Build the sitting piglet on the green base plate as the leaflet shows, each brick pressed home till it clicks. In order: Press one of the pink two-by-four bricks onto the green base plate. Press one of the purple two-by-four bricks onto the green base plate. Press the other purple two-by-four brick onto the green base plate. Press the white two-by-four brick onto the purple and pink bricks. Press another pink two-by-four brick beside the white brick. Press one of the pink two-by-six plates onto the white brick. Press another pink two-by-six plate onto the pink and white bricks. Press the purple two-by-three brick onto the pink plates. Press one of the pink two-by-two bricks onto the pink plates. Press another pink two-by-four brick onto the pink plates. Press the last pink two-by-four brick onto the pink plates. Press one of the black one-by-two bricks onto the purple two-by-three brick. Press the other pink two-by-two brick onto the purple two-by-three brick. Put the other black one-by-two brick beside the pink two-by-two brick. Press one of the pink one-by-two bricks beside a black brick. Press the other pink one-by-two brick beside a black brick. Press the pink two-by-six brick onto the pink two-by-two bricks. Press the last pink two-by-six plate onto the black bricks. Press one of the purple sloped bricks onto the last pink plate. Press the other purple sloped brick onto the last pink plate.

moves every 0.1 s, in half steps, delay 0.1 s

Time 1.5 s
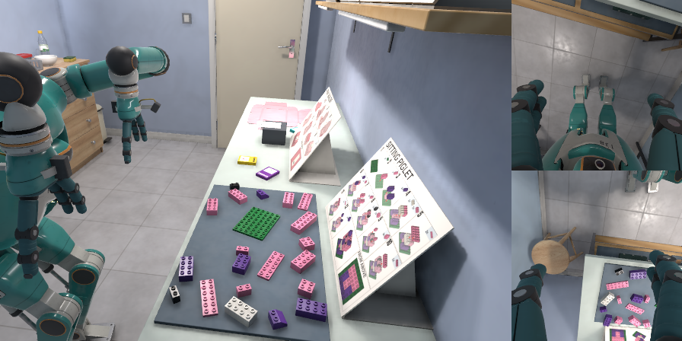C528 R425585351500600500493500600126t500425646i512574647m488574647e360549321 L418598462500600500508500400126t500575645i512426647m488426647e417551536

hold
B503501500
B511505499
B522510497
B533515496
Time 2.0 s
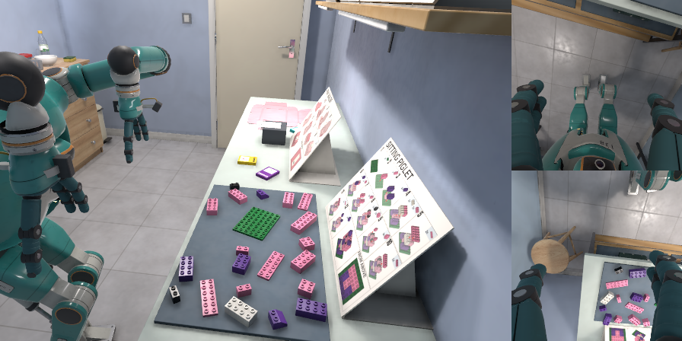C528 R428585352500600500494500600126t500425646i512574647m488574647e364549324 L422598464500600500508500400126t500575645i512426647m488426647e422551538

B542520496
B549523495
B554525494
B558526494
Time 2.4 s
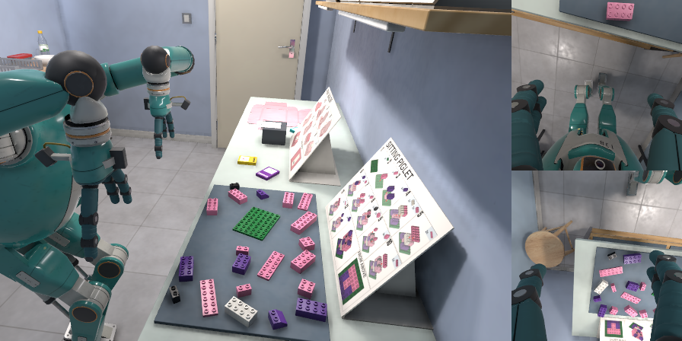C528 R447585362500600500495500600126t500425646i512574647m488574647e382549334 L443598474500600500506500400126t500575645i512426647m488426647e444551547

B558526494
B556526494
B552524495
B547522495
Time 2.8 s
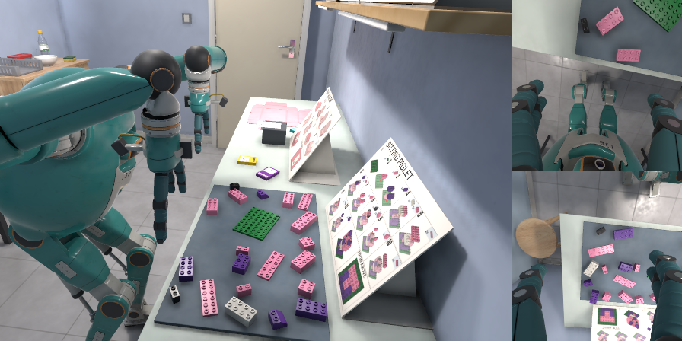C528 R470585374500600500497500600126t500425646i512574647m488574647e404549347 L468598485499600500505500400126t500575645i512426647m488426647e469551558

B539518496
B529513497
B519509498
B509504499
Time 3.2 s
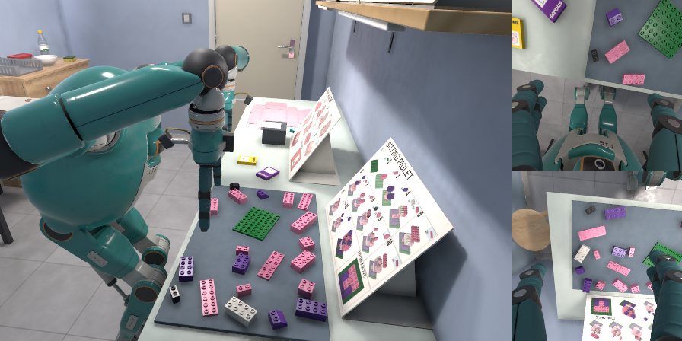C528 R483585380500600500498500600126t500425646i512574647m488574647e416549353 L482598491499600500504500400126t500575645i512426647m488426647e484551565

hold
hold
hold
hold
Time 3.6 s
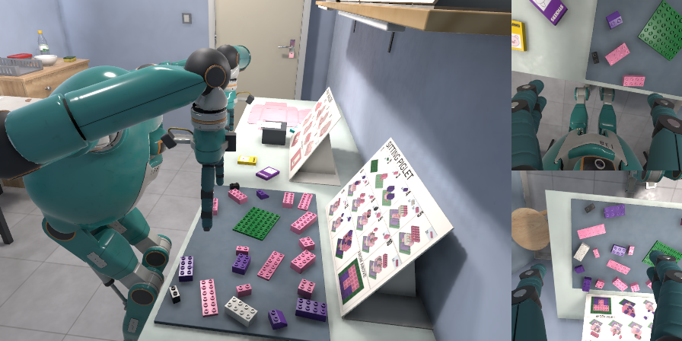C528 R482585379500600500498500600126t500425646i512574647m488574647e417549353 L481598491500600500504500400126t500575645i512426647m488426647e484551565

hold
hold
hold
R500506504
R501516513
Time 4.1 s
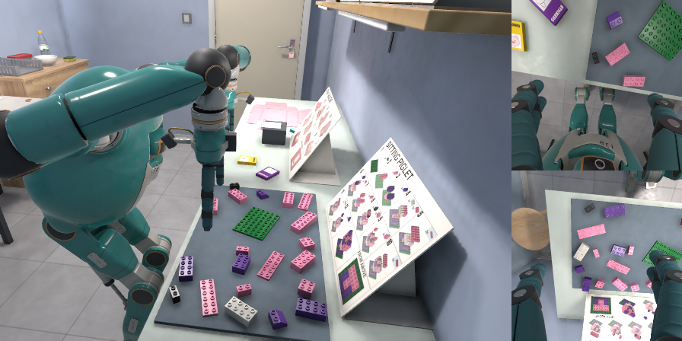C528 R483585380500600500498500600126t500425646i512574647m488574647e417549353 L482598491500600500504500400126t500575645i512426647m488426647e484551565

R503534525
R502554534
R503568533e508512498
R505572527e507514497
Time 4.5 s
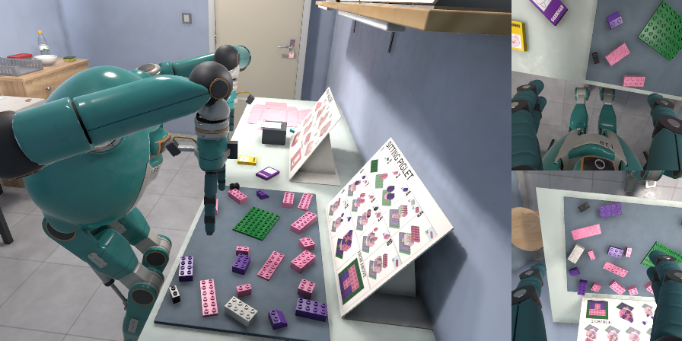C528 R483595386500600499498501600126t500425646i512574647m488574647e418550353 L482598491500600500504500400126t500575645i512426647m488426647e484551565

R504568517e505514496
R500560507e499508497
R499540502
R498524499
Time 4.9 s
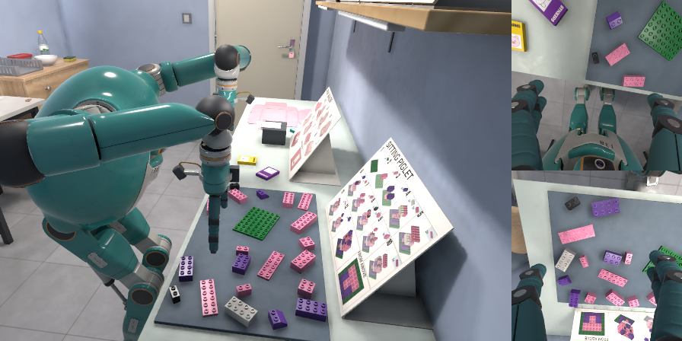C528 R484609389500600499498501600126t500425646i512574647m488574647e419552353 L482598491500600500504500400126t500575645i512426647m488426647e484551565

hold
hold
hold
hold
hold
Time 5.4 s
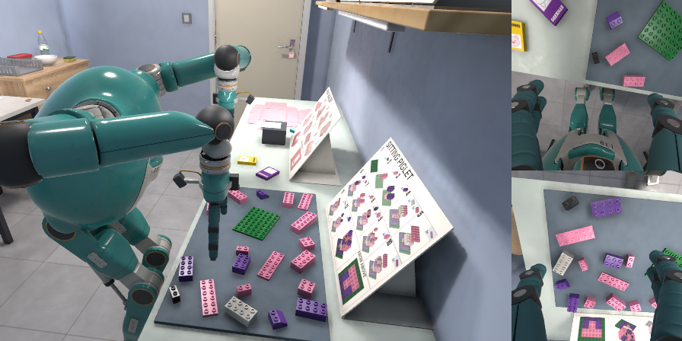C528 R484611389500600500498500600126t500425646i512574647m488574647e419552353 L482598491500600500504500400126t500575645i512426647m488426647e484551565

R501500498501498498500
R501500498501496498500
R499502497502494501500
R499502497502494501500
R499502497501492498500
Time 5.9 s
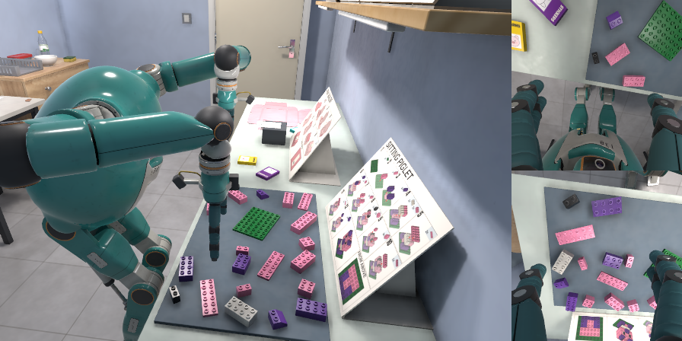C528 R484611388500600501494499600126t500425646i512574647m488574647e418552353 L482598491500600500504500400126t500575645i512426647m488426647e484551565

R499502497501490498500
R500502496501490498500e498512496
R502504497503488499500
R502504497503486499500
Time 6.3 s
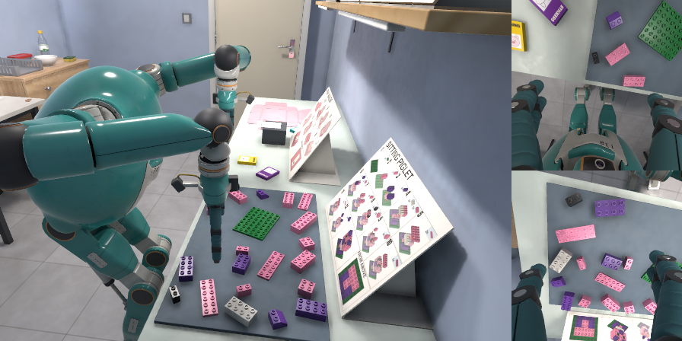C528 R484611388501600502487498599126t500425646i512574647m488574647e417554352 L482598491500600500504500400126t500575645i512426647m488426647e484551565

R502506497503484499500e498510496
R501506498504482498500
R503506499504482498500e497520493
R503508499504480498500
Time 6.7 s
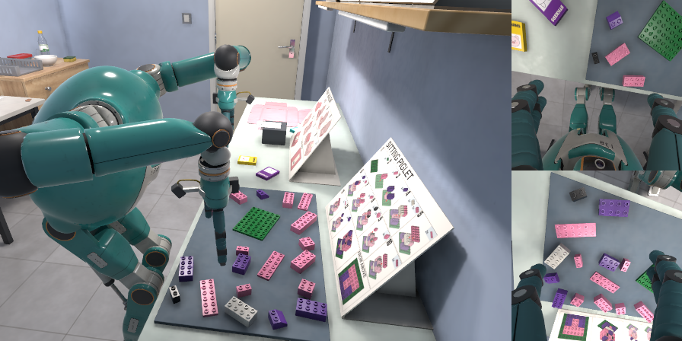C528 R484613387502600505474496597126t500425646i512574647m488574647e416557351 L482598491500600500504500400126t500575645i512426647m488426647e484551565

R506508502505478496500e502518497
R505510503504478498500e500518496
R506510506505476496500e502518497
R506512509507474497500e505522496
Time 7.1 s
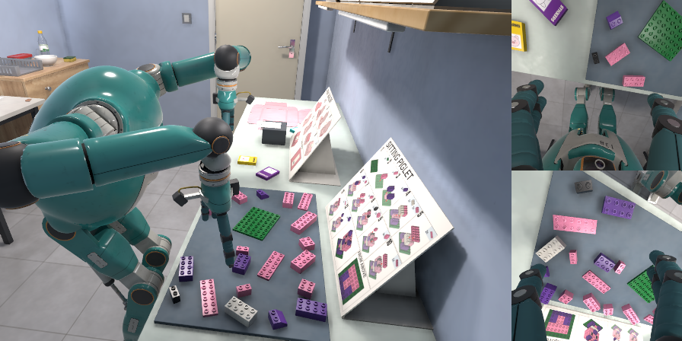C528 R486615388503600508458494591126t500425646i512574647m488574647e417561350 L482598491500600500504500400126t500575645i512426647m488426647e484551565

R508512510507470497500e509526496
R510512514507470497500e511524497
R511514516508468495500e513524499
R512512519508466495500e513522499
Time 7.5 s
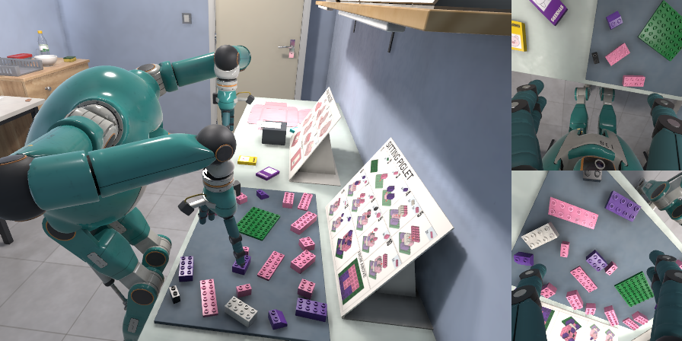C528 R488617391503599514439490578126t500425646i512574647m488574647e419566350 L482598491500600500504500400126t500575645i512426647m488426647e484551565

R512512522506466494500e521522501
R515514526506464494500e519524500
R517512530507462493500e522520502
R516512531507462493500e528526504
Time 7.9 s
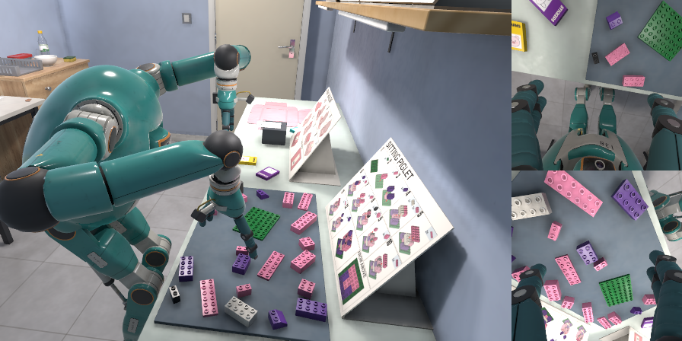C528 R490621396502598520419490558126t500425646i512574647m488574647e424570350 L482598491499600500504500400126t500575645i512426647m488426647e484552565

R517508537507460493500e530520505
R516508538507458493500
R518506539505458492500e534514510 Le502502501
R519502541505458492500e536508511
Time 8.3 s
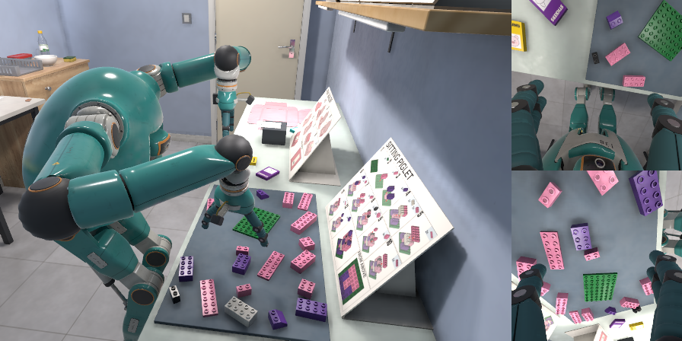C528 R494622404500597525405493529126t500425646i512574647m488574647e431574352 L482598491500600500504500400126t500575645i512426647m488426647e484552565

R517504541503456492500e539508513
R516502543503456492500e541506514
R516500543504456490500e538500515
R516496543502456489500e539494517
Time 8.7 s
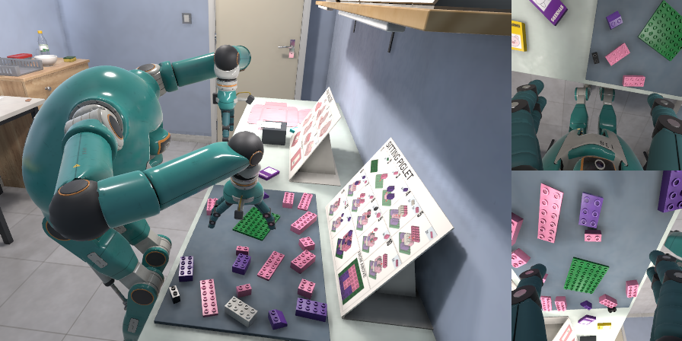C528 R498623414497596527400498496126t500425646i512574647m488574647e440576355 L482599491499600500504500400126t500575645i512426647m488426647e485552564

R514494542499456490500e537492516
R512496538498458492500e539486520
R512494538498458492500e534484517
R511490535499458490500e533484519
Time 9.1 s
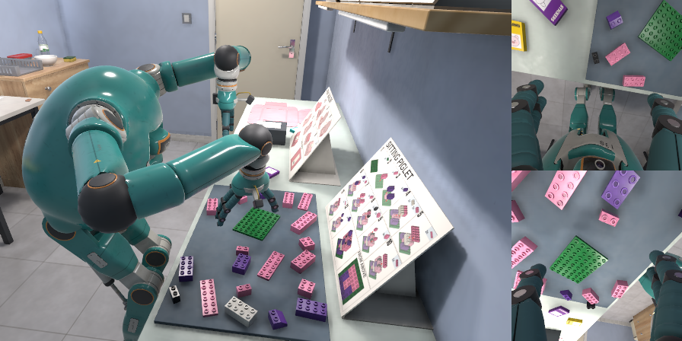C528 R501622422495597525407505463126t500425646i512574647m488574647e449573359 L482598491500600500504500400126t500575645i512426647m488426647e484551565

R508492533498458492500e534480521
R510488530496462491500e531472522
R509488527494464491500e529474521
R507490523494464491500e528476523
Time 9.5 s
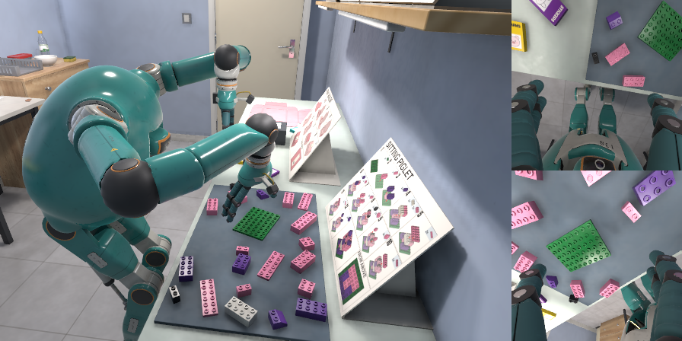C528 R503620430494598521424509436126t500425646i512574647m488574647e456568364 L482598491500600500504500400126t500575645i512426647m488426647e484551565

R506488520495466492500e522474518
R507486519494468494500e522468521
R505488515492470495500e521470520
R506486513493472493500e515472517
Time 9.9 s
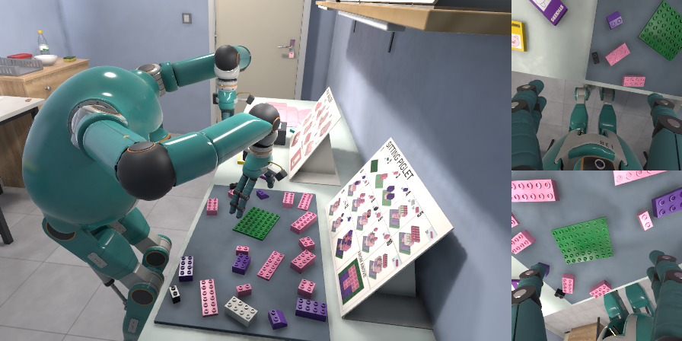C528 R505617434495599515444509418126t500425646i512574647m488574647e461561368 L482598491500600500504500400126t500575645i512426647m488426647e484551565

R505490510494474494500e514476516
R506488506494476494500e509474515 Le499496502
R506488506492478495500e509474515
R504488505493480496500e509478515
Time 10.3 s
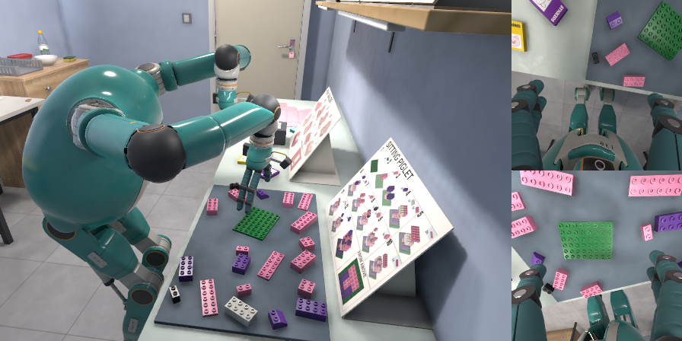C528 R506615436497600508461506408126t500425646i512574647m488574647e463556371 L482598491500600500504500400126t500575645i512426647m488426647e484551565

R505488503493482496500e504478509
R503492502495484497500e504480509
R503492502495488497500e504482509
R502492501495490497500e502482508
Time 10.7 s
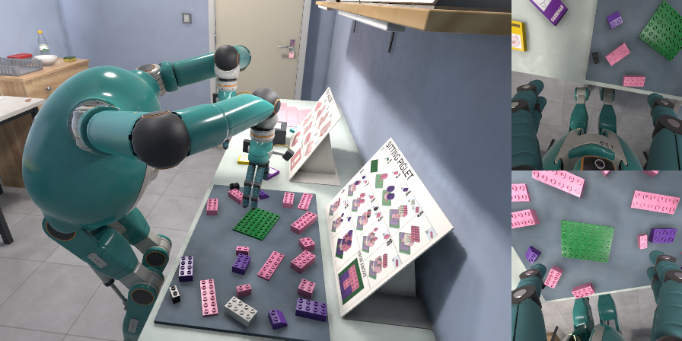C528 R507612436499600503474503403126t500425646i512574647m488574647e464551374 L482598491500600500504500400126t500575645i512426647m488426647e484551565

R502494501496492500500
R503494499498492499500
R501498498498496499500
R500498500498498499500
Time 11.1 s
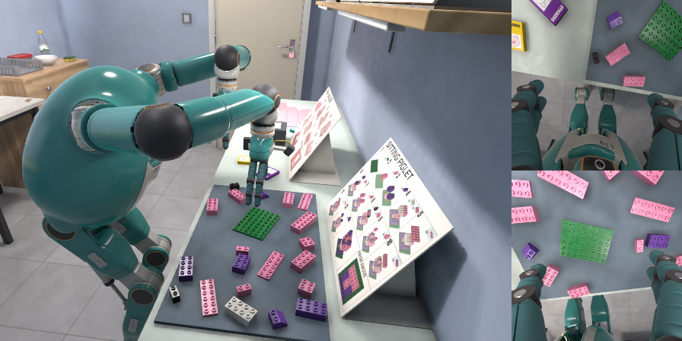C528 R508611436500600501480501402126t500425646i512574647m488574647e465550374 L482598491500600500504500400126t500575645i512426647m488426647e484551565

hold
hold
hold
R491508506500498500500t500508500i500492500m500492500 L498500511
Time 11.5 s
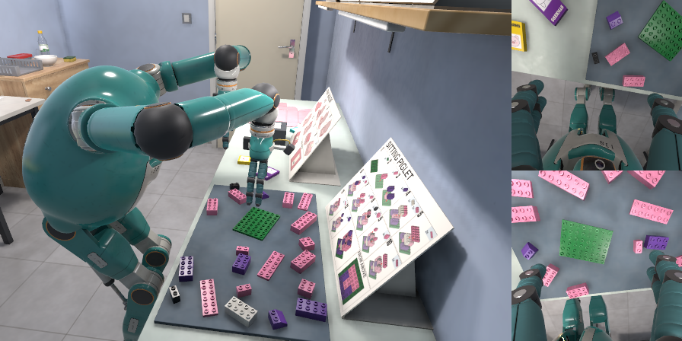C528 R508611436500600500481500402126t500425646i512574647m488574647e465550375 L482598491500600500504500400126t500575645i512426647m488426647e484551565

R479518515500496500500t500512500i500488500m500488500 L494500525
R451540533500490500500t500511500i500489500m500489500e505506503 L487500558
R423562551500484500500t500509499i500490499m500490499e514510511 L481500590
R408574563500480500500t500507500i500489500m500489500e527520521 L477500611
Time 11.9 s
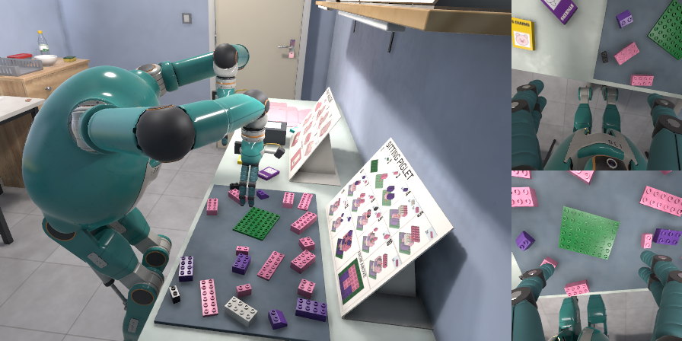C528 R497619443500600500488500401106t500438646i512560647m488560647e467551376 L479598503500600500504500400126t500575645i512426647m488426647e481552577

R404578567500480500500t500506500i500489500m500489500e540526534 L476500617
R403574564501480503500t500506500i500495500m500495500e546532543 L474502621
R414558557502482501500t500507500i500496500m500496500e545532549 L474500621
R441536538500488500500t500507500i500497500m500497500e533524537 L474502621
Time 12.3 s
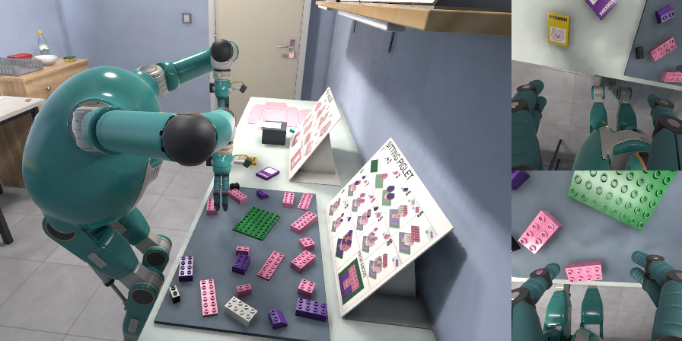C528 R477635457500600500503500400089t500446646i512551647m488551647e476558385 L474598530499600499504499400126t500575645i512426647m488426647e465553603

R470514521502494501500t500502501i500494500m500494500e516506524 L473498618
R489506507t500499500i500498500m500498500e505502508 L474502609
Rt500499500i500499500m500499500 L478500599
Rt500512499i500492500m500492500 L485500569
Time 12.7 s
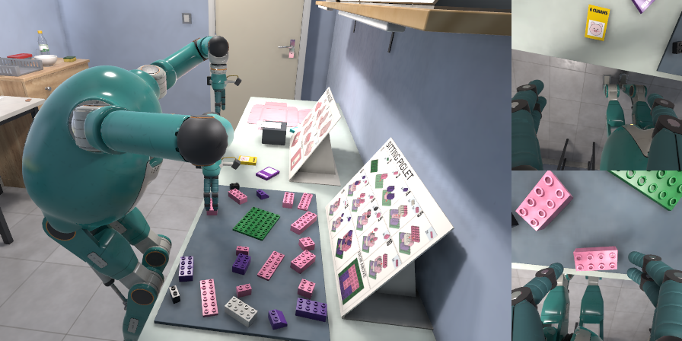C528 R473637460500600501506501400083t500447646i512548647m488548647e478559388 L468598554499600499504499400126t500575645i512426647m488426647e436551621

Rt500503500i500501500m500501500 L494498536
L499500513
Rt500496500
R500500500
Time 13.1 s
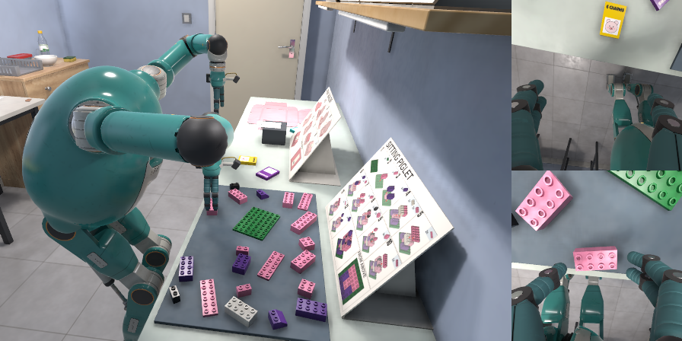C528 R473637460500600501506501400080t500451646i512548647m488548647e478559388 L467598559499600500504500400126t500575645i512426647m488426647e430550623

hold
R499502502t500504500i500496500m500496500
R499516502498500499500t500505500
R498528503498498499500i500496500m500496500
R499526502i500495500m500495500
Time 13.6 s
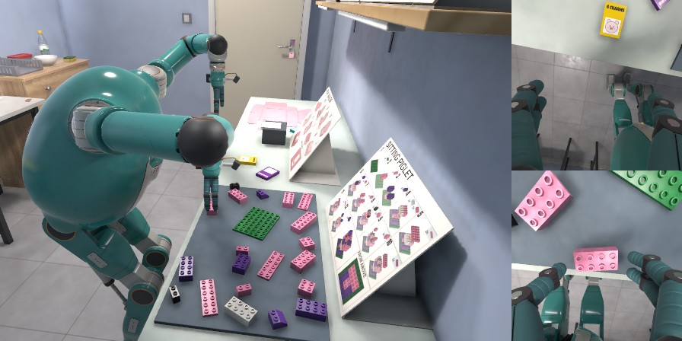C528 R473639461500600500506500400074t500454646i512545647m488545647e480561389 L467598559499600500504500400126t500575645i512426647m488426647e430550623

R500518500t500502500i500495500m500495500
R500510500i500495500m500495500
Rt500504500i500495500m500495500
R500502500t500504500i500495500m500495500
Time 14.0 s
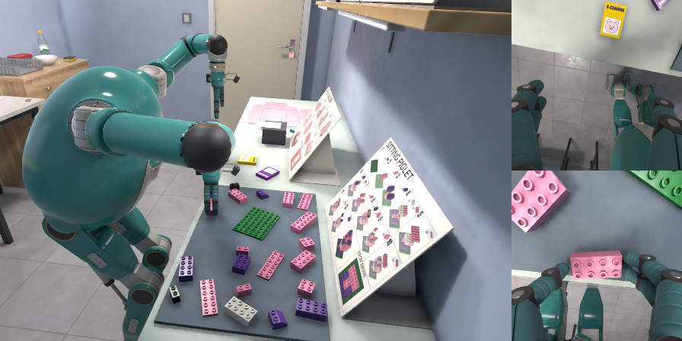C528 R473642461500600500507500400067t500456646i512540647m488540647e480563389 L467598559499600500504500400126t500575645i512426647m488426647e430550623

Rt500504500i500495500m500495500
Rt500505500i500495500m500495500
R499498502t500505499i500496499m500496499
R499492502t500516497i500489498m500489498
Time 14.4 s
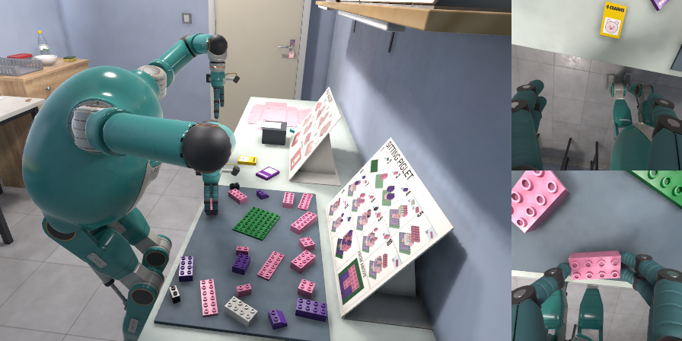C528 R472643461500600500507500400060t500459646i512537647m488537647e480563389 L467598559499600500504500400126t500575645i512426647m488426647e430550623

R500482500t500526494i500481496m500481496
R500466500t500528492i500479495m500479495
R500456500t500529492i500477495m500477495
R500470500
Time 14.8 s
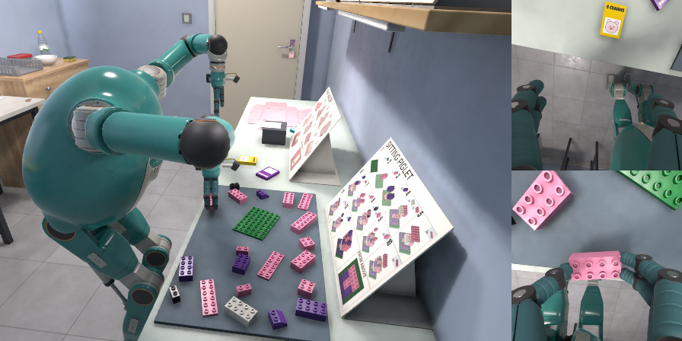C528 R472636461500600500507500400057t500462645i512536646m488536646e479559389 L467598559499600500504500400126t500575645i512426647m488426647e430550623

R500490500i500476495m500476495
hold
hold
R511500493500492500500
R527500487498478499500
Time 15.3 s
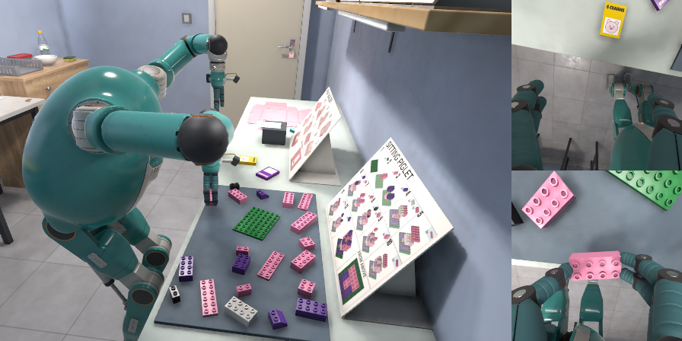C528 R473635461500600500508500400057t500462645i512536646m488536646e478558388 L467598559499600500504500400126t500575645i512426647m488426647e430550623

R556500474498454499500e483492478
R583500462500430500500
R596500456500420500500
R597502455500418500500
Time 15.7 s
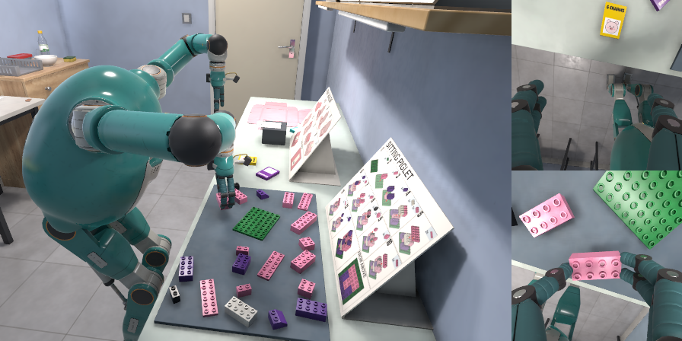C528 R487635454500600499546499411057t500462645i512536646m488536646e474558382 L467598559499600500504500400126t500575645i512426647m488426647e430550623

R593504457499422497500
R580512463499430497500
R556518474499450497500
R529516488501474498500
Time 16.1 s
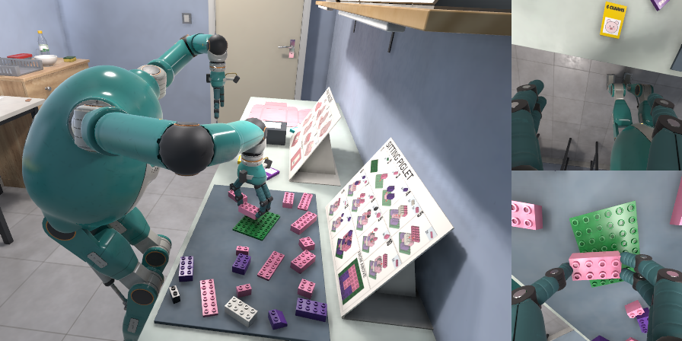C528 R506637445501600500585499448057t500462645i512536646m488536646e473561380 L467598559499600500504500400126t500575645i512426647m488426647e430550623

R509512496500490500500e502500501
hold
hold
hold
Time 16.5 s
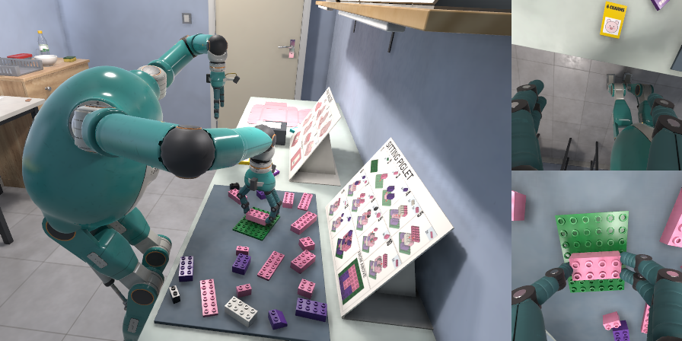C528 R508639444501600500589499455057t500462645i512536646m488536646e473561380 L467598559499600500504500400126t500575645i512426647m488426647e430550623

hold
R499506502
R498510503498500499500
R499508502
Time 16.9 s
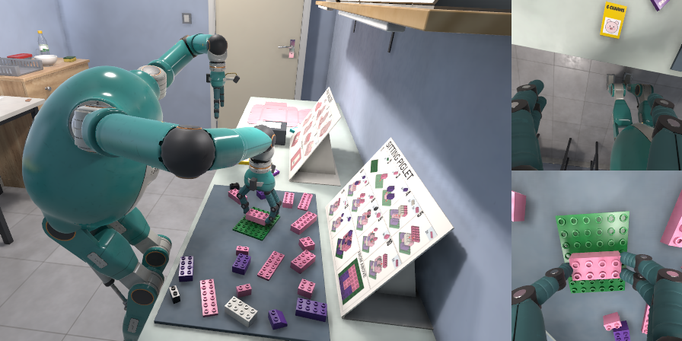C528 R508640444502600499589498454057t500462645i512536646m488536646e474561380 L467598559499600500504500400126t500575645i512426647m488426647e430550623

R500504500
R500506500
R500508500
R500512500
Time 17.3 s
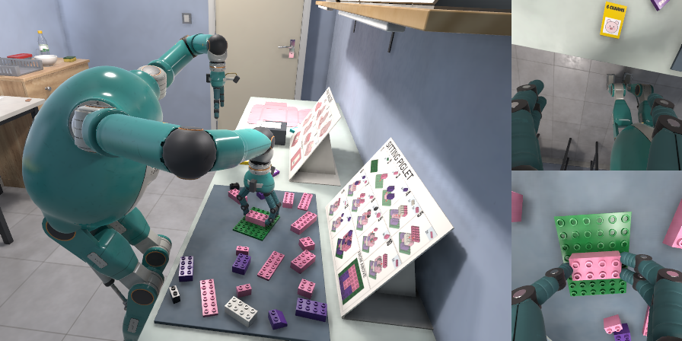C528 R508641444502600499589498455057t500462645i512536646m488536646e474562381 L467598559499600500504500400126t500575645i512426647m488426647e430550623

R500518500498500499500
R500524500
R500530500498500499500
R498528499
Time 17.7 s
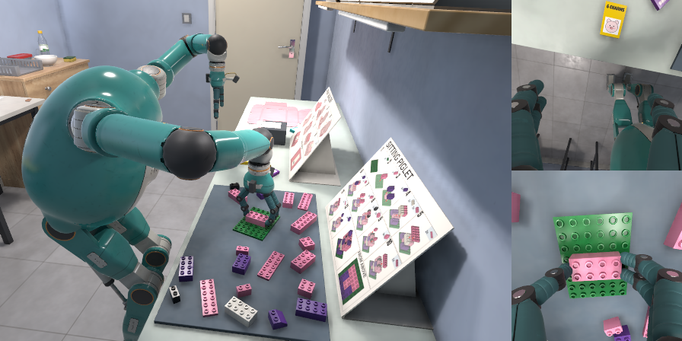C528 R508642444503600498589496455057t500462645i512536646m488536646e474563381 L467598559500600500504500400126t500575645i512426647m488426647e430550623

R500526500
R500516500501500503500
R500506500
R500502500501500503500
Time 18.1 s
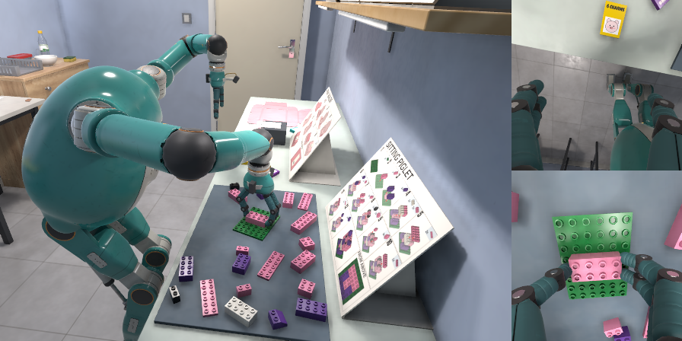C528 R508642444503600499589497455057t500461644i512536646m488536646e474563381 L467598559499600500504500400126t500575645i512426647m488426647e430550623

R500500500501500503500
R500500500
hold
hold
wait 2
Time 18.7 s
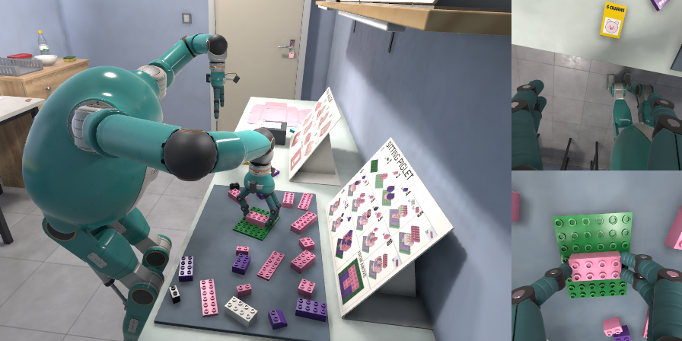C528 R508642444502600499589498455057t500461645i512536646m488536646e474563381 L467598559499600500504500400126t500575645i512426647m488426647e430550623

R497502501
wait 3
Rt500515498i500488498m500488498
Rt500499500i500499500m500499500
Rt500499500i500501500m500501500
Rt500498500i500503500m500503500
Rt500497500i500504500m500504500
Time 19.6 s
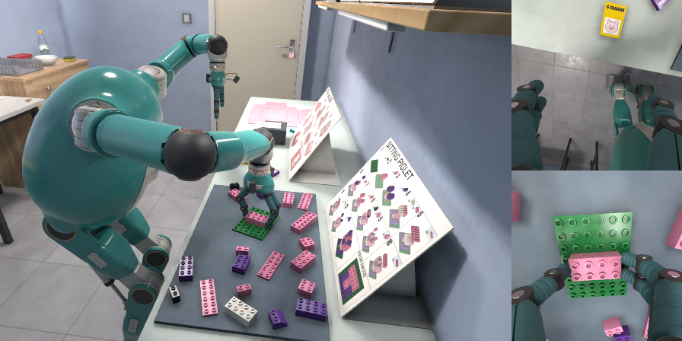C528 R508642444502600499589498455062t500459645i512538646m488538646e474563381 L467598559499600500504500400126t500575645i512426647m488426647e430550623

Rt500493500i500509500m500509500
Rt500491500i500510500m500510500
Rt500494500
Ri500504500m500504500
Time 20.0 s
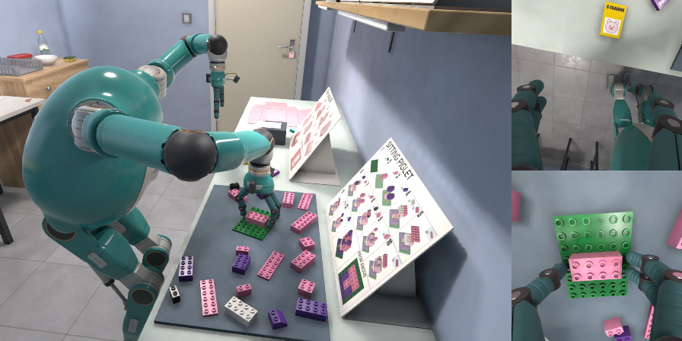C528 R508642444501600499589498455079t500451645i512547647m488547647e474563381 L467598559499600500504500400126t500575645i512426647m488426647e430550623

Rt500499501m500501500
R500494500
R500484500
R502468497500504500500
R504450490500510500500
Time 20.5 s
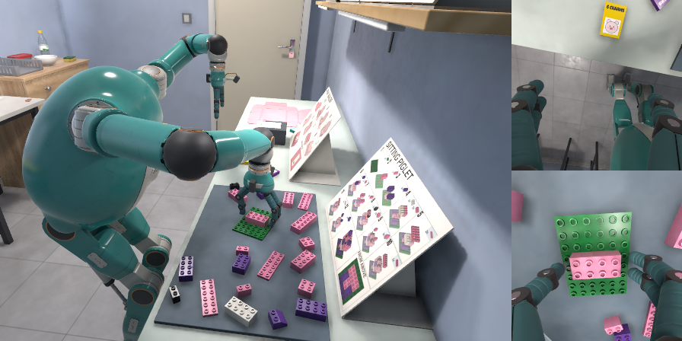C528 R508639444502600499589498455081t500450646i512548647m488548647e473561380 L467598559499600500504500400126t500575645i512426647m488426647e430550623

R510450473500528500500e480470483
R518468450502556501500e472478473
R526486429502576501500e468490468
R531496418499588502500e468498468
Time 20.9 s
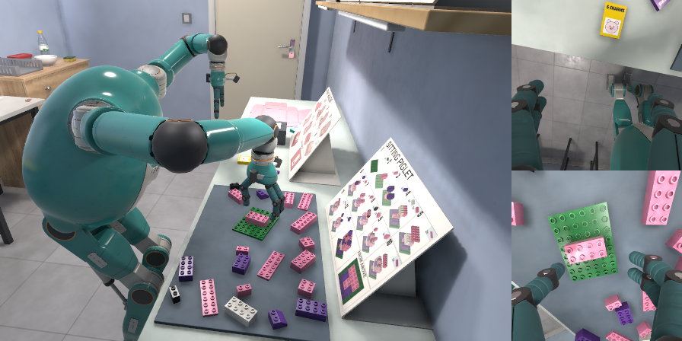C528 R511631436501600499571499430081t500450646i512548647m488548647e468557375 L467598559499600500504500400126t500575645i512426647m488426647e430550623

R532500416500592500500e469498471
R532502416500592500500e473498476
R533500414500594500500e475496480
R530500415500594500500
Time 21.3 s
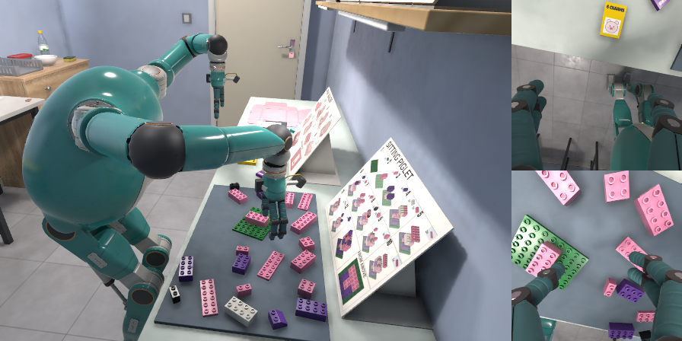C528 R517630417500600499508499400081t500450646i512548647m488548647e461556369 L467598559500600500504500400126t500575645i512426647m488426647e430550623

R533500414500594500500
R533500414500594500500
R532500416500592500500
R532500416500592500500
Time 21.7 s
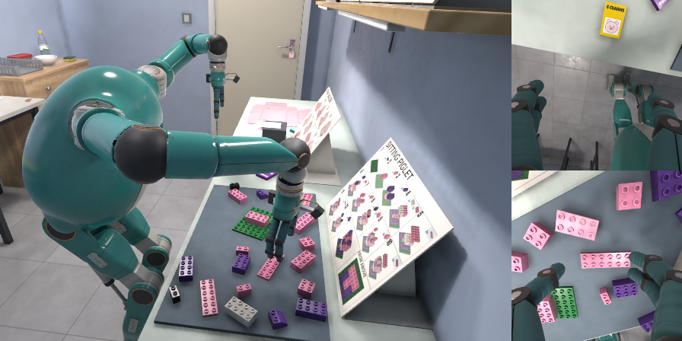C528 R524630398499600500440499420081t500450646i512548647m488548647e458557367 L467598559499600500504500400126t500575645i512426647m488426647e430550623

R532502416500592500500e500502500
R532506416500592500500e508502505
R531514418498590499500
R530526422498584499500
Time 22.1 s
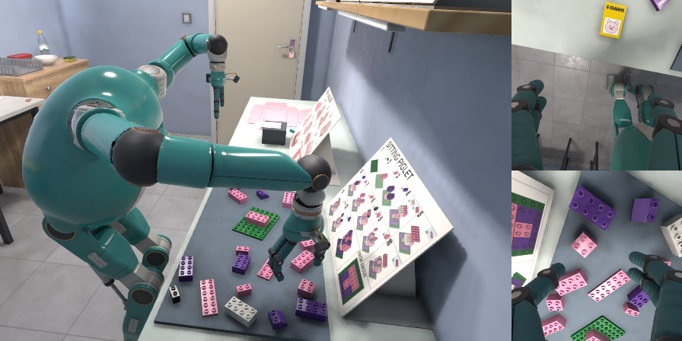C528 R531631379499600501402499479081t500450646i512548647m488548647e459559367 L467598559499600500504500400126t500575645i512426647m488426647e430550623

R524528439500568500500
R513522464500542500500
R506512483498520499500
hold
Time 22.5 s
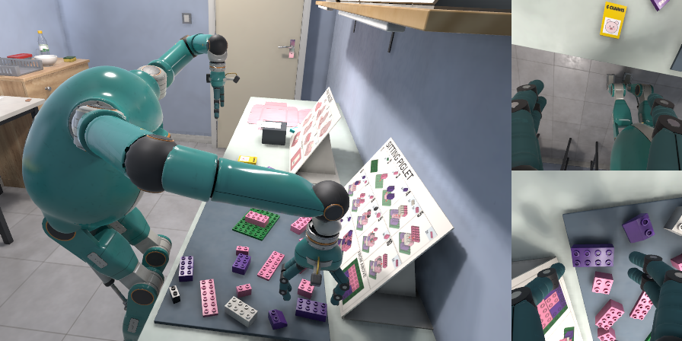C528 R535637368499600501402499522081t500450646i512548647m488548647e462562369 L467598559499600500504500400126t500575645i512426647m488426647e430550623

hold
hold
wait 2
R500498500
hold
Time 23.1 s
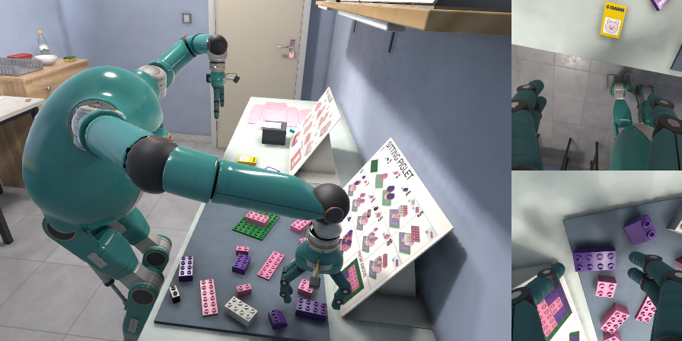C528 R535637367500600500403500523081t500450646i512548647m488548647e462562369 L467598559499600500504500400126t500575645i512426647m488426647e430550623

hold
hold
R503506502t500506500i500495500m500495500
R505514503
R503524502i500495500m500495500
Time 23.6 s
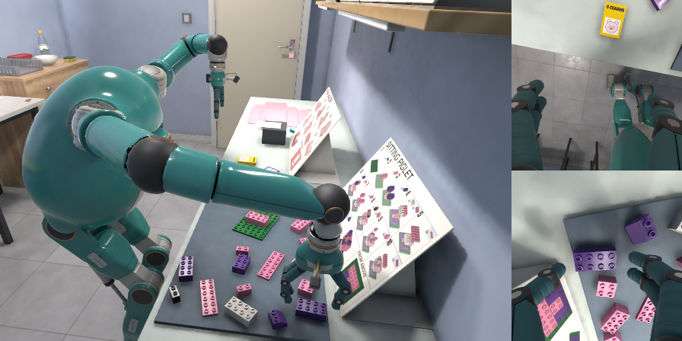C528 R536638368500600500403500523074t500454646i512545647m488545647e463563369 L467598559499600500504500400126t500575645i512426647m488426647e430550623

R502528501i500495500m500495500
R500522500i500495500m500495500
R500514500t500501500i500495500m500495500
Rt500504500i500495500m500495500
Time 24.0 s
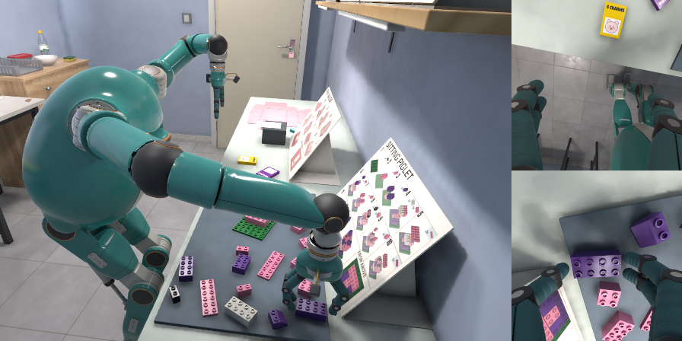C528 R536643368500600500403500523067t500456646i512540647m488540647e464565370 L467598559499600500504500400126t500575645i512426647m488426647e430550623

Ri500495500m500495500
Rt500505500i500495500m500495500
Rt500500499i500495500m500495500
R500492500t500505499i500497499m500497499
R500482500t500517497i500489498m500489498
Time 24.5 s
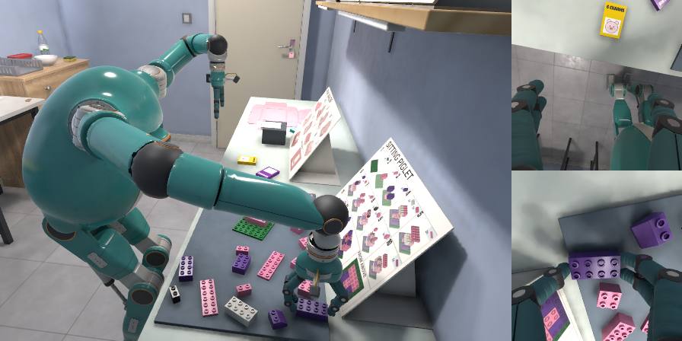C528 R536643368500600500403500523061t500458646i512536647m488536647e464565370 L467598559499600500504500400126t500575645i512426647m488426647e430550623

R500466500t500528494i500483496m500482496
R500456500t500529493i500480496m500480496
R500470500t500529493i500477495m500477495
hold
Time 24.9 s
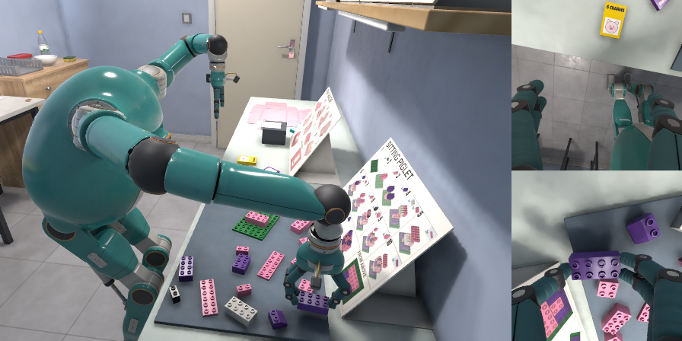C528 R536635368500600500403500523057t500461645i512535646m488535646e462562369 L467598559499600500504500400126t500575645i512426647m488426647e430550623

hold
R497490512
R490478527
R480470558500504500500
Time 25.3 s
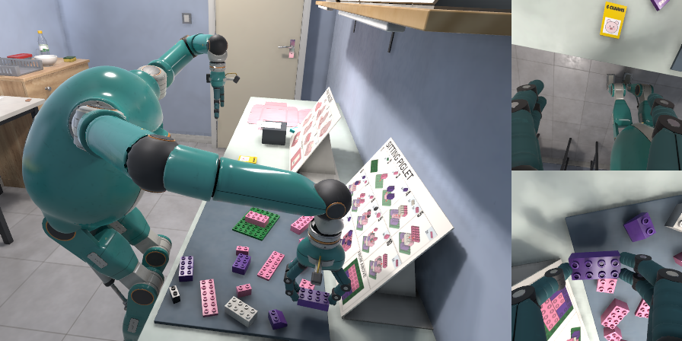C528 R535633370500600500403500523057t500461645i512535646m488535646e461560368 L467598559499600500504500400126t500575645i512426647m488426647e430550623

R470468590502508501500e484468495
R463478607502508501500
R461492615502510501500
R460500616502510501500
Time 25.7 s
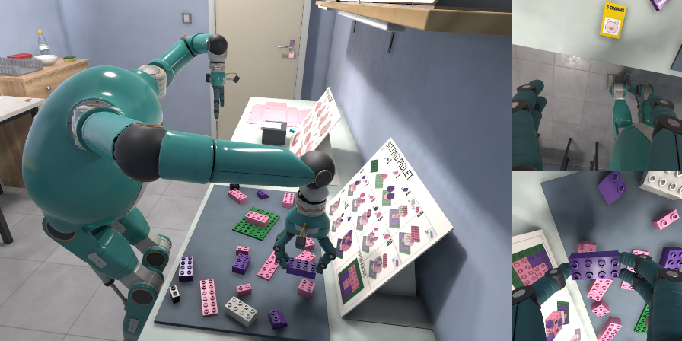C528 R529628390500600500404500528057t500461645i512535646m488535646e459555368 L467598559499600500504500400126t500575645i512426647m488426647e430550623

R460500619502510501500
R459500618502510501500
R459500618502510501500e528490527
R460500616502510501500e536488537
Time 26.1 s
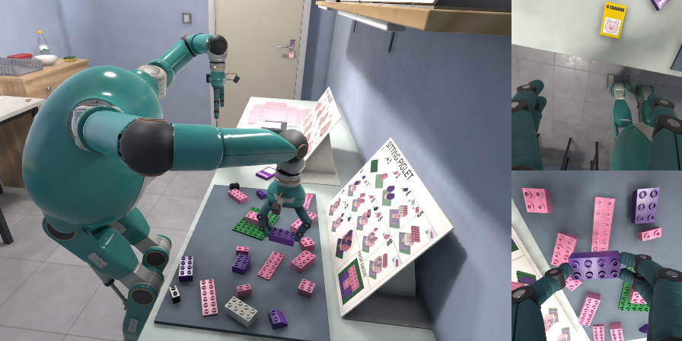C528 R520628416500600501406500535057t500461645i512535646m488535646e463554371 L467598559499600500504500400126t500575645i512426647m488426647e430550623

R463500616502508501500
R460502616500508500500
R462504613500510500500
R469518591502508501500
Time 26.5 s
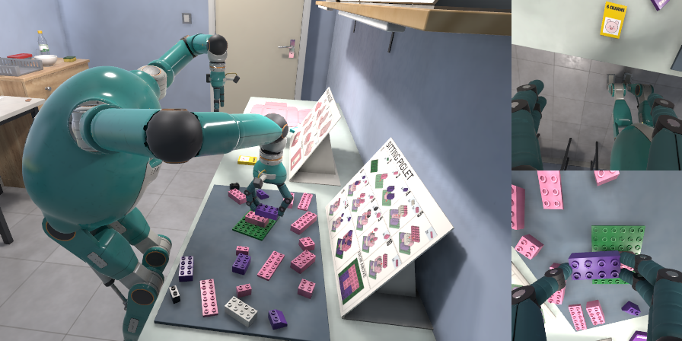C528 R511628442500600501409500541057t500461645i512535646m488535646e473553382 L467598559499600500504500400126t500575645i512426647m488426647e430550623

R478532564502506501500
R488542535
R496544510e511516512
R500532500
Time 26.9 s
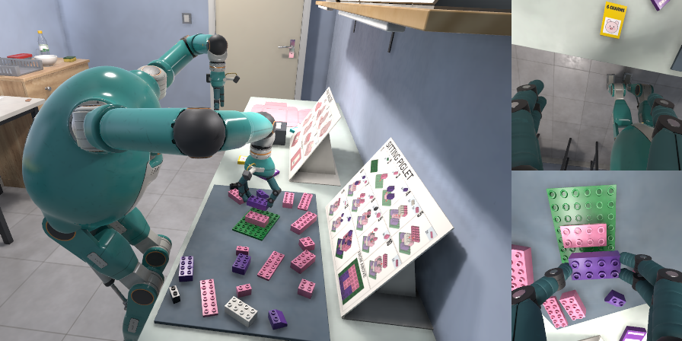C528 R507636454500600501411499545057t500461645i512535646m488535646e478556388 L467598559499600500504500400126t500575645i512426647m488426647e430550623

R500516500
R500508500
hold
hold
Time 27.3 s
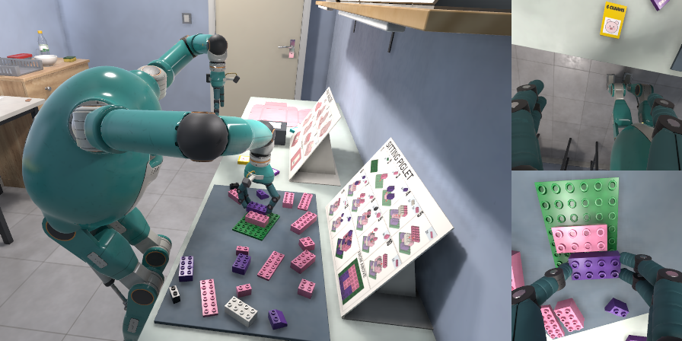C528 R507639454500600501411499545057t500461645i512535646m488535646e478557388 L467598559499600500504500400126t500575645i512426647m488426647e430550623

hold
R498500496
R496502495
R498504496
R499504497
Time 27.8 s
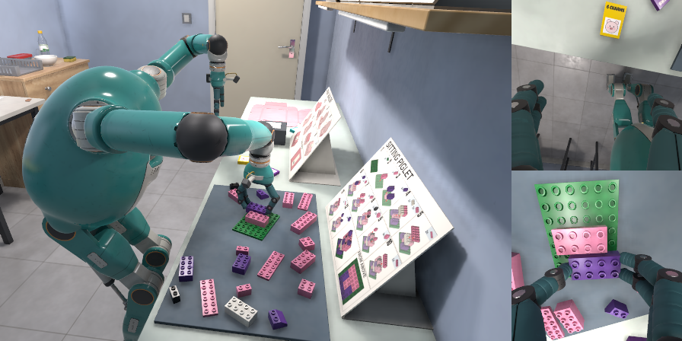C528 R507640454500600502410499545057t500461645i512535646m488535646e478557388 L467598559499600500504500400126t500575645i512426647m488426647e430550623

R500506500
R500508500499500502500
R500512500
R500518500501500503500
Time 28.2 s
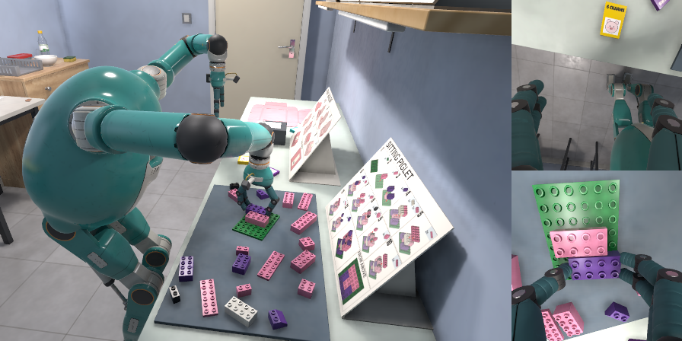C528 R507641453499600501411499545057t500461645i512535646m488535646e478558388 L467598559499600500504500400126t500575645i512426647m488426647e430550623

R501524498
R501528498501500503500
R498528499
hold
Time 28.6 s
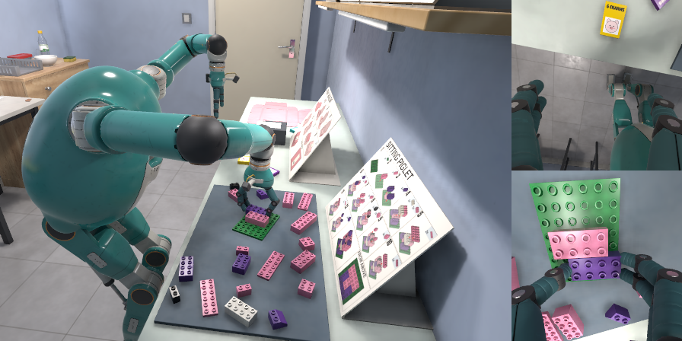C528 R507642453499600502411498545057t500461645i512535646m488535646e479559388 L467598559500600500504500400126t500575645i512426647m488426647e430550623

R498516499499500502500
R498506499
R498502499498500499500
R500500500
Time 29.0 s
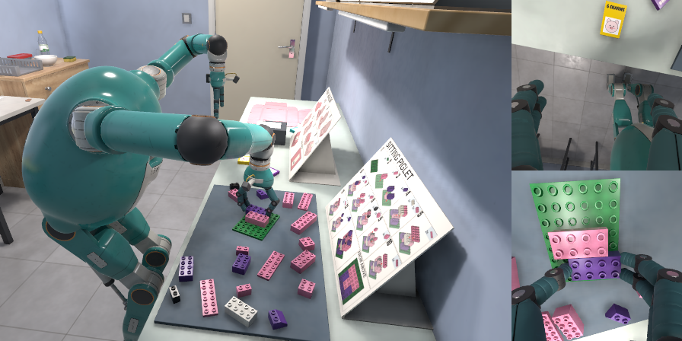C528 R507642453499600501411499545057t500461645i512535646m488535646e478559388 L467598559499600500504500400126t500575645i512426647m488426647e430550623

R500500500
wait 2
Rt500515497i500488498m500488498
Rt500499500i500499500m500499500
Rt500498500i500501500m500501500
Rt500498500i500503500m500503500
Rt500497500i500504500m500504500
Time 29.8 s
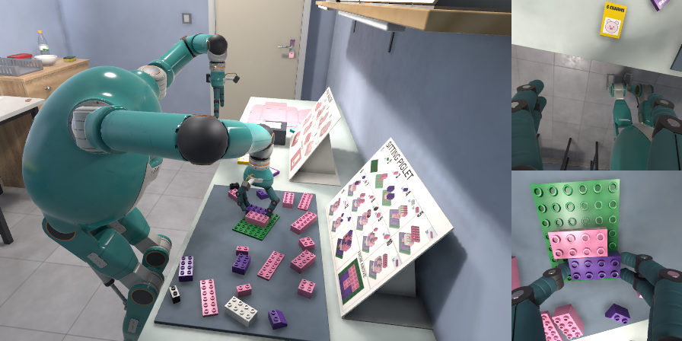C528 R507641453500600501411499545063t500458645i512538646m488538646e478559388 L467598559499600500504500400126t500575645i512426647m488426647e430550623

Rt500493500i500509500m500509500
Rt500491500i500510500m500510500
Rt500495500
hold
hold
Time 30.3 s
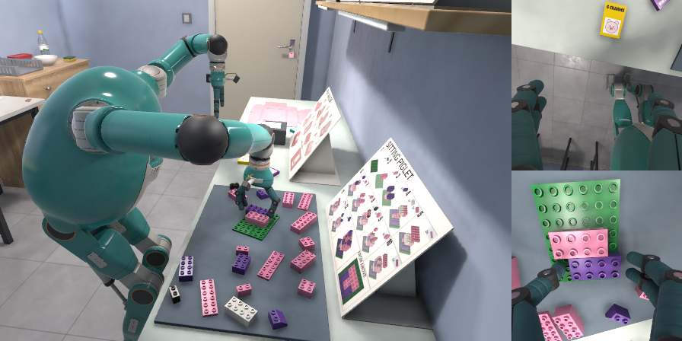C528 R507641453500600501411499545080t500450645i512547646m488547646e478559388 L467598559499600500504500400126t500575645i512426647m488426647e430550623

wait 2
R500494500
R500484500
R496466495500502500500
R490448486500506500500
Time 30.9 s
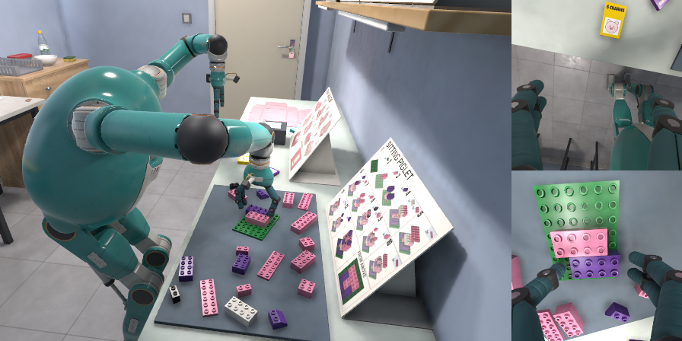C528 R507639453500600501411499545080t500451645i512548646m488548646e477557387 L467598559499600500504500400126t500575645i512426647m488426647e430550623

R475452465500516500500e466468464
R453472435500530500500e446474443
R438488411500542500500e424484422
R431498402499548502500
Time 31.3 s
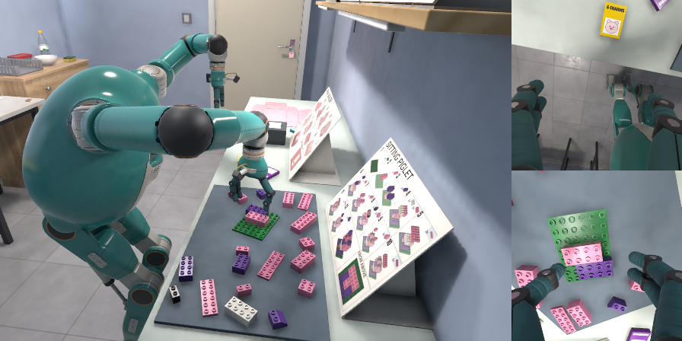C528 R499630443500600501420500560080t500451645i512548646m488548646e466551375 L467598559499600500504500400126t500575645i512426647m488426647e430550623

R427500398499550502500
R426502397499548502500
R426504397499548502500
R429506399499548502500
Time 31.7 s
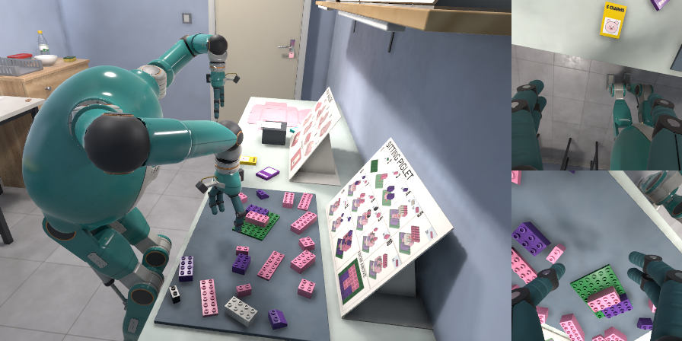C528 R483630420500600501447500585080t500451645i512548646m488548646e440551358 L467598559499600500504500400126t500575645i512426647m488426647e430550623

R431514400499548502500
R433528404500546500500
R446530424500536500500e397502492
R468522454499522502500e441506496
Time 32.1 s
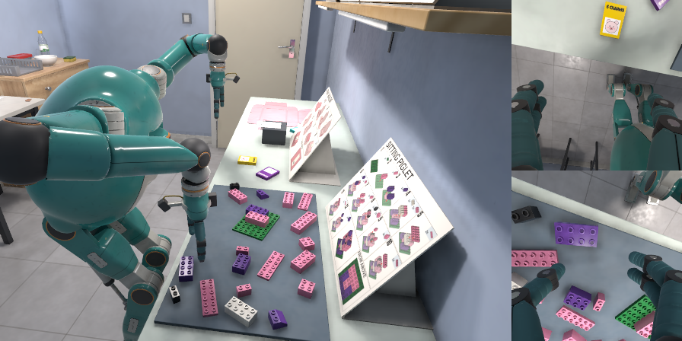C528 R468635399501600501480499598080t500451645i512548646m488548646e411551353 L467598559499600500504500400126t500575645i512426647m488426647e430550623

R487512480499510502500
R497504493
hold
hold
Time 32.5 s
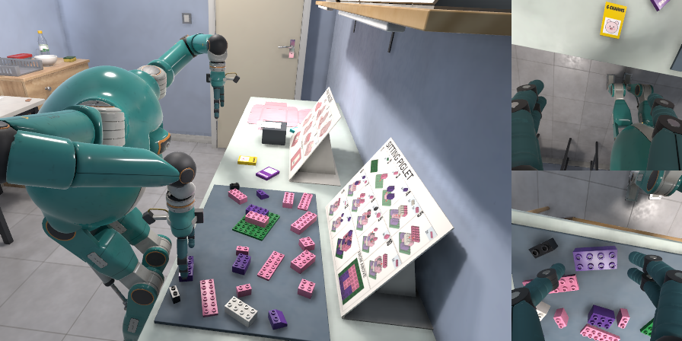C528 R464637395500600500487499599080t500451645i512548646m488548646e408552353 L467598559499600500504500400126t500575645i512426647m488426647e430550623

R501514498t500506500i500495500m500495500
R501528498t500507500
R501526498i500494500m500495500
R500518500t500505500i500495500m500495500
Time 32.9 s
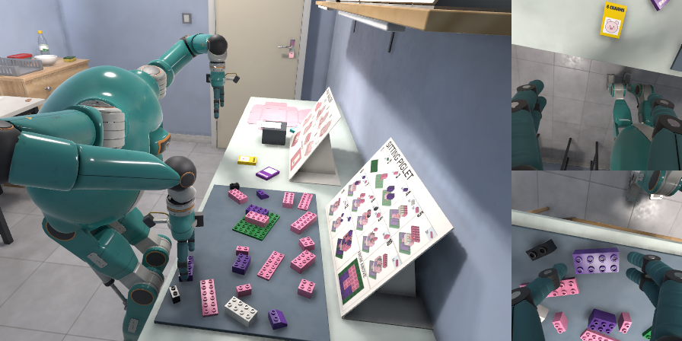C528 R465641394500600500487500599071t500456645i512544646m488544646e411552353 L467598559499600500504500400126t500575645i512426647m488426647e430550623

R500510500t500505500i500495500m500495500
Ri500495500m500495500
R500502500t500505500i500495500m500495500
Rt500500501i500495500m500495500
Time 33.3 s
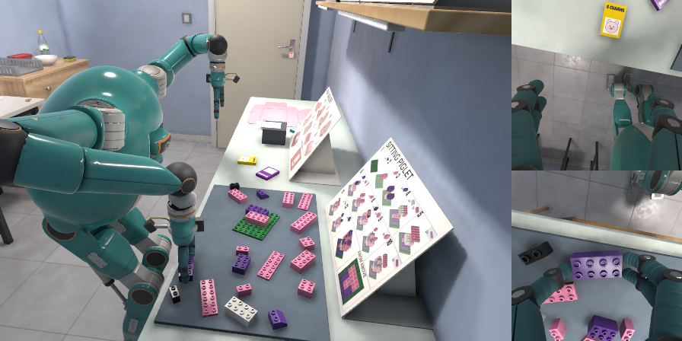C528 R465643394500600500487500599061t500461645i512539646m488539646e412552353 L467598559499600500504500400126t500575645i512426647m488426647e430550623

Rt500505500i500497500m500497500
R500498500t500516498i500489499m500489499
R500492500t500527494i500482497m500482497
R500482500t500528492i500479496m500479496
R498466499t500529491i500477495m500477495
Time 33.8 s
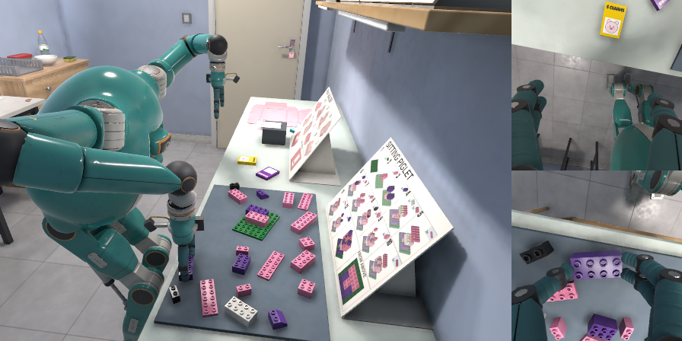C528 R465641394500600500487500599058t500463645i512538646m488538646e411551353 L467598559499600500504500400126t500575645i512426647m488426647e430550623

R498456499i500476495m500476495
R500470500t500528492
hold
hold
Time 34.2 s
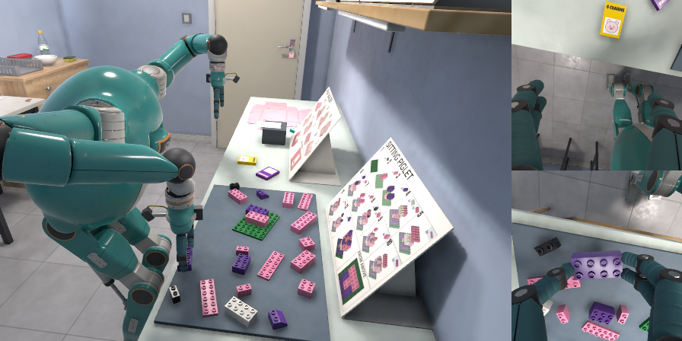C528 R464634394500600500487500599057t500463645i512538646m488538646e407551353 L467598559499600500504500400126t500575645i512426647m488426647e430550623

hold
R509490513500492500500
R521478527500482500500
R544470554500466500500
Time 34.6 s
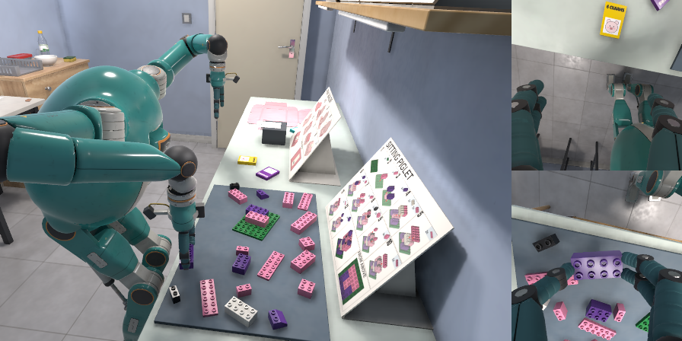C528 R467632397500600500480500598057t500463645i512538646m488538646e411551353 L467598559499600500504500400126t500575645i512426647m488426647e430550623

R566470579501450498500
R579480597501438498500
R583492604500434500500
R583500604502434501500e641496558
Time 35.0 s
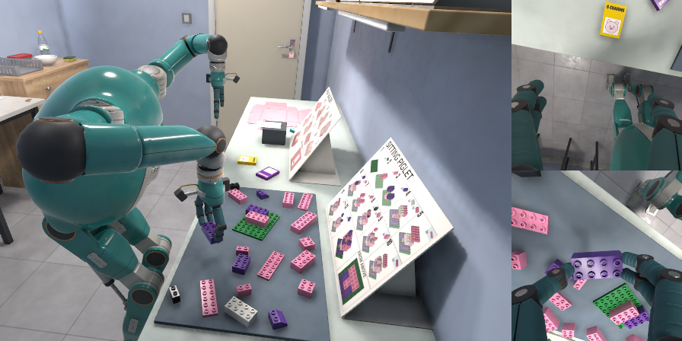C528 R483628417500600501440499580057t500463645i512538646m488538646e440551358 L467598559499600500504500400126t500575645i512426647m488426647e430550623

R580504602503436499500e624496569
R569514589501444498500e602504567
R553528569501456498500e579514559
R530540538503476499500
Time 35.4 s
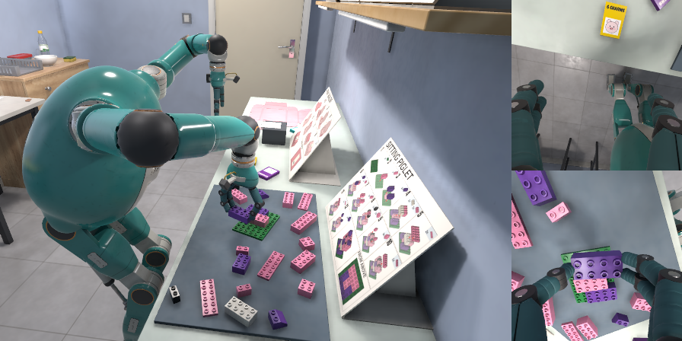C528 R499631436499600501413498548057t500463645i512538646m488538646e464552373 L467598559499600500504500400126t500575645i512426647m488426647e430550623

R510546514501492498500
R502536501
R500520500500500500500
R500508500
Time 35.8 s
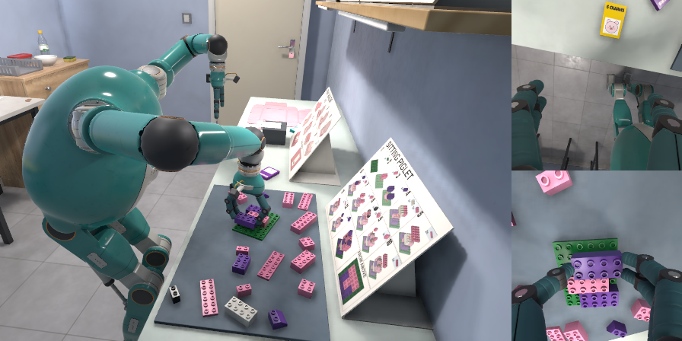C528 R500639438499600501411498545057t500463645i512538646m488538646e467556375 L467598559499600500504500400126t500575645i512426647m488426647e430550623

hold
hold
R501502503
R504504505
R502504504
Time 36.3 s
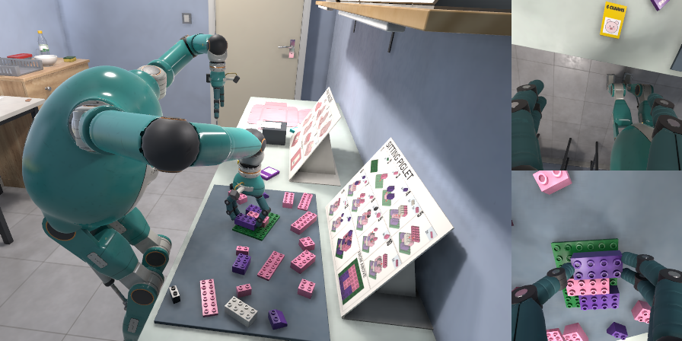C528 R500639438499600501411498545057t500463645i512538646m488538646e468556375 L467598559499600500504500400126t500575645i512426647m488426647e430550623

R502504501
R500504500
R500506500
R500512500499500502500
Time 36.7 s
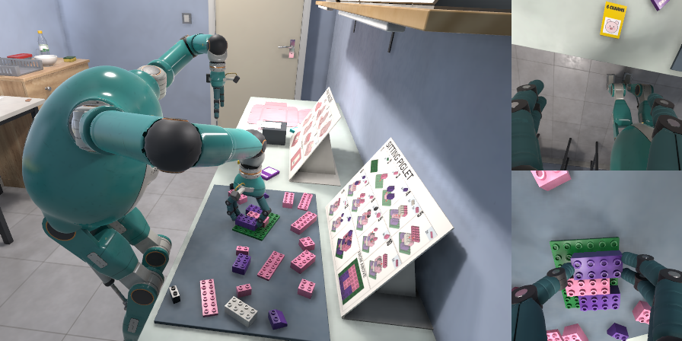C528 R500640439499600501411498545057t500463645i512538646m488538646e468556376 L467598559499600500504500400126t500575645i512426647m488426647e430550623

R500518500
R501524498501500503500
R501528498
R500526500501500503500
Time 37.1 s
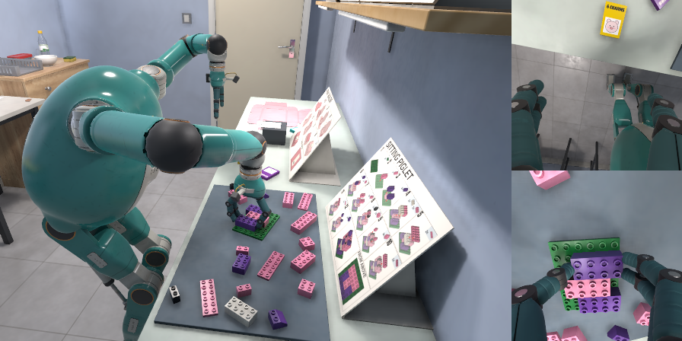C528 R501642439498600501411498545057t500464645i512538646m488538646e469557376 L467598559500600500504500400126t500575645i512426647m488426647e430550623

hold
R500516500499500502500
R498506499498500499500
R500502500
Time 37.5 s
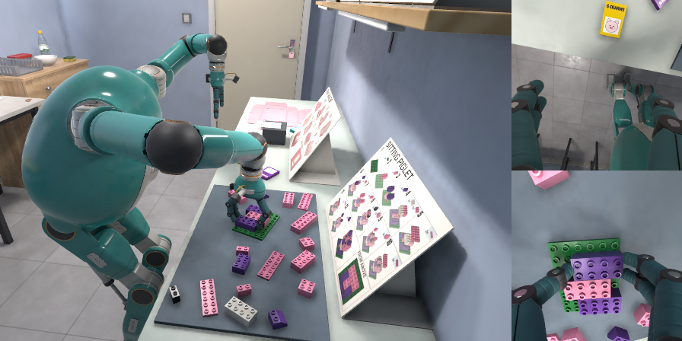C528 R501642439498600501411498545057t500464645i512538646m488538646e469557376 L467598559499600500504500400126t500575645i512426647m488426647e430550623

R500500500
hold
R500500500
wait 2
Rt500515498i500488499m500488499
Rt500499500i500499500m500499500
Rt500499500i500501500m500501500
Rt500498500i500503500m500503500
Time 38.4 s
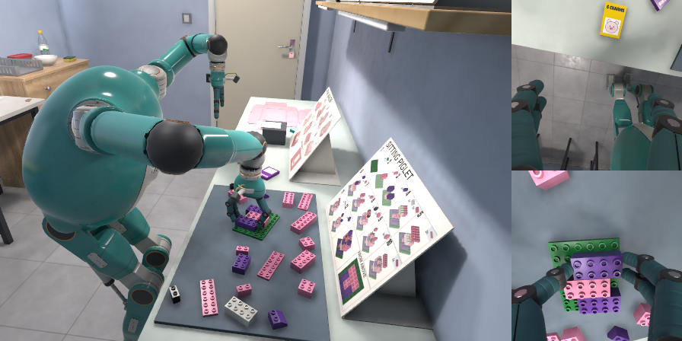C528 R500641439498600501411498545062t500461645i512540646m488540646e469557376 L467598559499600500504500400126t500575645i512426647m488426647e430550623

Rt500497500i500504500m500504500
Rt500493500i500506500m500506500
Rt500493500
R500500500t500495500i500502500m500502500
Rt500498500
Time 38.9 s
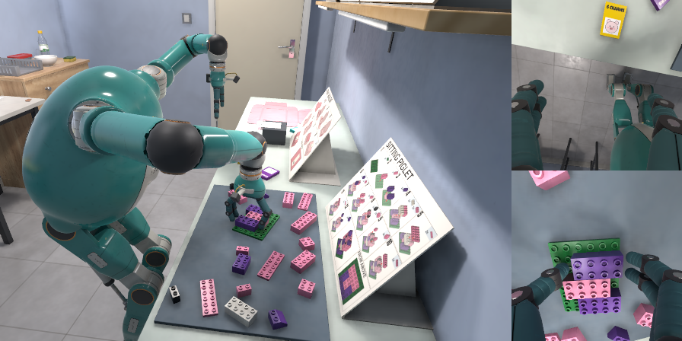C528 R501641439498600501411498545074t500454645i512545646m488545647e469557376 L467598559499600500504500400126t500575645i512426647m488426647e430550623

hold
R500494500
R500484500
R499472494
R499462483e480474487
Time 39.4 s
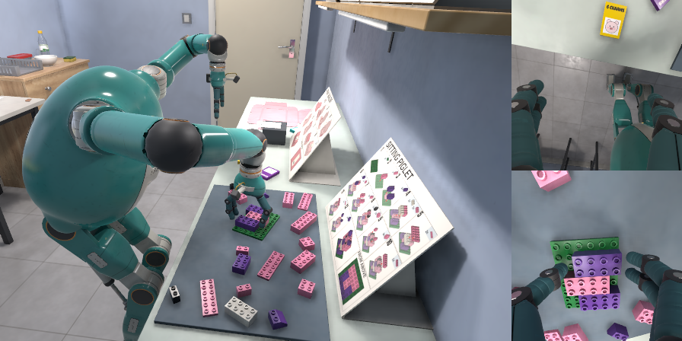C528 R500638438498600501411498545074t500454645i512545646m488545647e468556375 L467598559499600500504500400126t500575645i512426647m488426647e430550623

R500466455500502500500
R499482419498506499500
R498496390498506499500
R497500377501506498500
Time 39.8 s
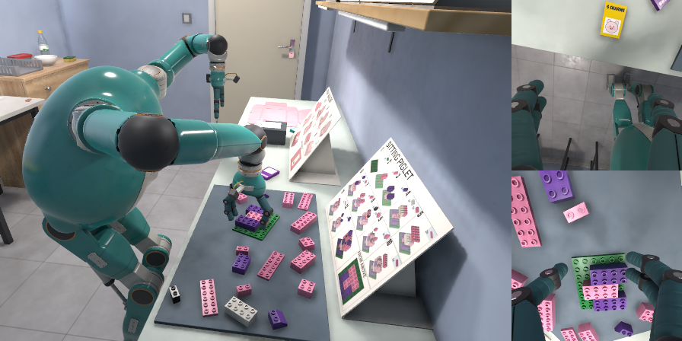C528 R500633422499600500412499548074t500454645i512545646m488545647e455553366 L467598559499600500504500400126t500575645i512426647m488426647e430550623

R497500373501508498500
R498500371498508499500
R499500374497506501500
R497502373498508499500
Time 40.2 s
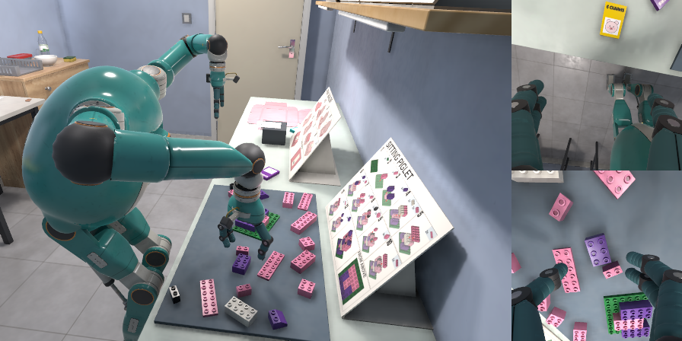C528 R499633393500600501415499553074t500454645i512545646m488545647e438553357 L467598559499600500504500400126t500575645i512426647m488426647e430550623

R497506377500508500500
R498514383500506500500
R499516407498504499500
R498514442
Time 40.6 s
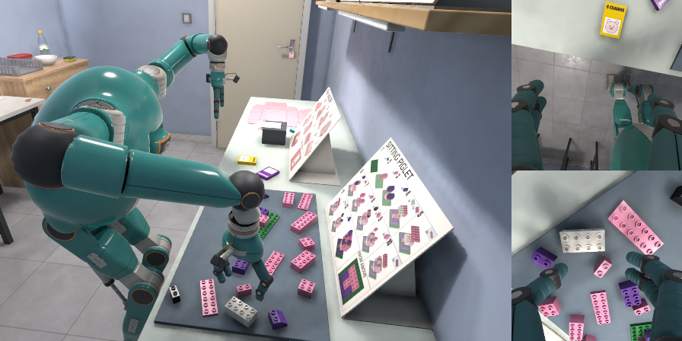C528 R498636369500600501418500557074t500454645i512545646m488545647e429553354 L467598559499600500504500400126t500575645i512426647m488426647e430550623

R500510474498502499500
R501504491
hold
hold
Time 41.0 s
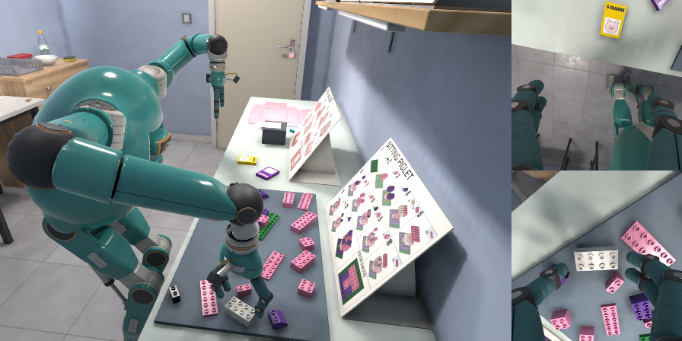C528 R498637365500600500418500557074t500454645i512545646m488545647e428553354 L467598559499600500504500400126t500575645i512426647m488426647e430550623

hold
R502502501
R502506501
R500518500
R500526500
R499524502
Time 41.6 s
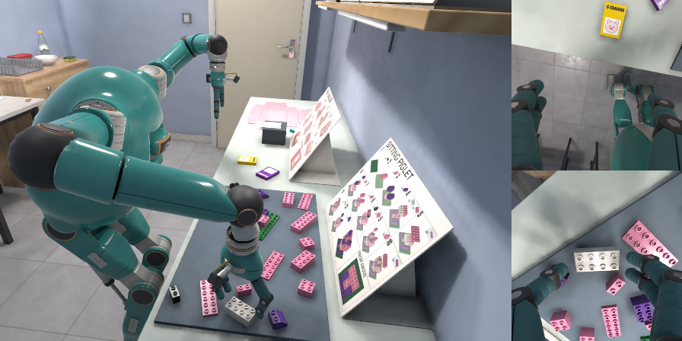C528 R498639365500600500418500557074t500454645i512545646m488545647e430554354 L467598559499600500504500400126t500575645i512426647m488426647e430550623

R499518502
R500510500
hold
R500500500
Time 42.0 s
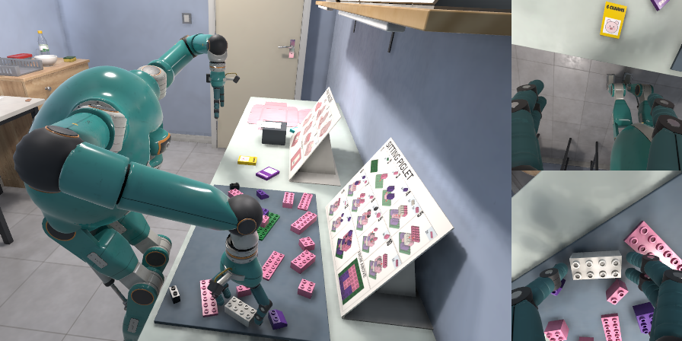C528 R498643365500600500418500557074t500454645i512545646m488545647e430554354 L467598559499600500504500400126t500575645i512426647m488426647e430550623

hold
Rt500505500i500496500m500496500
Ri500495500m500495500
Rt500505500i500495500m500495500
Rt500505500i500495500m500495500
Rt500505500i500495500m500495500
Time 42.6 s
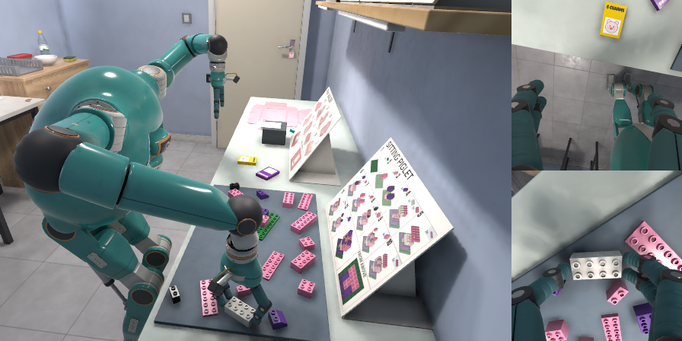C528 R498643365500600500418500557061t500460645i512539647m488539647e430554354 L467598559499600500504500400126t500575645i512426647m488426647e430550623

Rt500505500i500495500m500495500
Ri500497500m500497500
Rt500515498i500489499m500489499
Rt500525494i500481497m500481497
Rt500528492i500478495m500478495
Rt500529492i500477495m500477495
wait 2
R500492500
R500480500
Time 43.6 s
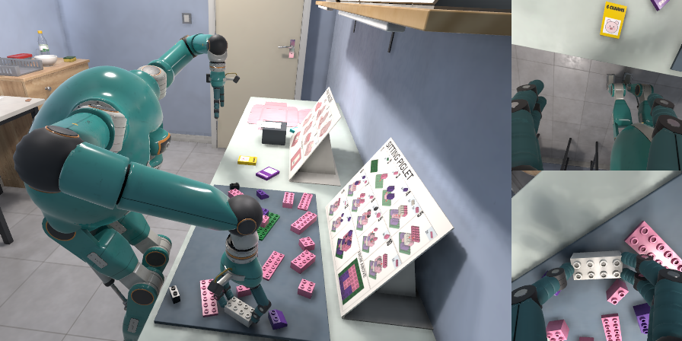C528 R498642365500600500418500557057t500463645i512537647m488537647e430554354 L467598559499600500504500400126t500575645i512426647m488426647e430550623

R500466500
R500458500
R500472500
R500490500
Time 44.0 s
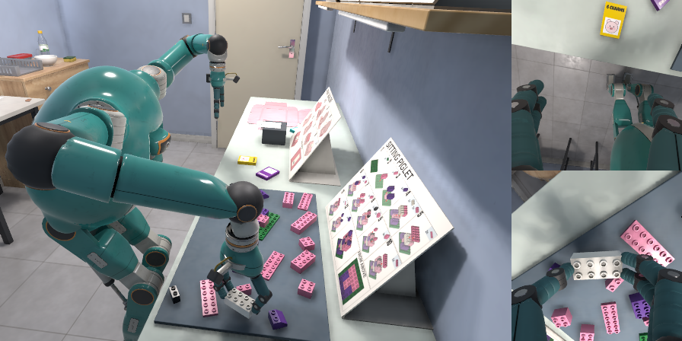C528 R498635365501600500418500557057t500463645i512537647m488537647e428553354 L467598559499600500504500400126t500575645i512426647m488426647e430550623

hold
hold
R501492513500492500500
R503484533500480500500
R503484570500458500500
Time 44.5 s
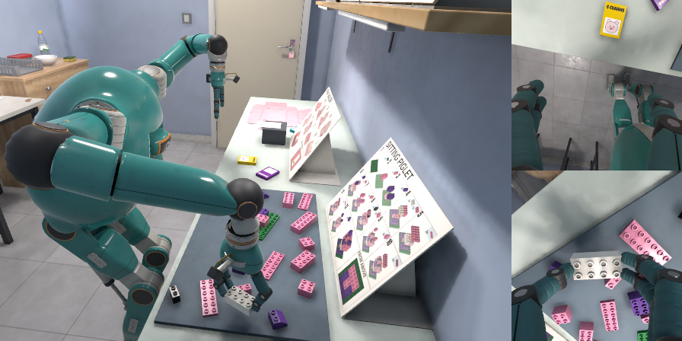C528 R499633367501600500416500554057t500463645i512537647m488537647e428553354 L467598559499600500504500400126t500575645i512426647m488426647e430550623

R503486604500436500500
R508492623500424500500
R509498628500422500500
R508500630502420501500
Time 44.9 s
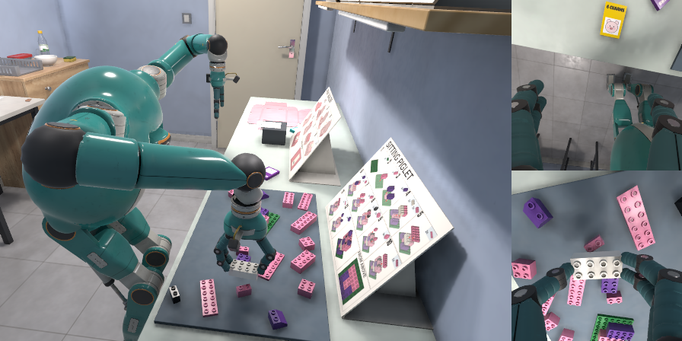C528 R500631391500600500400500507057t500463645i512537647m488537647e438554357 L467598559499600500504500400126t500575645i512426647m488426647e430550623

R508500630502420501500e581504537
R507500632500420500500
R507498632500422500500
R506500629502422501500
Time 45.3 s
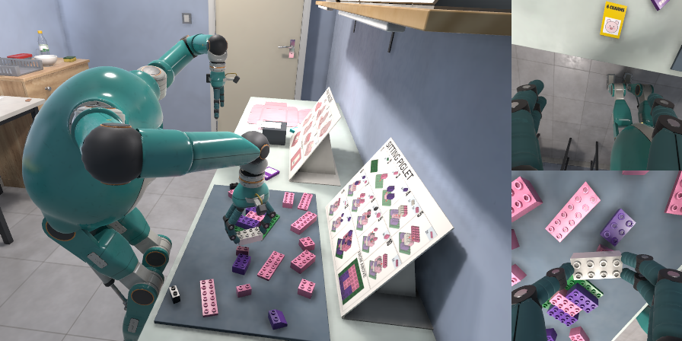C528 R502631420500600500415500448057t500463645i512537647m488537647e457556366 L467598559499600500504500400126t500575645i512426647m488426647e430550623

R508502623502424501500
R506508596502440501500
R504514564502462501500e542508543
R501516532501480498500
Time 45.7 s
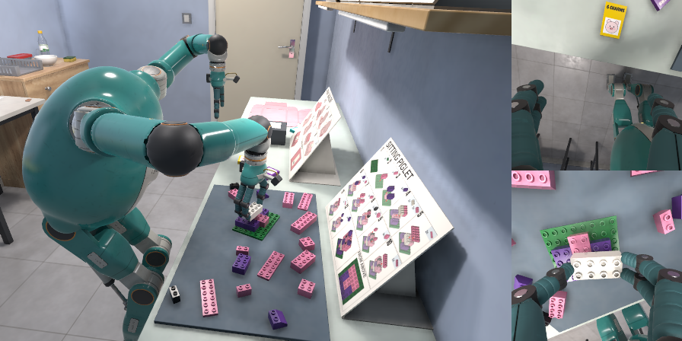C528 R504632444498600500450499413057t500463645i512537647m488537647e472559379 L467598559499600500504500400126t500575645i512426647m488426647e430550623

R501512510501494498500
R500508500
hold
hold
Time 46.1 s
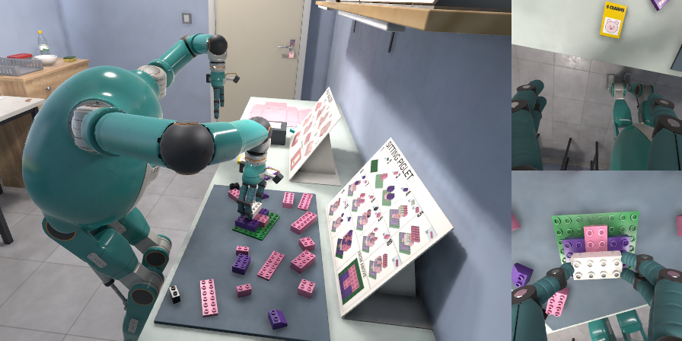C528 R504634446499600501455500411057t500463645i512537647m488537647e473559380 L467598559499600500504500400126t500575645i512426647m488426647e430550623

hold
R500502500
R500504500
R500504500
R500504500
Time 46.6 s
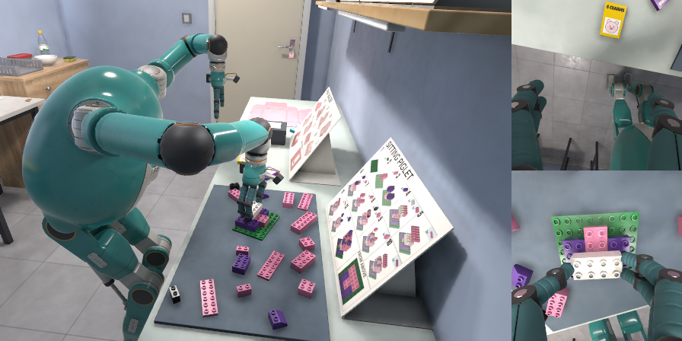C528 R504635446499600501455500411057t500463645i512537647m488537647e473560380 L467598559499600500504500400126t500575645i512426647m488426647e430550623

R500506500
R500508500
R500512500498500499500
R500518500497500501500
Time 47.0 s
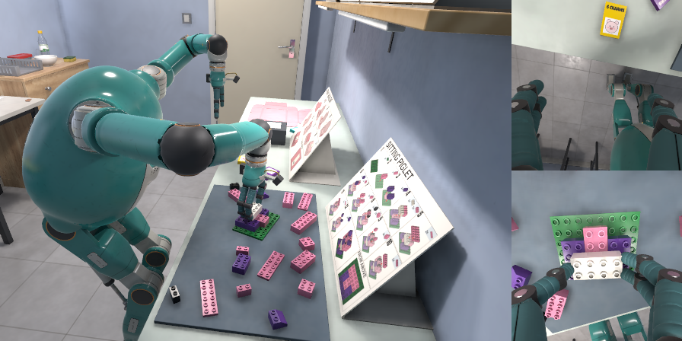C528 R504636446499600500455500411057t500463645i512537646m488537647e473560380 L467598559500600500504500400126t500575645i512426647m488426647e430550623

R500524500
R500528500498500503500
R500526500
R499526497
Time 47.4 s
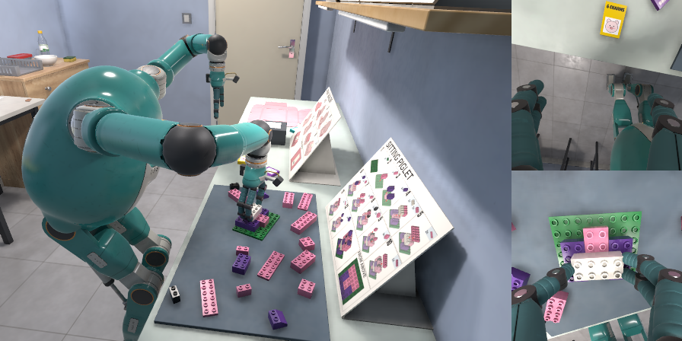C528 R504637446498600499455498411057t500464645i512538646m488539646e474561381 L467598559500600500504500400126t500575645i512426647m488426647e430550623

R499516497500500500500
R498508496
R499504497503500499500
R499500497
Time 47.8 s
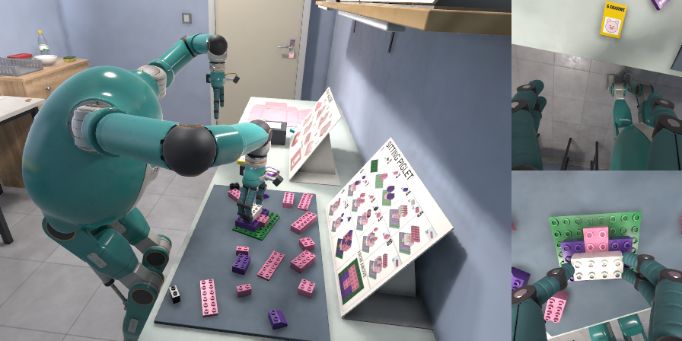C528 R504637446499600500455499411057t500464645i512538646m488538646e474561381 L467598559499600500504500400126t500575645i512426647m488426647e430550623

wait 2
Rt500521495i500482497m500482497
Rt500507499i500494500m500494500
Rt500499500i500501500m500501500
Rt500498500i500502500m500502500
Rt500498500i500504500m500504500
Rt500497500i500504500m500504500
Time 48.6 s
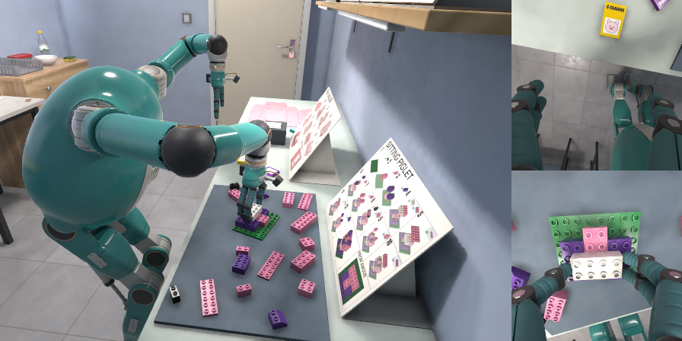C528 R504637446499600500455500411063t500460645i512540646m488540646e473561380 L467598559499600500504500400126t500575645i512426647m488426647e430550623

R500500500t500489500i500509500m500509500
Ri500507500m500507500
Rt500493500
hold
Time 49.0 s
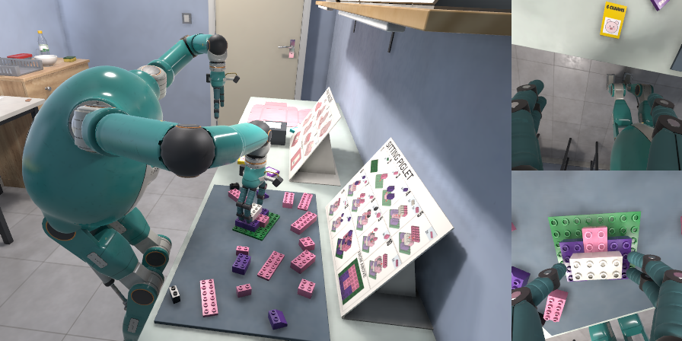C528 R504637446499600500455500411080t500450645i512548647m488548647e473561380 L467598559499600500504500400126t500575645i512426647m488426647e430550623

R500498500
R500490500
R502478501
R506460506500498500500
R515450514500496500500
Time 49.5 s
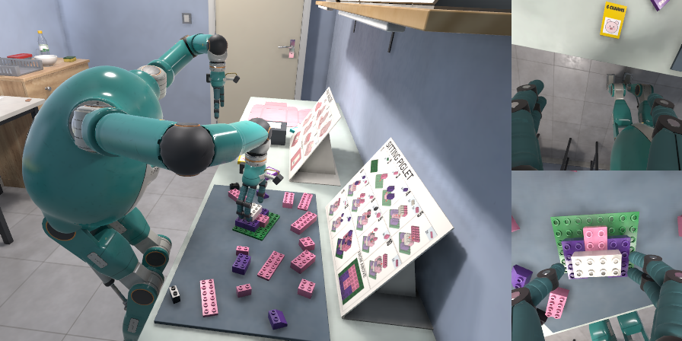C528 R504633446499600500455500411080t500450645i512548647m488548647e473559380 L467598559499600500504500400126t500575645i512426647m488426647e430550623

R539462536500490500500e527484540
R563486558500484500500
R578514575500480500500
R585532579498478499500
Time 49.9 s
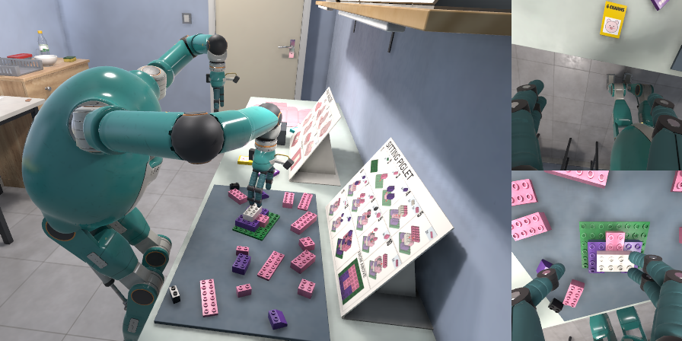C528 R515627456499600500463500407081t500450645i512548647m488548647e482559393 L467598559499600500504500400126t500575645i512426647m488426647e430550623

R581544577499478497500
R572544569501480498500
R551532546501486498500
R527518524499492497500
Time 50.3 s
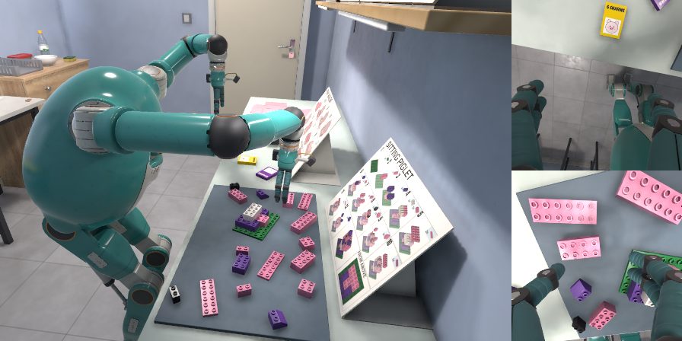C528 R532636472498600500478499402081t500450645i512548647m488548647e490566412 L467598559499600500504500400126t500575645i512426647m488426647e430550623

R512508507
R503504502501500498500
hold
hold
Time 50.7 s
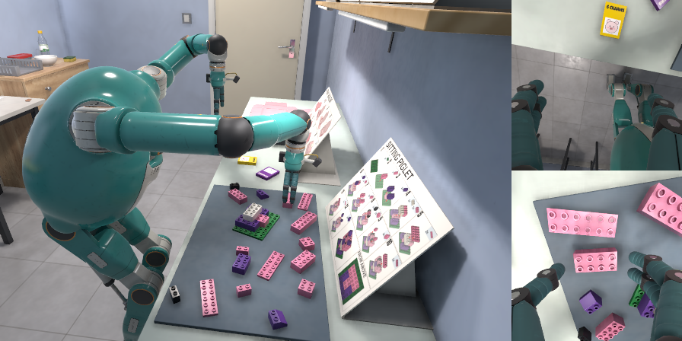C528 R534637474500600500480500402081t500450645i512548647m488548647e490567414 L467598559499600500504500400126t500575645i512426647m488426647e430550623

R497514501t500506500i500496500m500496500
R496526502500498500500t500507500i500495500m500495500
R496528502i500495500m500495500
R499518502i500495500m500495500
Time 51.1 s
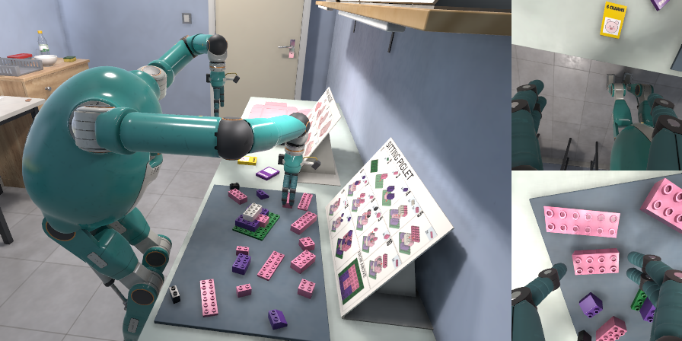C528 R533641474500600500481500402072t500455645i512545646m488545647e490569414 L467598559499600500504500400126t500575645i512426647m488426647e430550623

R500510500t500504500i500495500m500495500
R500504500t500505500i500495500m500495500
Ri500495500m500495500
Rt500505500i500495500m500495500
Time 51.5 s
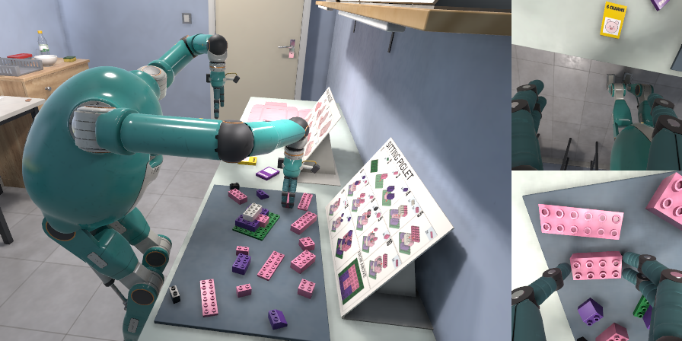C528 R533643474500600500481500402063t500460645i512540647m488540647e490570414 L467598559499600500504500400126t500575645i512426647m488426647e430550623

Rt500501500i500499500m500499500
Rt500511499i500493499m500493499
R500492500t500521496i500485498m500485498
R500482500t500529493i500478496m500478496
R500466500
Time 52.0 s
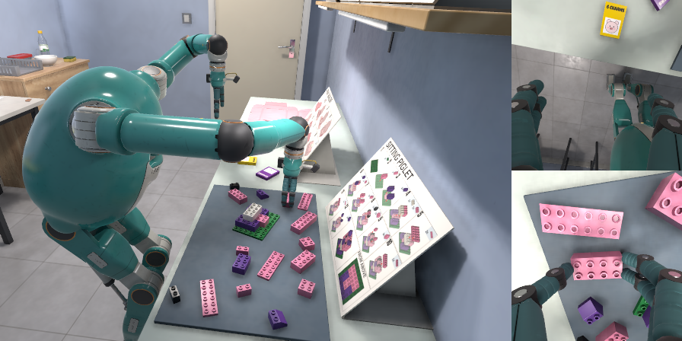C528 R533641474500600500481500402058t500463645i512538646m488538647e490569414 L467598559499600500504500400126t500575645i512426647m488426647e430550623

R500456500t500529492i500476495m500476495
R500470500
Ri500477495m500477495
R500500500
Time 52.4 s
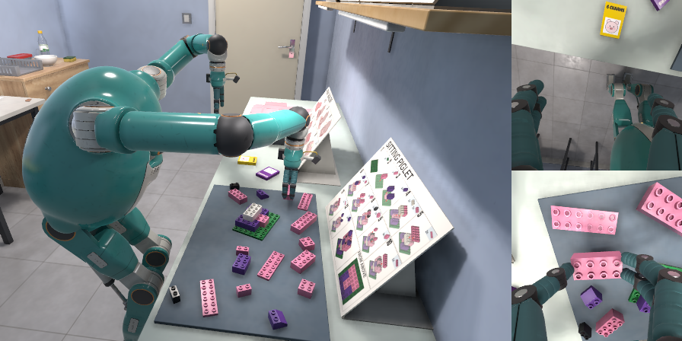C528 R533635474500600500481500402057t500463645i512537646m488537646e490566414 L467598559499600500504500400126t500575645i512426647m488426647e430550623

hold
R499496497
R493488489500502500500e493484484
R483474475500506500500
R462454443500514500500
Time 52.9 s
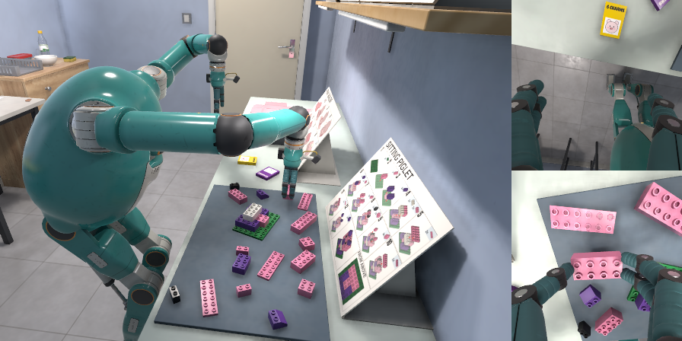C528 R532633472500600500480500402057t500463645i512537646m488537646e489563410 L467598559499600500504500400126t500575645i512426647m488426647e430550623

R442444412502522501500
R431458395502526501500
R431484395500526500500
R444510415499522502500
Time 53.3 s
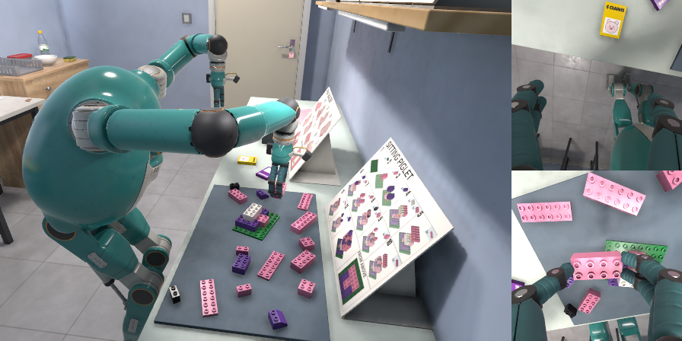C528 R519624453501600501464501407057t500463645i512537646m488537646e477557387 L467598559499600500504500400126t500575645i512426647m488426647e430550623

R460526439501516503500
R478542467
R493546489499502502500e499514494
R500536500e505510503
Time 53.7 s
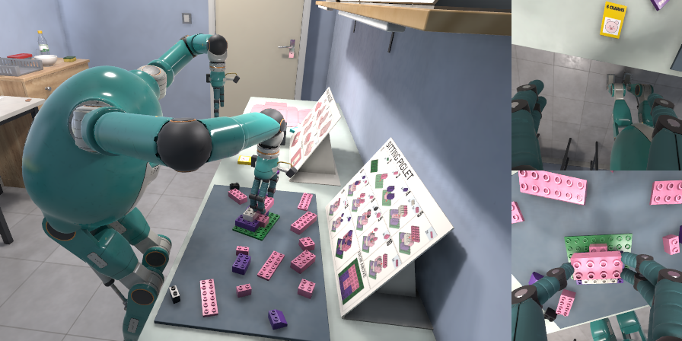C528 R512630442500600501455501411057t500463645i512537646m488537646e472559379 L467598559499600500504500400126t500575645i512426647m488426647e430550623

R501522503e503504502
R500510500
hold
R500498500
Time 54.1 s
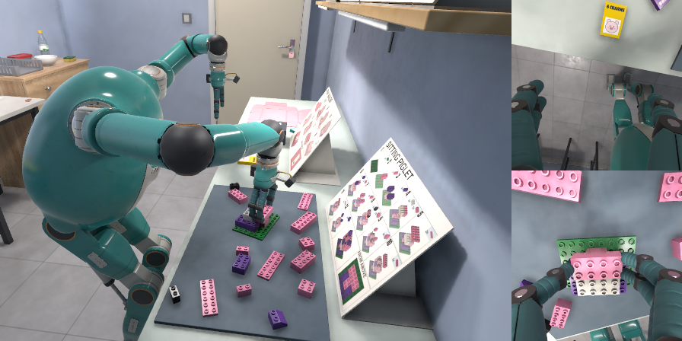C528 R512634442500600501455500411057t500463645i512537646m488537646e473560380 L467598559499600500504500400126t500575645i512426647m488426647e430550623

hold
hold
R496502502
R495504504498500499500
hold
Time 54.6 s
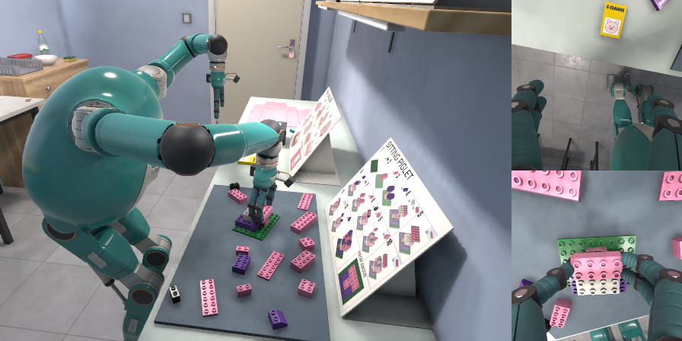C528 R511635442500600500455500411057t500463645i512537646m488537646e473560380 L467598559499600500504500400126t500575645i512426647m488426647e430550623

R499502502
R500504500
R500508500
R500512500
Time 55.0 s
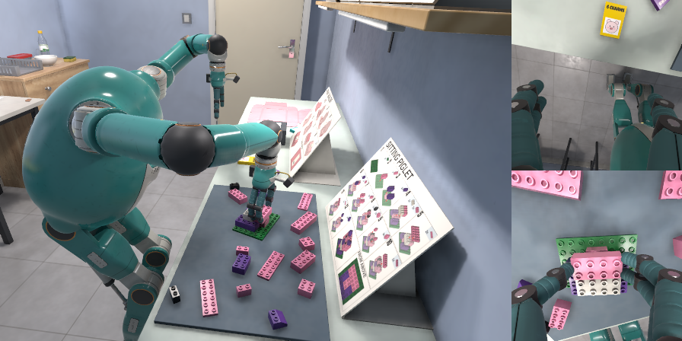C528 R511636443500600500455500411057t500463645i512537646m488537646e473560380 L467598559499600500504500400126t500575645i512426647m488426647e430550623

R500518500499500502500
R500524500
R498526499497500501500
R498524499
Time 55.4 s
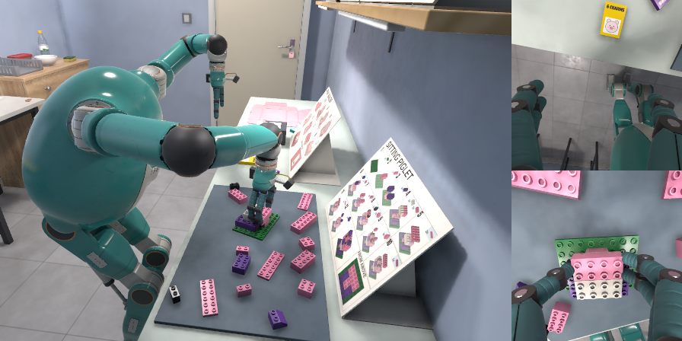C528 R511637443500600499455499411057t500464645i512538646m488538646e474561381 L467598559500600500504500400126t500575645i512426647m488426647e430550623

hold
R499516497501500503500
R499506497
R499502497502500501500
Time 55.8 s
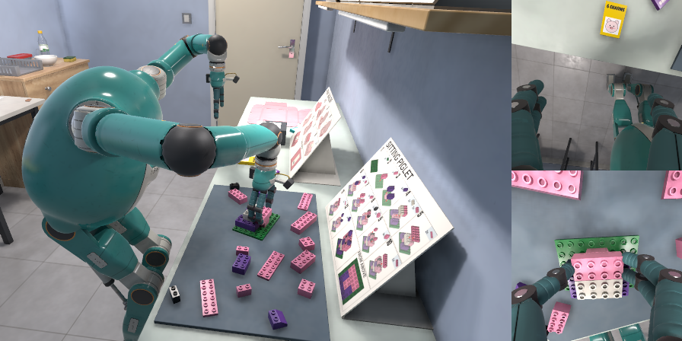C528 R511637443500600499455499411057t500464645i512538646m488538646e474561381 L467598559499600500504500400126t500575645i512426647m488426647e430550623

R499500497
hold
R498500499
hold
hold
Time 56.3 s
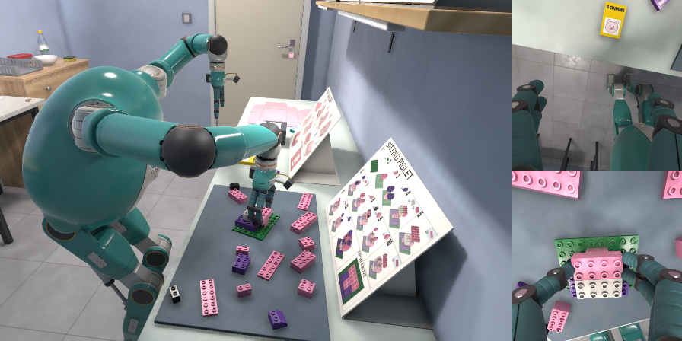C528 R511636443500600500455500411058t500463645i512538646m488538646e473561380 L467598559499600500504500400126t500575645i512426647m488426647e430550623

Rt500521495i500482497m500482497
Rt500507499i500494500m500494500
Rt500499500i500501500m500501500
Rt500498500i500502500m500502500
Rt500497500i500503500m500503500
Rt500497500i500504500m500504500
Rt500493500i500505500m500505500
Rt500495500i500503500m500503500
hold
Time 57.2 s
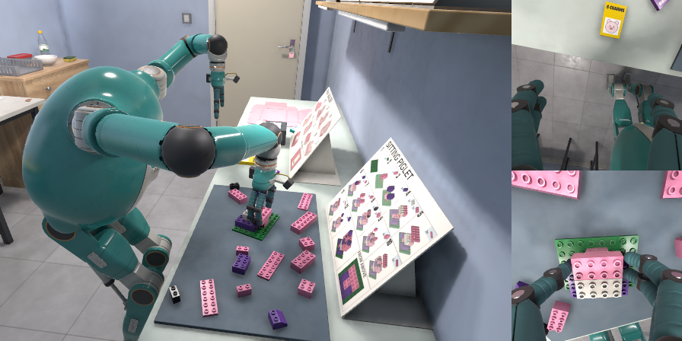C528 R511636443500600500455500411070t500457645i512544647m488544646e473561380 L467598559499600500504500400126t500575645i512426647m488426647e430550623

hold
R500498500
R500488500
R500476500
R500472500
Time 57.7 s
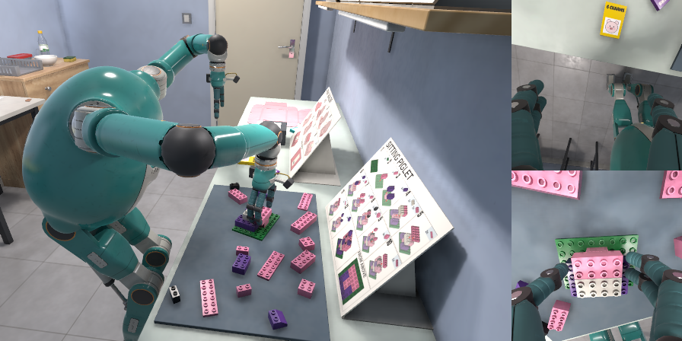C528 R511635443500600500455500411072t500455645i512544647m488544646e473560380 L467598559499600500504500400126t500575645i512426647m488426647e430550623

R500476500
R500486500
hold
hold
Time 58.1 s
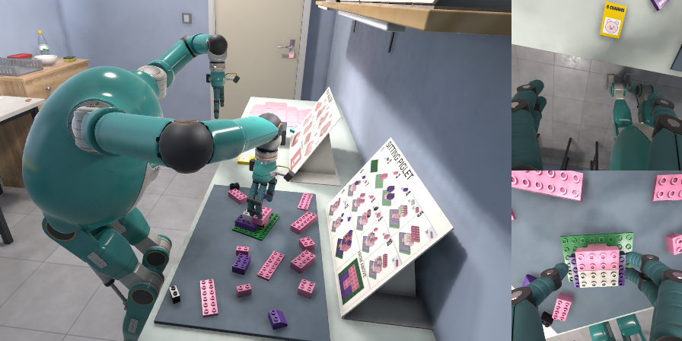C528 R511630443500600500455500411072t500455645i512544647m488544646e473558380 L467598559499600500504500400126t500575645i512426647m488426647e430550623

hold
R500500500t500495502i500505501m500505501
Rt500488503i500514502m500514502
Rt500479502i500523501m500523501
Rt500478499i500524499m500524499
Rt500484498i500517498m500517498
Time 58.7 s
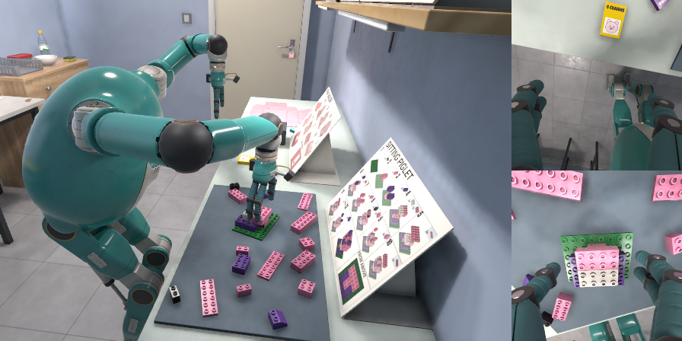C528 R511630443500600500455500411112t500436648i512565648m488565648e473558380 L467598559499600500504500400126t500575645i512426647m488426647e430550623

Rt500491498
Rt500493498
Rt500496499
hold
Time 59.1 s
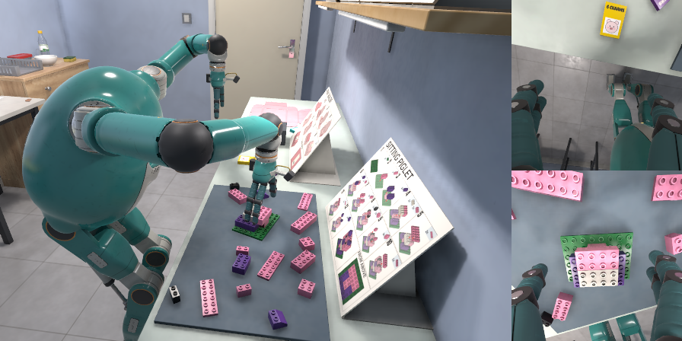C528 R511630443500600500455500411126t500425645i512573647m488573647e473558380 L467598559499600500504500400126t500575645i512426647m488426647e430550623

R502498501501502498500t500506501i500495500m500495500
R508494505501508498500t500513500i500488500m500488500
R516490512500518500500m500488500
R531488529499536502500t500510499i500489499m500489499
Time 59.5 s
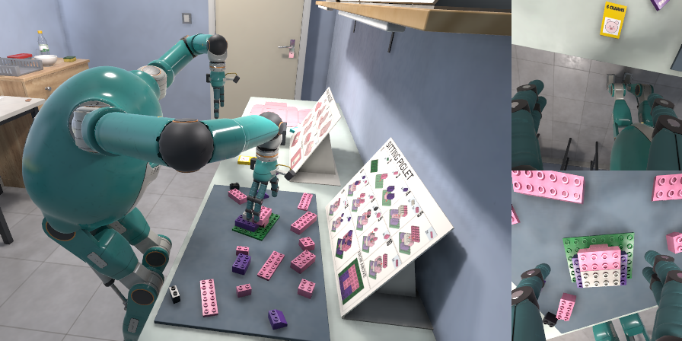C528 R513629444500600500449500414110t500436646i512563647m488563647e474558381 L467598559499600500504500400126t500575645i512426647m488426647e430550623

R547490541500552500500t500507500i500489500m500489500
R558498551500564500500t500506500i500489500m500489500e538500559
R564506557500574500500t500505500i500488500m500488500e541504571
R566516560500576500500t500506500i500489498m500488498e539510577
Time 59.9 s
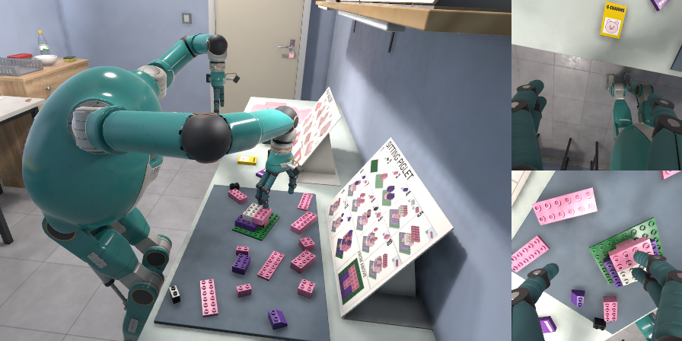C528 R525628454500600500415500447090t500443646i512551647m488550647e482559394 L467598559499600500504500400126t500575645i512426647m488426647e430550623

R570528561500578500500t500507500i500488493m500488493
R570534561501578498500t500508500i500488488m500488487
R564538557501574498500t500509498i500488486m500488486
R558538551501566498500t500509495i500494492m500497493
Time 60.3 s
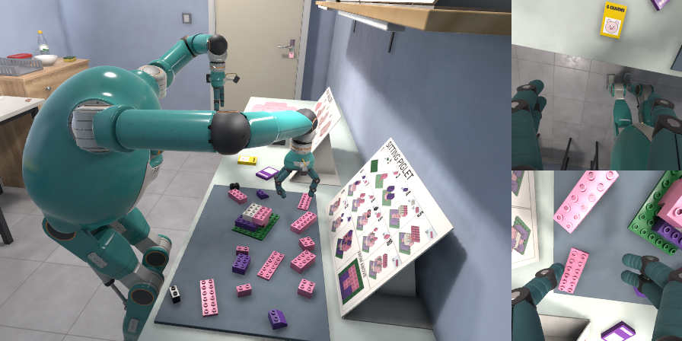C528 R540636468499600500400499502065t500452645i512534636m488534635e490564414 L467598559499600500504500400126t500575645i512426647m488426647e430550623

R551534544498556499500t500510492i500496495m500497496
R534522529498538499500t500510488i500498498m500498498
R518512516501520498500t500512491i500500499m500499499
R507504504501508498500t500510498i500495497m500494497
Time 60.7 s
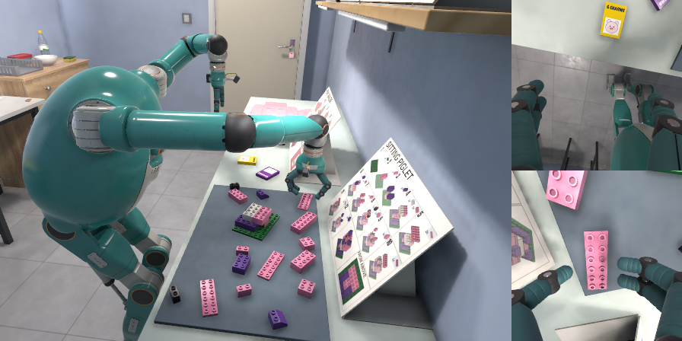C528 R548641474499600500405500533048t500466634i512530631m488531631e492570427 L467598559499600500504500400126t500575645i512426647m488426647e430550623

Rt500499500i500499500m500499500
Rt500499496m500499500
Rt500499495
R500502500t500502498i500498499m500498499
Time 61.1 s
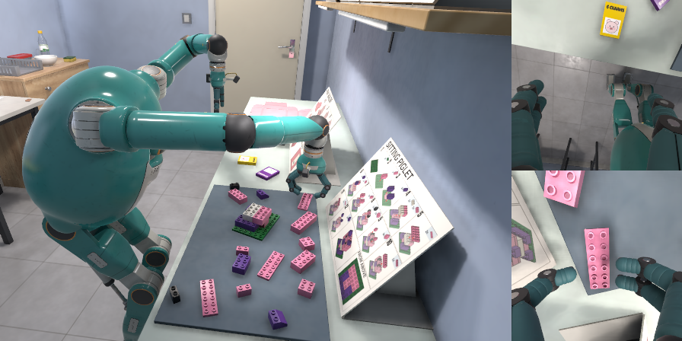C528 R548641474500600500406500533044t500468630i512529631m488529631e492570427 L467598559499600500504500400126t500575645i512426647m488426647e430550623

R499510502t500501499i500501500m500501500
R495518504t500503499i500497499m500497499
R496526502t500500499i500501500m500501500
R499530502
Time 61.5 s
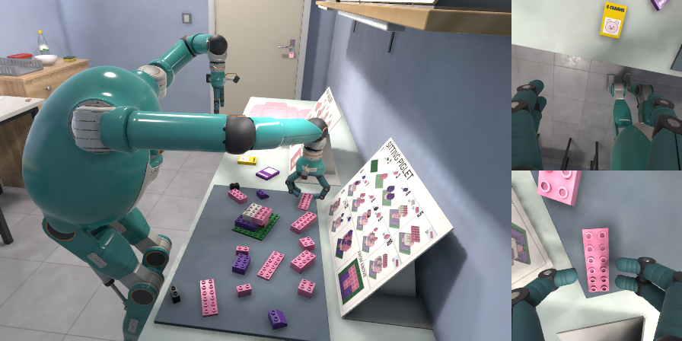C528 R547645475500600500406500533041t500470629i512528630m488528630e492571427 L467598559499600500504500400126t500575645i512426647m488426647e430550623

R500528500
R500520500
R501512498
hold
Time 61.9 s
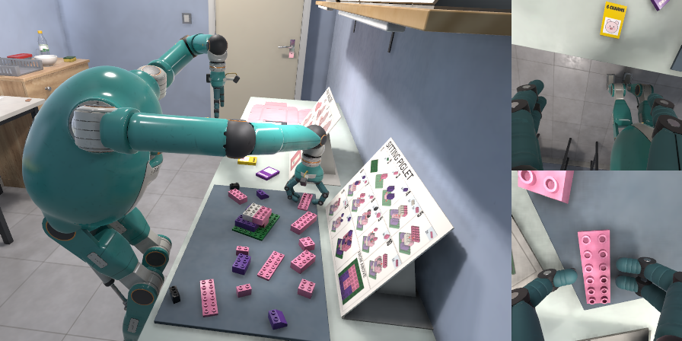C528 R547649475500600500406500533043t500469629i512529630m488529630e492574428 L467598559499600500504500400126t500575645i512426647m488426647e430550623

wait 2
Rt500502500i500500501
Rt500510500i500491500m500491500
Rt500513500i500488500m500488500
Ri500488500m500488500
Rt500500499i500499499m500499499
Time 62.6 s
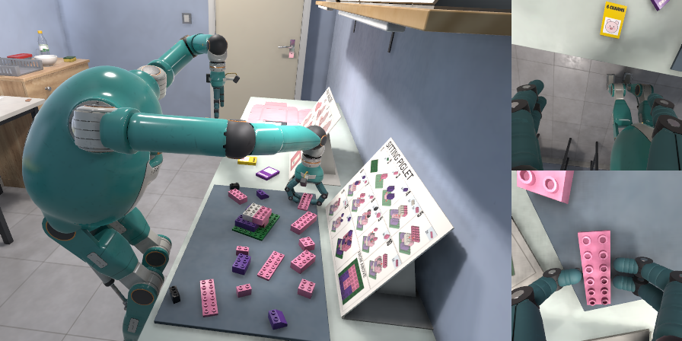C528 R548649475500600500406500533027t500478630i512522631m488522631e492574428 L467598559499600500504500400126t500575645i512426647m488426647e430550623

Rt500505496i500496497m500495497
Rt500511492i500491494m500491494
R500500500t500512493i500490495m500490495
R500496500t500514493i500488496m500487495
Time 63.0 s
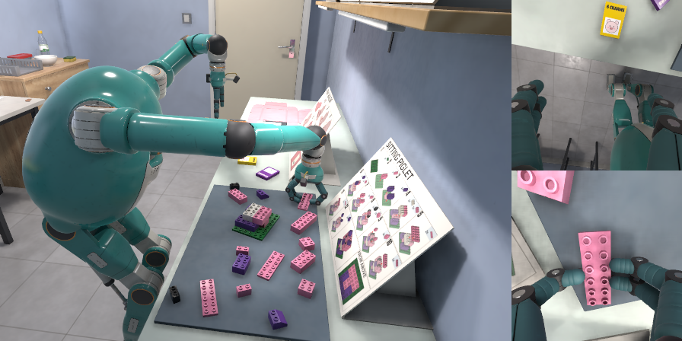C528 R547649475500600500406500533026t500478628i512521629m488521629e492574427 L467598559499600500504500400126t500575645i512426647m488426647e430550623

R500490500
R500484500t500515493i500488496
R500472500t500515492i500488495
R499462502
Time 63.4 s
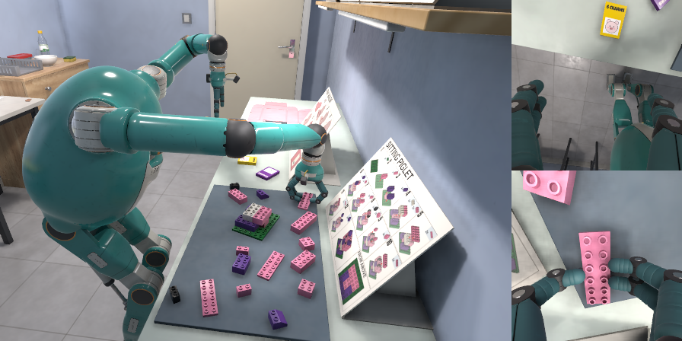C528 R547647475500600500406500533025t500478630i512521630m488521630e492572427 L467598559499600500504500400126t500575645i512426647m488426647e430550623

R499468502
R500486500
hold
hold
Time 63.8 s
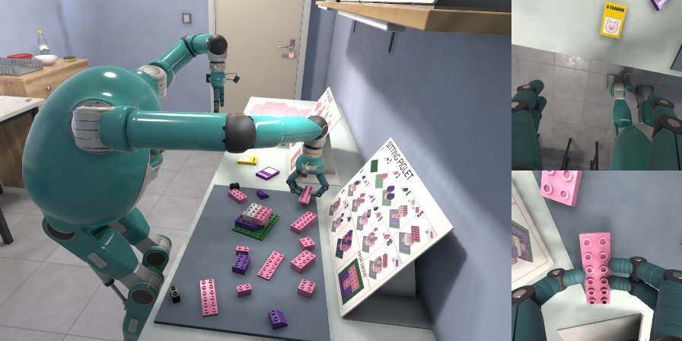C528 R547641475500600500406500533025t500478630i512521630m488521630e492570426 L467598559499600500504500400126t500575645i512426647m488426647e430550623

R497498501
R488488493
R474474481
R449462465500504500500
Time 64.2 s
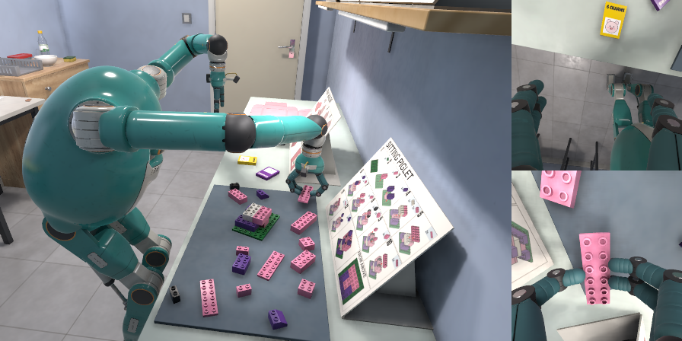C528 R546639474500600500406500533025t500478630i512521630m488521630e491567422 L467598559499600500504500400126t500575645i512426647m488426647e430550623

R424456448500506500500
R407466434498508499500
R395484427498510499500
R390498424499510502500e449470397
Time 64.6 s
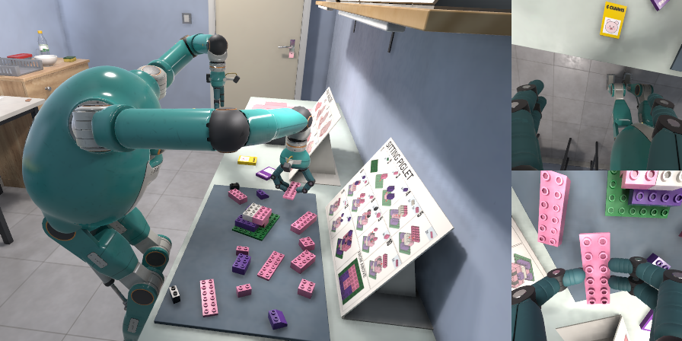C528 R528632462502600499408502538025t500478630i512521630m488521630e484558399 L467598559499600500504500400126t500575645i512426647m488426647e430550623

R389502425499508502500
R409506438499506502500
R436514455499506502500
R464518475
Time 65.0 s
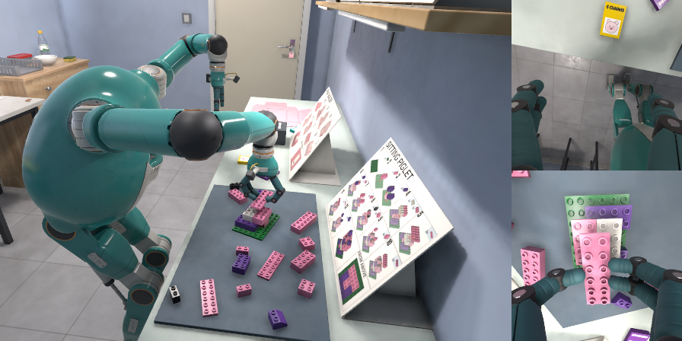C528 R507632447502600499410502543025t500478630i512521630m488521630e473555382 L467598559499600500504500400126t500575645i512426647m488426647e430550623

R486516491
R498510499
Rt500516490m500488495
hold
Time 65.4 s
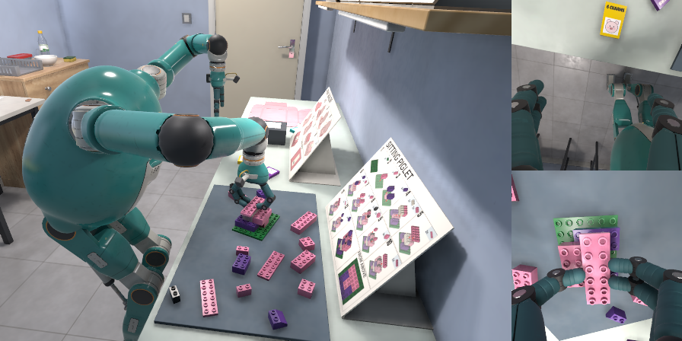C528 R504635445502600498410502544025t500478630i512521630m488521630e473556381 L467598559499600500504500400126t500575645i512426647m488426647e430550623

hold
R500502500
R497502501499500502500
R497504501
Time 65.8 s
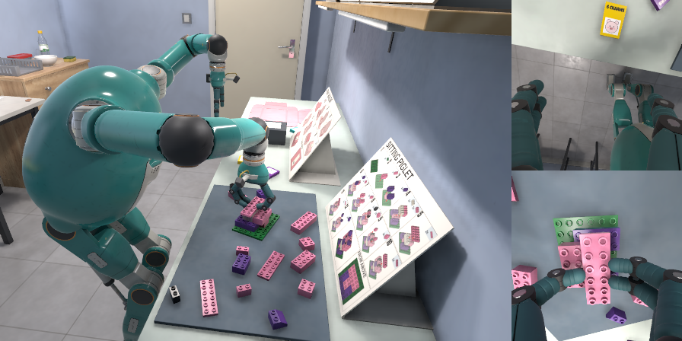C528 R504635445501600498410502544025t500479630i512521630m488521630e473556381 L467598559499600500504500400126t500575645i512426647m488426647e430550623

R500504500
R501504498
R500506500
R500510500
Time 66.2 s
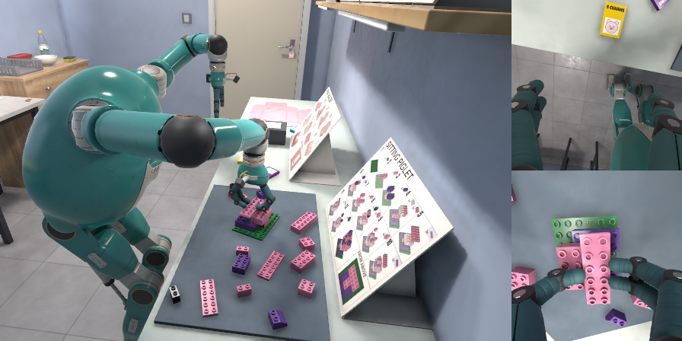C528 R503636445501600498410502544025t500479630i512521630m488521630e473557381 L467598559499600500504500400126t500575645i512426647m488426647e430550623

R500512500
R500516500
R500518500
R500512500
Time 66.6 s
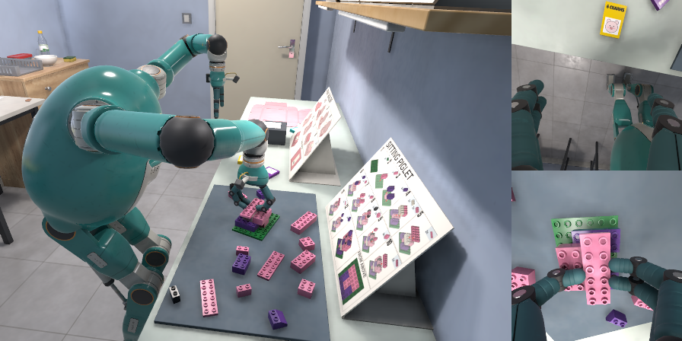C528 R503636445501600498410502544025t500479629i512521630m488521630e473557381 L467598559500600500504500400126t500575645i512426647m488426647e430550623

R499502502
R499500502
hold
hold
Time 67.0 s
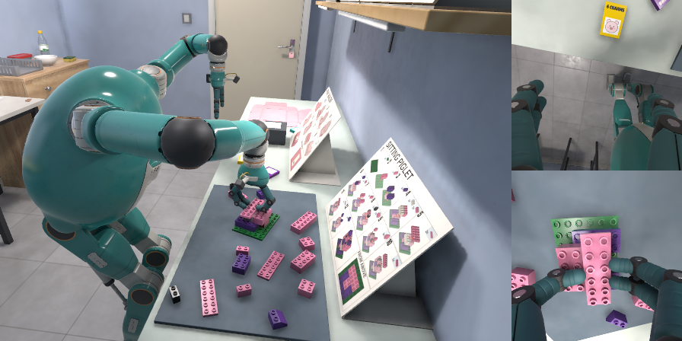C528 R503636445501600498410502544025t500479629i512521631m488521630e473557381 L467598559499600500504500400126t500575645i512426647m488426647e430550623

Rt500511494i500490495m500490496
Rt500504498i500496499m500496499
Rt500499500i500501500m500501500
Rt500498500i500502500m500502500
Rt500496500i500504500m500504500
Rt500495500i500505500m500505500
Rt500493501i500506500m500506500
Rm500504500
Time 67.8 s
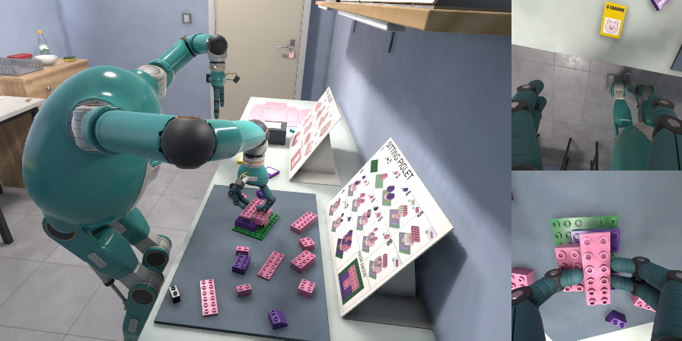C528 R503637446501600498410502544033t500475629i512525631m488525630e473557381 L467598559499600500504500400126t500575645i512426647m488426647e430550623

hold
hold
hold
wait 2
R500492500
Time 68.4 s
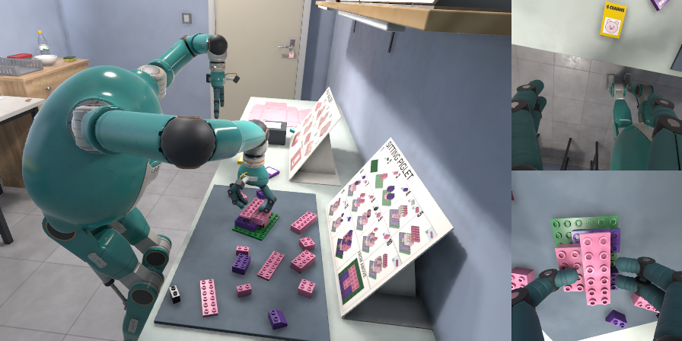C528 R503637445501600498410502544041t500470630i512529631m488528630e473557381 L467598559499600500504500400126t500575645i512426647m488426647e430550623

R500486500
R500482500
R498484499500492500500
R500490500502456501500e498494496
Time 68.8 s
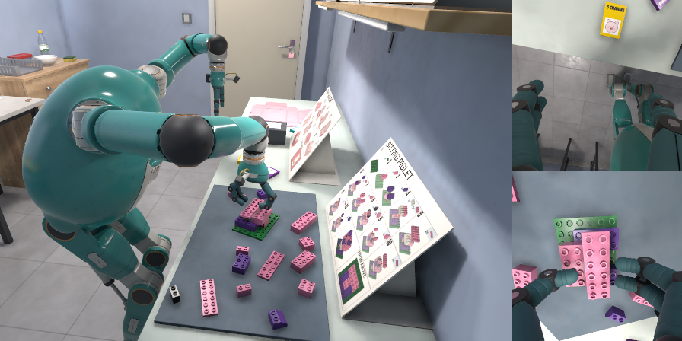C528 R503633445501600498409502542041t500470630i512529631m488528630e472556381 L467598559499600500504500400126t500575645i512426647m488426647e430550623

R502496501502418501500e496496500
R502500501500402500500
R500500500500398500500
R500500500500396500500
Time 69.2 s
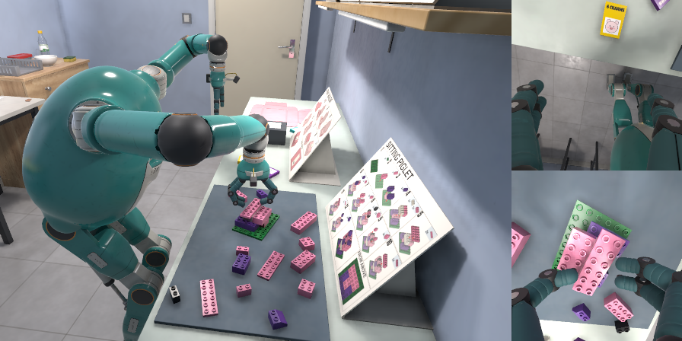C528 R503633446501600499403501475041t500470630i512529631m488528630e472556380 L467598559499600500504500400126t500575645i512426647m488426647e430550623

R500500500499398502500e502502501
R500502500501398503500
R502500501502404501500
R500500500500440500500
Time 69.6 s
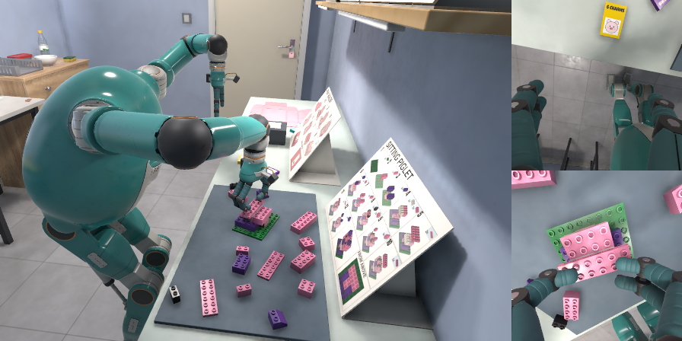C528 R503633446500600500447500415041t500470630i512529631m488528630e472557380 L467598559499600500504500400126t500575645i512426647m488426647e430550623

R500500500500478500500
hold
hold
R500506500500502500500
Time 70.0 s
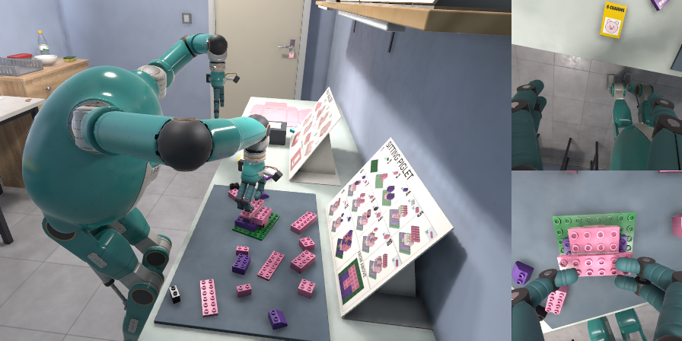C528 R503633446500600500456500410041t500470630i512529631m488528630e472557380 L467598559499600500504500400126t500575645i512426647m488426647e430550623

R500512500
R502518501497502501500
R502522501494500501500e512502515
R500524500493500503500
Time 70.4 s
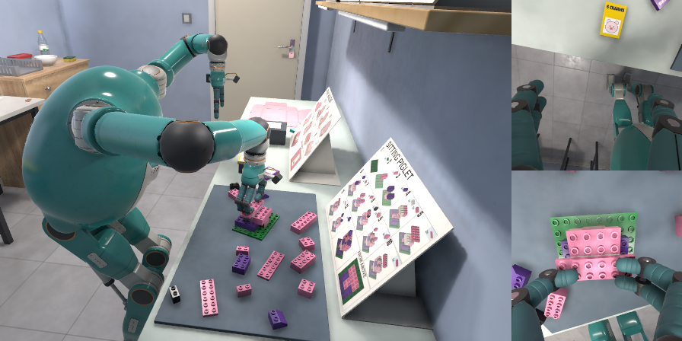C528 R504635446500600498455498411040t500471628i512529630m488528630e473558381 L467598559499600500504500400126t500575645i512426647m488426647e430550623

R498526499495500504500
R498526499502500501500t500499502
R497524498508500498500m500500502
R497524498511500497500t500498504i500499503
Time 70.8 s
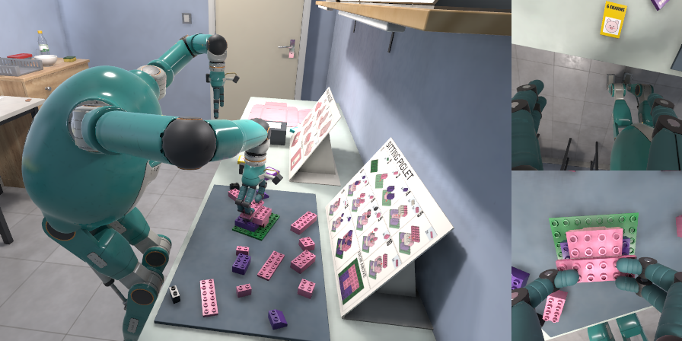C528 R504636446501600499455500411040t500471628i512529628m488528628e473558381 L467598559500600500504500400126t500575645i512426647m488426647e430550623

R497522498511500497500
R498524499503500499500i500500504m500501504
R497524501495500504500i500500505m500502505
R499516502495500504500i500501505
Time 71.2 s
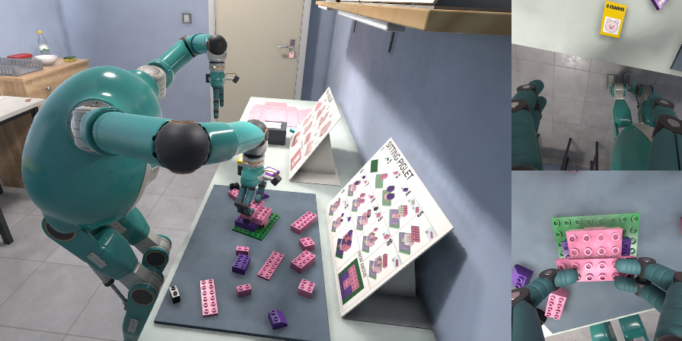C528 R504635446501600501455502411040t500471629i512528629m488528629e472558380 L467598559499600500504500400126t500575645i512426647m488426647e430550623

R497508501498500503500m500502505
R498496499i500501504
R497486501m500503503
R498488499t500500499
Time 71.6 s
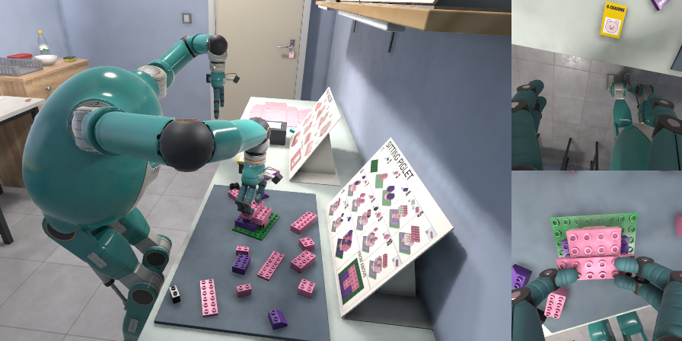C528 R504634446500600500455500411042t500470631i512529633m488529633e473558380 L467598559499600500504500400126t500575645i512426647m488426647e430550623

R500492500i500500498m500500498
hold
Ri500500497
R501500498m500500499
R496494488500504500500i500500499m500500499
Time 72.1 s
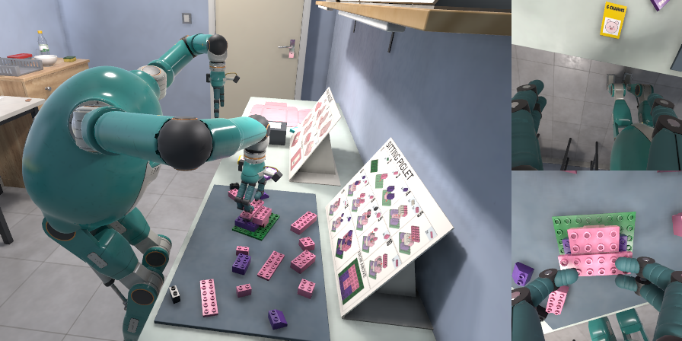C528 R504633446500600500455500411041t500470630i512529631m488529631e472557380 L467598559499600500504500400126t500575645i512426647m488426647e430550623

R489488472500510500500
R480486438500522500500
R470490405500534500500
R463496387500542500500
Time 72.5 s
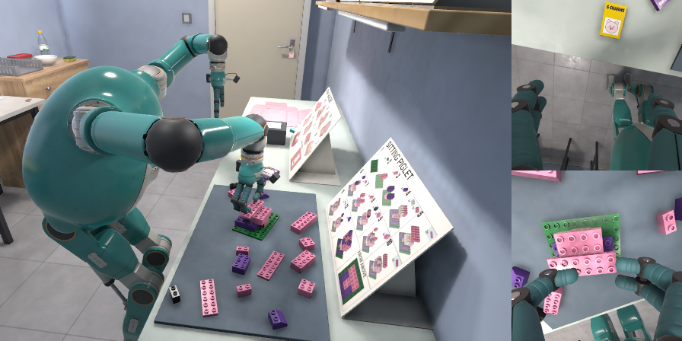C528 R500630436500600500444500417041t500470630i512529630m488529631e461555370 L467598559499600500504500400126t500575645i512426647m488426647e430550623

R460500380500544500500
R460500380500544500500
R460504380499544502500
R460516380499544502500
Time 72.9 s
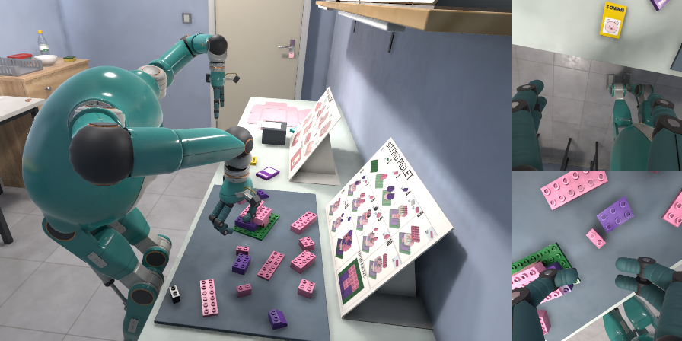C528 R491630409501600500420501440041t500470630i512529630m488529631e437553356 L467598559499600500504500400126t500575645i512426647m488426647e430550623

R460528380500544500500
R463538382500542500500
R466542396499538502500
R476534428499526502500e463500495
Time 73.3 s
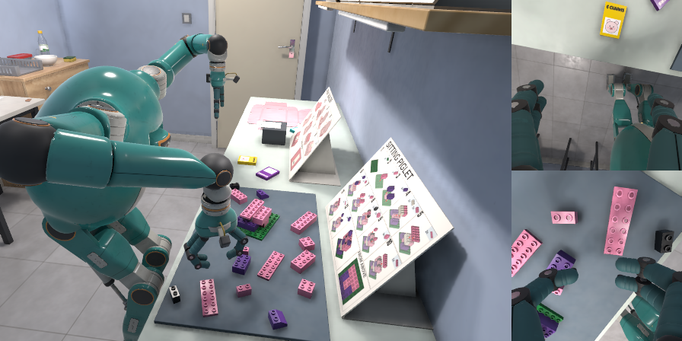C528 R482637383500600500405501469041t500470630i512529630m488529631e418550353 L467598559499600500504500400126t500575645i512426647m488426647e430550623

R488520462500514500500
R498508485
hold
R500500500
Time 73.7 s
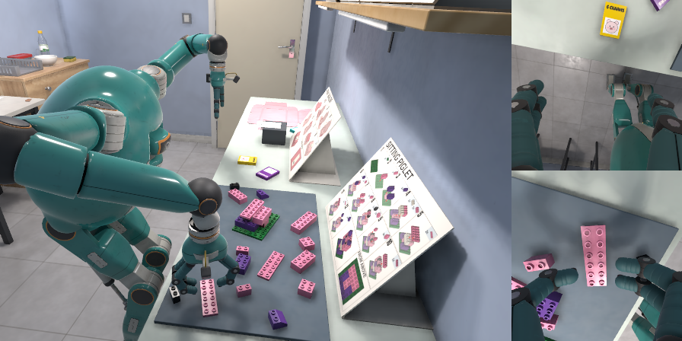C528 R480641375500600501402500479041t500470630i512529630m488529631e415551353 L467598559499600500504500400126t500575645i512426647m488426647e430550623

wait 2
R503502499
R506508499
R503524499
R500538500
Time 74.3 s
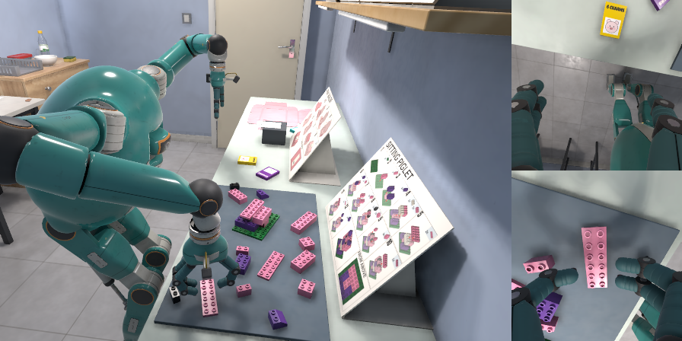C528 R480642375500600500402500479041t500470630i512529630m488529631e417551353 L467598559499600500504500400126t500575645i512426647m488426647e430550623

R500536500
R500526500
R502512501
R500504500
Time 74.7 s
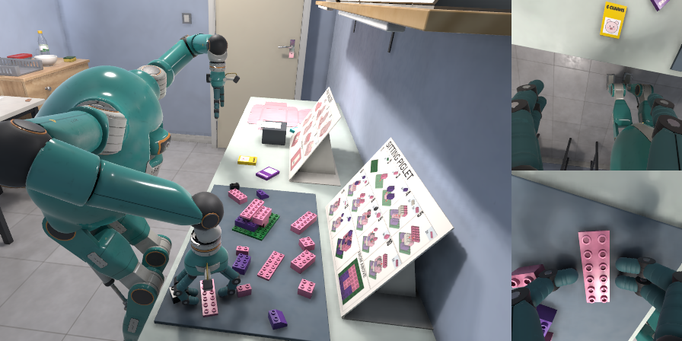C528 R480649375500600500402500478041t500470630i512529630m488529630e420552353 L467598559499600500504500400126t500575645i512426647m488426647e430550623

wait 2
Rt500509499i500492500m500492500
Rt500512499i500488500m500488500
hold
Rt500503498i500497499m500497499
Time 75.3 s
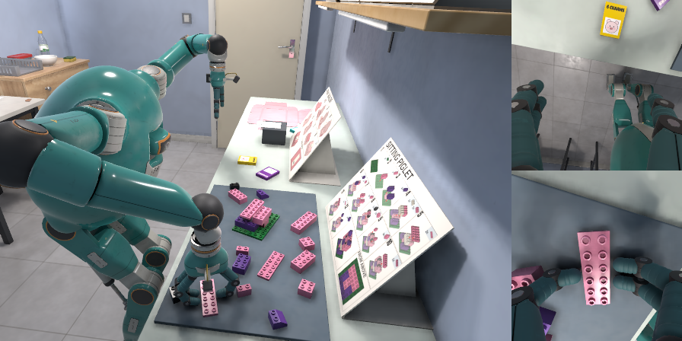C528 R480649375500600500402500479027t500478629i512522630m488522631e420552353 L467598559499600500504500400126t500575645i512426647m488426647e430550623

Rt500507495i500494496m500494496
Rt500512492i500490494m500490494
hold
Rt500515493i500488495m500488495
R500500500
R500498500
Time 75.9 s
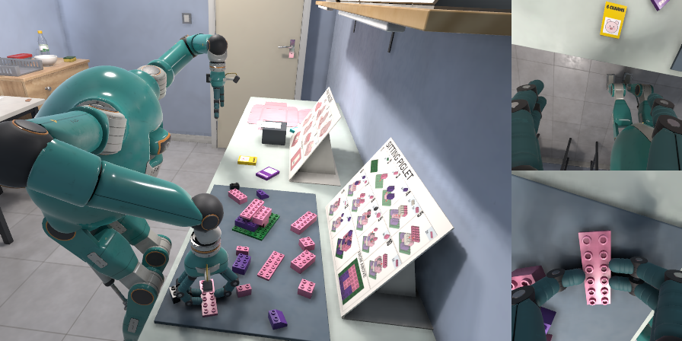C528 R480649375500600500402500479026t500478629i512521629m488521630e419552353 L467598559499600500504500400126t500575645i512426647m488426647e430550623

R500492500i500487495
R500484500
R500474500
R500464500
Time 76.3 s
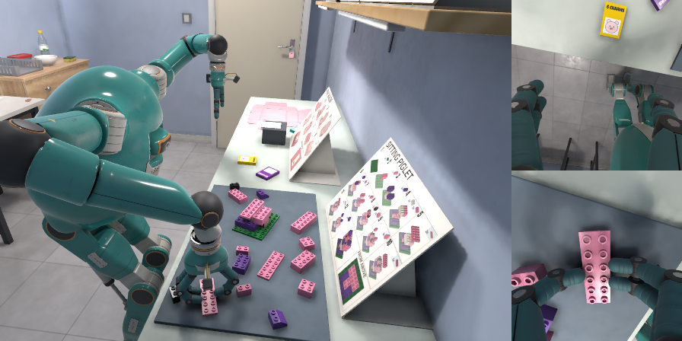C528 R480646375500600500402500479025t500478630i512521630m488521630e418551353 L467598559499600500504500400126t500575645i512426647m488426647e430550623

R500468500
R502484501
R500496500
hold
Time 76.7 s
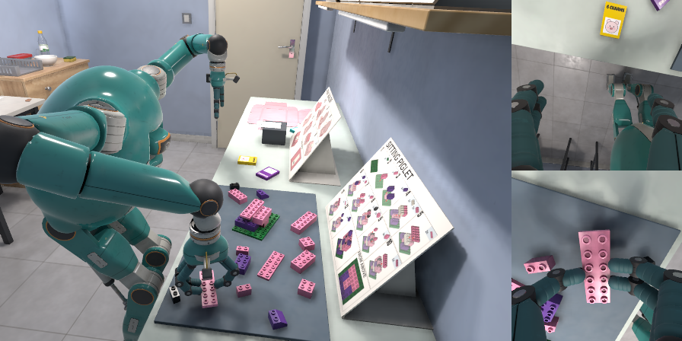C528 R480641375500600500402500479025t500478630i512521630m488521630e416551353 L467598559499600500504500400126t500575645i512426647m488426647e430550623

Rt500515490i500488495
R503494507500502500500
R508486514499506502500
R519470538499512502500
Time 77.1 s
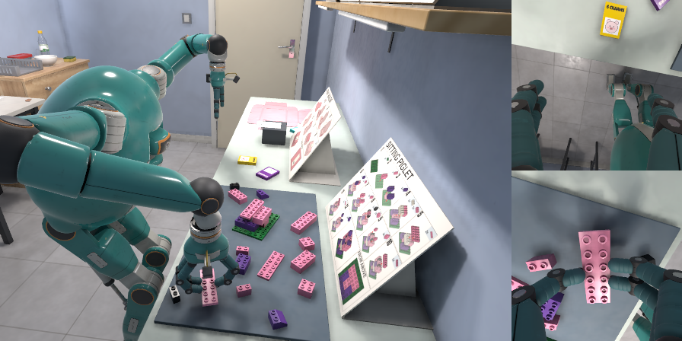C528 R481639377500600500402500481025t500478630i512521630m488521630e417551353 L467598559499600500504500400126t500575645i512426647m488426647e430550623

R532452572499520502500
R544452596500526504500
R549472606500530504500
R553490611501532503500
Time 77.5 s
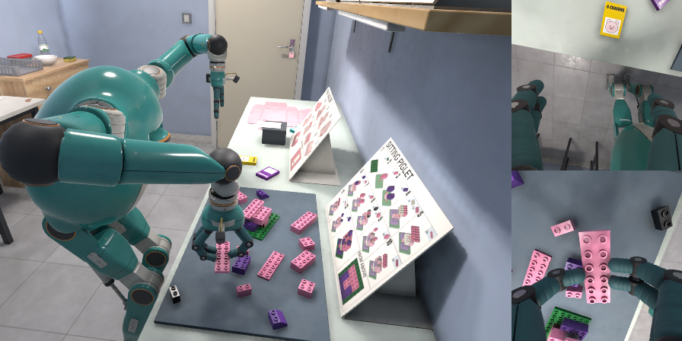C528 R490631396498600500400498499025t500479630i512521630m488521630e432552355 L467598559499600500504500400126t500575645i512426647m488426647e430550623

R552498616501534503500e613506543
R552498613501534506500e611504553
R553498611502534504500
R551502610501534503500
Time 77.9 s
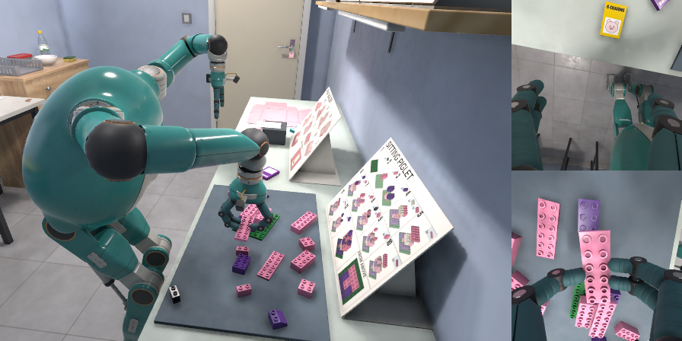C528 R502630421495600501403494525025t500479630i512521630m488521630e456554366 L467598559499600500504500400126t500575645i512426647m488426647e430550623

R548500608501532503500
R540504591502526501500
R529514563502518501500
R516516534502510501500
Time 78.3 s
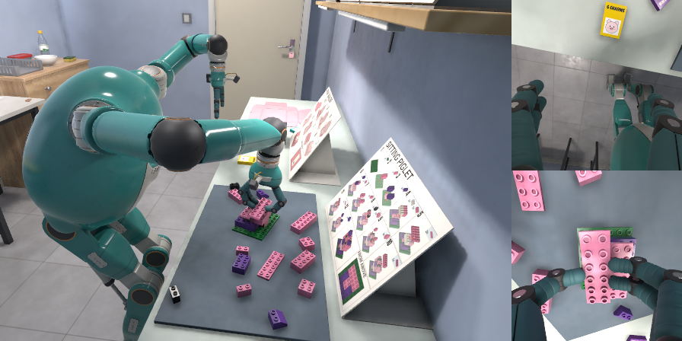C528 R511632441493600502410493543025t500479630i512521630m488521630e472557380 L467598559499600500504500400126t500575645i512426647m488426647e430550623

R505514510
R502510501
R500504500501500498500
hold
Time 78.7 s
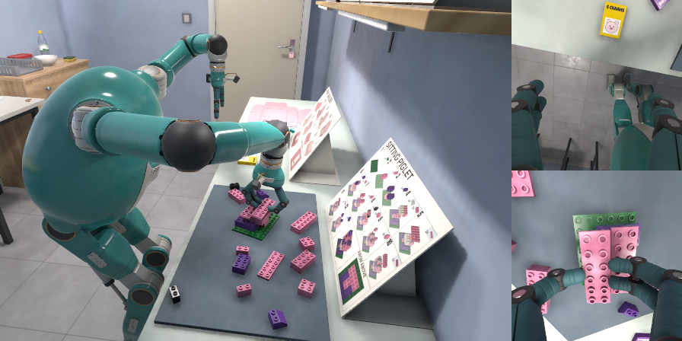C528 R512634442493600503411492544025t500479630i512521630m488521630e473558381 L467598559499600500504500400126t500575645i512426647m488426647e430550623

hold
R497506501499500502500
R494510501500500504500
R496508500e502496504
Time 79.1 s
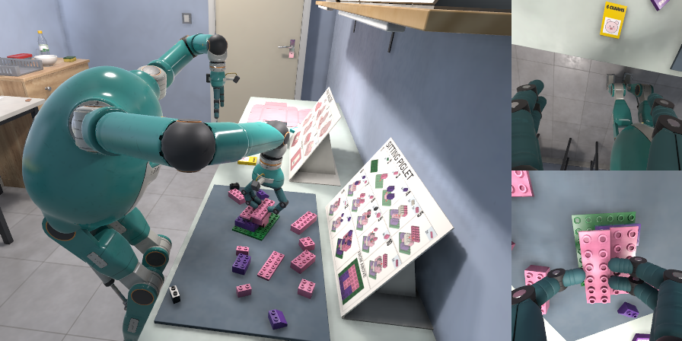C528 R511635442492600503411491544025t500479630i512521630m488521630e474559381 L467598559499600500504500400126t500575645i512426647m488426647e430550623

R498506499
R500504500
R500506500m500489496
R500508500
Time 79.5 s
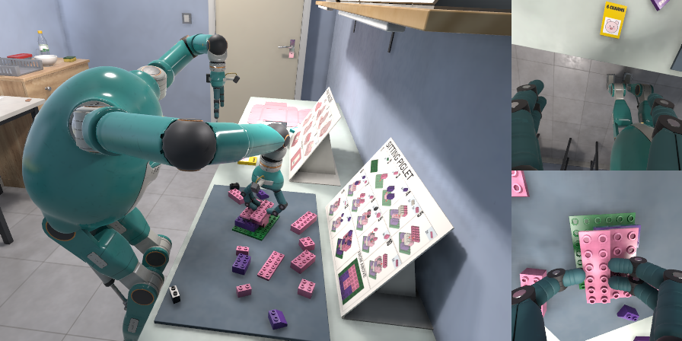C528 R511636442492600503411491544025t500479630i512521630m488521630e474558381 L467598559499600500504500400126t500575645i512426647m488426647e430550623

R500514500
R500518500
R500520500
R500512500t500515491m500488495
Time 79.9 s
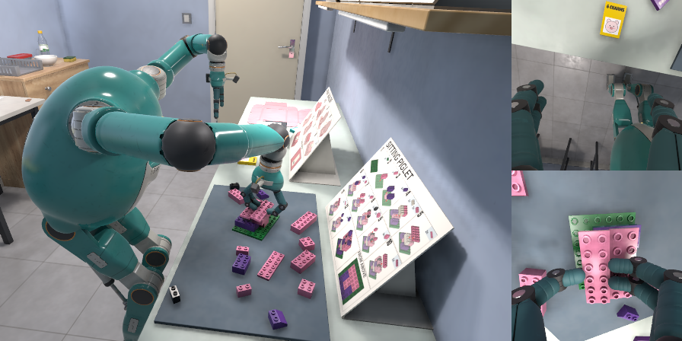C528 R511636442492600504411491544025t500478629i512520629m488520629e474559381 L467598559500600500504500400126t500575645i512426647m488426647e430550623

R500506500
R500504500
hold
hold
Rt500508496i500494498m500494498
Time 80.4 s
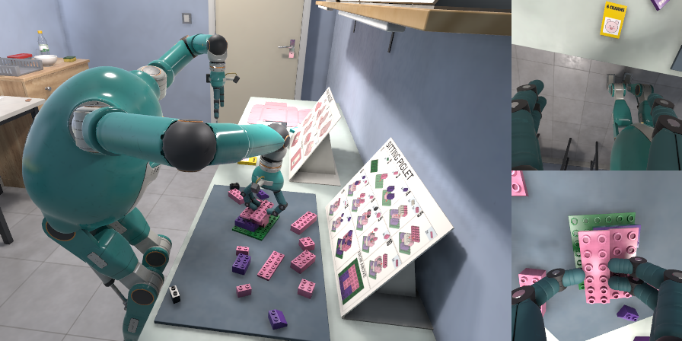C528 R511636442491600503411491544025t500478630i512520629m488520629e474559381 L467598559499600500504500400126t500575645i512426647m488426647e430550623

Rt500500499i500499500m500499500
Rt500498500i500501500m500501500
Rt500497500i500503500m500503500
Rt500496500i500505500m500505500
Rt500493500i500508501m500508501
Ri500510502m500510502
Ri500510502m500510502
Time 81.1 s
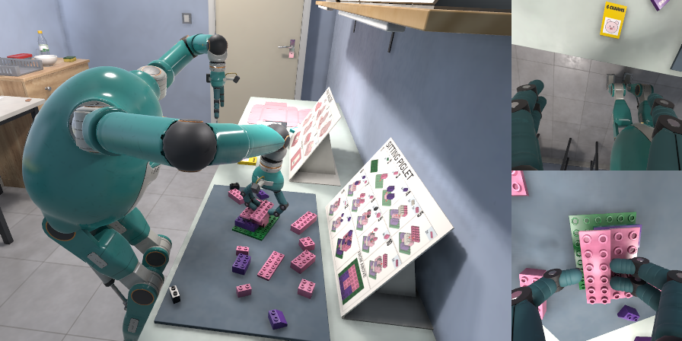C528 R511636442492600503411491544035t500472629i512524629m488524628e474559382 L467598559499600500504500400126t500575645i512426647m488426647e430550623

Rt500499500i500509503m500509503
Rm500507503
R498500499i500505503
R498492499
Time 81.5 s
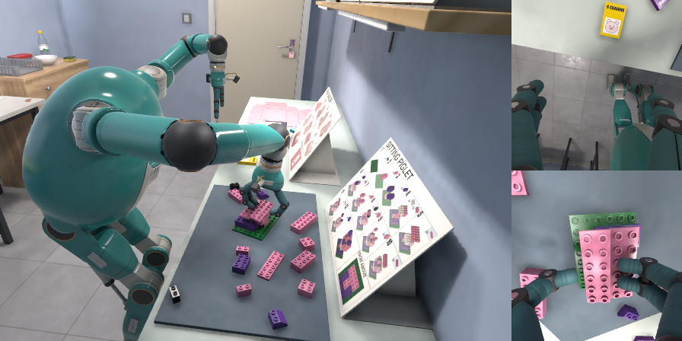C528 R511636442491600503411491544044t500470629i512531630m488531630e474558381 L467598559499600500504500400126t500575645i512426647m488426647e430550623

R498484499
R500478500i500497500m500497500
R500482500499478497500i500495499m500495499
R500492500500436496500m500495499
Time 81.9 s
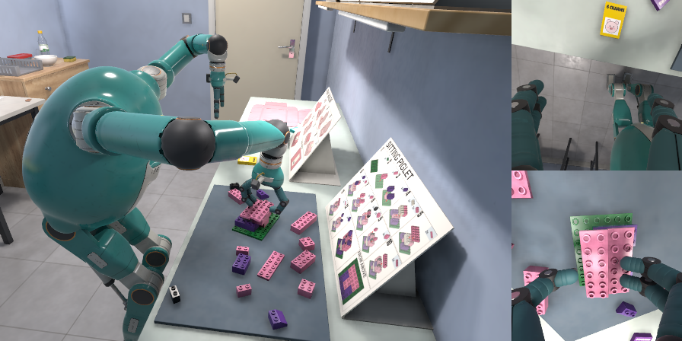C528 R511632442492600503410491542046t500470629i512533632m488533632e473557381 L467598559499600500504500400126t500575645i512426647m488426647e430550623

R500500500503406495500i500497499
R499502502503398495500e500498500
R498500499502398494500m500499500
R498500499503396492500
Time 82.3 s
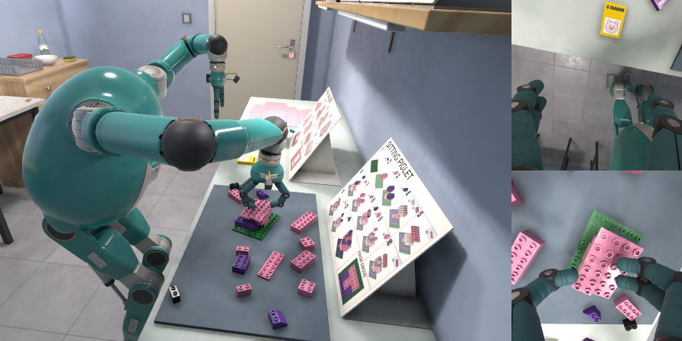C528 R511632442495600500403495475042t500470629i512529631m488529631e473557381 L467598559499600500504500400126t500575645i512426647m488426647e430550623

R498502499503398495500
R500500500503398495500
R500500500502420494500
R498500499499462497500
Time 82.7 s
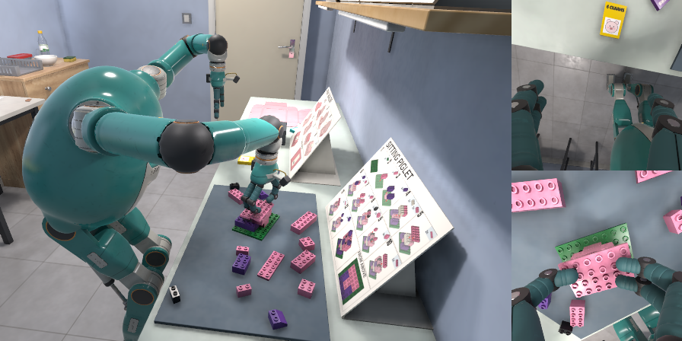C528 R511632442499600500447500415042t500470629i512529631m488529631e472559379 L467598559499600500504500400126t500575645i512426647m488426647e430550623

R500500500
hold
hold
R500506500
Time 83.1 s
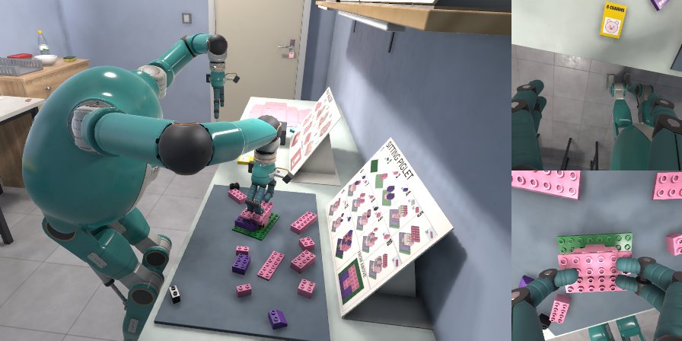C528 R511632442500600499455499411042t500470629i512529631m488529631e472559380 L467598559499600500504500400126t500575645i512426647m488426647e430550623

R501512498e500498500
R503522499499500502500
R502528501496500502500
R499526502493500503500
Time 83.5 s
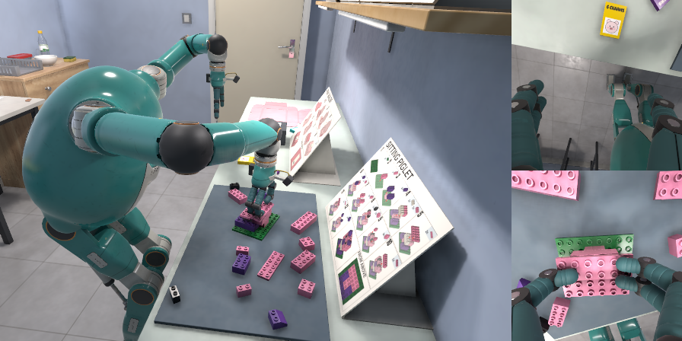C528 R511635442500600499455499411041t500471629i512529630m488529630e474560381 L467598559500600500504500400126t500575645i512426647m488426647e430550623

R498530499
R498528499502500501500t500499502
R498526496508500498500
R498524496512500496500t500501501i500499501m500499501
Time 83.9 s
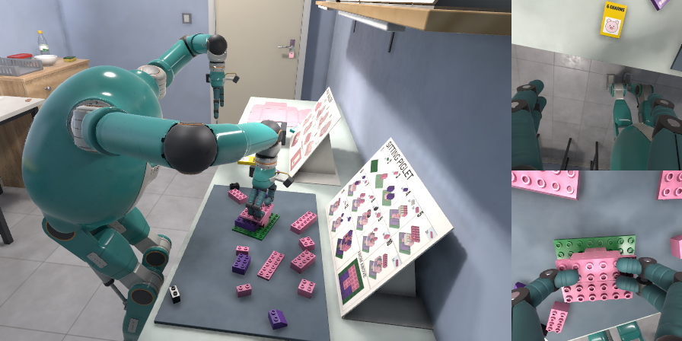C528 R511636442500600498455498411040t500471628i512529629m488529629e473560380 L467598559500600500504500400126t500575645i512426647m488426647e430550623

R498524496511500497500t500503500i500497501m500497501
R498524499502500501500t500505500i500497502m500497502
R499522502495500504500
R501514503495500504500t500502501
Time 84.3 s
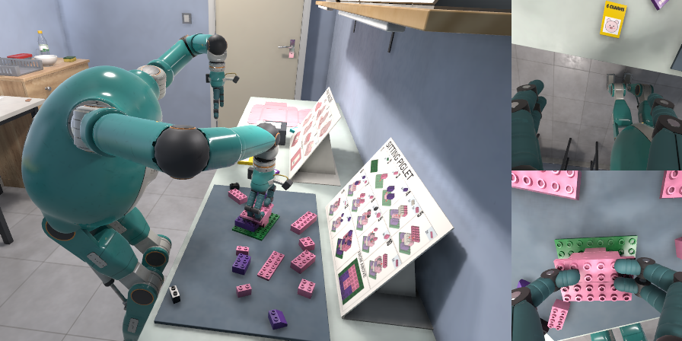C528 R511636442502600501455502411035t500474627i512526627m488527627e473561379 L467598559499600500504500400126t500575645i512426647m488426647e430550623

R500504500t500500501
R498496499t500498501i500500502m500500502
R498486499t500497501i500501502m500501502
R500470500t500496501i500503501m500503501
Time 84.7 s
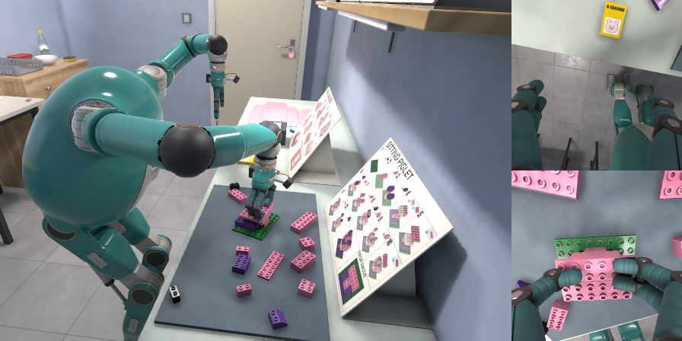C528 R511635442500600500455500411034t500474628i512526629m488526629e473560380 L467598559499600500504500400126t500575645i512426647m488426647e430550623

R500462500i500503501m500503501
R500476500
R500492500
hold
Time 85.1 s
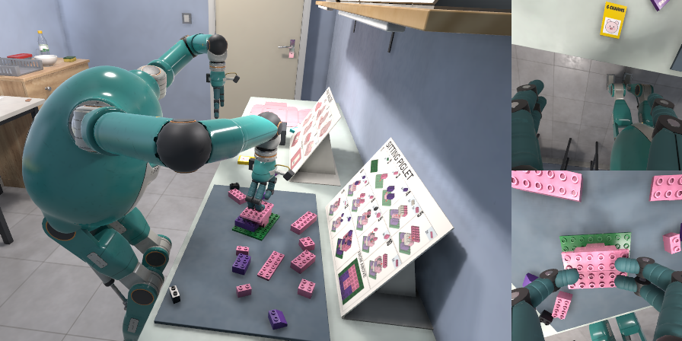C528 R511629442500600500455500411040t500471629i512528631m488528630e472558379 L467598559499600500504500400126t500575645i512426647m488426647e430550623

hold
hold
Rt500494506i500505505m500505505
Rt500483514i500519514m500519514
Rt500469517i500535516m500535516
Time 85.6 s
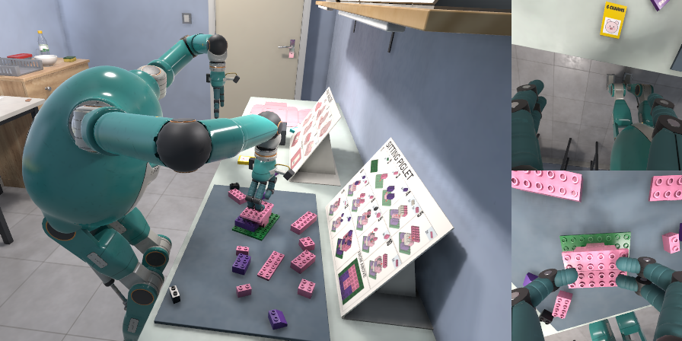C528 R511629442500600500455500411053t500465635i512535636m488535636e472558379 L467598559499600500504500400126t500575645i512426647m488426647e430550623

Rt500464511i500539510m500539510
Rm500526503
Rt500484499m500513499
Rt500492499m500504500
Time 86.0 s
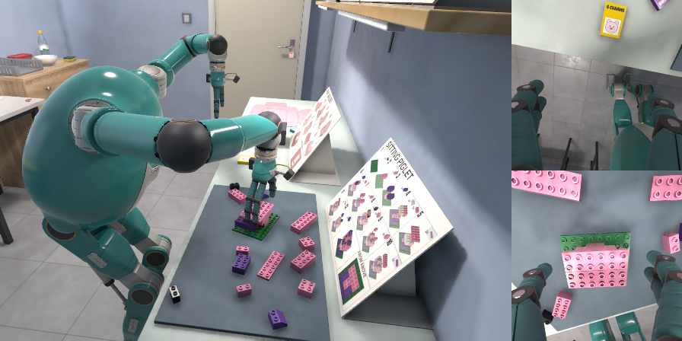C528 R511629442500600500455500411126t500428646i512573646m488573646e472558379 L467598559499600500504500400126t500575645i512426647m488426647e430550623

Rt500496499i500501500
Rt500504499i500495500m500495500
R499494497500504500500t500512500i500487500m500487500
R496490491500510500500t500512500
R492488471500526500500t500510500i500489500m500489500
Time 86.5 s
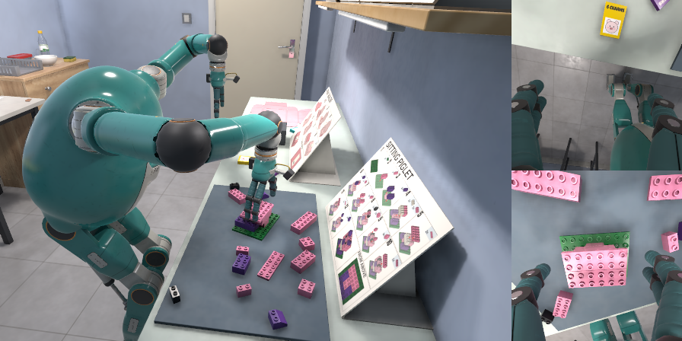C528 R510628441500600500452500412111t500435646i512563647m488563647e471557379 L467598559499600500504500400126t500575645i512426647m488426647e430550623

R486490451500544500500t500507500i500489500m500489500e463486465
R479494435500560500500t500505500i500488500m500489500e449482454
R477498424500572500500t500505500i500489500m500489500
R474506417500578500500t500506500i500488500m500489500
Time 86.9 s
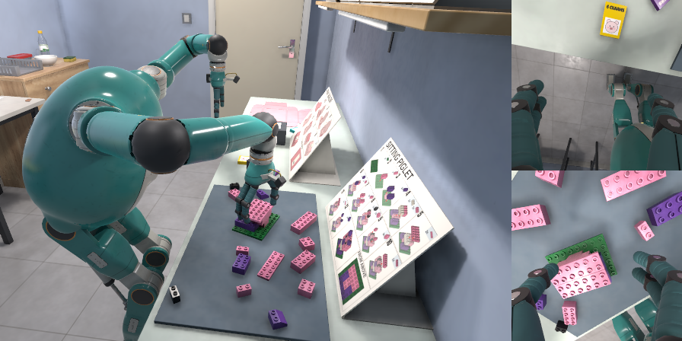C528 R506627428501600500419500441091t500443646i512550647m488551647e461554369 L467598559499600500504500400126t500575645i512426647m488426647e430550623

R473516415502580501500t500507500i500488500m500489500
R475524416501578503500t500508500i500488500m500489500
R475532416499578502500t500509500i500489500m500488500
R478536422500572500500t500509500i500495500m500495500
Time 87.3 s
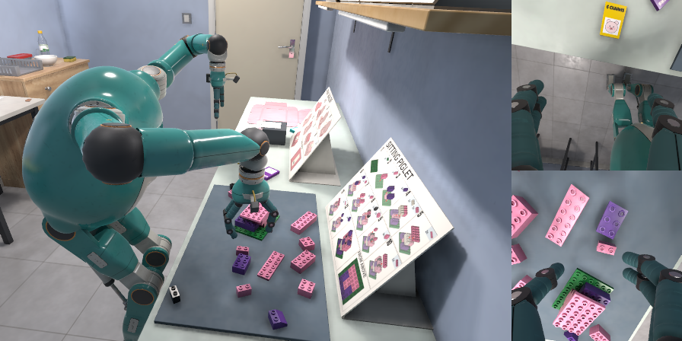C528 R500632409500600500400500498069t500452646i512537647m488538647e446555360 L467598559499600500504500400126t500575645i512426647m488426647e430550623

R480534433500562500500t500509500i500495500m500495500
R486524455499542502500t500509500m500496500
R492514476499524502500t500502500i500499500m500499500
R497506489498510499500t500506499i500493499m500493499
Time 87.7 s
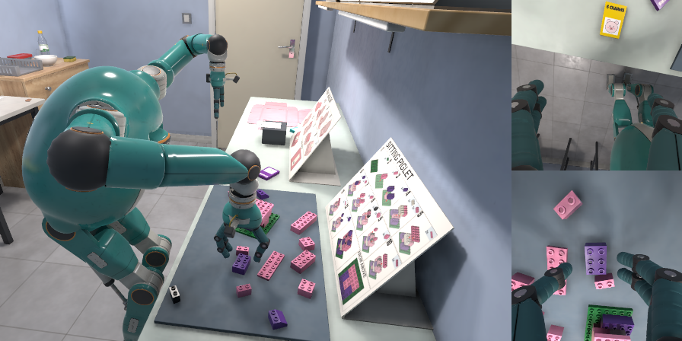C528 R497637398500600500405500532055t500461646i512533647m488534647e439555357 L467598559499600500504500400126t500575645i512426647m488426647e430550623

Rt500504500i500499500m500499500
R500500500500500500500t500507499i500495499m500495499
Rt500516497i500491498m500490498
R502502501t500504500i500496500m500496500
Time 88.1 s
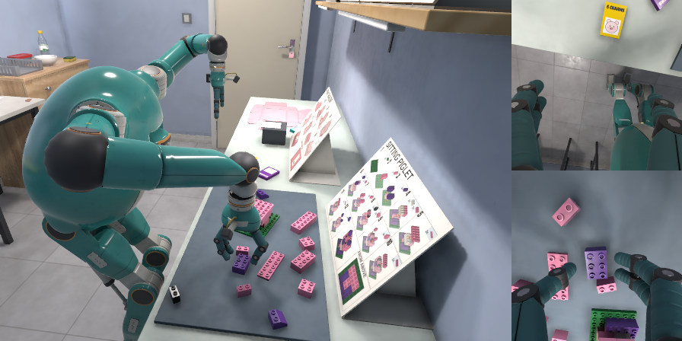C528 R497637398500600500406500533042t500469645i512528646m488528646e439555357 L467598559499600500504500400126t500575645i512426647m488426647e430550623

R502514501500498500500t500504501i500497501m500496501
R500526500t500502501i500498501m500497501
R500526500t500504500i500496500
R500518500t500505500i500495500m500495500
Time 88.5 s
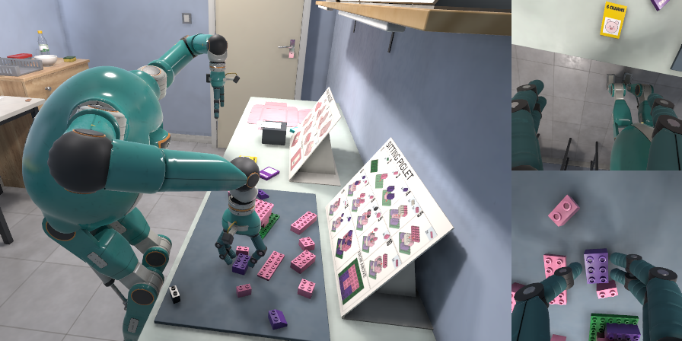C528 R497641398500600500405500532032t500474645i512523646m488523647e440556357 L467598559499600500504500400126t500575645i512426647m488426647e430550623

R500510500t500505500i500495500m500495500
Rt500501500i500501500m500499500
Rt500509497i500493498m500493498
Rt500519492i500486495m500486495
Rt500526488i500480492m500480492
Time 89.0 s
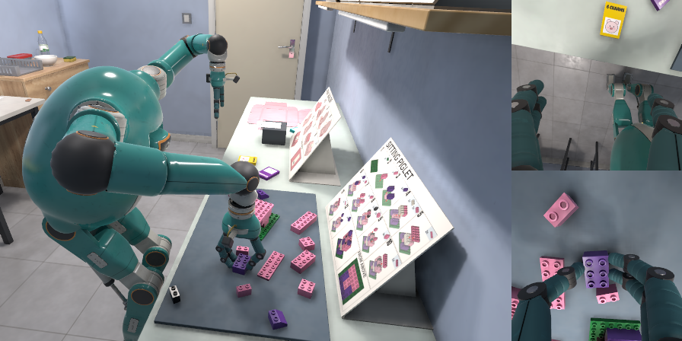C528 R497643398500600500405500532027t500477645i512521646m488521646e441557357 L467598559499600500504500400126t500575645i512426647m488426647e430550623

hold
R500492500t500525489i500480492m500479492
R500482500i500480493
R500466500
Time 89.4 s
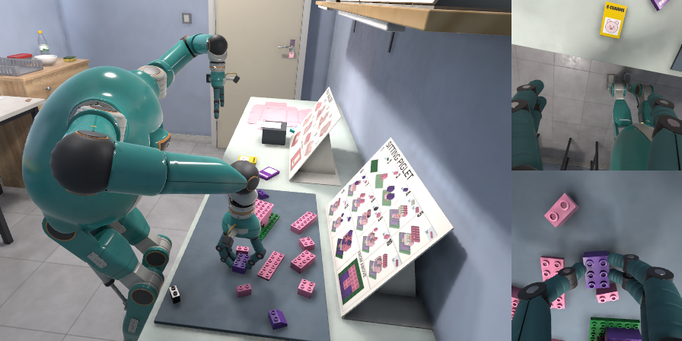C528 R497641398500600500405500532025t500478644i512521646m488521646e440556357 L467598559499600500504500400126t500575645i512426647m488426647e430550623

R500456500
R500470500
hold
R500500500
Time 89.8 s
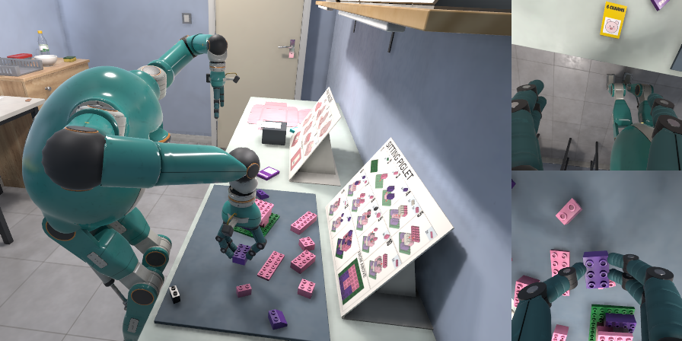C528 R497635398500600500405500532025t500478644i512521646m488521646e438555357 L467598559499600500504500400126t500575645i512426647m488426647e430550623

hold
R501498503500498500500
R501488513500488500500
R504474531500474500500e517488511
R509458565500446500500e538488519
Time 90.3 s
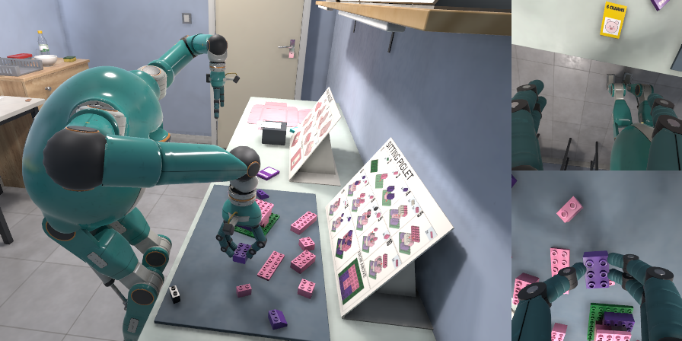C528 R497633400500600500403500526025t500478644i512521646m488521646e440554358 L467598559499600500504500400126t500575645i512426647m488426647e430550623

R513450596500418500500
R512468612501406503500
R514486620501398503500
R516496621499398502500e593506566
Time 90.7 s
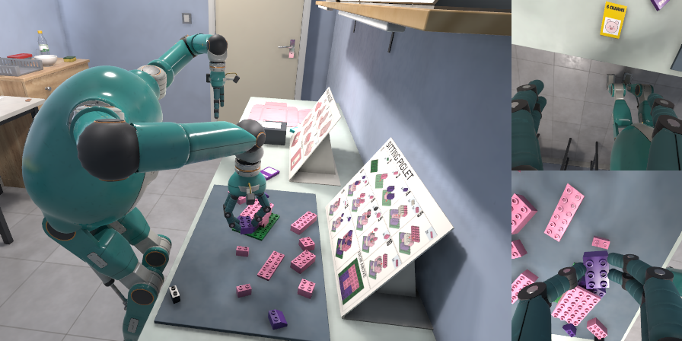C528 R500625421499600500407499464025t500478644i512521646m488521646e456554366 L467598559499600500504500400126t500575645i512426647m488426647e430550623

R515500616500402500500e586504573
R510508589500424500500e565506562
R508514562500448500500
R505514529501472498500
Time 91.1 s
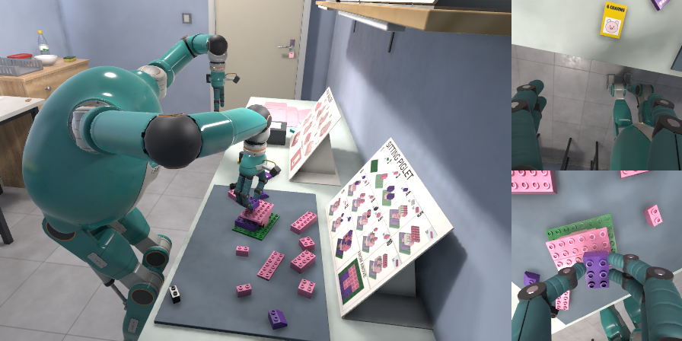C528 R503626444498600498448498415025t500478644i512521646m488521646e472555380 L467598559499600500504500400126t500575645i512426647m488426647e430550623

R502514508
R500508500
hold
hold
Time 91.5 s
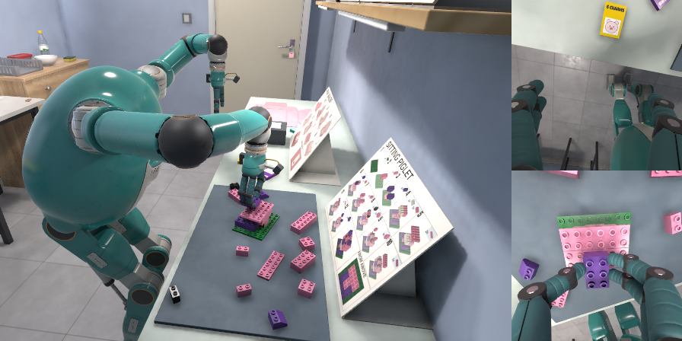C528 R504628446499600499455498411025t500478644i512521646m488521646e472556380 L467598559499600500504500400126t500575645i512426647m488426647e430550623

R500502500
hold
R500504500
R499504502
R499504502
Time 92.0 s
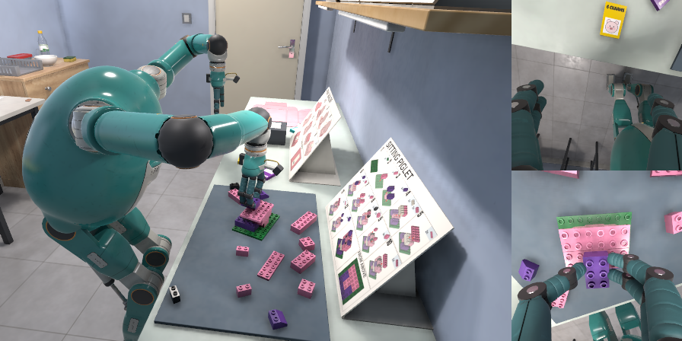C528 R504629446499600499454499411025t500478644i512521646m488521646e473557380 L467598559499600500504500400126t500575645i512426647m488426647e430550623

R500506500
R500512500499500502500
R500518500496500502500
R498522499495500504500
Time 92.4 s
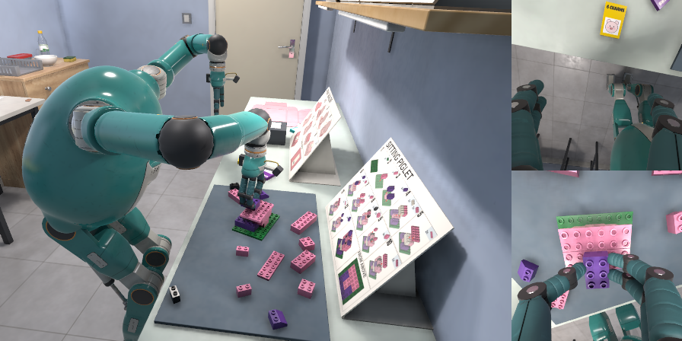C528 R504630446499600498454498411025t500478644i512521646m488521646e473557381 L467598559500600500504500400126t500575645i512426647m488426647e430550623

R501522498
R499522497496500502500t500523490i500479492
R499522497t500524490i500480493m500480493
R499514497502500501500
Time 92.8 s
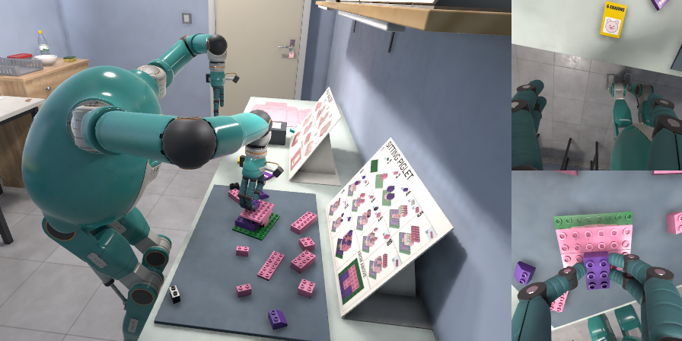C528 R504630447498600496455495411025t500479644i512521646m488521646e474558382 L467598559500600500504500400126t500575645i512426647m488426647e430550623

R498506496504500500500
R498502496503500499500
R499500497503500499500
hold
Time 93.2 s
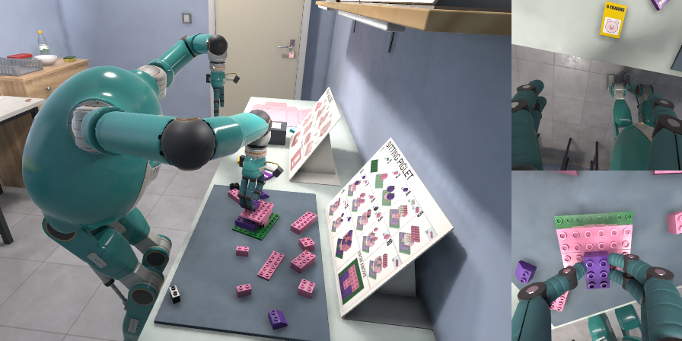C528 R504630446499600498455498411025t500479644i512521646m488521646e473558381 L467598559499600500504500400126t500575645i512426647m488426647e430550623

hold
Rt500521491i500483494m500483494
Rt500509497i500493498m500493498
Rt500499500i500501500m500501500
Rt500498500i500502500m500502500
R500500500t500498500i500503500m500503500
Rt500497500i500504500m500504500
Rt500491500i500509500m500508500
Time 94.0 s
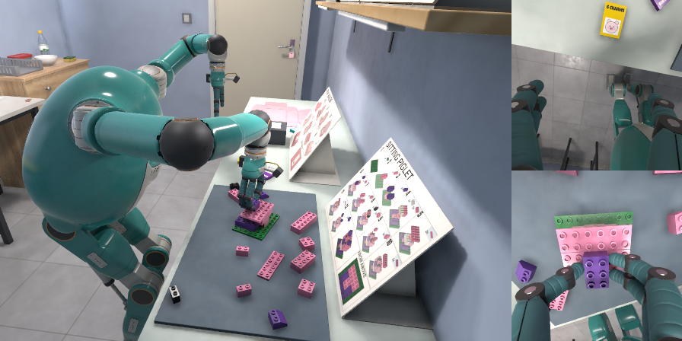C528 R504630446499600499455498411031t500475645i512523646m488524646e473558380 L467598559499600500504500400126t500575645i512426647m488426647e430550623

Rm500508500
Rt500494500
hold
Rt500499500
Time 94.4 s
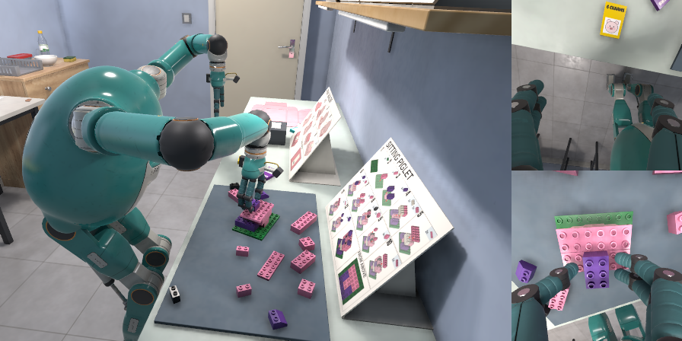C528 R504630446499600499455498411047t500467645i512532646m488532646e473558380 L467598559499600500504500400126t500575645i512426647m488426647e430550623

R500492500t500500501
R500480500
R503468492
R510460480
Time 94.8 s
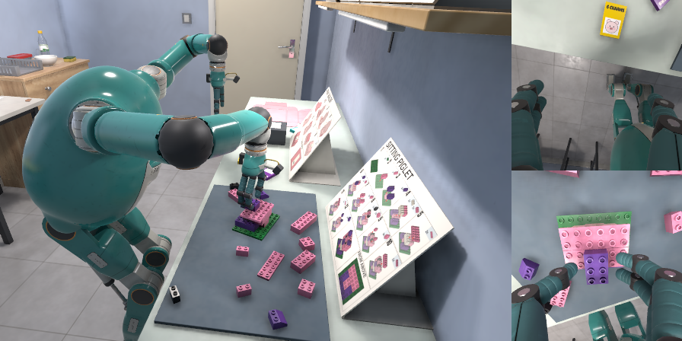C528 R504626446499600499455498411048t500467646i512532646m488532646e472556380 L467598559499600500504500400126t500575645i512426647m488426647e430550623

R525470452
R540488421500498500500
R549498399e461498461
R555500390501498498500e461498464
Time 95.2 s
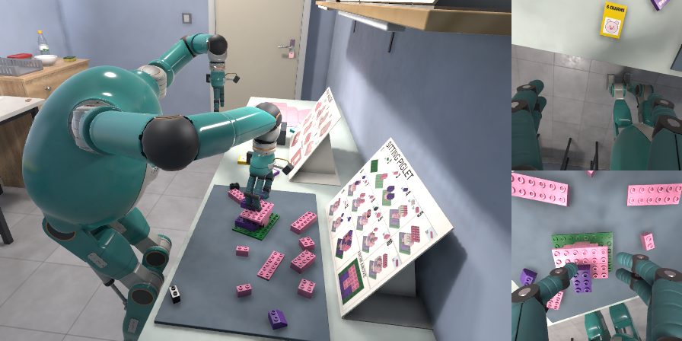C528 R512622430499600499455498411048t500467646i512532646m488532646e465555373 L467598559499600500504500400126t500575645i512426647m488426647e430550623

R556506389e467504470
R556516389e478508479
R557532387500498500500
R556542389
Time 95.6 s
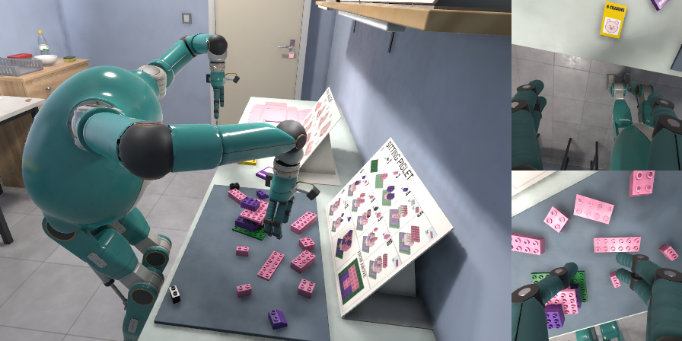C528 R524625405499600500456500410048t500467646i512532646m488532646e460557368 L467598559500600500504500400126t500575645i512426647m488426647e430550623

R554552392499498497500
R550550402499498497500
R539538427
R523522460
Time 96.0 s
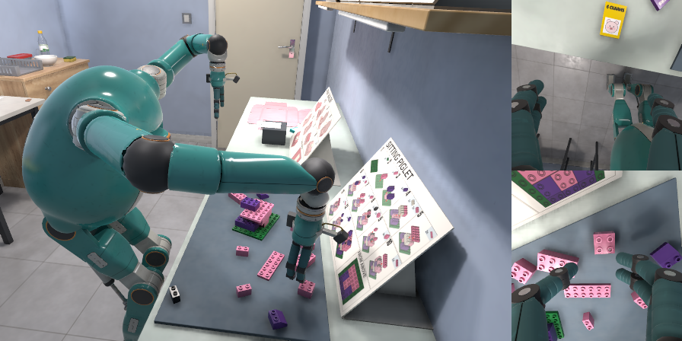C528 R534636384499600500457500410048t500467646i512532646m488532646e462563369 L467598559499600500504500400126t500575645i512426647m488426647e430550623

R510508485
hold
hold
hold
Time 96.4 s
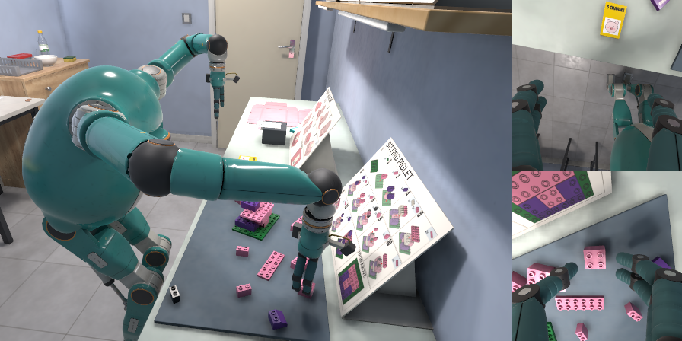C528 R535637381500600500457500410048t500467646i512532646m488532646e463564369 L467598559499600500504500400126t500575645i512426647m488426647e430550623

R502516501t500503500i500498500m500498500
R503530502t500505500i500496500m500495500
R503528502t500505500
R502518501t500505500i500496500m500496500
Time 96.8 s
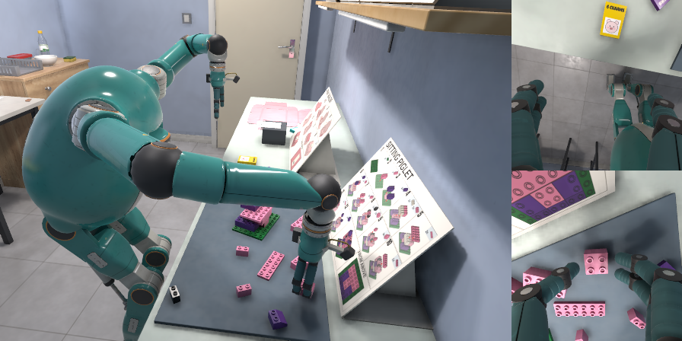C528 R536641382500600500457500410041t500471646i512529646m488529646e464566370 L467598559499600500504500400126t500575645i512426647m488426647e430550623

R500510500t500505500i500496500m500496500
R500506500t500505500i500496500m500496500
R500502500t500505500i500496500m500496500
Rt500505500i500496500m500496500
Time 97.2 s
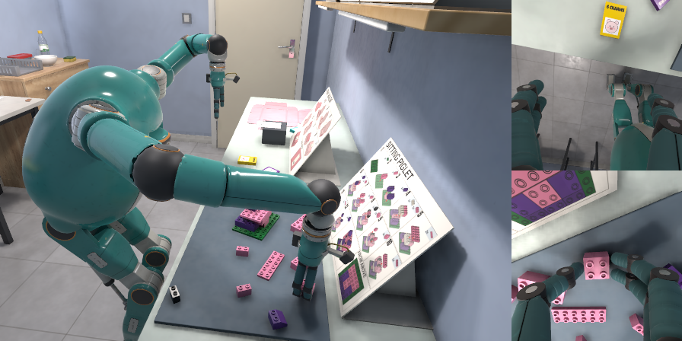C528 R536643382500600500457500410031t500477646i512525646m488525646e464567370 L467598559499600500504500400126t500575645i512426647m488426647e430550623

Rt500505500i500496500m500496500
R500498500t500501499i500501500m500501500
R500492500t500510496i500494498m500493498
R500480500t500520491i500486495m500485495
R500466500t500526488i500479493m500479493
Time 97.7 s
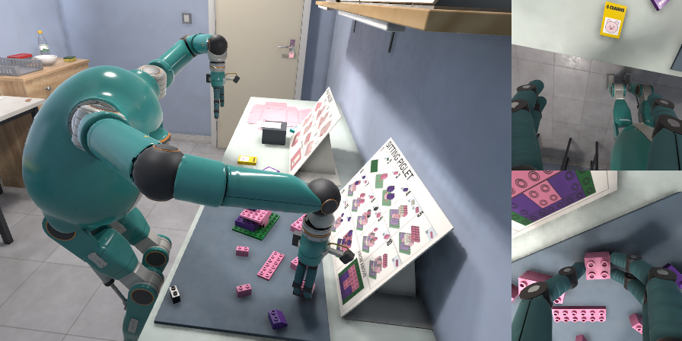C528 R535642382500600500457500410027t500479645i512524646m488524646e464566370 L467598559499600500504500400126t500575645i512426647m488426647e430550623

R500458500m500479493
R498470499e494482498
Re497488501
hold
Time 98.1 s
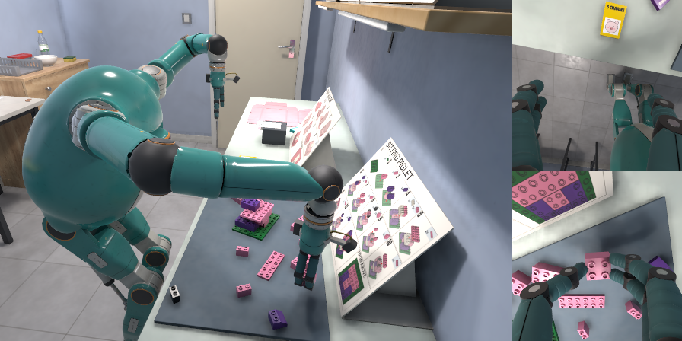C528 R535635382500600500457500410025t500480644i512523646m488523646e463563369 L467598559499600500504500400126t500575645i512426647m488426647e430550623

hold
hold
hold
R497490512
R489476529
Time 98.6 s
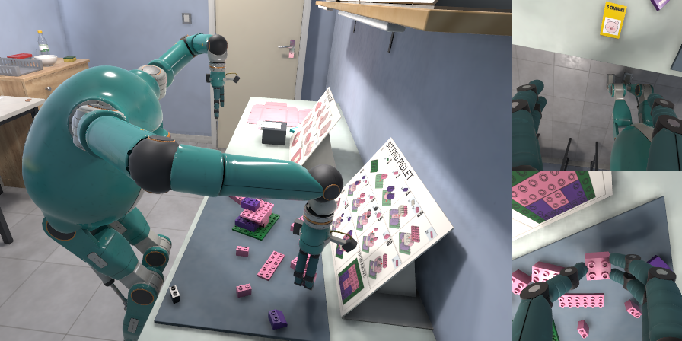C528 R535635382500600500457500410025t500480644i512523646m488523646e463562369 L467598559499600500504500400126t500575645i512426647m488426647e430550623

R477450559
R462428590499500502500
R455430609
R453446617499502502500
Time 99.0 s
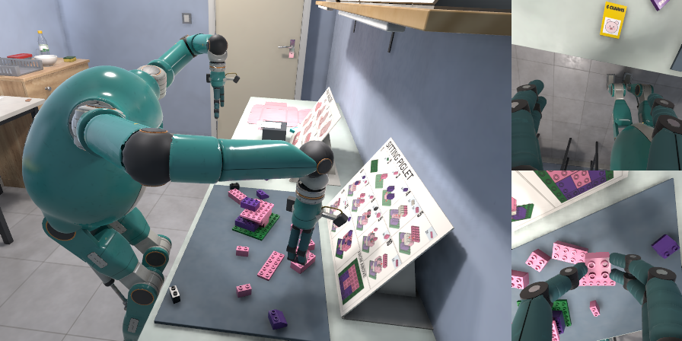C528 R529622398500600499457499410025t500480644i512523646m488523646e461556369 L467598559499600500504500400126t500575645i512426647m488426647e430550623

R453472617500502504500e518482521
R454492618e529486530
R454500618498502503500
R455504613
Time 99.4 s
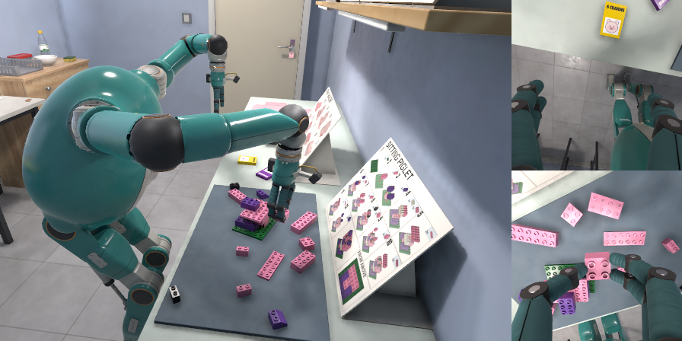C528 R519617424498600498456498410025t500480644i512523646m488523646e467553375 L467598559499600500504500400126t500575645i512426647m488426647e430550623

R463516593
R474532568
R487542536
R497544512
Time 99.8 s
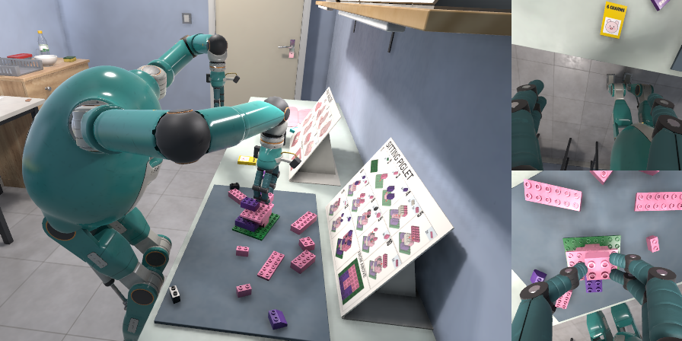C528 R512622442498600497456497410025t500480644i512523646m488523646e473556382 L467598559499600500504500400126t500575645i512426647m488426647e430550623

R499534502
R500520500
hold
hold
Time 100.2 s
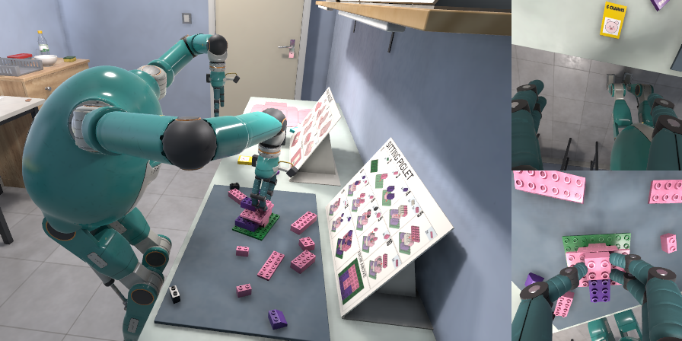C528 R512628443498600498456497410025t500480644i512523646m488523646e474558382 L467598559499600500504500400126t500575645i512426647m488426647e430550623

Rt500523490i500480493m500479492
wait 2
R497502501e501494503
R494504501498502499500
R494504501
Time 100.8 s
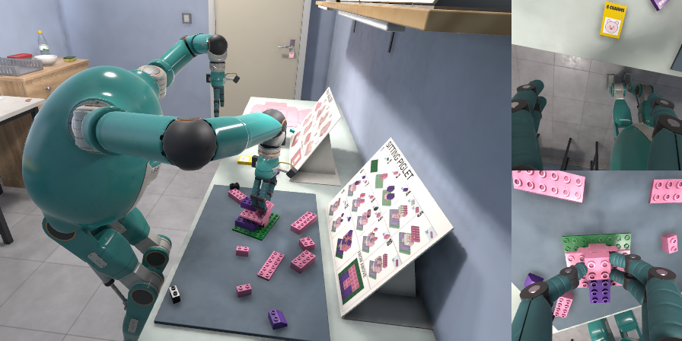C528 R512629443498600498456497410025t500480645i512523646m488523646e474557382 L467598559499600500504500400126t500575645i512426647m488426647e430550623

hold
R500504500
R500508500
R500512500497500501500
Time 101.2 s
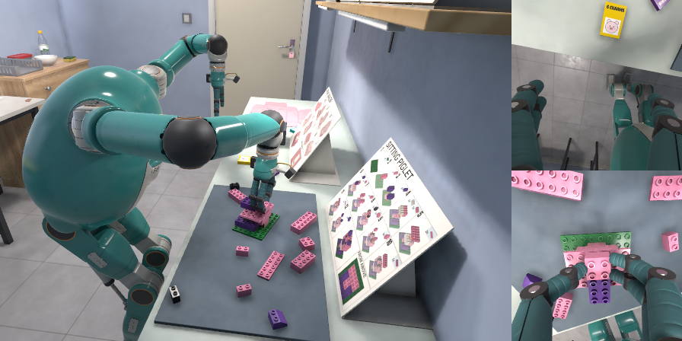C528 R511629443498600497455497411025t500480645i512523646m488523646e474557382 L467598559499600500504500400126t500575645i512426647m488426647e430550623

R500516500496500502500
R500522500496500502500
R501524498496500502500
R501522498
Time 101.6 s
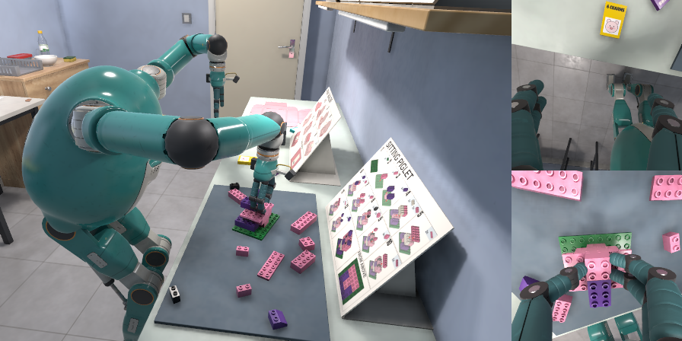C528 R511631443498600495455494411025t500481644i512523646m488523646e475558383 L467598559500600500504500400126t500575645i512426647m488426647e430550623

Rt500524489i500481493m500480493
R499514497502500501500
R499506497503500499500
R499502497503500499500
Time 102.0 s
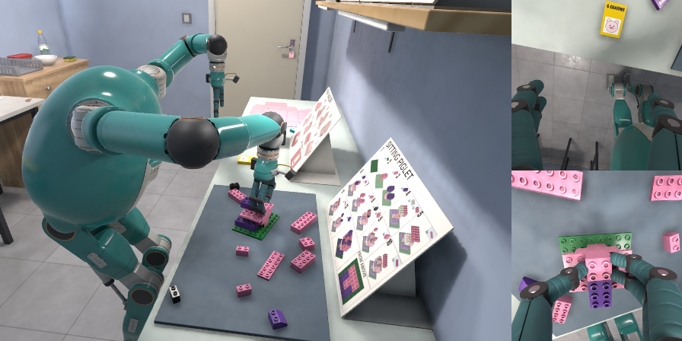C528 R511631443498600495455495411025t500481644i512524646m488524646e475558383 L467598559499600500504500400126t500575645i512426647m488426647e430550623

R499500497503500499500
hold
hold
hold
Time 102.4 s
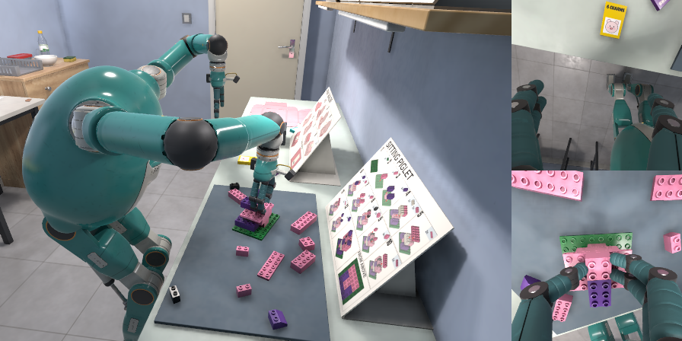C528 R511630443498600497455496411026t500481644i512524646m488523646e474558382 L467598559499600500504500400126t500575645i512426647m488426647e430550623

Rt500513495i500490497m500490497
R500500500t500499500i500499500m500499500
Rt500499500i500501500m500501500
R500500500t500498500i500503500m500503500
Rt500497500i500504500m500504500
Rt500490500i500509500m500508500
Rt500480500i500516500m500516500
Rt500476501i500521501m500521501
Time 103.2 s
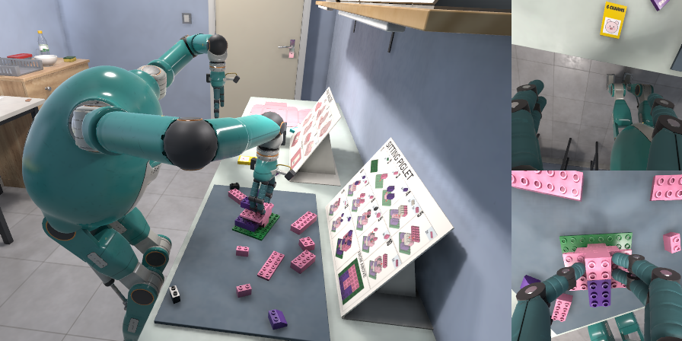C528 R511630443498600497455496411040t500473645i512530646m488530646e474558382 L467598559499600500504500400126t500575645i512426647m488426647e430550623

Ri500515501m500516501
Rm500509500
Rt500496500
hold
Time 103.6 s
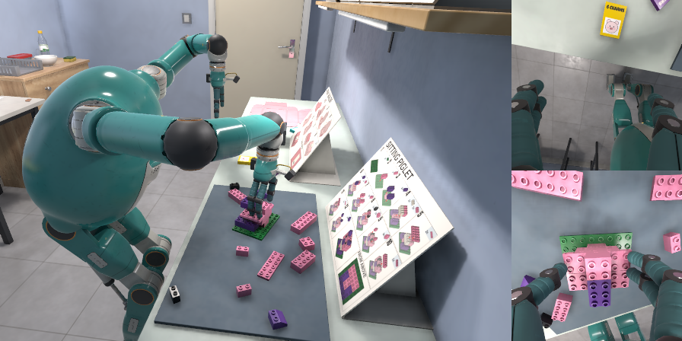C528 R511630443498600497455496411079t500452646i512547647m488548647e474558382 L467598559499600500504500400126t500575645i512426647m488426647e430550623

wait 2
R500494500
R500486500
R499474502500498500500
R498460503500496500500
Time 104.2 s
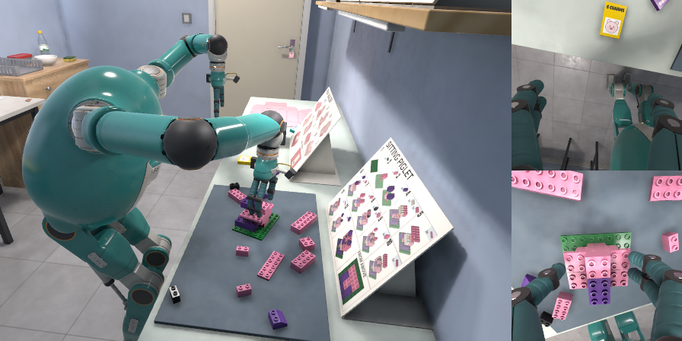C528 R511628443498600497455496411079t500451646i512547647m488548647e474557382 L467598559499600500504500400126t500575645i512426647m488426647e430550623

R488462519500482500500
R475480543503458499500
R461494565503434499500e521494530
R451500582503416499500e530496547
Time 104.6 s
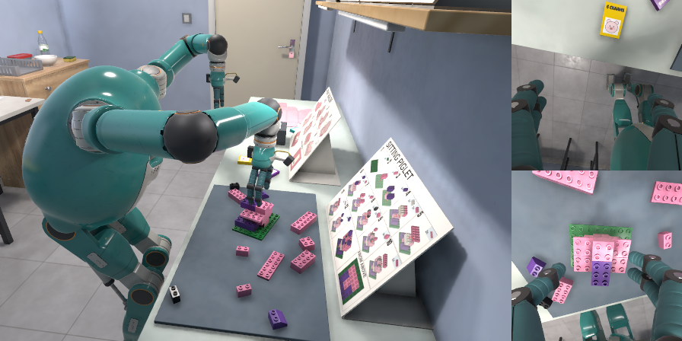C528 R507622450499600498477498403079t500451646i512547647m488548647e476555386 L467598559499600500504500400126t500575645i512426647m488426647e430550623

R445506591502410501500e536506556
R446514594503408499500e538512564
R454528580503420499500e533516561
R464542560503438502500
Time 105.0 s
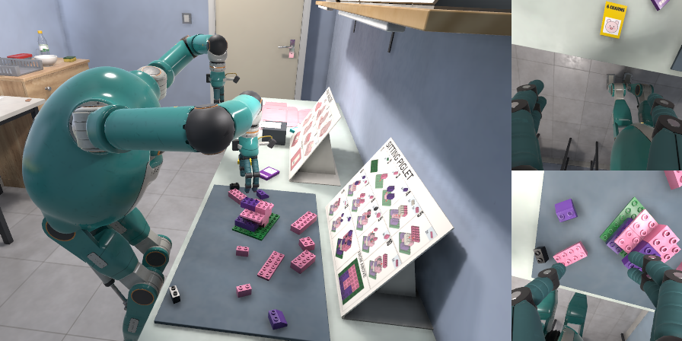C528 R496624470501600499544499410079t500451646i512547647m488548647e484557399 L467598559499600500504500400126t500575645i512426647m488426647e430550623

R477552537501462503500
R489552517502484501500
R498538503
R500524500
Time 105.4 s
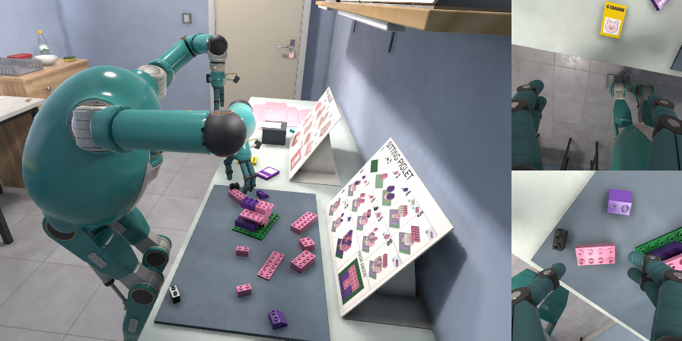C528 R492635477500600500564500423079t500451646i512547647m488548647e487563403 L467598559499600500504500400126t500575645i512426647m488426647e430550623

R500512500500500500500
hold
hold
hold
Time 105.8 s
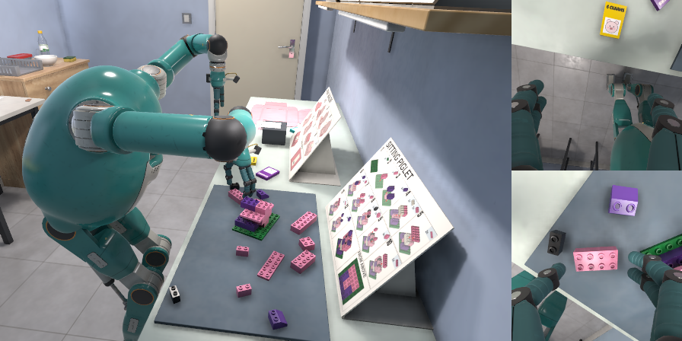C528 R492637477500600500564500423079t500451645i512547647m488548647e487564404 L467598559499600500504500400126t500575645i512426647m488426647e430550623

R500514500t500506500i500496500m500495500
R499526502
R499526502i500496500m500495500
R500518500t500503500i500496500m500495500
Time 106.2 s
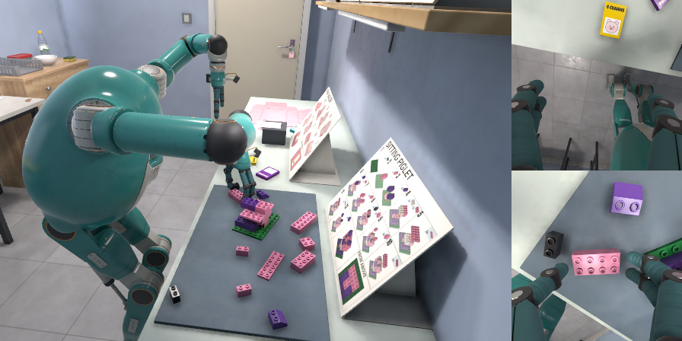C528 R492641477500600500564500423071t500456646i512544647m488544647e487567404 L467598559499600500504500400126t500575645i512426647m488426647e430550623

R500510500t500504500i500496500m500495500
R500504500t500504500i500495500m500495500
Rt500505500i500495500m500495500
Rt500505500i500495500m500495500
Rt500499500i500495500m500499500
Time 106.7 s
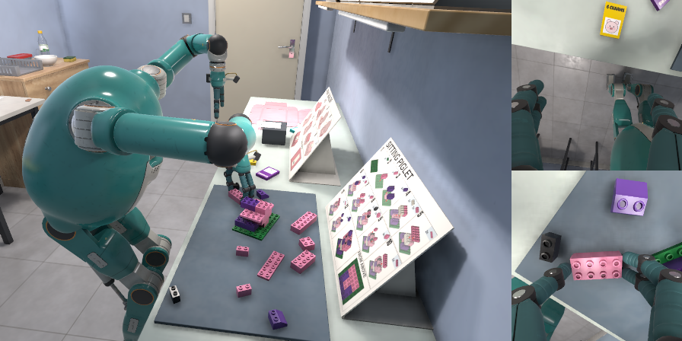C528 R492643477500600500564500423061t500461646i512539647m488538647e487567404 L467598559499600500504500400126t500575645i512426647m488426647e430550623

R500498500t500505499i500497499m500496499
R500490500t500516497i500489498m500488498
R500480500t500527493i500482496m500481496
R500466500t500529492i500479496m500479496
R500458500t500529492i500478495m500477495
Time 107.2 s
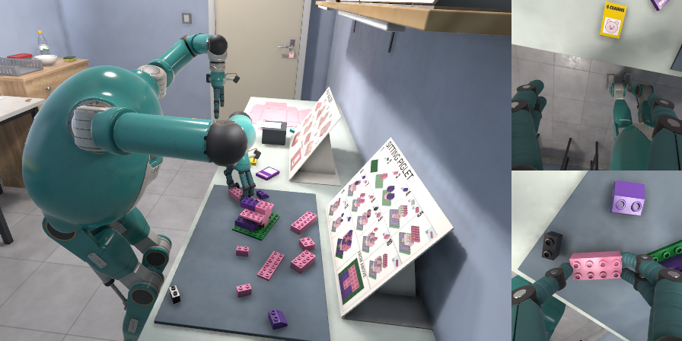C528 R492640477500600500564500423058t500462645i512537647m488537646e487565404 L467598559499600500504500400126t500575645i512426647m488426647e430550623

R500472500i500477495
hold
R500500500
hold
R501498498500498500500
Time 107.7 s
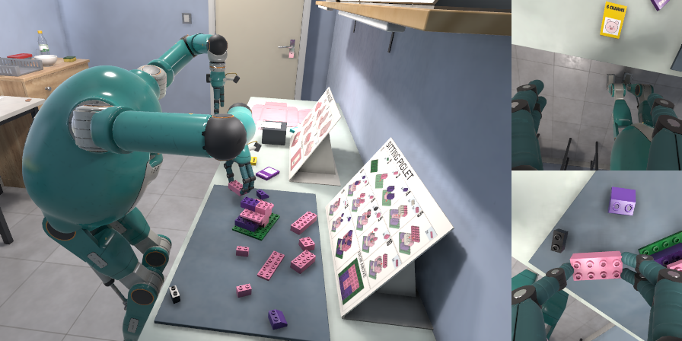C528 R492635477500600500564500423057t500463645i512537646m488537646e487563403 L467598559499600500504500400126t500575645i512426647m488426647e430550623

R505492492500496500500
R514480481500492500500
R536456459500480500500e481472462
R556436434500468500500e470464446
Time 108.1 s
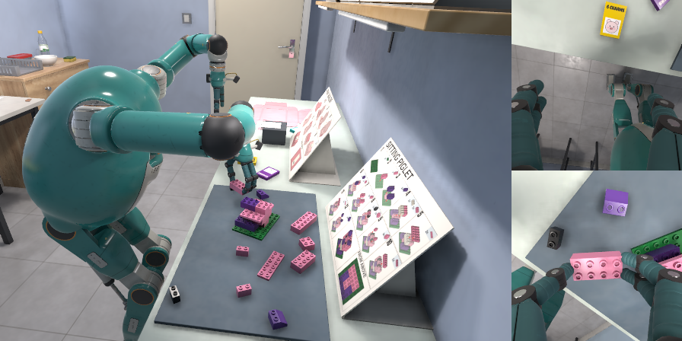C528 R496630472500600500570500429057t500463645i512537646m488537646e485560399 L467598559499600500504500400126t500575645i512426647m488426647e430550623

R566434418500462500500e465470440
R567448417500462500500e466480448
R552486436497470501500
R537520457498478499500
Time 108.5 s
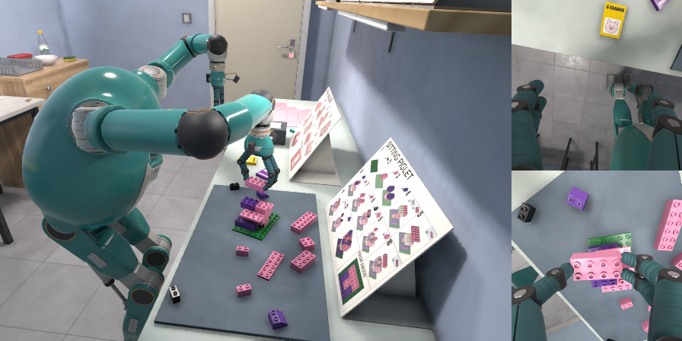C528 R509619455500600500586500450057t500463645i512537646m488537646e478556388 L467598559500600500504500400126t500575645i512426647m488426647e430550623

R519540477
R507540493
R500530500
R499518502
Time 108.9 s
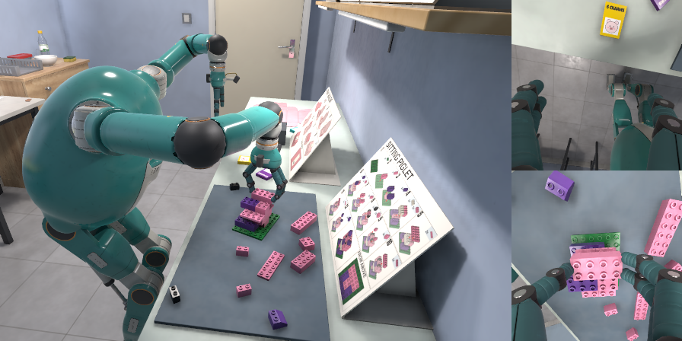C528 R511627452500600499589500454057t500463645i512537646m488537646e478560386 L467598559499600500504500400126t500575645i512426647m488426647e430550623

hold
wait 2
R499502497
R499502494
R498504496
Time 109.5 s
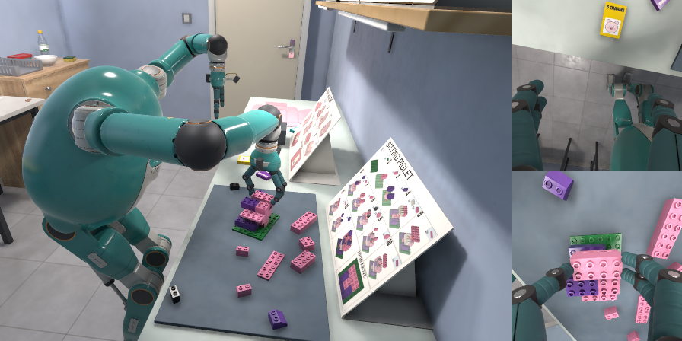C528 R511628452500600499589500454057t500463645i512537646m488537646e477560386 L467598559499600500504500400126t500575645i512426647m488426647e430550623

R498504499500498500500
R500506500
R500508500
R500512500
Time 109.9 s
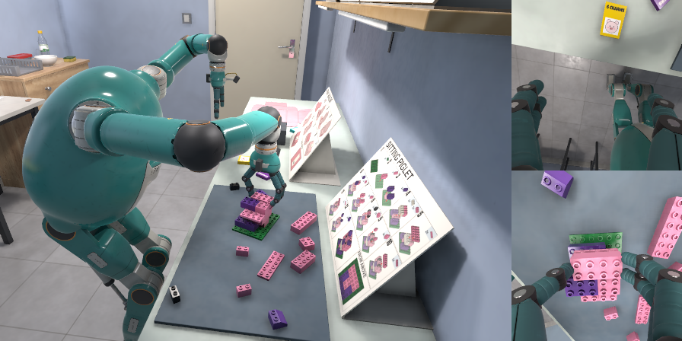C528 R511629452500600499589500454057t500463645i512537646m488537646e477561386 L467598559499600500504500400126t500575645i512426647m488426647e430550623

R500518500498500499500
R500524500
R498528499498500499500
R499526497
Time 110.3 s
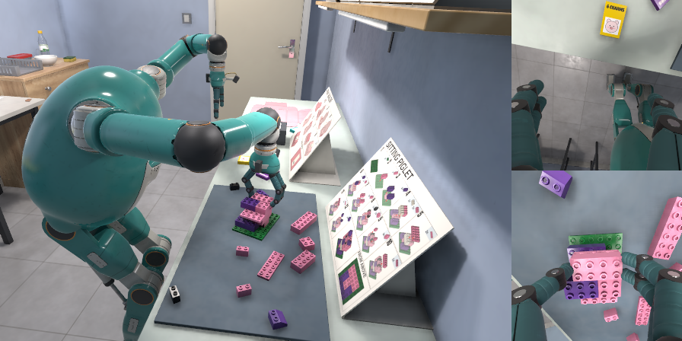C528 R511631452501600499589498454057t500463645i512537646m488537646e478562386 L467598559500600500504500400126t500575645i512426647m488426647e430550623

R501526498
R501516498
R501506498501500503500
R501502498
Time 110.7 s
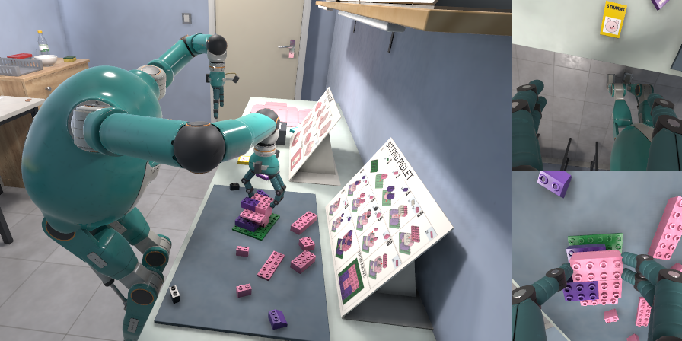C528 R511631452501600499589498454057t500463644i512537646m488537646e478562386 L467598559499600500504500400126t500575645i512426647m488426647e430550623

R500500500501500503500
R500498500
hold
hold
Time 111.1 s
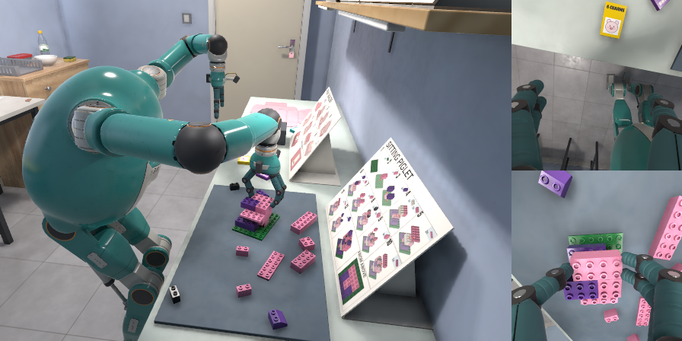C528 R511630452500600499589500454057t500463645i512537646m488537646e478562386 L467598559499600500504500400126t500575645i512426647m488426647e430550623

Rt500526494i500480497m500480497
Rt500512498i500491499m500491499
Rt500499500i500501500m500501500
Rt500498500i500501500m500501500
Rt500497500i500503500m500503500
Rt500497500i500504500m500504500
Rt500491500i500509500m500509500
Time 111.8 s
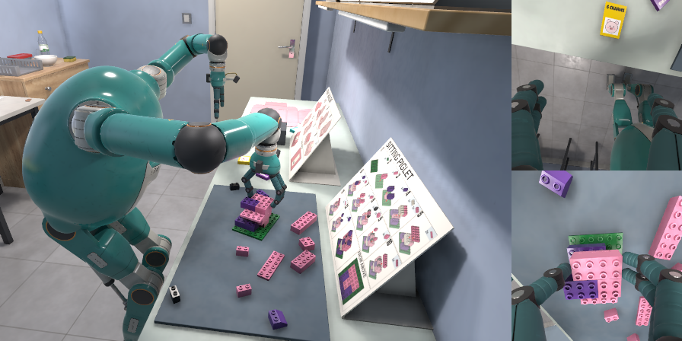C528 R511630452500600499589500454064t500459645i512540647m488540646e478562386 L467598559499600500504500400126t500575645i512426647m488426647e430550623

hold
hold
hold
hold
R500494500
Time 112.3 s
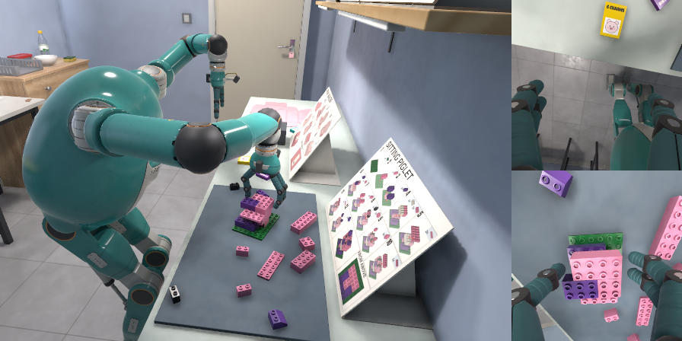C528 R511630452500600499589500454080t500451645i512548647m488548646e478562386 L467598559499600500504500400126t500575645i512426647m488426647e430550623

R500482500
R503464495500506500500
R506448487500514500500e490470494
R516452467500536500500e484472485
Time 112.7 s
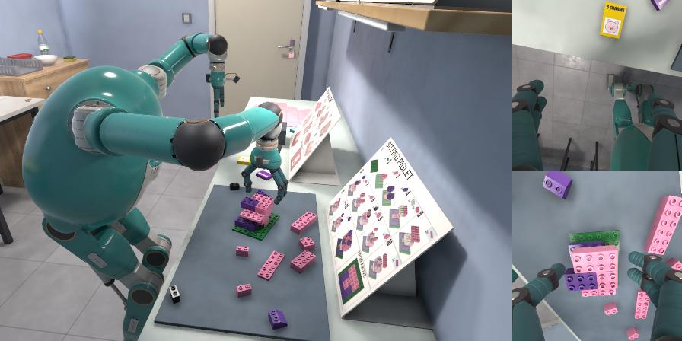C528 R512623450500600499587500450080t500451645i512548646m488548646e476558385 L467598559499600500504500400126t500575645i512426647m488426647e430550623

R531472444500562500500e478484474
R540492426500582500500e474494470
R544502419500592500500e476498471
R546516416500594500500e479506473
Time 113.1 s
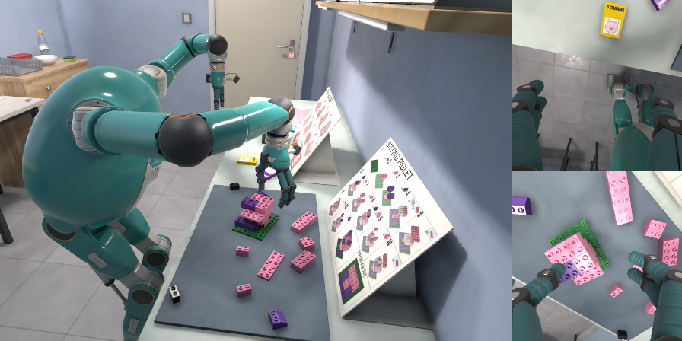C528 R520619435499600499545500411080t500451645i512548646m488548646e471556379 L467598559499600500504500400126t500575645i512426647m488426647e430550623

R546530416500594500500e482512477
R546544416500594500500e486516482
R545552417500594500500e491522485
R545552417498592499500e495518492
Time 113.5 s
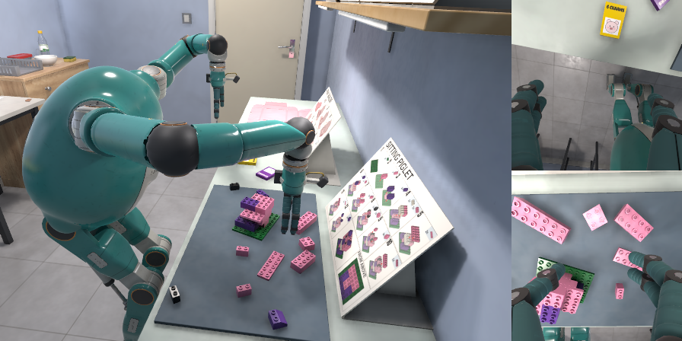C528 R529628417499600500474500403080t500451645i512548646m488548646e468559375 L467598559499600500504500400126t500575645i512426647m488426647e430550623

R541550424498584499500
R531536444499564497500
R516528467500538500500
R509508486501516498500
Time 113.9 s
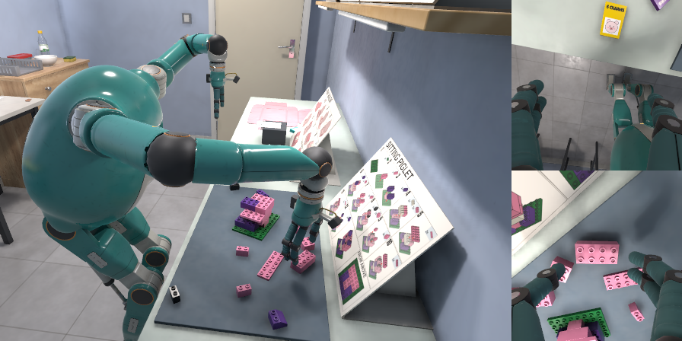C528 R536637404499600500432500427080t500451645i512548646m488548646e469563375 L467598559499600500504500400126t500575645i512426647m488426647e430550623

R502502497
R500500500498500499500
hold
Rt500503500i500498500m500498500
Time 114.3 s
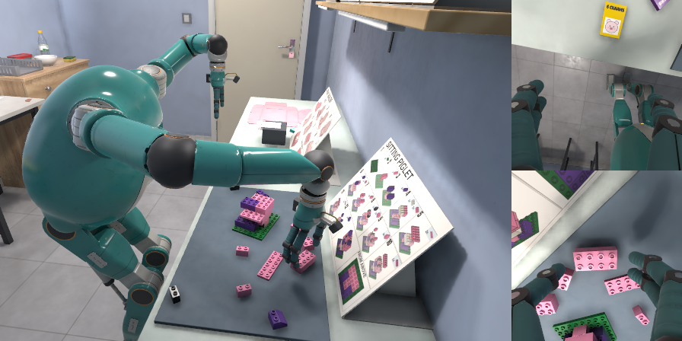C528 R536637403500600500430500428080t500451645i512548646m488548646e469563375 L467598559499600500504500400126t500575645i512426647m488426647e430550623

R502510501t500507500i500495500m500494500
R502524501
R502528501t500504500i500495500m500494500
R500522500t500505500i500495500m500495500
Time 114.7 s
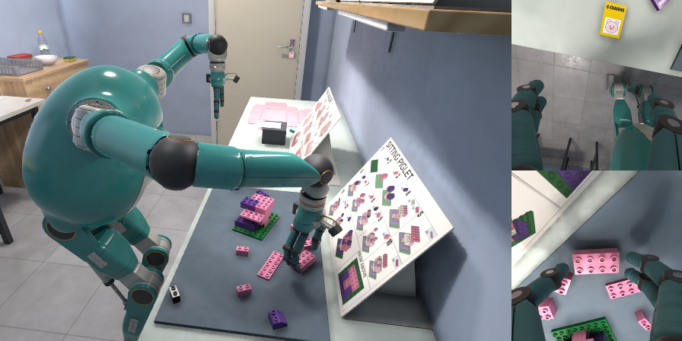C528 R537641403500600500431500428069t500457645i512543646m488543646e469565375 L467598559499600500504500400126t500575645i512426647m488426647e430550623

R500514500i500495500m500495500
Rt500505500i500495500m500495500
Rt500505500i500495500m500495500
R500500500t500500501i500495500m500500501
Rt500507500i500495500m500495500
Rt500518497i500487498m500486498
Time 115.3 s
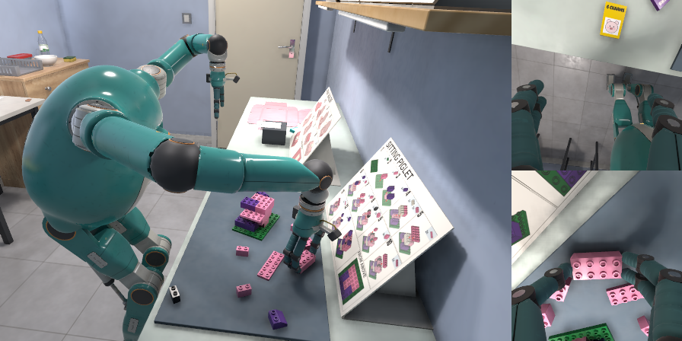C528 R536643403500600500431500428061t500460646i512538647m488539647e470566375 L467598559499600500504500400126t500575645i512426647m488426647e430550623

R500494500t500529493i500480496m500478496
R500486500t500528492i500479495m500478495
R500470500t500529492i500477495m500477495
R500458500
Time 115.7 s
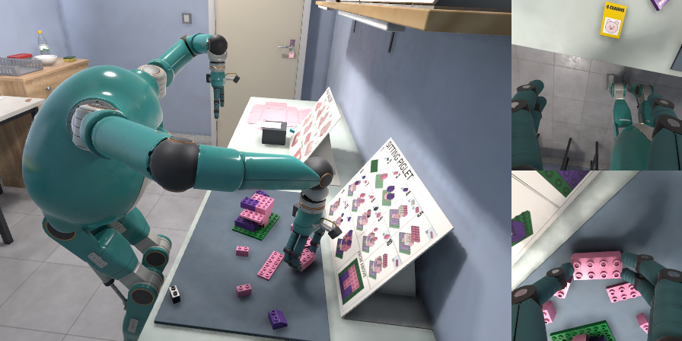C528 R537639403500600500431500428057t500463645i512537646m488537646e469564375 L467598559499600500504500400126t500575645i512426647m488426647e430550623

R500464500m500476495
hold
hold
hold
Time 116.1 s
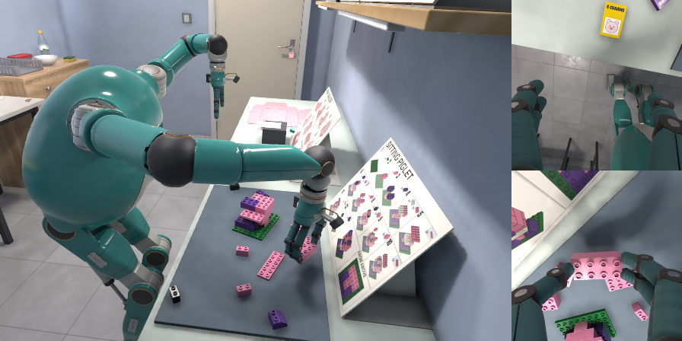C528 R537635403500600500431500428057t500463645i512537646m488537646e469562375 L467598559499600500504500400126t500575645i512426647m488426647e430550623

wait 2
R494490506500492500500
R487478513500480500500
R471454527500454500500
R457436542500430500500
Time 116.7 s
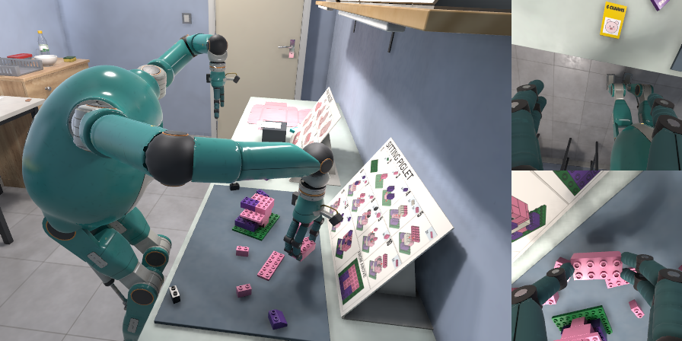C528 R534632406500600500439500420057t500463645i512537646m488537646e467560373 L467598559499600500504500400126t500575645i512426647m488426647e430550623

R446438551500416500500
R443458556501410503500e485476493 Le500502500
R443480556501408503500
R443494556499408502500
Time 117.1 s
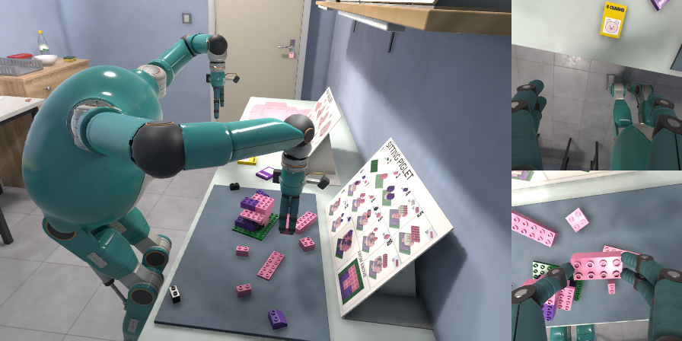C528 R523620417500600500500500400057t500463645i512537646m488537646e464555372 L467598559499600500504500400126t500575645i512426647m488426647e430550623

R443498556500408500500
R443500556502410501500
R444502555501410503500e504494505
R449502551499418502500
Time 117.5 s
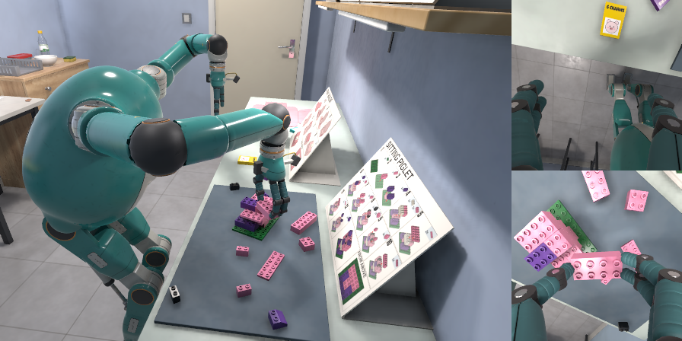C528 R510620430500600500565500424057t500463645i512537646m488537646e464555372 L467598559499600500504500400126t500575645i512426647m488426647e430550623

R463508536500442500500
R478518519502466501500
R492530509502484501500
R498536503
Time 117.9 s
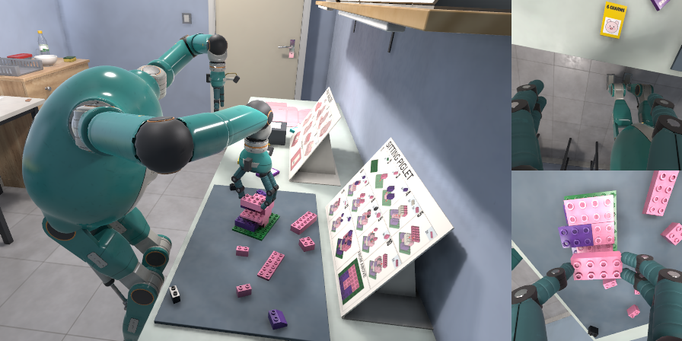C528 R503622437499600499589500454057t500463645i512537646m488537646e466556373 L467598559499600500504500400126t500575645i512426647m488426647e430550623

R500528500
R501516498
hold
R500502500
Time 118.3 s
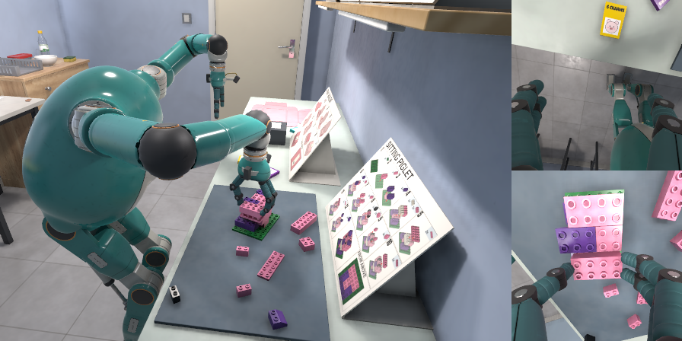C528 R503628437499600499589500455057t500463645i512537646m488537646e466558373 L467598559499600500504500400126t500575645i512426647m488426647e430550623

hold
hold
R502502504
R504504505
R502504504
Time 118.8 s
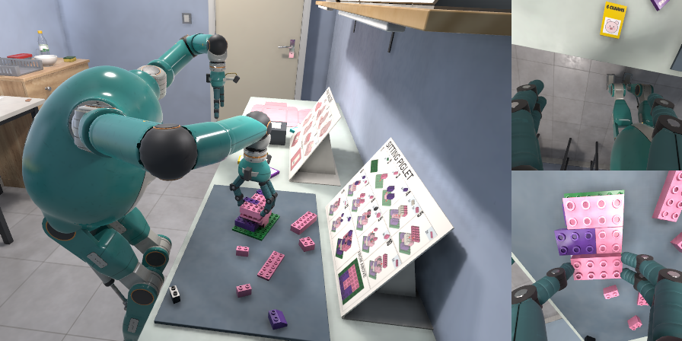C528 R504628438499600500589500455057t500463645i512537646m488537646e467559374 L467598559499600500504500400126t500575645i512426647m488426647e430550623

R500504500
R500504500
R500506500
R500512500
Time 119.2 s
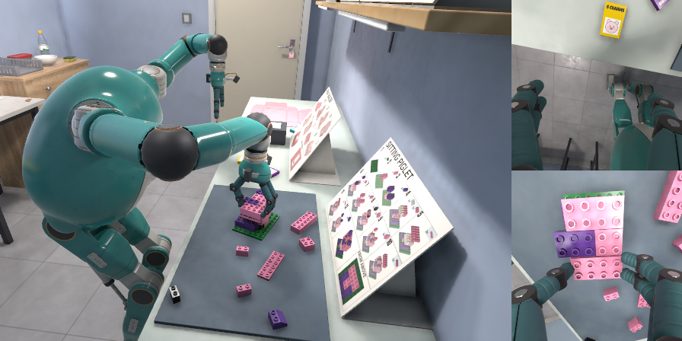C528 R504629438499600500589500455057t500463645i512537646m488537646e467559374 L467598559499600500504500400126t500575645i512426647m488426647e430550623

R500518500
R500524500498500499500
R500528500498500499500
R500528500
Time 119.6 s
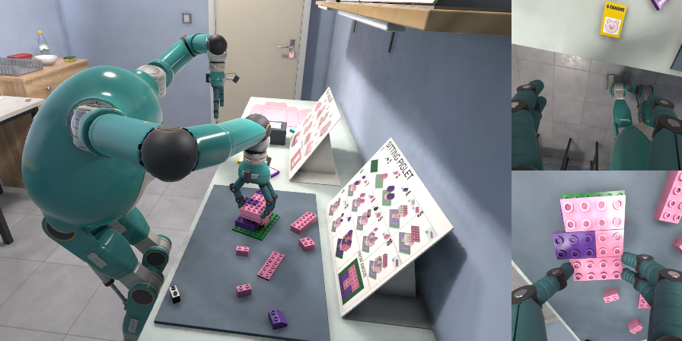C528 R504630438501600499589499455057t500463645i512537646m488537646e467560374 L467598559500600500504500400126t500575645i512426647m488426647e430550623

R500526500
R500516500
R500506500501500503500
R500502500
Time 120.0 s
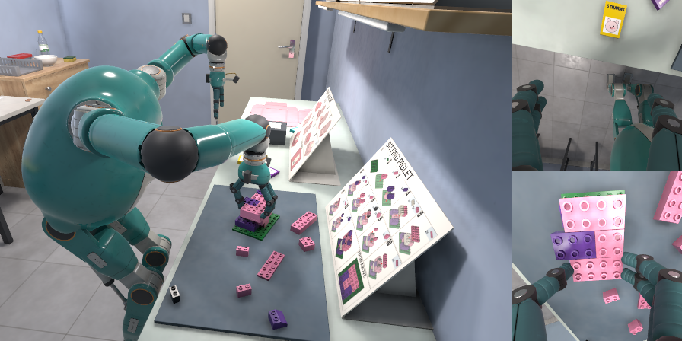C528 R504630438500600499589499455057t500463645i512537646m488537646e467560374 L467598559499600500504500400126t500575645i512426647m488426647e430550623

R500500500501500503500
hold
R499500502
hold
hold
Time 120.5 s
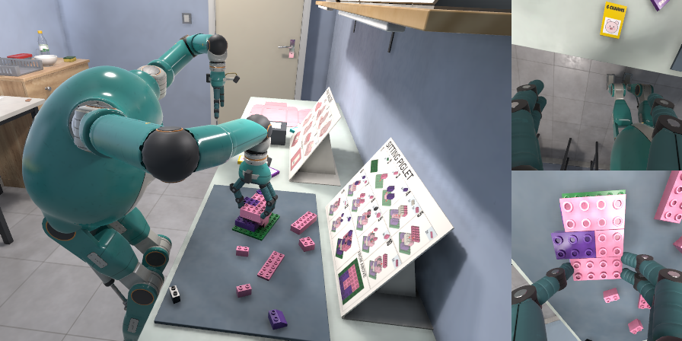C528 R504630438499600499589500455059t500462645i512538646m488538647e467560374 L467598559499600500504500400126t500575645i512426647m488426647e430550623

R500500500t500522495i500483497m500483497
Rt500508499i500494500m500494500
Rt500499500i500501500m500501500
Rt500498500i500502500m500502500
Rt500497500i500503500m500503500
Rt500496500i500504500m500504500
Rt500494500i500505500m500505500
Rt500496500
Rm500502500
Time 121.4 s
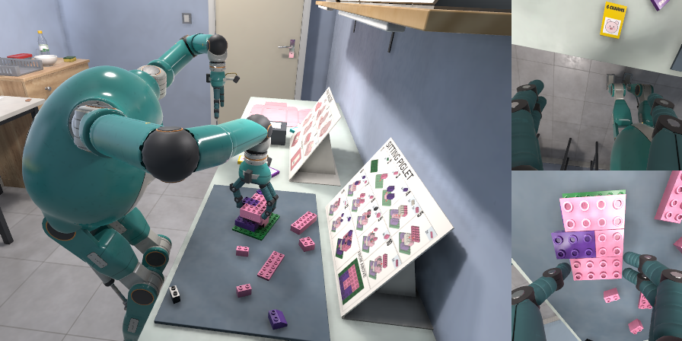C528 R504630438499600500589501455070t500456645i512543646m488543647e467560374 L467598559499600500504500400126t500575645i512426647m488426647e430550623

hold
R500498500
R500488500
R499474502500502500500
R496456514500506500500e503476507
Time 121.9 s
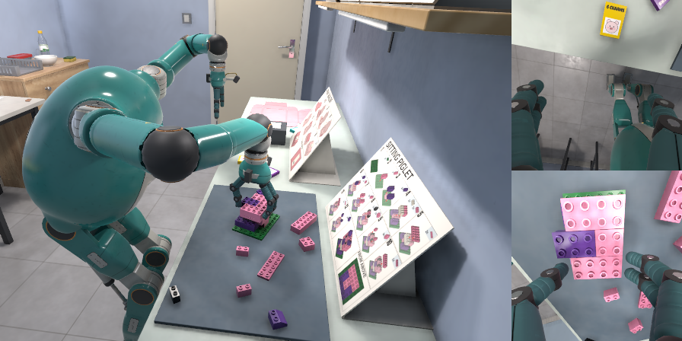C528 R504628438499600499589501455072t500455645i512544646m488544647e467559374 L467598559499600500504500400126t500575645i512426647m488426647e430550623

R489446533500512500500e509474520
R480462570500528500500e533482542
R472486593500538500500e546494558
R480496565500526500500e533494545
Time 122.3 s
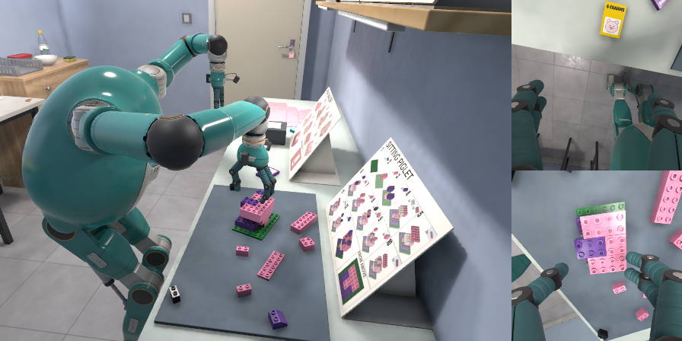C528 R501619449499600500581500441072t500455645i512544646m488544647e473555382 L467598559499600500504500400126t500575645i512426647m488426647e430550623

R493500522
hold
hold
R500500500
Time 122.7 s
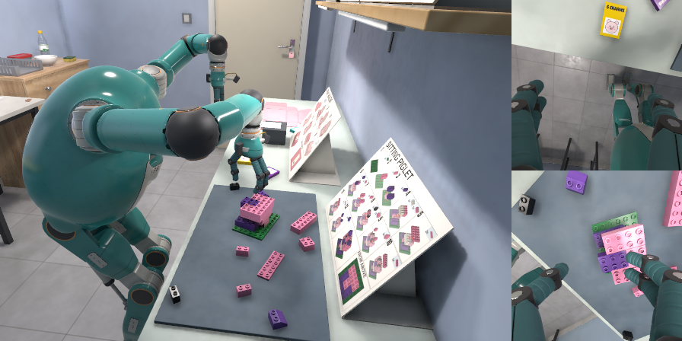C528 R499619454499600500576500435072t500455645i512544646m488544647e475554384 L467598559499600500504500400126t500575645i512426647m488426647e430550623

hold
R498496506500504500500t500509500i500491500m500492500
R494490517500508500500t500512500i500488500m500488500
R486490548500518500500t500512500i500488500m500488500
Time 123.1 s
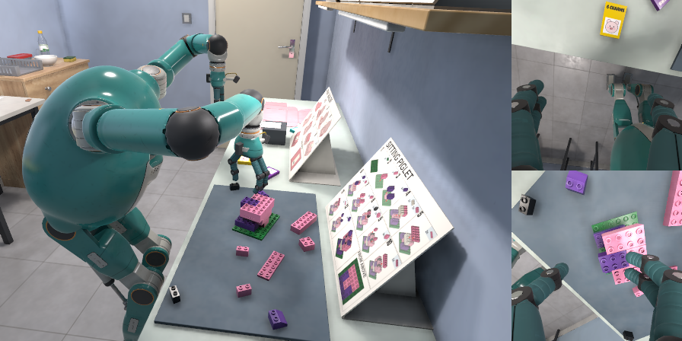C528 R499618455499600500575500434065t500459645i512541646m488541647e476554385 L467598559499600500504500400126t500575645i512426647m488426647e430550623

R476496584500534500500t500512500i500488500m500488500
R469510610500544500500t500502500i500498500m500498500
R464532621500548500500t500511498i500492499m500492499e549502614
R466550611500546500500t500505500i500495500m500495500
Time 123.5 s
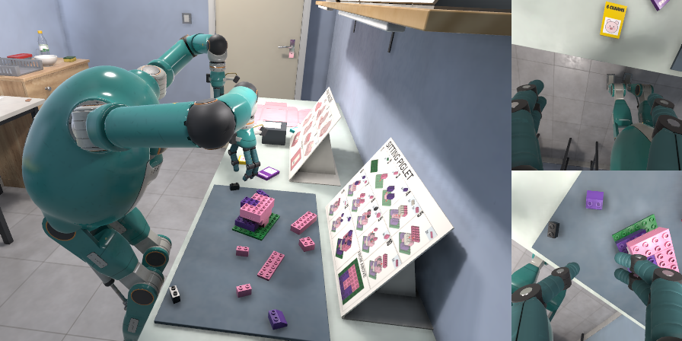C528 R493619475499600500555500416043t500470645i512530647m488530647e486554405 L467598559499600500504500400126t500575645i512426647m488426647e430550623

R472556589501538498500
R483556558501526498500t500503500i500497500m500497500
R492556528t500513496i500490497m500490497
R498546506t500499500i500499500m500499500
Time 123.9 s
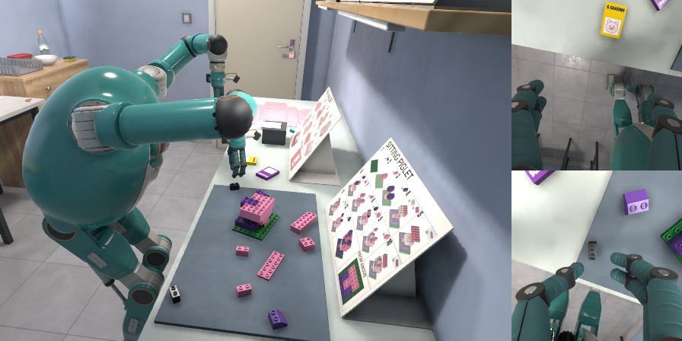C528 R488632492500600499533499406031t500476645i512525646m488525646e490560419 L467598559499600500504500400126t500575645i512426647m488426647e430550623

R501526498
R500514500
hold
hold
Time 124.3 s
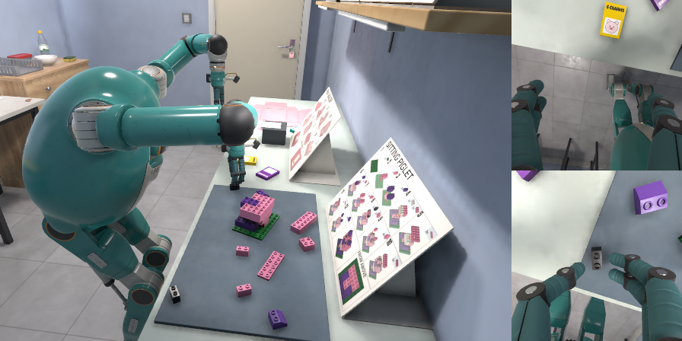C528 R488637493500600500533500406031t500475645i512523646m488523646e491562420 L467598559499600500504500400126t500575645i512426647m488426647e430550623

hold
R501514498500502500500t500504500i500496500m500495500
R499528497
R498526499t500504500i500496500
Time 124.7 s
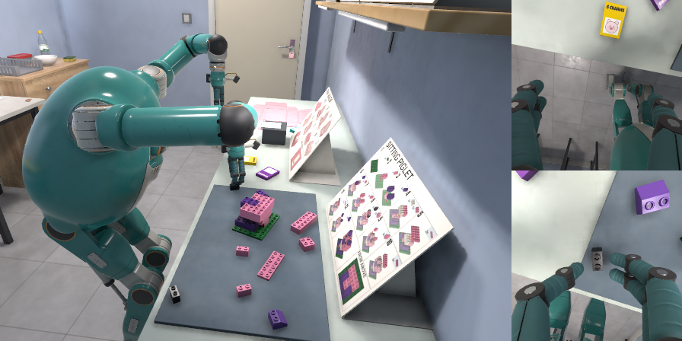C528 R488639492500600500532500405029t500476645i512522646m488522646e491564420 L467598559499600500504500400126t500575645i512426647m488426647e430550623

R500518500t500504500i500496500m500495500
R500510500t500504500i500496500m500495500
R500504500t500504500i500496500
R500502500t500504500i500496500m500495500
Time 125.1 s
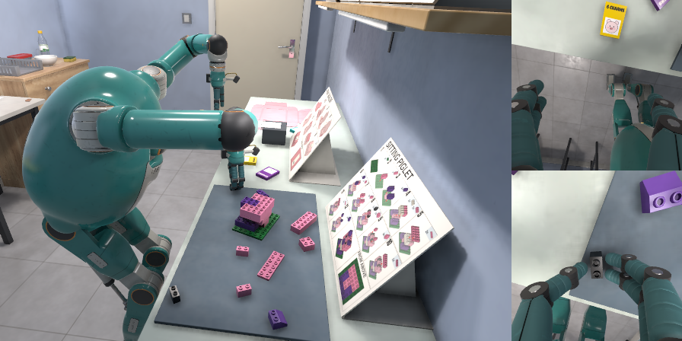C528 R488643492500600500532500405019t500481645i512518646m488516646e491566420 L467598559499600500504500400126t500575645i512426647m488426647e430550623

Rt500504500i500496500m500495500
Rt500504500i500496500m500495500
R500498500t500500501i500499500m500499500
R500492500t500509496i500493497m500493497
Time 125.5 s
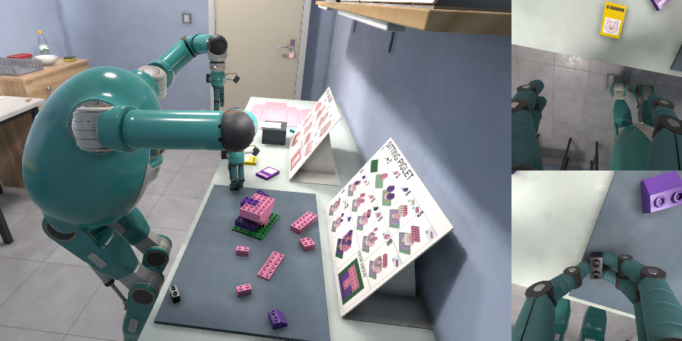C528 R488643492500600500532500405013t500484646i512515647m488513647e491566420 L467598559499600500504500400126t500575645i512426647m488426647e430550623

R500482500t500519491i500486494m500485493
R500466500t500526486i500481491m500480490
R500456500t500524487
R500470500i500481492m500480491
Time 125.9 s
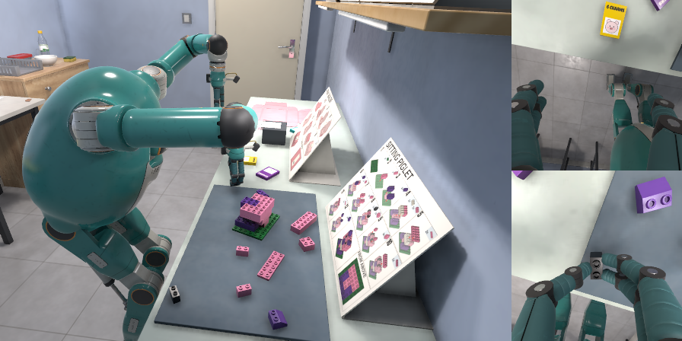C528 R488636492500600500532500405009t500486644i512513646m488512646e491562419 L467598559499600500504500400126t500575645i512426647m488426647e430550623

hold
R500500500
hold
R501498498500502500500
R504490490500506500500
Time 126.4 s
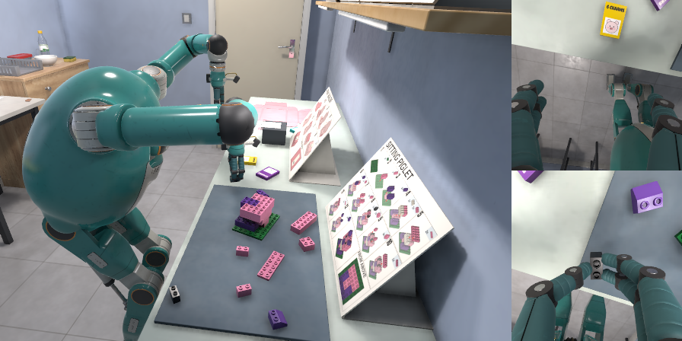C528 R488635492500600500532500405009t500486644i512513646m488512646e491561419 L467598559499600500504500400126t500575645i512426647m488426647e430550623

R509478478500512500500
R526456448499528502500e484466447
R539438418497544501500
R547442399497552501500
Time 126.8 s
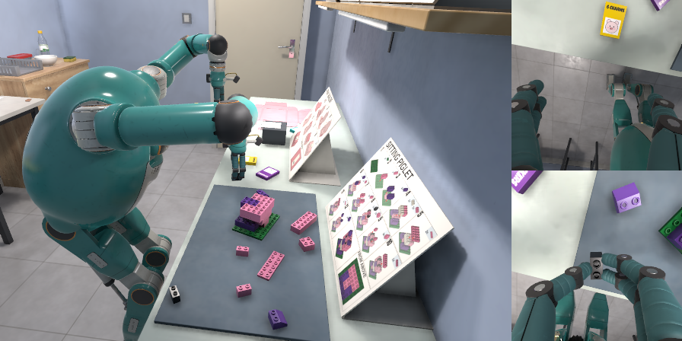C528 R492627484500600499516499401009t500486644i512513646m488512646e487555408 L467598559500600500504500400126t500575645i512426647m488426647e430550623

R548462393498554503500
R552480395498554503500
R549496403497552501500
R534508427497540501500e470498453
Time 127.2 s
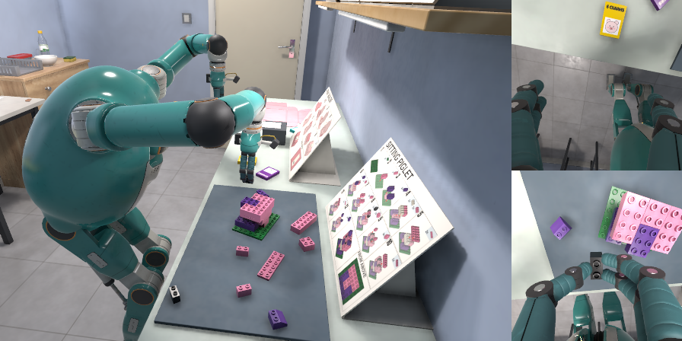C528 R503620460498600499475498403009t500486644i512513646m488512646e478553389 L467598559499600500504500400126t500575645i512426647m488426647e430550623

R522514454499524502500e484500476
R510514480499510502500
R503512495498504499500
hold
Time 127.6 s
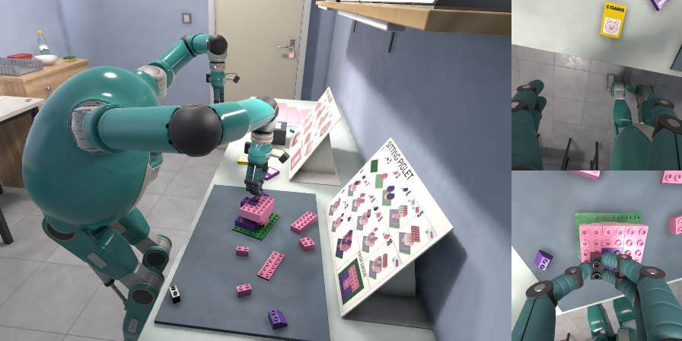C528 R507623452497600498459497409009t500486644i512513646m488512646e476553386 L467598559500600500504500400126t500575645i512426647m488426647e430550623

hold
hold
R500502500
R500504500498500499500
hold
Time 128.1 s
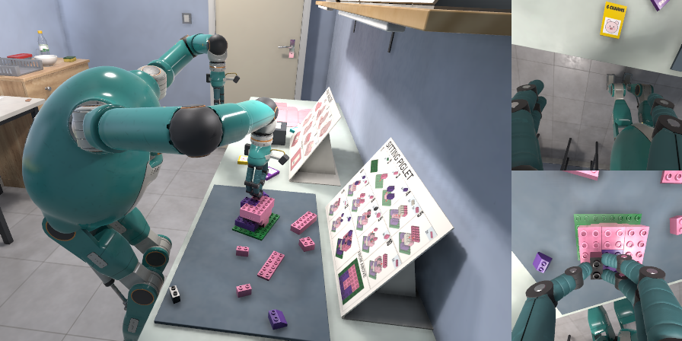C528 R507624452497600498459497409009t500486644i512513646m488512646e476554386 L467598559499600500504500400126t500575645i512426647m488426647e430550623

R499502502
R500504500
R500508500
R500510500497500501500
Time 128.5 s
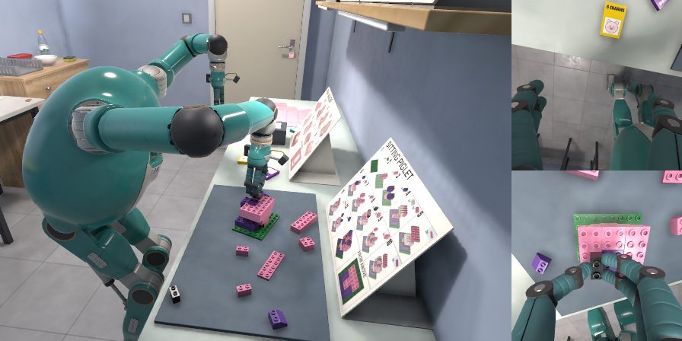C528 R507625452498600497459496409009t500486644i512513646m488512646e476554386 L467598559499600500504500400126t500575645i512426647m488426647e430550623

R500512500
R500516500496500502500
R500514500
R500516500
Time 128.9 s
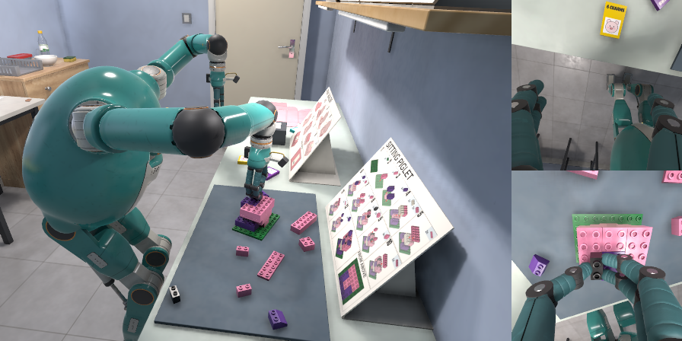C528 R507626452497600495459494409009t500487644i512513646m488512646e477555388 L467598559500600500504500400126t500575645i512426647m488426647e430550623

hold
R501510498
R499504497503500499500
R499500497
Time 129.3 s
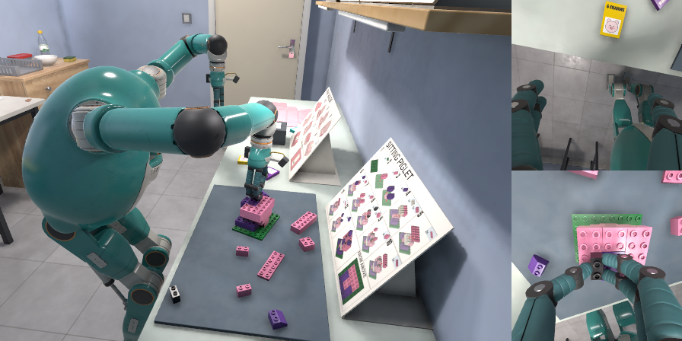C528 R507626452497600496459495409009t500486644i512513646m488512646e477555387 L467598559499600500504500400126t500575645i512426647m488426647e430550623

R500498500503500499500
hold
hold
R500504500499500502500
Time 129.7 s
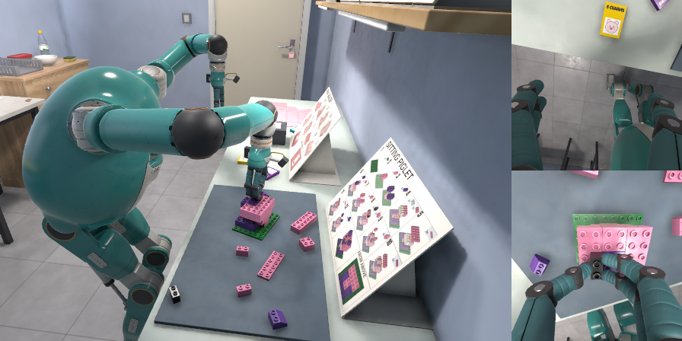C528 R507626452497600497459496409009t500486644i512513646m488512646e477555387 L467598559499600500504500400126t500575645i512426647m488426647e430550623

R502508501497500505500
R502512501496500507500
R502516501497500505500
R502518501
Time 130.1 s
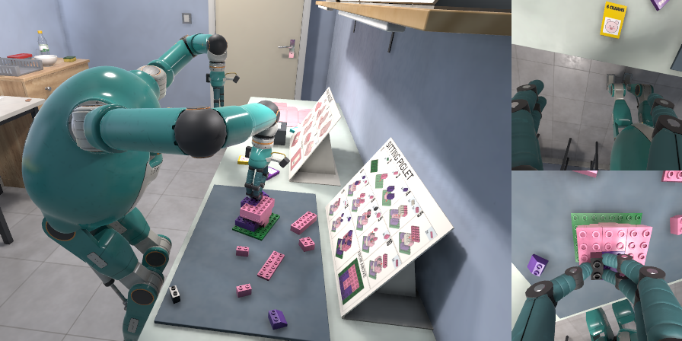C528 R507626452494600494459493409009t500487644i512514646m488512646e478555389 L467598559500600500504500400126t500575645i512426647m488426647e430550623

hold
R500510500501500498500
R499504497503500495500
R499502497505500496500
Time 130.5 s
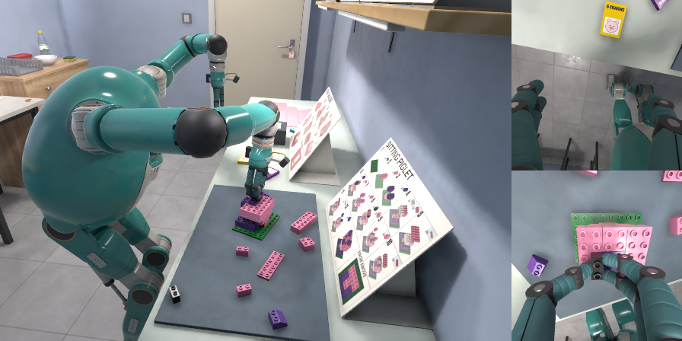C528 R507626452496600495459494409009t500487644i512514646m488512646e477555388 L467598559499600500504500400126t500575645i512426647m488426647e430550623

R498500499504500498500
hold
R500500500
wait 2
Rt500512495i500490496m500490496
Rt500501500i500499500m500499500
Rt500499500i500501500m500501500
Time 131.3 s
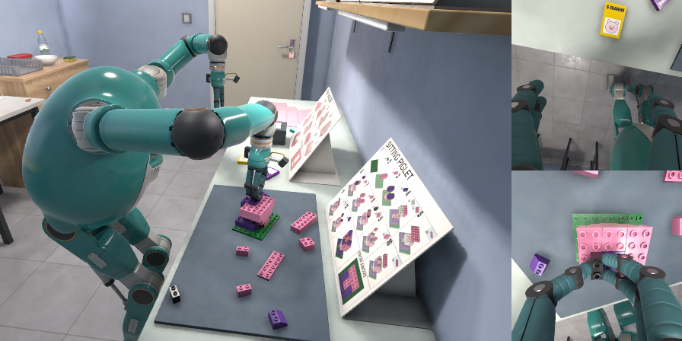C528 R507626452497600497459496409013t500484645i512515646m488514647e477555387 L467598559499600500504500400126t500575645i512426647m488426647e430550623

Rt500498500i500503500m500503500
Rt500497500i500504500m500504500
hold
Rt500497500m500502500
Ri500502500m500503500
hold
Rt500498501
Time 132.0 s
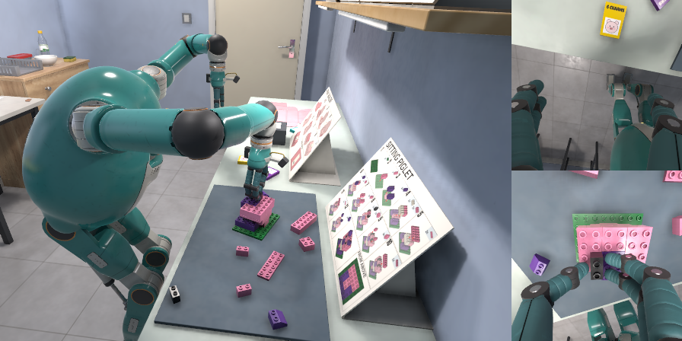C528 R507626452497600497459496409021t500481645i512519646m488519647e477555387 L467598559499600500504500400126t500575645i512426647m488426647e430550623

R500494500i500501500
R500482500m500501500
R500474500
R500472500
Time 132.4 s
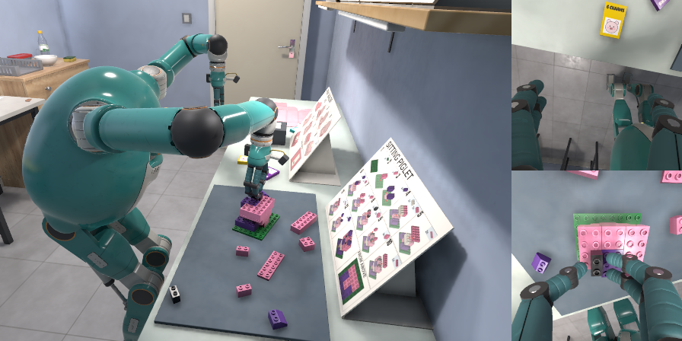C528 R507622452497600497459496409024t500479645i512520647m488520647e476554386 L467598559499600500504500400126t500575645i512426647m488426647e430550623

R499478494501502498500
R494490487502504497500
R491498480504506498500
R489500479504506498500
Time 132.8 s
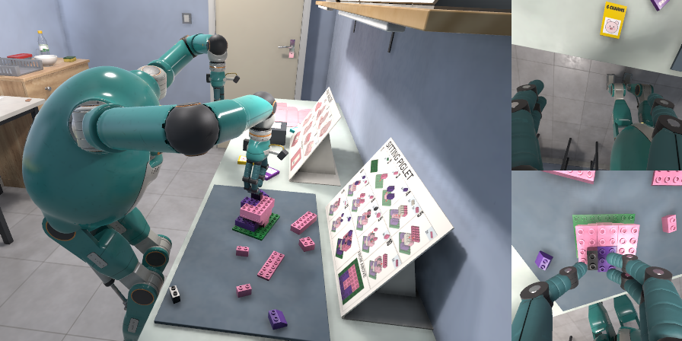C528 R506619449499600499456498410024t500479645i512520647m488520647e473552383 L467598559499600500504500400126t500575645i512426647m488426647e430550623

R492506486504504498500
R497512493
R499514497e498498499
R501514498
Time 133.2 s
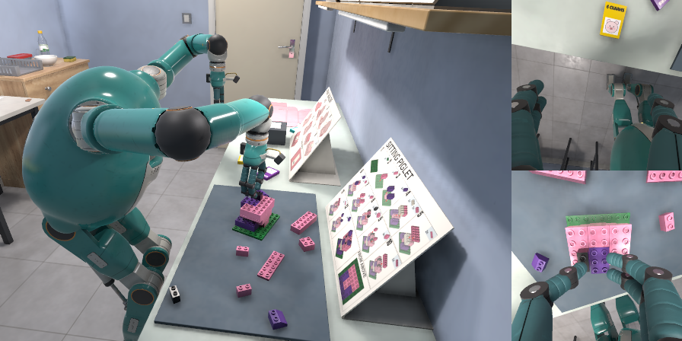C528 R504621447500600500455500411024t500479646i512520647m488520647e472552381 L467598559499600500504500400126t500575645i512426647m488426647e430550623

R500512500
R500512500
Rt500499500
R499502497
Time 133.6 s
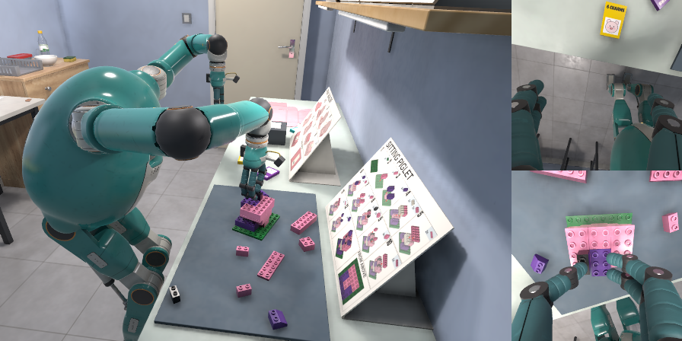C528 R505622448500600501455501411023t500480645i512520647m488520647e472553381 L467598559500600500504500400126t500575645i512426647m488426647e430550623

R499498497
Rt500499501
hold
hold
R500492500t500490500i500509500m500509500
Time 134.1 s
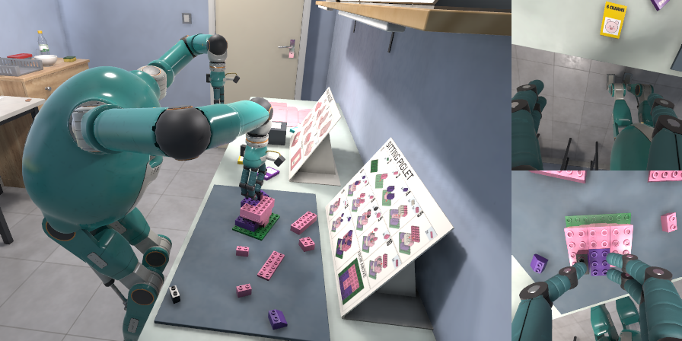C528 R505622447500600500455500411025t500478646i512520647m488520647e472553381 L467598559499600500504500400126t500575645i512426647m488426647e430550623

R502482497t500485500i500512500m500512500
R518480486500488500500t500487500
R540486471500474500500t500495500
R569510451500456500500
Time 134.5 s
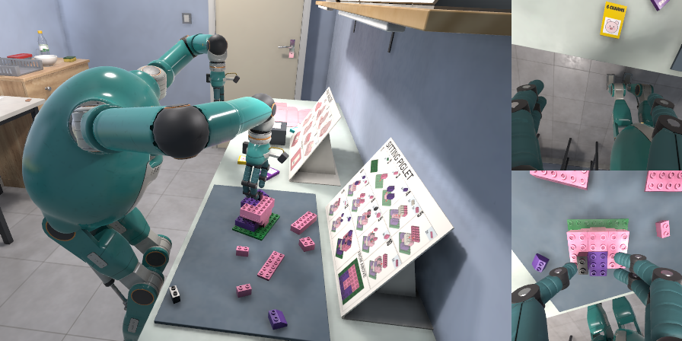C528 R509619444500600500464500407049t500465646i512531647m488531647e471552380 L467598559499600500504500400126t500575645i512426647m488426647e430550623

R594536434500440500500t500502500
R603554426500432500500
R603558426499430497500e519532514
R594556434499438497500
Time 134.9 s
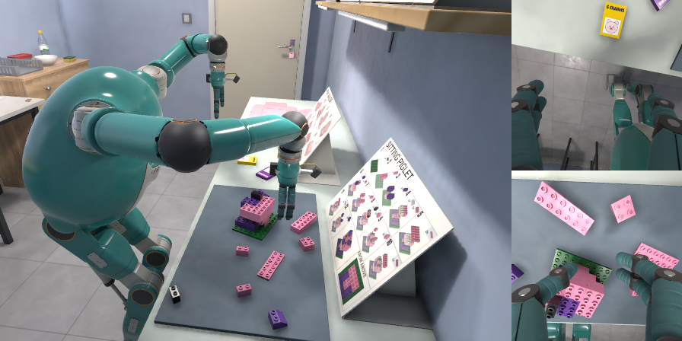C528 R530629428499600500511500401048t500467646i512532647m488532647e473559381 L467598559499600500504500400126t500575645i512426647m488426647e430550623

R577550445499450497500
R545538467499470497500
R520520487499486497500
R506508499
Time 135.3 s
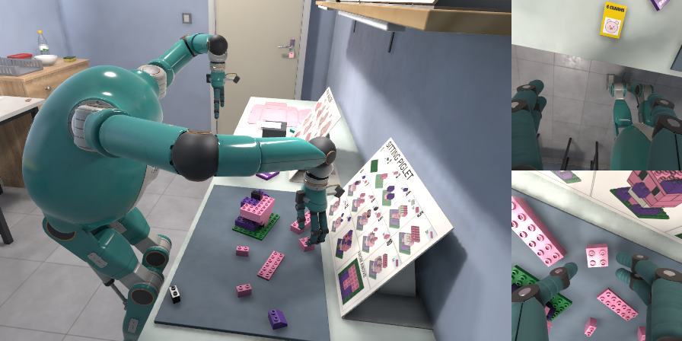C528 R541637420499600500535500406048t500467646i512532647m488532647e477565384 L467598559499600500504500400126t500575645i512426647m488426647e430550623

hold
hold
hold
R500514500t500505500i500496500m500495500
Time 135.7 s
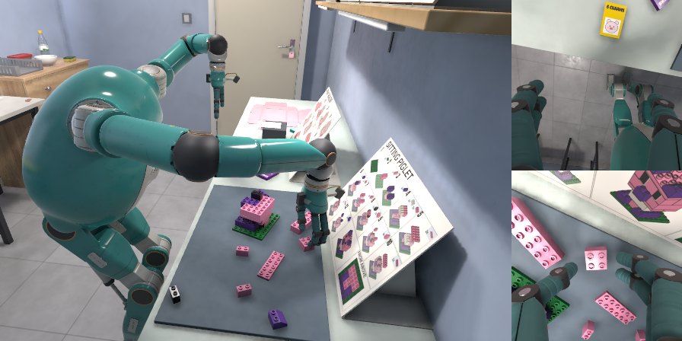C528 R541637420500600500536500407048t500467646i512532647m488532647e477565384 L467598559499600500504500400126t500575645i512426647m488426647e430550623

R500528500t500506500i500495500m500494500
R499528502i500495500
R502518501t500506500i500495500m500494500
R500510500t500506500i500495500m500494500
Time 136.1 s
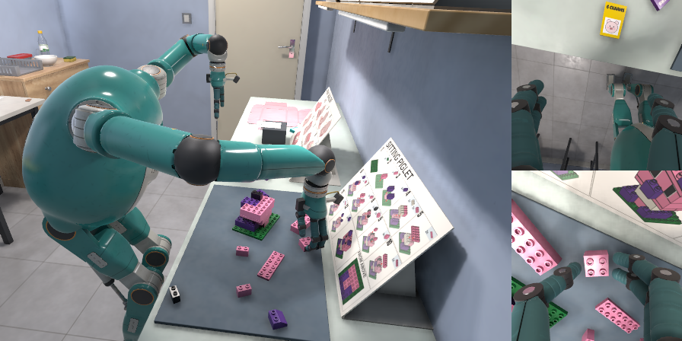C528 R541642420500600500536500407037t500473646i512527647m488526647e477567385 L467598559499600500504500400126t500575645i512426647m488426647e430550623

R500506500t500506500i500495500m500494500
R500502500t500506500i500495500m500494500
Rt500501500i500495500m500499500
Rt500502499i500499500m500498499
R500500500t500512496i500493498m500490497
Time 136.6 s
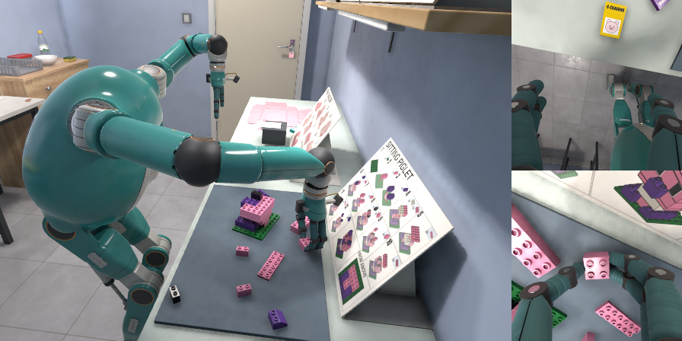C528 R541643420500600500536500407029t500476646i512522647m488523647e477568385 L467598559499600500504500400126t500575645i512426647m488426647e430550623

R500492500t500522491i500485495m500483494
R500480500t500528487i500480492m500478491
R500464500i500480492m500478491
R500458500i500479492m500477491
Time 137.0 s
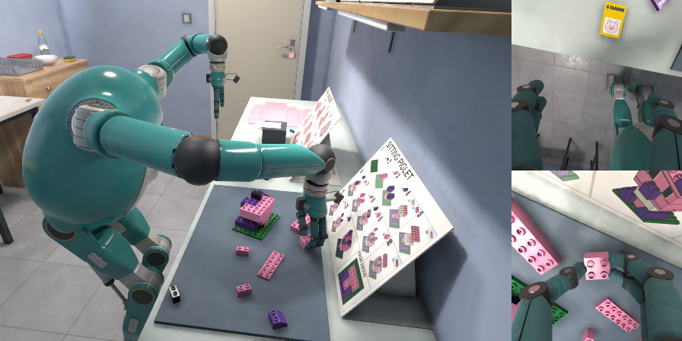C528 R541639420500600500536500407025t500479645i512522646m488522647e477566384 L467598559499600500504500400126t500575645i512426647m488426647e430550623

R500472500
R500490500
hold
hold
R491492506500496500500
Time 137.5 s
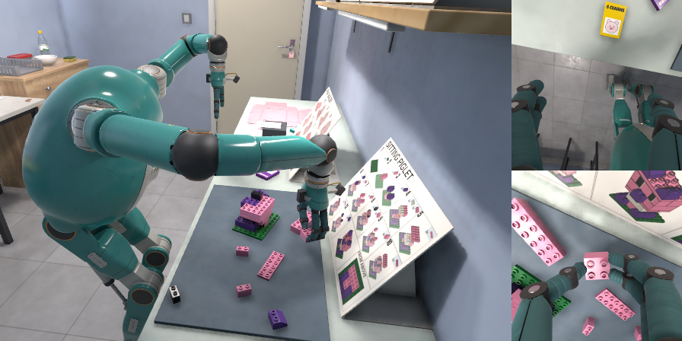C528 R541635420500600500536500407025t500479645i512522646m488522647e477564384 L467598559499600500504500400126t500575645i512426647m488426647e430550623

R479480515500488500500
R451454533500472500500
R424432549500458500500
R408420560500450500500
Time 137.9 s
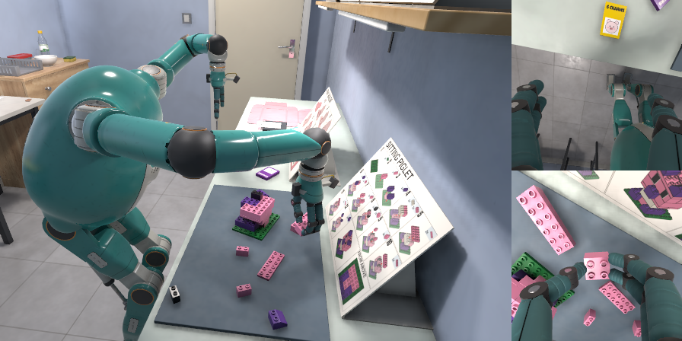C528 R534628425500600500549500413025t500479645i512522646m488522647e473559380 L467598559499600500504500400126t500575645i512426647m488426647e430550623

R400422565497444501500e479454489 Le500502500
R400444565497444501500
R404472562499448502500
R427504549499460502500
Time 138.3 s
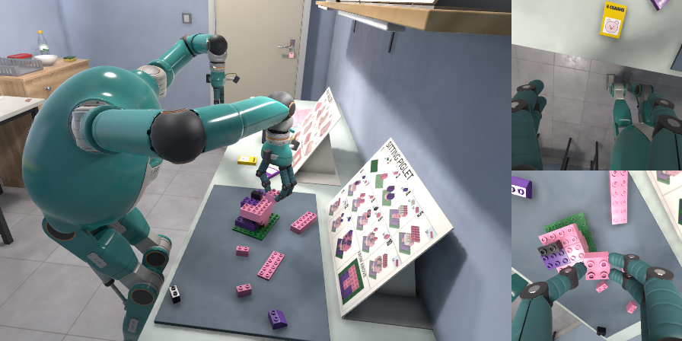C528 R512614440501600499580498440025t500479645i512522646m488522647e470552378 L467598559499600500504500400126t500575645i512426647m488426647e430550623

R453530534499472502500
R478542517502486501500
R492544505
R500532500
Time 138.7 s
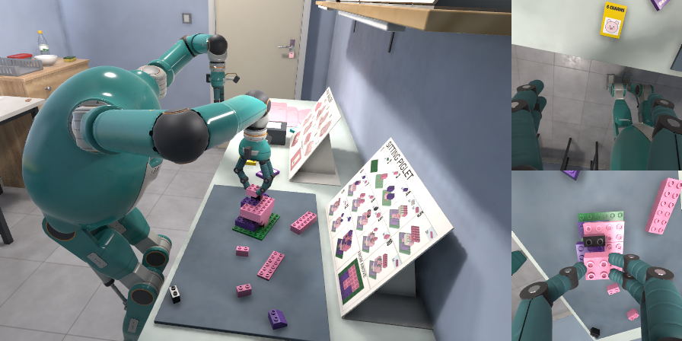C528 R503620446501600499589498455025t500479645i512522646m488522647e471555379 L467598559499600500504500400126t500575645i512426647m488426647e430550623

R500516500
R500506500
hold
hold
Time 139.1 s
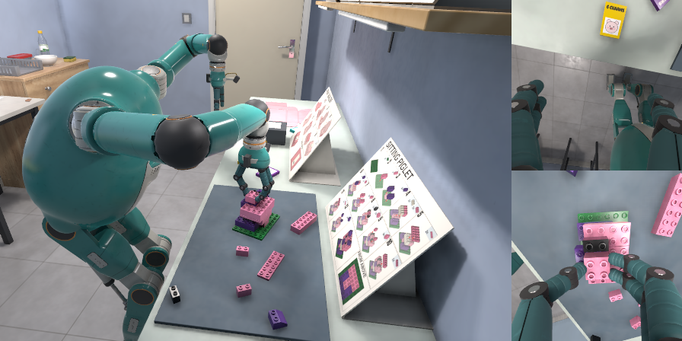C528 R503623446501600499589498455025t500479645i512522646m488522647e471556379 L467598559499600500504500400126t500575645i512426647m488426647e430550623

hold
R502502504
R503504507
R501504506
R501504503
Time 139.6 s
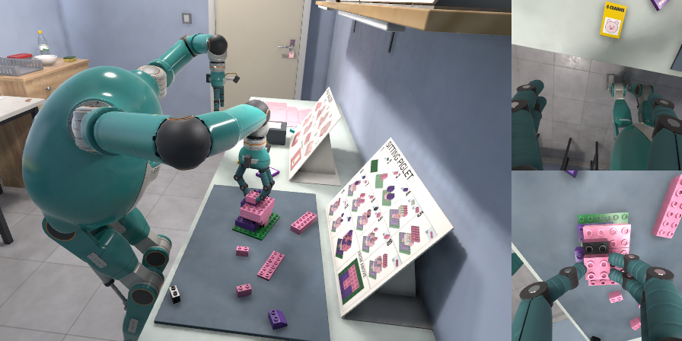C528 R504624447501600499589499455025t500479645i512522646m488522647e472557380 L467598559499600500504500400126t500575645i512426647m488426647e430550623

R500504500
R500506500
R500512500498500499500
R500516500498500496500e502496504
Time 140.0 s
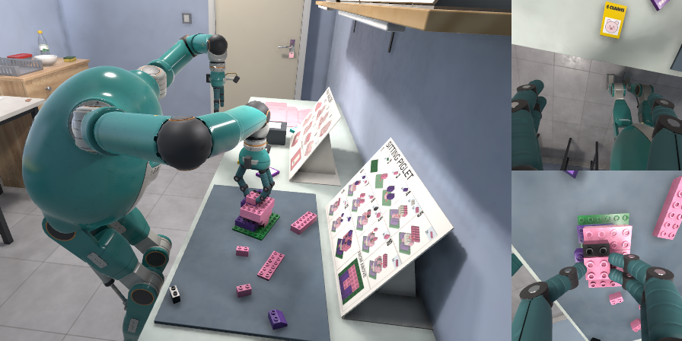C528 R504625447501600499589498455025t500479645i512522646m488522647e472557380 L467598559499600500504500400126t500575645i512426647m488426647e430550623

R500522500498500496500e502498504
R500522500e503508502
R500522500498500499500
R501522498
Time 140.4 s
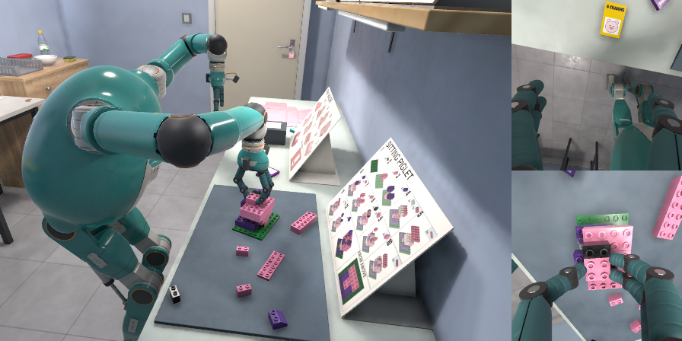C528 R504626447504600498589495455025t500480644i512522646m488522646e472556380 L467598559499600500504500400126t500575645i512426647m488426647e430550623

R501514498501500503500
R501506498503500507500
R503502499
R502500501501500503500
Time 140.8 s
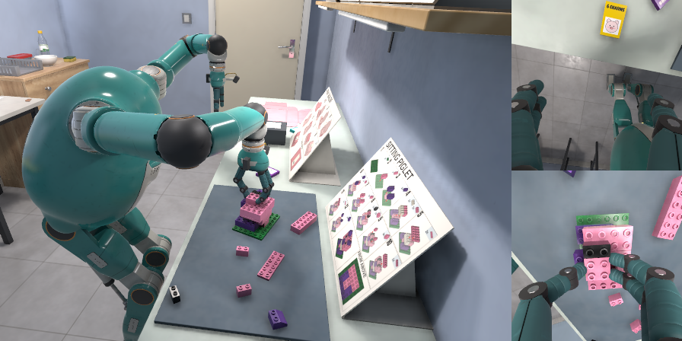C528 R504626447502600498589497455025t500479644i512522646m488522646e472557380 L467598559499600500504500400126t500575645i512426647m488426647e430550623

hold
R500500500
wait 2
Rt500514495i500490497m500489497
Rt500501500i500499500m500499500
Rt500499500i500501500m500501500
Rt500497500i500502500m500502500
Rt500497500i500503500m500503500
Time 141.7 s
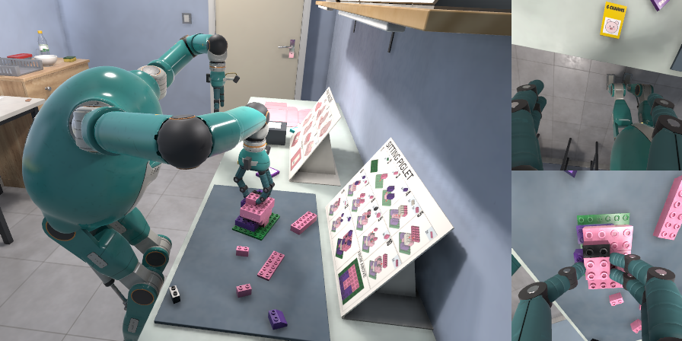C528 R504625447502600499589498455030t500477645i512524647m488524647e472556380 L467598559499600500504500400126t500575645i512426647m488426647e430550623

Rt500494500i500506500m500507500
Rt500494500m500506500
hold
Rt500497500m500501500
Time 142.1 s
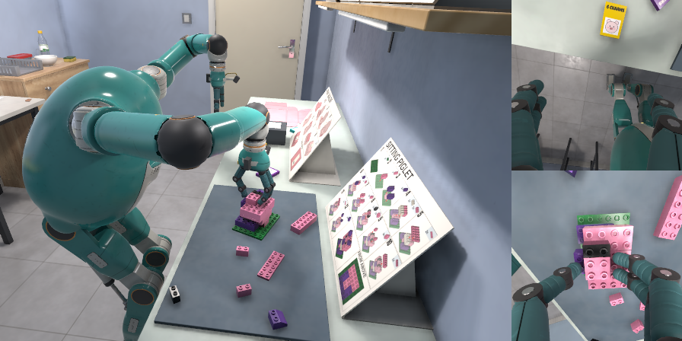C528 R504626447502600499589498455042t500470645i512529647m488530647e472557380 L467598559499600500504500400126t500575645i512426647m488426647e430550623

hold
R500494500
R500484500
R498468496
R494450487500504500500
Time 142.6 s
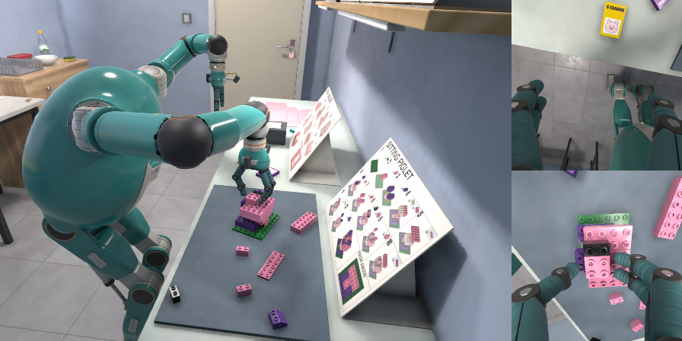C528 R504623447502600499589498455043t500469645i512530647m488530647e471555380 L467598559499600500504500400126t500575645i512426647m488426647e430550623

R479450466502512501500
R461468435501524503500
R448488410499532502500
R439498398500536500500
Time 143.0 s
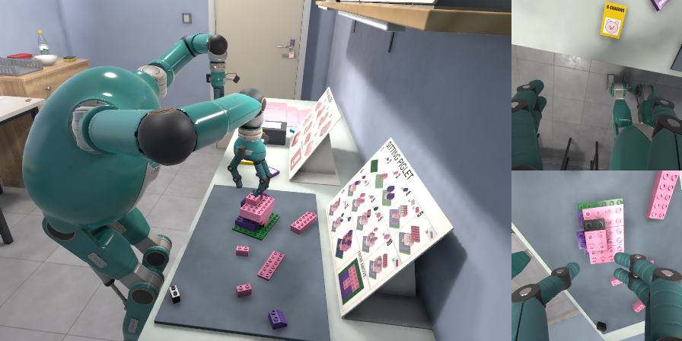C528 R498614436501600499582499443043t500469645i512530647m488530647e459552369 L467598559499600500504500400126t500575645i512426647m488426647e430550623

R437508394502538501500
R438522395501538503500
R438536395499538502500
R437548394500538500500
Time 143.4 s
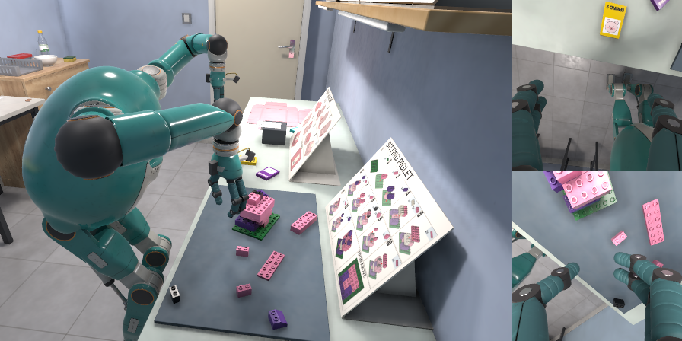C528 R483617413500600500563499422043t500469645i512530647m488530647e431551356 L467598559499600500504500400126t500575645i512426647m488426647e430550623

R437554394500538500500
R437554394500538500500e380488495
R439552398502536501500e392492503
R443550403502534501500e409492509
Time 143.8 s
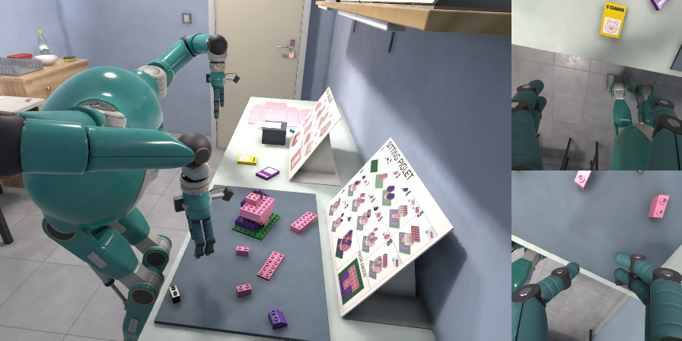C528 R469629390500600500538500407043t500469645i512530647m488530647e404548354 L467598559499600500504500400126t500575645i512426647m488426647e430550623

R456540423500528500500
R473524452498518499500
R488512478497508501500
R497504493
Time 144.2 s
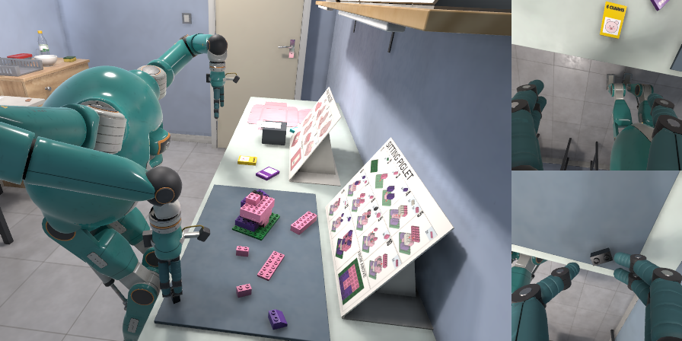C528 R460637375500600500520500402043t500469645i512530647m488530647e395546356 L467598559499600500504500400126t500575645i512426647m488426647e430550623

hold
R500500500500500500500
hold
R500508500
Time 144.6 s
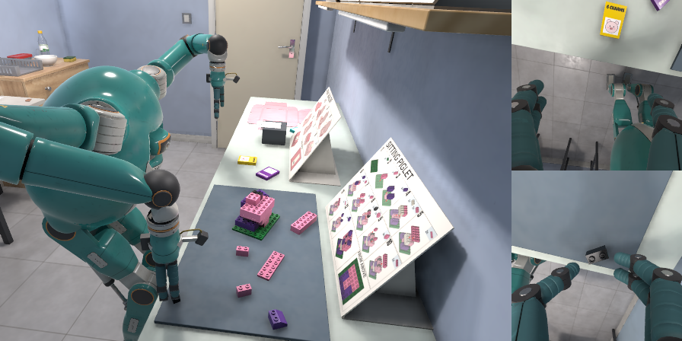C528 R460637375500600500520500402043t500469645i512530647m488530647e395546356 L467598559499600500504500400126t500575645i512426647m488426647e430550623

R501522498
R501528498
R501522498
R500514500
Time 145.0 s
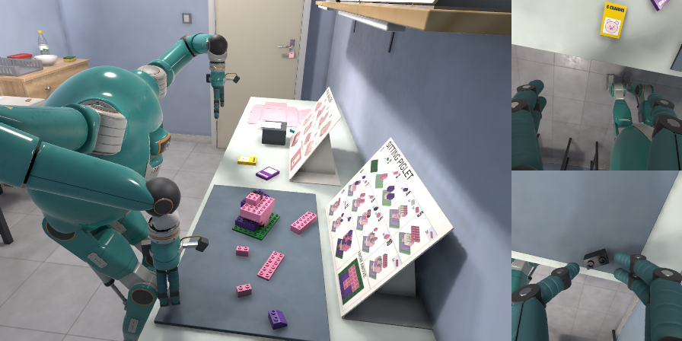C528 R460642375500600500520500402043t500469645i512530647m488530647e398547355 L467598559499600500504500400126t500575645i512426647m488426647e430550623

hold
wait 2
Rt500510501i500490500
hold
hold
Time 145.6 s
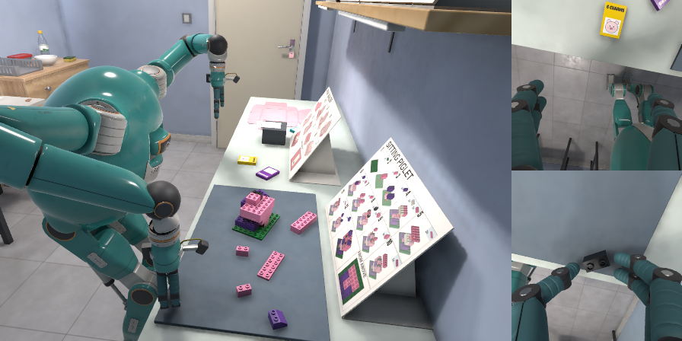C528 R460643375500600500520500402037t500473646i512526647m488530647e398547355 L467598559499600500504500400126t500575645i512426647m488426647e430550623

Rt500504500
Rt500504499i500495500
Rt500505498i500493499
Rt500506497i500491498
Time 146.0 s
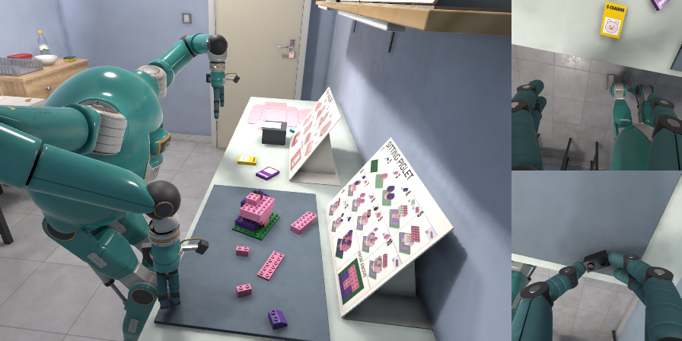C528 R460642375500600500520500402030t500478646i512522647m488530647e398547355 L467598559499600500504500400126t500575645i512426647m488426647e430550623

Rt500507497i500489497
Rt500507497i500487496
Rt500508497i500485495
hold
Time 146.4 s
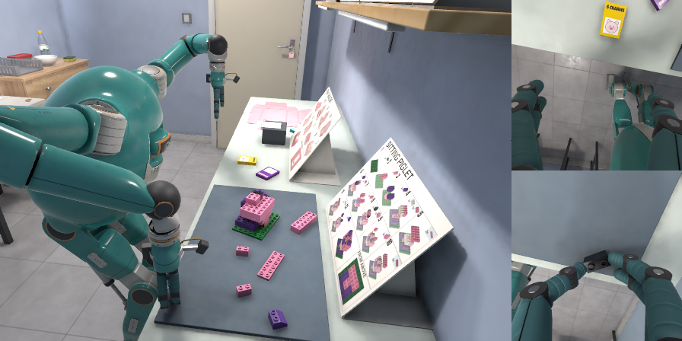C528 R460643375500600500520500402029t500479645i512521647m488530647e398547355 L467598559499600500504500400126t500575645i512426647m488426647e430550623

hold
R500492500
R500480500
R500466500
R500458500e476502504
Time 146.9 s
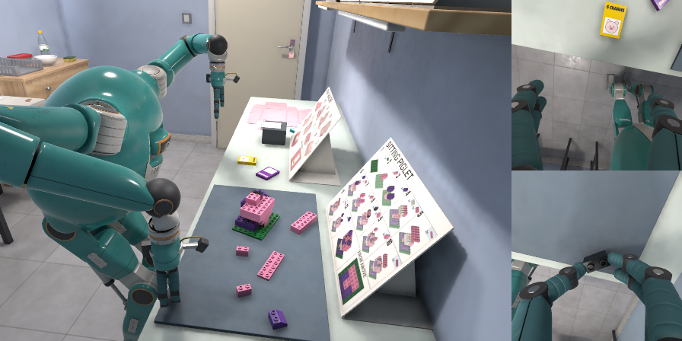C528 R460639375500600500520500402029t500479645i512521647m488530647e396546356 L467598559499600500504500400126t500575645i512426647m488426647e430550623

R498472499
R500490500
hold
hold
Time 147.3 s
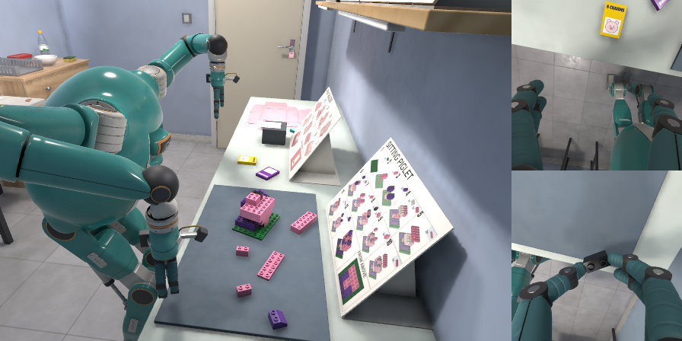C528 R460634375500600500520500402029t500479645i512521647m488530647e394547356 L467598559499600500504500400126t500575645i512426647m488426647e430550623

hold
hold
R505492510500496500500
R515478526500492500500
R534448555500486500500
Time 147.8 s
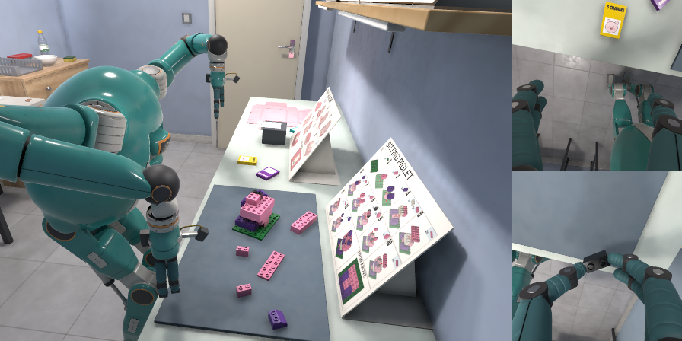C528 R461633376500600500522500402029t500479645i512521647m488530647e395547356 L467598559499600500504500400126t500575645i512426647m488426647e430550623

R549426583498480499500
R559426601498474499500
R562438608500472500500
R564462609500472500500
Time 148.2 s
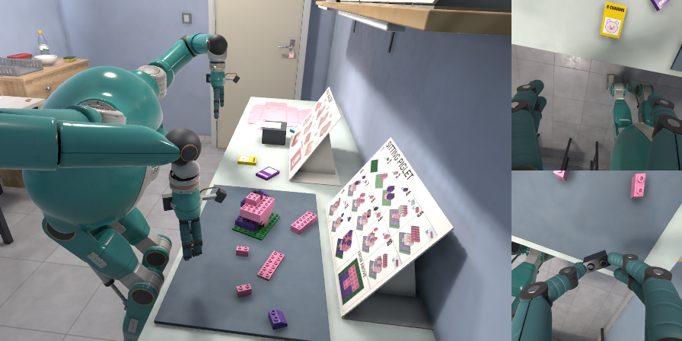C528 R473618395501600499538499407029t500479645i512521647m488530647e415548354 L467598559499600500504500400126t500575645i512426647m488426647e430550623

R564486609498472499500
R566498610499472497500e642510537
R566500610501472498500
R563498606499474497500
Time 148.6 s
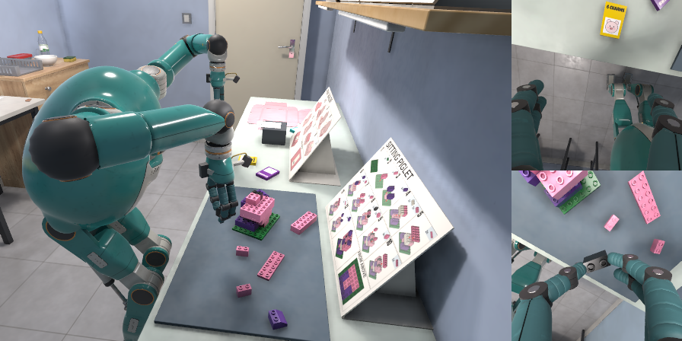C528 R487615419502600498557498418029t500479645i512521647m488530647e446551361 L467598559499600500504500400126t500575645i512426647m488426647e430550623

R558502600499476497500
R544508577501480498500
R527516548501486498500
R513528520
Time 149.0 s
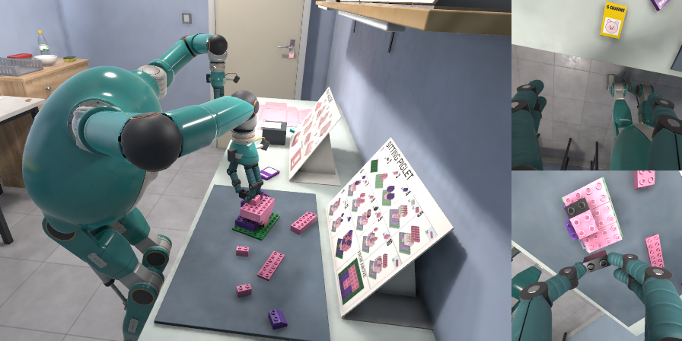C528 R499616438503600498570497428029t500479645i512521647m488530647e464554373 L467598559499600500504500400126t500575645i512426647m488426647e430550623

R504536505
R500530500
R500518500e500500500
R500508500
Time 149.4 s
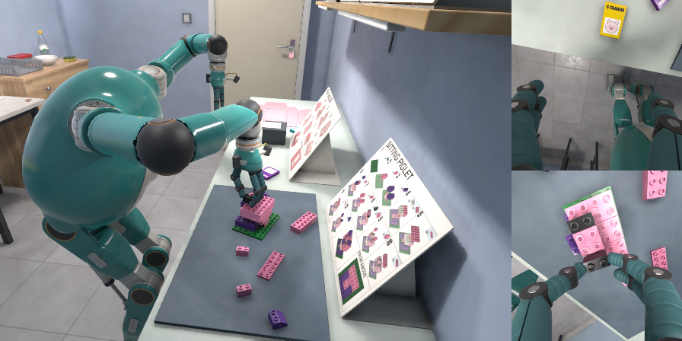C528 R500623440503600499570497429029t500479645i512521647m488530647e466556373 L467598559499600500504500400126t500575645i512426647m488426647e430550623

hold
hold
hold
R501502503499500502500
R501502506498502503500
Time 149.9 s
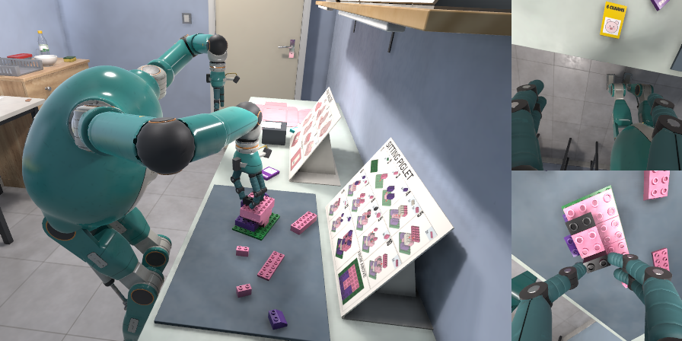C528 R500623440503600499571497429029t500479645i512521647m488530647e466556374 L467598559499600500504500400126t500575645i512426647m488426647e430550623

R502502504
R502504501
R500506500
R500506500
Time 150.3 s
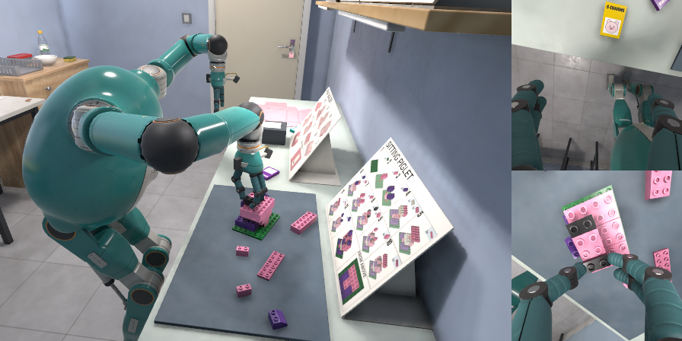C528 R500624440502600498570497429029t500479645i512521647m488530647e467556374 L467598559499600500504500400126t500575645i512426647m488426647e430550623

R500508500
R500510500
R500510500t500501501i500498499
R500512500i500497499
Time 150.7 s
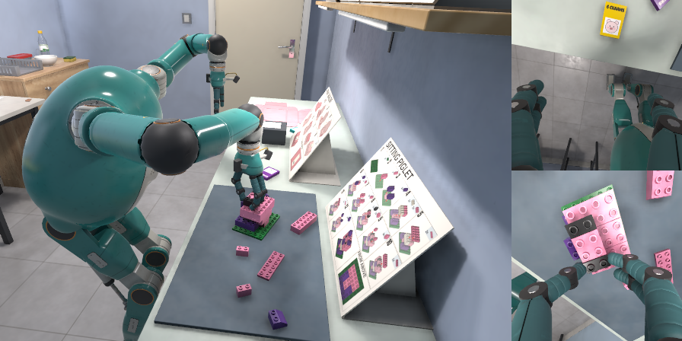C528 R500625440502600498570497429029t500479645i512521647m488530647e467557374 L467598559499600500504500400126t500575645i512426647m488426647e430549623

Rt500501502i500496499
Rt500503501i500493498
R500500500t500505500i500492498
R500496500t500507498i500490498
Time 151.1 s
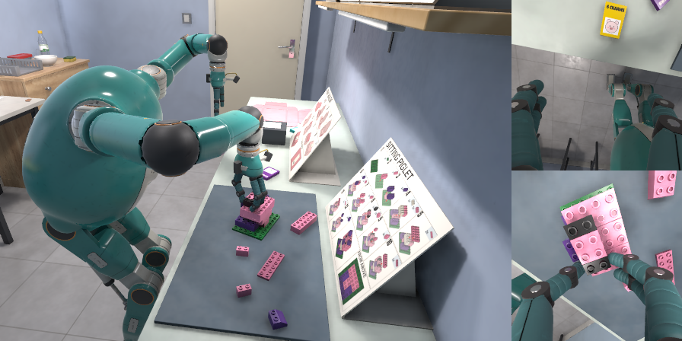C528 R500626440502600498570497429031t500478647i512521647m488530647e467557375 L467598559499600500504500400126t500575645i512426647m488426647e430550623

hold
hold
hold
Rt500501499i500499500
R500498500t500500501i500499500
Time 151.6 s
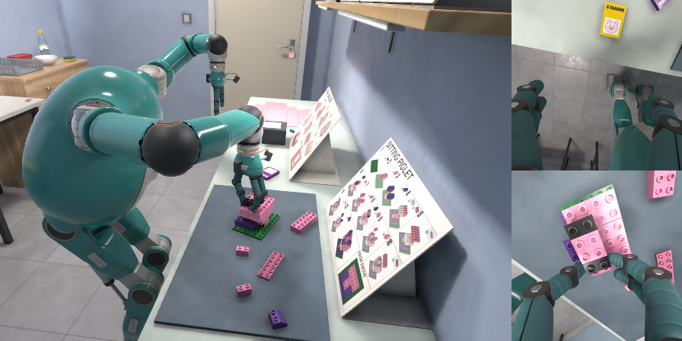C528 R500626440502600498570497429030t500478647i512521647m488530647e467557375 L467598559499600500504500400126t500575645i512426647m488426647e430550623

R500490500t500499500i500501500m500502500
R500478500t500498500i500503500m500503500
R499464497500498500500t500497499i500504499m500505500
R498460492500492500500t500489499i500508499m500508500
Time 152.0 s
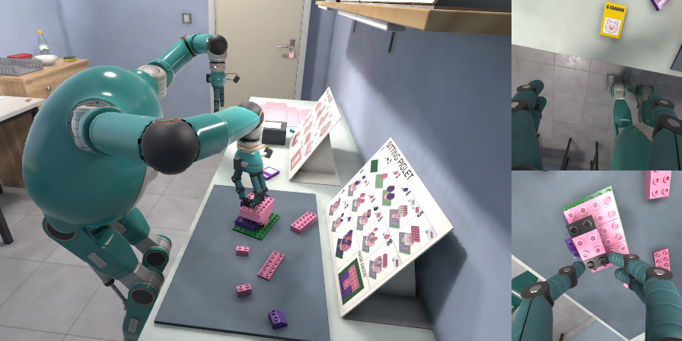C528 R500621440502600498570497429035t500476647i512524647m488532647e466555374 L467598559499600500504500400126t500575645i512426647m488426647e430549623

R498478470500472500500t500492499m500505500
R496504446502448501500t500495499m500501500
R494530423501428503500i500502500m500496500
R493546413501416503500m500494500
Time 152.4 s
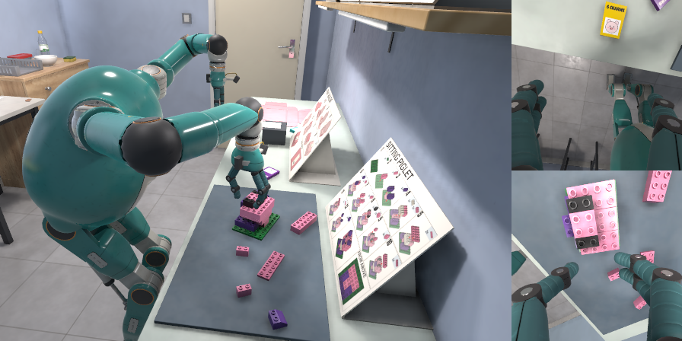C528 R499621429502600499591498458048t500468646i512530647m488536647e458555367 L467598559499600500504500400126t500575645i512426647m488426647e430549623

R492552415501416503500m500494500e440504460
R495552426501426503500t500501500
R498550451499450502500
R498546477500476500500
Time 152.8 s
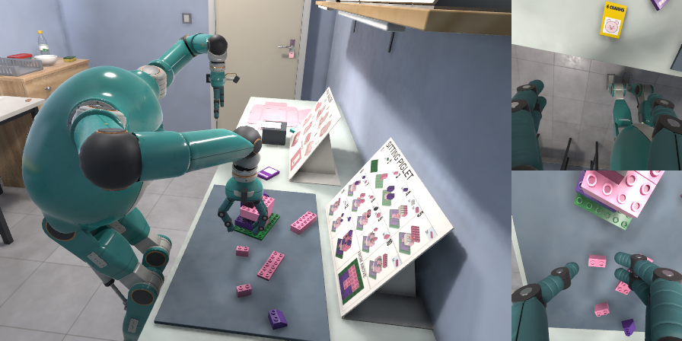C528 R498632414500600500600500510044t500469646i512530647m488530647e448557360 L467598559499600500504500400126t500575645i512426647m488426647e430550623

R500530493500490500500
R501514498
R500506500
hold
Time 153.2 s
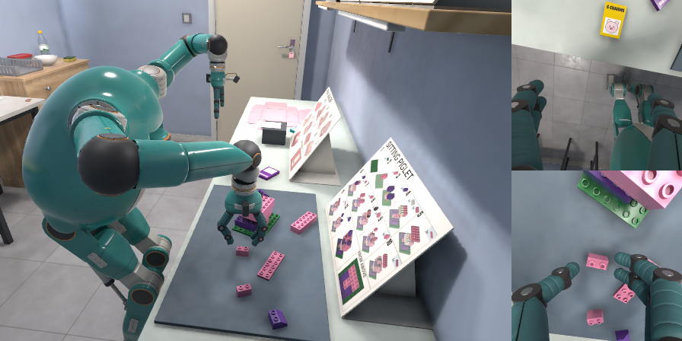C528 R498637413500600500599500514044t500469646i512530647m488530647e448559360 L467598559499600500504500400126t500575645i512426647m488426647e430550623

hold
hold
R502514501
R502528501
R500528500
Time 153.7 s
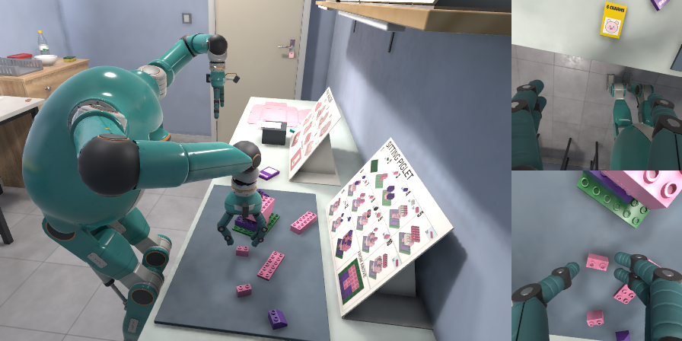C528 R498639413500600500599500514044t500469646i512530647m488530647e449560360 L467598559499600500504500400126t500575645i512426647m488426647e430550623

R500518500
R500510500
hold
hold
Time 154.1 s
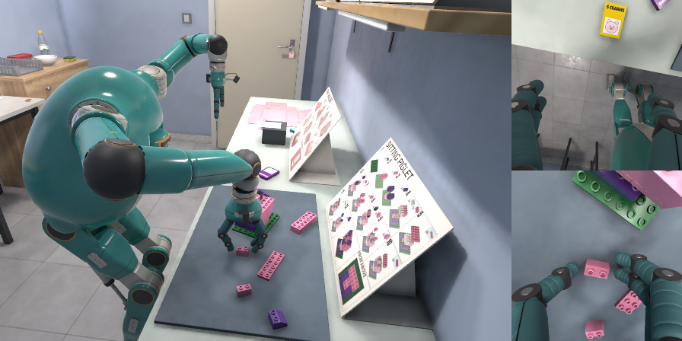C528 R498643413500600500599500514044t500469646i512530647m488530647e449561360 L467598559499600500504500400126t500575645i512426647m488426647e430550623

hold
Rt500510500m500490500
hold
hold
hold
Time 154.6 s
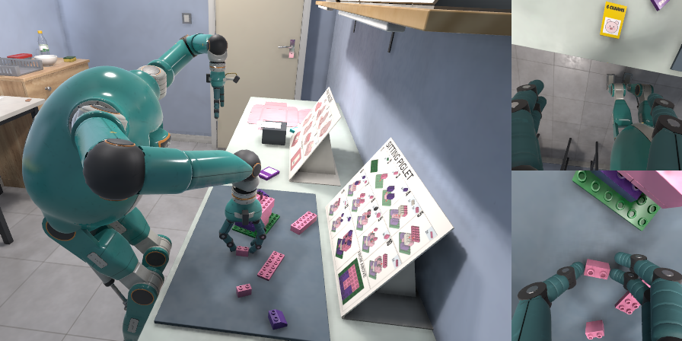C528 R498643413500600500599500514032t500477646i512530647m488522647e449561360 L467598559499600500504500400126t500575645i512426647m488426647e430550623

Rt500504499m500495499
Rt500505498m500493498
Rt500507498m500491497
Rt500507497m500489496
Rt500508497m500487495
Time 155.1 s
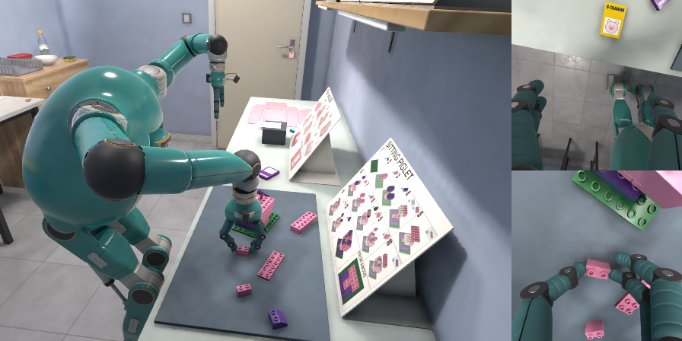C528 R498643413500600500599500514030t500479646i512530647m488522647e449561360 L467598559499600500504500400126t500575645i512426647m488426647e430550623

Rm500486495
hold
hold
R500490500
R500480500
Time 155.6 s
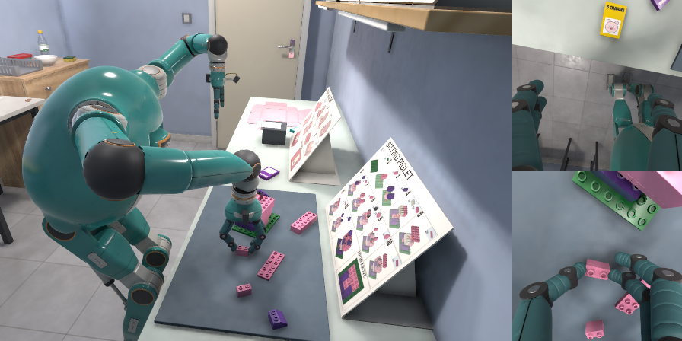C528 R498642413500600500599500514030t500479645i512530647m488521647e449560360 L467598559499600500504500400126t500575645i512426647m488426647e430550623

R500466500
R500458500
R500470500
hold
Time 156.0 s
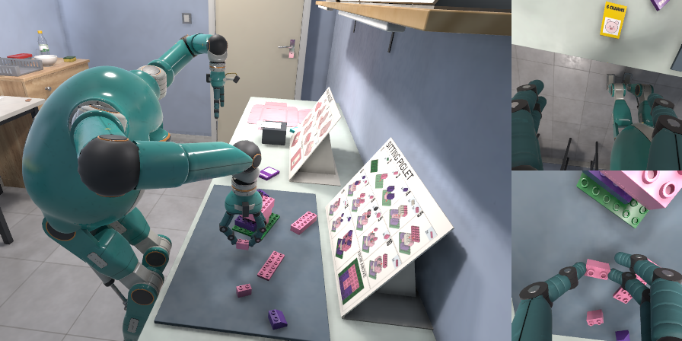C528 R498635413500600500599500514030t500479645i512530647m488521647e448558360 L467598559499600500504500400126t500575645i512426647m488426647e430550623

R500500500
hold
R499498502
R501492506
R505478515500502500500
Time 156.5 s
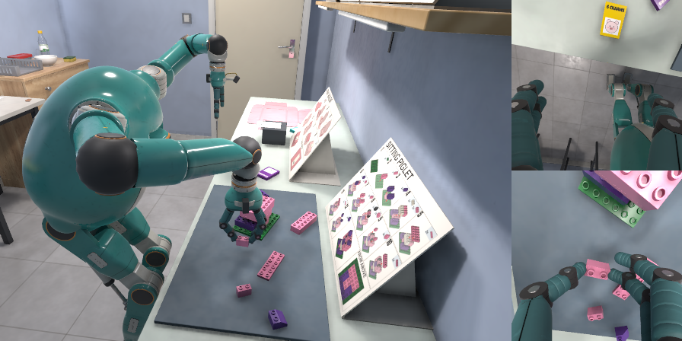C528 R498634413500600500599500514030t500479645i512530647m488521647e448558360 L467598559499600500504500400126t500575645i512426647m488426647e430550623

R512452545500508500500
R519428576498516499500e551482535
R525418603498522499500e571478552
R528422617501524498500e583480571
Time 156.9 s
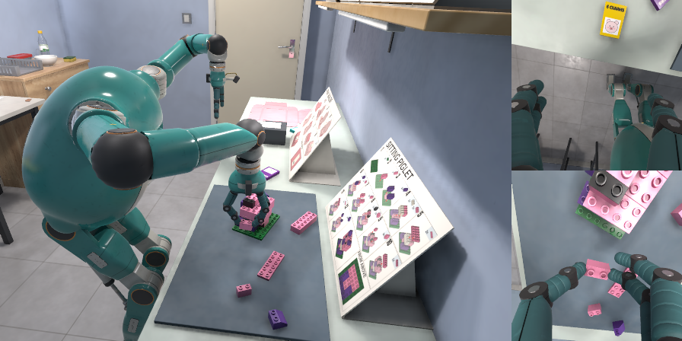C528 R501622425501600500600499505030t500479645i512530647m488521647e458555367 L467598559499600500504500400126t500575645i512426647m488426647e430550623

R530448621501524498500e585488582
R529478615500522500500e579496585
R523508595500518500500e564506575
R515528566501514498500e539510551
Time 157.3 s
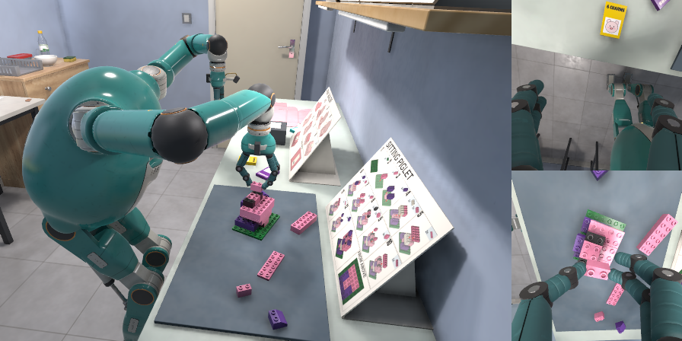C528 R508613451501600500599499488030t500479645i512530647m488521647e476554385 L467598559499600500504500400126t500575645i512426647m488426647e430550623

R508542536e522520526
R503546511e511524509
R500534500e503514499
R500518500
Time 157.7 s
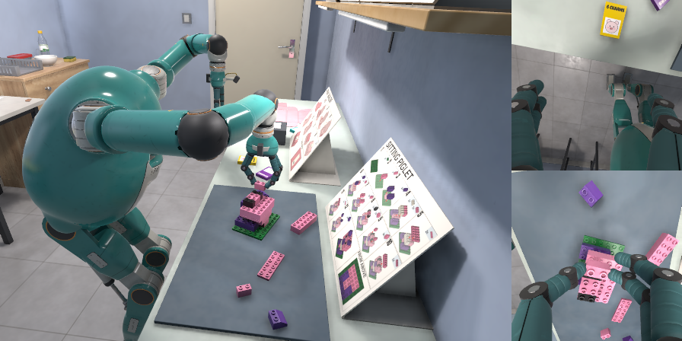C528 R509622457501600500599499483030t500479645i512530647m488521647e479557389 L467598559499600500504500400126t500575645i512426647m488426647e430550623

R500506500500502500500
hold
hold
R498502496
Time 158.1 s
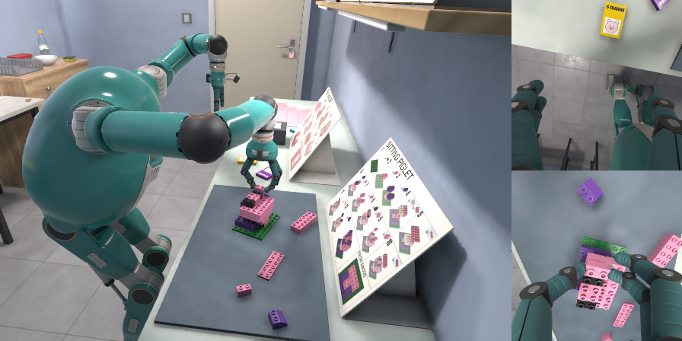C528 R509623458501600500598499483030t500479645i512530647m488521647e479558389 L467598559499600500504500400126t500575645i512426647m488426647e430550623

R496504495
R497506498
hold
R500504500
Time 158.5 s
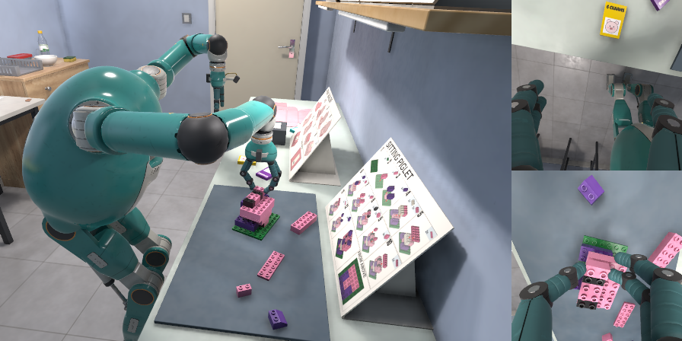C528 R508624457502600500598498483030t500479645i512530647m488521647e479558388 L467598559499600500504500400126t500575645i512426647m488426647e430550623

R500506500
R500510500
R500510500
R500512500
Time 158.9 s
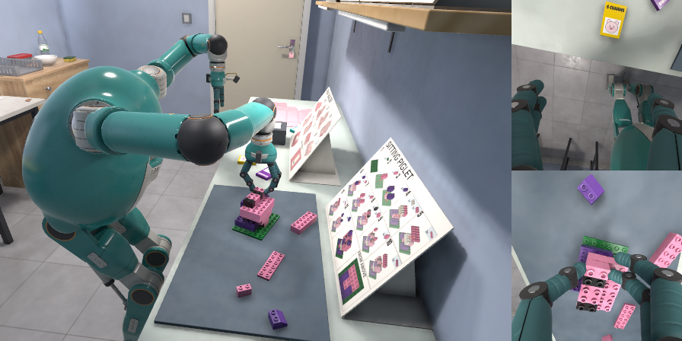C528 R509625457502600500598498483030t500479645i512530647m488521646e479559388 L467598559499600500504500400126t500575645i512426647m488426647e430550623

R500512500
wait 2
R500504500
R500502500
R500502500
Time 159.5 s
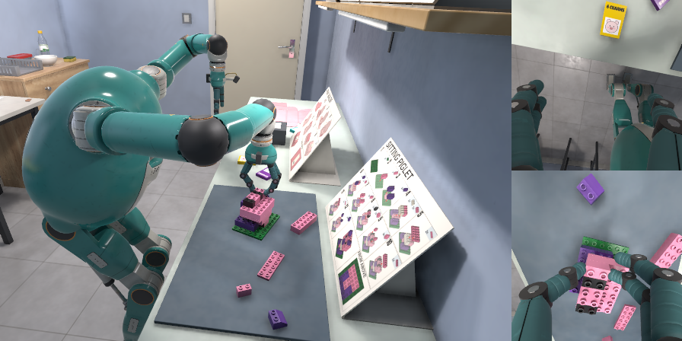C528 R509626457502600500598498483030t500479645i512530647m488521646e479559388 L467598559499600500504500400126t500575645i512426647m488426647e430550623

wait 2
Rt500501500m500499500
R500500500t500501500m500499500
R498490499t500499500i500502500m500501500
R499478497t500497500i500503500m500502500
R500462496500504500500t500496500i500505500m500503500
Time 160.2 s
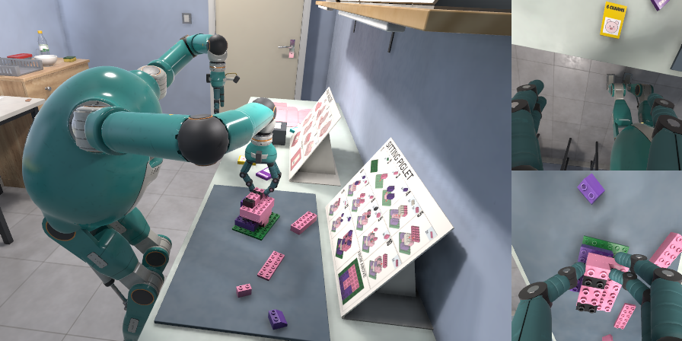C528 R508623457501600500598499483033t500477645i512531647m488522647e478558388 L467598559499600500504500400126t500575645i512426647m488426647e430550623

R498458485500514500500t500493500m500507500
R495472452500542500500t500494500i500501500
R495492419500570500500i500497500m500505500
R492500396501588503500t500498500i500495500
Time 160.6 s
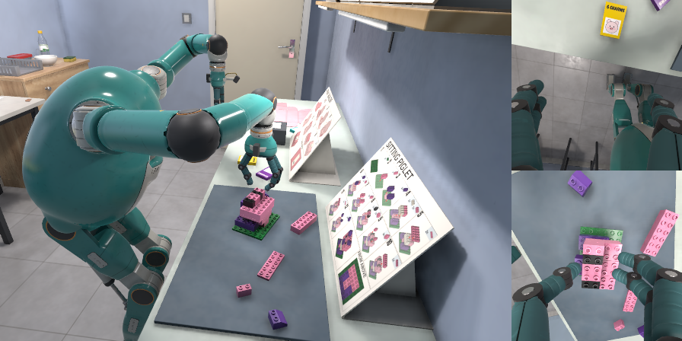C528 R508617447502600500588498453044t500470645i512534647m488529647e472555380 L467598559499600500504500400126t500575645i512426647m488426647e430550623

R489500387501596503500i500496500e425484427
R489502382500600500500
R491506383500602500500
R489524382501602503500
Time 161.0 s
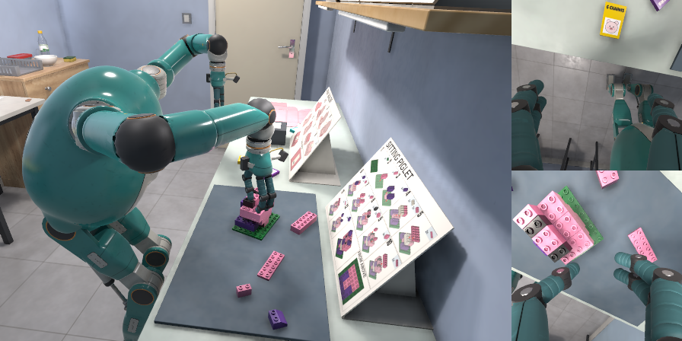C528 R505618421501600500532499405043t500469645i512530647m488530647e455553366 L467598559499600500504500400126t500575645i512426647m488426647e430550623

R491538383499602502500
R490550385500600500500
R490556385500600500500
R490556388500596500500
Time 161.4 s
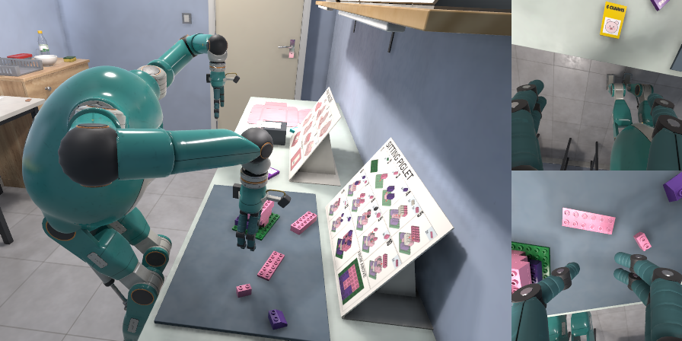C528 R502628395500600500456500410043t500469645i512530647m488530647e440554357 L467598559499600500504500400126t500575645i512426647m488426647e430550623

R492552396500590500500
R495536429500562500500
R497520460498534499500
R498508485498514499500
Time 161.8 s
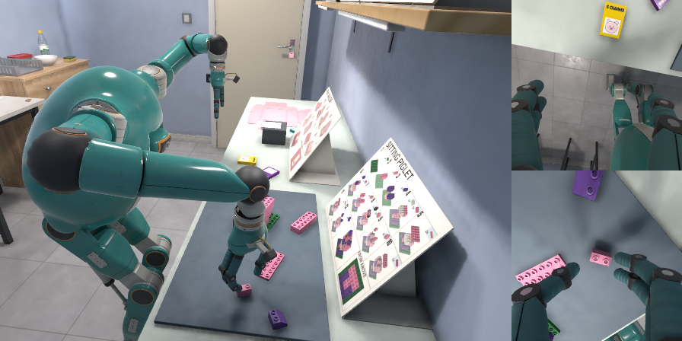C528 R501637378500600500419500441043t500469645i512530647m488530647e434555355 L467598559499600500504500400126t500575645i512426647m488426647e430550623

R499502497500504500500
hold
hold
R500516500
R500530500
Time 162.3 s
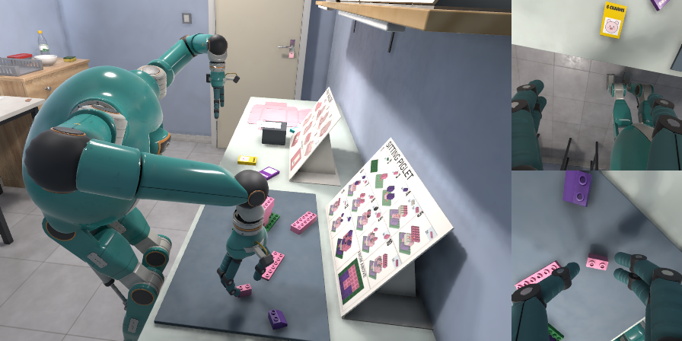C528 R501637378500600500418500443043t500469645i512530647m488530647e434555355 L467598559499600500504500400126t500575645i512426647m488426647e430550623

R500528500
R500518500
hold
hold
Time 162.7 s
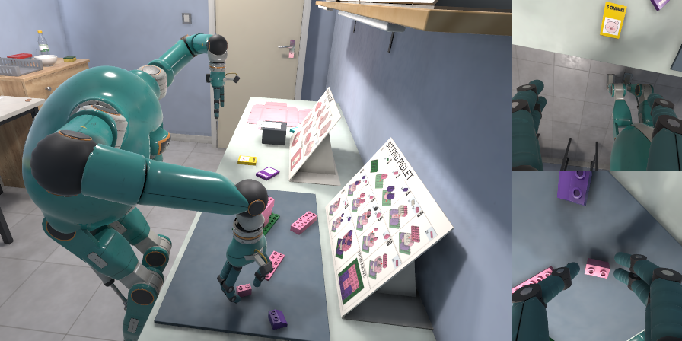C528 R500643378500600500418500443043t500469645i512530647m488530647e435556355 L467598559499600500504500400126t500575645i512426647m488426647e430550623

hold
Rt500510500m500490500
hold
hold
hold
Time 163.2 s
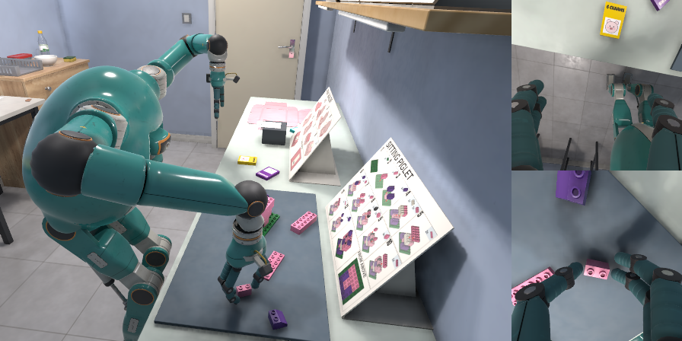C528 R500643378500600500418500443032t500477646i512530647m488523647e435556355 L467598559499600500504500400126t500575645i512426647m488426647e430550623

Rt500504500m500495500
Rt500505499m500492499
R500502500t500506499m500490498
Rt500507498m500488497
Rt500508497m500487495
Rt500509496
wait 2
R500492500
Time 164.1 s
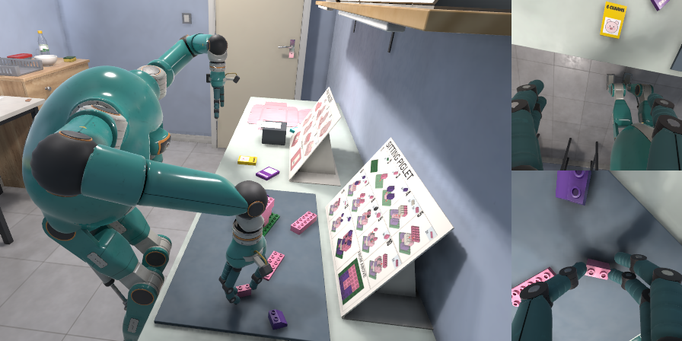C528 R500643378500600500418500443030t500479645i512530647m488521647e435556355 L467598559499600500504500400126t500575645i512426647m488426647e430550623

R500480500
R500464500
R500458500
R500472500
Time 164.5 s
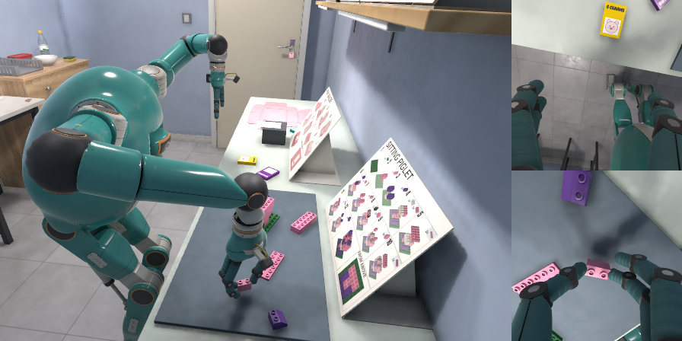C528 R500636378500600500418500443030t500479645i512530647m488521647e433555355 L467598559499600500504500400126t500575645i512426647m488426647e430550623

R500490500
hold
hold
R500490514500506500500
R499474535500514500500
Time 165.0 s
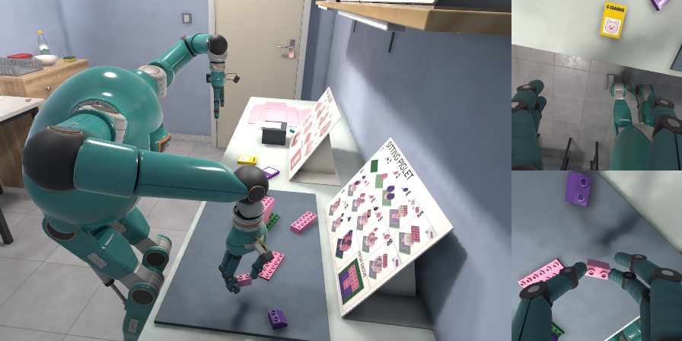C528 R500634378500600500418500443030t500479645i512530647m488521647e433554355 L467598559499600500504500400126t500575645i512426647m488426647e430550623

R497444572499528502500
R494418607499542502500e529486514
R496414627502548501500e546482522
R495426632502552501500
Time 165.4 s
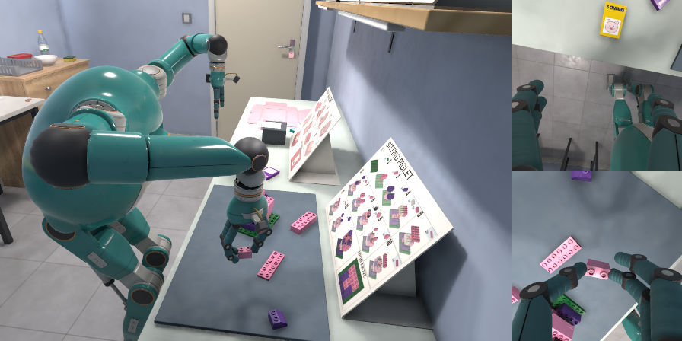C528 R500620397500600500406500465030t500479645i512530647m488521647e439552358 L467598559499600500504500400126t500575645i512426647m488426647e430550623

R494454633501554503500
R493482631501552503500
R495510613502546501500
R496526592502538501500e562500544
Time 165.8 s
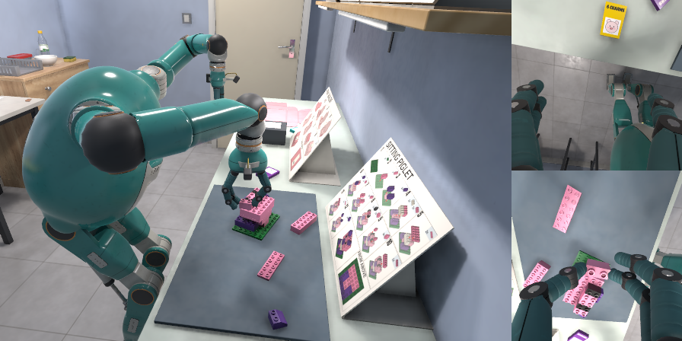C528 R499612425499600500400499503029t500479645i512530647m488521647e456551367 L467598559499600500504500400126t500575645i512426647m488426647e430550623

R496542554502522501500
R499548521502510501500
R501538503
R500520500
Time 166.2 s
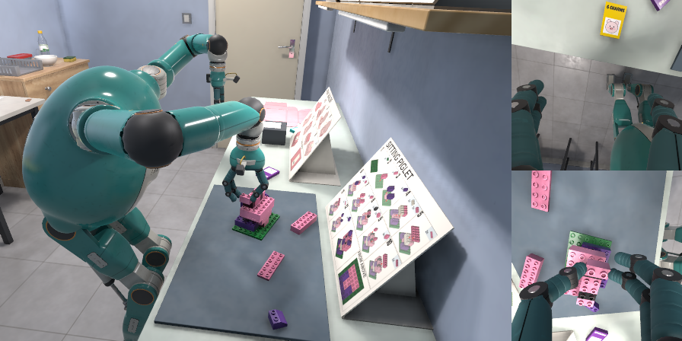C528 R499621436498600501402498518029t500479645i512530647m488521647e462553371 L467598559499600500504500400126t500575645i512426647m488426647e430550623

R500508500
hold
hold
R502502501500498500500
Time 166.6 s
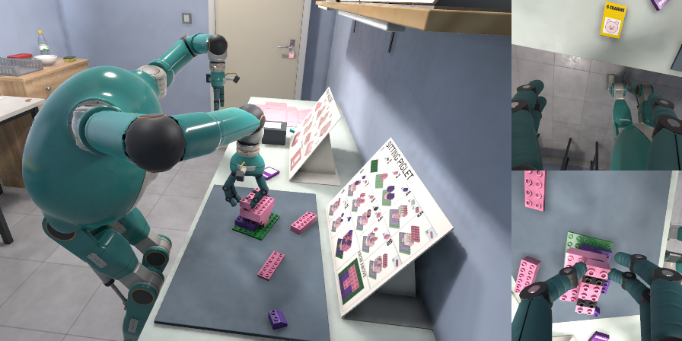C528 R499623436499600501402498518029t500479645i512530647m488521647e462553371 L467598559499600500504500400126t500575645i512426647m488426647e430550623

R505504503501496503500
R503504502
R500504500
R500506500
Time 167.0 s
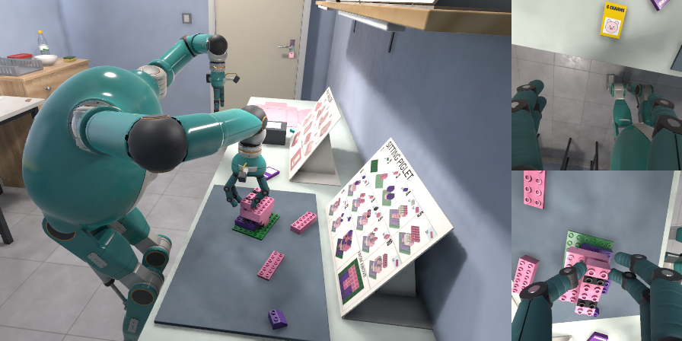C528 R499624436497600501401497516029t500479645i512530647m488521647e463554371 L467598559499600500504500400126t500575645i512426647m488426647e430550623

R500506500t500500501m500497499
R500508500m500496499
R500510500t500501502m500494499
R500510500t500503501m500492498
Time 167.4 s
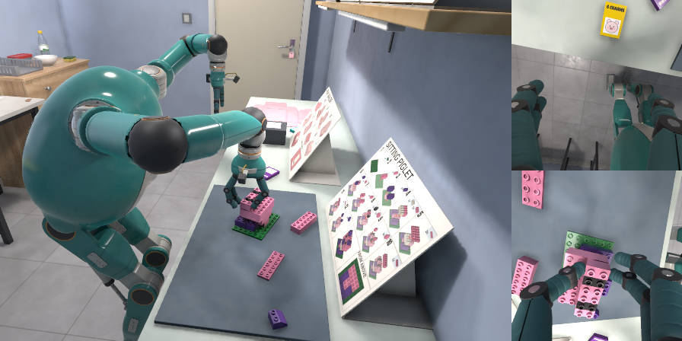C528 R499625436497600501401497516031t500478646i512530647m488522647e463555371 L467598559499600500504500400126t500575645i512426647m488426647e430550623

R500508500t500505500m500490498
R500508500t500506498m500488497
Rt500507496m500487497
R500504500499500502500t500508495m500486496
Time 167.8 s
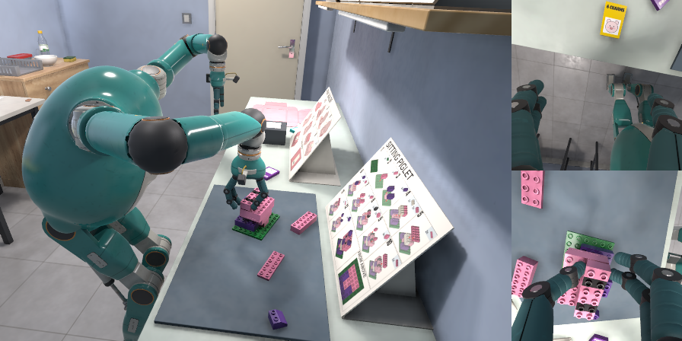C528 R499626436498600501401498516030t500479646i512530647m488521647e463555371 L467598559499600500504500400126t500575645i512426647m488426647e430550623

R500500500t500508494m500484496
Rm500484495
Rt500509495
Rt500511497m500484494
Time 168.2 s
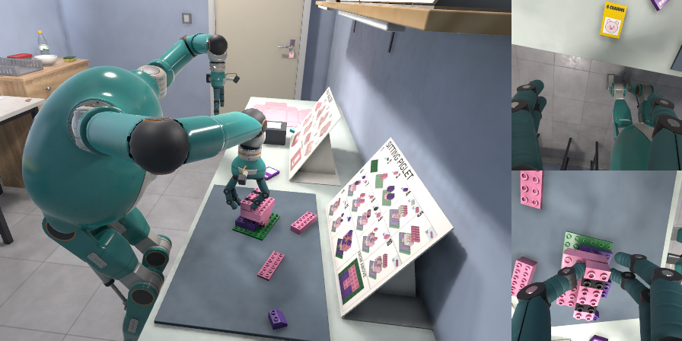C528 R499626436497600501401497516030t500478644i512530647m488520647e464555372 L467598559499600500504500400126t500575645i512426647m488426647e430550623

Rt500512499
R500500500t500512501
R501506498502500504500
R501512498507500507500
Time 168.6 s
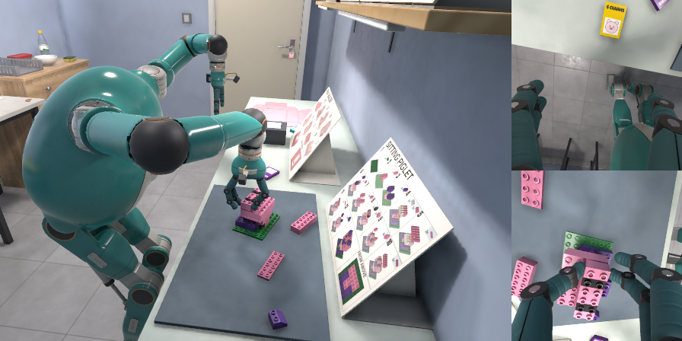C528 R500625436497600502401496516029t500479647i512530647m488521647e464555372 L467598559499600500504500400126t500575645i512426647m488426647e430550623

R500516500508500510500t500500498m500499499
R498520499507500511500t500500497m500497499
R497520501t500499496m500494498
Rt500499498m500490497
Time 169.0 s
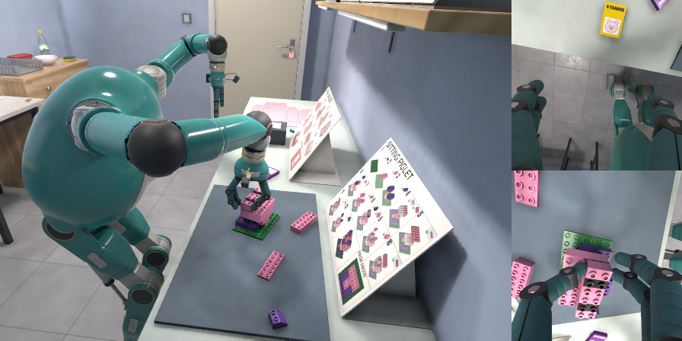C528 R500626436493600506402492516030t500480643i512530647m488523647e463556371 L467598559499600500504500400126t500575645i512426647m488426647e430550623

R494512501497500498500t500499501m500487496
R494506501493500493500t500499505m500484496
R497506501494500494500t500506504m500485496
R499508502495500497500t500508504m500485496
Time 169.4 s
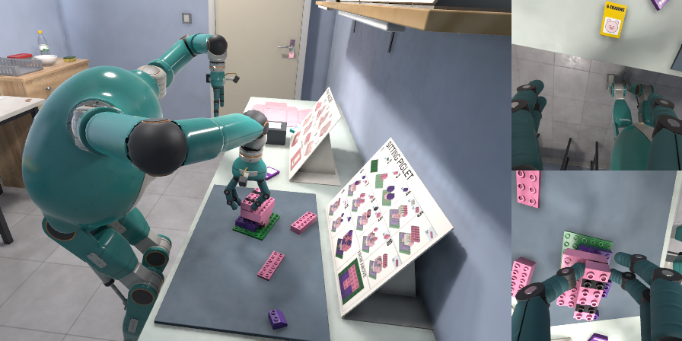C528 R499626436497600502401497516030t500478645i512530647m488520647e463555371 L467598559499600500504500400126t500575645i512426647m488426647e430550623

Rt500508503
Rt500509501
Rt500508499m500483494
Rt500507495m500483494
Rt500503497m500487496
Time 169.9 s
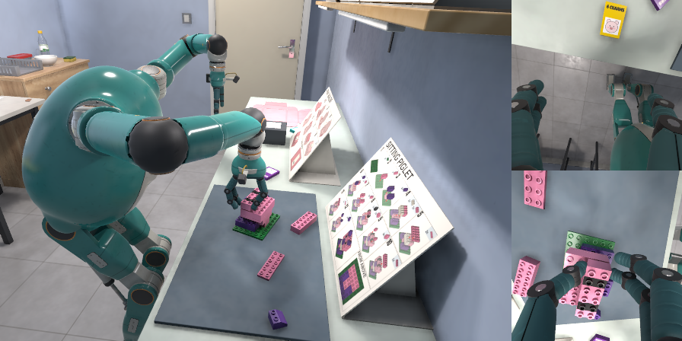C528 R500625436499600501401499516029t500480648i512530647m488522648e463555372 L467598559499600500504500400126t500575645i512426647m488426647e430550623

Rt500501500m500496499
R497508501t500500502i500501500m500501500
R497494501t500499502i500503500m500503500
R497480501t500497501i500504500m500504500
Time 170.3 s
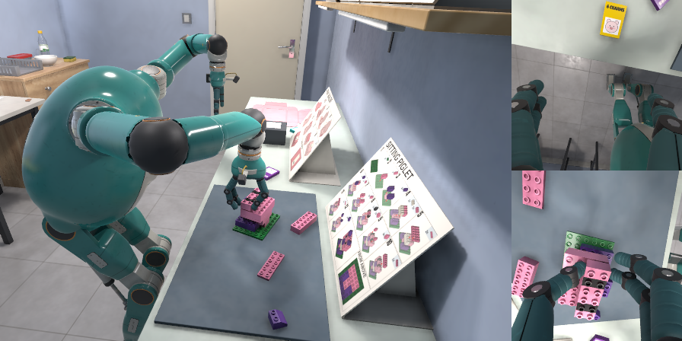C528 R499625436498600501401498516031t500478648i512530647m488522648e463555372 L467598559499600500504500400126t500575645i512426647m488426647e430550623

R497466501t500497500i500505500m500505500
R496462500t500485497i500511500m500509499
R486476503t500489497i500507500m500506499
R475492506t500494498i500503500m500503499
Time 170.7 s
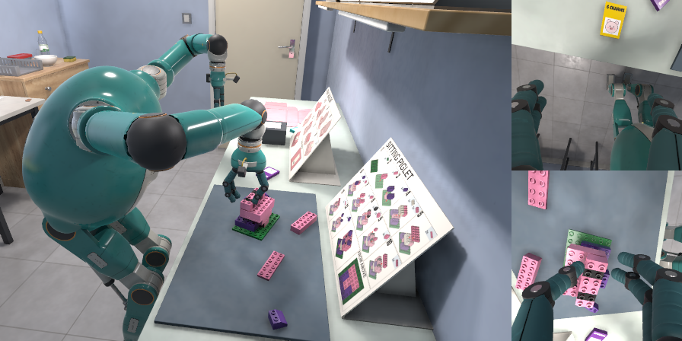C528 R498619436497600501401497516047t500470647i512538647m488529647e462553371 L467598559499600500504500400126t500575645i512426647m488426647e430550623

R471500508t500501499i500497500
R471504508i500494500
R481508507i500493500
R493514503t500501500i500493500e501494503
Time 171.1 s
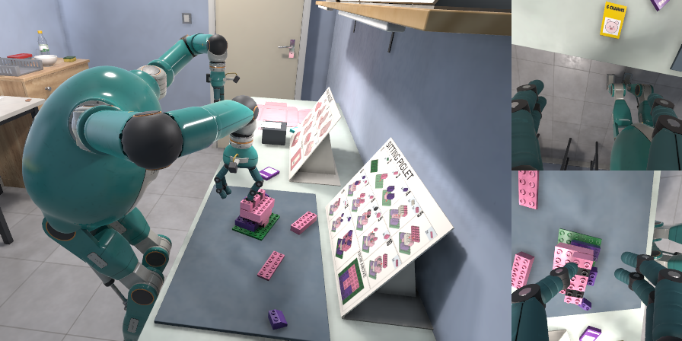C528 R492619438497600501401497516049t500468646i512536647m488531647e461552370 L467598559499600500504500400126t500575645i512426647m488426647e430550623

R498518499t500501500e500498500
R500518500
R498520499i500498500
R498518499
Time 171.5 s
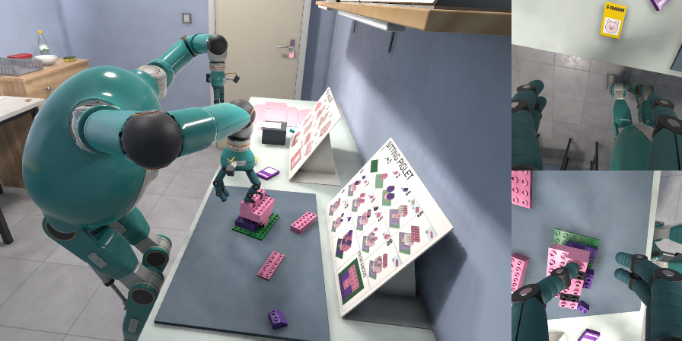C528 R492621438498600501401498516044t500470645i512531647m488531647e461552371 L467598559500600500504500400126t500575645i512426647m488426647e430550623

R498512499
R498506499
hold
hold
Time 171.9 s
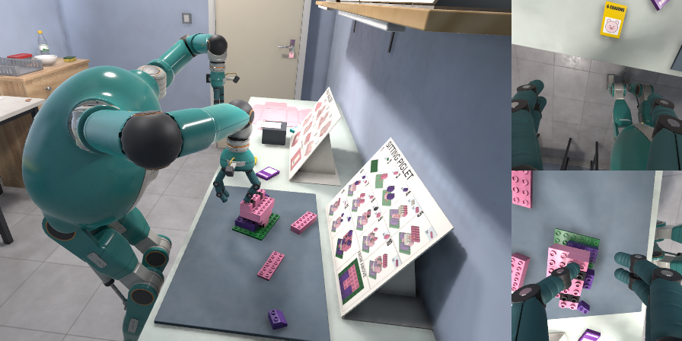C528 R492621438499600501401498516043t500470645i512530647m488531647e461552371 L467598559499600500504500400126t500575645i512426647m488426647e430550623

R498496499t500494501i500504500m500504500
R503484499501498503500t500483501i500512500m500512500
R518468502500490500500t500476500i500520500m500520500
R537462505500478500500t500475500i500526500m500525500
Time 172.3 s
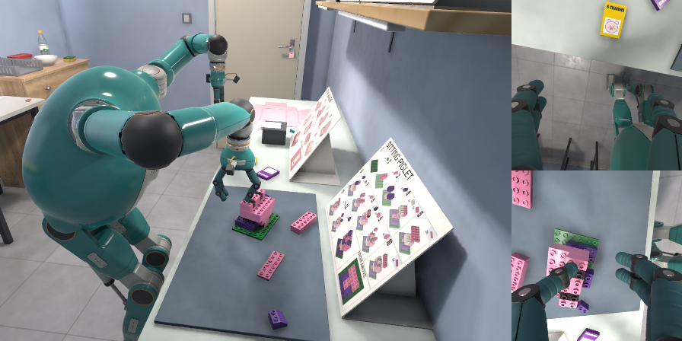C528 R493619438498600501401498515059t500460646i512536647m488537647e461551371 L467598559499600500504500400126t500575645i512426647m488426647e430550623

R569474510500458500500t500479499i500524499m500524499
R600494513498440499500m500516499
R615518516499432497500e556518554
R620534516499428497500m500503500
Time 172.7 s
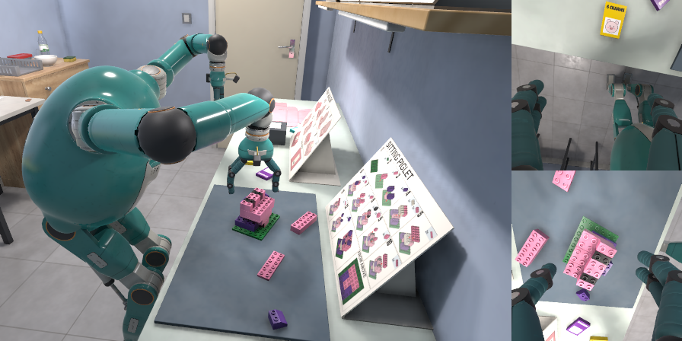C528 R510615440498600500402498479109t500436646i512562647m488562646e471553380 L467598559499600500504500400126t500575645i512426647m488426647e430550623

R621544515500428496500
R616554514500432496500i500501500
R597558511500444496500
R570556509500458496500
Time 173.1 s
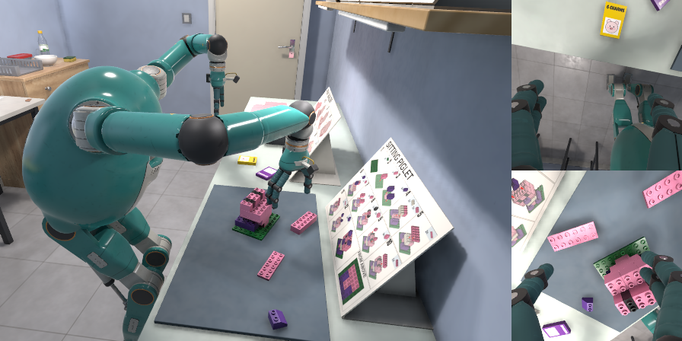C528 R535625443499600500425499434112t500435645i512564646m488564646e483562394 L467598559499600500504500400126t500575645i512426647m488426647e430550623

R537552505501478498500
R513546501501492498500
R503532499
R500518500
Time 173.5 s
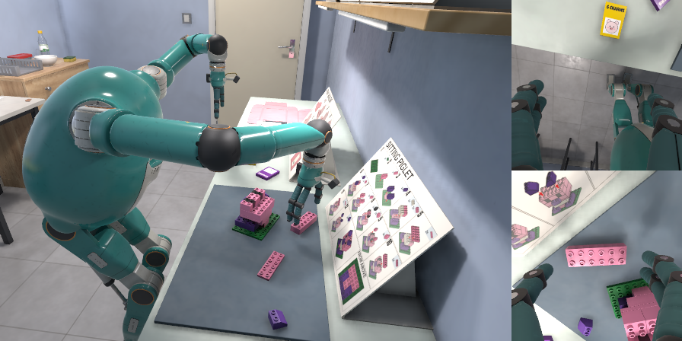C528 R543636444499600500436500423112t500435645i512564646m488564647e485568397 L467598559499600500504500400126t500575645i512426647m488426647e430550623

hold
R500502500
hold
hold
R499514502t500505500i500495500m500496500
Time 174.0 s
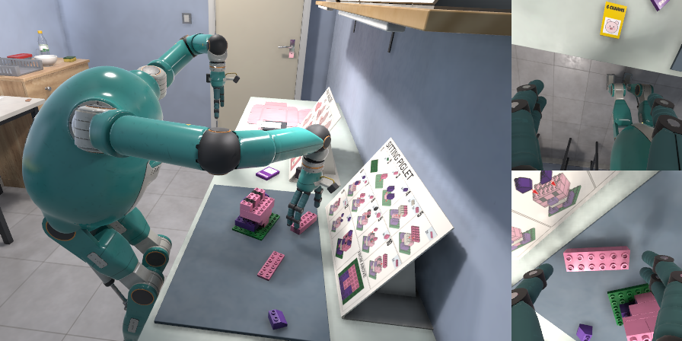C528 R543637444500600500436500423112t500435645i512564646m488564647e485568397 L467598559499600500504500400126t500575645i512426647m488426647e430550623

R499528502t500506500i500494500m500495500
R498528499i500494500m500495500
R499518497i500494500m500495500
R500510500t500502500i500494500m500495500
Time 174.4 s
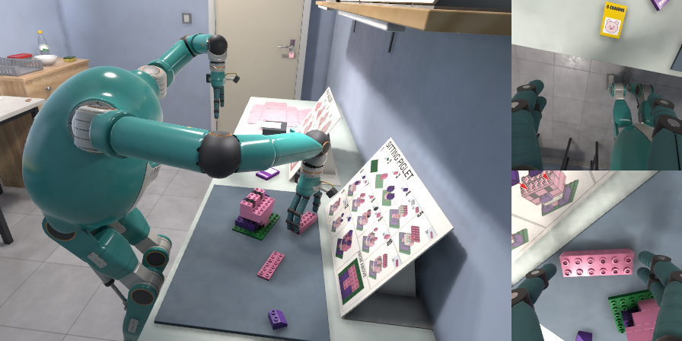C528 R542642444500600500436500423102t500440645i512558646m488560646e485571397 L467598559499600500504500400126t500575645i512426647m488426647e430550623

Ri500494500m500495500
Rt500503500i500494500m500495500
Rt500503500i500494500m500494500
Rt500500501i500499500m500494500
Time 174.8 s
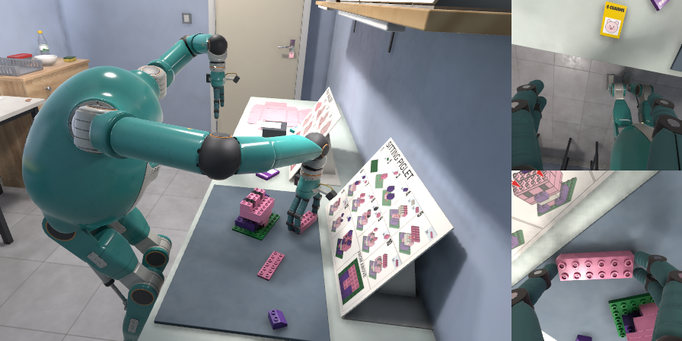C528 R542643444500600500436500423093t500442645i512552646m488553646e485571398 L467598559499600500504500400126t500575645i512426647m488426647e430550623

Rt500499500m500494500
R500492500t500511501i500491501m500493501
R500482500t500524500i500482500m500486500
R500466500t500534498i500476499m500479499
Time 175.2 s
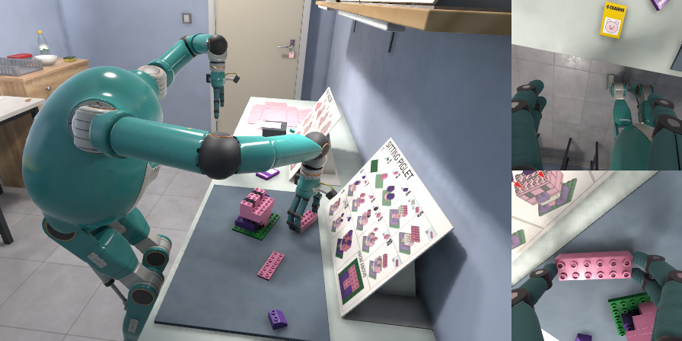C528 R542641444500600500436500423091t500443646i512551646m488551647e485570397 L467598559499600500504500400126t500575645i512426647m488426647e430550623

R500456500t500532498m500478499e497472498
R500470500t500533497i500474498m500476498
hold
hold
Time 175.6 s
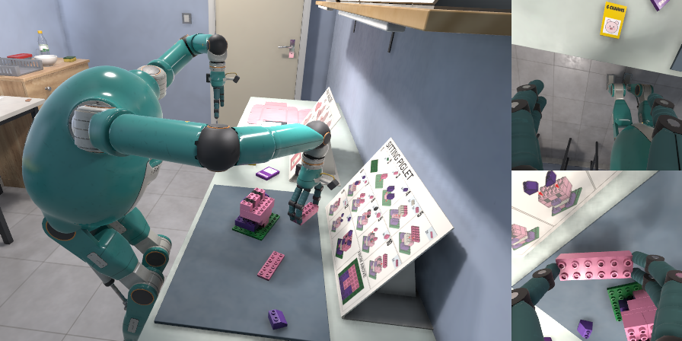C528 R542635444500600500436500423089t500444645i512551646m488551646e485566397 L467598559499600500504500400126t500575645i512426647m488426647e430550623

hold
R488492500
R472478499500496500500
R440452493500488500500
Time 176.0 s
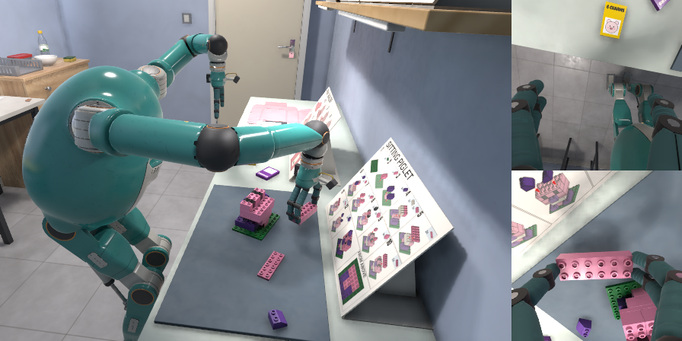C528 R540633444500600500437500422089t500444645i512551646m488551646e483565395 L467598559499600500504500400126t500575645i512426647m488426647e430550623

R409430490500480500500
R393422490501478498500
R393434490501478498500
R420466492500482500500
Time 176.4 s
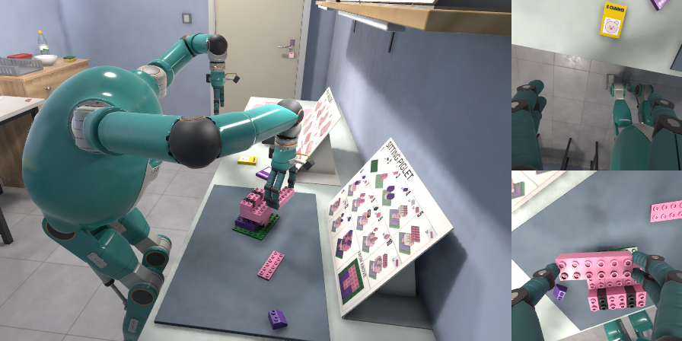C528 R518618442502600501450502413089t500444645i512551646m488551646e473556381 L467598559499600500504500400126t500575645i512426647m488426647e430550623

R451498495501490503500
R477524500501496503500e489500491
R493534500
R500528500
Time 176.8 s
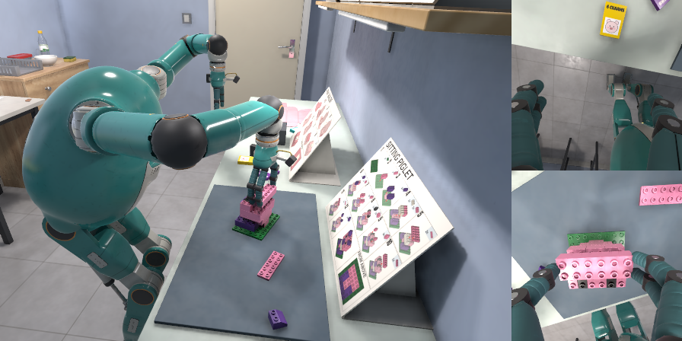C528 R511621442501600501454501411089t500444645i512551646m488551646e470556378 L467598559499600500504500400126t500575645i512426647m488426647e430550623

R500516500
R500508500
hold
hold
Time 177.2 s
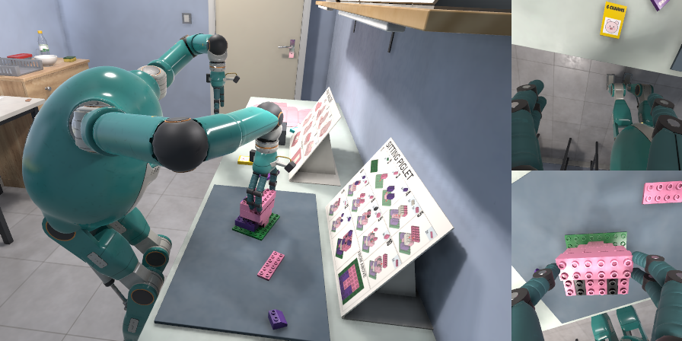C528 R511623442501600501454501411089t500444645i512551646m488551646e471557378 L467598559499600500504500400126t500575645i512426647m488426647e430550623

hold
R497502501
R496504502498500499500
R496504502
R499504502
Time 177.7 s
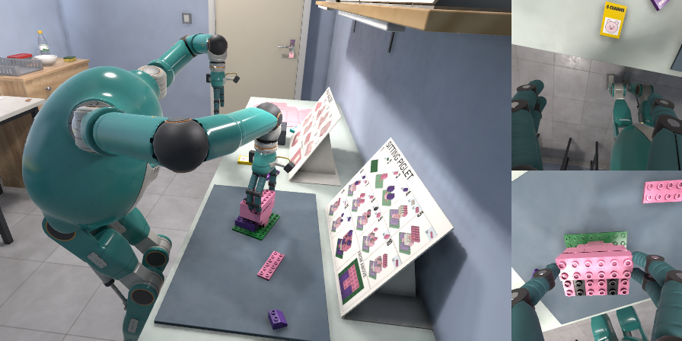C528 R511624442502600500454501411089t500444645i512551646m488551646e471557378 L467598559499600500504500400126t500575645i512426647m488426647e430550623

R500504500
R500506500
R500508500
R500512500
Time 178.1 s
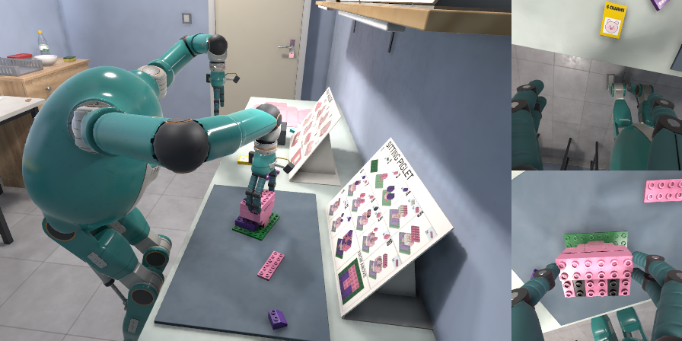C528 R511624442502600500454501411089t500444645i512551646m488551646e471558378 L467598559499600500504500400126t500575645i512426647m488426647e430550623

R500516500
R500518500
R500512500
R500504500
R500502500
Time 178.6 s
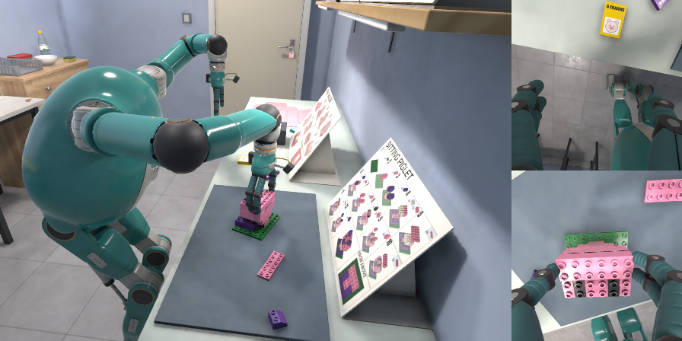C528 R511624442502600500454501411089t500445645i512551646m488551646e471558378 L467598559499600500504500400126t500575645i512426647m488426647e430550623

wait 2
Rt500516500i500487500m500487500
Rt500501500i500500501m500500501
Rt500499500i500501500m500502500
Rt500498500i500503500m500503500
Rt500497500i500503500m500503500
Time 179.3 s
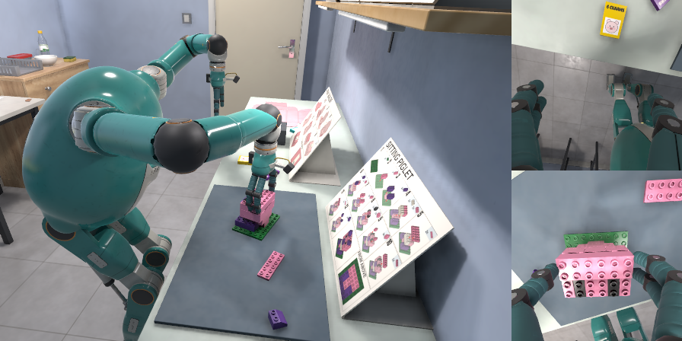C528 R511625442502600500454501411093t500442645i512553647m488553646e471558378 L467598559499600500504500400126t500575645i512426647m488426647e430550623

Rt500494500i500507500m500507500
Ri500507500
Rt500498500i500505500
hold
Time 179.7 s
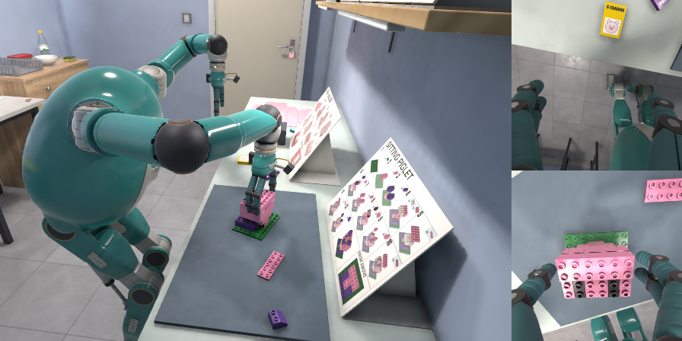C528 R511625442501600500454501411106t500437645i512560647m488560646e471558378 L467598559499600500504500400126t500575645i512426647m488426647e430550623

hold
Rt500501500
hold
R500496500
R500490500
R500484500
R500482500
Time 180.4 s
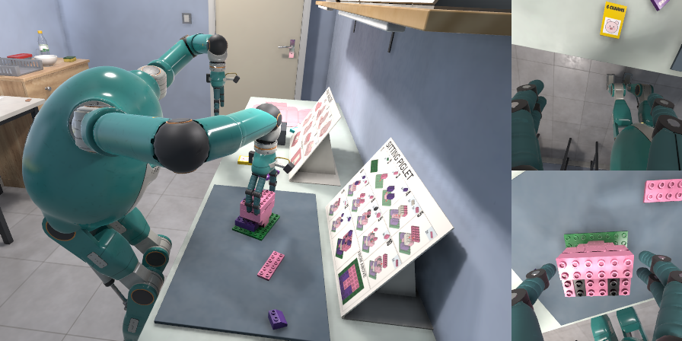C528 R511623442502600500454501411105t500439645i512560647m488560646e471557378 L467598559499600500504500400126t500575645i512426647m488426647e430550623

R500484500
R500484500
R500488500
R500494500
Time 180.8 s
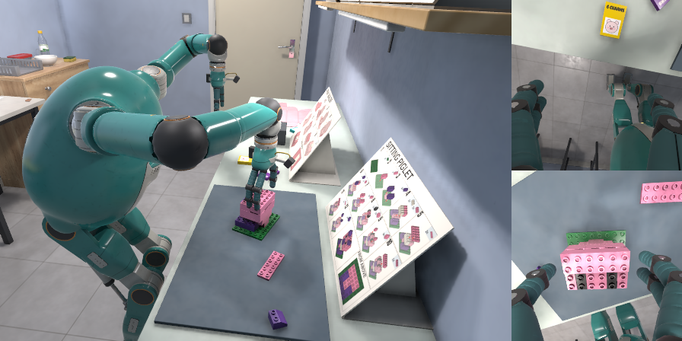C528 R511620442502600500454501411105t500439645i512560647m488560646e471556378 L467598559499600500504500400126t500575645i512426647m488426647e430550623

hold
hold
Rt500505500i500496500m500495500
Rt500512500i500488500m500487500
Ri500488500
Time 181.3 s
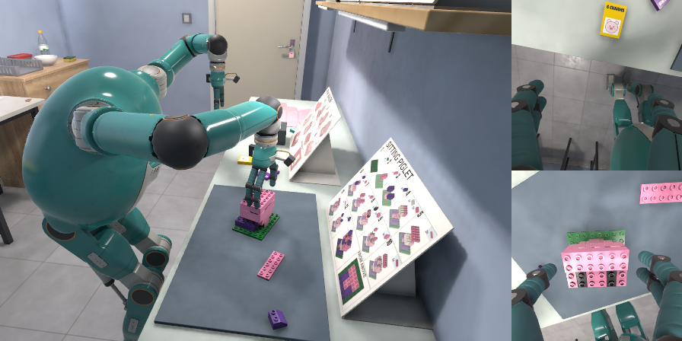C528 R511619442502600500454501411096t500443645i512557647m488556646e471556378 L467598559499600500504500400126t500575645i512426647m488426647e430550623

R502500501499500502500t500509500i500488500m500487500
Rt500505500i500488500m500489500
Rt500504500i500495500m500495500
R499500502t500505500i500495500m500496500
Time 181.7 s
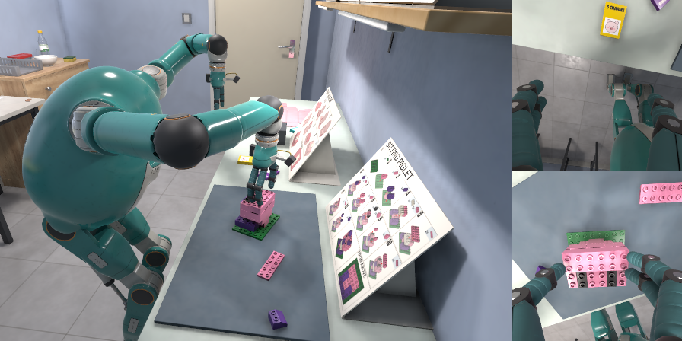C528 R511619442501600500454500411073t500452645i512543647m488542646e471556379 L467598559499600500504500400126t500575645i512426647m488426647e430550623

Rt500503500i500499500m500499500
R501500503t500503501i500493500m500493500
R502500501499500502500t500501500i500498500m500498500
R500506500t500504500i500497500m500497500
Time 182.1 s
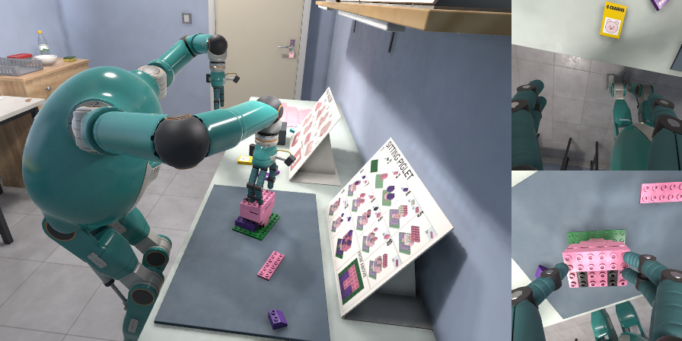C528 R511619442500600500454500411066t500456646i512539647m488538646e471556379 L467598559499600500504500400126t500575645i512426647m488426647e430550623

R500512500t500515498i500491499m500492499
R500518500499500502500t500502500i500499500m500499500
R500522500496500502500t500499500i500503500m500503500
R500528500493500503500
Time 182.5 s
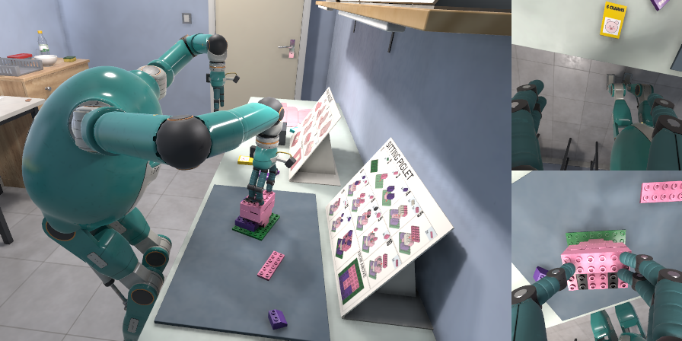C528 R511621443500600498454499411055t500464644i512537646m488535646e472557380 L467598559500600500504500400126t500575645i512426647m488426647e430550623

R500534500494500506500t500493502i500505501
R499534497501500503500t500492502m500506501
R497532493508500498500t500490502i500504502m500506501
R497530493509500496500t500489502i500504502m500506501
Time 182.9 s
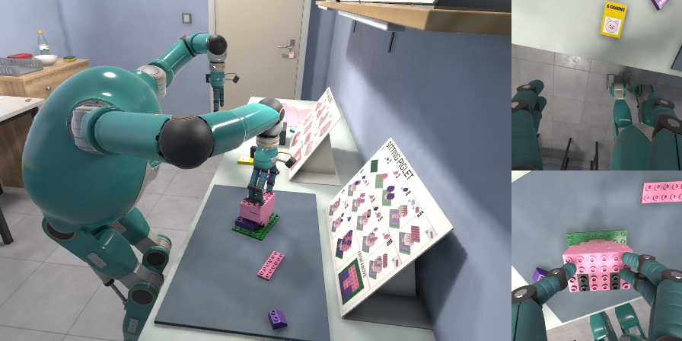C528 R511622443501600500454500411056t500464645i512539645m488537646e472557379 L467598559499600500504500400126t500575645i512426647m488426647e430550623

R499528494508500498500t500489501
R498530496503500502500t500499500m500508502
R498528496497500505500t500503499i500504503m500508501
R498522496m500509501
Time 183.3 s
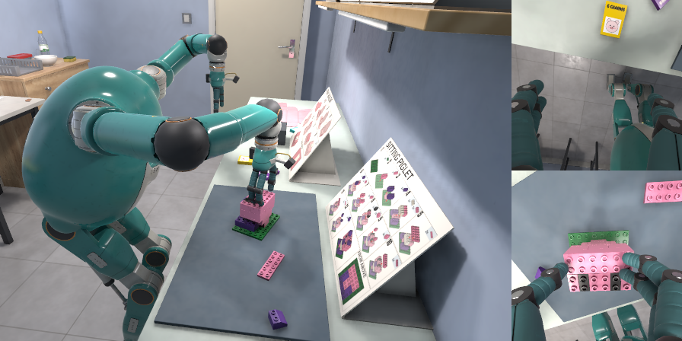C528 R511622443501600499454499411065t500456646i512539645m488537646e472557380 L467598559499600500504500400126t500575645i512426647m488426647e430550623

R499510494i500504503m500509501
R497496493t500502500i500504503m500510501
R497486493i500504503
R498488496m500506500
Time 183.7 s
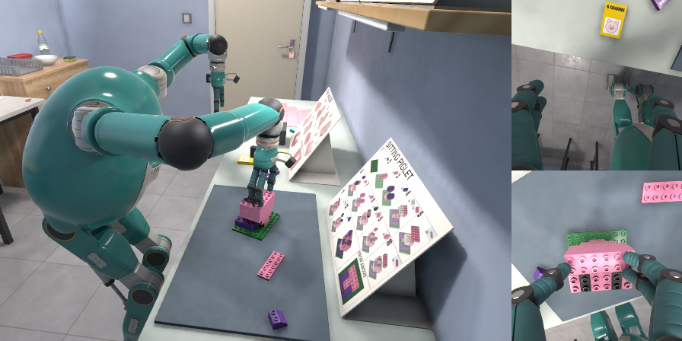C528 R511620443500600499454499411068t500459645i512543648m488545647e472557380 L467598559499600500504500400126t500575645i512426647m488426647e430550623

Ri500497499m500497499
Rm500494499
Ri500497498
Rm500497500
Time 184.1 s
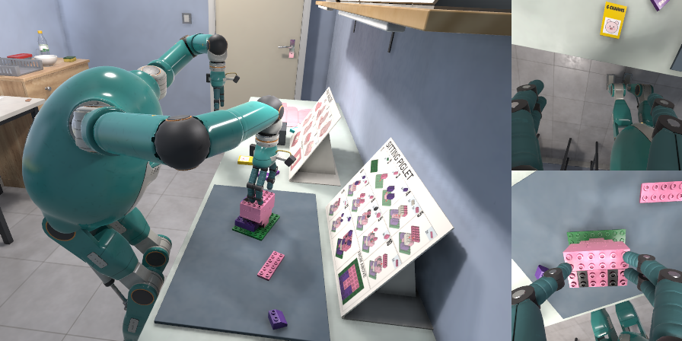C528 R511619442500600500454500411064t500459645i512540647m488541646e471557379 L467598559499600500504500400126t500575645i512426647m488426647e430550623

Rt500495502i500505501m500503502
Rt500486503i500516502m500514503
Rt500476502i500525501m500522502
Rt500474499i500524499m500528498
Ri500517498m500521497
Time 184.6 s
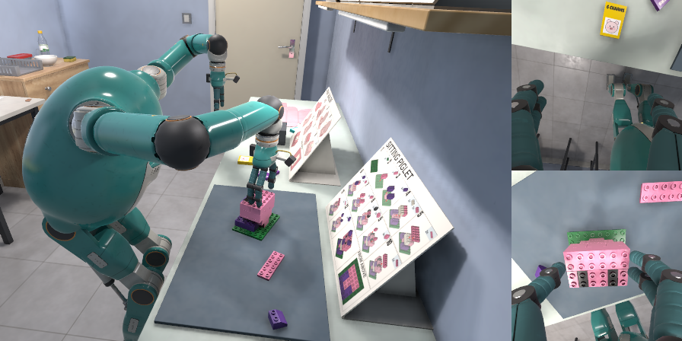C528 R511619443500600500454500411099t500442648i512558649m488557649e471557379 L467598559499600500504500400126t500575645i512426647m488426647e430550623

Rt500489498i500512498
Rt500492498
Rt500495499
Rt500498500
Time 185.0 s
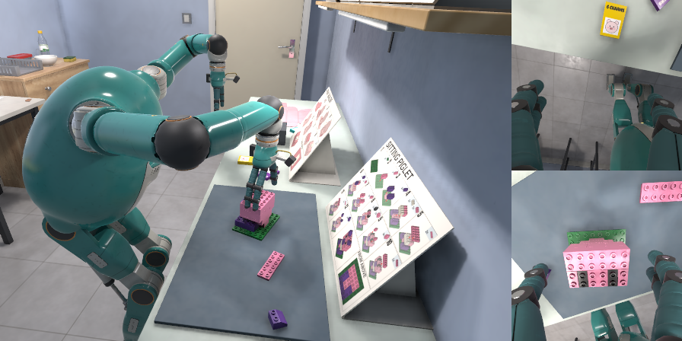C528 R511619442500600500454500411126t500425646i512574647m488573647e471557379 L467598559499600500504500400126t500575645i512426647m488426647e430550623

R501500498500502500500t500506500i500495500m500495500
R503494492500510500500t500513500i500488500m500488500
R503488481500522500500i500488500m500488500e488486493
R506490457500546500500t500510500i500489500m500489500
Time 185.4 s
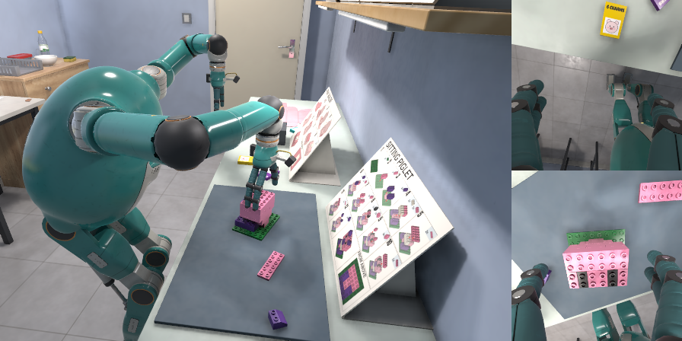C528 R511619441500600500449500414115t500433646i512566647m488565647e470555378 L467598559499600500504500400126t500575645i512426647m488426647e430550623

R509498433500572500500t500507500i500489500m500489500
R510518421500586500500t500506500i500489500m500488500
R513538416500592500500t500505500i500489500m500489500
R514550414499594502500t500506499i500489499m500489497
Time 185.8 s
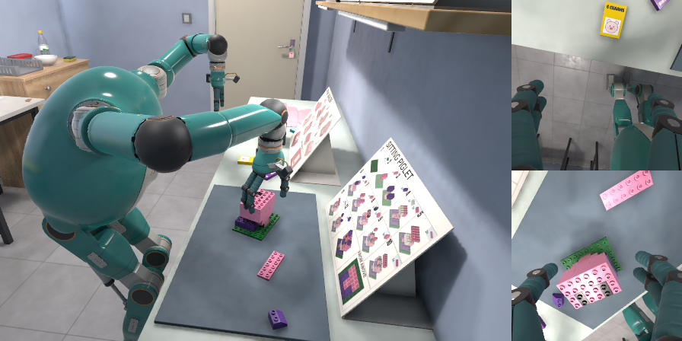C528 R513620426500600500411500454093t500442646i512553647m488552647e462556370 L467598559499600500504500400126t500575645i512426647m488426647e430550623

R513552416500592500500t500507500i500489495m500488493e468508473
R512554418500590500500t500508500i500488490m500487488e470504476
R510554424500584500500t500509499i500487485m500488487
R507552443500564500500t500509495i500490488m500496493
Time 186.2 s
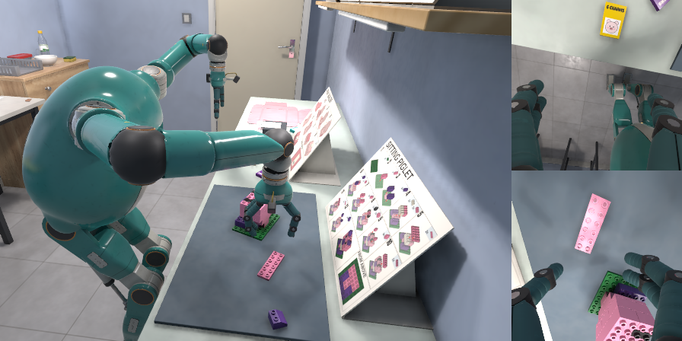C528 R516632408500600500402500522069t500450646i512538640m488536638e456558365 L467598559500600500504500400126t500575645i512426647m488426647e430550623

R503546464500540500500t500509492i500497493m500497495
R502530485500518500500t500509489i500498498m500498498
R500516496t500511490i500501499m500500499
Rt500510498i500496499m500497498
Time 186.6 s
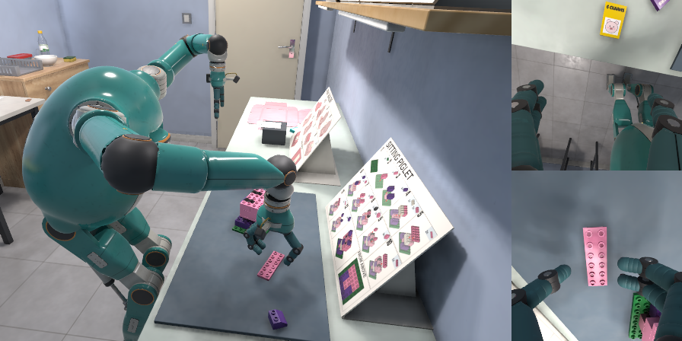C528 R516640401500600500412499547051t500463636i512531631m488531631e455560364 L467598559499600500504500400126t500575645i512426647m488426647e430550623

Rt500498502i500499500m500499499
Rt500499498
Rt500501494
R502504501t500503496i500498499m500498499
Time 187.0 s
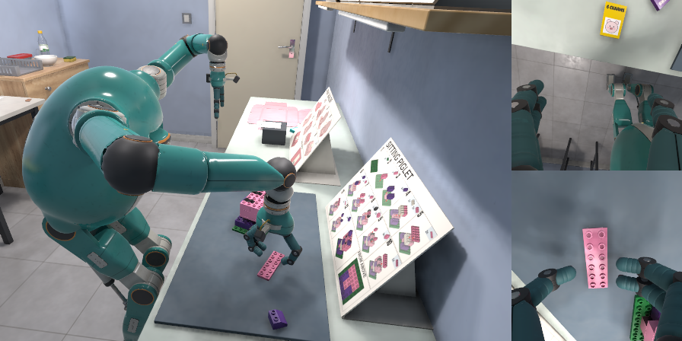C528 R516641401500600500411500546046t500466634i512530631m488530630e455560364 L467598559499600500504500400126t500575645i512426647m488426647e430550623

R502524501t500507497i500493498m500493498
R500542500500502500500t500501500i500498500m500498500
R498540499t500506497i500497499m500497500
R500526500t500498499i500504501m500504501
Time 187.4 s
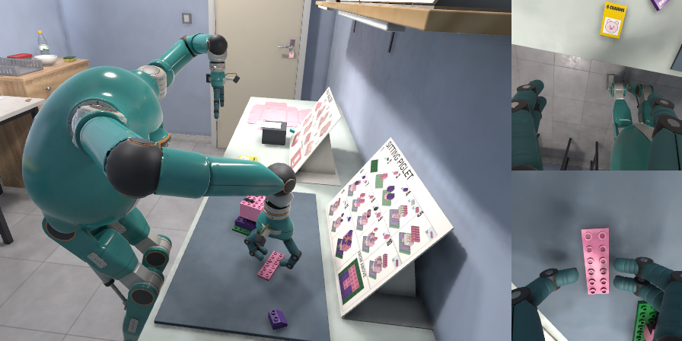C528 R516647401500600500412499547038t500471630i512526630m488526629e456563364 L467598559499600500504500400126t500575645i512426647m488426647e430550623

R500512500
hold
Ri500503501m500502501
Ri500503501
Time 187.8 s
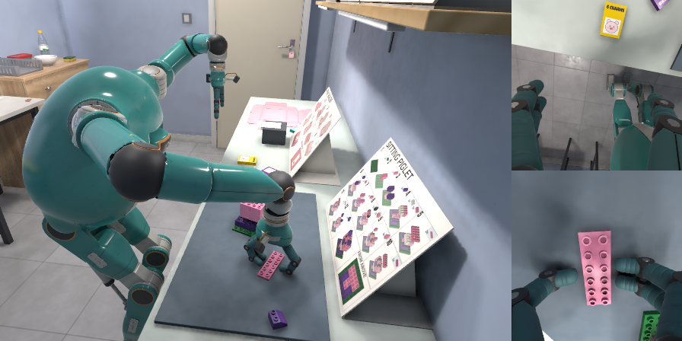C528 R516649401500600500412500547042t500470629i512528630m488529630e457564364 L467598559499600500504500400126t500575645i512426647m488426647e430550623

Rt500507501i500496501m500496501
Rt500513501i500489501m500488501
Rt500512500i500488500m500488500
Rt500501499i500498499m500498499
Rt500505496i500495497m500496497
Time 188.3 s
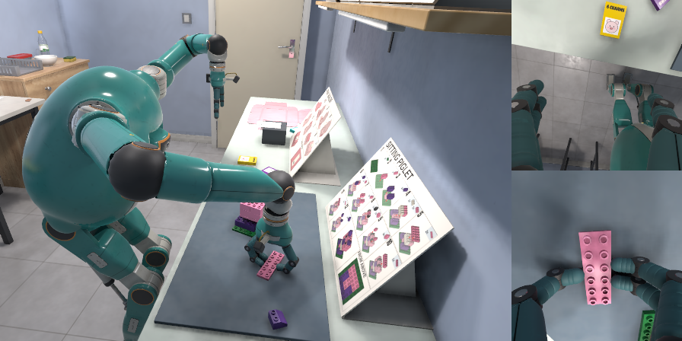C528 R516649401500600500412500547027t500478630i512522631m488522631e457563364 L467598559499600500504500400126t500575645i512426647m488426647e430550623

Rt500511492i500491494m500491494
Rt500513493i500489495m500489495
R500498500t500514493i500488495m500488495
R500494500i500487496m500488496
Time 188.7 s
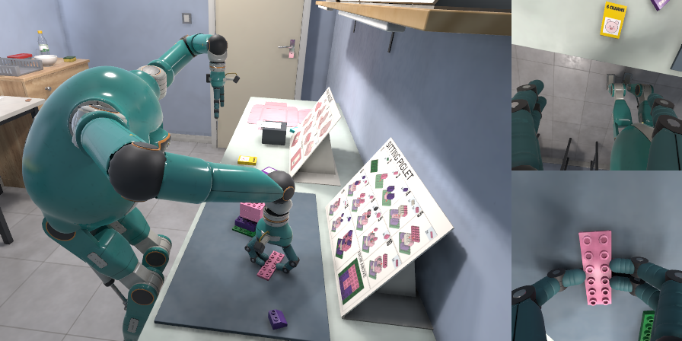C528 R516649401500600500412500547026t500479629i512522629m488522629e457564364 L467598559499600500504500400126t500575645i512426647m488426647e430550623

R500486500m500488496
R500480500t500515492i500487495m500488496
R500468500
R500464500
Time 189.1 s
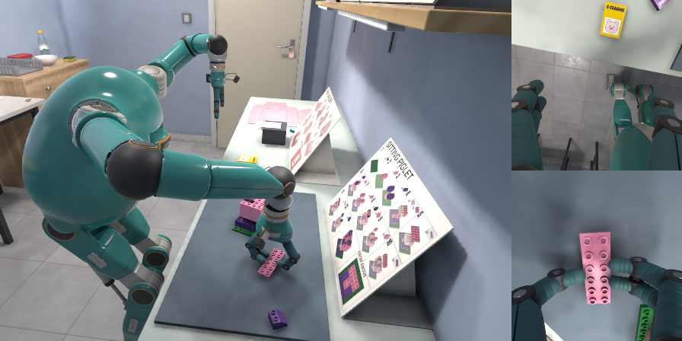C528 R516644401500600500412500547025t500479630i512521630m488521630e456562364 L467598559499600500504500400126t500575645i512426647m488426647e430550623

R500476500
hold
hold
R500498500
R499490502
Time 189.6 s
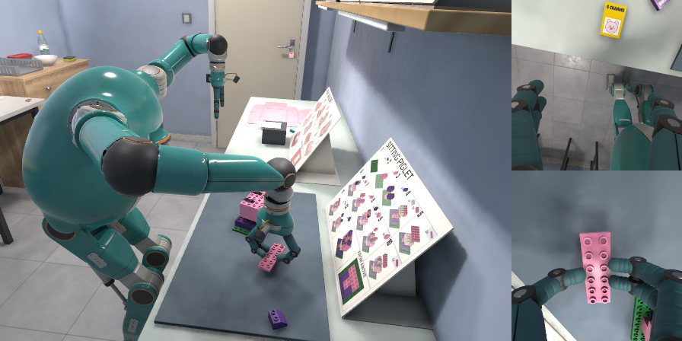C528 R516641401500600500412500547024t500479630i512520630m488521631e455561364 L467598559499600500504500400126t500575645i512426647m488426647e430550623

R498474511
R490444539
R479420572
R469420601500498500500e521468523
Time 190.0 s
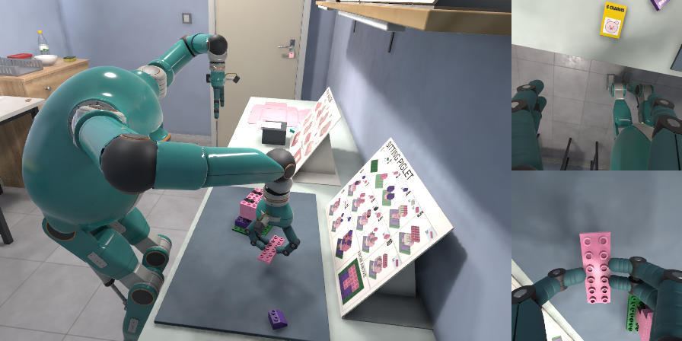C528 R515632407500600500412500547024t500479630i512520630m488521631e455557365 L467598559499600500504500400126t500575645i512426647m488426647e430550623

R464434621500498500500
R462460628
R465488620
R473506596
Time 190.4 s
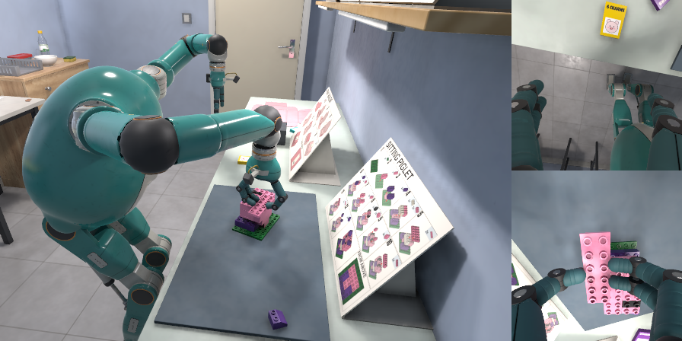C528 R507620433501600500411501546025t500479630i512520630m488521631e466554374 L467598559499600500504500400126t500575645i512426647m488426647e430550623

R480514565
R490516534
R498514511
hold
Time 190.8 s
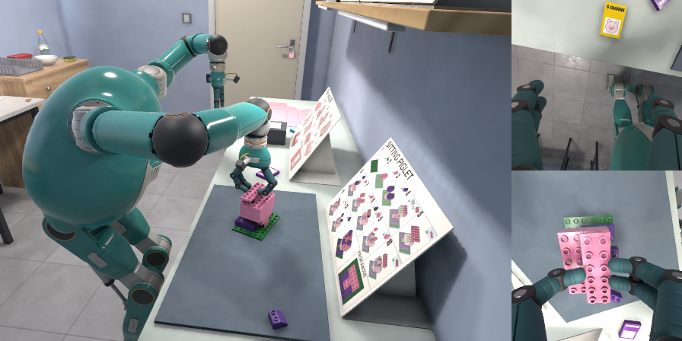C528 R504623446500600500411500546025t500479630i512520630m488521631e471555379 L467598559499600500504500400126t500575645i512426647m488426647e430550623

hold
hold
R498502499
R498504499498498499500
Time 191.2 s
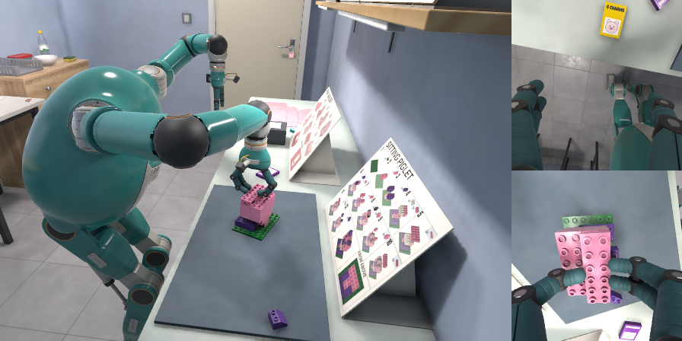C528 R504624446500600500411500546025t500479630i512520630m488521631e471556379 L467598559499600500504500400126t500575645i512426647m488426647e430550623

hold
R499504502
R500506500
R500506500
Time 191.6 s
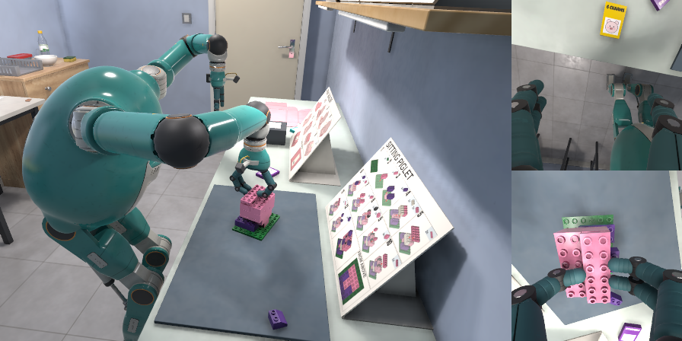C528 R504625446501600500411501546025t500479630i512520630m488521631e471556379 L467598559499600500504500400126t500575645i512426647m488426647e430550623

R500508500e501498498
R500514500e501500498
R500518500e502502501
R500520500
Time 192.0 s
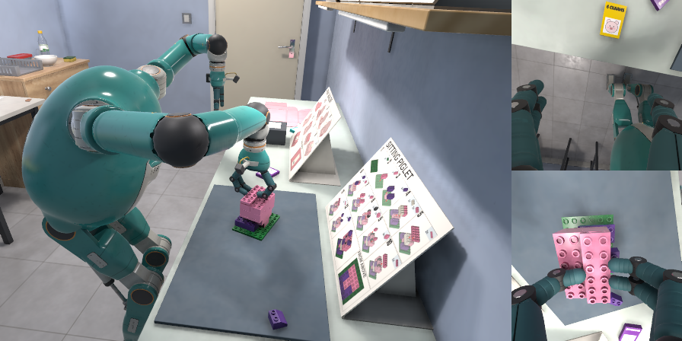C528 R504625446501600500411501546025t500479629i512520630m488521630e471555379 L467598559499600500504500400126t500575645i512426647m488426647e430550623

R501512498
R501504498m500487494
hold
R500502500500500500500
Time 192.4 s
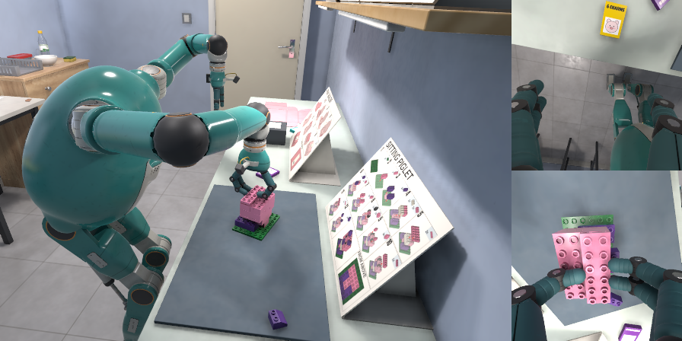C528 R504625446501600500411501546025t500479629i512520630m488521630e471555379 L467598559499600500504500400126t500575645i512426647m488426647e430550623

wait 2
Rt500508496i500494497m500493497
Rt500499500i500499500m500499500
Rt500498500i500501500m500501500
Rt500497500i500503500m500503500
Rt500496500i500505500m500505500
Rt500493500i500509501m500508500
R500502500i500510501m500505500
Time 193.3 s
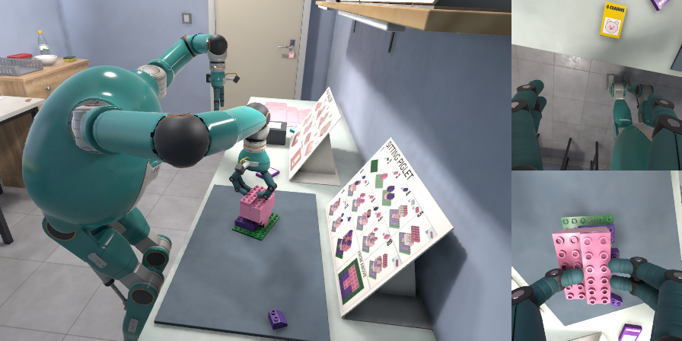C528 R504625446501600500411501546030t500475629i512521629m488524630e471555379 L467598559499600500504500400126t500575645i512426647m488426647e430550623

Ri500510502
Ri500510502
Rt500499501i500509503
hold
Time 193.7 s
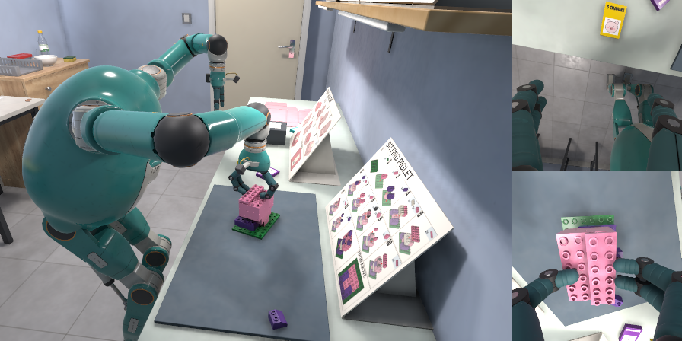C528 R504625446501600500411501546040t500471629i512527628m488528630e471555379 L467598559499600500504500400126t500575645i512426647m488426647e430550623

Rt500499501i500509504
R497498501
R497492501i500509504
R498488499i500509504m500500501
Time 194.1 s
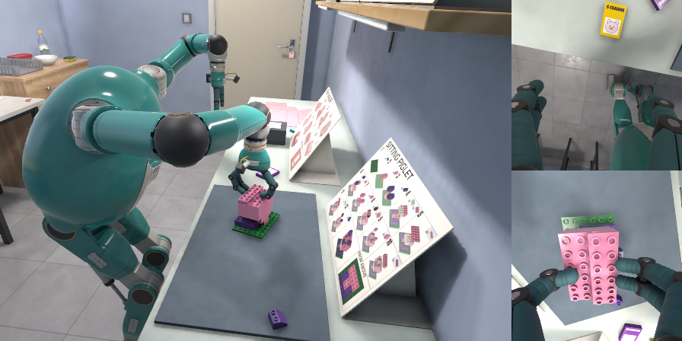C528 R504624446501600499411501546043t500471630i512533632m488529630e471555379 L467598559499600500504500400126t500575645i512426647m488426647e430550623

R500482500i500499500
R502486501500478500500i500494498
R502494501500436500500
R500500500500406500500i500495499
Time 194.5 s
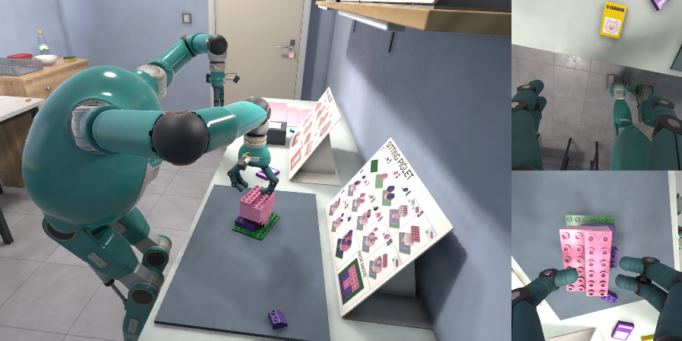C528 R504621446501600500403501525043t500470630i512531631m488529631e471555379 L467598559499600500504500400126t500575645i512426647m488426647e430550623

R500500500500398500500m500500499e501502503
R500500500500398500500i500499500
R499500502500398500500
R499500502500396500500
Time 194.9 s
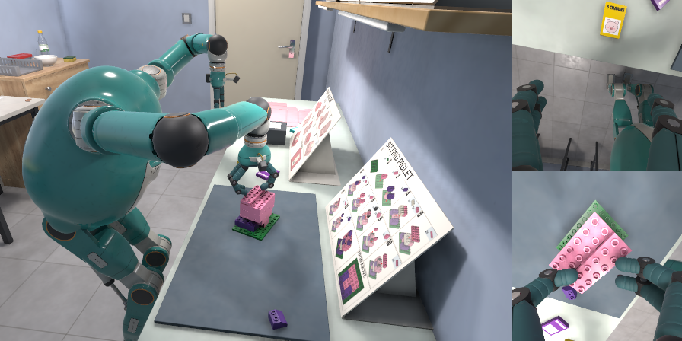C528 R504622446500600500414500450042t500470630i512529631m488529630e471556379 L467598559499600500504500400126t500575645i512426647m488426647e430550623

R500500500500396500500e502502501
R500500500500420500500
R500500500500462500500
hold
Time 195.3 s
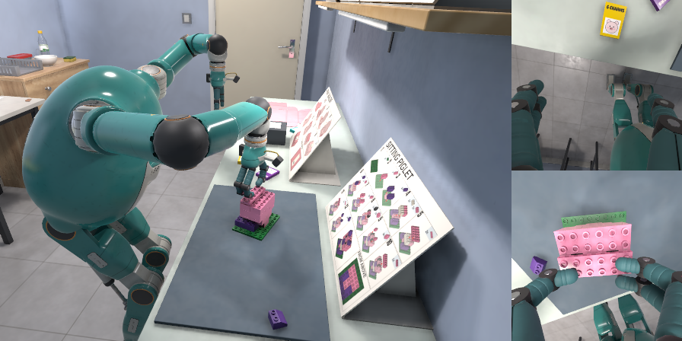C528 R504621446500600500454500411042t500470630i512529631m488529630e471556379 L467598559499600500504500400126t500575645i512426647m488426647e430550623

hold
R500506500
R502512501498500499500
R502518501497500501500
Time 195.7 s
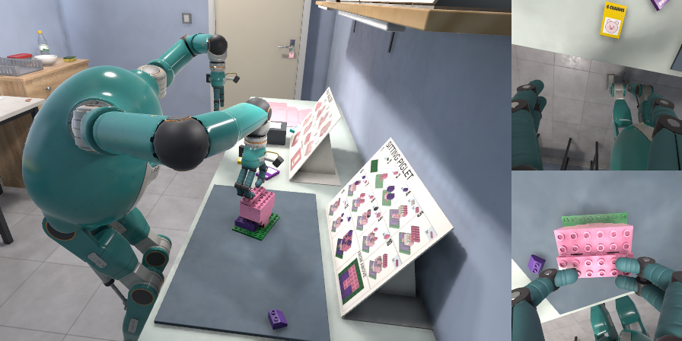C528 R504623446500600500454500411042t500470630i512529631m488529630e471557379 L467598559499600500504500400126t500575645i512426647m488426647e430550623

R500522500496500502500
R500526500493500503500
R501530498494500506500t500500501
R499530497501500503500t500501501i500499501
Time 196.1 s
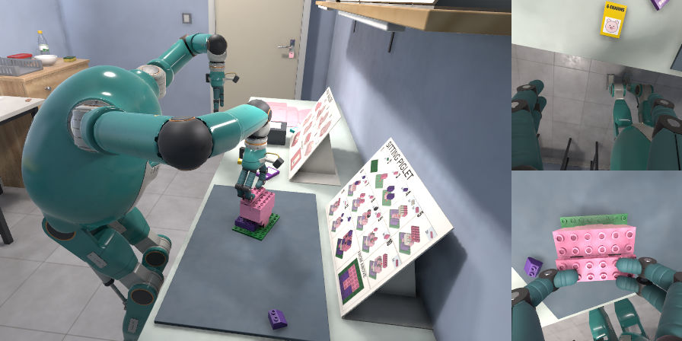C528 R504624446499600496454496411041t500471628i512529629m488529629e473558381 L467598559500600500504500400126t500575645i512426647m488426647e430549623

R498528496508500498500t500503501i500497501m500497501
R499524494512500496500t500505500i500495500m500495500
R498522496510500495500t500506500i500495501m500495501
R500522500503500499500t500504500
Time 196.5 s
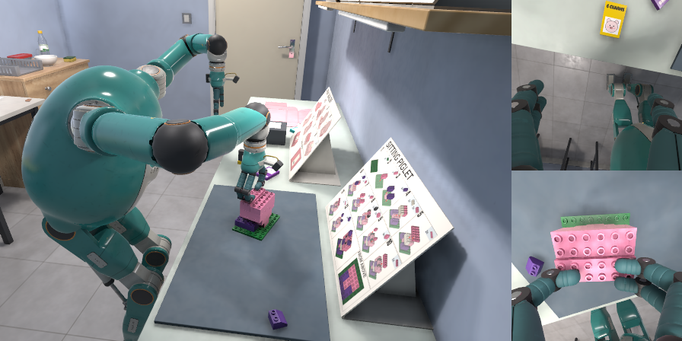C528 R504625445502600503454503411033t500475627i512526627m488526626e470558377 L467598559499600500504500400126t500575645i512426647m488426647e430550623

R502520504495500504500t500501501m500499503
R502512504495500504500t500498501i500500503m500500503
R501502503t500496502i500501503m500501503
R501490503i500502503
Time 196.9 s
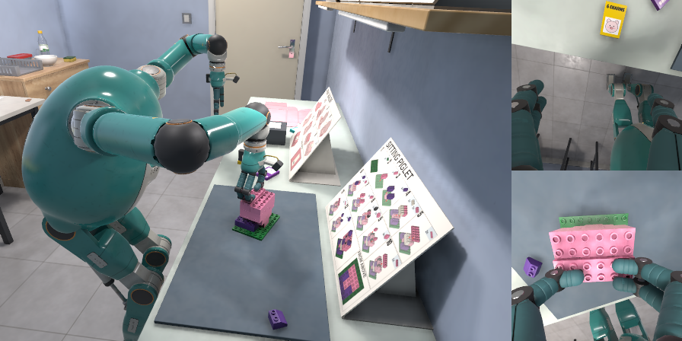C528 R504625446500600500454500411032t500476627i512525628m488525628e471558379 L467598559499600500504500400126t500575645i512426647m488426647e430550623

R502480501t500496502i500502502m500502502
R500482500t500496501i500503501m500503501
Rt500497501m500502501
hold
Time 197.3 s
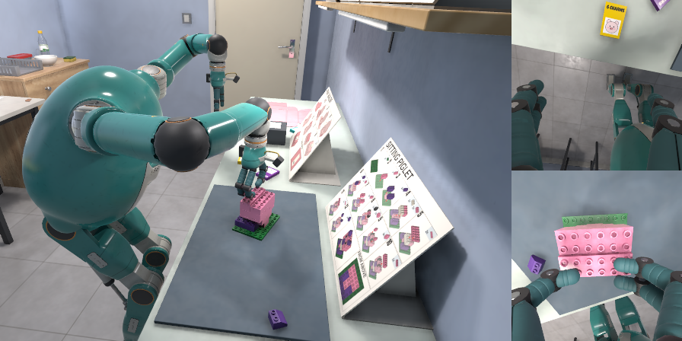C528 R504622446500600500454500411040t500471629i512528630m488528630e471557379 L467598559500600500504500400126t500575645i512426647m488426647e430550623

hold
R502494489500498500500t500498500i500502500m500502500
R505488473500492500500
R511486438500484500500t500499500
R516490406500476500500
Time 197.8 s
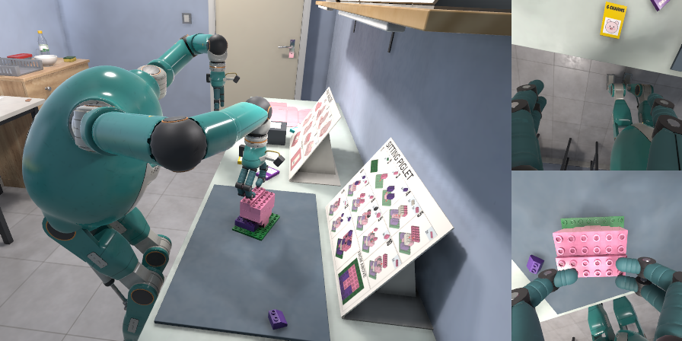C528 R505620441500600500458500409043t500469629i512529630m488530630e467556374 L467598559499600500504500400126t500575645i512426647m488426647e430550623

R519494387500470500500e436488448
R519500380500468500500
R519512380500468500500
R521524376500466500500
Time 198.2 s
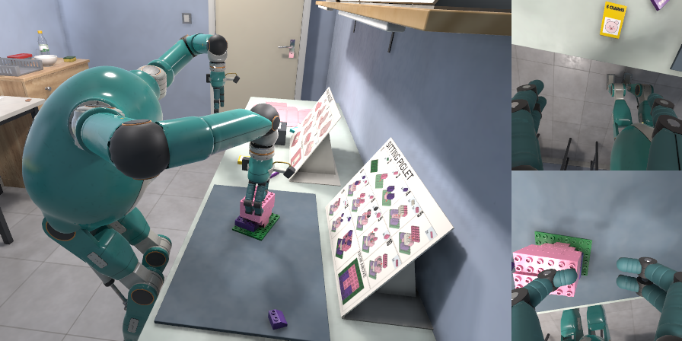C528 R508619416500600501479501402044t500469629i512530630m488530630e453555363 L467598559499600500504500400126t500575645i512426647m488426647e430550623

R521538376498466499500
R522550379498466499500
R521554381500468500500
R520556378500468500500
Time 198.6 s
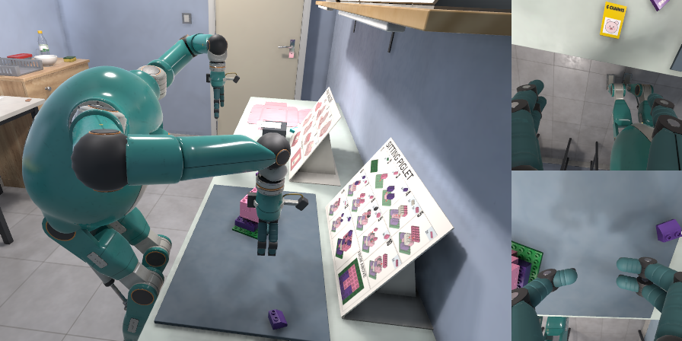C528 R513628389500600501504501400044t500469629i512530630m488530630e445558359 L467598559500600500504500400126t500575645i512426647m488426647e430550623

R520554382498468499500
R518548396498470499500e503514499
R513532430498480499500e508506503
R507516462498488499500
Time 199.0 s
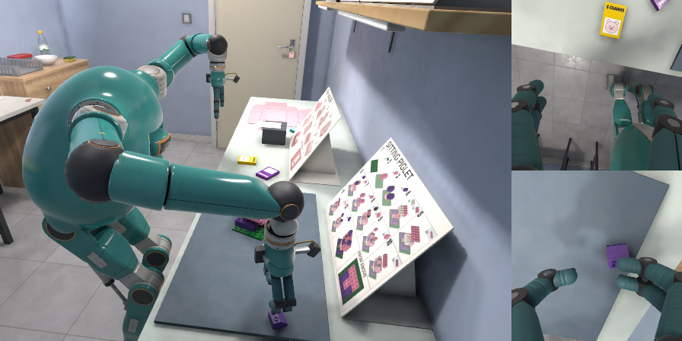C528 R516639365499600501526501403044t500469629i512530630m488530630e445561358 L467598559499600500504500400126t500575645i512426647m488426647e430550623

R502506485
hold
hold
R502522501
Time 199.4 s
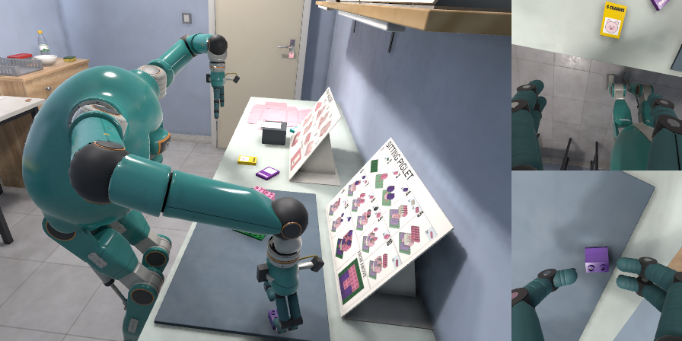C528 R517641361499600500529500404044t500469629i512530630m488530630e445561358 L467598559499600500504500400126t500575645i512426647m488426647e430550623

R504540500
R503538499
R500524500
R500512500
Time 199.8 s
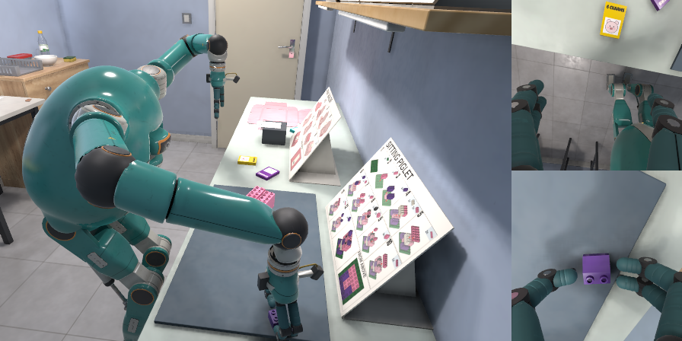C528 R517647361499600500529500404044t500469629i512530630m488530630e447564359 L467598559499600500504500400126t500575645i512426647m488426647e430550623

hold
R500500500
hold
Rt500505500i500496500m500496500
Rt500513500i500488500m500488500
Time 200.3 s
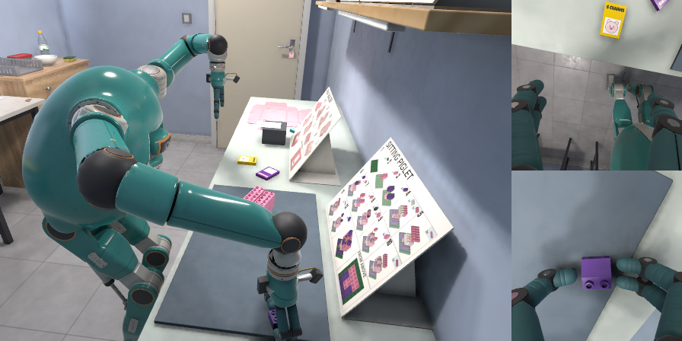C528 R517648361500600500529500404042t500470629i512529630m488530630e447564359 L467598559499600500504500400126t500575645i512426647m488426647e430550623

hold
Rt500502500i500499500m500498500
Rt500500498i500499498m500499498
Rt500507495i500494496m500494496
Rt500513492i500489494m500489494
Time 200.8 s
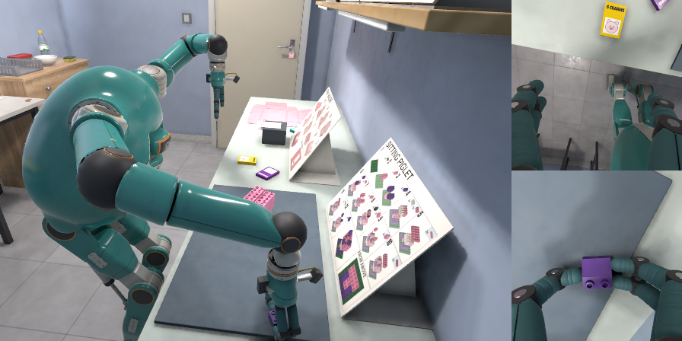C528 R517648361500600500529500404029t500477629i512523630m488523630e447564359 L467598559499600500504500400126t500575645i512426647m488426647e430550623

Ri500490496m500490496
Rt500514494i500488496m500488496
R500496500
R500494500
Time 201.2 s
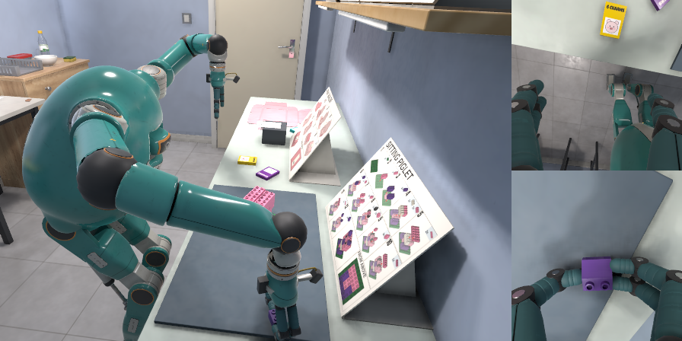C528 R517648361499600500529500404026t500478628i512522629m488522629e447564359 L467598559499600500504500400126t500575645i512426647m488426647e430550623

R500488500t500514493
R500480500
R500468500
R500462500
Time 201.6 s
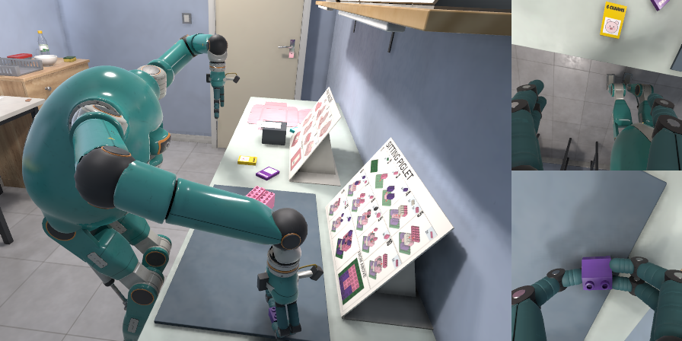C528 R517645361500600500529500404026t500479629i512522630m488522630e446562358 L467598559499600500504500400126t500575645i512426647m488426647e430550623

R500474500
hold
hold
hold
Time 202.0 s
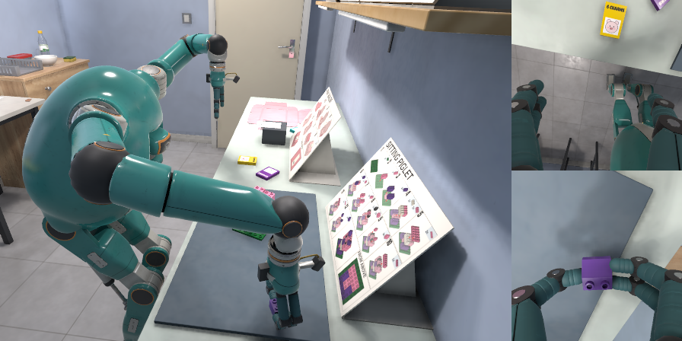C528 R517640361500600500529500404026t500479629i512522630m488522630e445561358 L467598559499600500504500400126t500575645i512426647m488426647e430550623

hold
R499492513500510500500
R497476531500522500500
R492448566500548500500
R488424599500572500500
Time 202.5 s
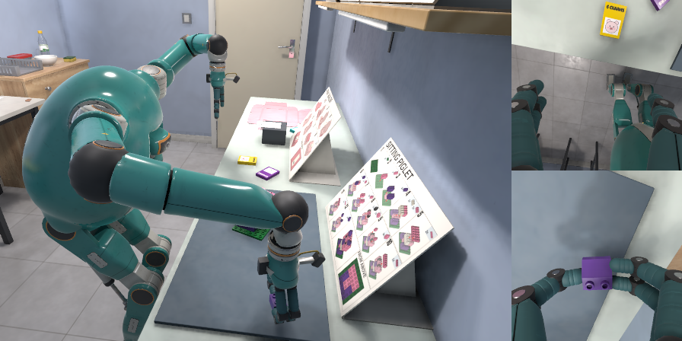C528 R517636367500600500516500401026t500479629i512522630m488522630e444559358 L467598559499600500504500400126t500575645i512426647m488426647e430550623

R486422612502582501500
R488432617502586501500
R488458617502588501500e529486518
R487482615502588501500e536488522
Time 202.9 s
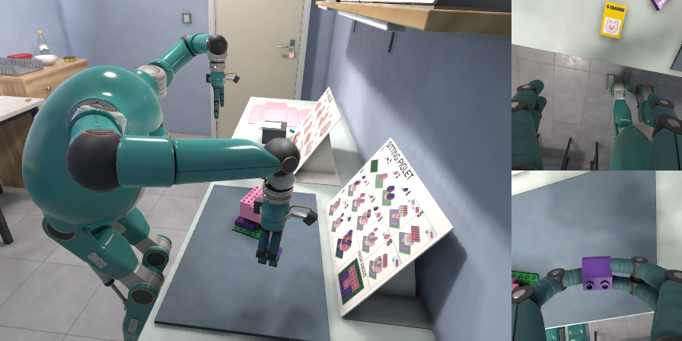C528 R514621392501600500456500410026t500479629i512522630m488522630e447555360 L467598559499600500504500400126t500575645i512426647m488426647e430550623

R488494617502588501500
R488498617502588501500
R487500615502588501500
R487500615502588501500
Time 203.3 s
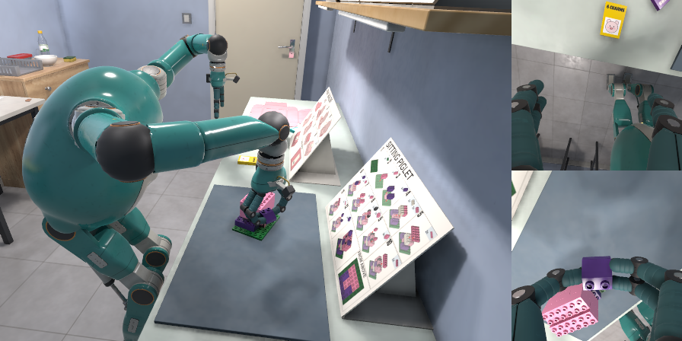C528 R512619418501600500410501456026t500479629i512522630m488522630e458555367 L467598559499600500504500400126t500575645i512426647m488426647e430550623

R487500615503586499500
R488500617503588499500e560492562
R488502613502584501500
R492510585502564501500
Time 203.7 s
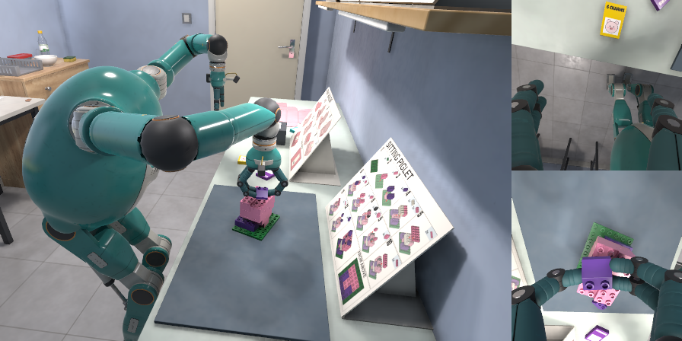C528 R509619443502600500402502520026t500479629i512522630m488522630e472554381 L467598559499600500504500400126t500575645i512426647m488426647e430550623

R495516553500544500500
R496514526501522498500
R498510506503506499500
R500506500
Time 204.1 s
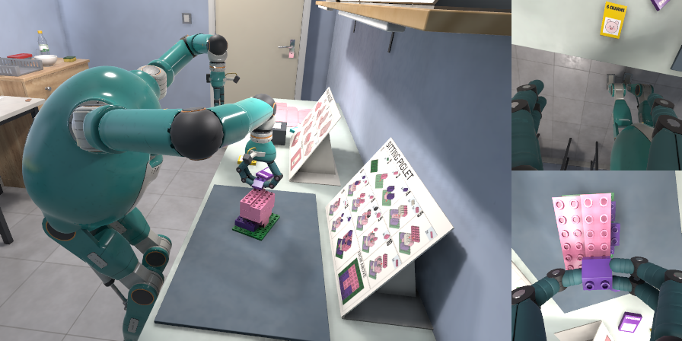C528 R508622454502600500411502546026t500479629i512522630m488522630e476555386 L467598559499600500504500400126t500575645i512426647m488426647e430550623

hold
R500500500500500500500
hold
hold
R500502500
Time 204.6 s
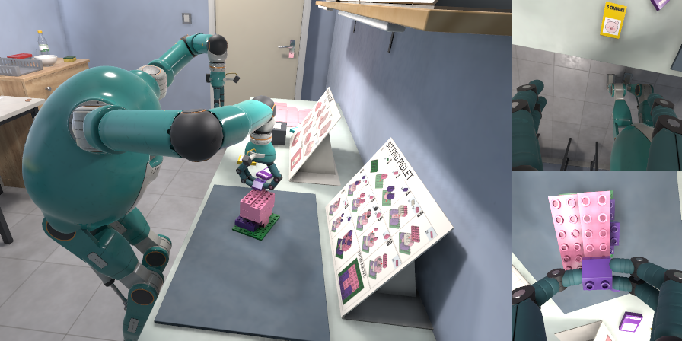C528 R508623454502600501411501546026t500479629i512522630m488522630e476555386 L467598559499600500504500400126t500575645i512426647m488426647e430550623

R498504499499500502500
hold
R500504500
R500506500
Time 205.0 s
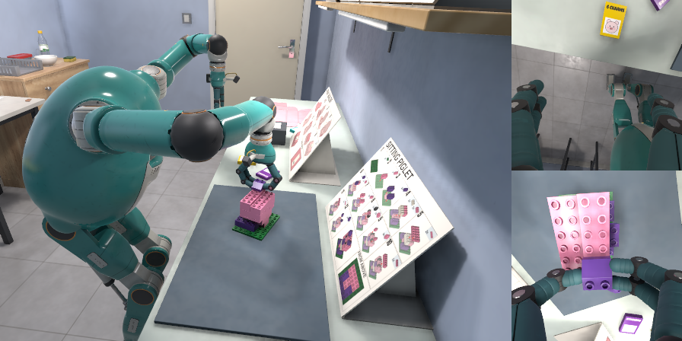C528 R508623454501600500411501546026t500479629i512522630m488522630e476556386 L467598559499600500504500400126t500575645i512426647m488426647e430550623

R500508500
R500512500
R500516500501500503500
R500522500501500506500
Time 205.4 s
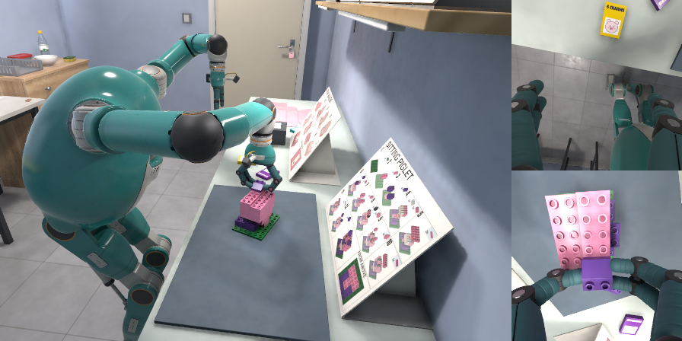C528 R508625454501600500411500546026t500479628i512522629m488522630e477557386 L467598559500600500504500400126t500575645i512426647m488426647e430550623

R500522500501500506500
R500522500502500504500
hold
R500512500498500499500
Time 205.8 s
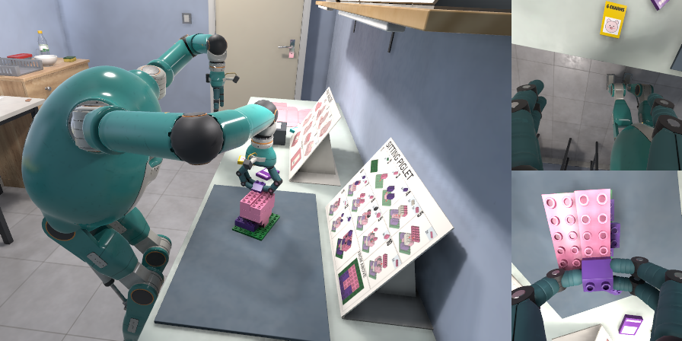C528 R508625454499600502411498546026t500478627i512522629m488522629e477557386 L467598559500600500504500400126t500575645i512426647m488426647e430550623

R498504499497500498500
R498500499497500498500
R500498500
hold
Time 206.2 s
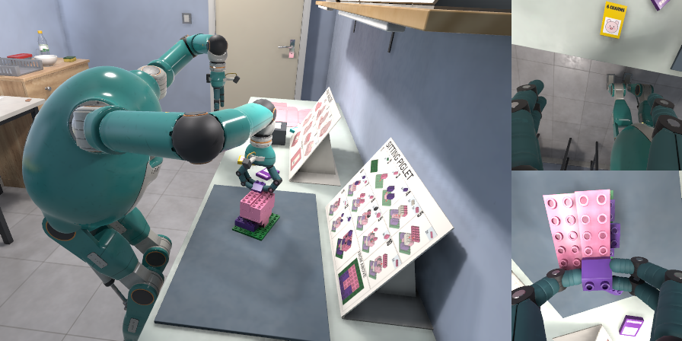C528 R508625454501600500411501546026t500478629i512521629m488521629e477557386 L467598559499600500504500400126t500575645i512426647m488426647e430550623

hold
Rt500510495i500491497m500491497
Rt500503498i500497499m500497499
Rt500499500i500501500m500501500
Rt500498500i500502500m500502500
Rt500497500i500503500m500503500
Rt500495501i500504500m500504500
Rt500492500i500507500m500507500
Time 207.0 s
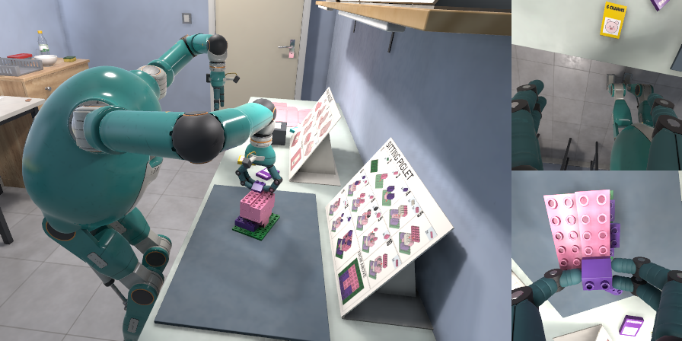C528 R508625454501600500411501546033t500475629i512525630m488525630e477557386 L467598559499600500504500400126t500575645i512426647m488426647e430550623

Rt500494501i500505501m500505501
Rt500497500
hold
R500498500
R500488500
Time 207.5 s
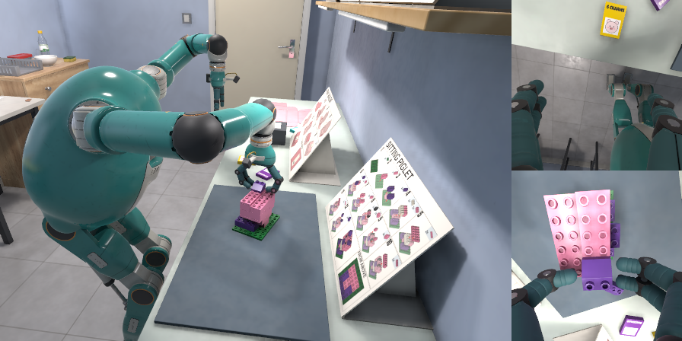C528 R508625454501600500411501546043t500469629i512529631m488530631e477557386 L467598559499600500504500400126t500575645i512426647m488426647e430550623

R500476500
R501460503500502500500
R502454515500508500500
R507476545500526500500
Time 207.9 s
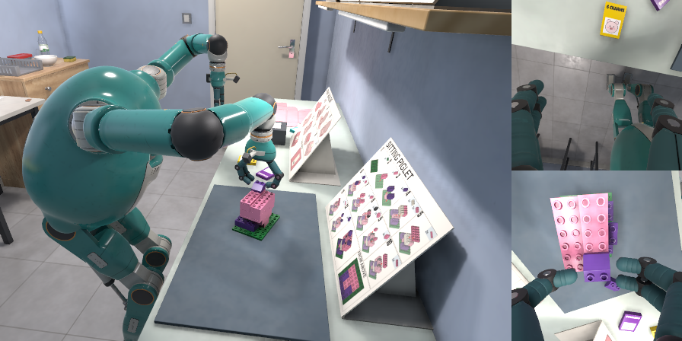C528 R508618454501600500412501548043t500469629i512530631m488530631e477553387 L467598559499600500504500400126t500575645i512426647m488426647e430550623

R513504577500544500500e537494566
R517530601499558502500e547506594
R517546605501562503500e544516599
R512556583502548501500e532526577
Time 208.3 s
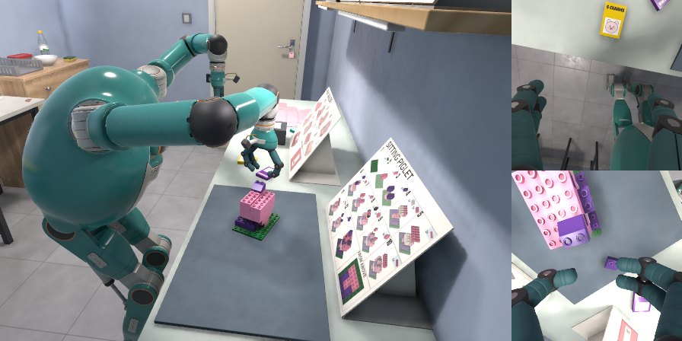C528 R511621472500600499434501575043t500469629i512530631m488530631e486555406 L467598559499600500504500400126t500575645i512426647m488426647e430550623

R509556550501530498500
R502556523500514500500
R503554507
R500554500503500499500
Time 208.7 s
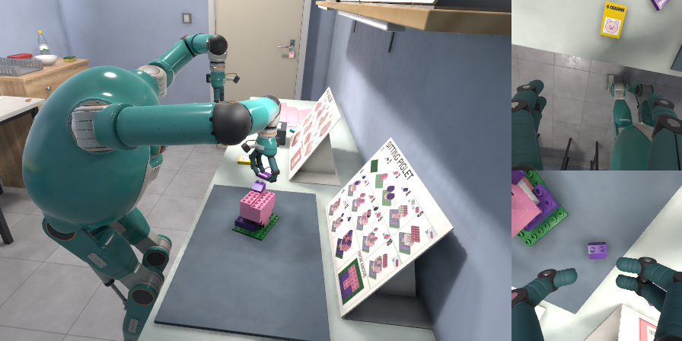C528 R513633482499600499450501587043t500469629i512530631m488530631e489561413 L467598559499600500504500400126t500575645i512426647m488426647e430550623

R501546498
R500530500
R500514500500500500500
R500506500
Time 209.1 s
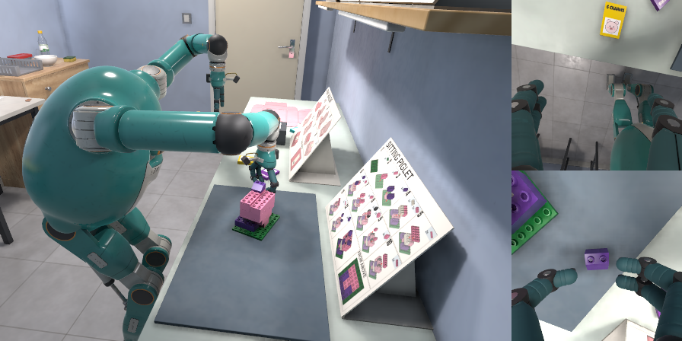C528 R513641482500600500450500587043t500469629i512530631m488530631e490565413 L467598559499600500504500400126t500575645i512426647m488426647e430550623

hold
hold
R500500500
R497506498
R492514497500498500500
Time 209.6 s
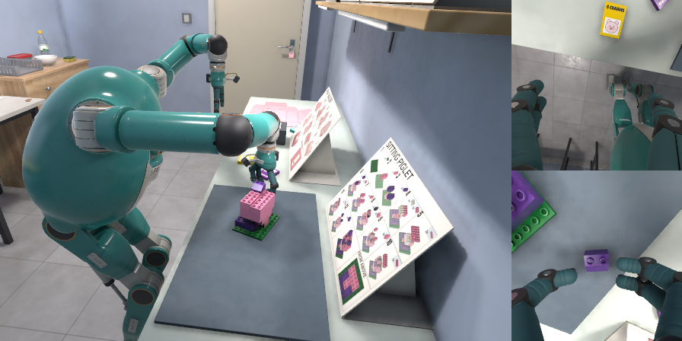C528 R513642482500600500450500587043t500469629i512530631m488530631e490566413 L467598559499600500504500400126t500575645i512426647m488426647e430550623

R494522498
R498524499
R500522500
R500518500
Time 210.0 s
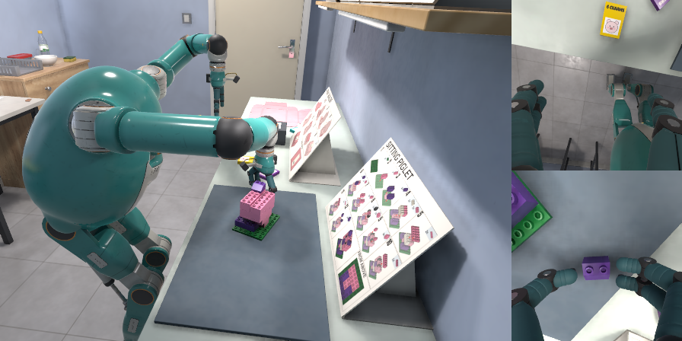C528 R512647482500600500450500586043t500469629i512530631m488530631e490568413 L467598559499600500504500400126t500575645i512426647m488426647e430550623

R500510500
hold
hold
Rt500511500i500492500m500491500
Rt500513500i500488500m500488500
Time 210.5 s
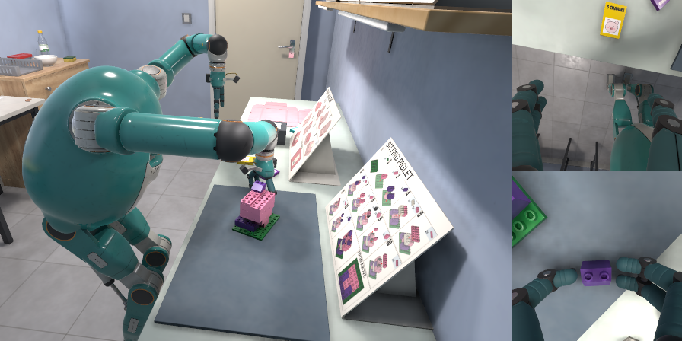C528 R512648482500600500450500586043t500469629i512529631m488529631e490569413 L467598559499600500504500400126t500575645i512426647m488426647e430550623

Ri500488500m500488500
Rt500501499i500499499m500499499
Rt500506495i500496496m500496496
Rt500512492i500491494m500491494
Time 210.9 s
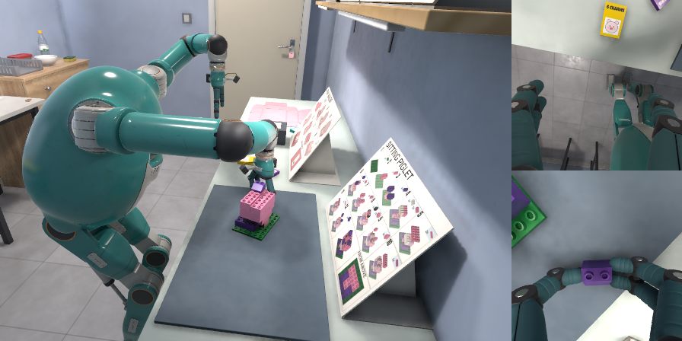C528 R512648482500600500450500586028t500477630i512523631m488522631e490569413 L467598559499600500504500400126t500575645i512426647m488426647e430550623

Rt500513492m500490494
R500496500t500514493i500488495m500487495
R500490500
R500484500
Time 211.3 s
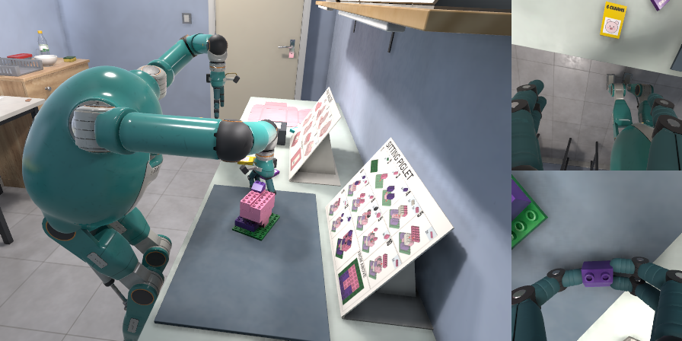C528 R512648482500600500450500586026t500479628i512522629m488522629e490568413 L467598559499600500504500400126t500575645i512426647m488426647e430550623

R500476500
R500464500
R499466502
hold
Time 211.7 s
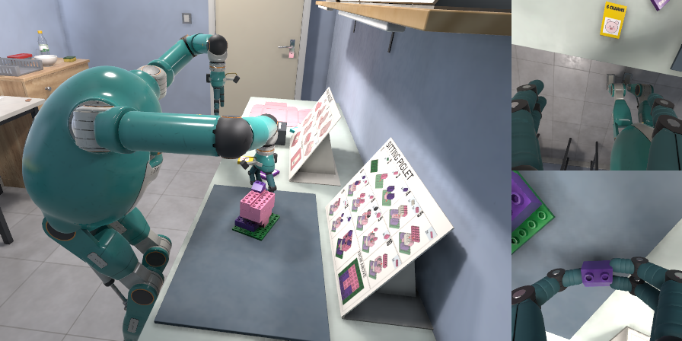C528 R512641482500600500450500586026t500479629i512522629m488522630e490565412 L467598559499600500504500400126t500575645i512426647m488426647e430550623

hold
R501500498
hold
R500494500
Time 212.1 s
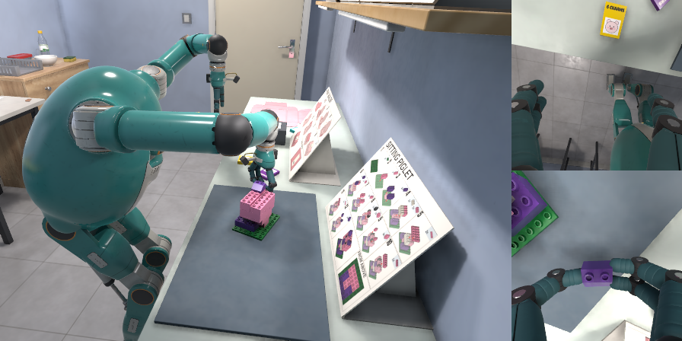C528 R512640482500600500450500586026t500479629i512522629m488522630e490565412 L467598559499600500504500400126t500575645i512426647m488426647e430550623

R500486500
R499466497
R497438493500498500500
R492416471498488499500
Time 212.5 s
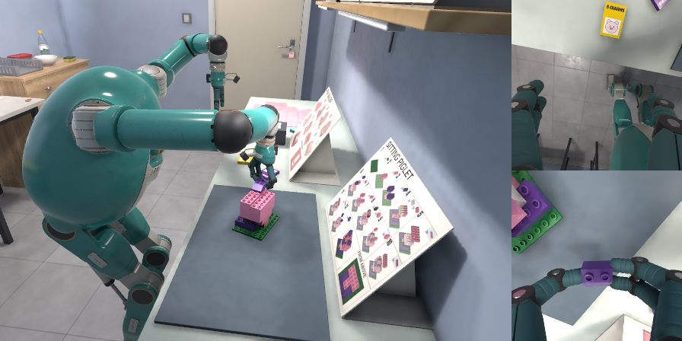C528 R512632481500600500449500586026t500479629i512522629m488522630e489561411 L467598559499600500504500400126t500575645i512426647m488426647e430550623

R483410437498476499500e470442439
R476420407498466499500e458452410
R470446386498458499500e444472394
R468478378498454499500e434488390
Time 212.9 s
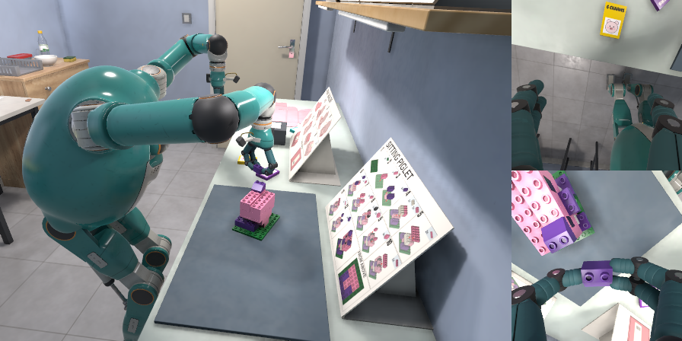C528 R506616462502600499430501571026t500479629i512522629m488522630e479551392 L467598559499600500504500400126t500575645i512426647m488426647e430550623

R469500381498454499500
R472520398498462499500
R482534427500472500500
R490534460499484502500
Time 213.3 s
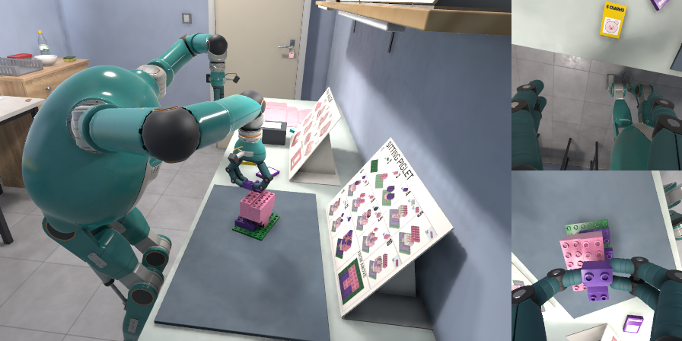C528 R500619440503600500412502548026t500479629i512522629m488522630e465553374 L467598559499600500504500400126t500575645i512426647m488426647e430549623

R496526483
R499514497
R502504501500500500500
hold
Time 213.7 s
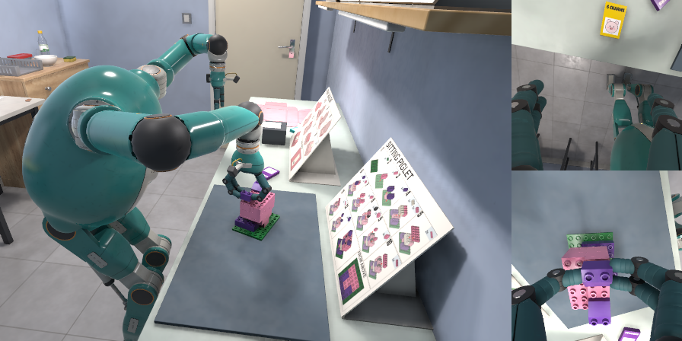C528 R500623438502600499411502546026t500479629i512522629m488522630e464554373 L467598559499600500504500400126t500575645i512426647m488426647e430549623

R500500500
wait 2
R502502501
hold
R500504500
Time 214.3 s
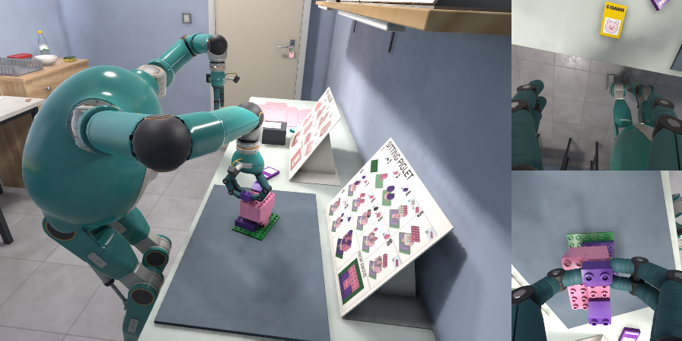C528 R500623438502600499411502546026t500479629i512522629m488522630e465554373 L467598559499600500504500400126t500575645i512426647m488426647e430549623

R500504500
R500506500
R500510500499500502500
R500514500501500503500
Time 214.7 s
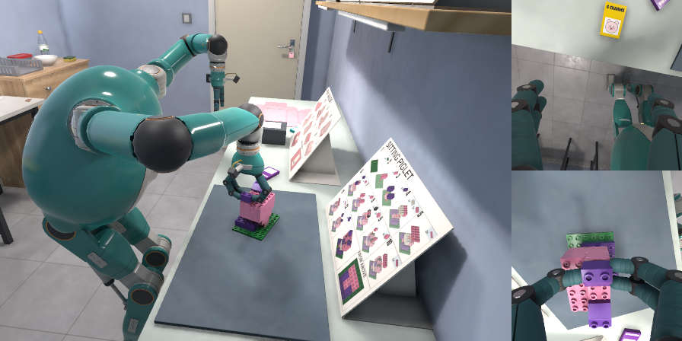C528 R500624438502600499411502546026t500479628i512522629m488522630e465555373 L467598559499600500504500400126t500575645i512426647m488426647e430549623

R500518500502500504500
R500522500501500506500
R500520500
R500522500501500503500
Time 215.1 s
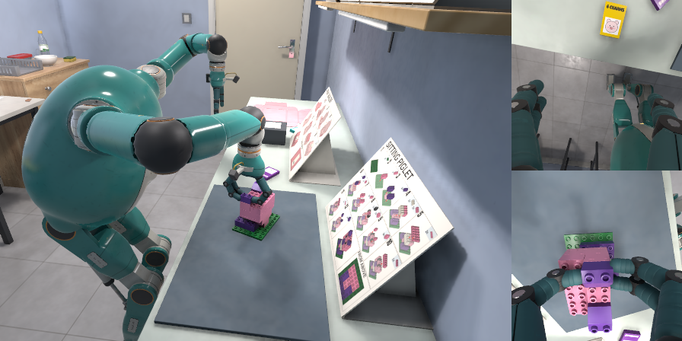C528 R500625438500600500411500546026t500479627i512522629m488522629e465556373 L467598559500600500504500400126t500575645i512426647m488426647e430549623

R500518500
R500508500498500499500
R500502500497500498500
R500498500497500498500
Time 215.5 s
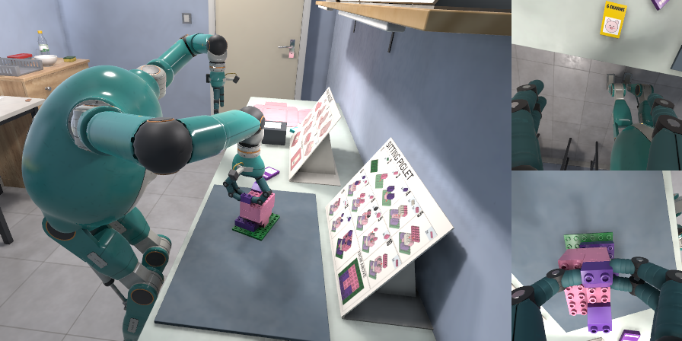C528 R500625438501600500411501546026t500478628i512522629m488521629e465555373 L467598559499600500504500400126t500575645i512426647m488426647e430549623

R500496500
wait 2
Rt500511495i500491497m500491497
Rt500504498i500497499m500497499
Rt500499500i500501500m500501500
Rt500498500i500502500m500502500
Rt500497500i500503500m500503500
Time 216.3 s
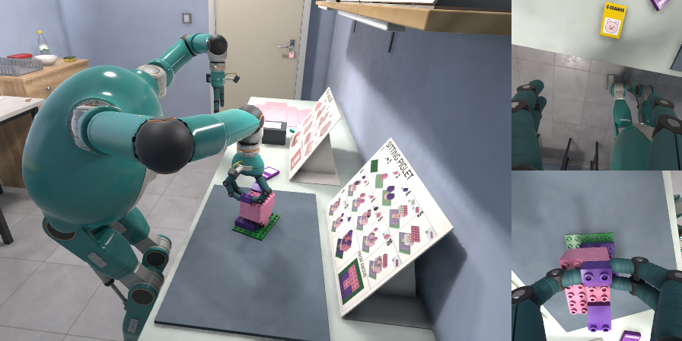C528 R500625438501600499411502546029t500477629i512523630m488523630e465555373 L467598559499600500504500400126t500575645i512426647m488426647e430549623

Rt500496501i500504500m500504500
Rt500490501i500508501m500508500
Rt500492501
hold
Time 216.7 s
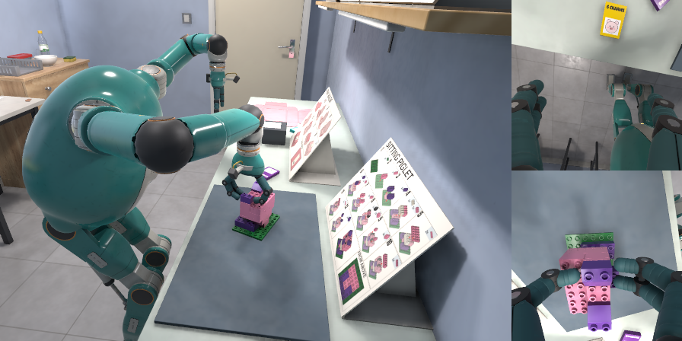C528 R500625438501600499411502546044t500469630i512530630m488530630e465555373 L467598559499600500504500400126t500575645i512426647m488426647e430549623

Ri500502500
R500500500t500500499
R500492500
R498478499m500500501
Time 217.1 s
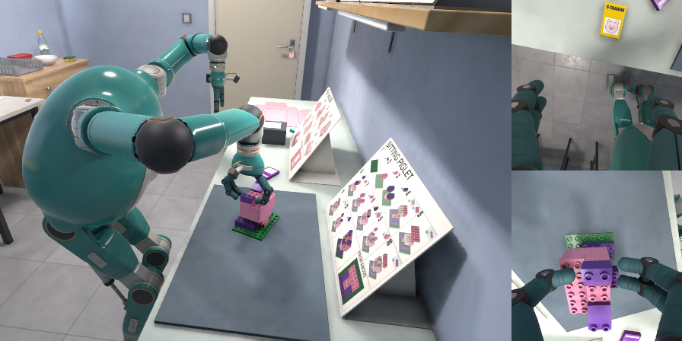C528 R500624438501600499411502546047t500467629i512531630m488532630e465555373 L467598559499600500504500400126t500575645i512426647m488426647e430549623

R497450498
R487426494
R459418479
R429424462500500500500
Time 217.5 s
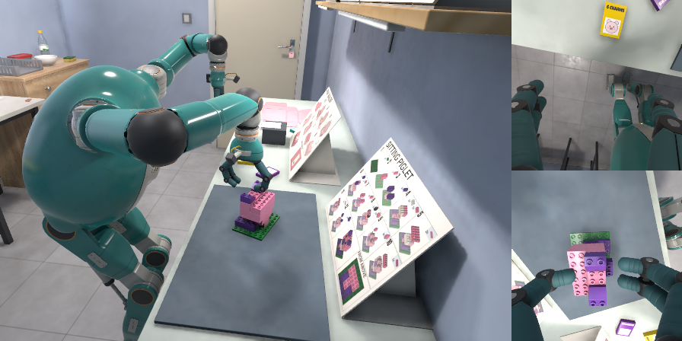C528 R496609436502600499411502546047t500467629i512531630m488532631e460550370 L467598559499600500504500400126t500575645i512426647m488426647e430549623

R412450452
R408478451
R431492464
R462498481
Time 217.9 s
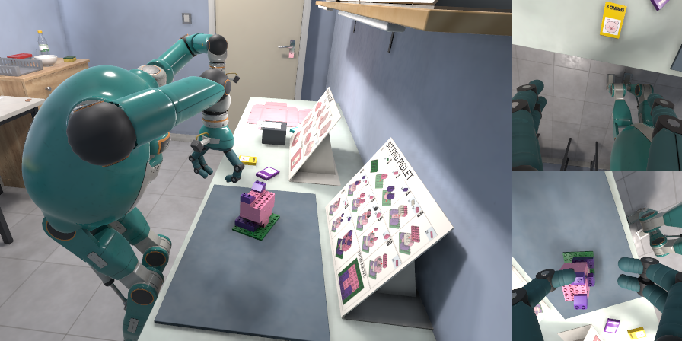C528 R478602427502600499411503546047t500467629i512531630m488532631e443547361 L467598559499600500504500400126t500575645i512426647m488426647e430549623

R487502494
hold
R500500500
hold
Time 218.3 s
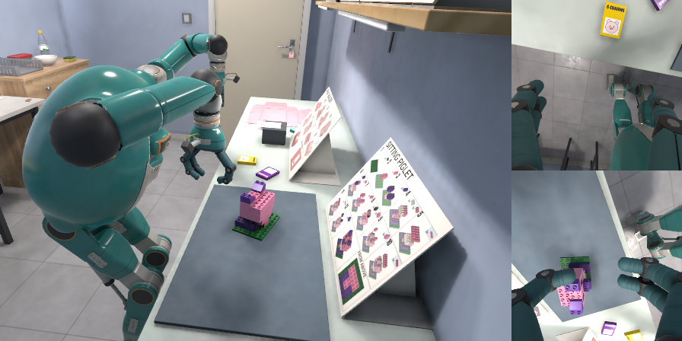C528 R476602426502600499411502546047t500467629i512531630m488532631e441547360 L467598559499600500504500400126t500575645i512426647m488426647e430549623

hold
hold
hold
hold
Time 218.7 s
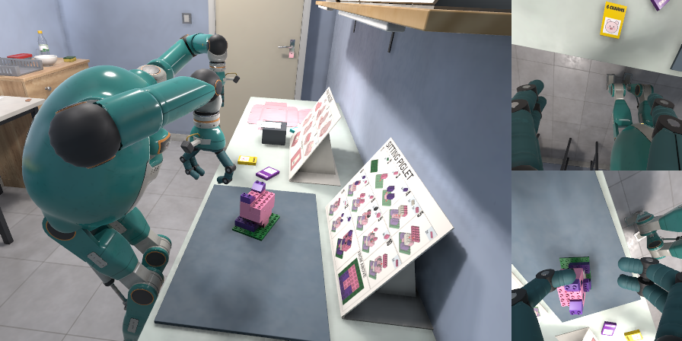C528 R476602426502600499411502546047t500467629i512531630m488532631e441547360 L467598559499600500504500400126t500575645i512426647m488426647e430549623

hold
hold
hold
hold
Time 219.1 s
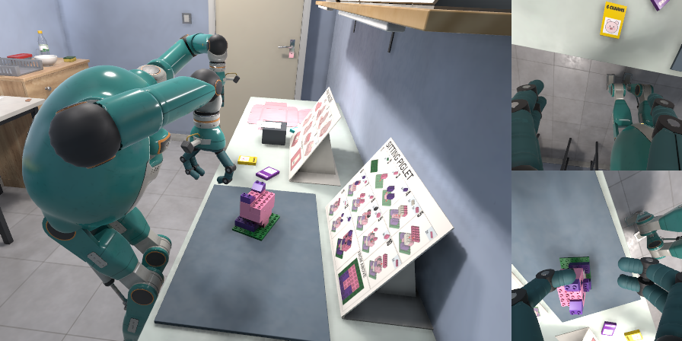C528 R476602426502600499411502546047t500467629i512531630m488532631e441547360 L467598559499600500504500400126t500575645i512426647m488426647e430549623

done
